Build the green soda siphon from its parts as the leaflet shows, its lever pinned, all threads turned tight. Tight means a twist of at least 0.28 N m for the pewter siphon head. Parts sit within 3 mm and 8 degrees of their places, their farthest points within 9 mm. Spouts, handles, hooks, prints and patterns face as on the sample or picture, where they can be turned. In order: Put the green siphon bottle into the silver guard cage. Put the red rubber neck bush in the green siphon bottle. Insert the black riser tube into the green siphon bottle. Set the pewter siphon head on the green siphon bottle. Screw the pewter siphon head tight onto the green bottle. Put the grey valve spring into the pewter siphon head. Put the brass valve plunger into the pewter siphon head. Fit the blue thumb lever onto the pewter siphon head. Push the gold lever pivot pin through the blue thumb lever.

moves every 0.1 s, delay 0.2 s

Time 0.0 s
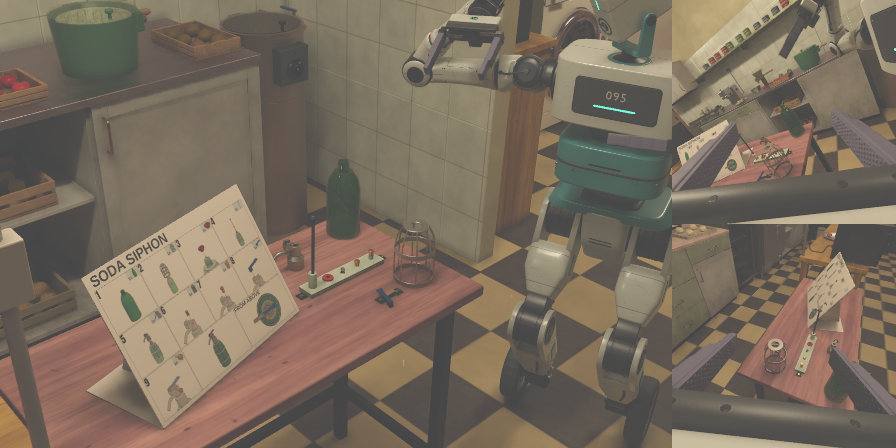C529 R570665729459550424414507550128e559689811 L651682671412507546546537581128e758731661

hold
R500498500 L500498500
R500492500e500492500 L500492500e500492500
R500484500e500484500 L500484500e500483500
R500477500e500477501 L500477500e500478499
R500475500e500474502 L500475500e499477497
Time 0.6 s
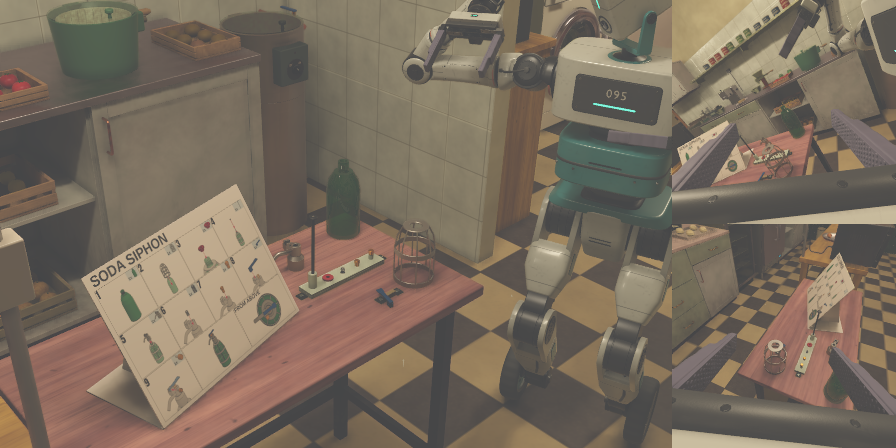C529 R570660729459550424414507550128e559685811 L651677671412507547546537581128e758728661

R500478500e500477501 L500478500e500479499
R500480500e500480500 L500480500e500480500
R500480500e500480500 L500480500e500480500
R500481500e500481500 L500481500e500481501
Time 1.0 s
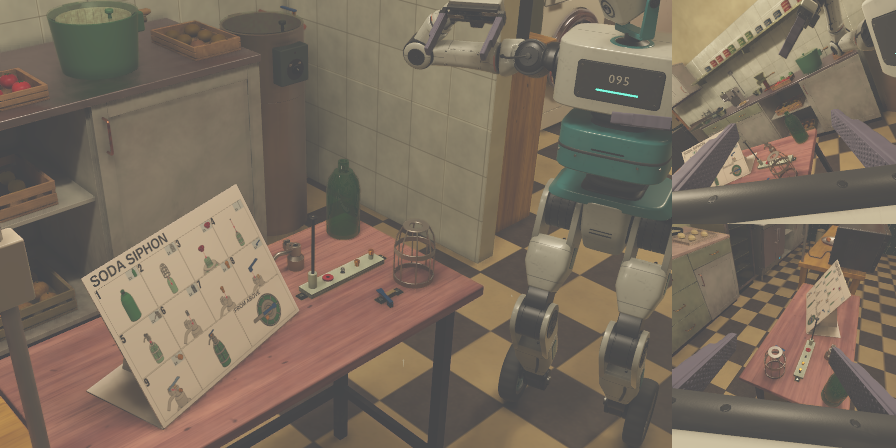C529 R570651729459550424414507550128e559674811 L651668671412507546546537581128e758718660

R500480500e500480500 L500480500e500480501
R500482500e499483498 L500482500e501481502
R500488500e499490496 L500488500e502486504
hold
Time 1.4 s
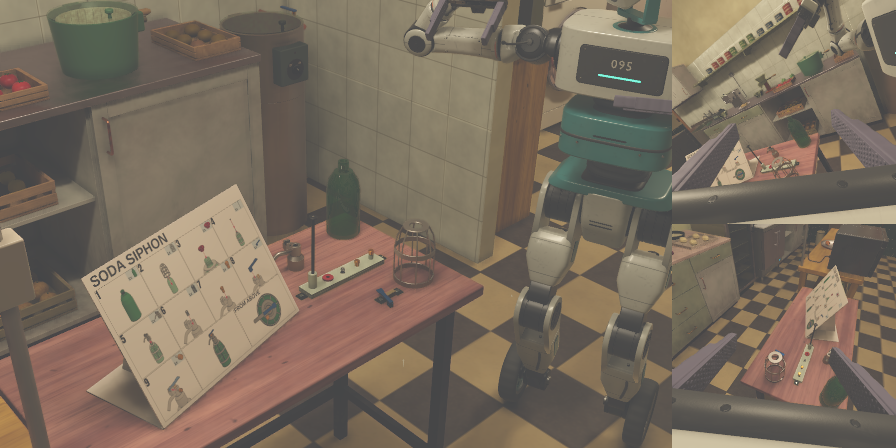C529 R570642729459550424414507550128e559665811 L651659671412507547546537581128e758709660

hold
hold
hold
hold
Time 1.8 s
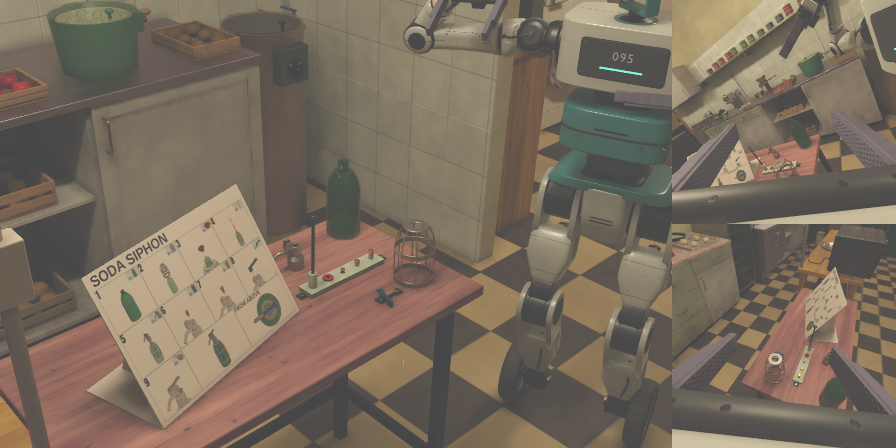C529 R570641728459550424414507550128e559665810 L651658671412507546546537581128e758708661

B500500498
B500500491
B500500479
B500500466
R500500501 L499500501 B500500454
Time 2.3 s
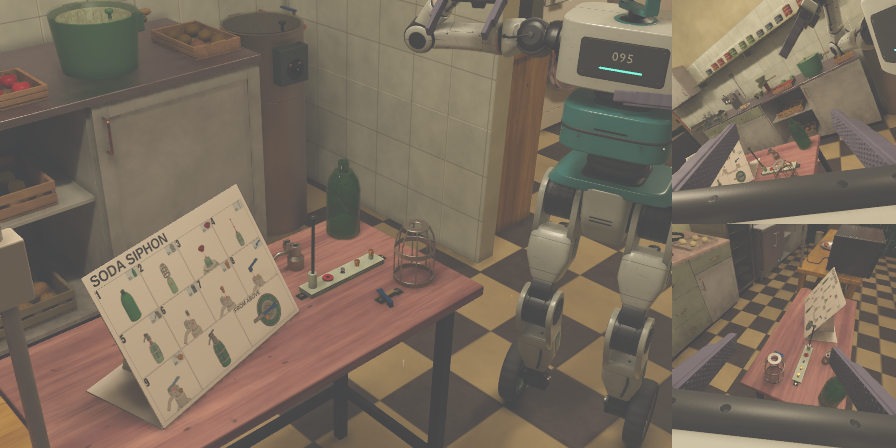C529 R569641732457550425416507553128e561665814 L648658672413507549548537580128e755707659

R500500501 B500500444
R500500501 B500500436
B500500430
R500500501 B500500427
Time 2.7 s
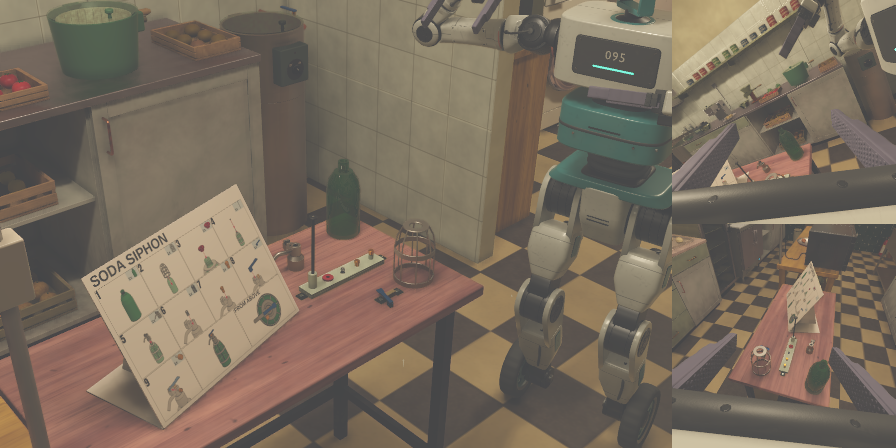C529 R567641749447550432424507564128e572665834 L637658679421507561559537572128e738708649

B500500427
B500500429
B500500433
B500500440
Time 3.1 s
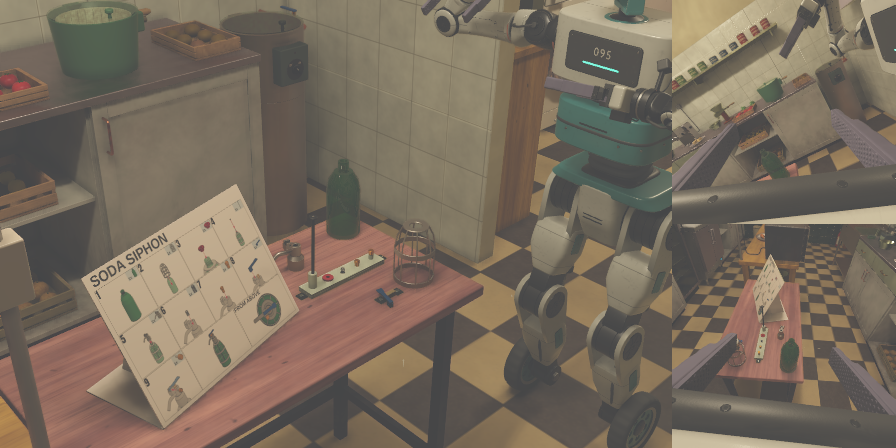C529 R568641776433550445440507580128e593665858 L621658692437507577573537557128e713708640

B500500449
B500500460
R499500499 B500500473
B500500486
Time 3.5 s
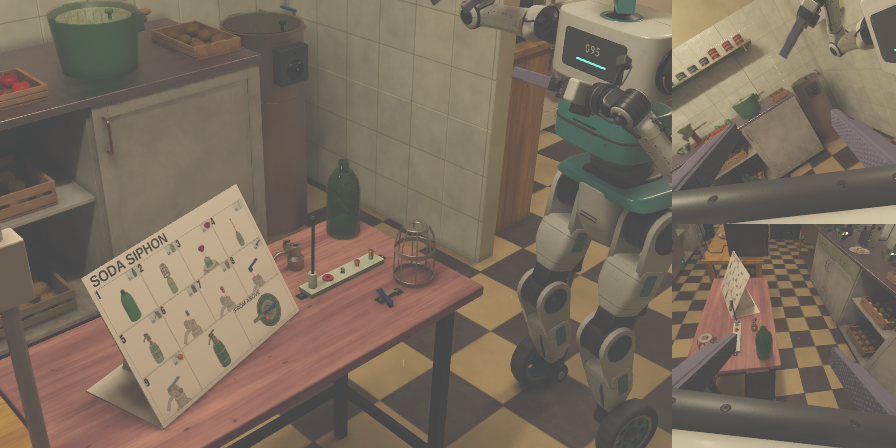C529 R574641798424550459456507590128e610665872 L610658706452507588583537542128e694707637

L501500499 B503500496
R500499499 B512500500
B524500501
B536500500
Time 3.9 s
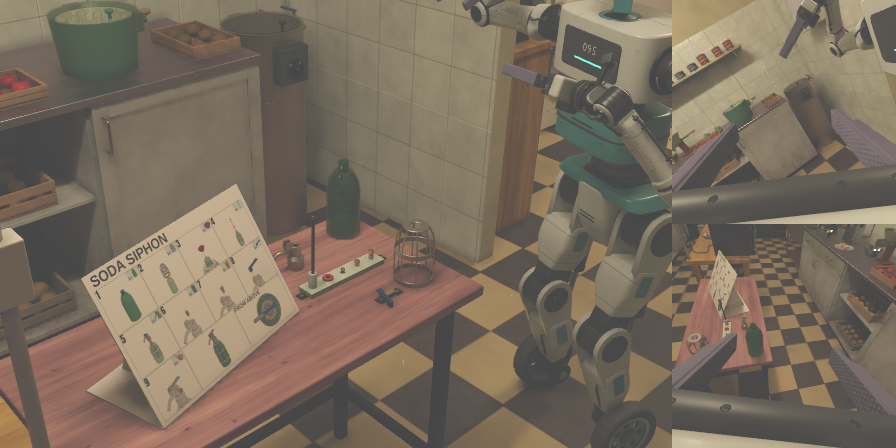C529 R574641800422549461458507591128e612665873 L608658707454507589584537540128e689707636

B547500500
B555500500
B559500500
B561500500
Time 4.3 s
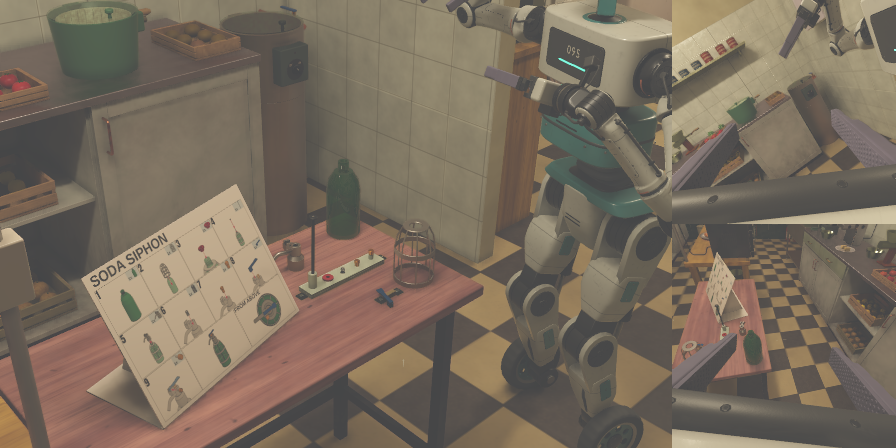C529 R559641793422550461458507591128e594665865 L593658700454507589584537540128e672707628

B561500500
B559500500
B553500500
R501500500 B545500500
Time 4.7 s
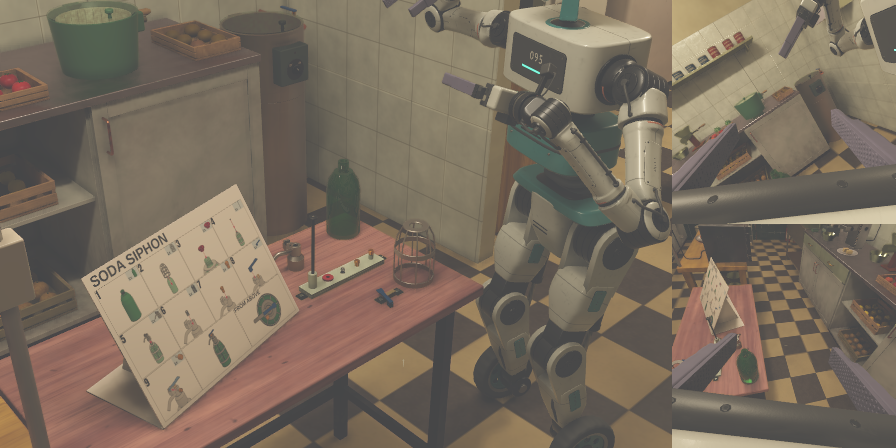C529 R533641782423550461458507591128e569665854 L567658689454507589584537540128e647707617

B535500500
B523500500
B511500500
B502500505
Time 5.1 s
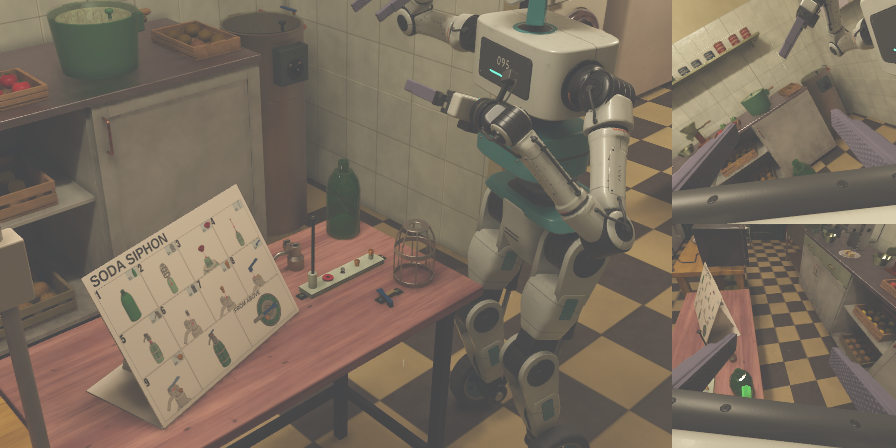C529 R516641774423550461458507591128e554665847 L550658681454507589584537540128e632707610

B499500518
B499500535
R499500498 L499500498 B500500549
R499500498 L500500498 B501500560
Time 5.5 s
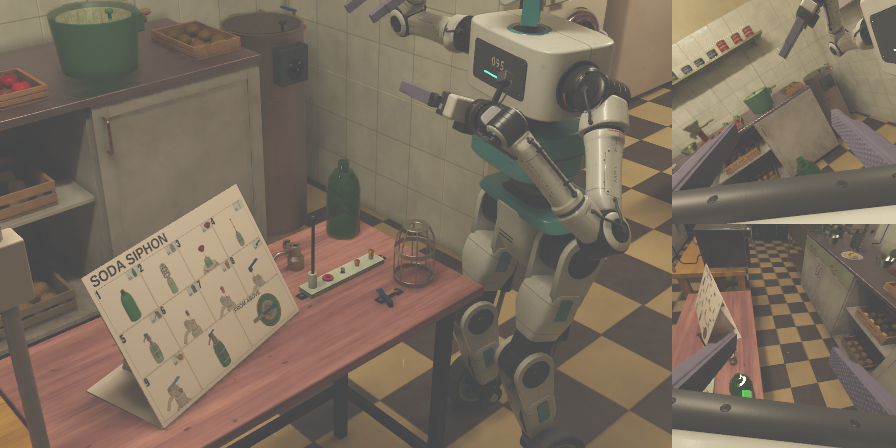C529 R514641770424550458455507589128e547665843 L551658678451507587582537543128e638707611

B501500566
B500500567
B500500564
B500500557
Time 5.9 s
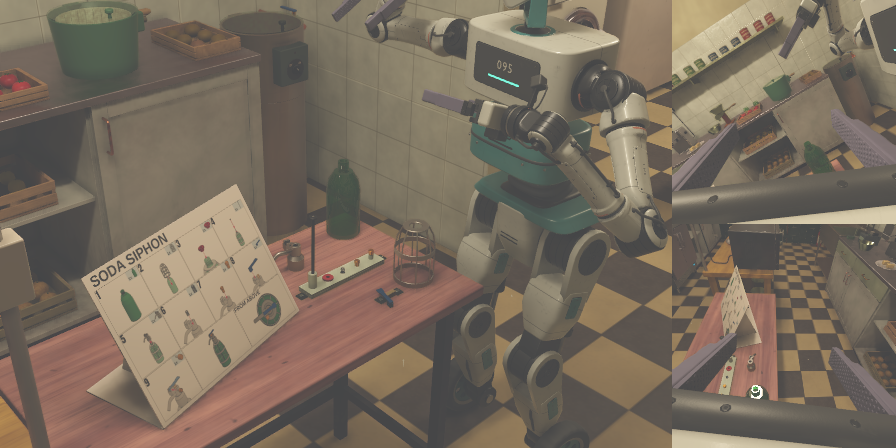C529 R507641744435550443437507578128e527664825 L564658662434507574571537560128e661707615

B500500546
B500500531
R500500501 B500500515
R500500502 L499500501
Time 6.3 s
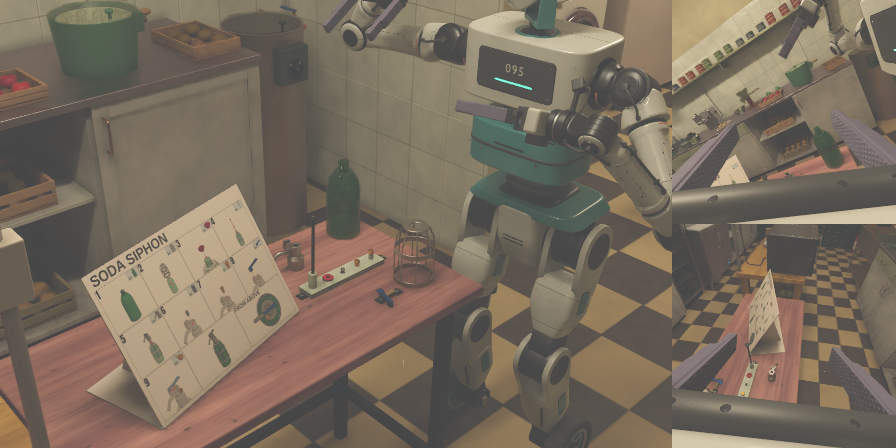C529 R507641728443550435427507568128e514664810 L574658654424507565562537569128e677707621

hold
hold
hold
R499513499504496499460 L500500500484501513500
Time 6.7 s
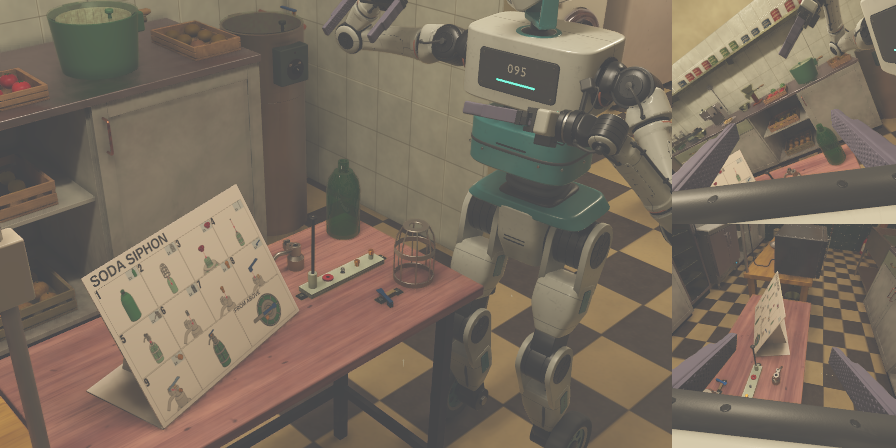C529 R507641727444550434426507567128e513665809 L575658654423507564561537570128e677707621

R498526499508492498460 L500500500467503527500
R497535500510489497460 L499500500462504531500
R497540500511488496500e505533495 L500500500462504531500
R497543499512487496500e513528505 L500500500462503531500
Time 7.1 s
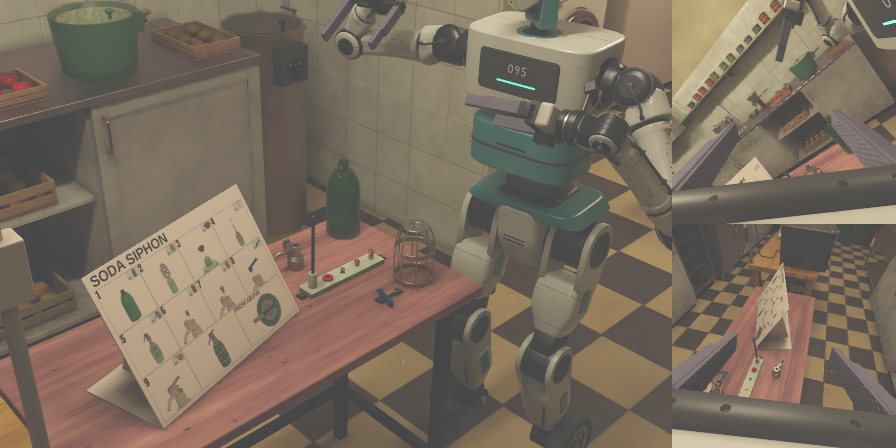C529 R506651726453558433419502559128e512674805 L575658654423507564545577545128e673711624

R497545500513487497500e517523511 L500500500462503532500
R498547500512488497500e519519512 L500500500462504531500
R498549500512488497460e521515515 L500500500462504531500
R499550501512488497466e519512512 L500500500462503531500
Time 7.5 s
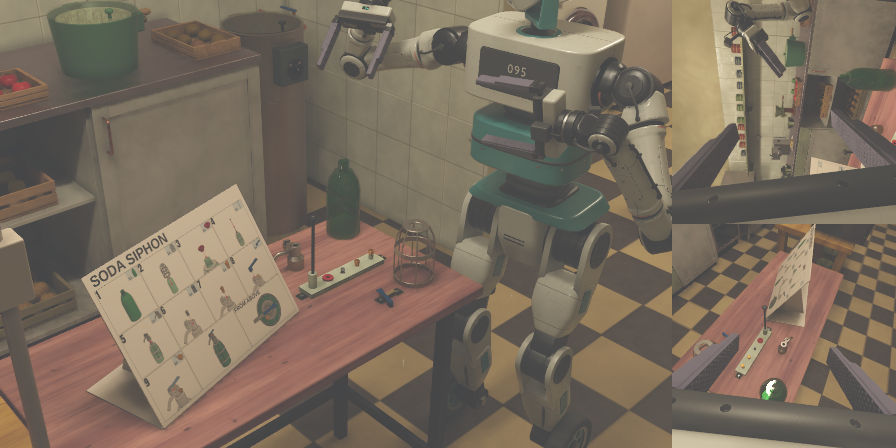C529 R505668726468570437410498544100e519685809 L575658654423507564506600497128e666715627

R500550501512488497500 L500500500462503531500
R500549500512487497500 L500500500461503531500
R500548500512487496500 L500500500462504531500
R500546500512488497500 L500500500462504531500e485505508
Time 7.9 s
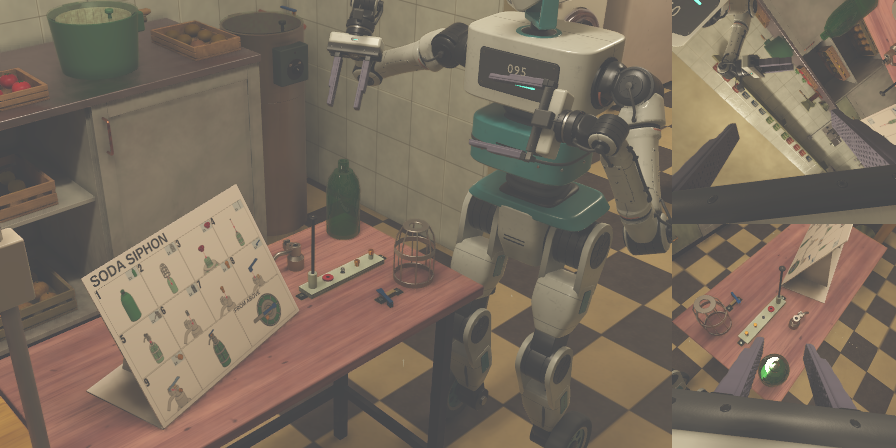C529 R505690726483583446403497525055e526691812 L575658654423507564461573445128e660718630

R500543501512488497500 L499500500462503532500
R500535501510490498500 L500500501462503532500
R500525500506493498500 L500501500462503531500
R500512500503497499500 L500500500462503531500
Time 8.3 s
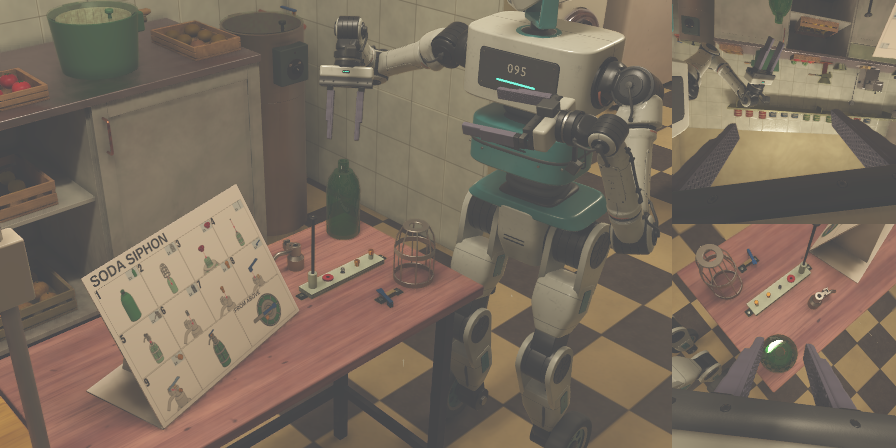C529 R505710726497592460400499506055e526688814 L575658654423506564437506423128e655720633

R501503500 L500499500461504531500e487502504
L500499500461504531500
L500500500462503531500
L500501500462503531500
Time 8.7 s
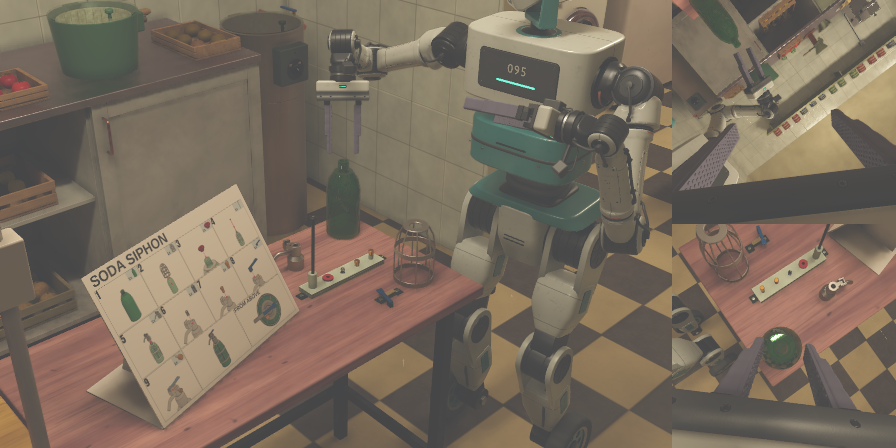C529 R505715726500593464400500502055e526687814 L575658654423507564447436444128e649720635

L499502501464503529500e490501505
L495509503473502515500
L492518507483500499500
L490524508486499492500
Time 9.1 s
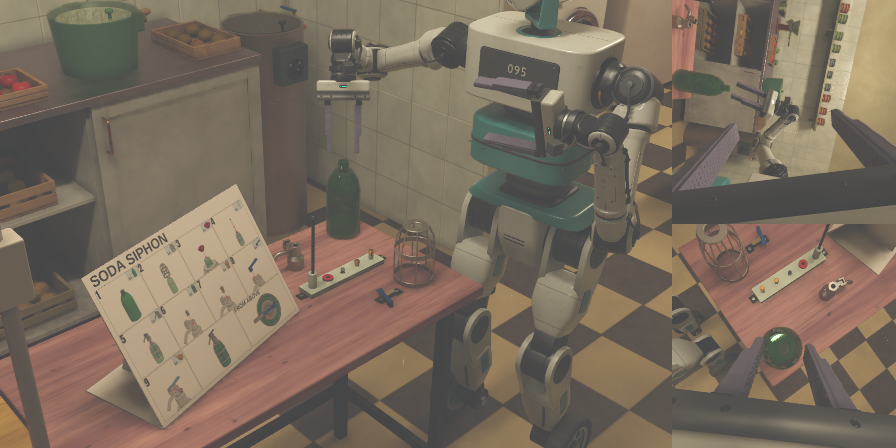C529 R505715726500593464400500502055e526687814 L574659654423509563483402492128e646721637

L488526509486499491500
L488527509485498490500
L489528508485498490500e507486481
L489528507485498490500e507486481
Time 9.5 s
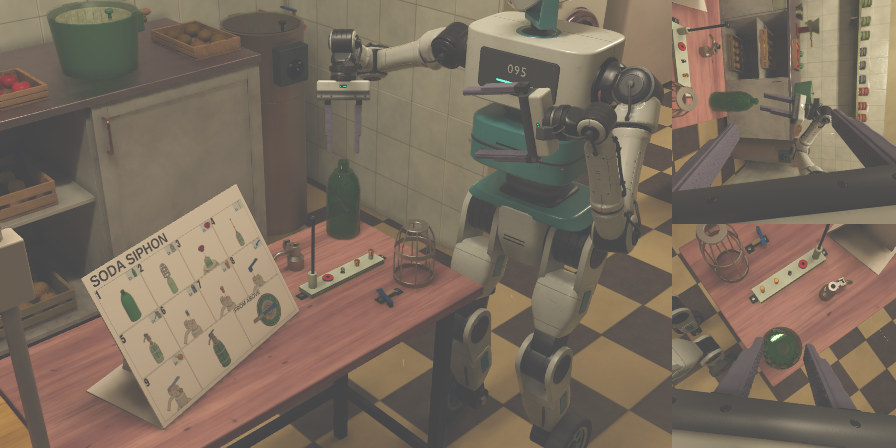C529 R505715726500593464400500502055e525687814 L569670658425531558472405515128e647717632

R500500500 L489528507486498490500
L489529508486499491500
L490529508485499491500e497483485
L490530507485498491500e494482485
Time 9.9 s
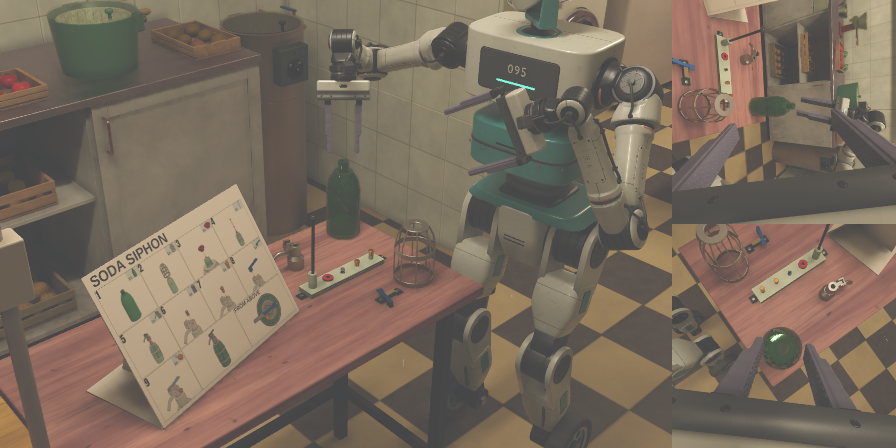C529 R505715726499593464400500502055e526687814 L564682661430554546458416534128e647711625

L490531507485498491500e487486491
L489531508486499491500e485483491
L490531507486499490500e483480491
L491531506485498490500e479477492
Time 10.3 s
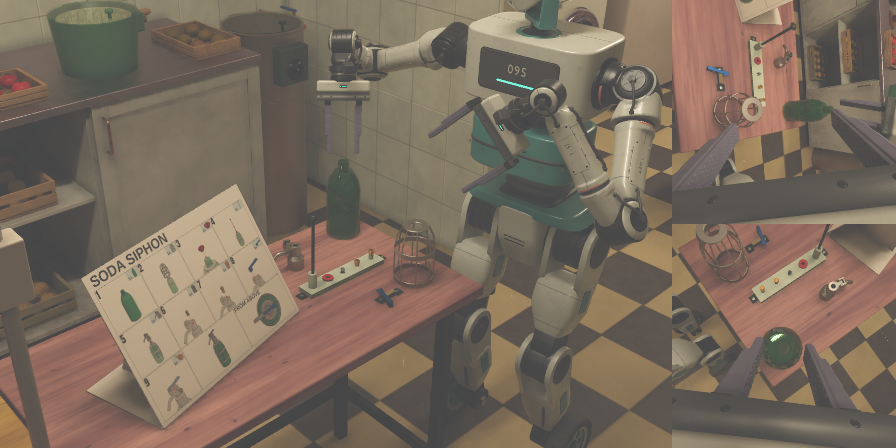C529 R505715726500593464400500502055e525687814 L559696665438573530446433551128e642704620

L490530506485498491500e476478495
L490529507486499491500e473477498
L491528507486499491500e470473501
L491528507485499491500e468469503
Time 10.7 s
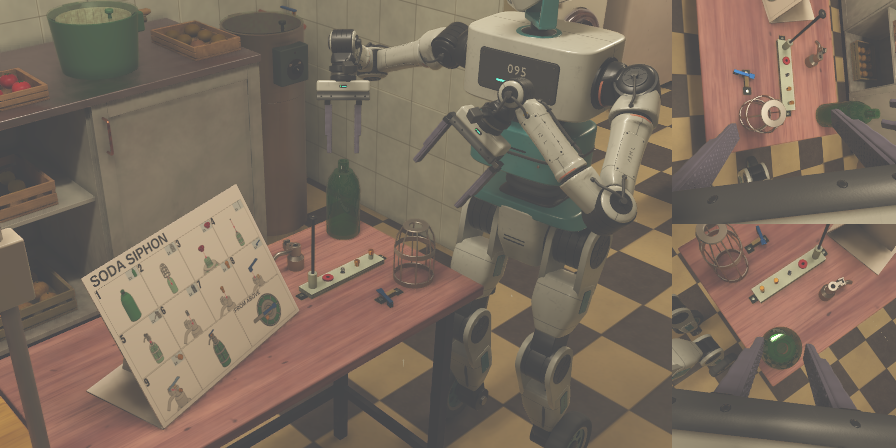C529 R505715726500593464400500502055e525687814 L554711668451587508435458564128e631694618

L491528507485499490500e465468507
L491527506486498490500e464470512
L491525506486498491500e465477519
L492521505488499493500e471482520
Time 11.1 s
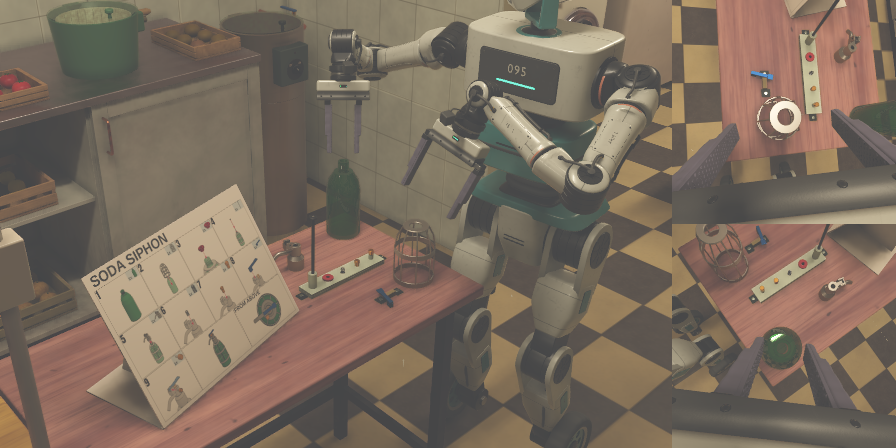C529 R505715726500593464400500502055e526687814 L551722671463592488430480569128e616680621

L494516505491500494500e477485518
L497509503495500497500e487492511
Le497497502
hold
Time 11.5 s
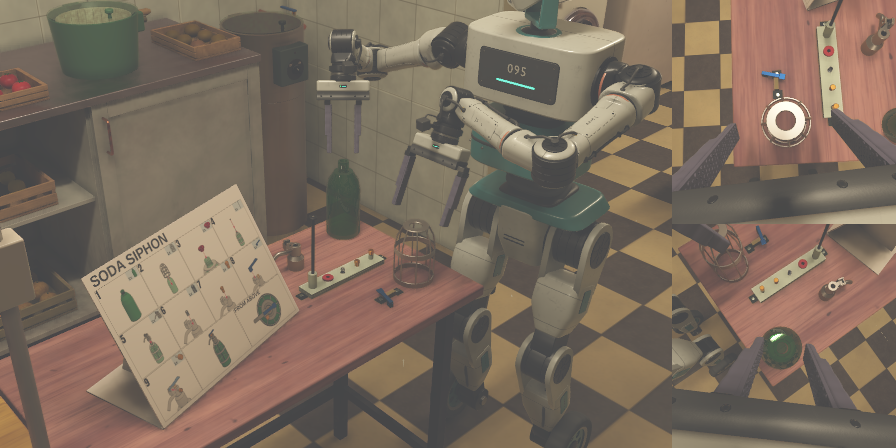C529 R505715726500593464400500502055e526687814 L547731673473592472428500569128e606674629

hold
hold
hold
L500500500
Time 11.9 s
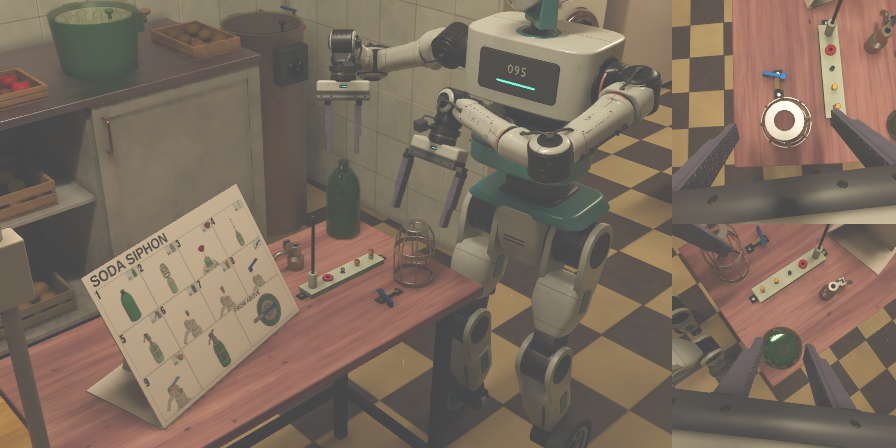C529 R505715726500593464400500502055e526687814 L547731673473592472428500569128e606674628

L499505499500500499500
L498514498
L498522498
L498526497
R500503500 L497528497
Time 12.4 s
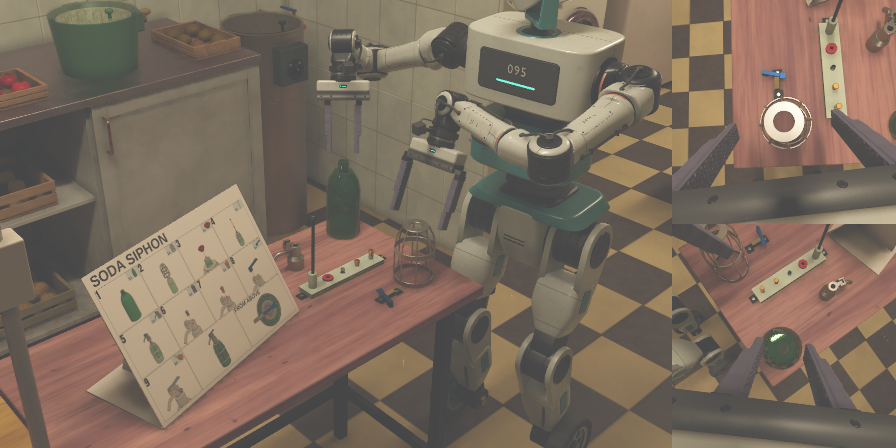C529 R505715726500593464400500502055e526687814 L547735672474592472428501569128e606676629

R500510500 L497528497
R500515500 L497528497
R501516499 L497529497500501500500
R500515499500499501500 L498526497
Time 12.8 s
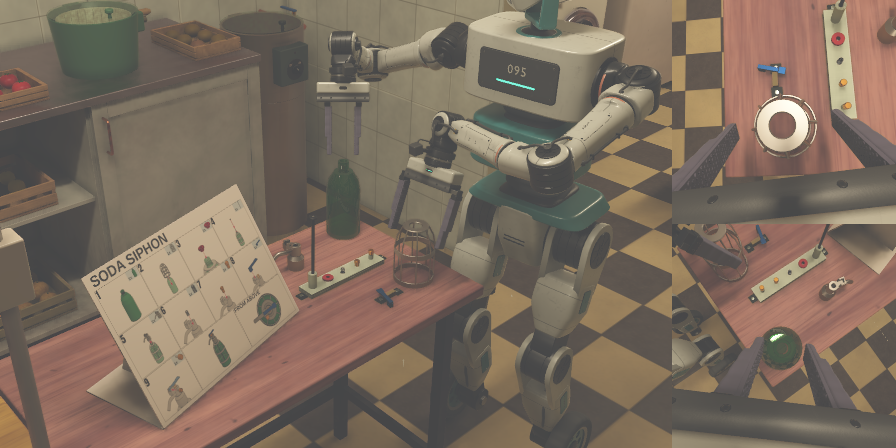C529 R505718726500593464400500502055e527689814 L546748671474592472428501569128e608682630

R500514500 L498519498
R501510500 L499512499
L499505500
hold
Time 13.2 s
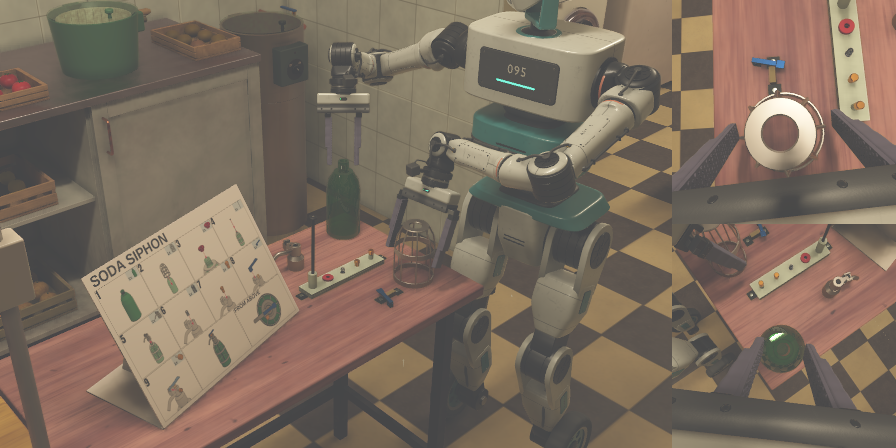C529 R505725726499593464400500501055e530691815 L545758670474592472428501570128e609685631

hold
R500500500500500500460 L500500500500500500460
R500500500500500500460 L500500500500500500460
R500500500500500500460 L500500500500500500460
R500500500500500500460
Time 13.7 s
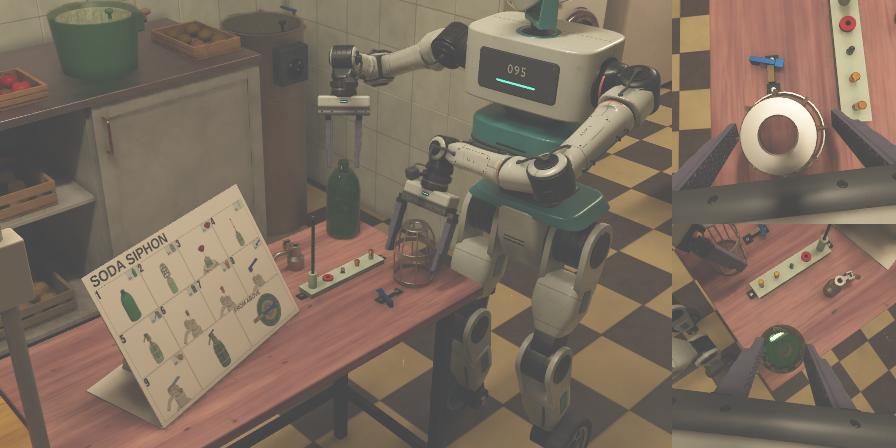C529 R505725726499593464400500501051e530691815 L545758670473592472428501570128e609686631

R500500500500500500470 L500500500500500500460
L500500500501500500490
L500500500500500500490
L500500500500500500490
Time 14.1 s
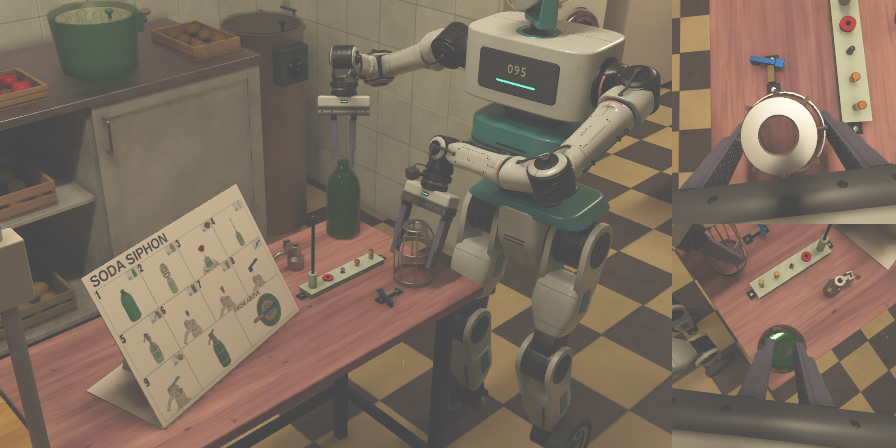C529 R505725726499593464400500501027e530691815 L545758670473592472428500570097e609686630

hold
hold
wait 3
Re502513492
Re504526484
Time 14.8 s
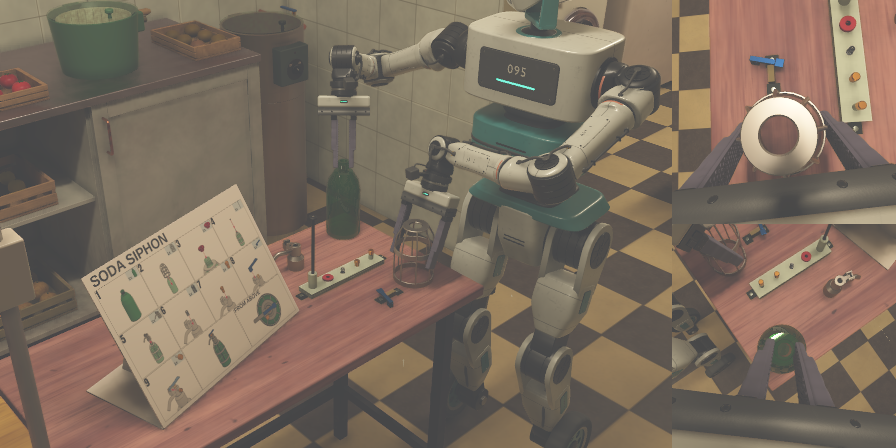C529 R505725726499593464400500501027e530691815 L545758670473592472428500570097e609686630

Re505529481
Re505527480
Re504523481
hold
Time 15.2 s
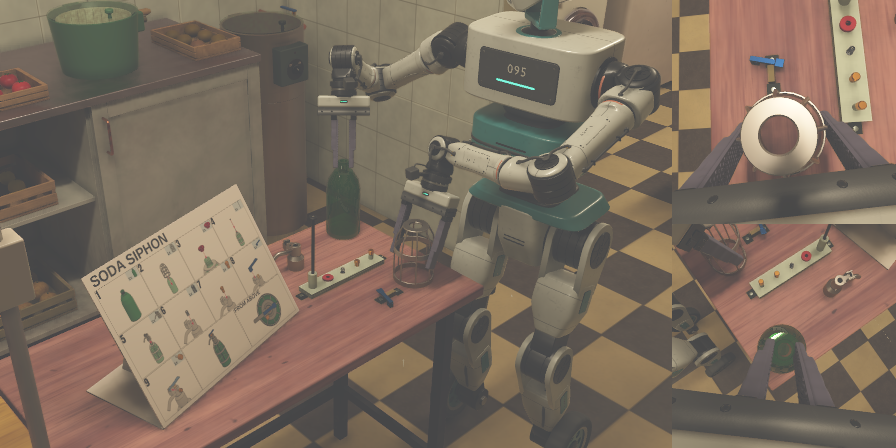C529 R505725726499593464400500501027e532703807 L545758670473592472428500570097e609686630

hold
R500491500e494491503 L501491500
R501482498e486479507 L502481498
R508475488499498500500e477469506 L510474491
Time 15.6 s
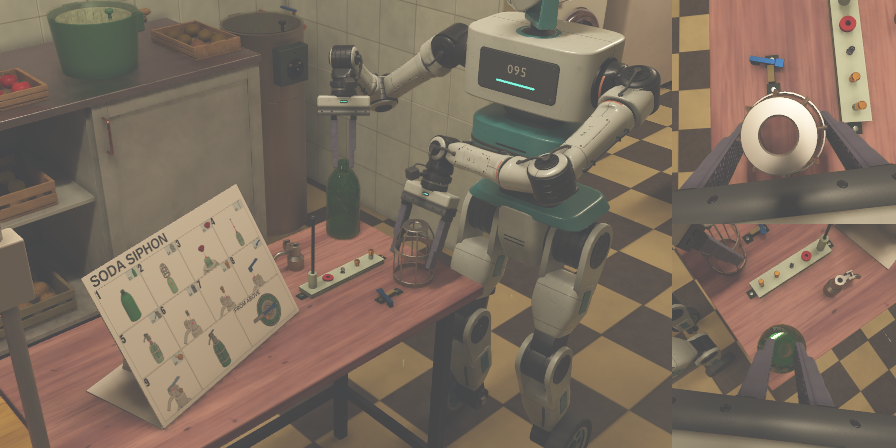C529 R505725726500594465400500501027e531705806 L545757670473592472428500570097e609685630

R517471479499495501500 L519470484
R524474473499493501500 L524467478
R526479471499492501500 L527466476
R526483471498492500500 L527466476
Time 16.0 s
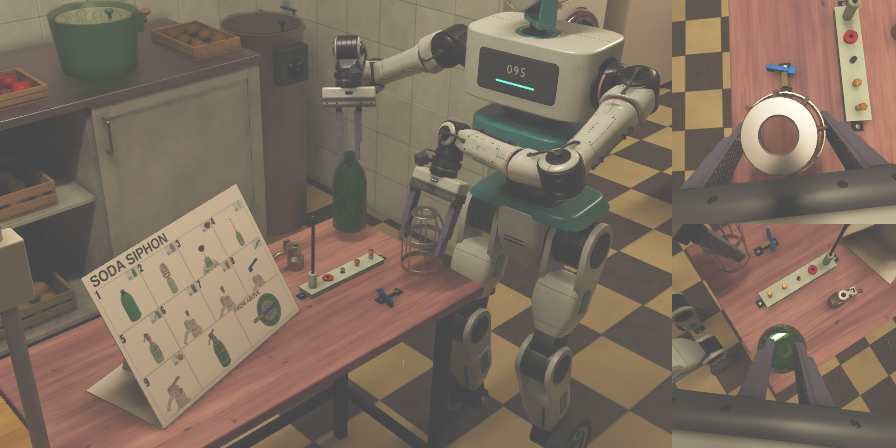C529 R513715717503594465400500493027e519691805 L553742662473592473428500570097e614679622

R525484472498494500500 L526466477
R526486470499494500500 L526466477
R527487468499494500500 L527466475
R529489467498495500500e484507453 L528465474
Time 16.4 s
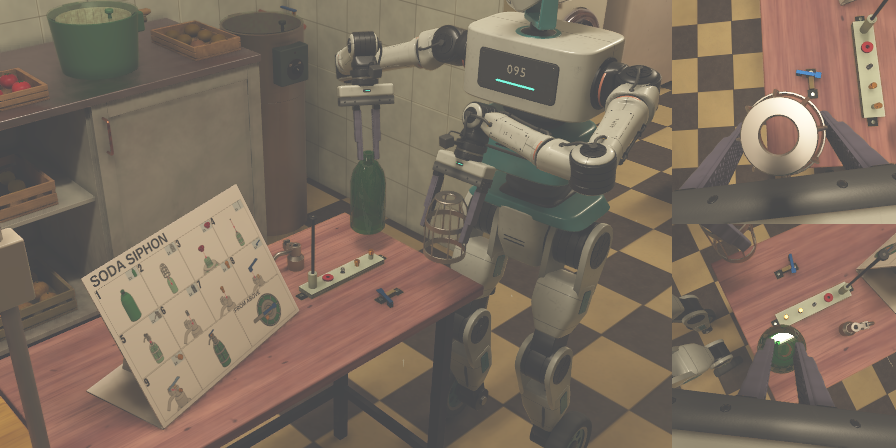C529 R523711706506594466401500484027e509684793 L563729653473592472428500570097e626670611

R529493467497496500500e487498461 L528464475
R528498469498496500500e489494463 L527465477
R527502469e493499460 L525468478
R526505468499498499500e499507457 L520475482e528482493
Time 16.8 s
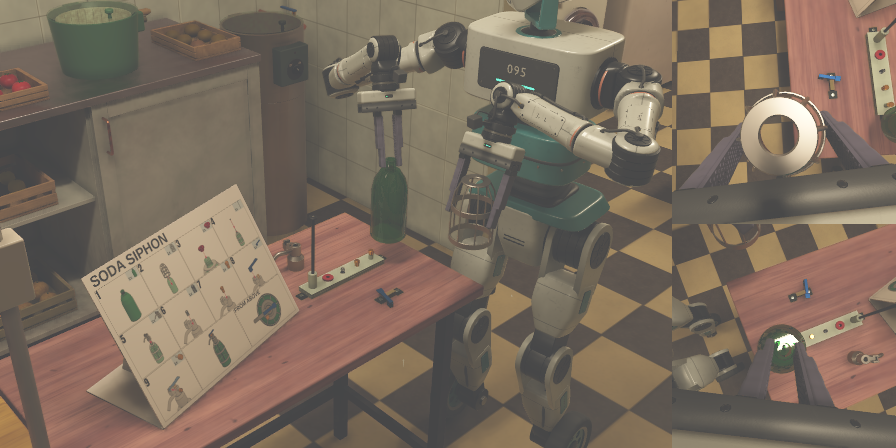C529 R535710692507594466403499477027e503685773 L575713642473592472428500570097e642661604

R526508468e501507461 L514483487e522480496
R524510470e501501466 L507490494e512485498
R522511471e504503468
R517512477e506507476
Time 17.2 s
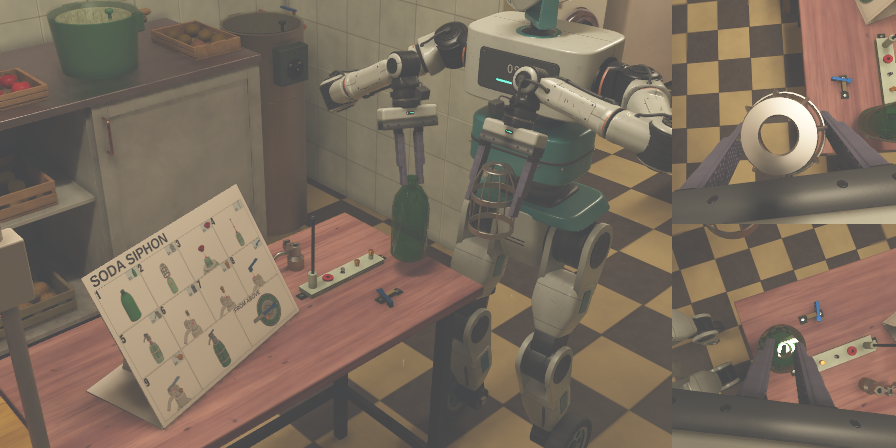C529 R546716678508594466403500476027e503688755 L581705636473592472428500570097e652654602

R511513485e506509488 L500500500
R505512494e504508498
R501508499499499500500e502505503
R500503501e500502504
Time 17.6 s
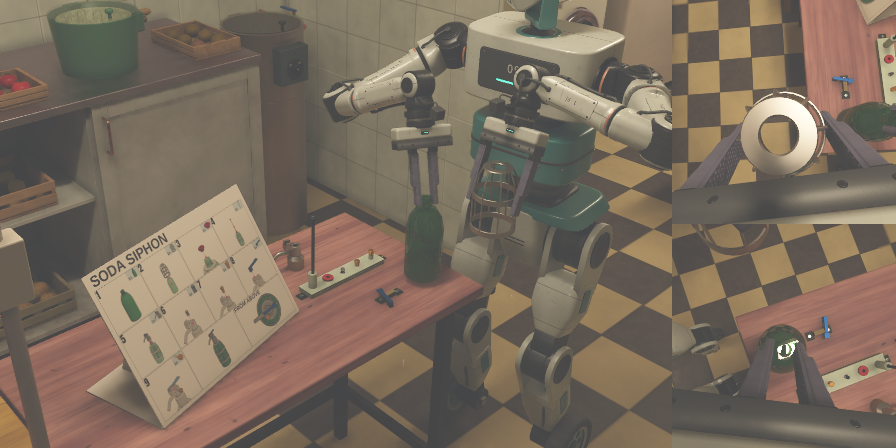C529 R552724670509593465403500476027e505692749 L581705636473592472428500570097e652654602

Re499499501
hold
hold
R500496501
hold
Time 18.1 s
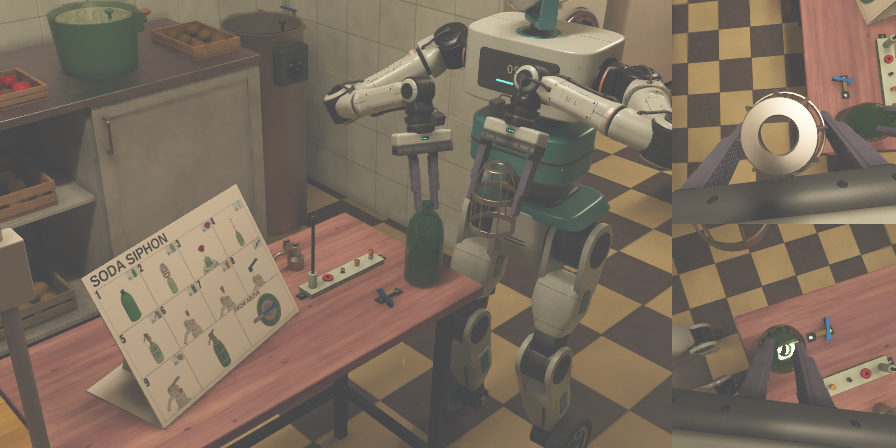C529 R552725670509593465403500475027e505692750 L581705636473592472428500570097e652654602

hold
hold
R500496501
hold
hold
hold
hold
R501500500500500500528
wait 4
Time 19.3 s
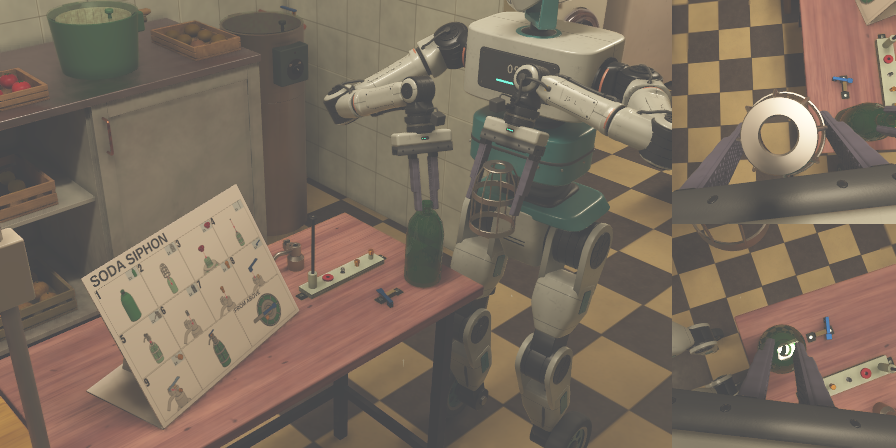C529 R552725670509593465403500475027e505692750 L581705636473592472428500570097e652654602

hold
R499497502
R498488505
R494481510500502500482
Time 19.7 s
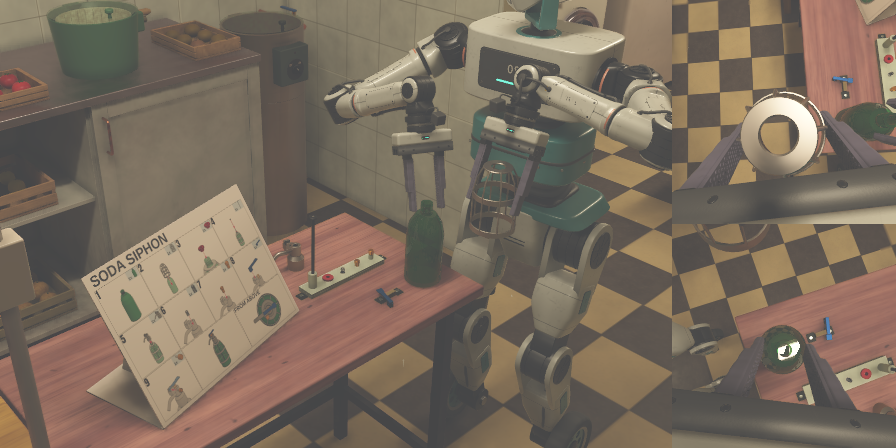C529 R552725670509593465403500475055e505692750 L581705636473592472428500570097e652654602

R488479518500505500500
R481483521500509500500
R474493520500514500500
R469504515500516500500
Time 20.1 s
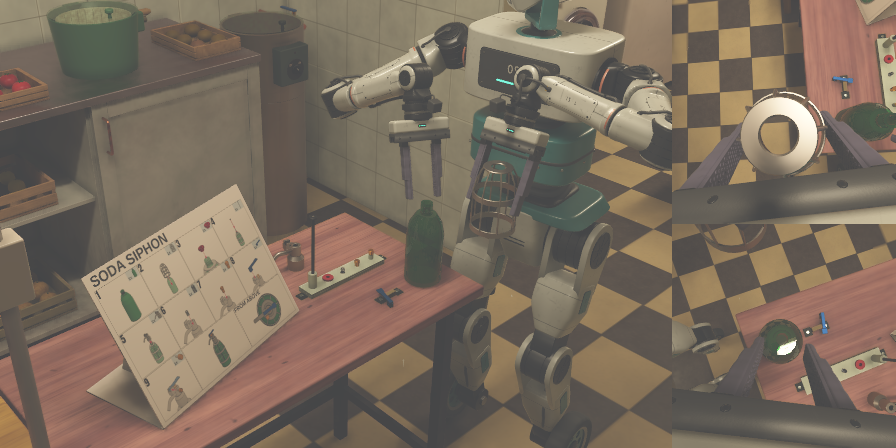C529 R547716677506593464402499483044e502687755 L581705636473592472428500570097e652654602

R467514506500517500500
R468522497500517500500 L496500504500501500500
R468528490499517501500 L488499512500503500500
R468532486499517501500 L478497522500506500500
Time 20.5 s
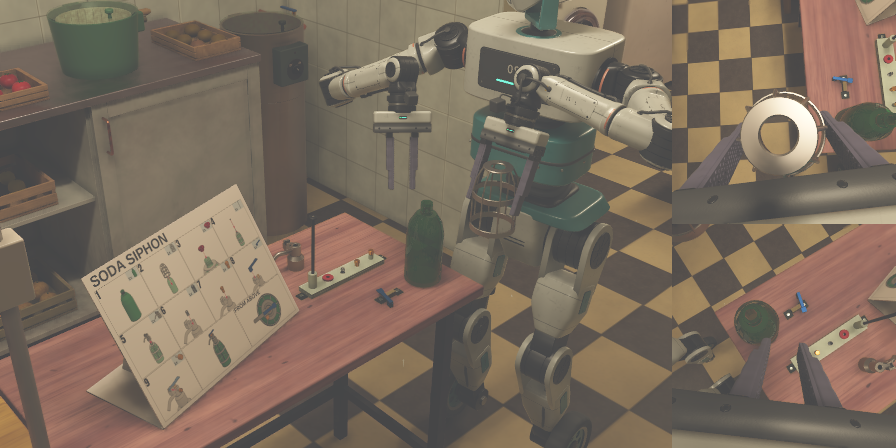C529 R534720681498593463400500505037e503688767 L581705636473592472428500570097e651654602

R467534484499518500500 L470492531500510500500
R467535483499518500500 L466489537500513500500
R468535483499517501500 L464489540500515501500
R468533484499517501500 L464494540500515501500
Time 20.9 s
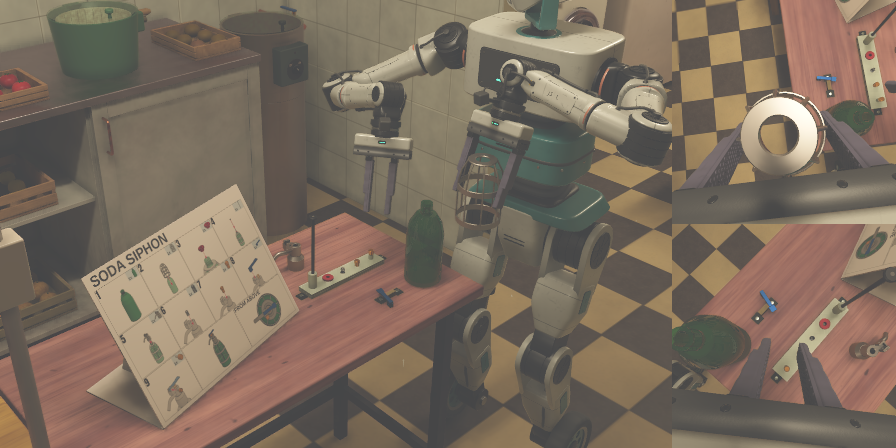C529 R520734675488593464405500532037e505693767 L571703647471592475437501578097e634651607

R468532485498518501500 L464501538501516501500
R468531486498517501500 L469507532501514501500
R469530486499517501500 L478509523500510501500
R473526488499515501500 L486507514500507501500
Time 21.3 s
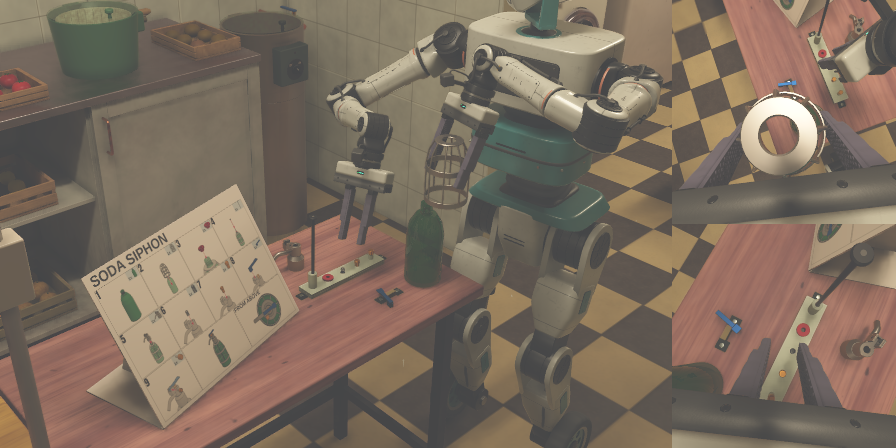C529 R505749668478592468417500556037e508699763 L555702665466592483457500590097e618651615

R479519491499511501500
R487511494499507500500
R495504497
hold
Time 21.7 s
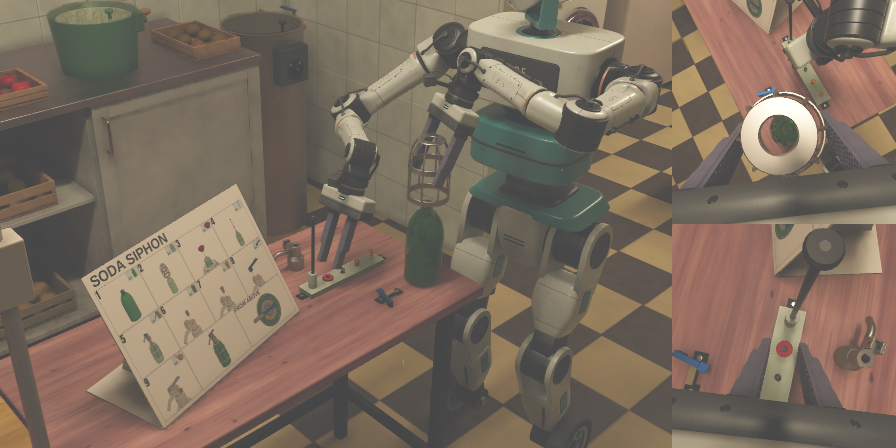C529 R494760664472592472429500571037e511703757 L550704670464592486464500593097e616652617

R500500500
hold
hold
L499510500500500499506
L499521501
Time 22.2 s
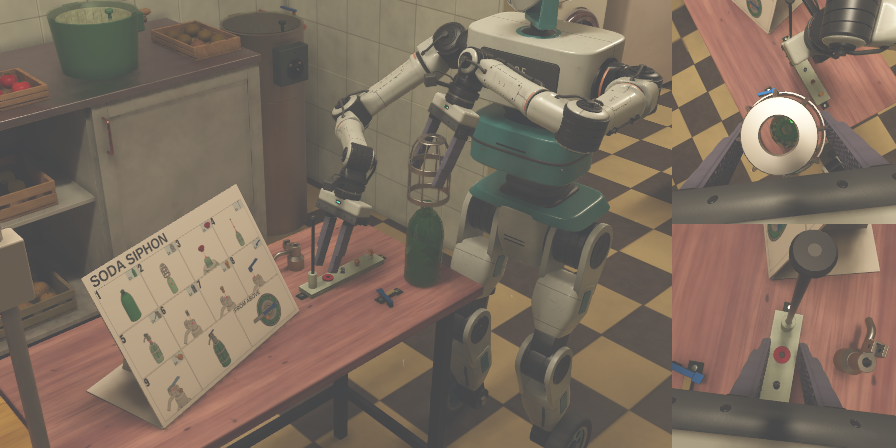C529 R494760663471592472430500572037e511703757 L550704670464592486464500593097e616652617

L499529501
L499534501
L499535500
L500535500
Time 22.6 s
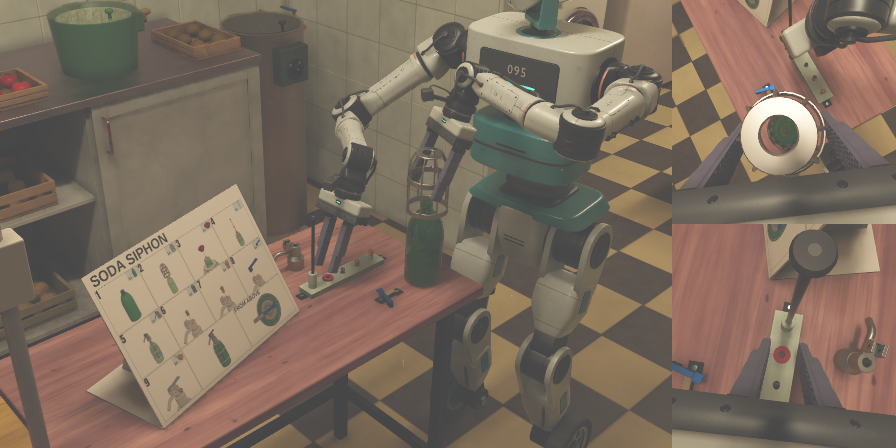C529 R494760663471592472430500572037e511703757 L549716670465593486464501593097e615659617

L501534500
L500534500
L500534500
R500501500 L500533500
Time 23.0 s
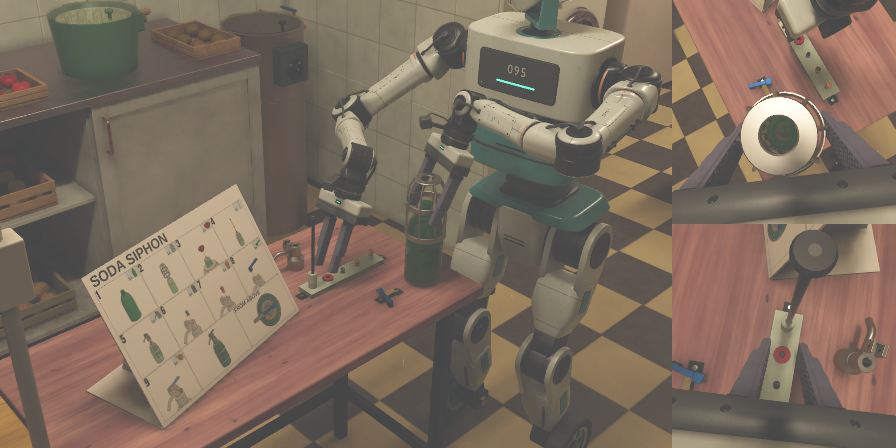C529 R494760663471592472430500572037e511703757 L549732670465593486464500593097e616667618

R500507500 L500529500
R500513500 L500524500
R500514500500501501500 L501518500
R501513500 L500513500
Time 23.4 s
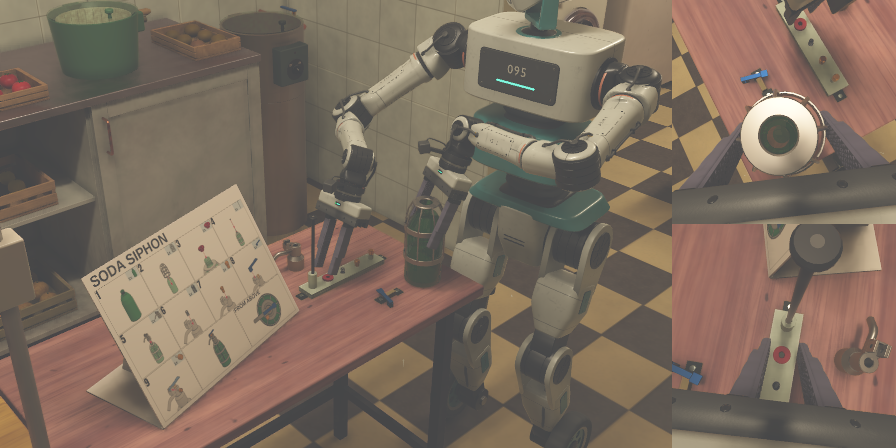C529 R494763663472592472430500572037e511704757 L549745670465592486464500593097e617674619

R501508500500500500500 L500507500
hold
hold
R500500500500500500497 L501500500500500500531
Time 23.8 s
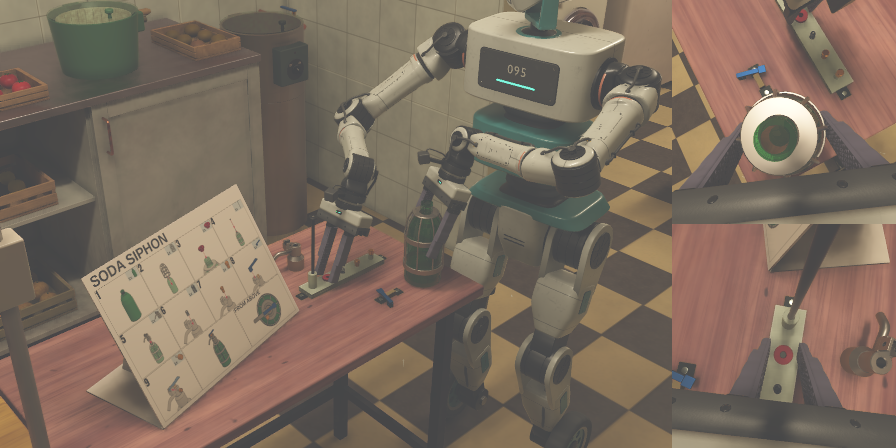C529 R494767663471591472431500572037e512705757 L549749670465592486464500593097e617676619

L500500500
hold
R500500500500500500497
hold
R500500500500500500497
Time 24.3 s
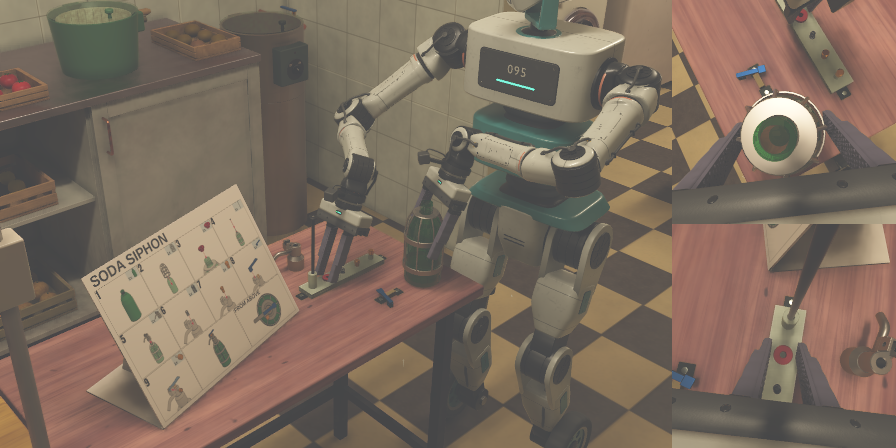C529 R494767663471591472431500572031e512705757 L549749670465592486464500593128e617676619

hold
R500499500500500500497
hold
R500500500500500500497
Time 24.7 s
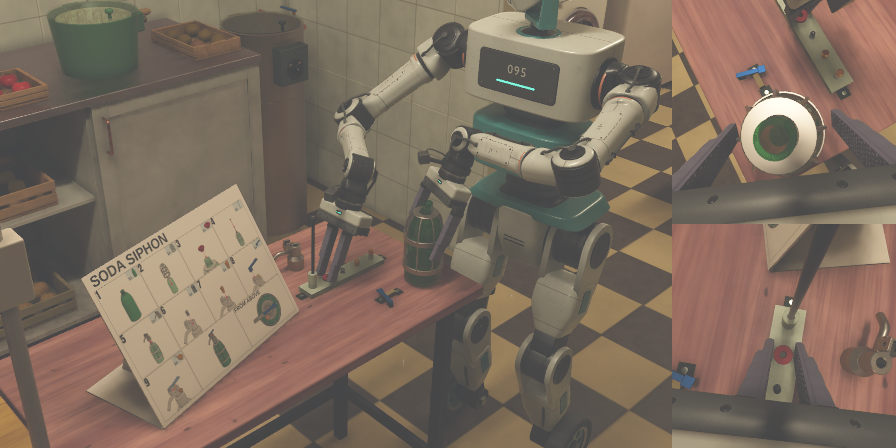C529 R494767663471591472431500572025e512705757 L549749670465592486464500593128e617676619

hold
R500500500500500500497
hold
R500500500500500500497
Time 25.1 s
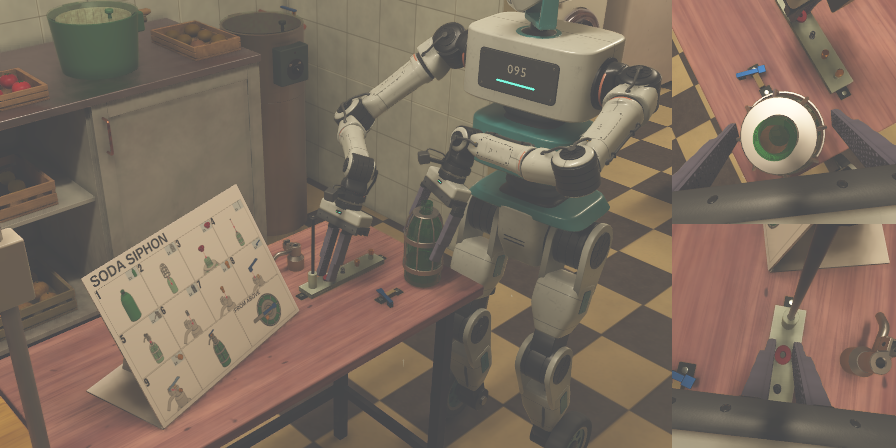C529 R494766663471591472431500572021e512705757 L549749670465592486464500593128e617676619

hold
R500500500500500500497
hold
R500500500500500500497
R500500500500500500497
R500500500500500500497
R500500500500500500497
R500500500500500500497
R500500500500500500497
hold
R500500500500500500497
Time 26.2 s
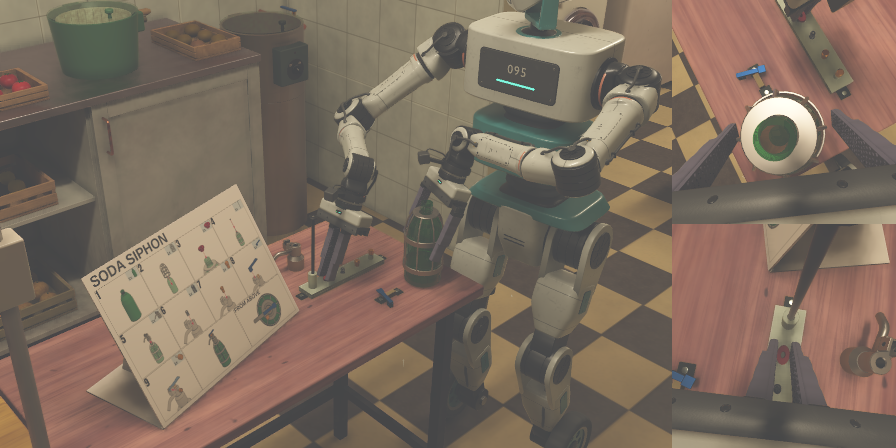C529 R494766663471591472431500572017e512705757 L549749670465592486464500593128e617676619

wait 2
R500500500500500500497 L500500500500501501500
L500501500499505505500
R500499500 L500503501498510508500
R500491500 L500503501498513510500
R503481501 L500503501498514511500
R514473503 L501504501499515511500
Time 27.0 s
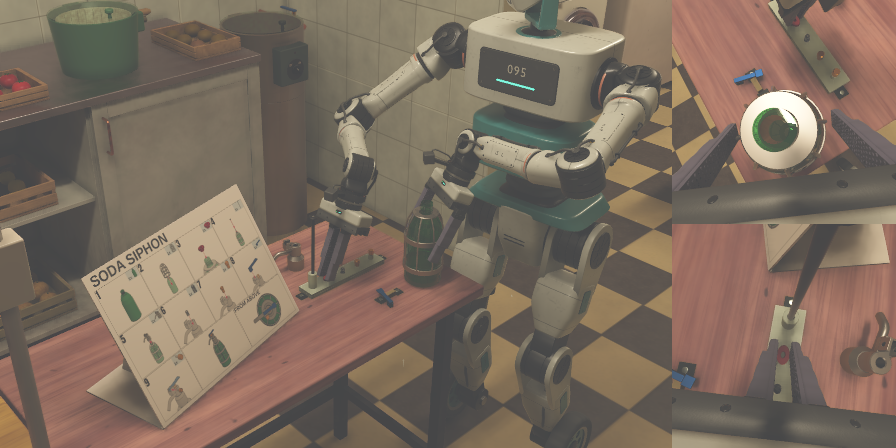C529 R494766663471592472431500572017e512704757 L549750670455589489474500597128e622677616

R526470505500499500500 L501505501499515511500
R534466506 L500505501499514511500
R537464507501499500500 L500505501500514511500
R538463506 L501506501501514511500
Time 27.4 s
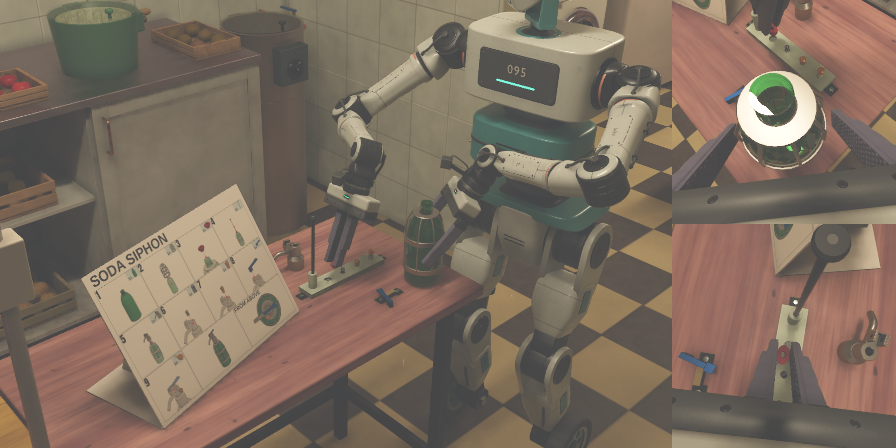C529 R502754665471591471430500572017e511702758 L549752671439580499497499600128e632679611

R538462506500499500500e491485485 L501507501502514511500
R536461507e485472483 L501507500502514511500
R535461508501499499500e484466479 L501508500502514511500
R535460508e486462476 L501508501503515511500
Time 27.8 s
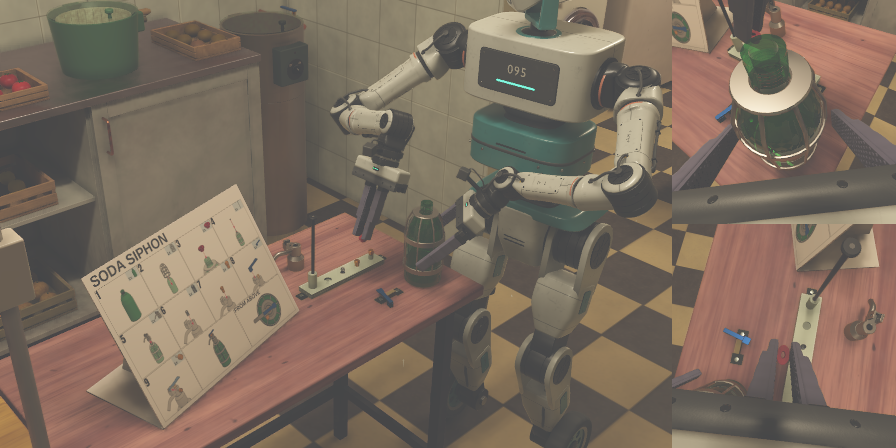C529 R519737668471591470429500570017e507696752 L550754671428568514519499598128e645682607

R535460509501499499500e489459473 L502508501504515511500
R535460509501498499500e492455472 L502508500505514511500
R536464509501498499500e496453471 L501509500506514510500
R541479507500498500500e501457469 L501509500506515509500
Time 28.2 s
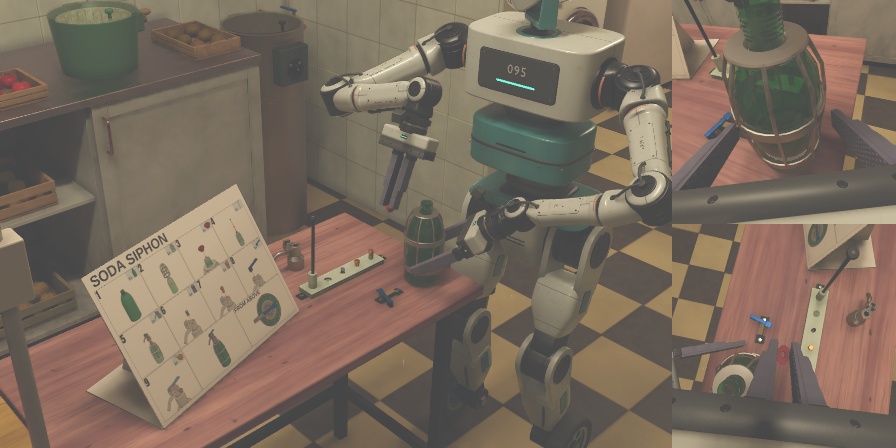C529 R534719672472591470428500569017e502678741 L550758671423554534541499591128e656688608

R543496506500498500500e508465467 L502509500505514509500
R534506504501498499500e507476476 L503508500505512509500
R522510502e507485484 L502507500505511507500
R511508500500499499500e503493493 L501504500503506504500
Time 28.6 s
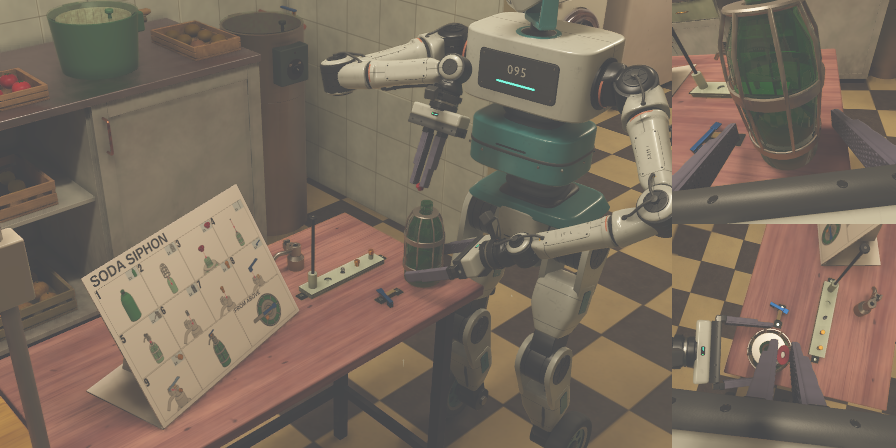C529 R551712675472591469426500567017e504663728 L551762671426540554559500580128e661697612

L500500501
L500499501500500500500
L499499500
hold
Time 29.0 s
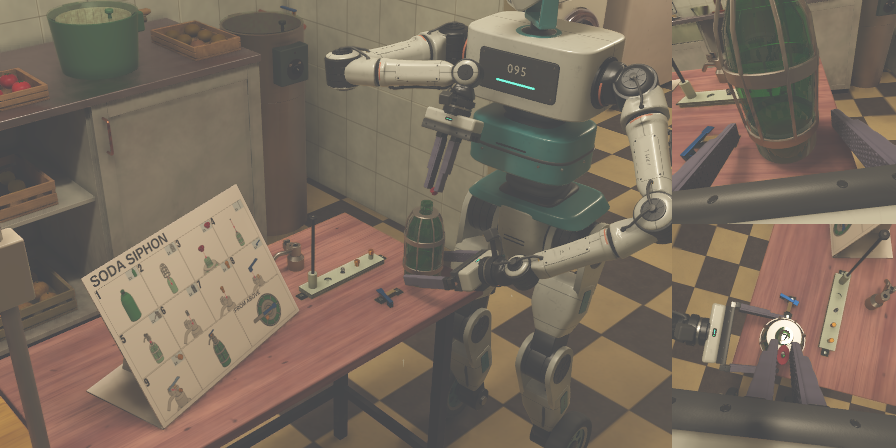C529 R555715675473591469425500566017e505661726 L552764671429534562565500576128e660699614

hold
R495500494e498492503
R490501488e497486505
R488503486e498491505
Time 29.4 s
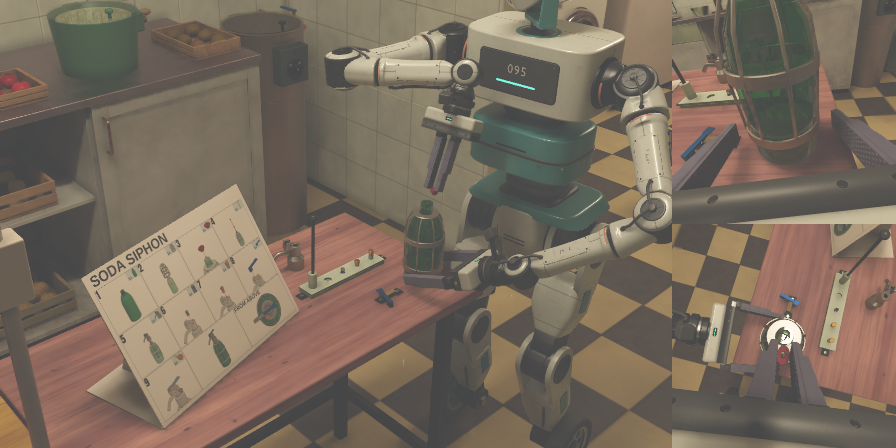C529 R555715675473591469425500566017e505660726 L551764671429534562566500576128e660699614

R490506489
R495508493
R499509498
R500509500
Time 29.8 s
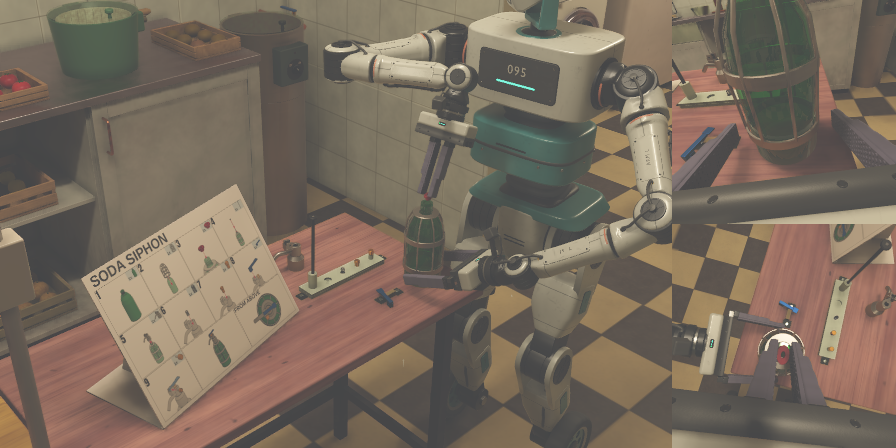C529 R550717669473591469425500566017e504658728 L551764671429534562565500576128e660699613

R500510500
R500513500501500500497
R500514500
R500513501501500499500
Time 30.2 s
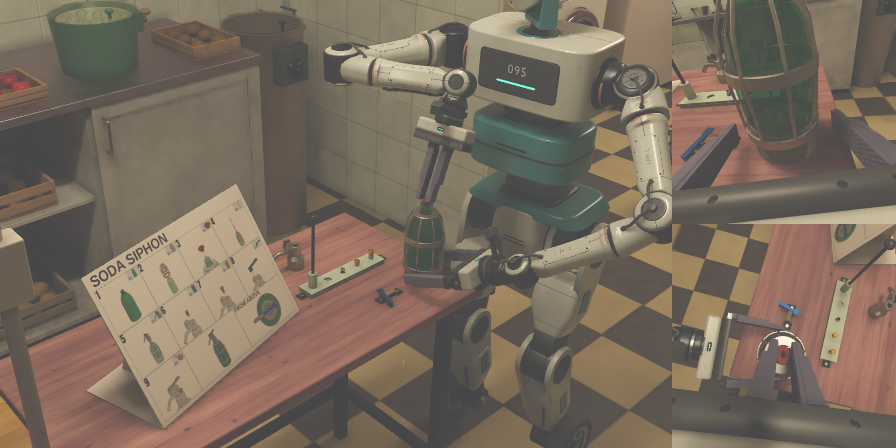C529 R550719669473591469425500566017e504660728 L552764671429534561565500576128e660699614

R500512501
R500507501
R500502501
R500501501
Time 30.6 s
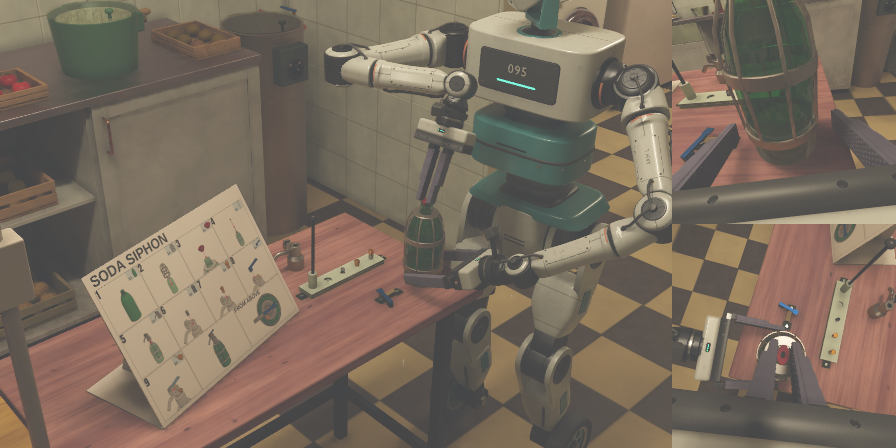C529 R550719669472591468425500566017e504660728 L552764671429534561565500576128e660699614

hold
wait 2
R500501500500500500520
hold
hold
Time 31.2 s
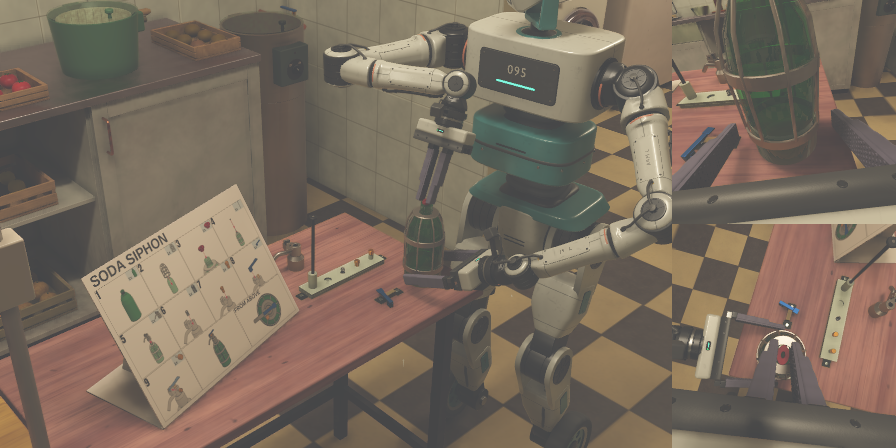C529 R550719669473591469425500566016e504660728 L551764671429534562565500576128e660699613

R500501501
hold
hold
R501495500
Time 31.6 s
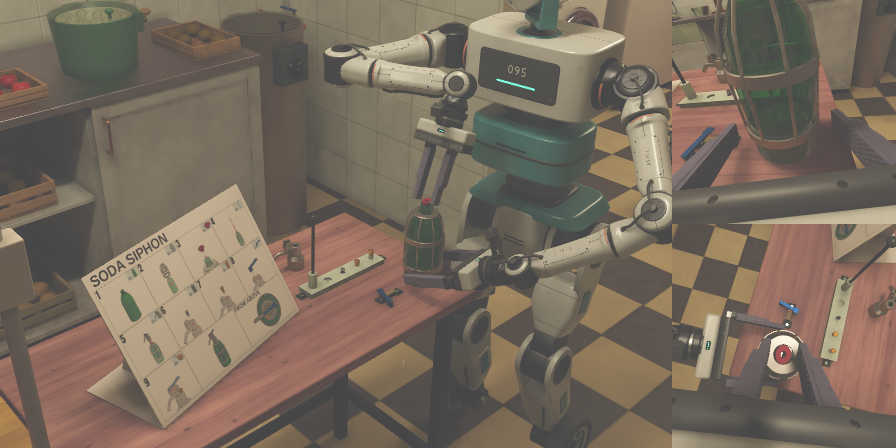C529 R550720669473591470425500566036e504660728 L551764671429534561565500576128e660699613

R502487502
R497482501
R486481497498499501500
R472483493497498502500
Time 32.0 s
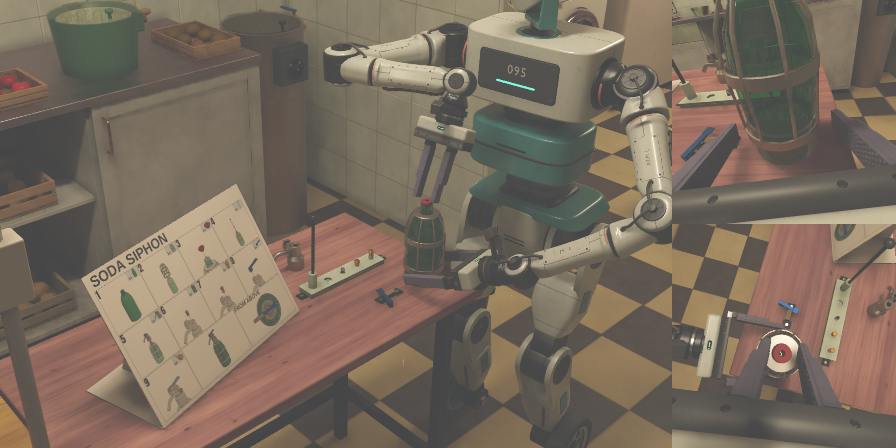C529 R551716670473591469425500566036e503657728 L551764671429534562565500576128e660699613

R459487490496497503500
R452491488496498503500
R449497489496498503500
R449502490497498503500e493501534
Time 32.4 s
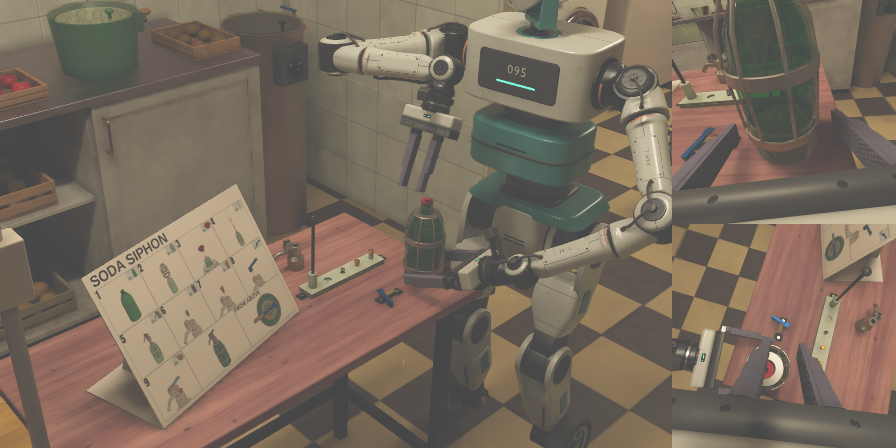C529 R534709666471589464423501563036e499656742 L551764671429534562565500576128e660699613

R449505490497498503500
R449506489497498503500
R449508489497498502500
R452509489497499502500
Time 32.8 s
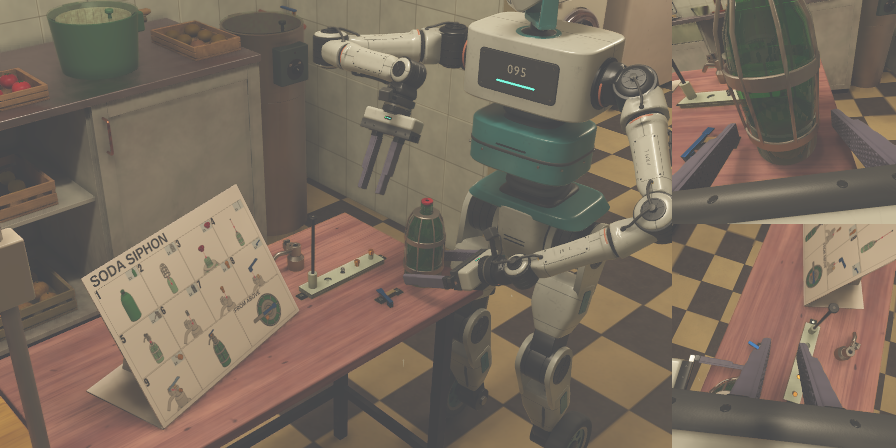C529 R514710662469586459421500561036e497658755 L551764671429534561565500576128e660699613

R455508489497499502500
R462507491498499502500
R471505493
R483503496499499501500
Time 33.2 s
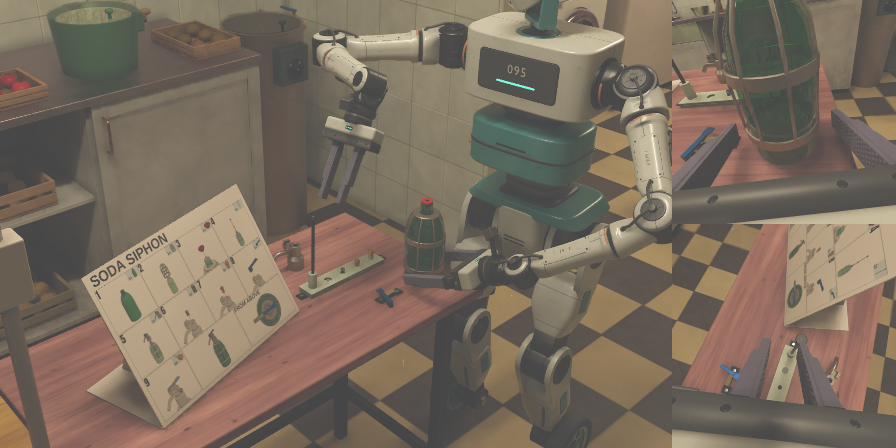C529 R493714657468584456420500559036e496661760 L551764671429534561565500576128e660699613

R494501498
hold
hold
hold
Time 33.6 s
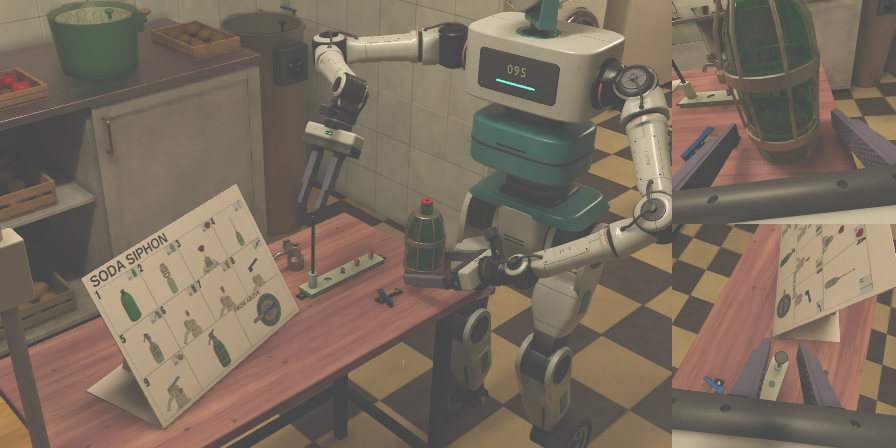C529 R486715656467583455419500558036e496661760 L551764671429534561565500576128e660699613

R501507500 L500505500
R501514500 L500510500
R500516500 L501511500
R500513500500501500500e500502500 L500510500
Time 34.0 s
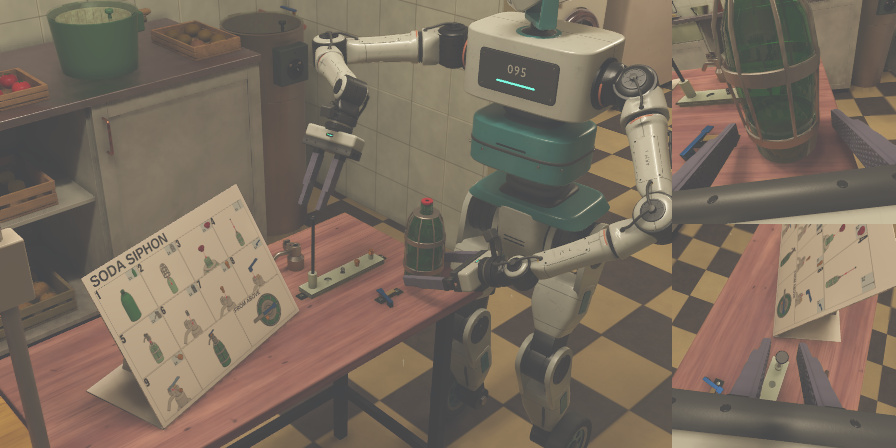C529 R486718656467583455419500559036e497663760 L552766671429534562566500576128e660701614

R501507500 L500506501
R500502500 L500502500
hold
R500500501500500500479 L500500500500500500460
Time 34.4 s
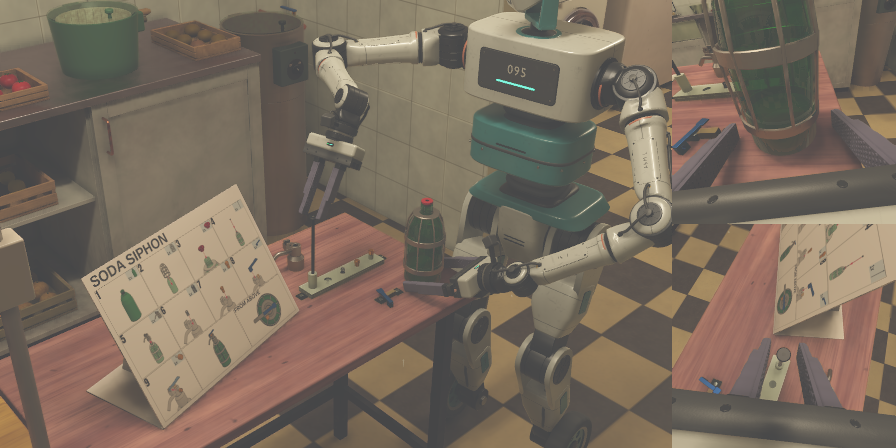C529 R487722656467583455419500559036e497663760 L552769671429534562565500576128e660703616

L500500500500500500460
L500500500500500500460
hold
L500500500500500500460
L500500500500500500460
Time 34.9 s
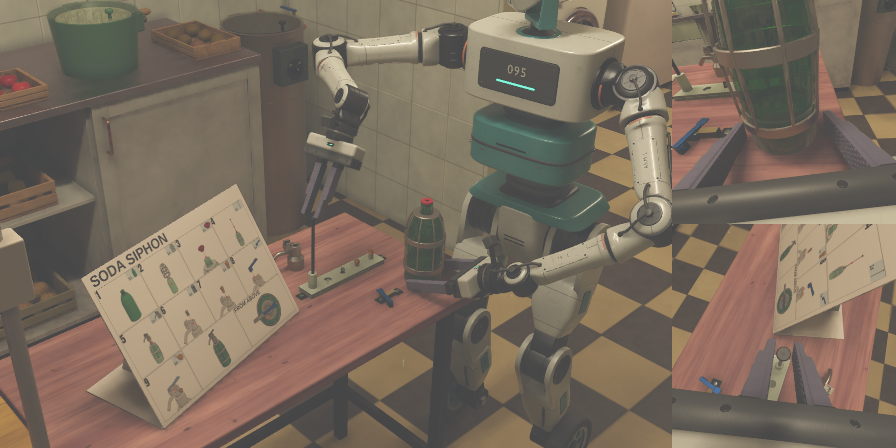C529 R487722656467583455419500559019e497663760 L552769671429534562565500576088e660703616

L500500500500500500460
L500500500500500500490
L500500500500500500490
L500500500500500500490
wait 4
R500488500
R500475500
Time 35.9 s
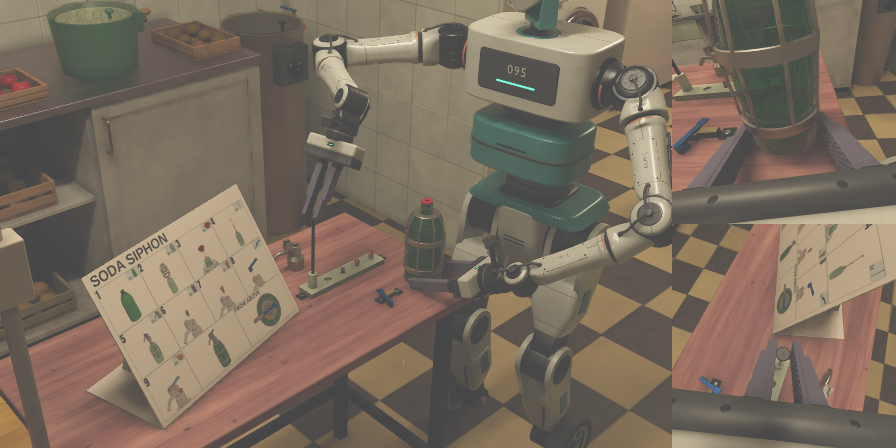C529 R487721656467583455419500559019e497663760 L552769671429534561565500576087e660703616

R500466500
R504463500500498500500
R518465501500492500500
R532469503500486500500
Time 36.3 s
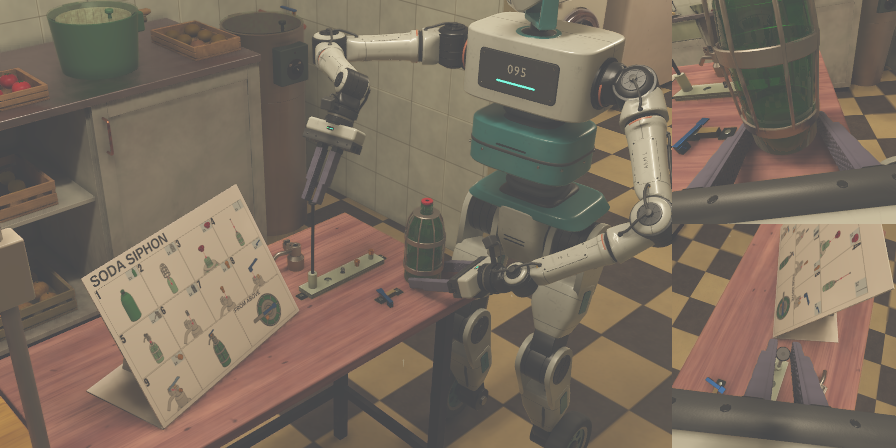C529 R487708656467583454419500558019e496658760 L552769671429534561565500576087e660703616

R539470505500483500500
R542471505500482499500e501485507
R542472506501482499500e501486504
R541472506500482500500e501489503
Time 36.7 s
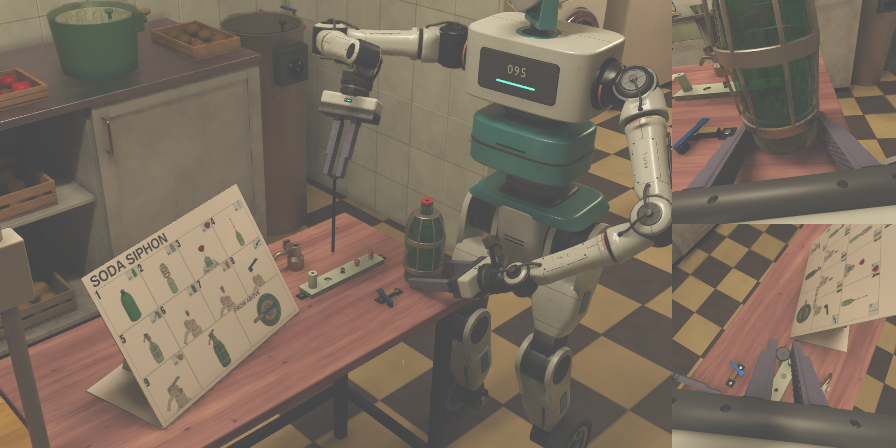C529 R504694658479583448407500537019e497653764 L552769671429534562566500576087e660703616

R541472506500482500500
R541471506500482499500
R540471507500482499500
R539471508500482500500
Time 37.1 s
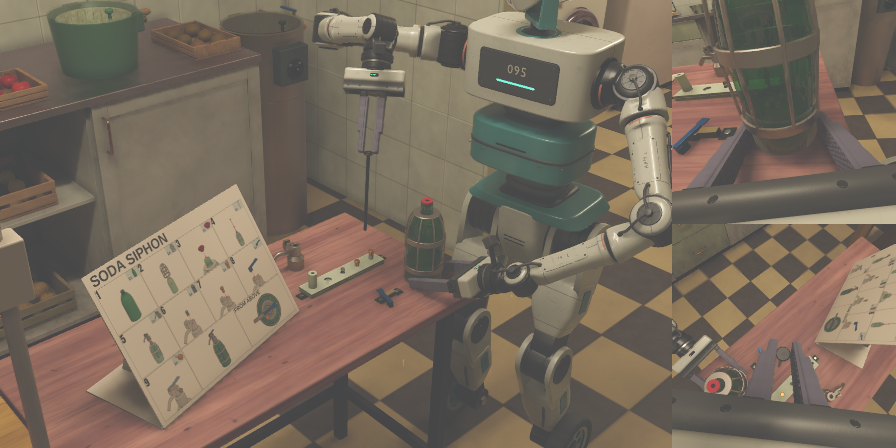C529 R522681660494583444401500510019e497648764 L552769671429534562566500576087e660703616

R539474508500482500500
R539478508501482499500
R539484508501482499500
R537490508500483500500
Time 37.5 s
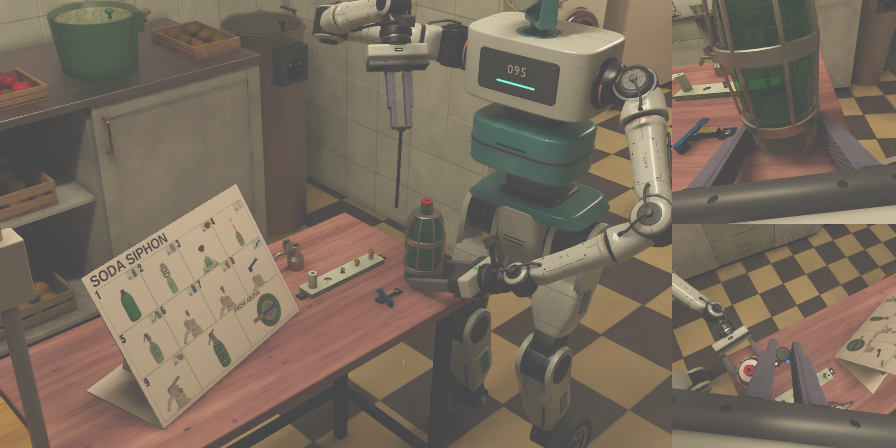C529 R539670664510583445401500483019e498644761 L552769671429534562566500576087e660703616

R531497507500486500500
R523502506500489499500
R513502503500494499500
R504501501500498500500
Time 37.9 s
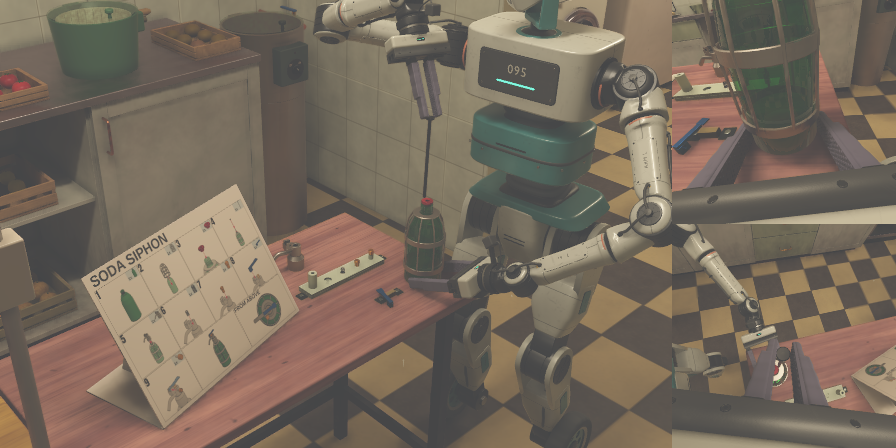C529 R554668667522583449408500461019e498643757 L552769671429534562566500576087e660703616

hold
hold
hold
R496502502501500499490
R493505505
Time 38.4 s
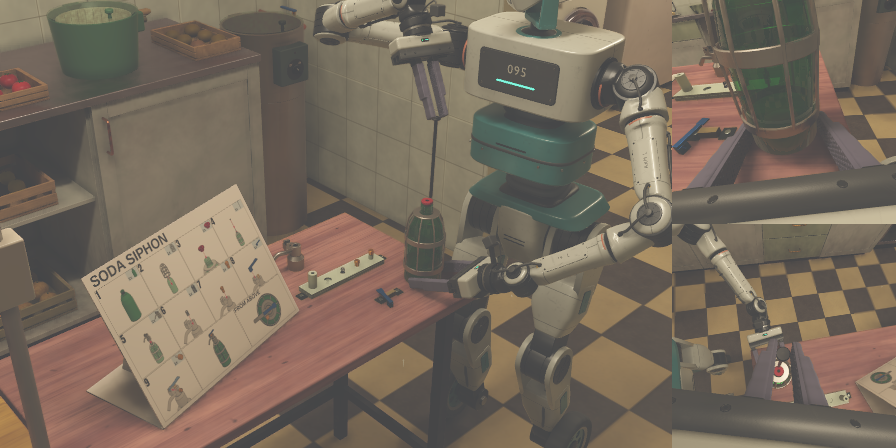C529 R554668667522583449408500460019e498643756 L552769671429534562565500576087e660703616

R494508504501500499500
R497510502
R499511500
R500511500e500502503
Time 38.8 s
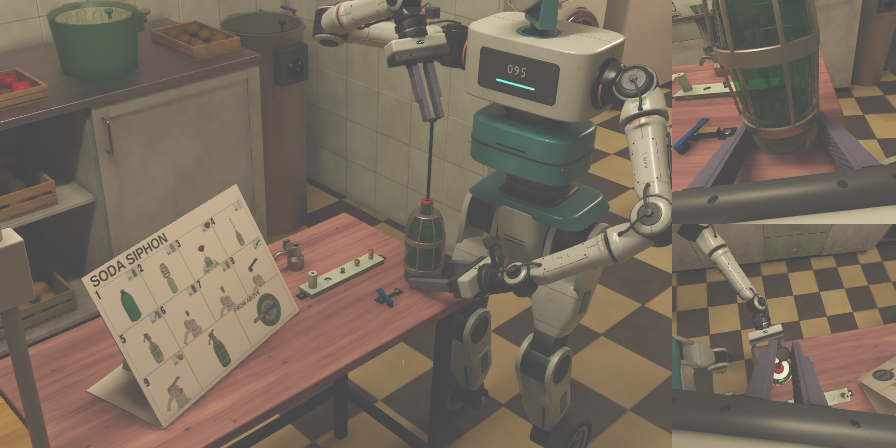C529 R552670669524583450408502460019e497646759 L552769671429534561565500576087e660703616

R500514501e500502504
R500517501
R499514500
hold
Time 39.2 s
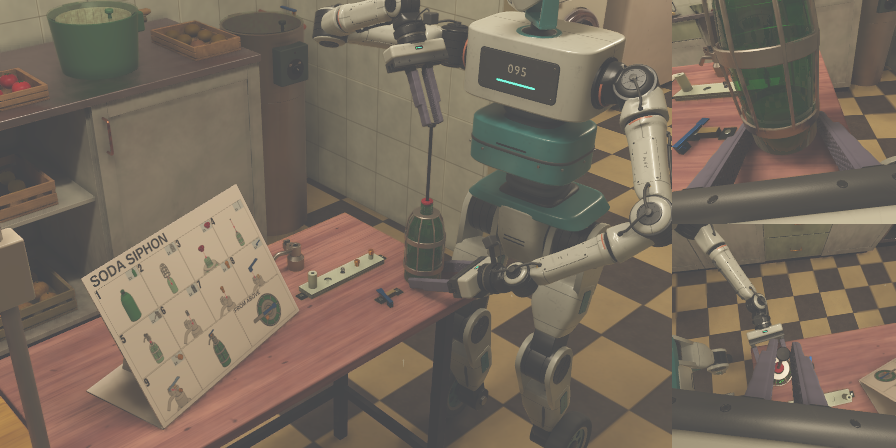C529 R552673669524582449408502460018e497647761 L552769671429534561565500576087e660703616

R500509500
hold
R500510501
R500519501
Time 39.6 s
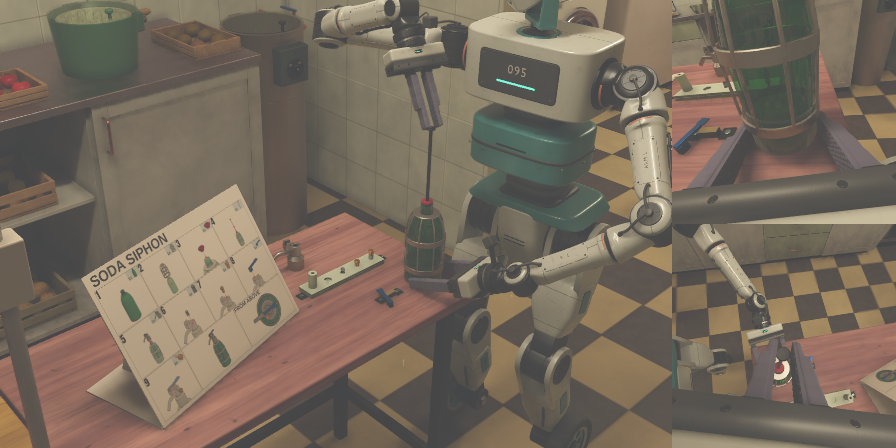C529 R552674669524582449408502460018e497647761 L552769671429534561565500576087e660703616

R499531500
R499542500
R499549501503500501500
R499552502
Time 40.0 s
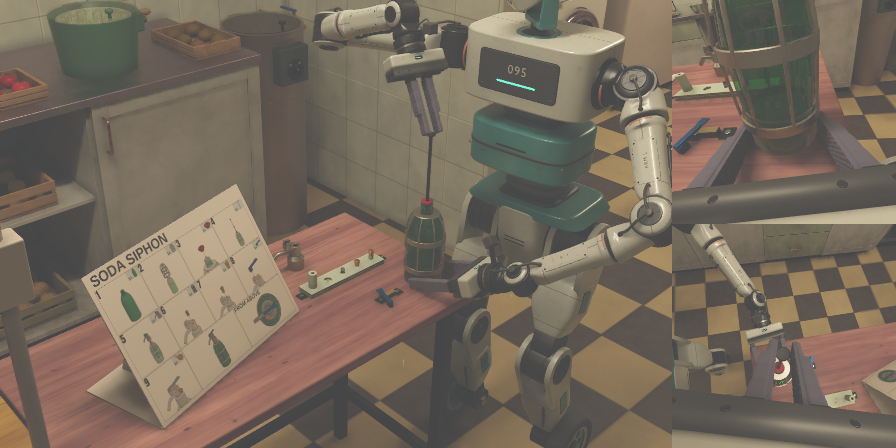C529 R552681669524582449408502460018e497651763 L552769671429534561565500576087e660703616

R500553502
R500552502503500502500
R499550502e501516500
R499544502
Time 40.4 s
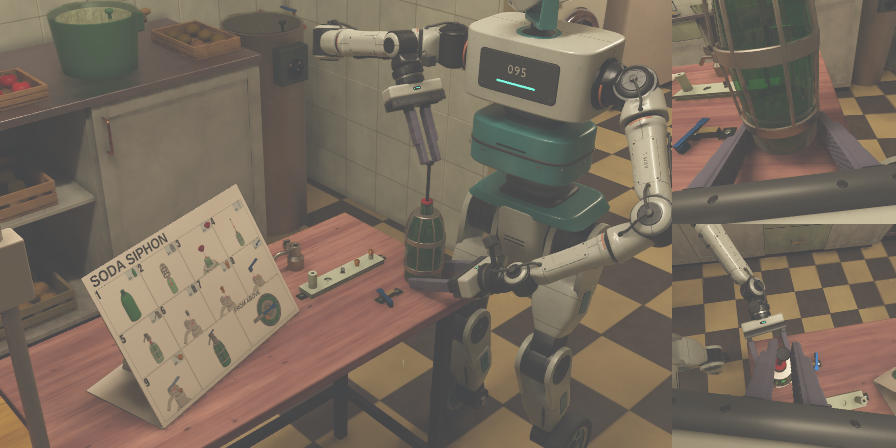C529 R552699669524583449408502460018e496660765 L552769671429534561565500576087e660703616

R499537502
R499530501
R499524501
R499521501
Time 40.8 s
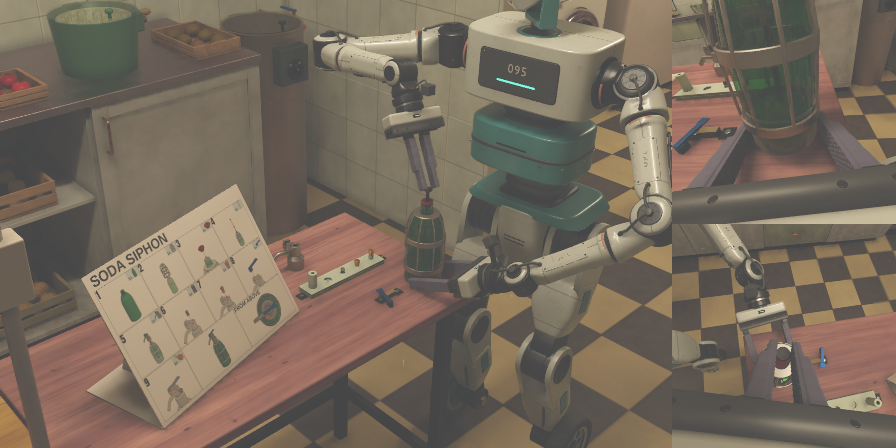C529 R553713669523583450409501460018e497665766 L552769671429534561565500576087e660703616

R499519501
R499515501
hold
R498509500503501500500
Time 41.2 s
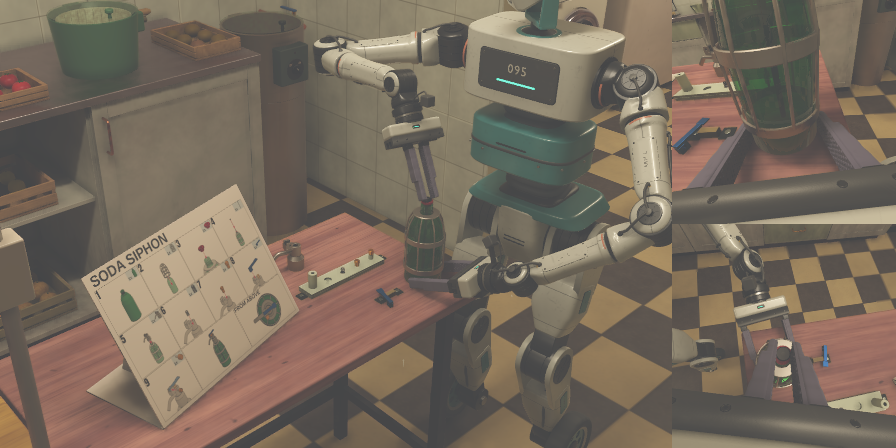C529 R553717669523583449409501459018e497666767 L552769671429535561565500576087e659702616

R498504500502501500500
R498503500
hold
hold
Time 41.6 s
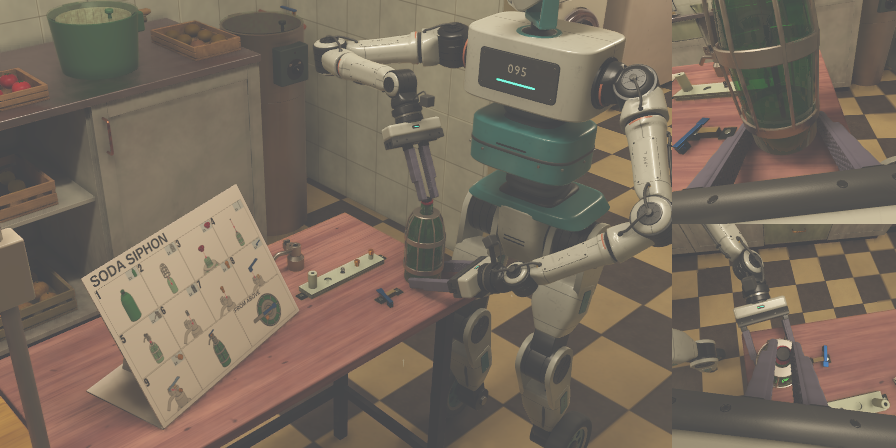C529 R553717669524583449408502460018e497666767 L552769671429535561565500576087e660702616

R500500500500500500500
hold
hold
hold
R500500500500500500517
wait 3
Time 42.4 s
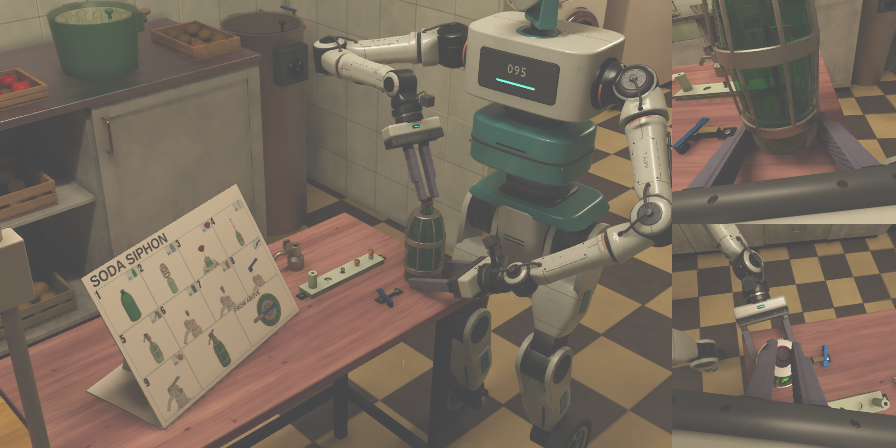C529 R553717669524583449408501460018e497666767 L552769671429534561565500576087e660702616

hold
hold
R499498501
R497492504501500500500
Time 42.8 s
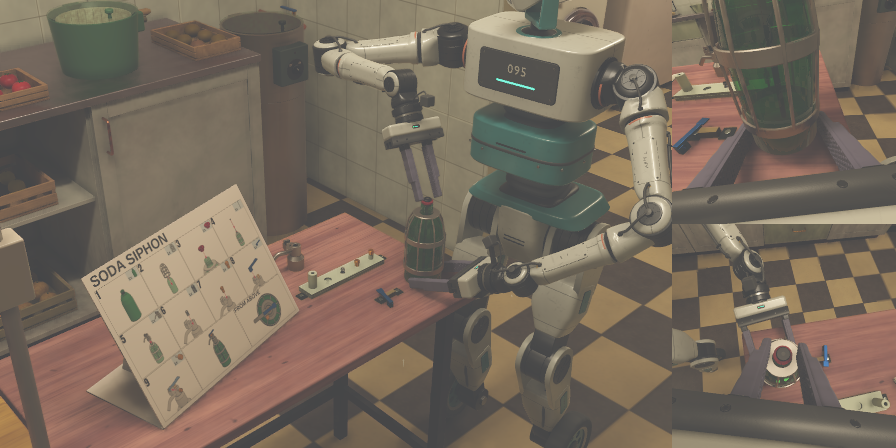C529 R553717669524583449408502460035e497666767 L552769671429534561565500576087e660702616

R493488507501498501512
R488489511501493503500
R483493513502488505500
R480498513502485506500
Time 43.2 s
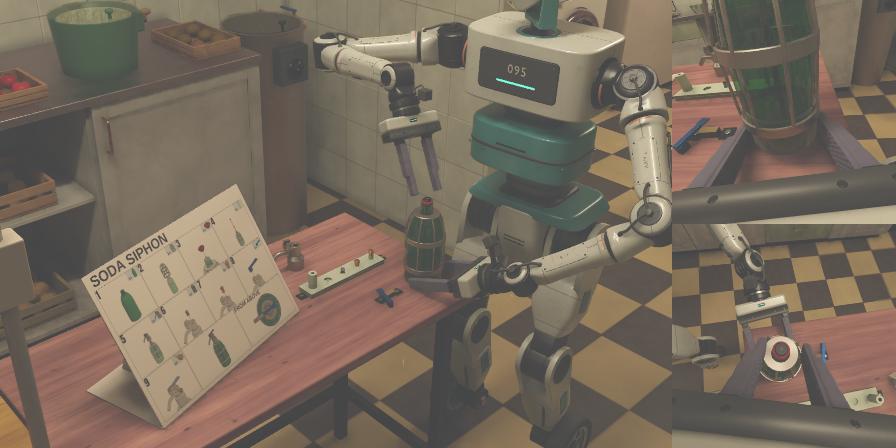C529 R548713673524585453412499453047e497664770 L552769671429534561565500576087e660702616

R477502512502484506500
R476505511502484506500
R475509509502483506500
R473512507502483507500
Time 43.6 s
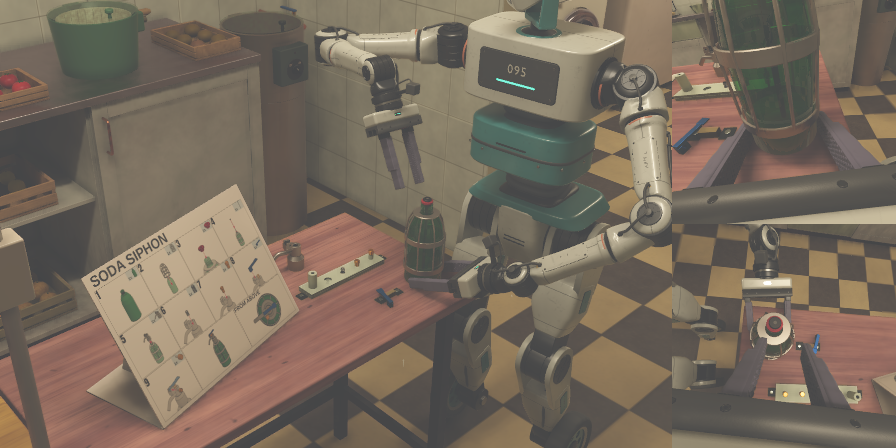C529 R540713677527588460424494436047e498663775 L552769671429534561565500576087e660702616

R472514506502484507500
R472515504502484507500
R471517503503483507500
R470519502503483507500
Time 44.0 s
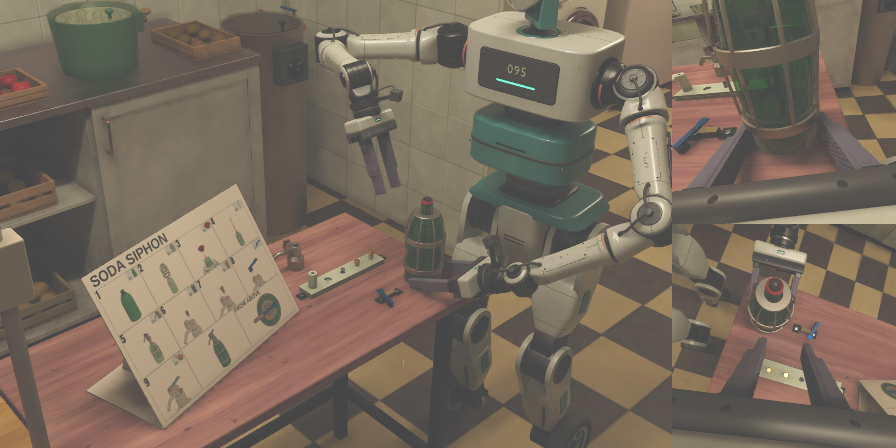C529 R527719680527591470443490418047e498664774 L552769671429534561565500576087e660702616

R469520501502484507500
R469520502502484507500
R470520502502483507500
R471519501502483507500e499500488
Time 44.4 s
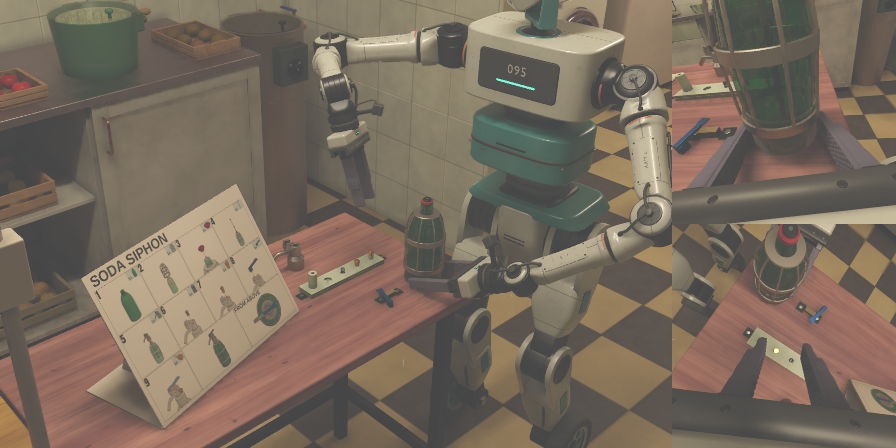C529 R514728681524595480467489406047e497666770 L552769671429534561565500576087e660702616

R471518501501484507500
R470517501501484508500
R472517502502484507500
R472516501502484507500
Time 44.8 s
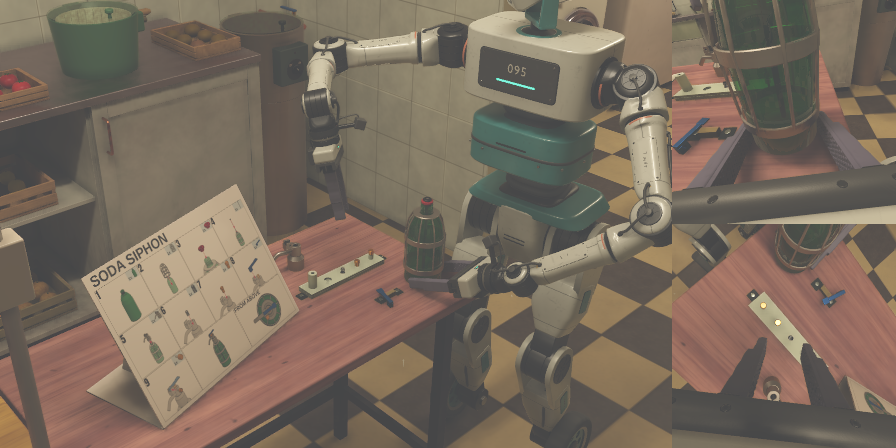C529 R501736682519598488493489401047e497667764 L552769671429534561565500576087e660702616

R472515501502483507500
R472515502502483507500
R473514502502484507500
R474513502502484507500
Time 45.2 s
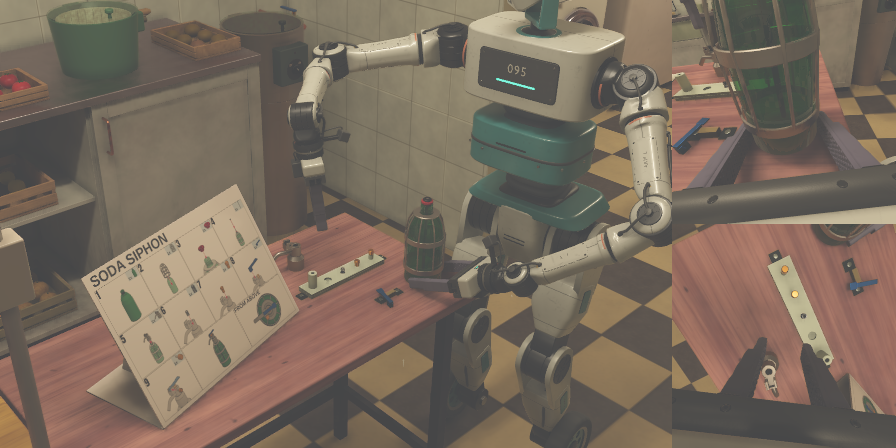C529 R487744683510599496523494403047e497668759 L552769671429534561565500576087e660702616

R475513502502484507500
R478511501501486506500
R484508501501490505500
R492504501
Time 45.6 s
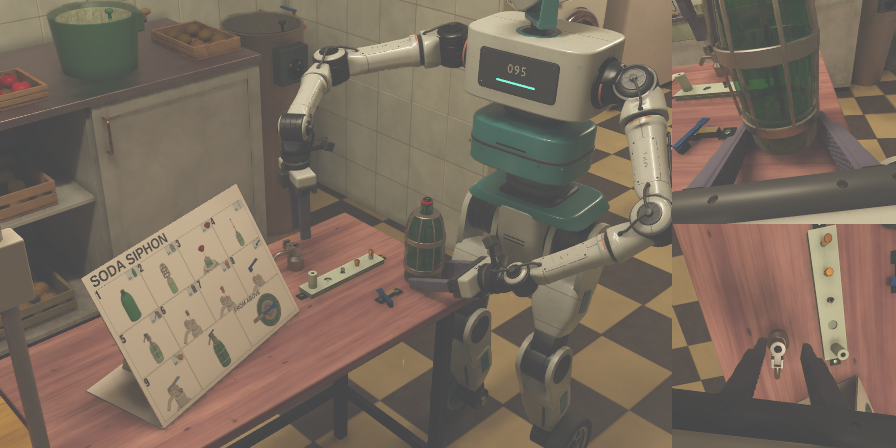C529 R478749683503600500543499410047e498669754 L552769671429534561565500576087e660702616

hold
hold
R500508499500500500500
R501515499500499500500
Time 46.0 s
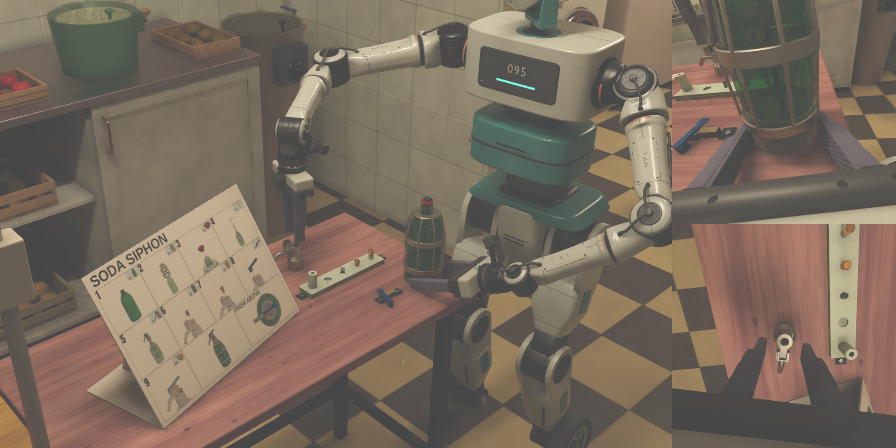C529 R475750683500600500546500411047e498670754 L552769671429534561565500576087e660702616

R501519500
R500518500
R501517500499499500500
R501514500
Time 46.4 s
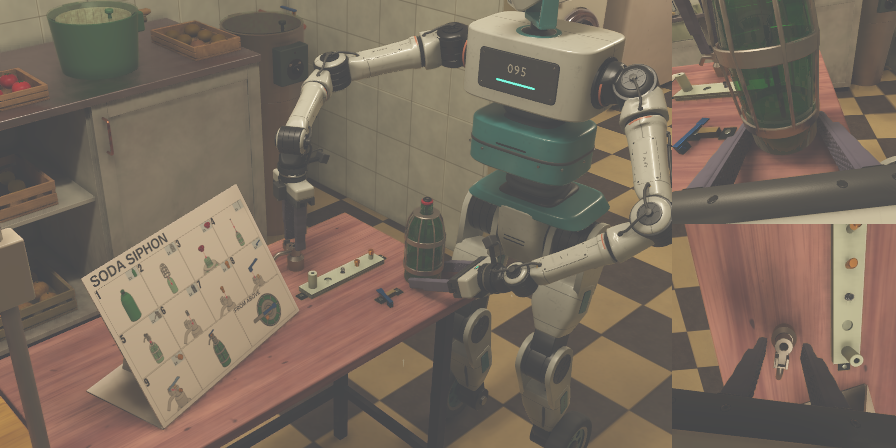C529 R476757683500600501547500412047e498673753 L552769671429534561565500576087e660702616

R500508500
hold
hold
R500500500500500500460
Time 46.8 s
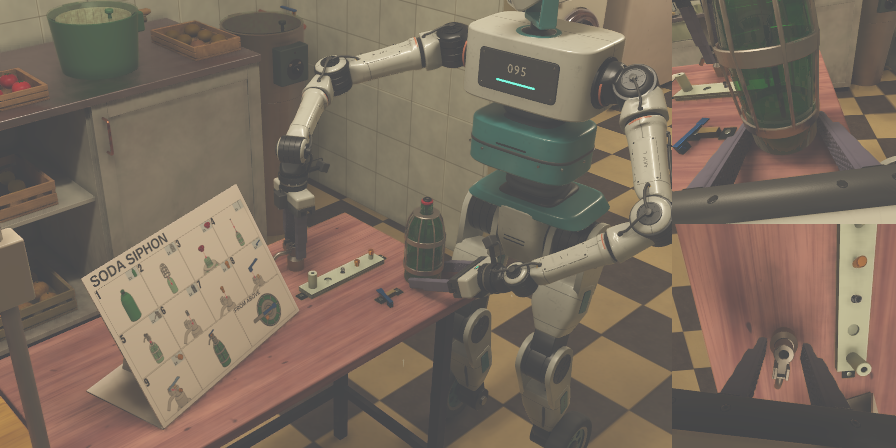C529 R476761683500600500548500412047e499675752 L552769671429534561565500576087e660702616

R500500500500500500460
R500500500500500500460
hold
R500500500500500500460
R500500500500500500474
hold
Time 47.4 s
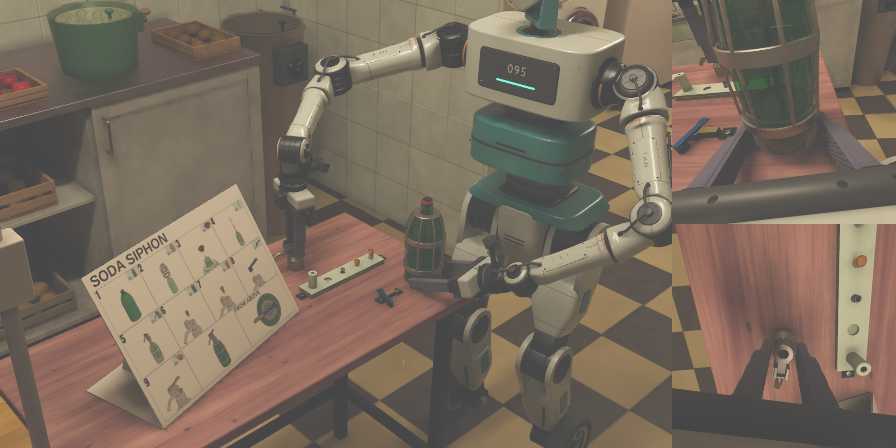C529 R476761683500600500548500412025e499675752 L552769671429534561565500576087e660702616

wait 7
R501491500
R504481499500499500500
R514474495500495500500
R527472493500491500500
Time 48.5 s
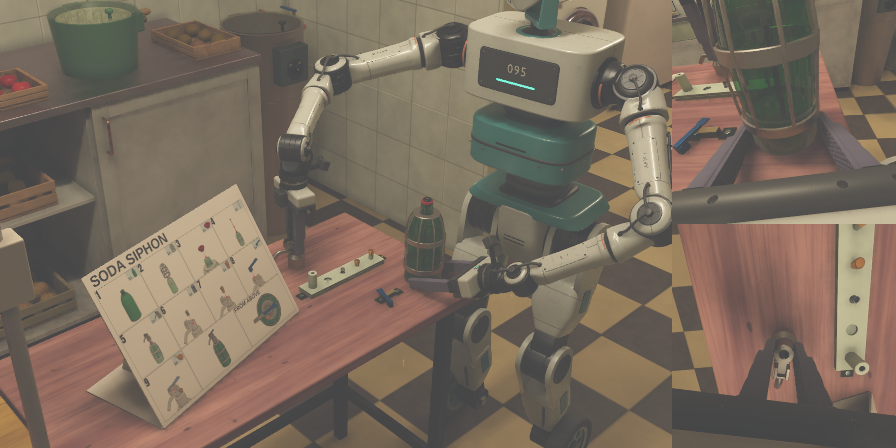C529 R477757683500600500548500412025e498673753 L552769671429534561565500576087e660702616

R534469490500489500500
R537467489500489500500
R538466488500490500500
R538465488500490499500
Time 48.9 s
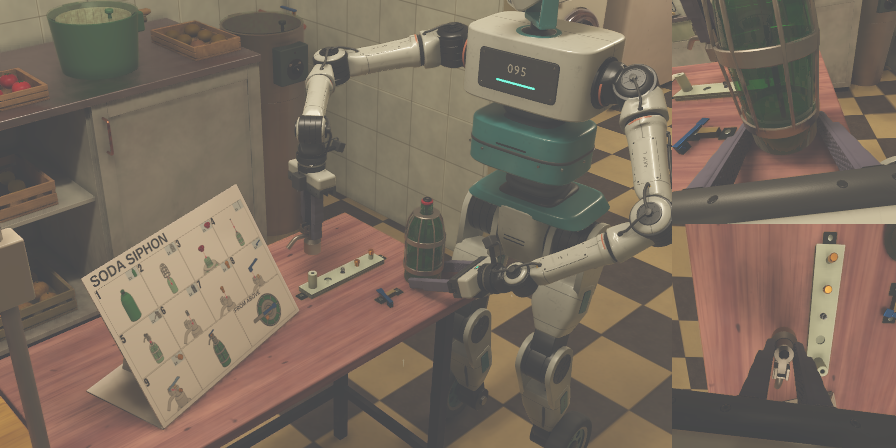C529 R490744679499600499561500421025e497668754 L552769671429534562565500576087e660702616

R537464488501490499500e500483487
R536464488501491500500
R536463487500492500500
R535463488500493499500
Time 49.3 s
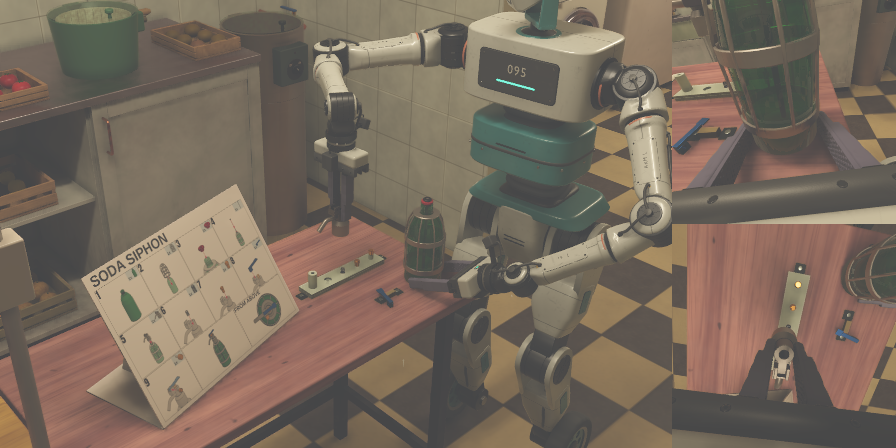C529 R509726673499600500573501432025e497661748 L552769671429534562566500576087e660703615

R536465489500493499500
R538467488500491500500
R541470489500490500500
R544474490500489499500
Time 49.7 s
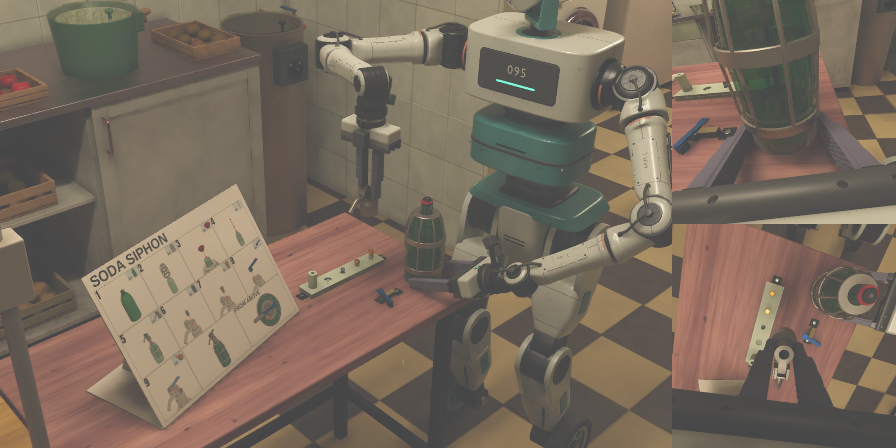C529 R523713668499600500580500440025e500655739 L552769671429534562566500576087e660703616

R544481492500487499500
R542487494500487499500
R534493496500489500500
R524498497500492500500
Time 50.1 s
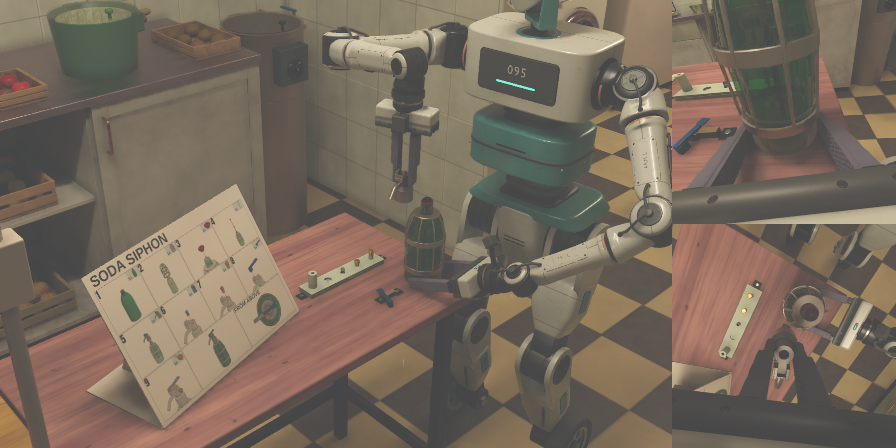C529 R544703664500600500591500458025e504650728 L552769671429534562566500576087e660703616

R512499499
R503499500500499499500
hold
hold
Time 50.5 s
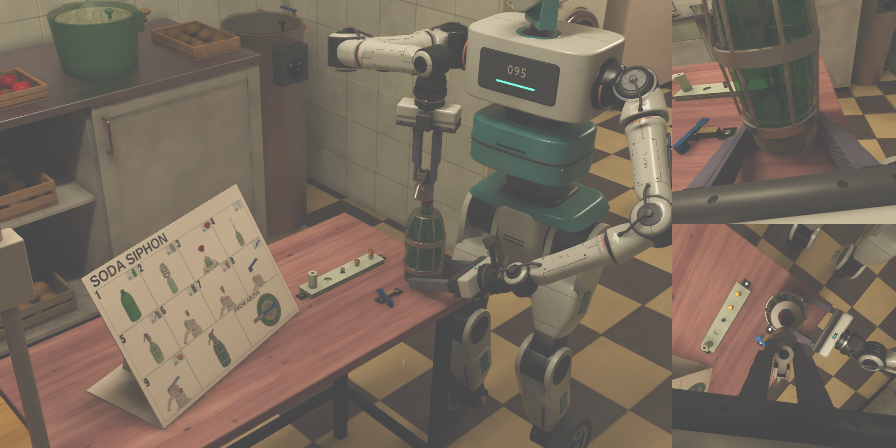C529 R549703664500600500593500463025e506649724 L552769671429534562566500576087e660703616

R500500500
hold
R501500501
R503500508
R506501514
R506504515
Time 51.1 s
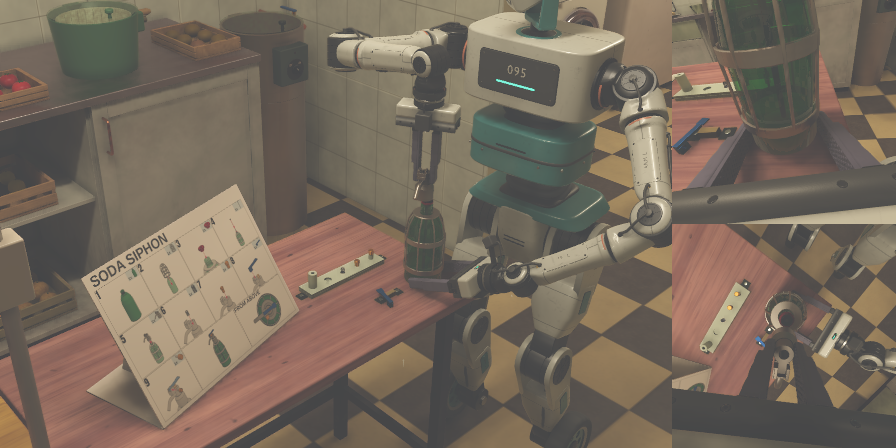C529 R550703665500600500593500463025e506650725 L552769671429534561565500576087e660703616

R506508512
R503510507
R501511502
R500512500
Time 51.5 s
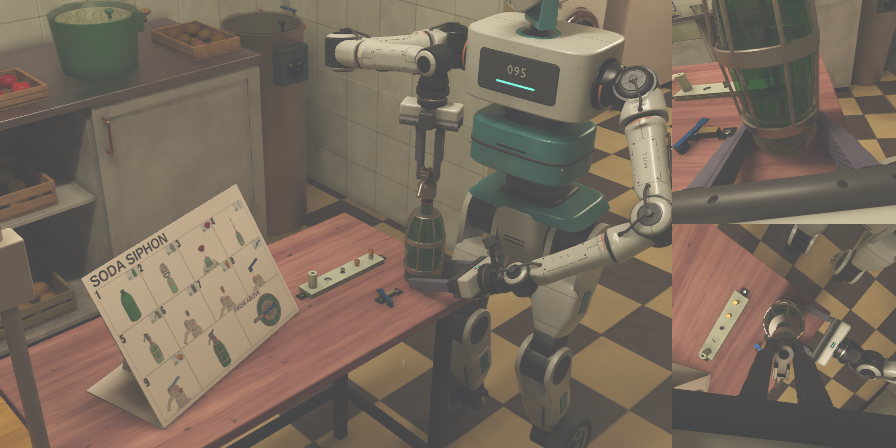C529 R552706670500600500593500463025e504652727 L552769671429534561565500576087e660703616

R500512500
R500510500
R500509500500504500500
R500505500500523500500e499497502
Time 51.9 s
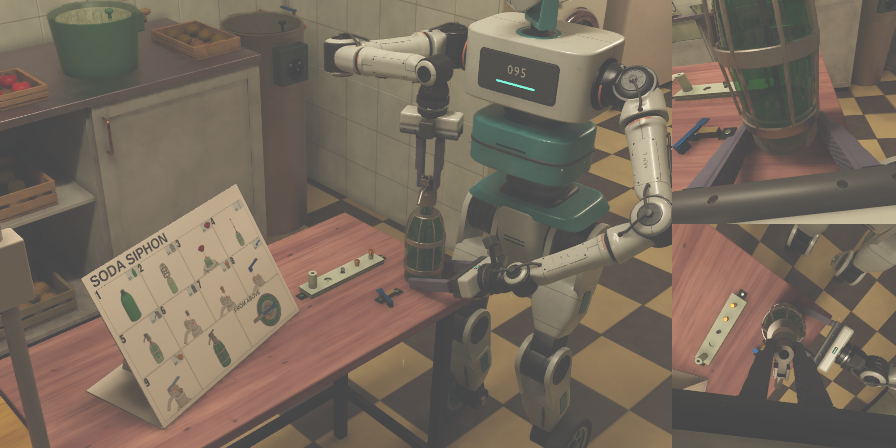C529 R552712671501600500593500463025e504654728 L552769671429534561565500576087e660703616

R500502500500543500500
R500502500500552500500
R500502500500553500500
R500502500500554500500
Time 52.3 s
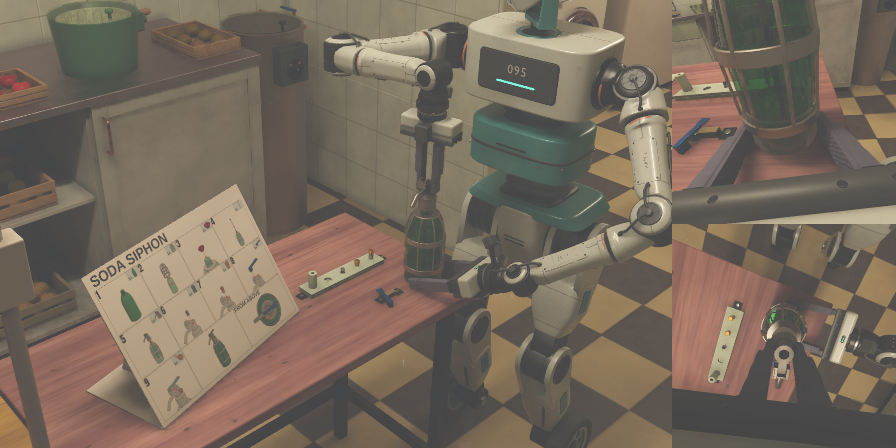C529 R552713671500600500560500420025e504653728 L552769671429534561565500576087e660702616

R500502499500554500500
R500502499500554500500
R500502500500554499500
R500502500500554499500
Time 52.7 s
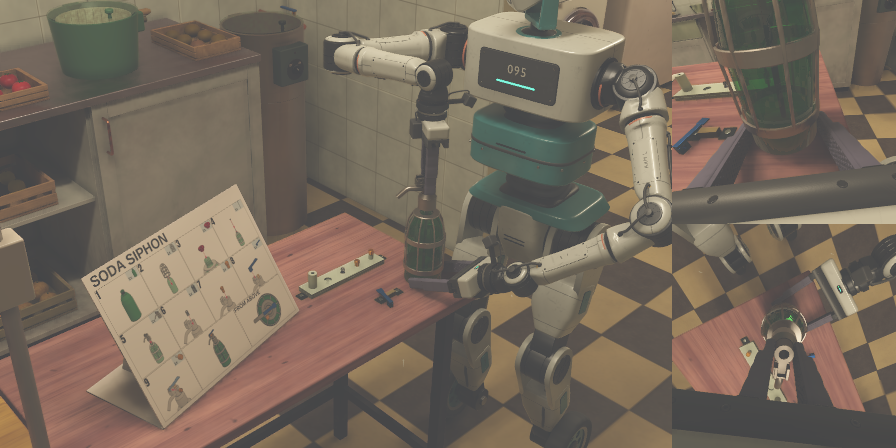C529 R552713671500600500483500401025e504652728 L552769671429534561565500576087e660703616

R500502499500554499500e500495501
R500502499500554499500
R500502499500554499500
R500502499500554499500
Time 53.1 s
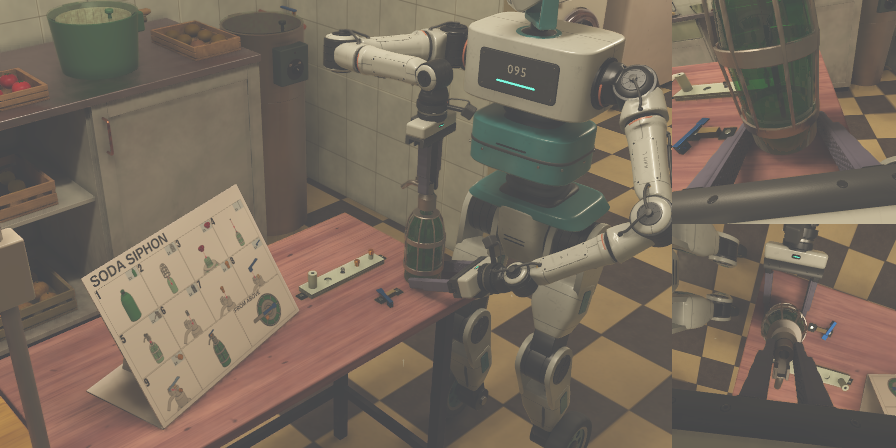C529 R552713671500600499416500445025e504650729 L552769671429534561565500576087e660702616

R500502499500554499500
R500502499500554499500
R500502499500551499500
R500502499500532499500
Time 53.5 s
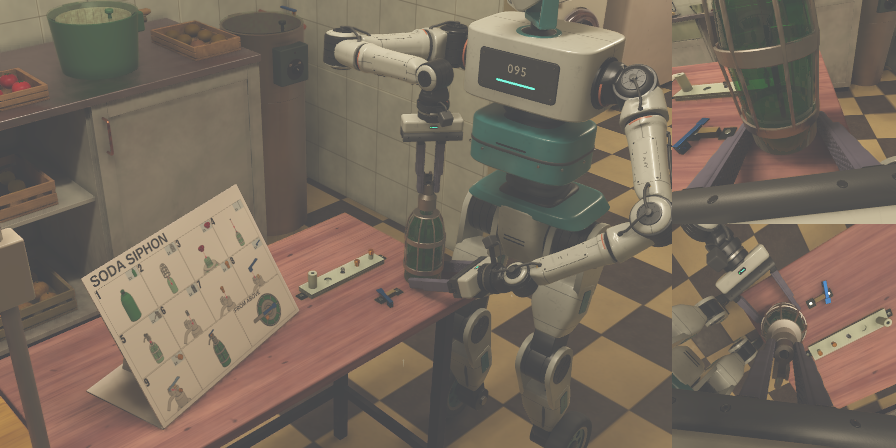C529 R552713671500600500401500513025e504649729 L552769671429534561565500576087e660702616

hold
hold
hold
R500500500500500500500
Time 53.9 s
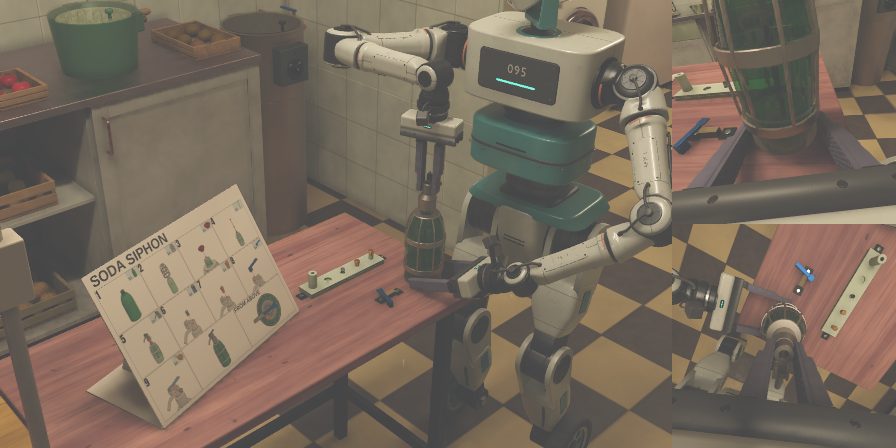C529 R552713671500600500413500549025e504649728 L552769671429534561565500576087e660702616

hold
hold
hold
R500500500500500500522
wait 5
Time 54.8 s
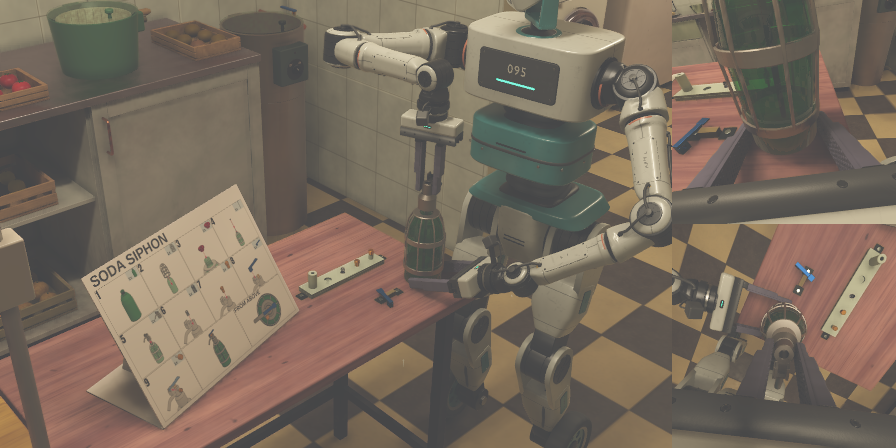C529 R552713671500600500413500550047e504649729 L552769671429534561565500576087e660702616

R499501499
R498502496
R497502492500500499500
R494501488
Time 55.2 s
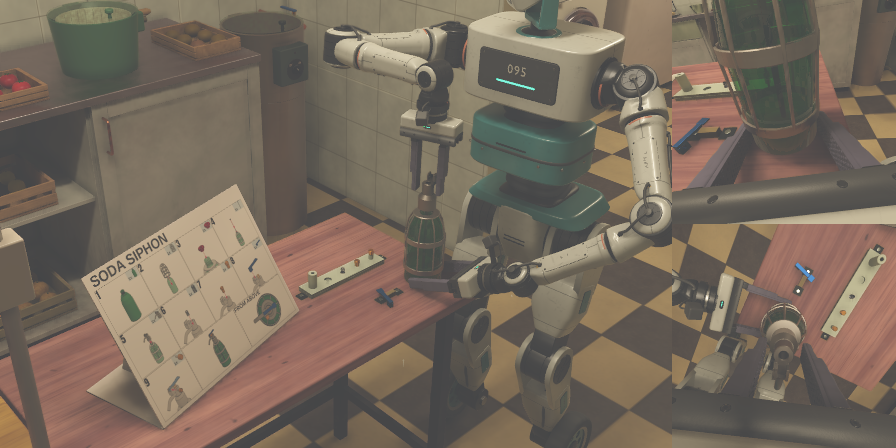C529 R551714670500600500413500550047e504649728 L552769671429534561565500576087e660702616

R491507485
R487523485
R484530490500497500460
R483518499499490500460
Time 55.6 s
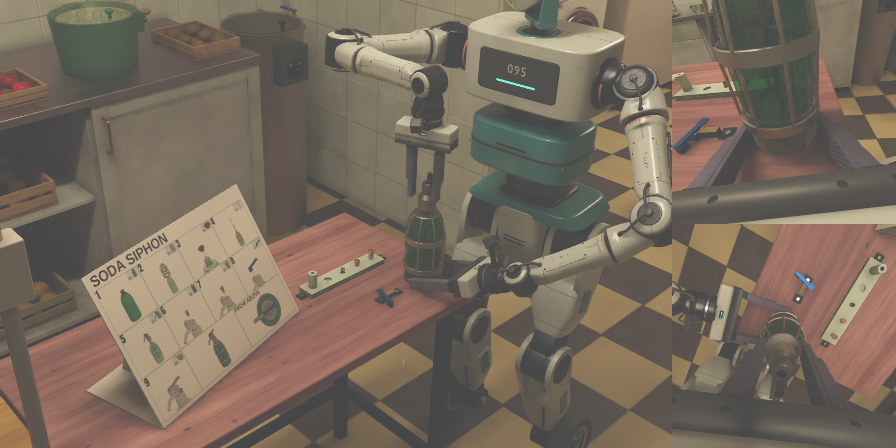C529 R546720663501600500413500549047e505652726 L552769671429534561565500576087e660702616

R483504510499485500460
R488499522499482501468
R495500529500482501500
R504500531500482500500
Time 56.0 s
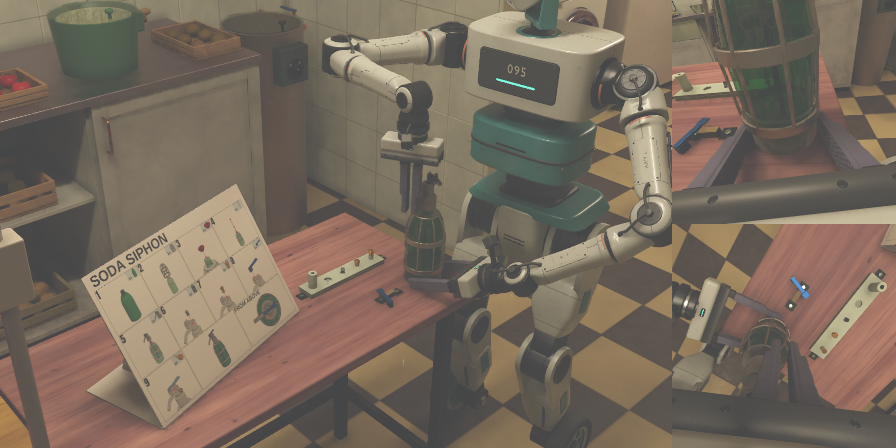C529 R540723670500600499404500527004e502655733 L552769671429534561565500576087e660702616

R513499528500482500500
R521500523501483500500
R527500515501483500500
R531500506501482499500
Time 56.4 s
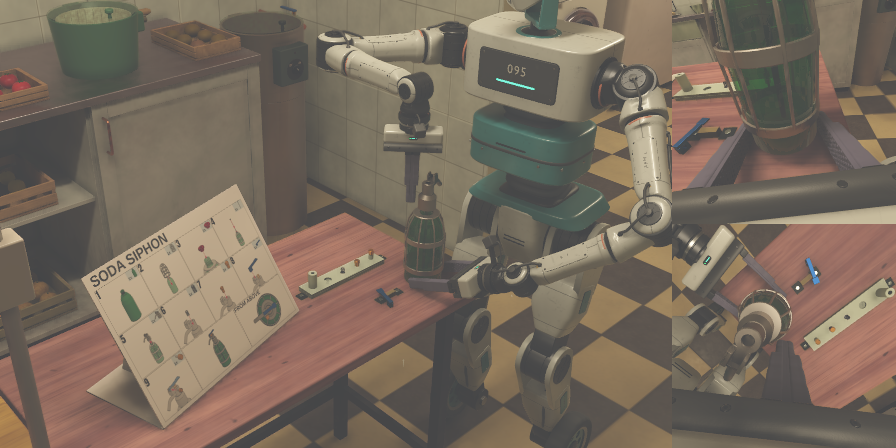C529 R546723680500600499400500504000e499655740 L552769671429534561565500576087e660703616

R531500497501482499500
R529501488500482500500
R524501480500482500500e514498469
R516500473500482500500e514498472
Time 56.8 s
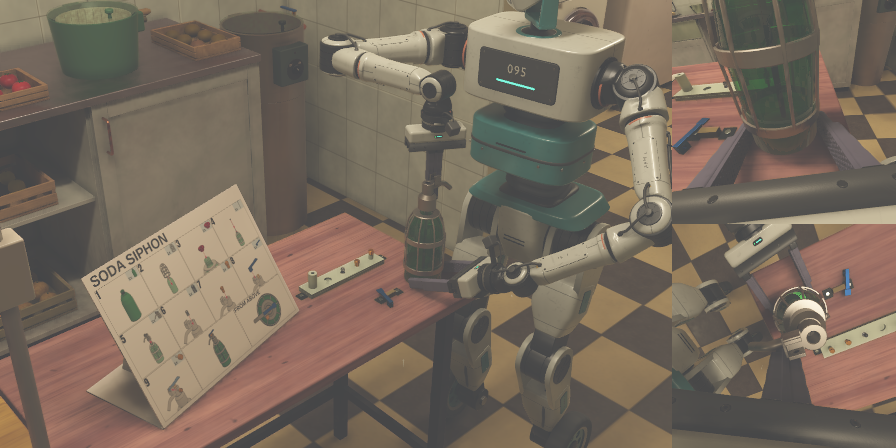C529 R559723679500600500403500476000e503655730 L552769671429534561565500576087e660702616

R507500469500482500500e513498477
R497500469500483499500
R487500471500483500500
R479500476499482500500
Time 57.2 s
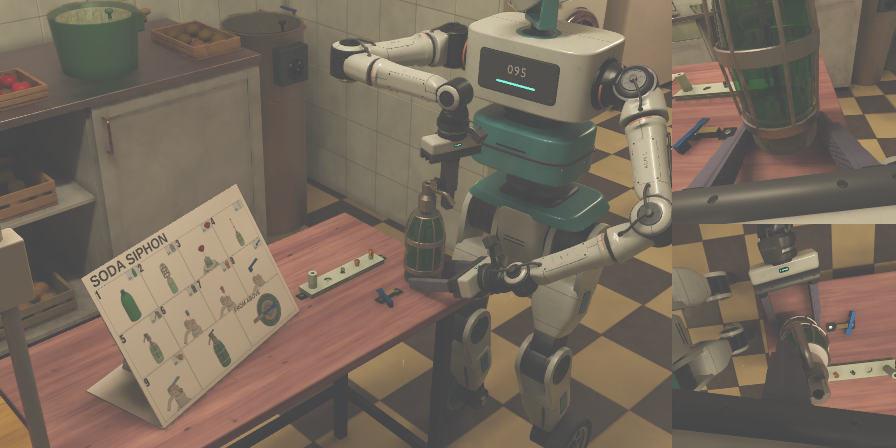C529 R562723667501600501413501450000e509654719 L552769671429535561565500576087e660703615

R474501484499482500500
R469500493499482500500
R468500502500482500500
R470500512500482500500
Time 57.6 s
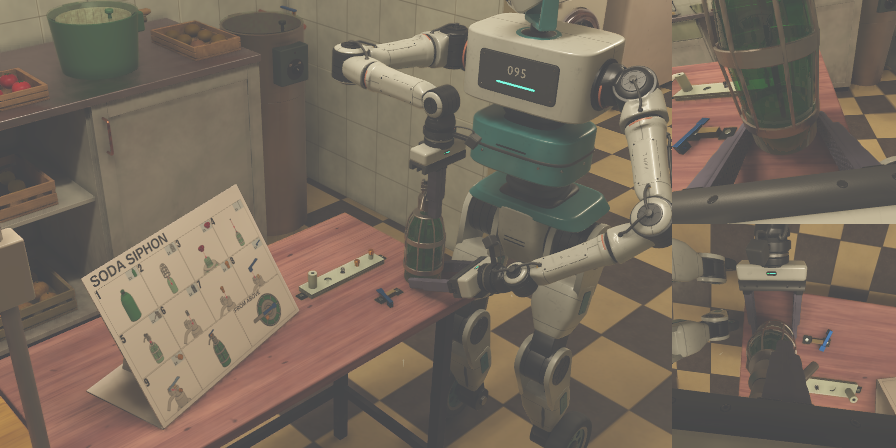C529 R551723659501600500430501429000e508655721 L552769671429534561565500576087e660703615

R475501520500482500500
R483501527500482500500
R493501530500482500500
R502500531500482500500
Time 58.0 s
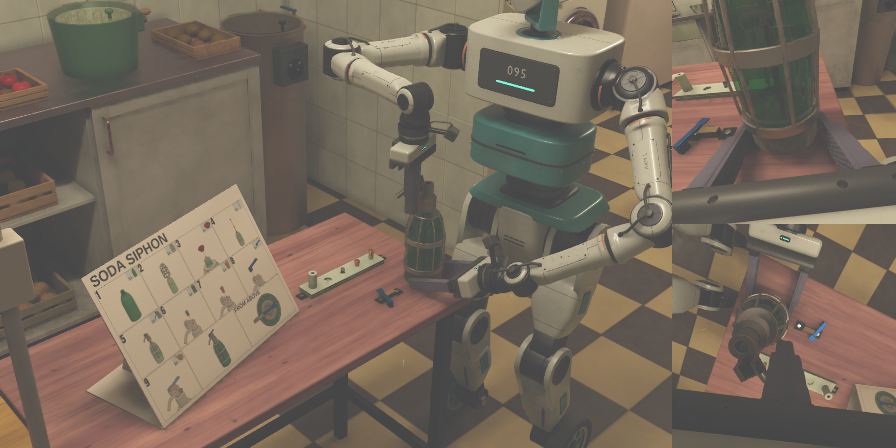C529 R540723669501600500455500411000e502656732 L552769671429534561565500576087e660703615

R511500530500482500500
R520500525501482500500
R527501517501482500500
R531501508501483500500e505497484
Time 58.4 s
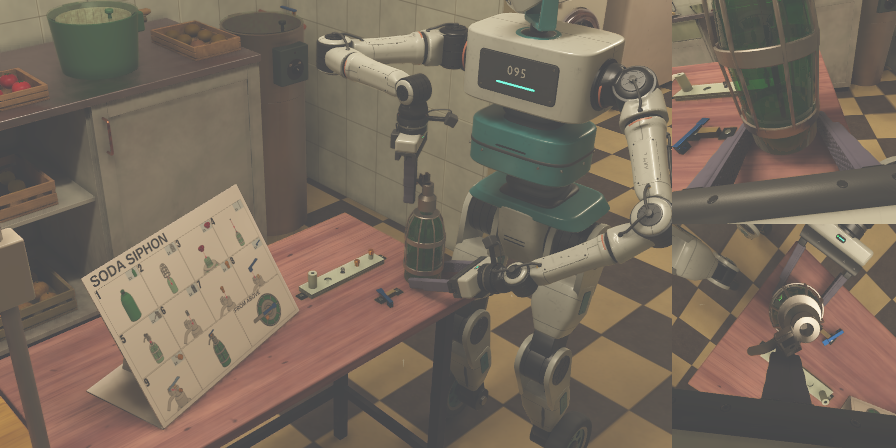C529 R545723680501600500479500402000e499656740 L552769671429534561565500576087e660703615

R531501499500483500500
R529500489500482500500
R525500481500482500500
R518500474500482500500
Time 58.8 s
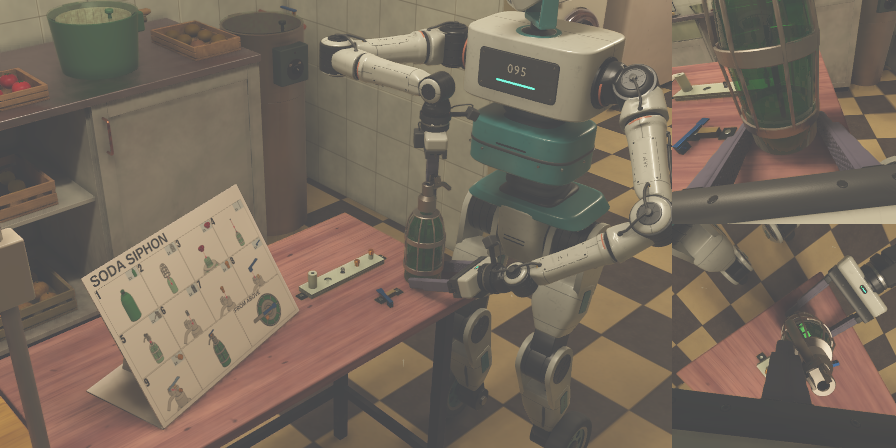C529 R558724680500600500506500400000e503656730 L552769671429534562566500576087e659702616

R509500470500482500500
R499500469500482500500
R490500470500483500500
R481501475500483500500
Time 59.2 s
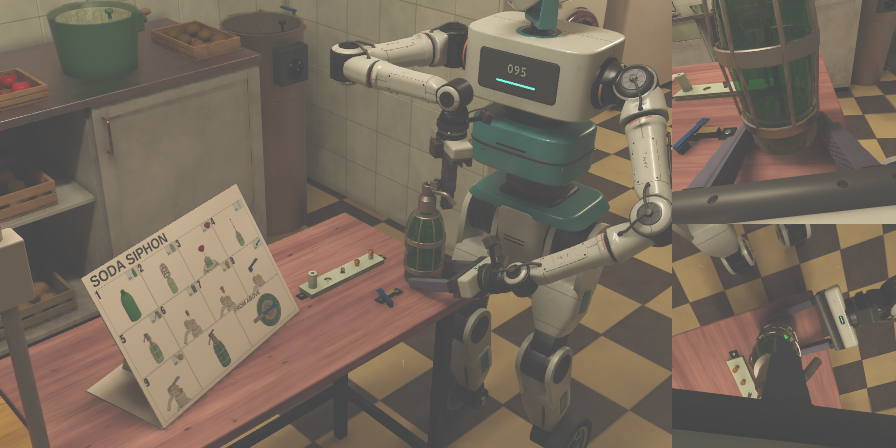C529 R562724667500600501533501406000e509656719 L552769671429534562566500576087e660702616

R474501482499482500500
R469500491499482500500
R468500500499482500500
R470500509500482500500
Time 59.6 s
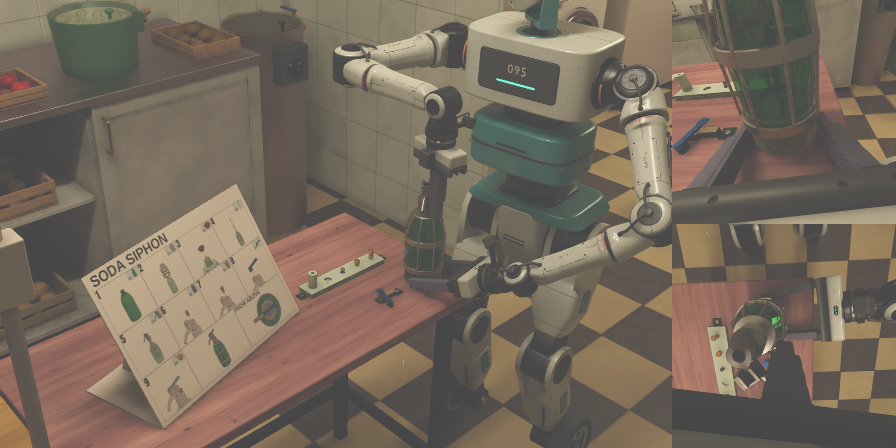C529 R550724659500600501560501420000e508656720 L552769671429534561565500576087e660702616

R474501518500482500500
R482501526500482500500
R490500530500482500500
R500500531500482500500
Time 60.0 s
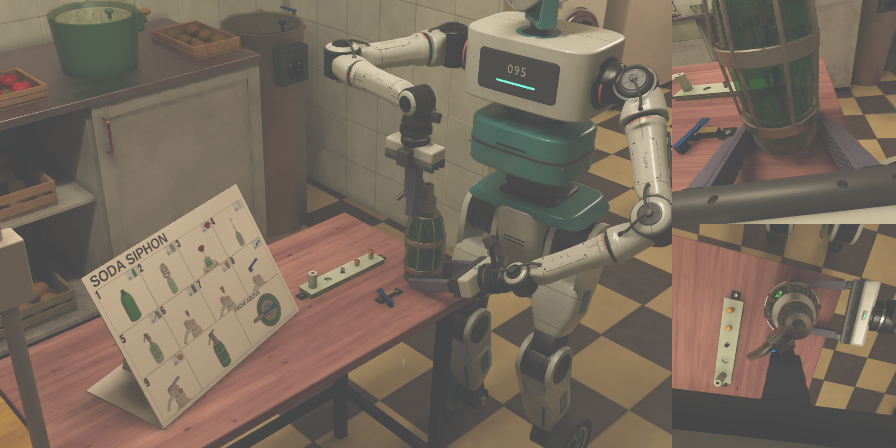C529 R541724667500600500577500437000e502657731 L552769671429534561565500576087e660702616

R508501529500482500500
R513501523501482500500
R514500516501482500500
R512500510501482500500e501496498
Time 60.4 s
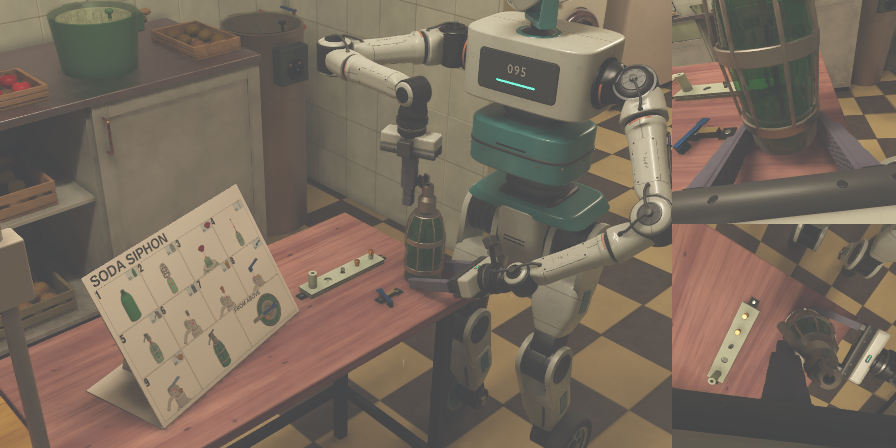C529 R543724679500600500592500461000e499657740 L552769671429534562566500576087e660702616

R507493505500483500500
R499477500500483500500
R494461498500482500500
R495451498500482500500
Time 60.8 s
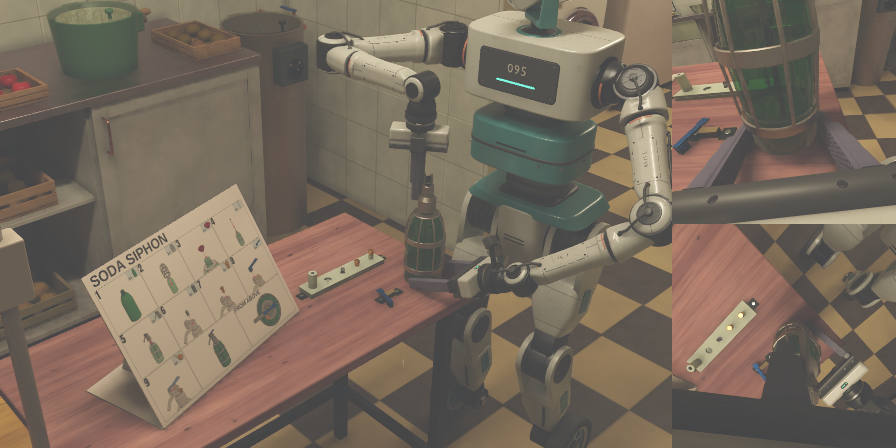C529 R546720681500600500599500487000e499654740 L552769671429534562566500576087e660702616

R501455496500483500500
R509474487501482500500
R513492479501482500540
R515501476500482500540
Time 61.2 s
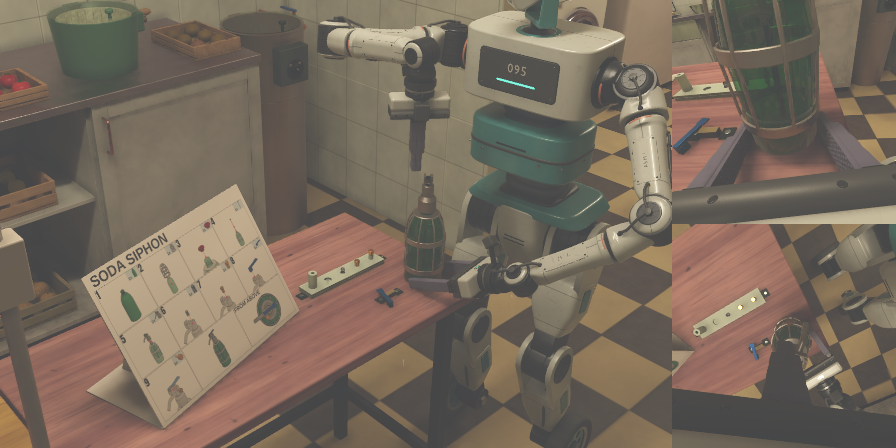C529 R547702679500600500599500515000e501646737 L552769671429534562566500576087e659702616

R513504481500485500540
R507503490500493500540
R501501497499498500540
R500500500499500500522
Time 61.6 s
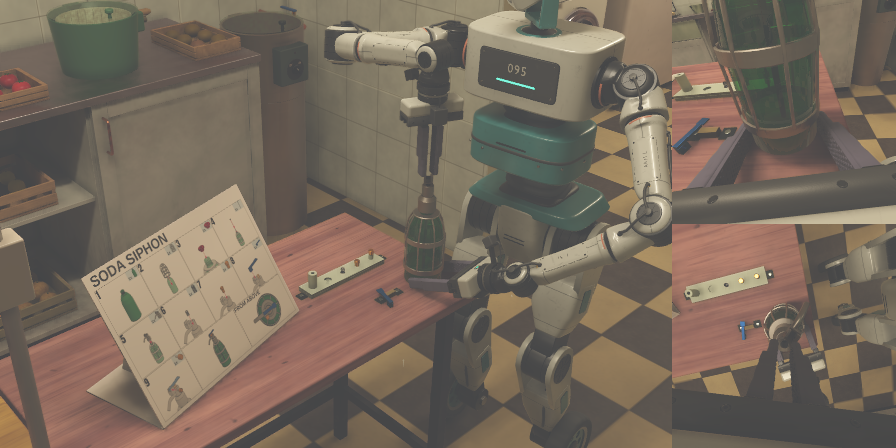C529 R552703671500600501594500535038e505647727 L552769671429534562566500576087e659702616

hold
hold
hold
R500509501500501500500
R500518501500502500500
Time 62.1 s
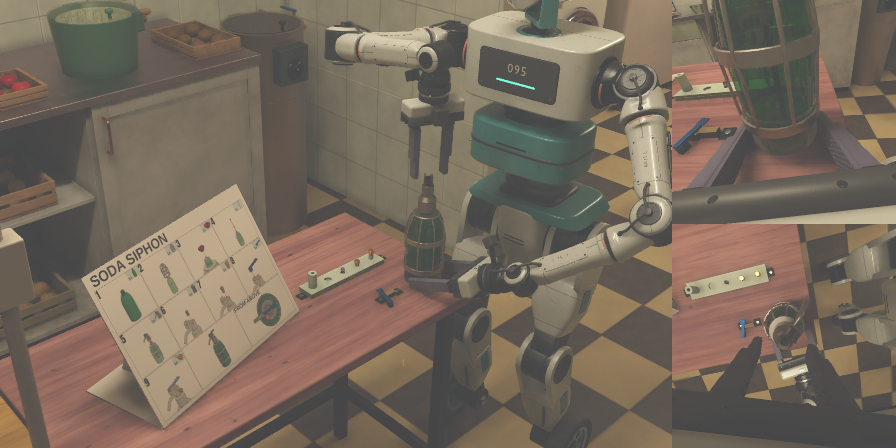C529 R552703670500600500594500535060e505647728 L552769671429534562565500576087e660702616

R500524500e498509502
R500527500
R500528500
R500527500
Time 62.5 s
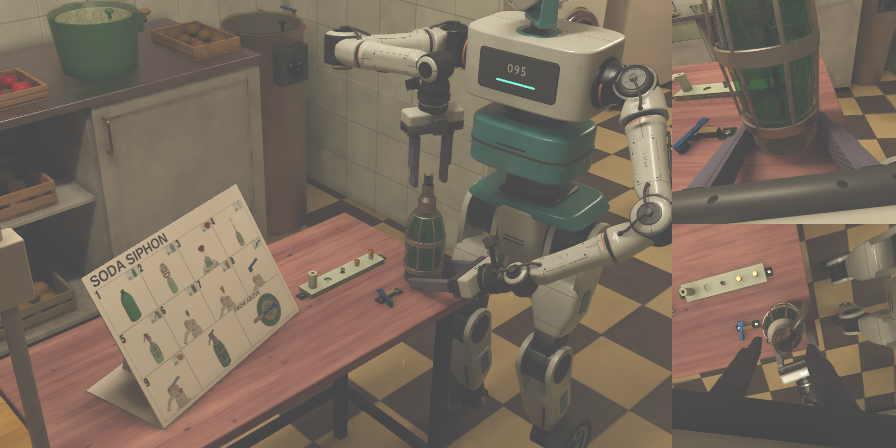C529 R552711671499600500594500533060e504651728 L552769671429534561565500576087e660703616

R500523500
R500516500
R500508500
R500502500
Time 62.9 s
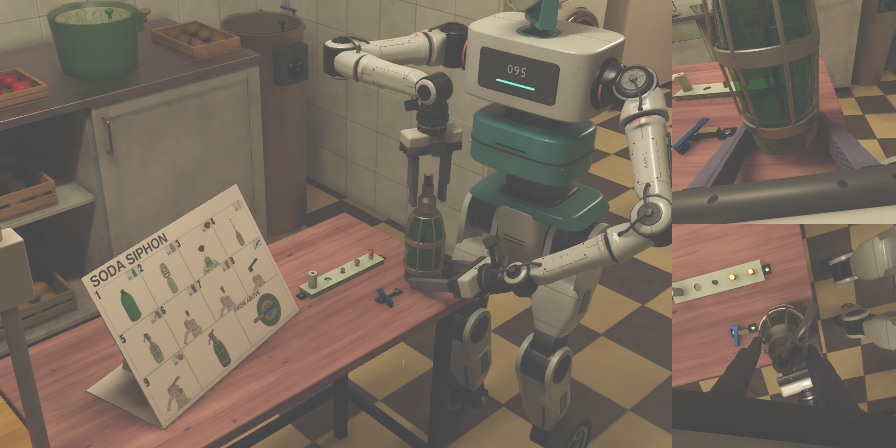C529 R552722671500600500594500533060e504656728 L552769671429534561565500576087e660703616

hold
R500500500500500500474
hold
hold
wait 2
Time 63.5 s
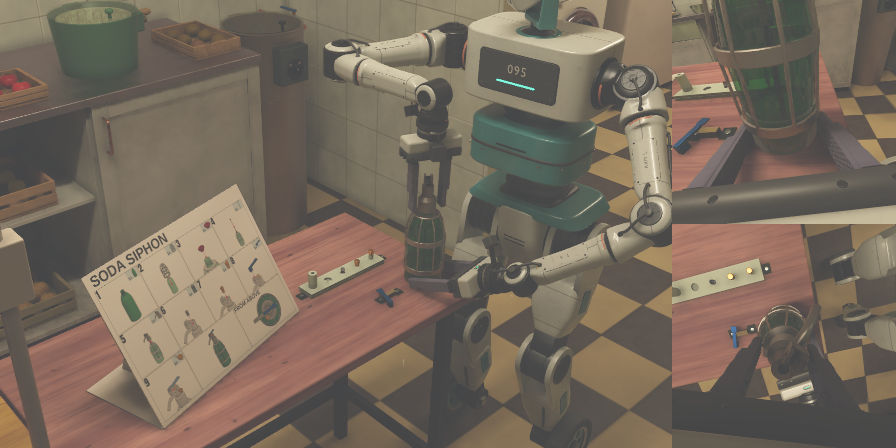C529 R552724671500600500594500534060e504657728 L552769671429534561565500576087e660703616

hold
hold
hold
R500500500500519500494
R500500500500538500500
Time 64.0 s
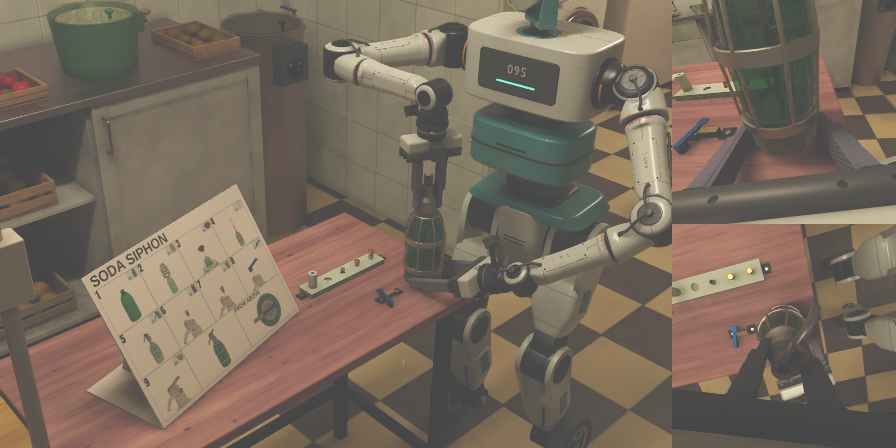C529 R552724671500600500594500534040e504657728 L552769671429534561565500576087e660703616

R500500500500544500500
R500500500499545500500
R500500500499545500500
R500500500500545500500e498497503
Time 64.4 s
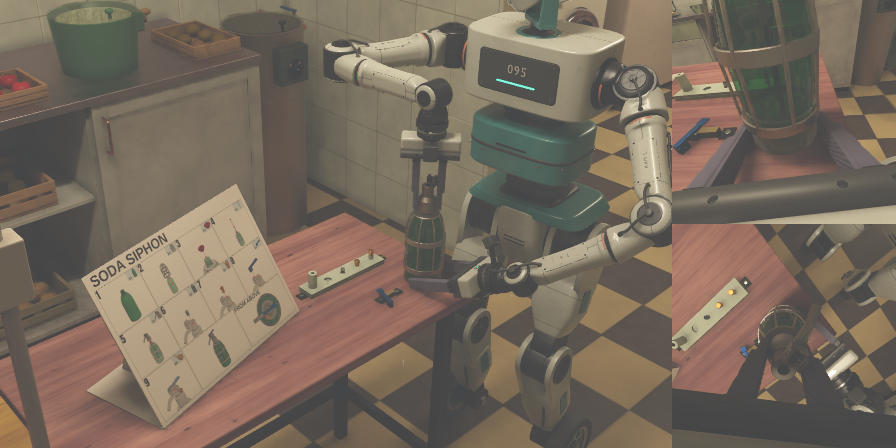C529 R552724671500600500593500463040e504657728 L552769671429534561565500576087e660703616

R500500500500545500500
R500500500500545500500
R499500500499545500500
R499500500499545500500
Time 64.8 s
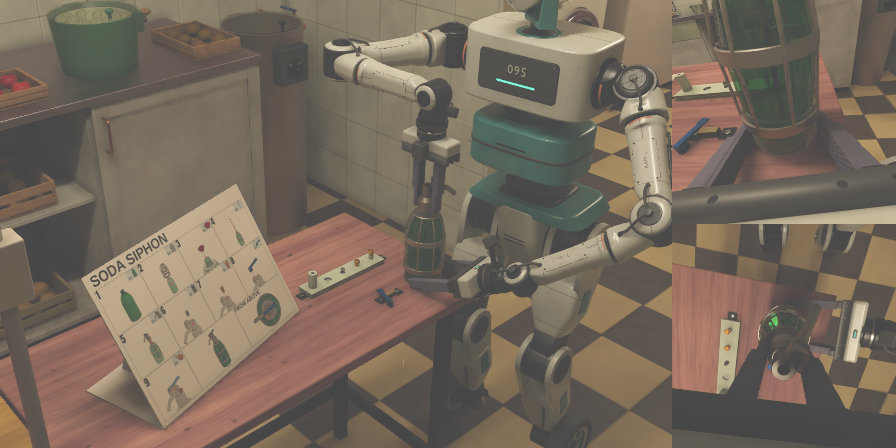C529 R552724671500600500556500417040e504656728 L552769671429534561565500576087e660703616

R499500500499545500500
R500500500499542500500
R500500500499526500500
R500500500500510500500
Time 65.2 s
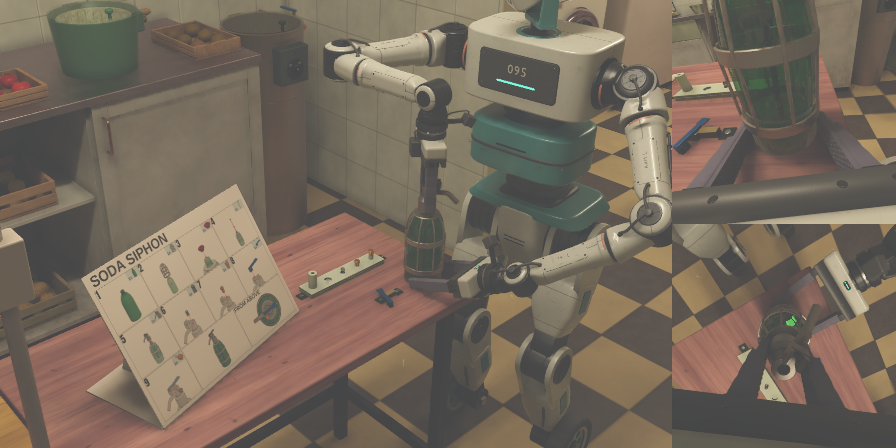C529 R552724671500600500494500400040e504657728 L552769671429534562566500575087e659702616

hold
hold
R500500500500519499500
R500500500500537499500e499498502
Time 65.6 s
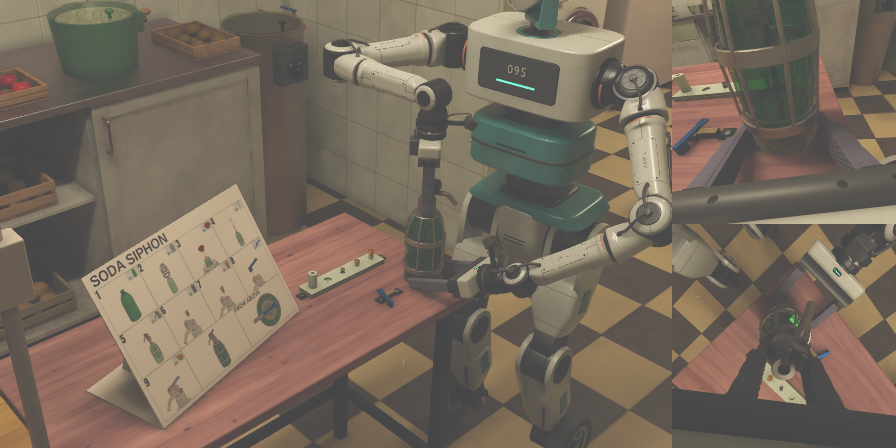C529 R552724671500600500486500401040e504657728 L552769671430534562566500575087e659702616

R499500500500543500500
R499500500500544500500
R500500500500544500500
R501500499500541500500
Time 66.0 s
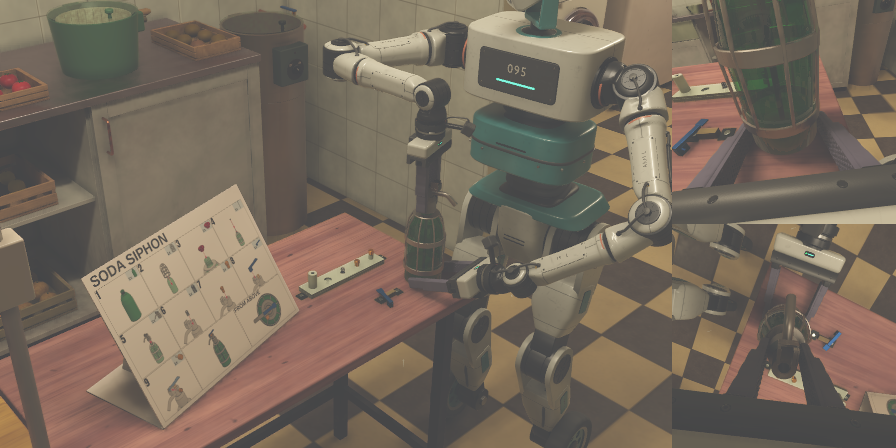C529 R552724671501600499429500430041e503656729 L552769671430535563567500574087e659702616

R500500499500527500500
R499500499500511500500
R499500500
hold
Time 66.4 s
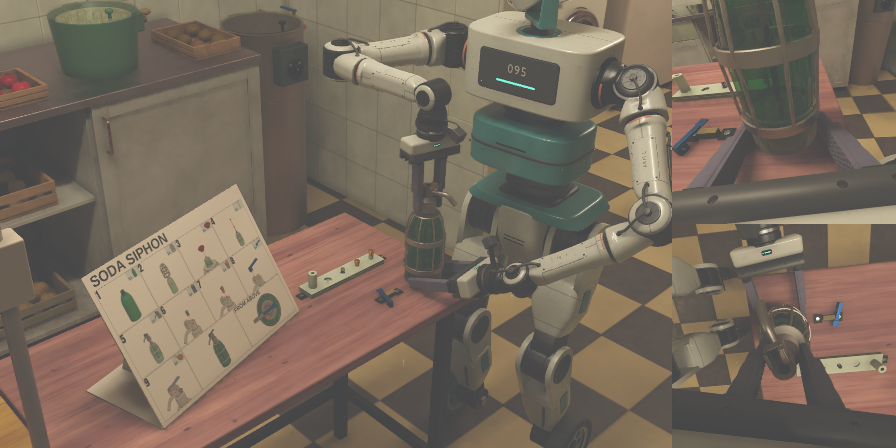C529 R552724671500600499411500455041e503657729 L552769671430534562567500575087e659702616

R499500500500501500490
hold
R499500500500502500500
R499500500500503500500
R499500500500505500500
R499500500500506500500
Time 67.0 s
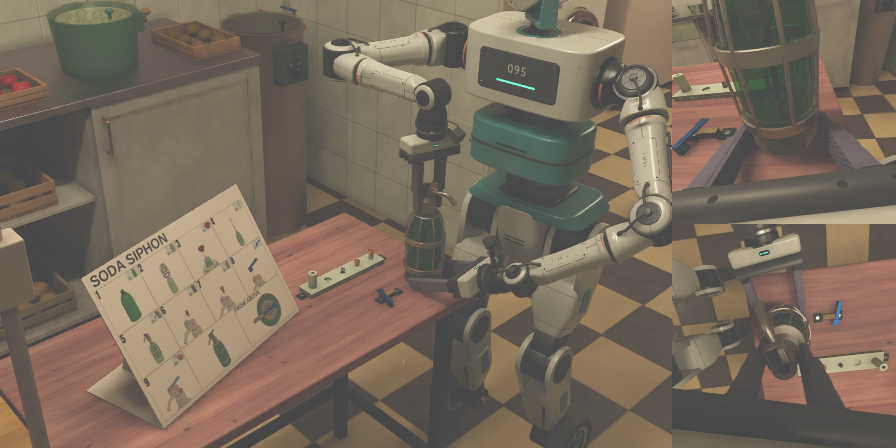C529 R552724671500600499410500456040e503657729 L552769671430534562566500575087e659702616

R499500500500506500500
hold
R500500499500503500500
hold
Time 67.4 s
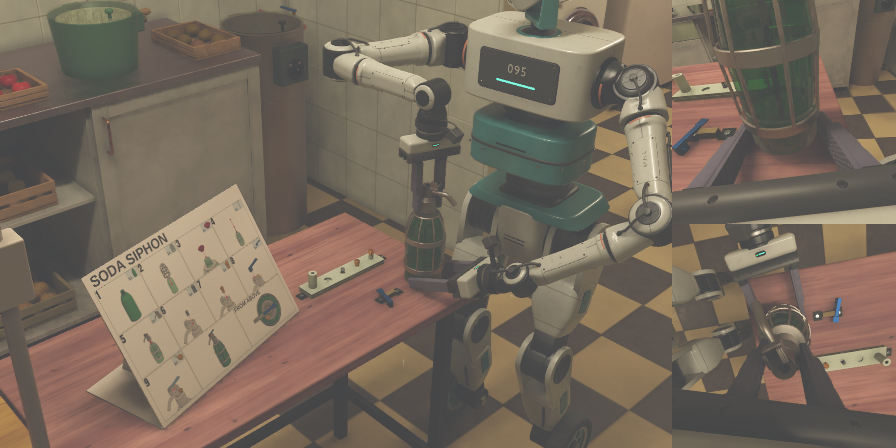C529 R552724671500600499408500461040e503657729 L552769671430534562566500575087e659702616

hold
L500500500500499500523
hold
hold
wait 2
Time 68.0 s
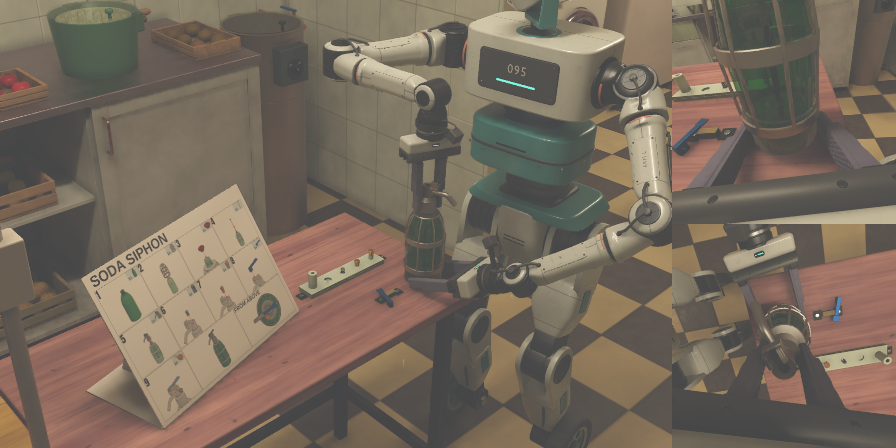C529 R552724671500600499407500462040e503657729 L552769671430534562566500575104e659702616

hold
R499500500500491500500 L498495501
R499500500500474500500 L495488504
R500500500500463500500 L493483505
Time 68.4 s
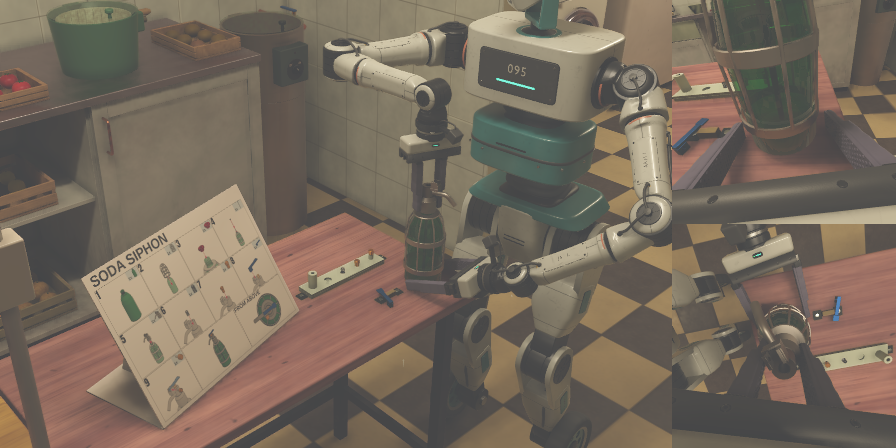C529 R552724671500600499409500458040e503657729 L551768671429534562566500575110e659702615

R501500500500460500500e501497499 L494483505e498496497
R501500500500459500500 L496488503e498494496
R500500500500460501500 L498495502e497495497
R500500501501460500500 Le498499499
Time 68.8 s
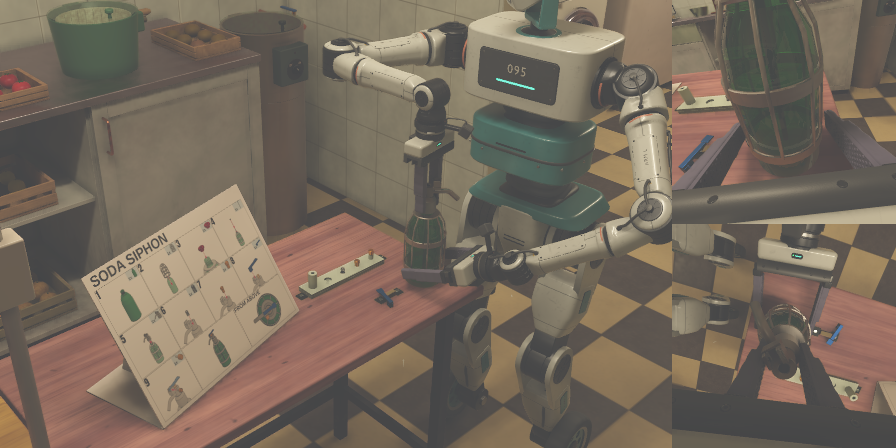C529 R552724670500600499449499414040e503656729 L549761673429535562566500575110e658699613

R500500500500460500500
R500500501500469501500
R501500501500485500500
hold
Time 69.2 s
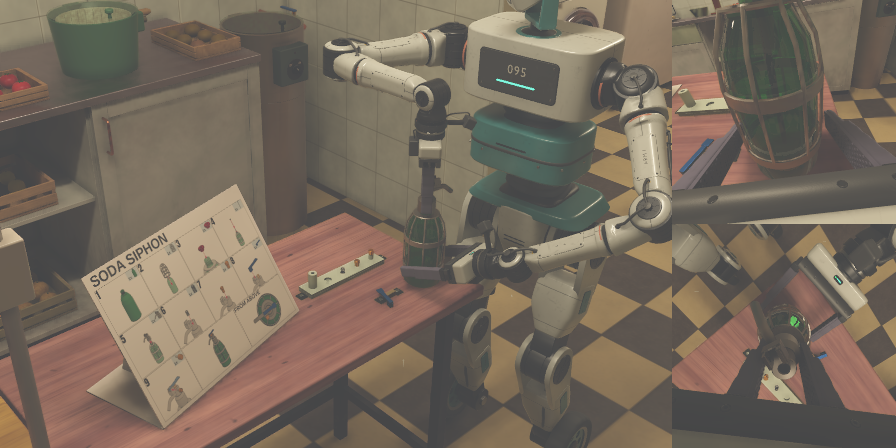C529 R552724671501600500502500400040e503656728 L549761673429534562566500575110e658699613

hold
hold
hold
R499500500500500500520 L500500500500500500480
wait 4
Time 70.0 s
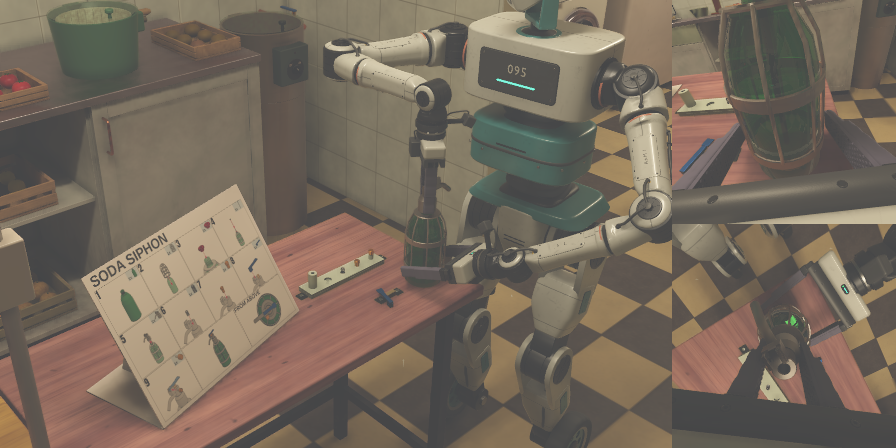C529 R552724671500600500505500400040e503656728 L549761673429534562566500575110e658699613

hold
hold
hold
R501494500
R501482500
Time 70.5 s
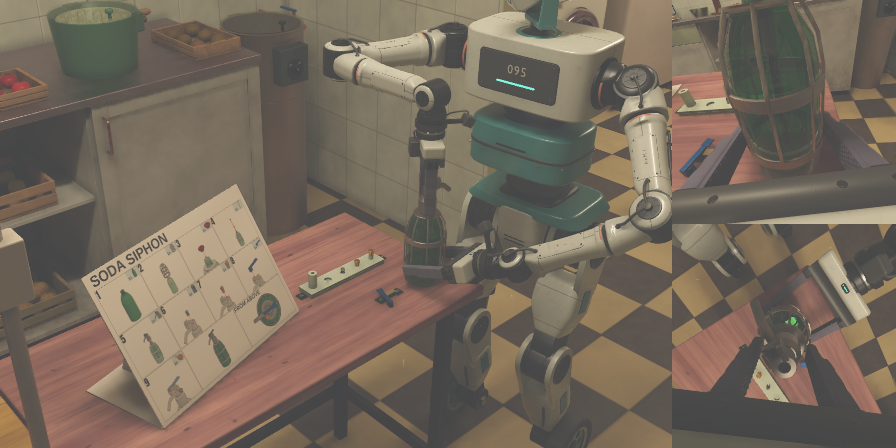C529 R552724671500600500505500400060e503656729 L549761673429534562566500575096e658699613

R500470500
R500463500
R500464500 L500500500500502500500
R500471500 L501500501500505500500
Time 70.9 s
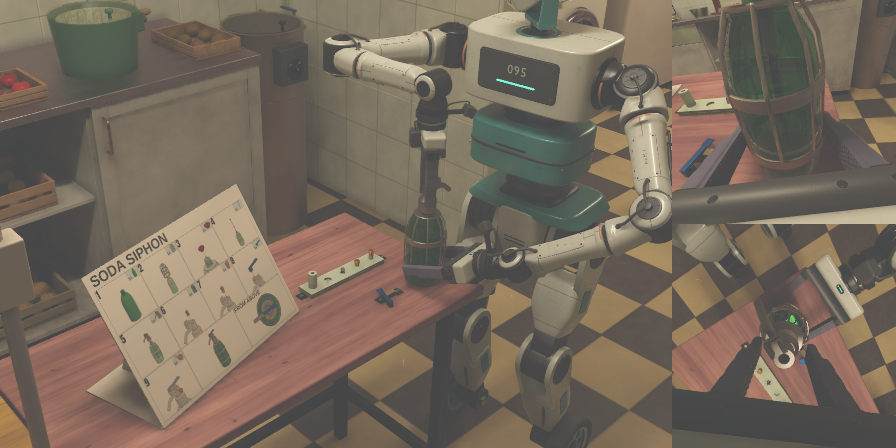C529 R552714671500600500505500400060e504651729 L549761673429534562566500575096e658699613

R500482500500511500500 L501500501500507500500
R500493500500531500500 L500500500500507500500
R500499500500544500500e501492501 L500500500500506500500
R500501500500547500500
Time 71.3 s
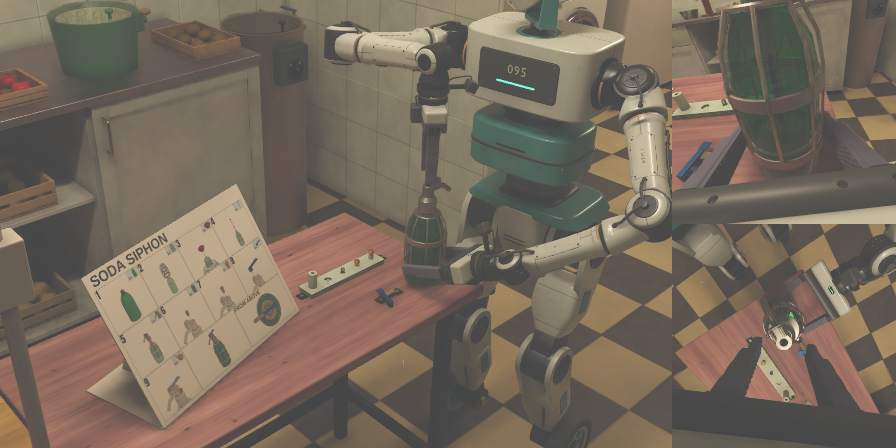C529 R552703671500600500492500400060e504646729 L549761673434534567571500570096e654697613

R494498501499539499462 L500500500500500500532
R484493504499524499500
R475494505498516499500 L500500500
R470500505496516499500
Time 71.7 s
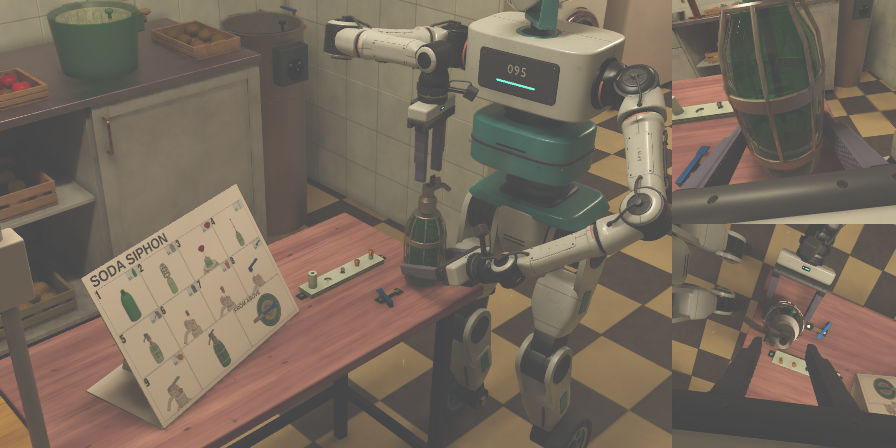C529 R550703671501600499435499424060e503643732 L549761674437534570574500567096e653697613

R470509504496517499500 L504498496
R472518502496517499500 L510495490
R475525500496517500500 L517490481
R478530499496517500500e495513518 L523486474e522482490
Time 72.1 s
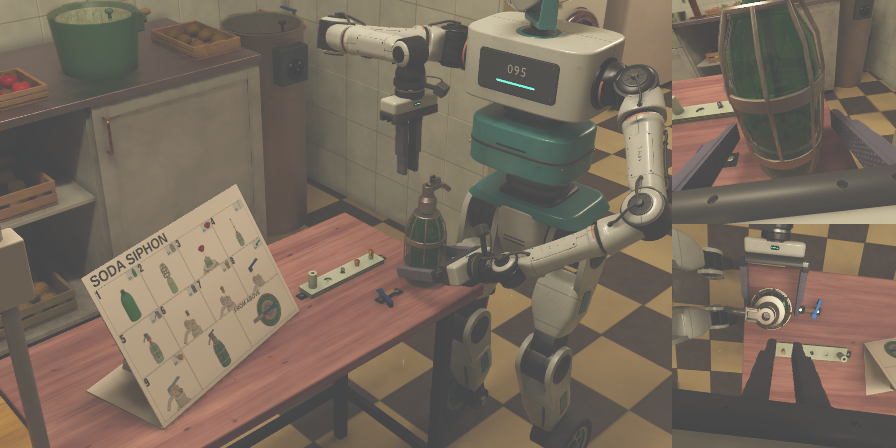C529 R537704673502600493418497442022e499647744 L550760672437534569574500567128e655696612

R480535498496517499500e496513516 L526485471
R480538498496517499500e496517516 L526485472
R480539498496517499500 L523488476
R480539497495518499500 L517491483
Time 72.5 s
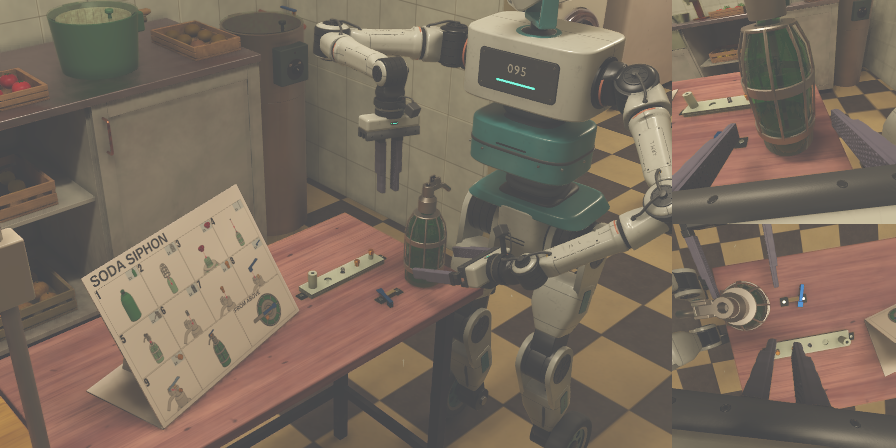C529 R527719673500599487406496466022e497654751 L561755661436534569574500568128e666688608

R480538498495518499500 L509495490
R480536498496517499500 L503497495
R479536498496517499500
R479536498496518500500
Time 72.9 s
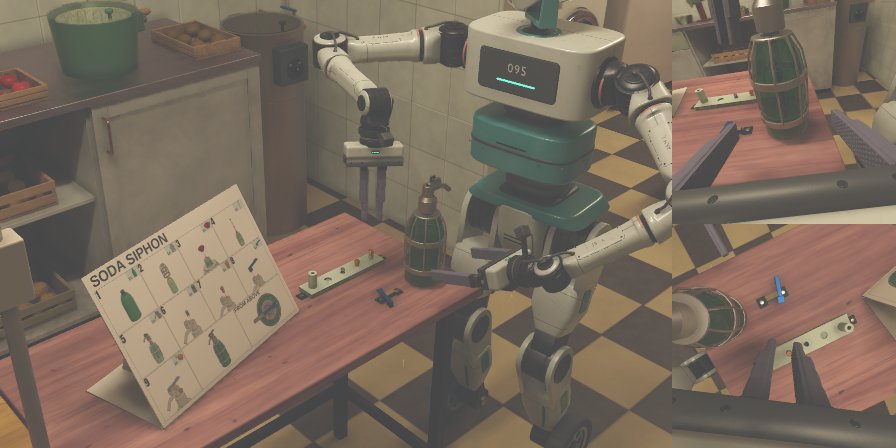C529 R518736672498598481400496493022e497662756 L567751654437534569574500567128e671685607

R479534498495518500500
R479533498495517499500
R480530499496515499500
R484523499497513500500e501508501
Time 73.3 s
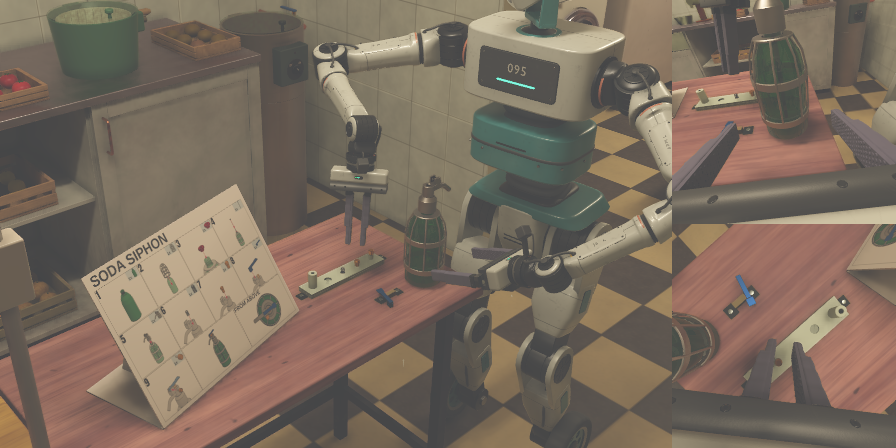C529 R509752671493597476402498520022e497670759 L567751654437534569574500567128e671685607

R490514499498508500500
R496505499499503500500
L500500500
hold
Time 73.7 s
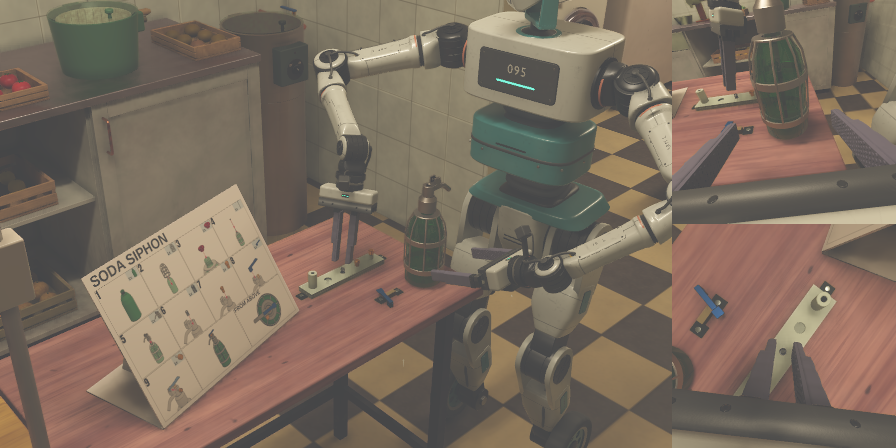C529 R503760671490596474407500536022e498673759 L567751654437534569574500567128e671685607

hold
R500507500
R501513500
R501515500
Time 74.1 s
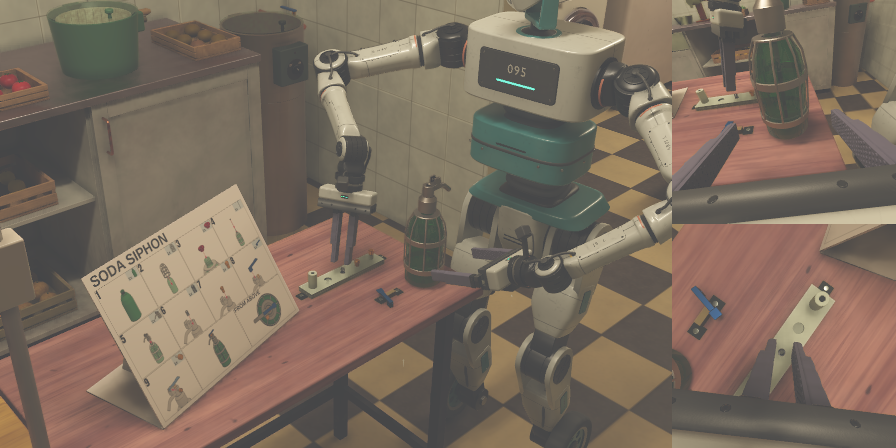C529 R503761671490596474407500536022e498673759 L567751654437534569574500567128e671685607

R501513500
R501507500
hold
R500500500
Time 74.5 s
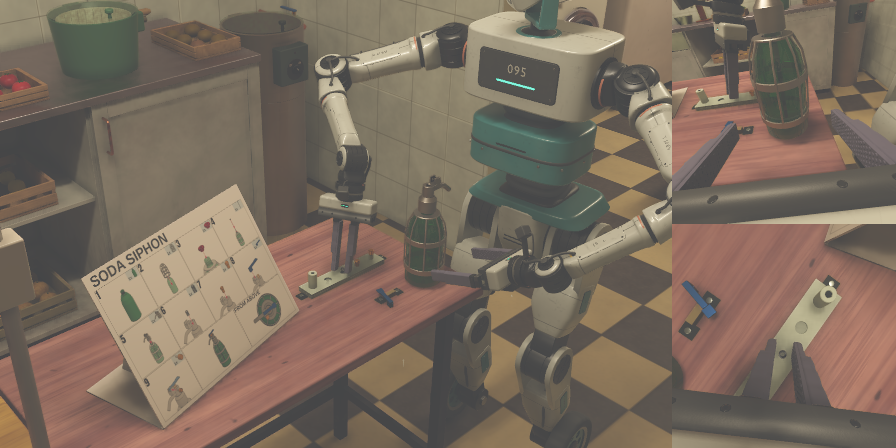C529 R503767671490596474407500536022e499676758 L567751654437534569574500567128e671685607

R500500500500500500486
hold
hold
hold
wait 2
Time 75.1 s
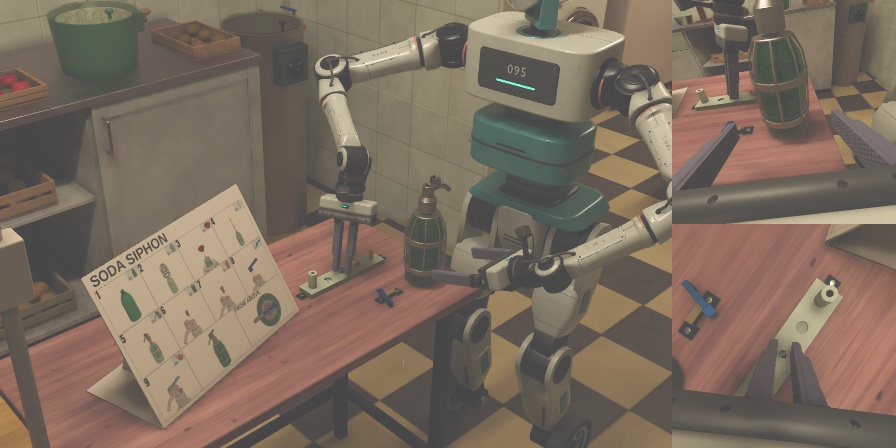C529 R503767671490596474407500536009e499676758 L567751654437534569574500567128e671685607

hold
R500500500500500500497
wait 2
R500491500
R502482501
R510475504500503500500
R519471508500506500500
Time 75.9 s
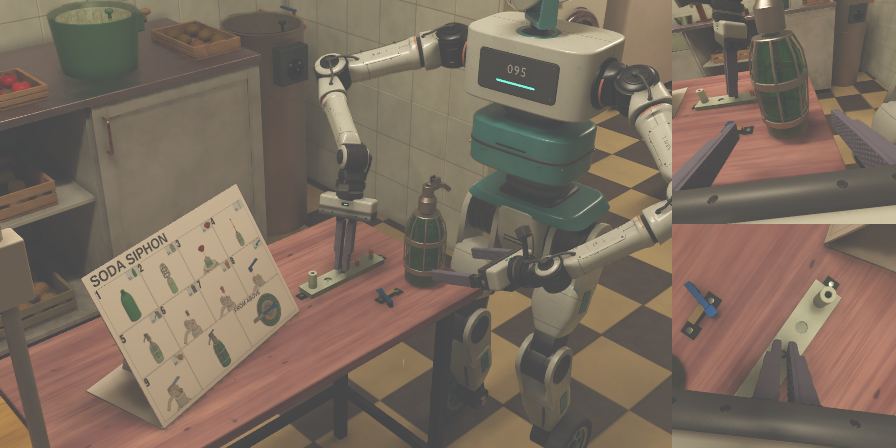C529 R504763671490596474407500536008e498674759 L567751654437534569574500567128e671685607

R525467511500508500500
R528464512500509500500e498486502
R530463512500510500500e498485498
R531463512501510500500
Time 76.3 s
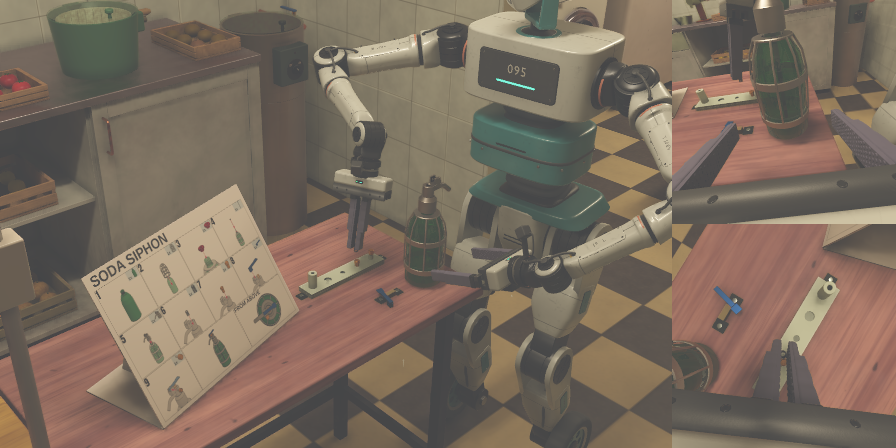C529 R514748675487596474411500546008e497669761 L567751654437534569574500567128e671685607

R531463512501510499500
R530462511501510499500
R530462511501509500500
R530462510500509500500
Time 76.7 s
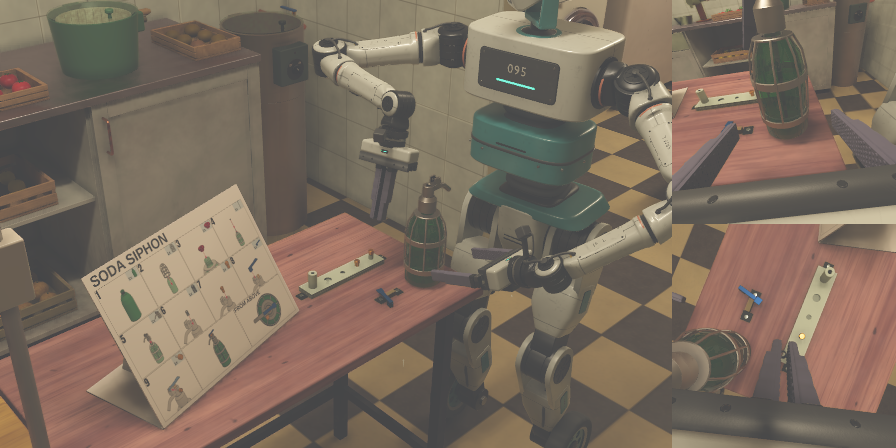C529 R529729681483596477421500561008e497664758 L567751654437534569574500567128e671685607

R530462509500509499500e502479475
R529461508501509499500e505475472
R529460503501509499500e508473467
R529461497501509499500e511471464
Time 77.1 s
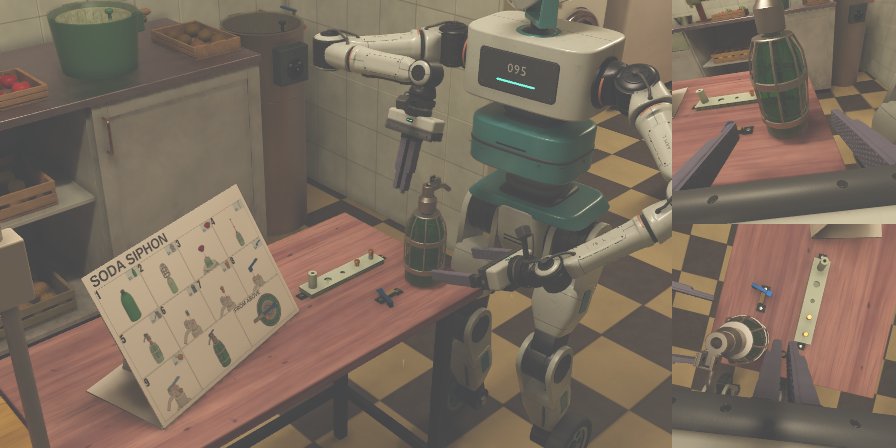C529 R541714684480596479429501570008e498655748 L567751654437534569574500567128e671685607

R530470488501507500500e516464461
R531482482501505500500e520470460
R524492481500503499500
R515499484
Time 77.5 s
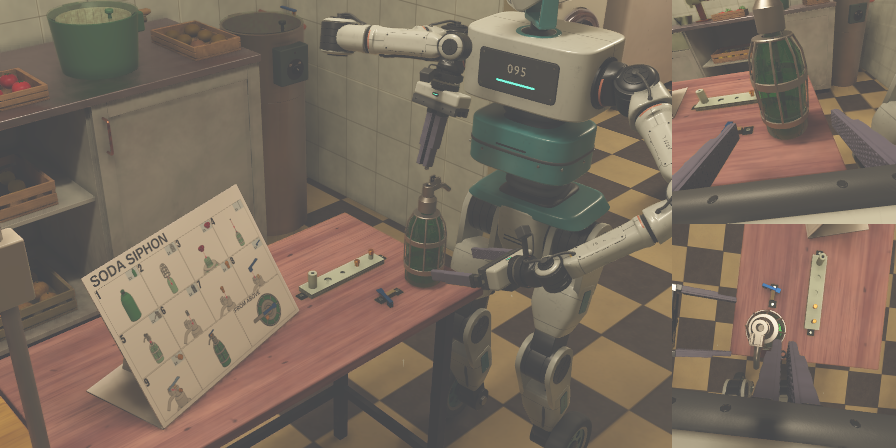C529 R554701680478596482437500578008e504641731 L567751654437534570574500567128e671685607

R507502491500500500500
R502501497500500500500
R500500500
hold
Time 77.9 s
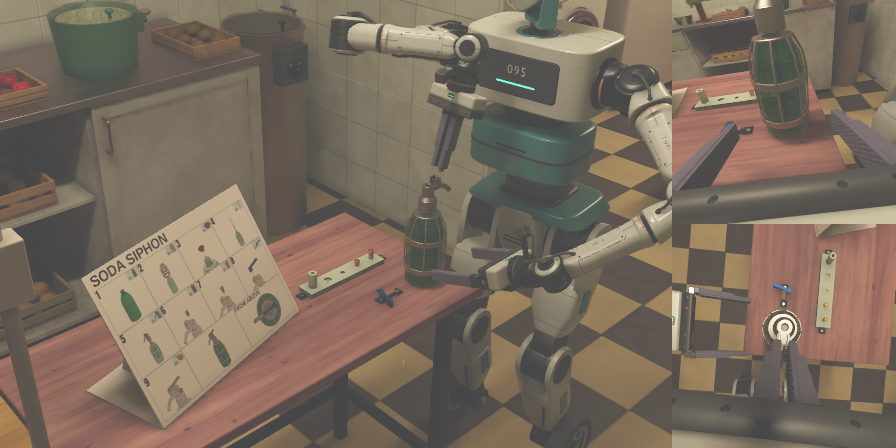C529 R558701676478596483438500578008e508640724 L567751654437534569574500567128e671685607

hold
hold
R494500494
R487501489500499500500
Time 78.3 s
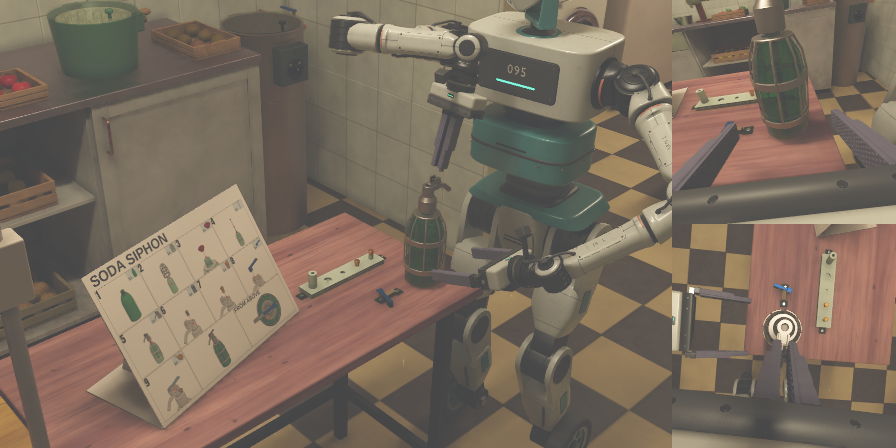C529 R558701676478596482438500578008e507640725 L567751654437534569574500567128e671685607

R484502486
R484503486500499500500
R489508491
R495512496499499500500
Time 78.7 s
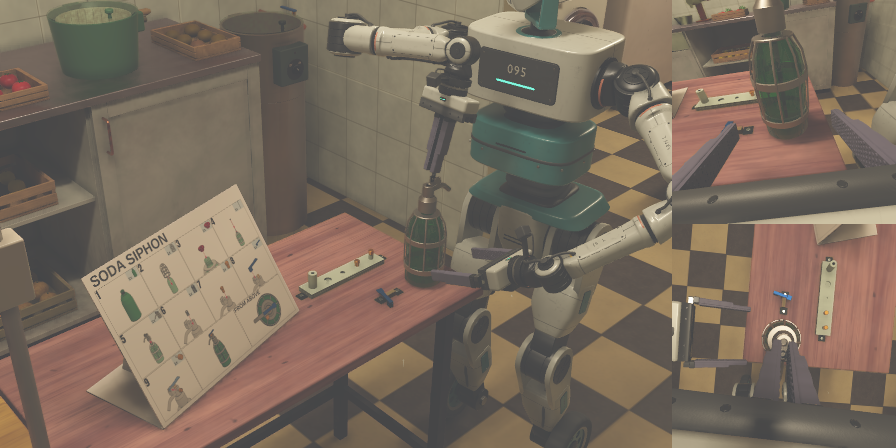C529 R551702670479596483437500578008e506642727 L567751654437534569574500567128e671685607

R499512499
R500509500
R500507500
R500507500
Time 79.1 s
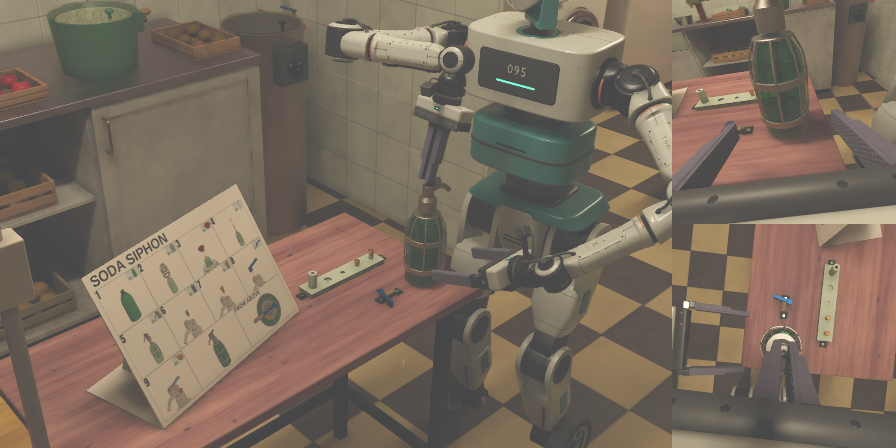C529 R550707669479596482436501577008e505645727 L567751654437534569574500567128e671685607

hold
hold
hold
R500500500500500500508
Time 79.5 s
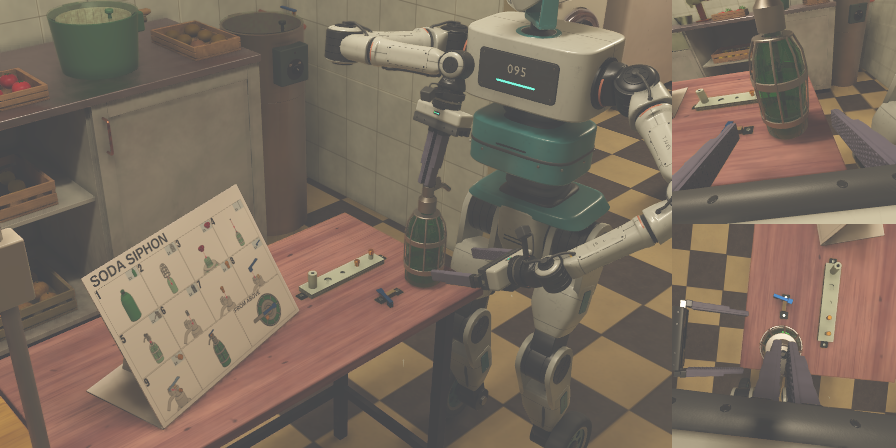C529 R550708669479596482436501577008e505646727 L567751654437534569574500567128e671685607

hold
hold
hold
R501495500
R502487501
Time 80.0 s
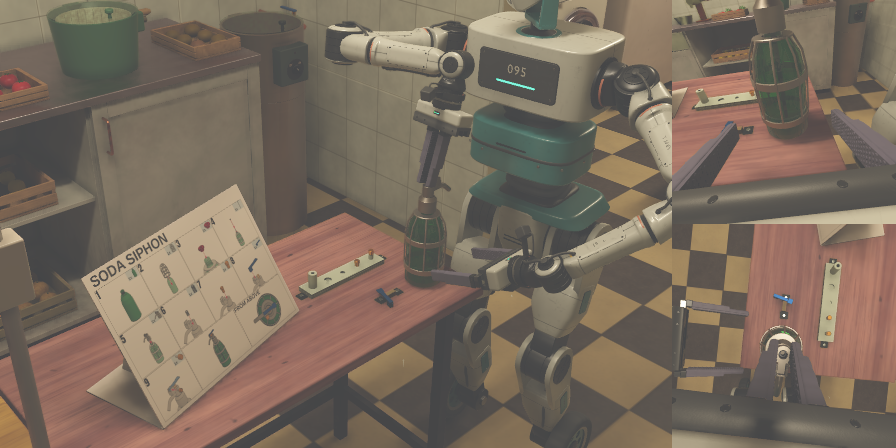C529 R550708669479596482436501577016e505646727 L567751654437534569574500567128e671685607

R496484501500499500509
R485487499500496501500
R473497502500494501500
R465509509499494501500
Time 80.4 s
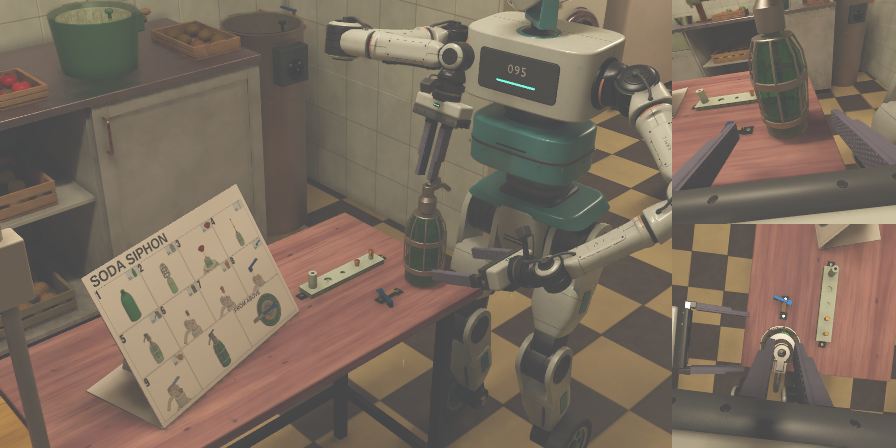C529 R548703669479596481434500575025e504644730 L567751654437534569574500567128e671685607

R464523513499495501500
R470535512500496500500
R475543508500497500500e492521528
R477545506
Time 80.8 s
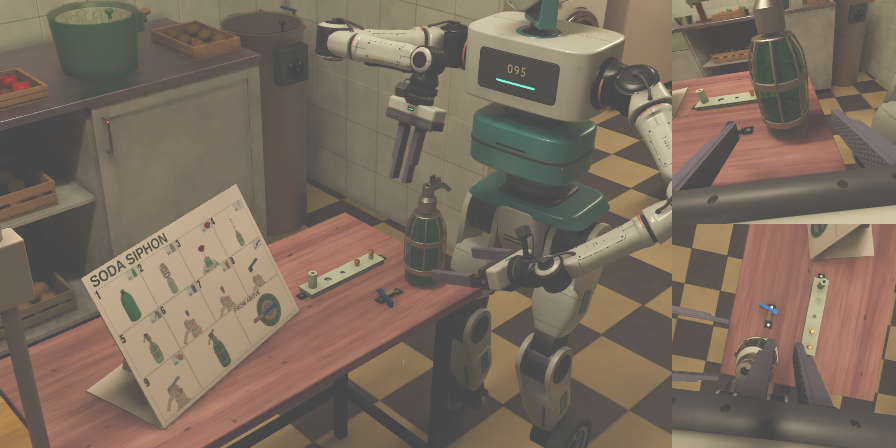C529 R533712674480596479428500570025e498651745 L567751654437534569574500567128e671685607

R478545506500499501500
R479546505
R479546504499498500500
R480546504
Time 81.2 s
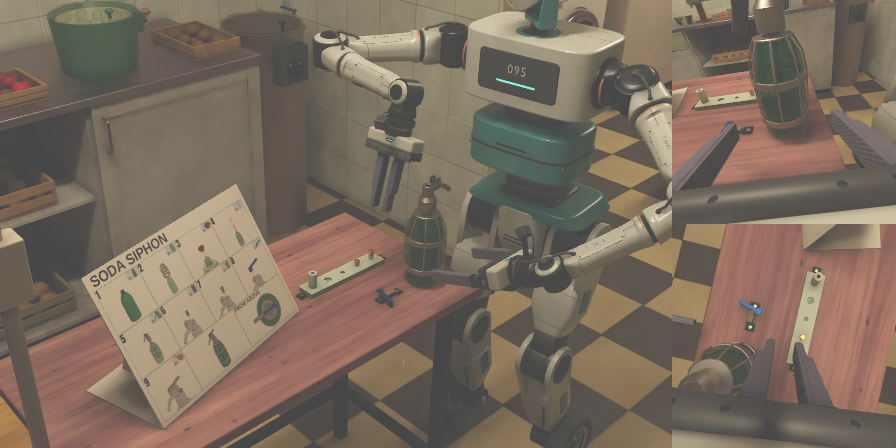C529 R523732676480596479427500568025e497661754 L567751654437534569574500567128e671685607

R481545504e501516511
R482542503500499501500e501513507
R485534502e501511505
R489526502500499500500
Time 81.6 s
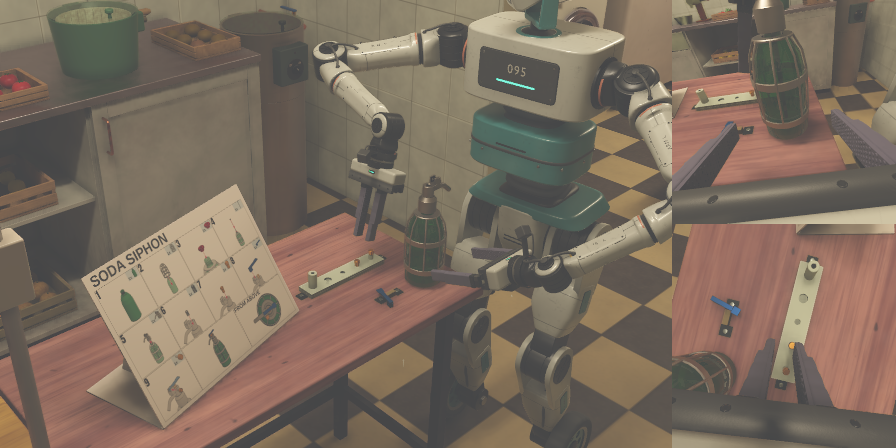C529 R515752678480595478425500567025e497669759 L567751654437534569574500567128e671685607

R493516501
R497507501
hold
hold
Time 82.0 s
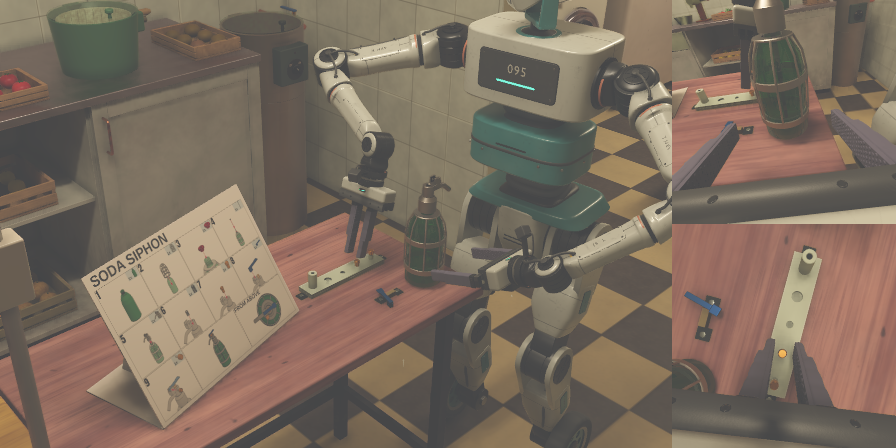C529 R511760679480595477425500566025e498672760 L567751654437534569574500567128e671685607

hold
R500506500
R501512500
R501514500500499501500
R500512499
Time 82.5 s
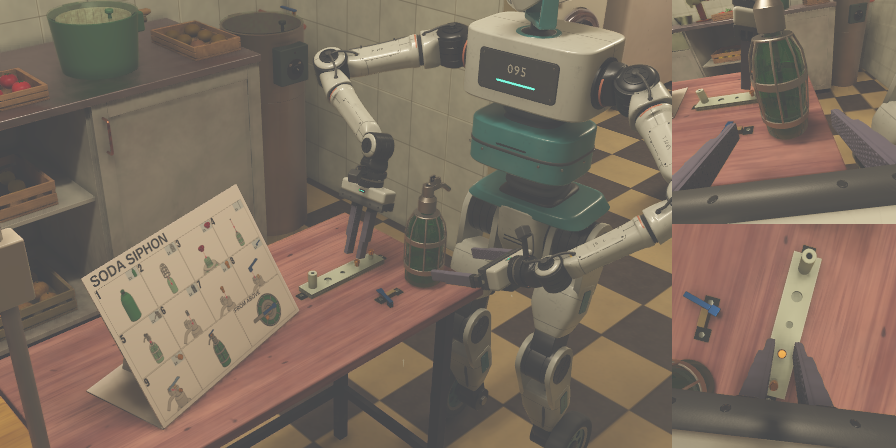C529 R511762679480595477425500566025e498673759 L567751654437534569574500567128e671685607

R501507500
R500502500
R500500500
R500500500500500500484
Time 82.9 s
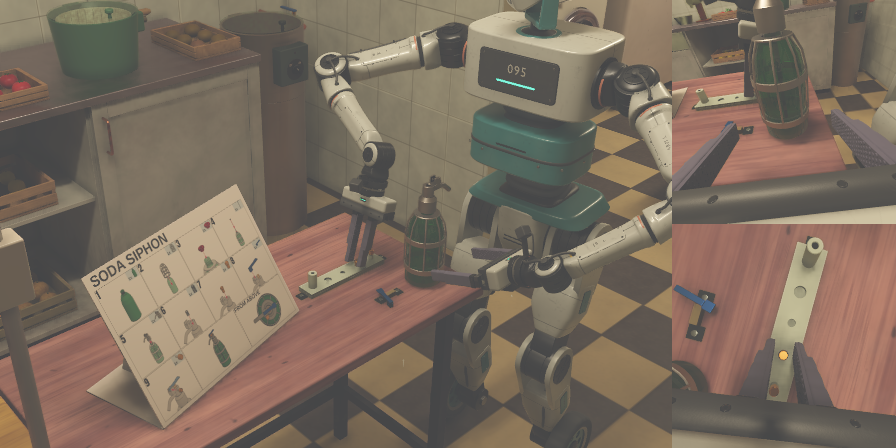C529 R512766679480595477424500565025e498675759 L567751654437534569574500567128e671685607

hold
hold
hold
hold
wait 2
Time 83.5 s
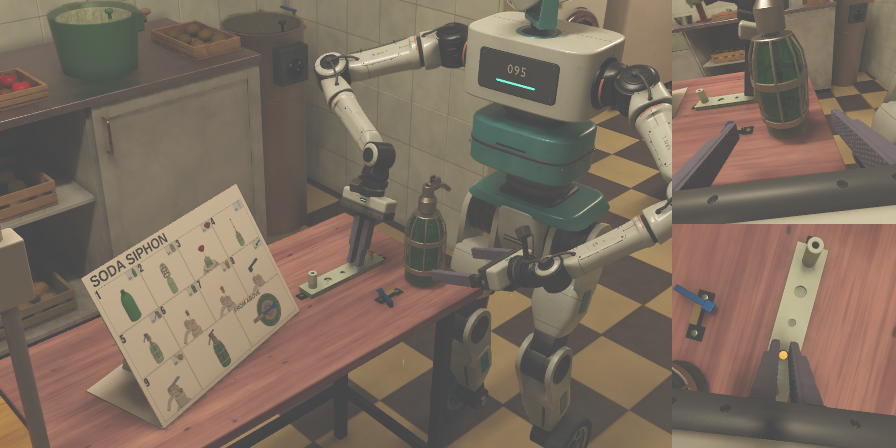C529 R512766679480595477424500565013e498675759 L567751654437534569574500567128e671685607

hold
R500490500
R502480501
R510471504
R519465507e497485504
R525460508e497482500
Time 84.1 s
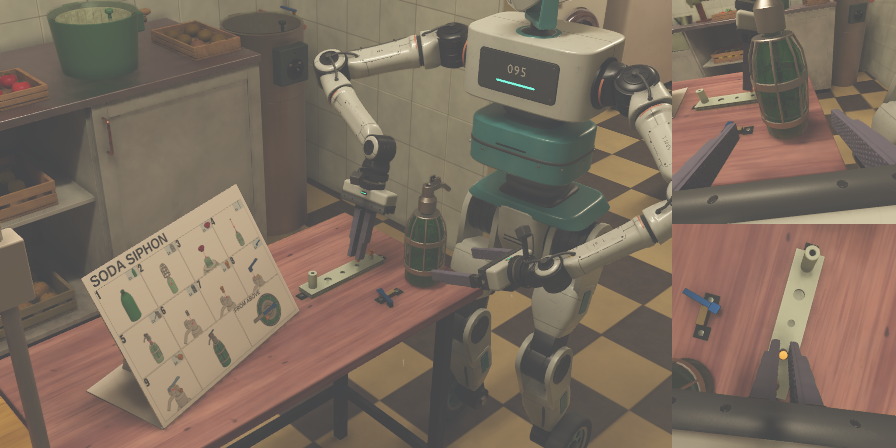C529 R515756680480595477424500565013e498672760 L567751654437534569574500567128e671685607

R527457509
R528456509500501499500
R528456508
R528455506
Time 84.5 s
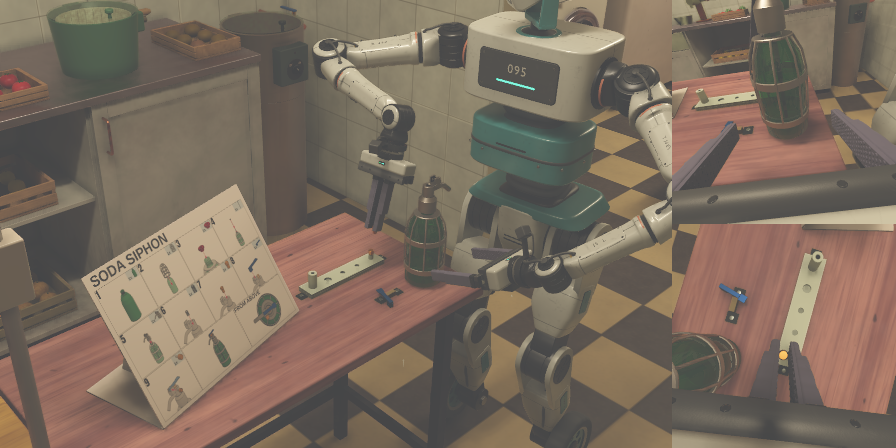C529 R525739683480595476425500566013e497665760 L567751654437534569574500567128e671685607

R529455505501501500500e500476480 Le500500500
R529455504
R528455501501502500500
R528456496501503500500
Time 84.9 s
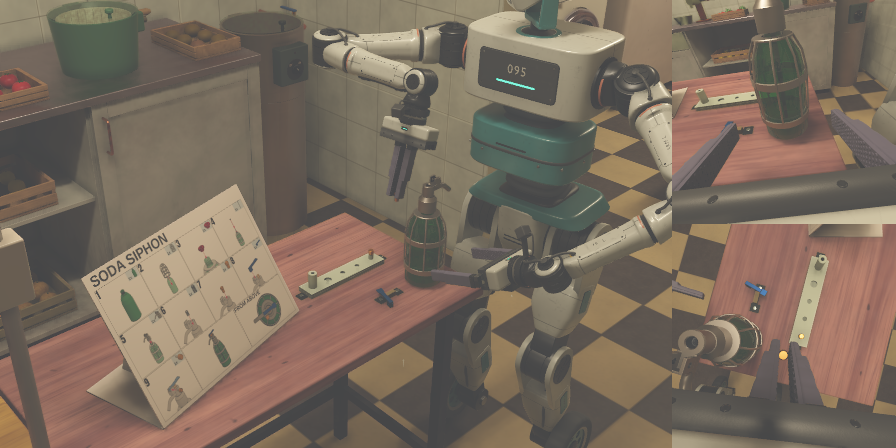C529 R539717686479595477426500567013e497655753 L567751654437534570574500567128e671685607

R528457490500503499500
R530465483500506499500e517472458
R530477479500508500500e522475454
R525492481500508500500
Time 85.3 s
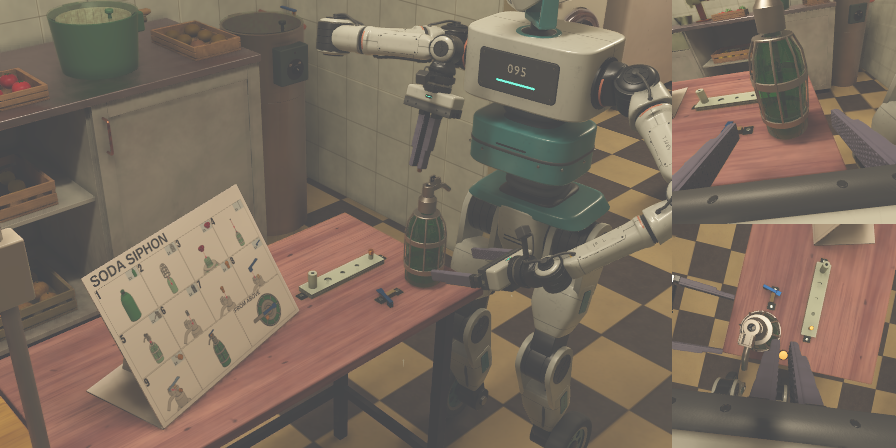C529 R550701682478595478430500571013e502643737 L567751654437534569574500567128e671685607

R517505488500506500500
R508506494
R502502498
hold
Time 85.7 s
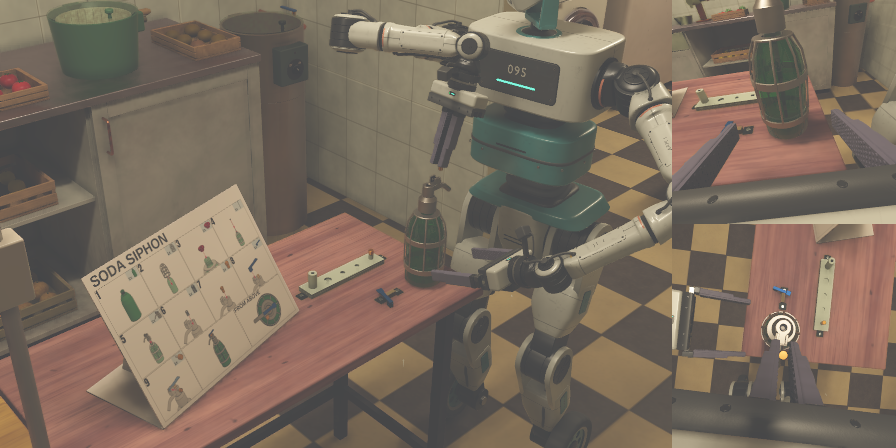C529 R558700676476595481436499577013e508639724 L567751654437534569574500567128e671685607

hold
hold
R493500494
R486501488500501500500
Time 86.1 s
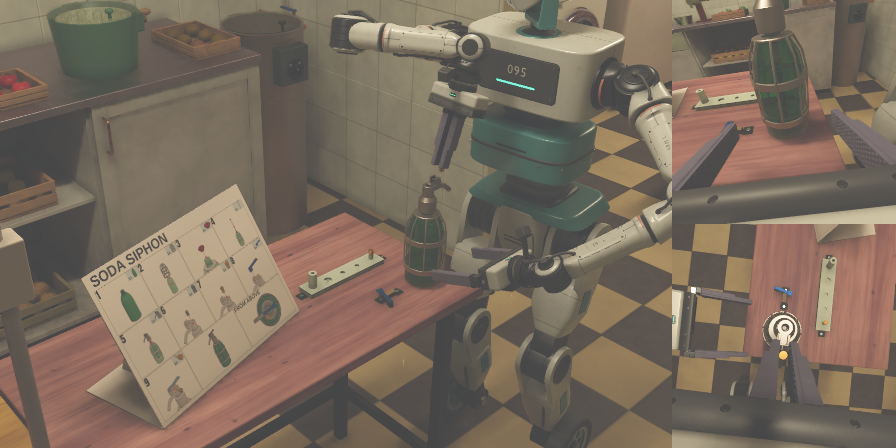C529 R558700676476595481436500577013e508639724 L567751654437534569574500567128e671685607

R483502486
R484504487
R490509491
R496513496
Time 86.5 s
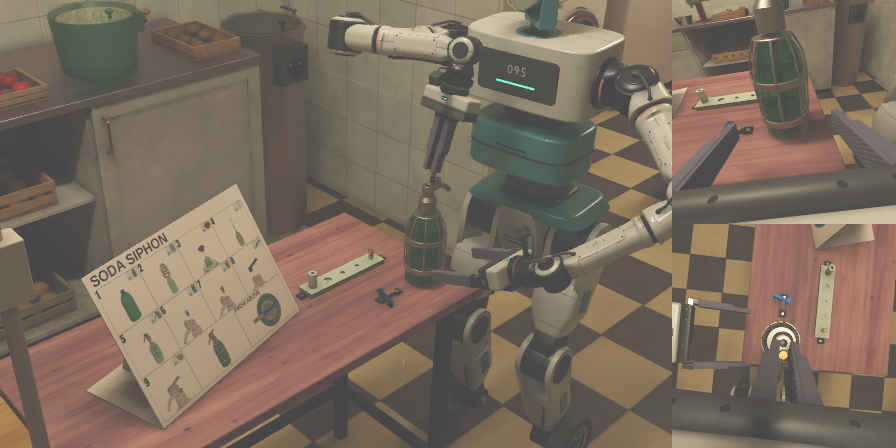C529 R551702670476595481437499578013e506642726 L567751654437534569574500567128e671685607

R499511499
R500509500
R500508500
R500507500
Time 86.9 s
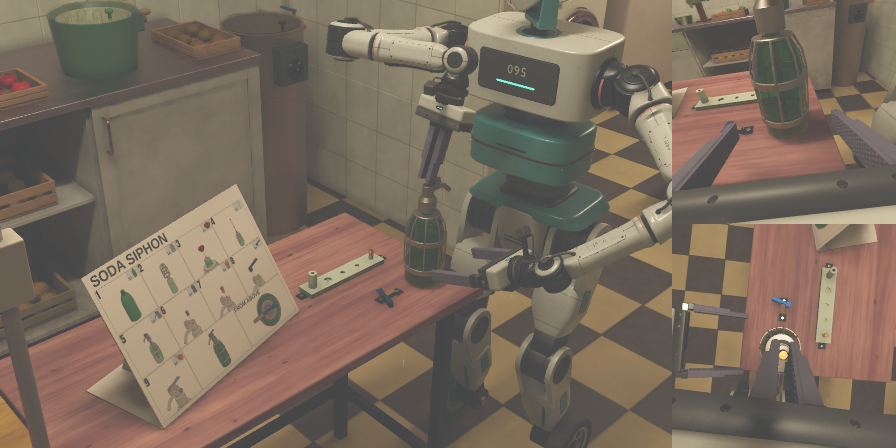C529 R550706669476595481437500577013e506644726 L567751654437534569574500567128e671685607

hold
hold
hold
R500500500500500500510
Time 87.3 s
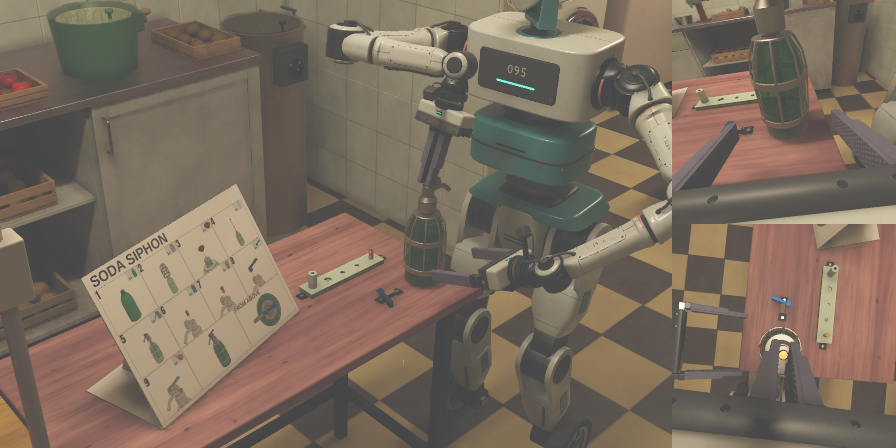C529 R550708669476595481437500577013e506645726 L567751654437534569574500567128e671685607

R500500500500500500509
hold
hold
R501495501
R502487502
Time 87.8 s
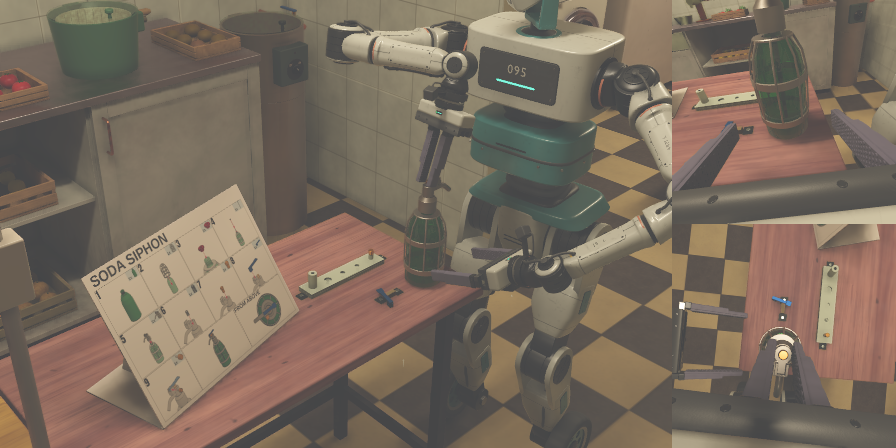C529 R550708669476595481437500577022e506645726 L567751654437534569574500567128e671685607

R501481500501497500500
R496479495502494499500
R490487489503490499500
R486500485503486499500
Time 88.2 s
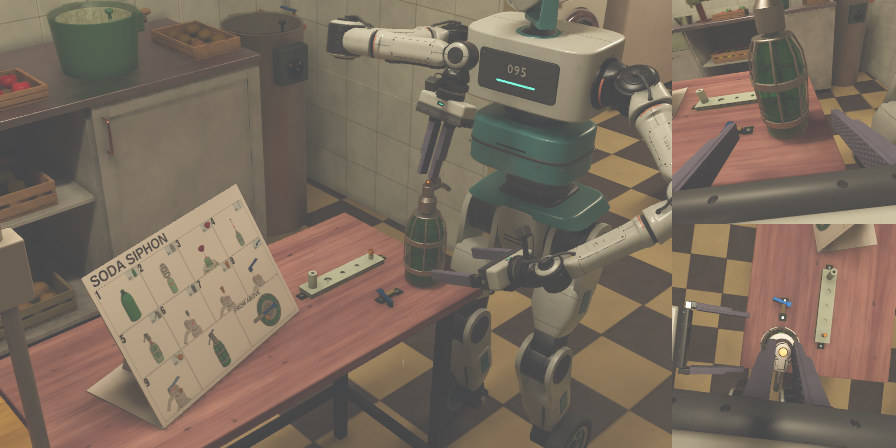C529 R550701669477596481433499574022e506642727 L567751654437534569574500567128e671685607

R485512483503484499500
R484519483504483499500
R484522482504483500500
R484525482504483500500
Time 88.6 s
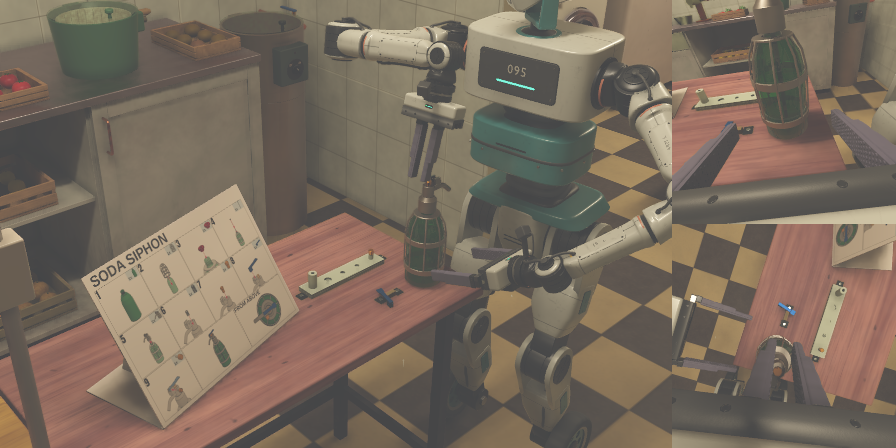C529 R544704662483597482418496557022e504646729 L567751654437534569574500567128e671685607

R485527483504482499500
R486528484503482499500
R487529485503483499500
R488530486504483499500
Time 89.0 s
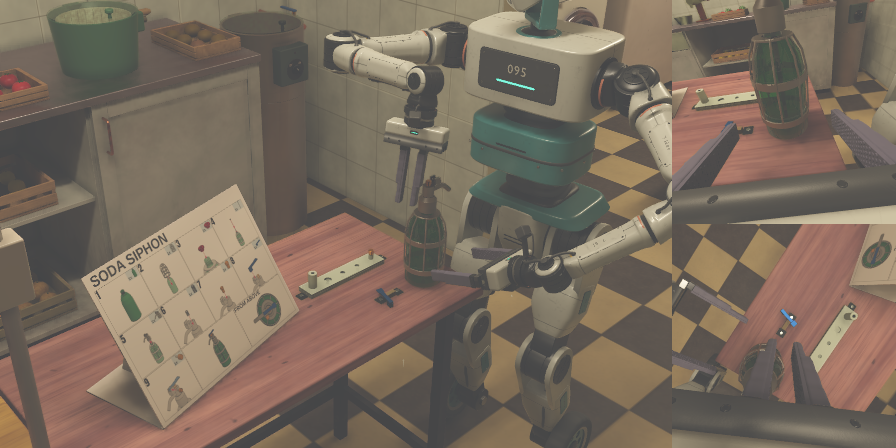C529 R536718653490598485405495529022e504653728 L567751654437534569574500567128e671685607

R489531488504483499500
R490532490503482499500
R491533492503482500500
R493534493503483500500
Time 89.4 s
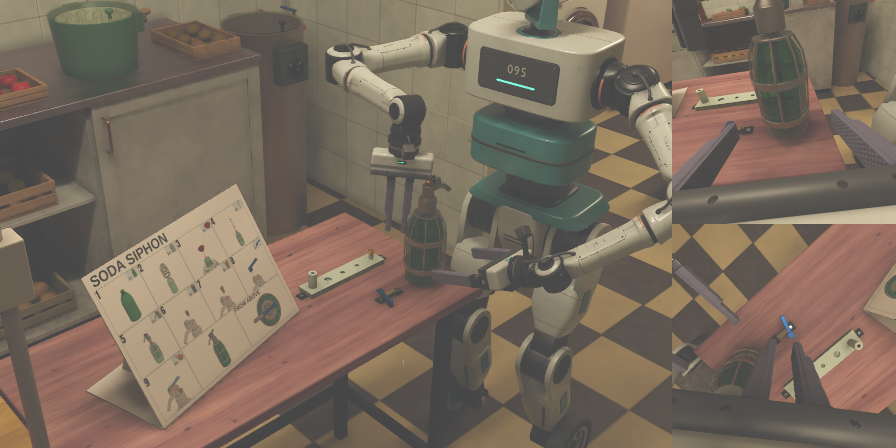C529 R532730649495599489400495506022e505661725 L567751654437534569574500567128e671685607

R494535495504483499500
R495536497504483499500
R496536499503483499500
R498537500503483499500
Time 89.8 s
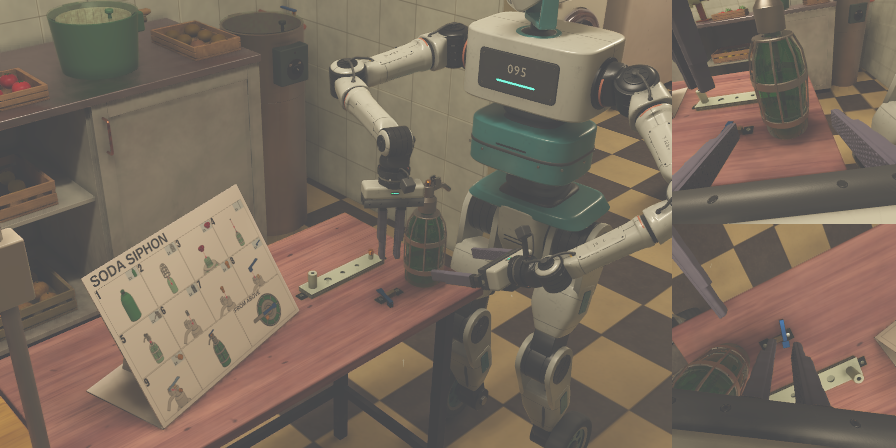C529 R529748646499600495403498476022e508668721 L567751654437534569574500567128e671685607

R498534501503485500500
R499527501503488500500
R500517501502493500500
R501507501500497500500
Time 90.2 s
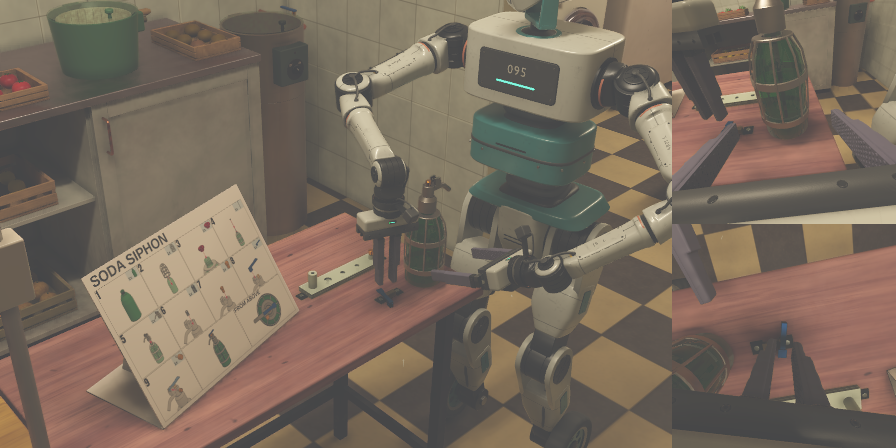C529 R528761647500600500409500458022e512675718 L567751654437534569574500567128e671685607

hold
hold
hold
R500506500
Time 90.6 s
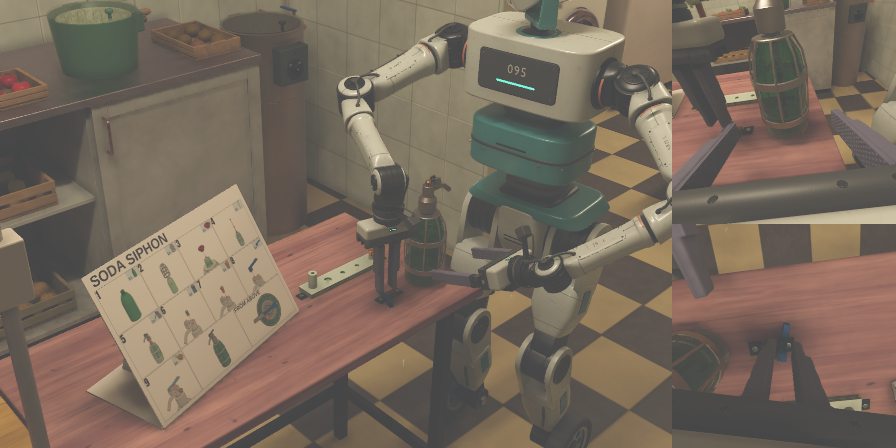C529 R528762647500600500410500455022e512676718 L567751654437534569574500567128e671685607

R499513500
R500515500
R500512500500499500500
R500507500
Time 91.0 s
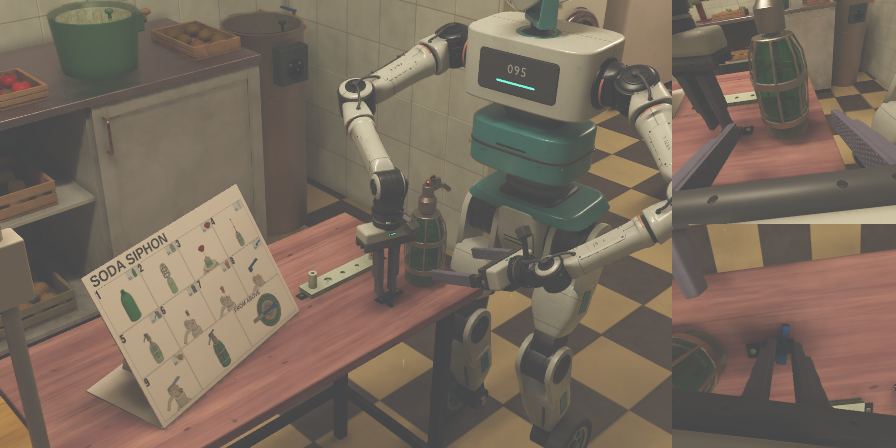C529 R528767647500600500410500456022e513678717 L567751654437534569574500567128e671685607

R500502500
hold
R500500500500500500478
hold
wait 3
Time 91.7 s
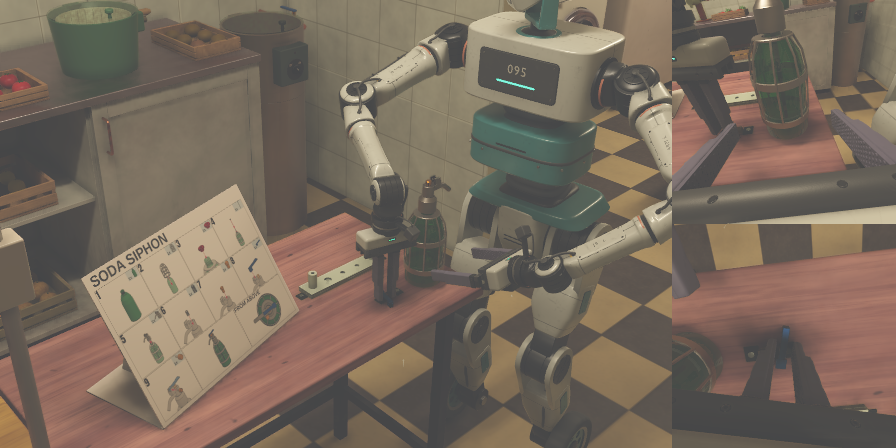C529 R528769647500600500411500455022e513679717 L567751654437534569574500567128e671685607

hold
hold
hold
R500490500
R501479500500498500500
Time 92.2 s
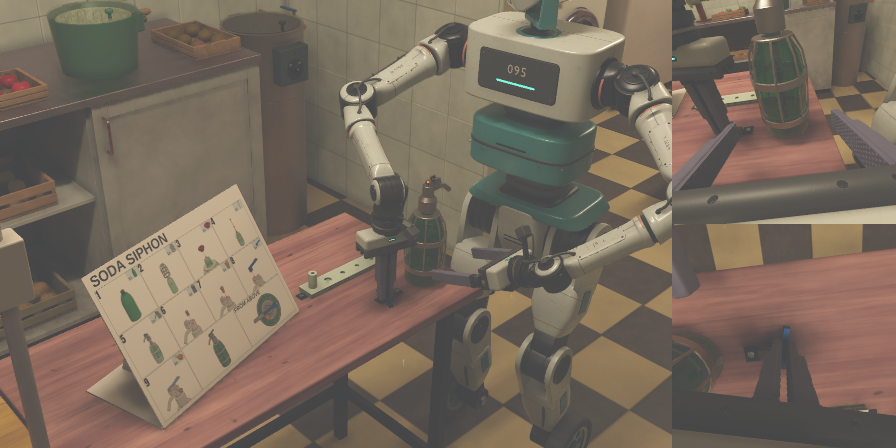C529 R528769647500600500411500455008e513679717 L567751654437534569574500567128e671685607

R503474501500491500500
R506473502500485500500e495481499
R507472502500482500500e495480500
R508473502501482500500e497485500
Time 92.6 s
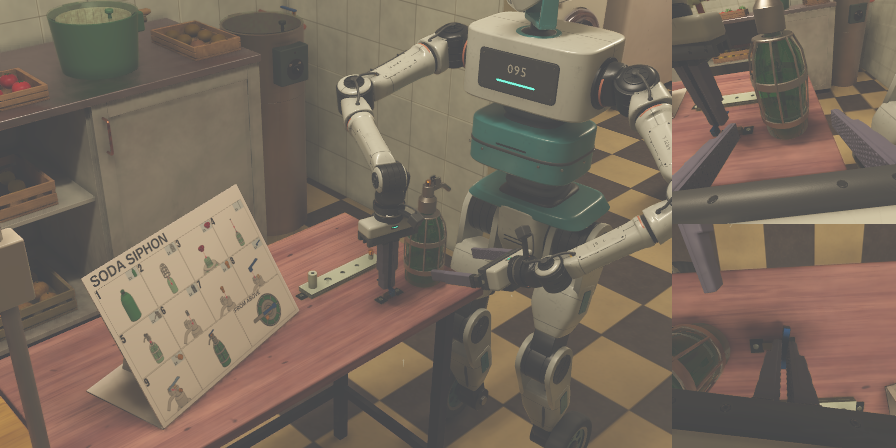C529 R529758647500600499417500444008e511673718 L567751654437534569574500567128e671685607

R509474502501482500500
R510473502500482500500
R511473502500482500500
R511473502501482500500
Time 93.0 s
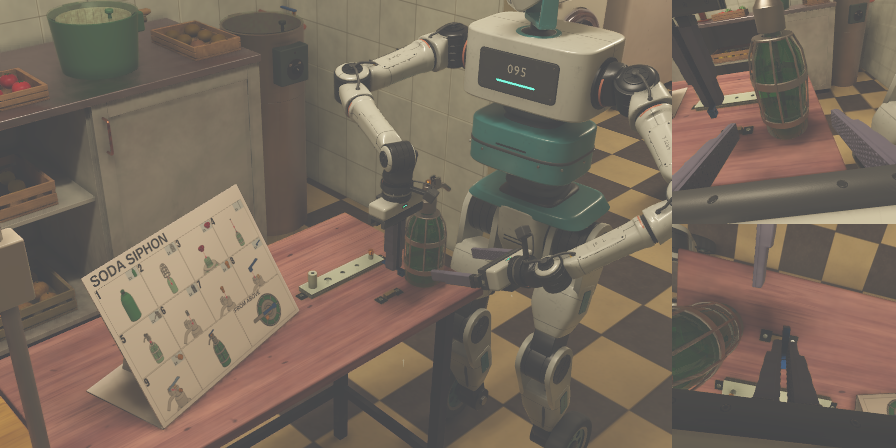C529 R534745648500600499439499421008e509666719 L567751654437534570574500567128e671685607

R513473502501482499500
R514473503500482499500
R515473503500482500500
R516472503500482500500
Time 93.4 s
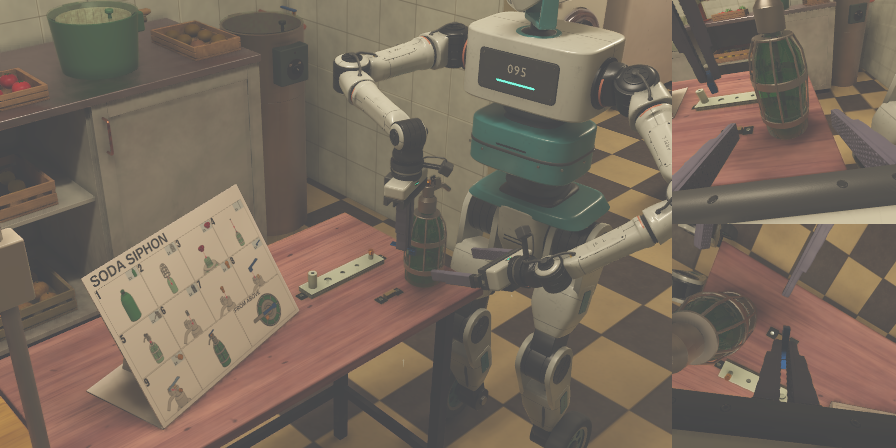C529 R540732649500600500463500407008e509660718 L567751654437534569574500567128e671685607

R517472503501482500500
R518472503501482500500
R519473504500482500500
R519474505500482500500
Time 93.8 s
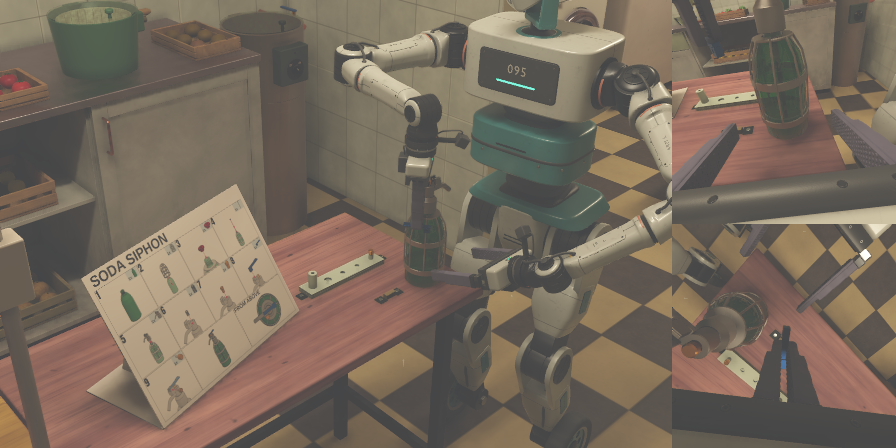C529 R546721651500600500487500401008e511654716 L567751654437534569574500567128e671685607

R516476507500482499500
R513477508500482500500
R510480511501482500500
R507481513501482500500
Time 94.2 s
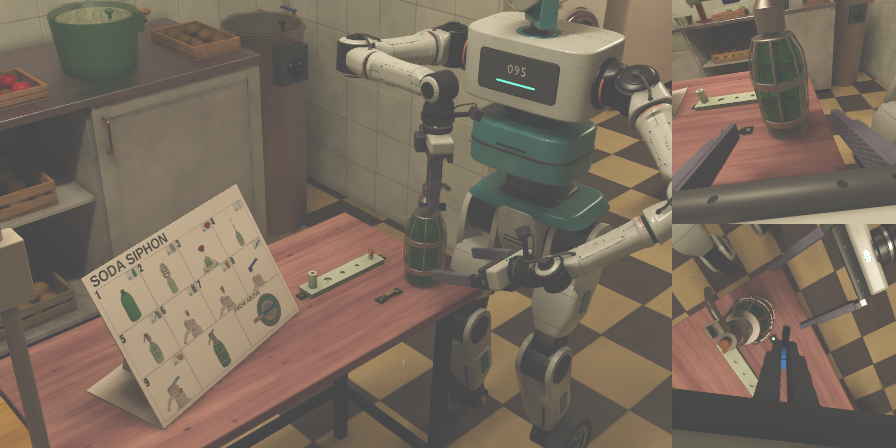C529 R554710653500600500516500401008e512649716 L567751654437534569574500567128e671685607

R503484515500482499500
R499487518500482500500
R496490521501482500500
R492493522501483500500
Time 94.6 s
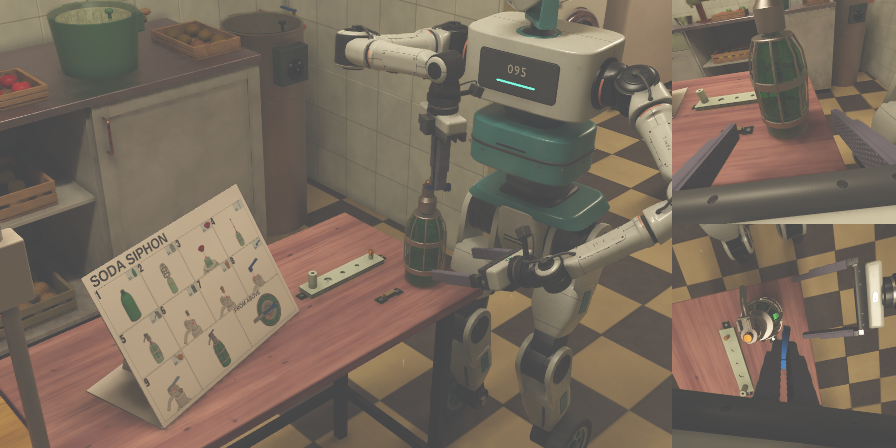C529 R555703660500600500543500409008e510646719 L567751654437534569574500567128e671685607

R490496521501485500500
R490498518500488500500
R494500510500494500500
hold
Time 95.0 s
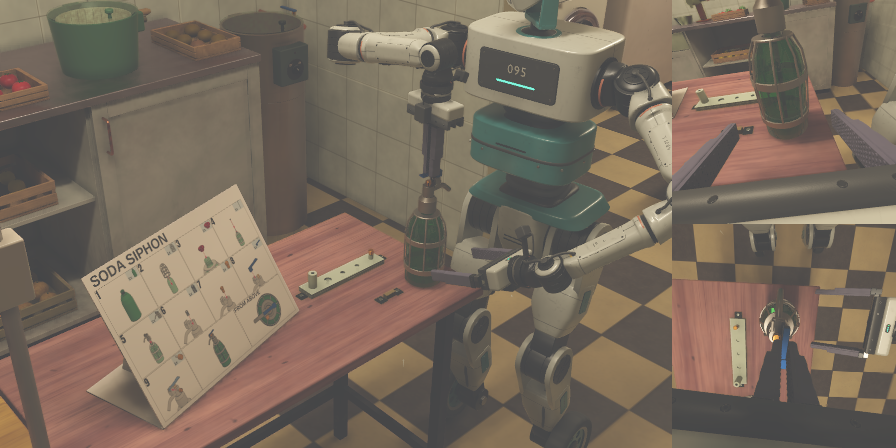C529 R552701669500600500562500422008e505646727 L567751654437534569574500567128e671685607

R500500500501500500500
hold
hold
R500501500
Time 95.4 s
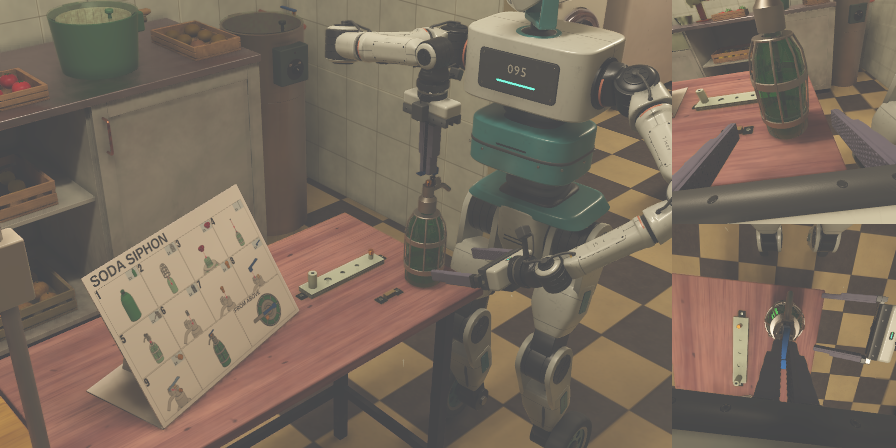C529 R551701670500600501563500423008e505646728 L567751654437534569574500567128e671685607

R500502499
R499503500
R498503501
R499502501
R502502498
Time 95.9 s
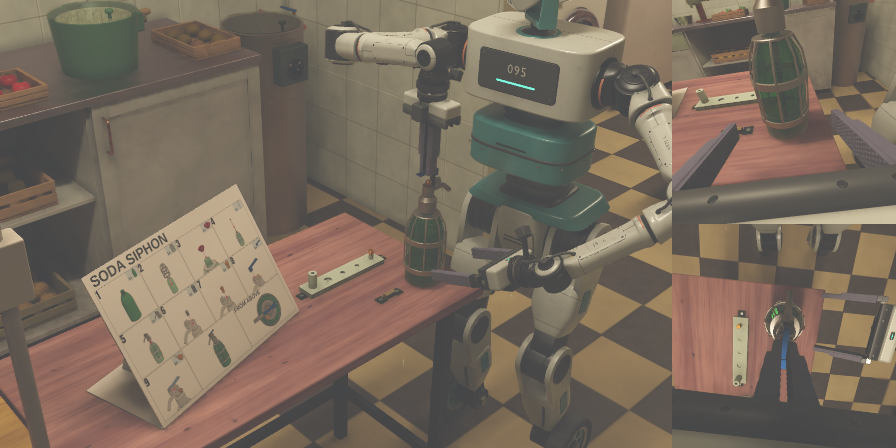C529 R551702670500600500563500423008e505647728 L567751654437534569574500567128e671685607

hold
R499501501
hold
R501501499
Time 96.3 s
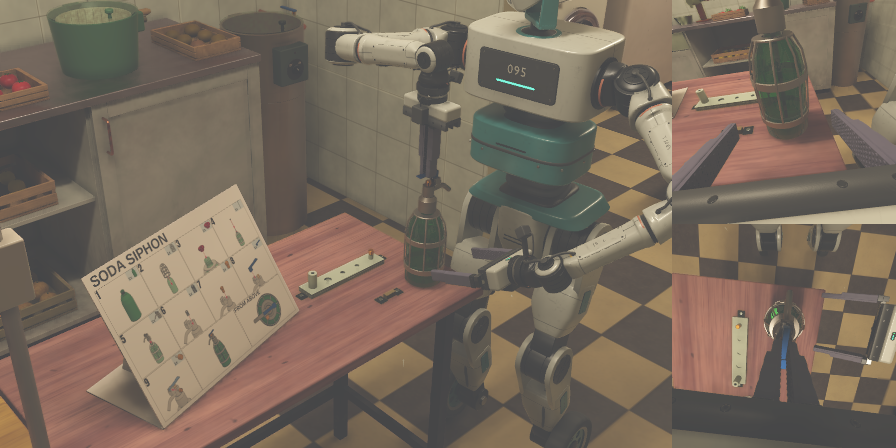C529 R551703670500600501563500423008e505647728 L567751654437534569574500567128e671685607

hold
R500502501
R498502502
R500502500
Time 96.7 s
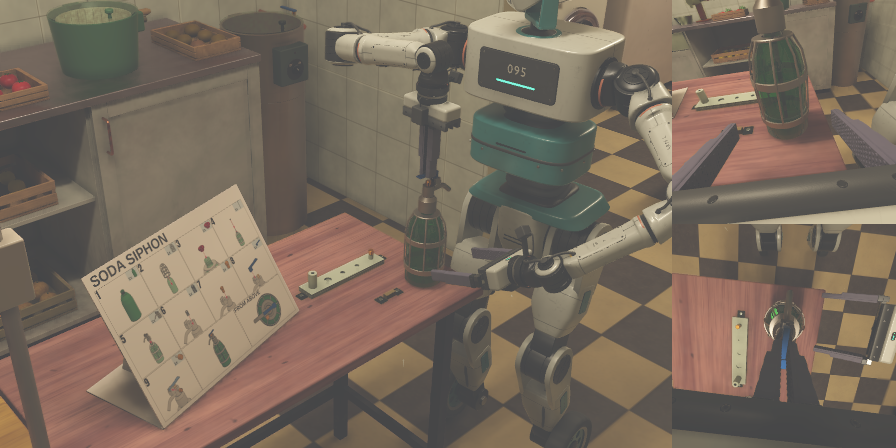C529 R551703670500600501563500423008e505647728 L567751654437534569574500567128e671685607

R500503499
R500505500
R500505500
R501505501
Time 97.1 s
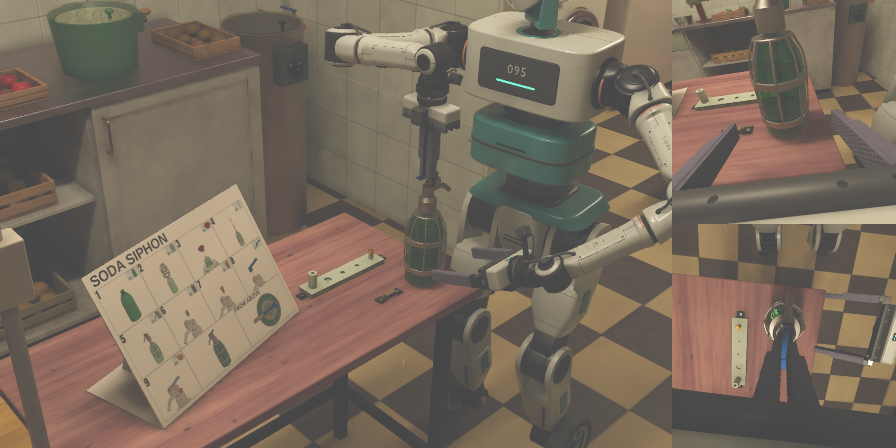C529 R551704670500600501563500423008e505648728 L567751654437534569574500567128e671685607

R502504502500499500500
hold
hold
R500500501500500500513
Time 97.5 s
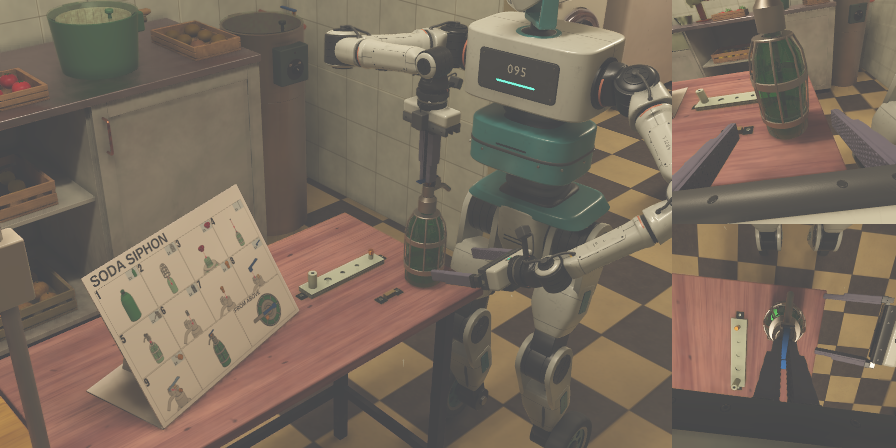C529 R551706670500600500564500423008e504649728 L567751654437534569574500567128e671685607

hold
hold
hold
hold
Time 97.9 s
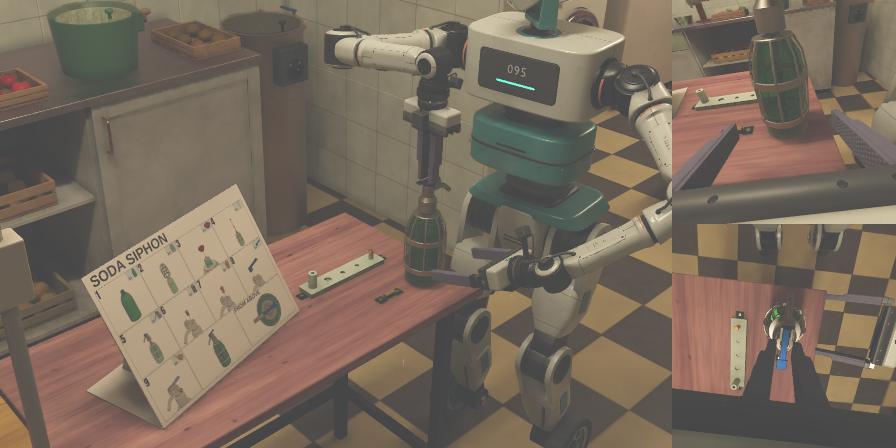C529 R551706670500600500564500423021e504649728 L567751654437534569574500567128e671685607

R500495500
R500488500500500500504
R496483502500504499500
R491483505500509499500
R486486509500513498500e494491517
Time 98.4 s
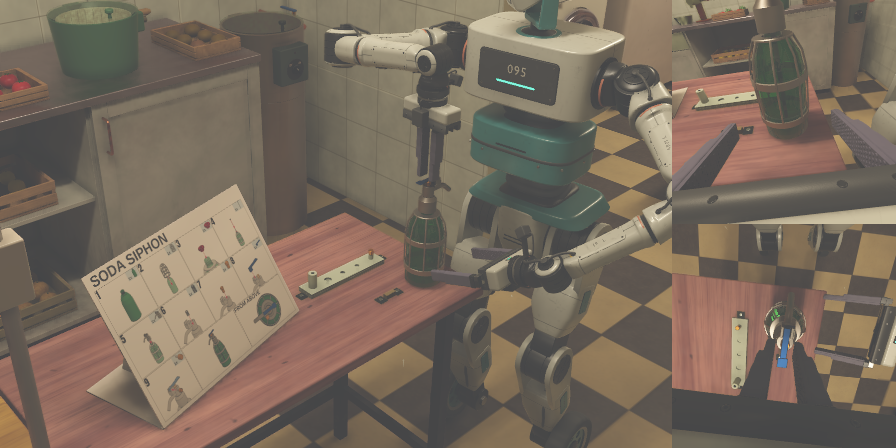C529 R551702671501600500562500422025e504647729 L567751654437534569574500567128e671685607

R484491510499516498500
R484498510499517498500
R485504509500517498500
R486510507500517498500
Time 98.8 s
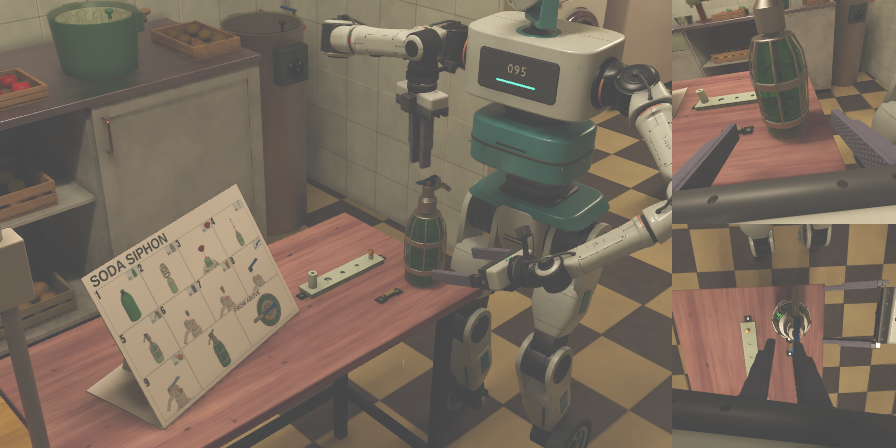C529 R545698674503600499545498411025e501645737 L567751654437534569574500567128e671685607

R487515507500517498500
R489520507499517498500
R490524506499517498500
R490527505499517497500
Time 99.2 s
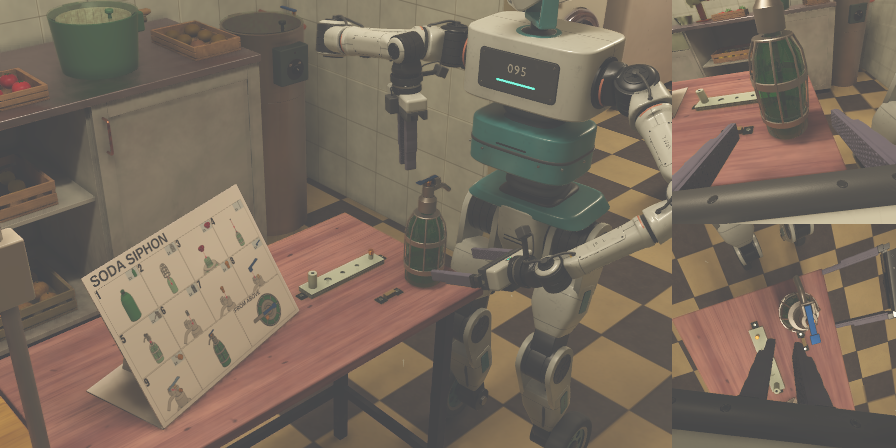C529 R539703678506600497520496402025e498649745 L567751654437534569574500567128e671685607

R491528504500517497500
R492527504500517498500
R493525504499517498500
R493525504499517498500
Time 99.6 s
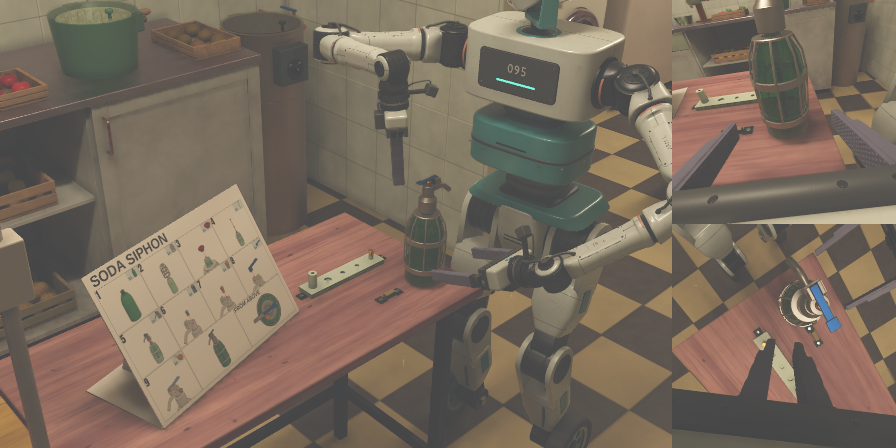C529 R535715680509599495494495400025e497656752 L567751654437534569574500567128e671685607

R493524504499517498500
R493523504499517498500
R493523504499517498500
R493522503499517498500e500506512
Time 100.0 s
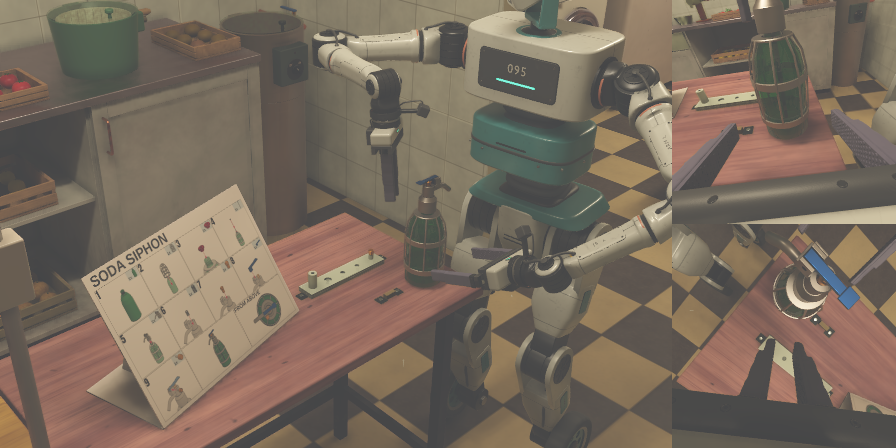C529 R532726682510599491467494406025e496661758 L567751654437534569574500567128e671685607

R493522503500517498500
R493521503500517498500
R493521503499518498500
R494521503499517498500
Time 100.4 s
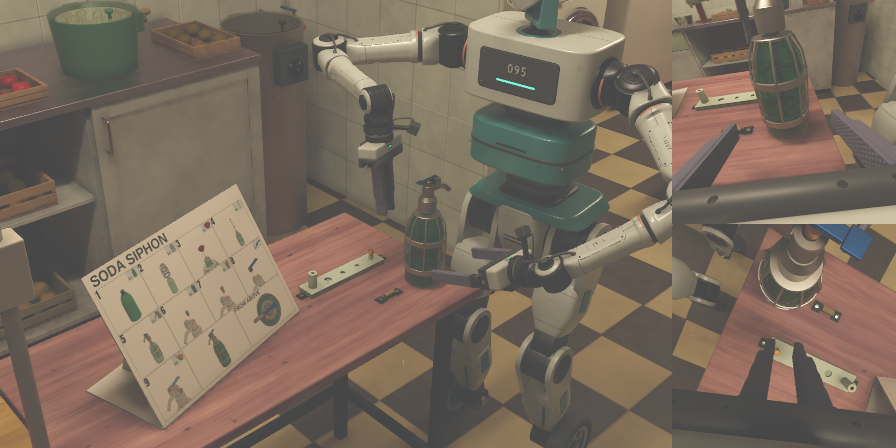C529 R529736683510599488444495418025e497664763 L567751654437534569574500567128e671685607

R494521503499517498500
R493520503499517498500
R493520503499517498500
R494520503499517498500
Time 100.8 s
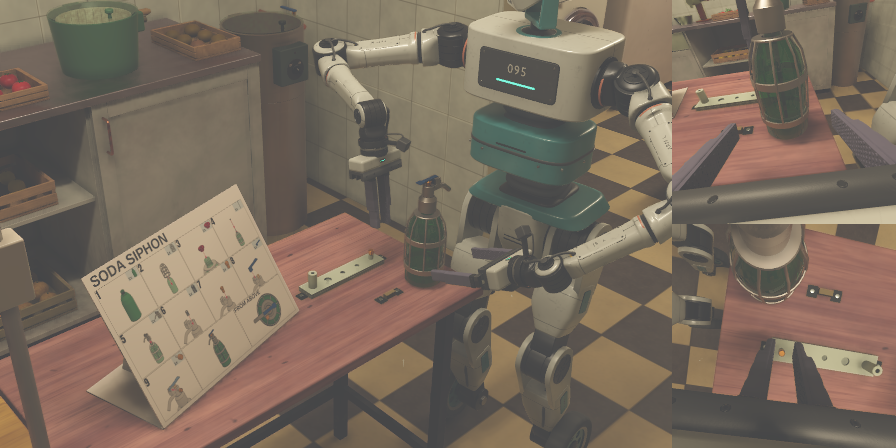C529 R526745685510598484423497436025e497669767 L567751654437534569574500567128e671685607

R494519503499517498500
R494517503499516498500
R494515503499513498500
R496510502500508499500
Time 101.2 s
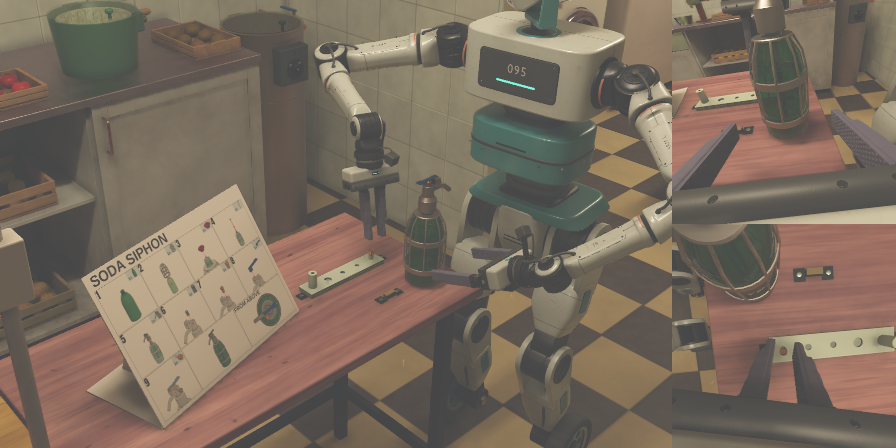C529 R523754686508598480409499458025e498672771 L567751654437534569574500567128e671685607

R499504500
R501501500500501500500
R500500500
hold
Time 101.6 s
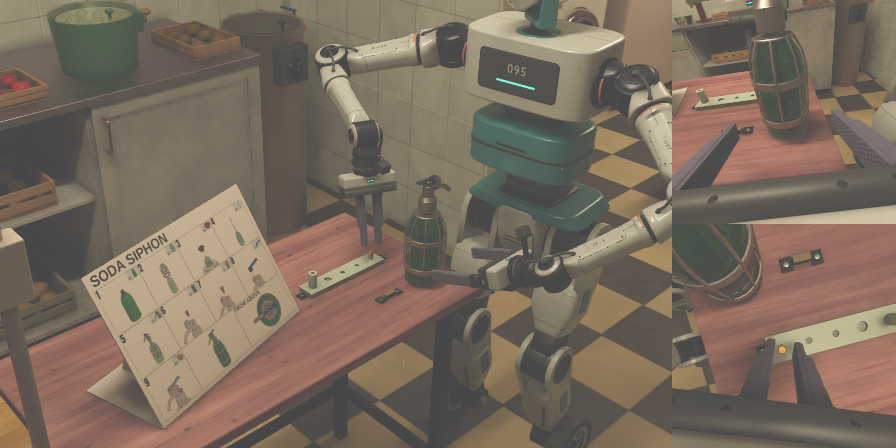C529 R522757687507597479405500468025e499673771 L567751654437534569574500567128e671685607

hold
R500506500
R501512500500499500500
R501514499
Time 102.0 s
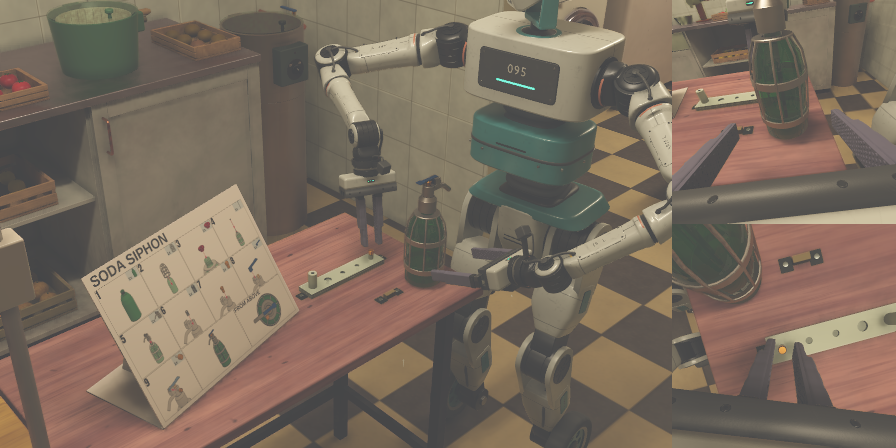C529 R522759687507597479405500468025e499674771 L567751654437534569574500567128e671685607

R500513499
R501508500
hold
hold
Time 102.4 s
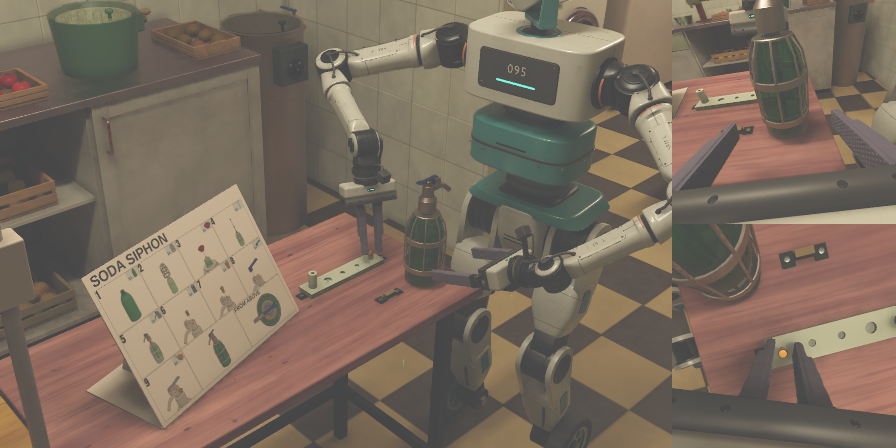C529 R522764686508597479406500467025e499676770 L567751654437534569574500567128e671685607

R500500500500500500484
hold
hold
hold
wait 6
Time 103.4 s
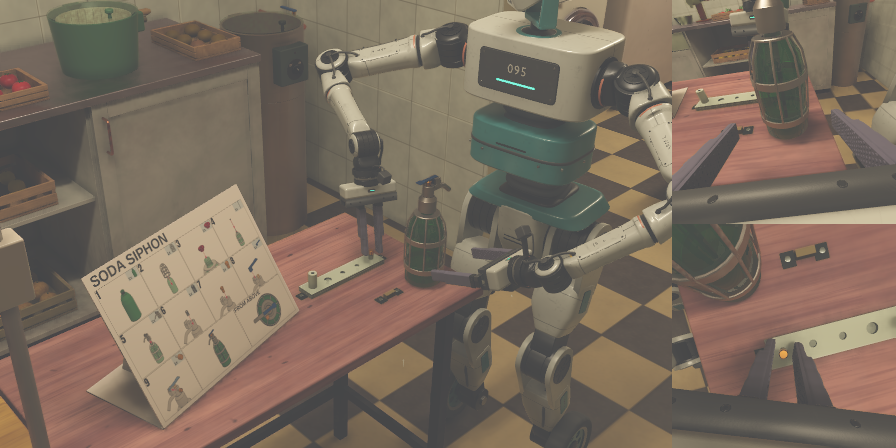C529 R522764686508597479406500467012e499676770 L567751654437534569574500567128e671685607

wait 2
R500491500e498493500
R500481500499499500500
R501477500496499498500
R503478499492499495500
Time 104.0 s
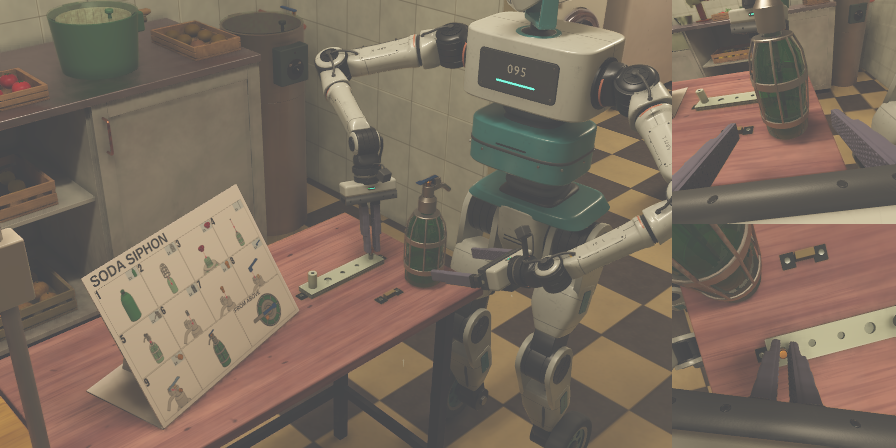C529 R522760686508597478406500467012e499674771 L567751654437534569574500567128e671685607

R505480498488497492500
R506482499485496491500
R506483499484497491500
R506482499484497491500
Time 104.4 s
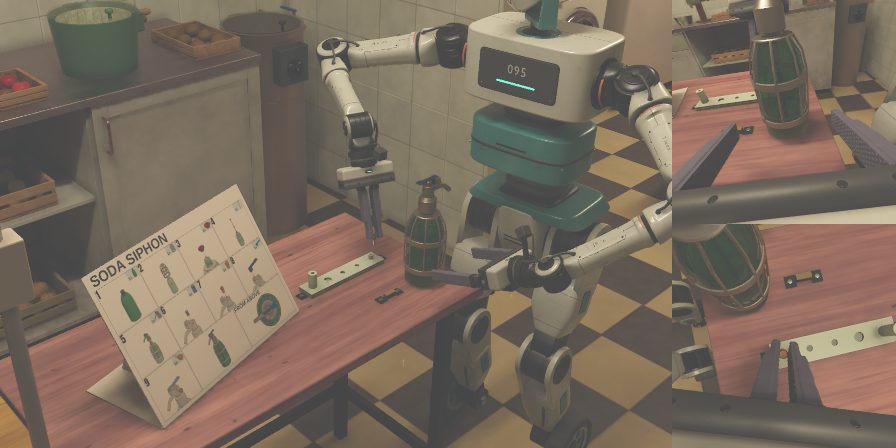C529 R524751686518591463407503463012e501671783 L567751654437534569574500567128e671685607

R506481500484497491500
R506480501484497491500
R506480503485497491500
R506480504485496491500
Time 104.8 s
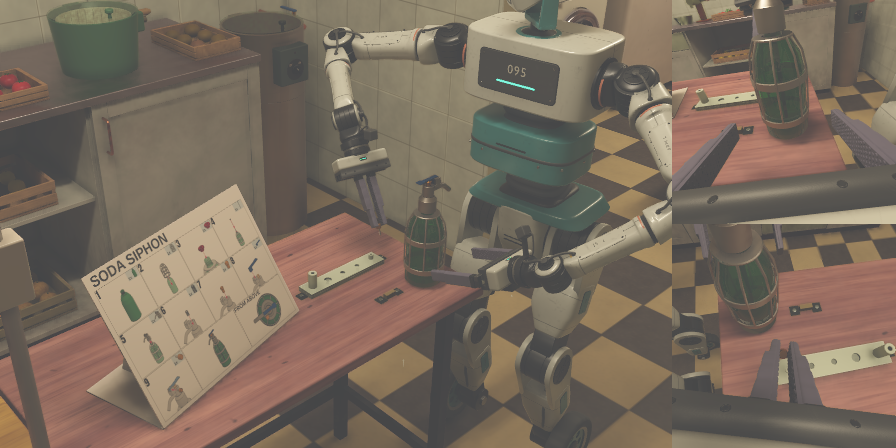C529 R527742686532576443410506458012e505668796 L567751654437534569574500567128e671685607

R507478504484496491500
R508477505484497490500 L500499501499500499460
R510478503484497490500 L501491503495501496460
R512479500484496491500 L502481504491501492460
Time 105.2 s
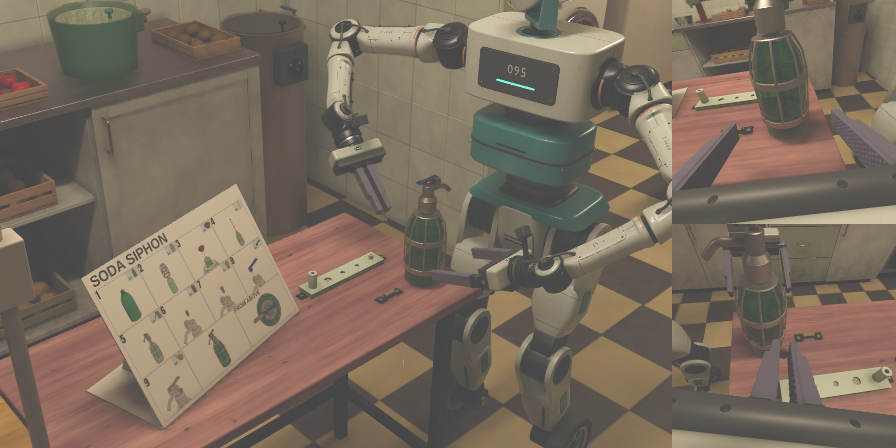C529 R530731688545553428413508451012e510665804 L567750654437536569574500567128e671684607

R514479497484496491500 L502472505489501490460
R515480495484497491500 L501466507488501489460
R515481494483497491500 L500461507487502488460
R515481495483497491500 L498457507487502488460e478433500
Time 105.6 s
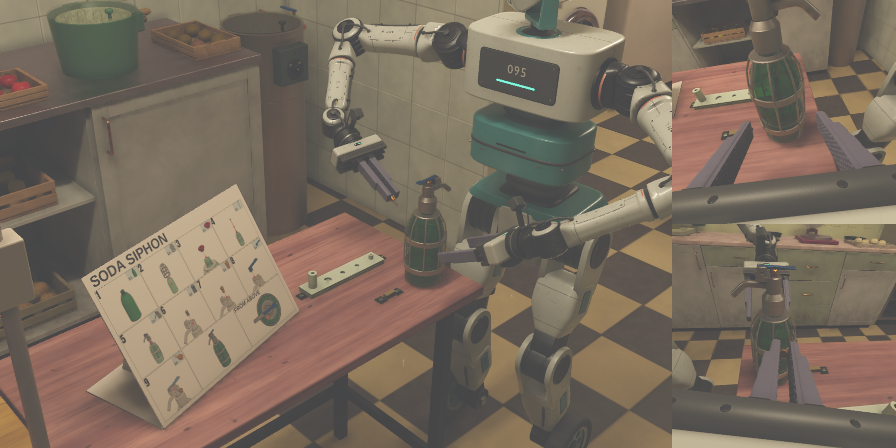C529 R536724687554531421416507446012e511667805 L567739657444554563575500566088e669665602

R515481494484497491500 L495456509487501488460e473432508
R516481493484497491500 L492458512487501488460
R516483493484497491500 L489462514487501489460
R515484494485497491500 L488468517488501489475
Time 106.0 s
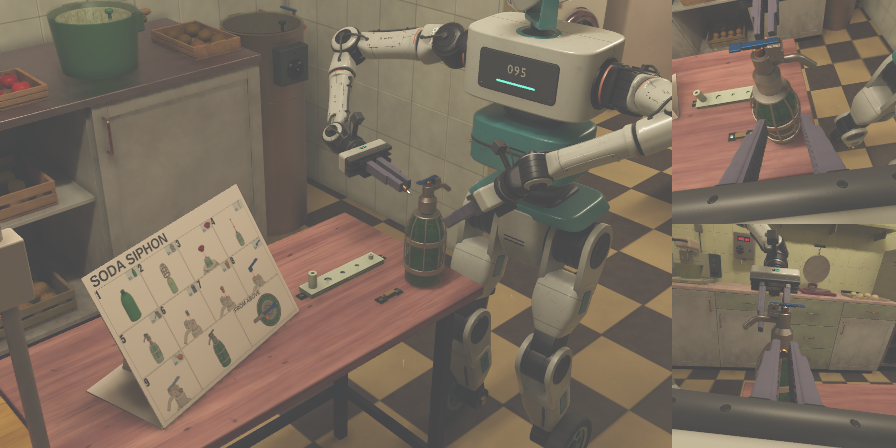C529 R542715684560503420420504440012e510673802 L566720661457574551576500565025e657634605

R513485494487497492500e498518486 L489476516491501491500
R511488495489498494500e498515487 L490485513494500495500
R507493497493499497500 L494493507497500498500
hold
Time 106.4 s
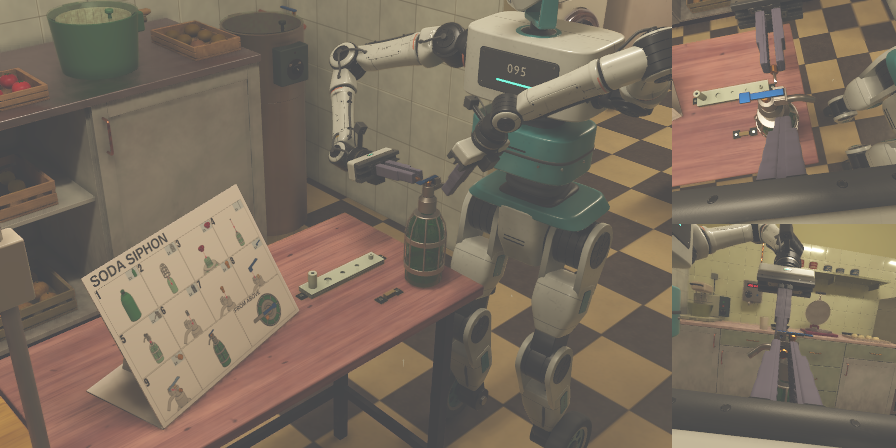C529 R548709682562479424423501437012e509682796 L561710667467586539577500564000e644615617

hold
hold
hold
R501497499501500500494 L498500501
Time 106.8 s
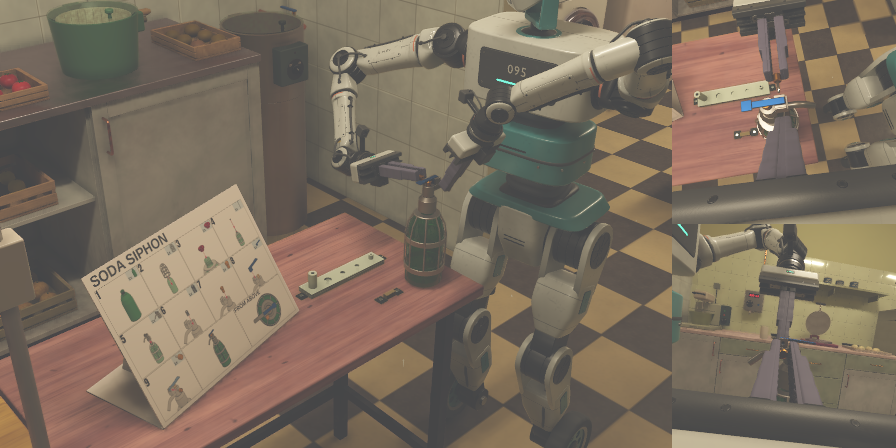C529 R549708682562477425423500436012e509683795 L560709668468587538577500564000e643614618

R503493498501500500494 L497500503
R503493497500500500494 L496500504
R503495497 L496500503500501500500
R504498496
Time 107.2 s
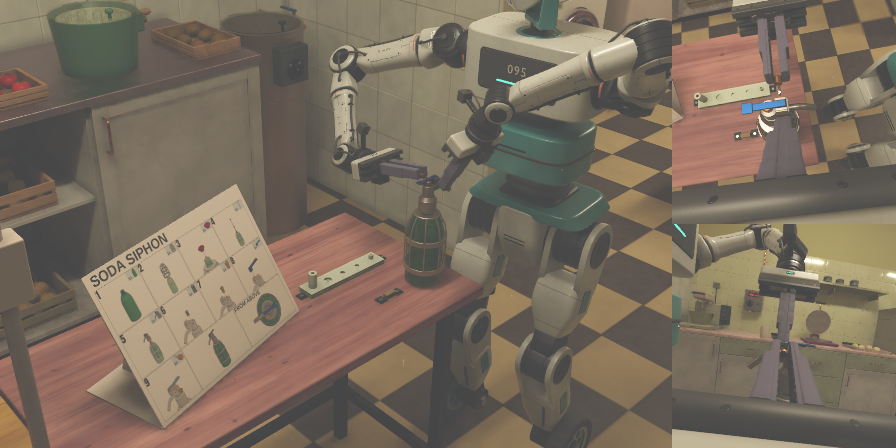C529 R550706681562478425423500436012e509682796 L559709669468587539577500564000e641614618

R504500495
R504500495 L500500501
R505500495 L498500502
R506500493 L497500504
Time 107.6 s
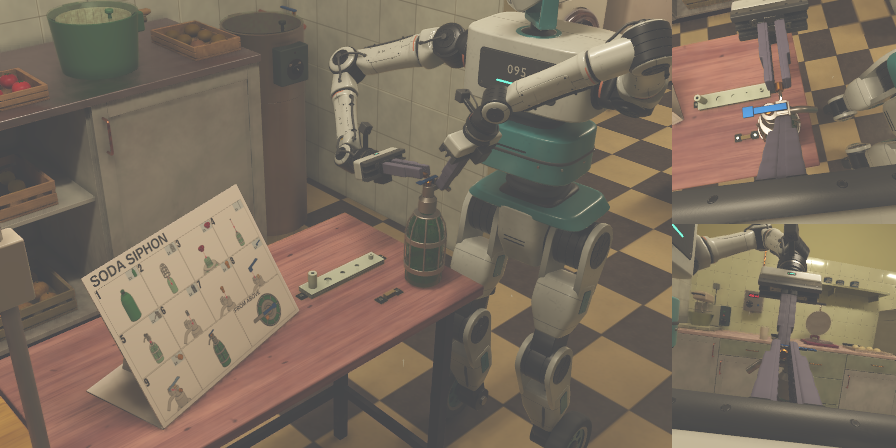C529 R551706679562478425423500436011e509683795 L559709669468587539578500563000e641614618

R507500492 L496500505501500500500
R507500492 L494499507
R506500493 L493499508
R505500494 L493499507
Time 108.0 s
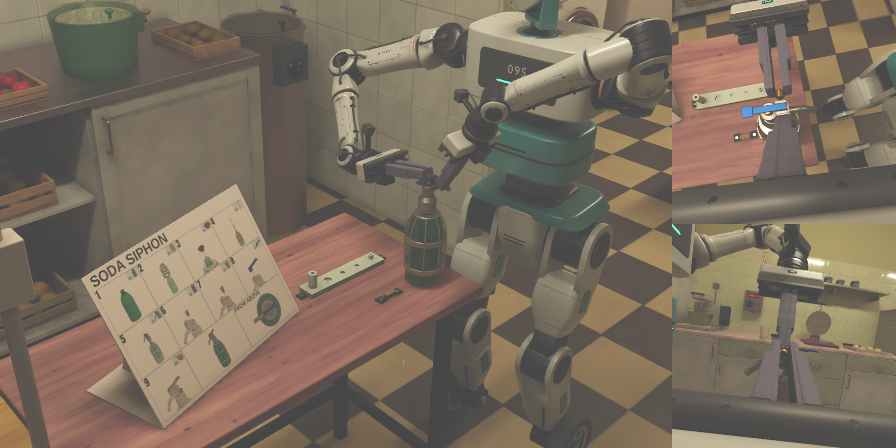C529 R553706677562478425423500436011e509684793 L558710670469587538578499563000e640614619

R506500493 L492498508
hold
hold
R505500495 L494498507501500501500
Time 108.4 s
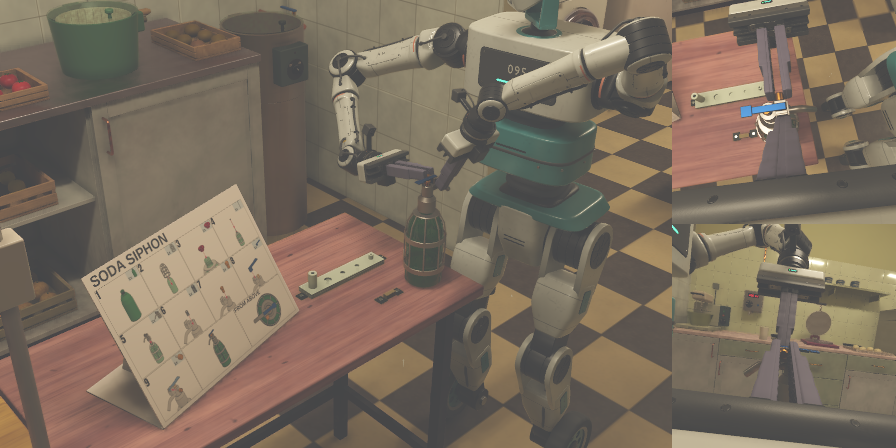C529 R553706677562478425423500436011e509684793 L559710670471588537578499563000e639614620

R503501497 L496499504500500500500
R501501498500500499500 L499500501
R499502499500500499510 L502501498
R499502500501500500509 L503501497
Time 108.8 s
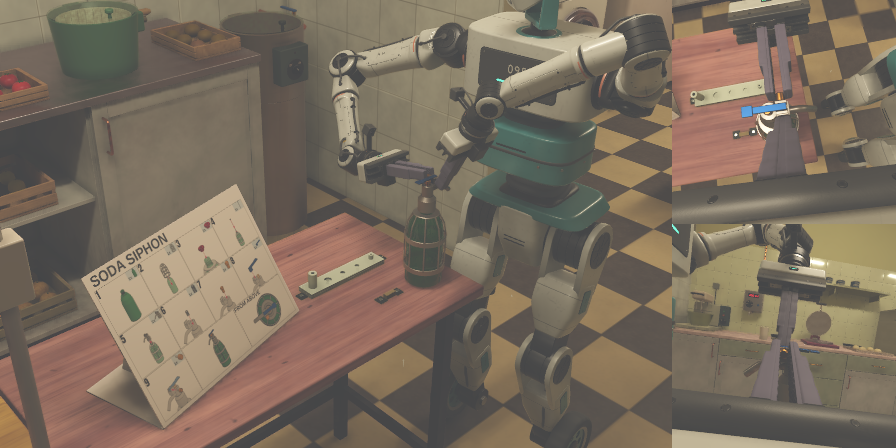C529 R553706677562477425423501436011e509685793 L559710670472589536578499563000e638613620

L504499495
L508494489
R497500502500500500520 L514488482500500500540e525498493
R495498506 L521481475e535498492
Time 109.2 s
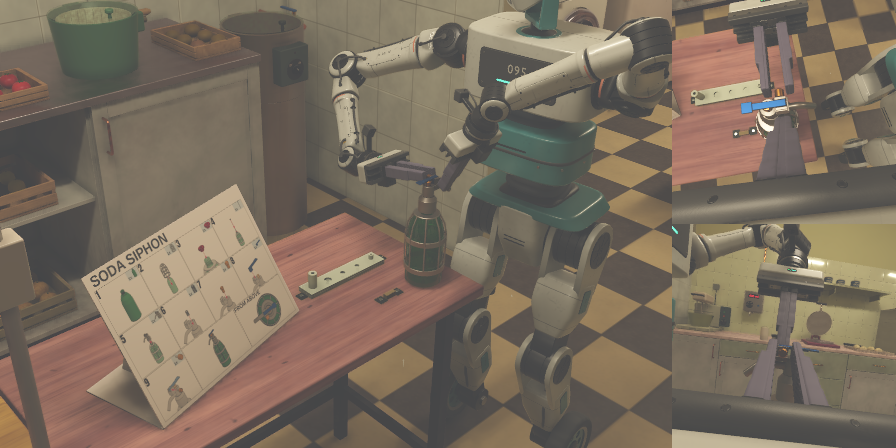C529 R553706677562477425423501436020e509685793 L561709667471588537578499563000e643614618

R489497513 L526476470e543501492
R482496521 L526474469
R478493527 L524474471e541512491
R476492529 L519479477
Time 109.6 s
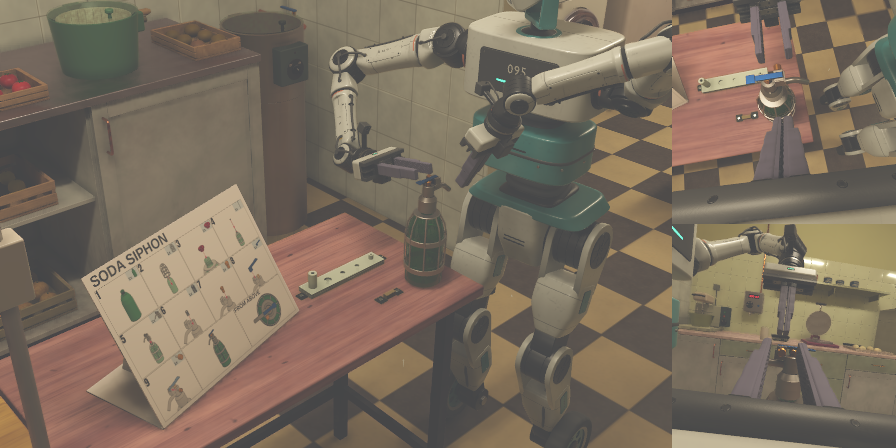C529 R547705684562478425423501436039e509681797 L572697653470588537578499563034e660614615

R476492527 L513487484
R481494522 L506493492
R488496515
R495498507
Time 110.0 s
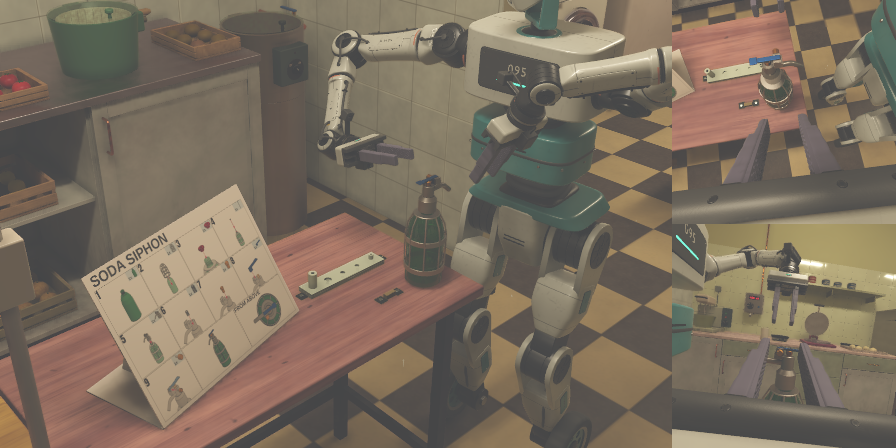C529 R538702694562478425423501436039e511672804 L577692647471588537578499563040e670618613

hold
R500500500
hold
hold
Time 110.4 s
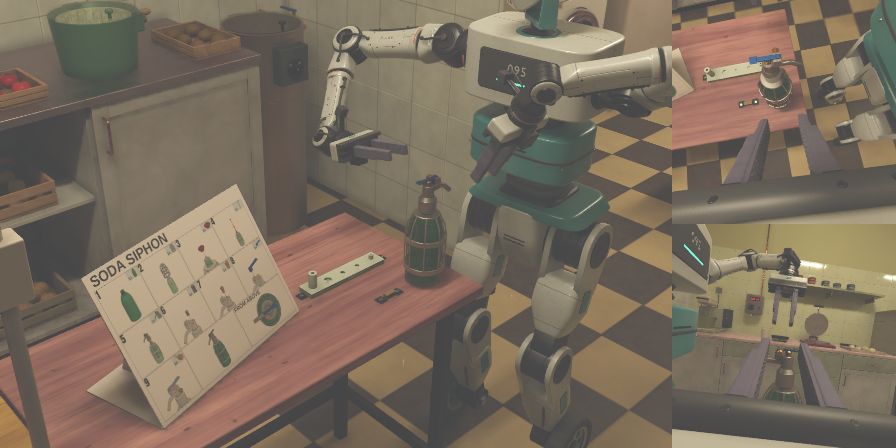C529 R537701696562477425423501436039e511671804 L577692647471588537578499563040e670617613

hold
hold
hold
hold
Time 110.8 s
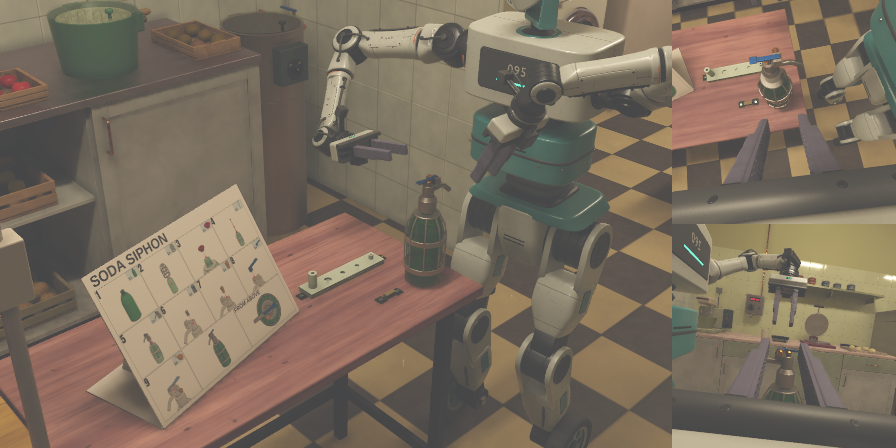C529 R537701696562477425423501436039e511671804 L577692647471588537578499563040e670617613

hold
hold
hold
hold
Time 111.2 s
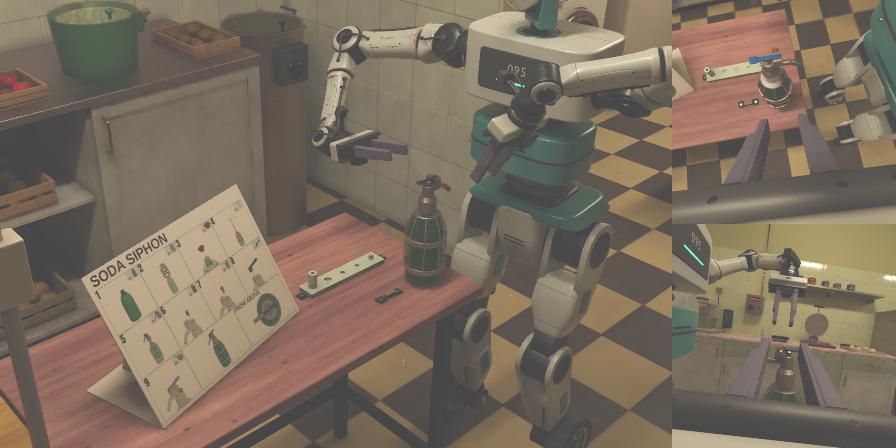C529 R537701696562477425423501436039e511671804 L577692647471588537578499563040e670617613

done
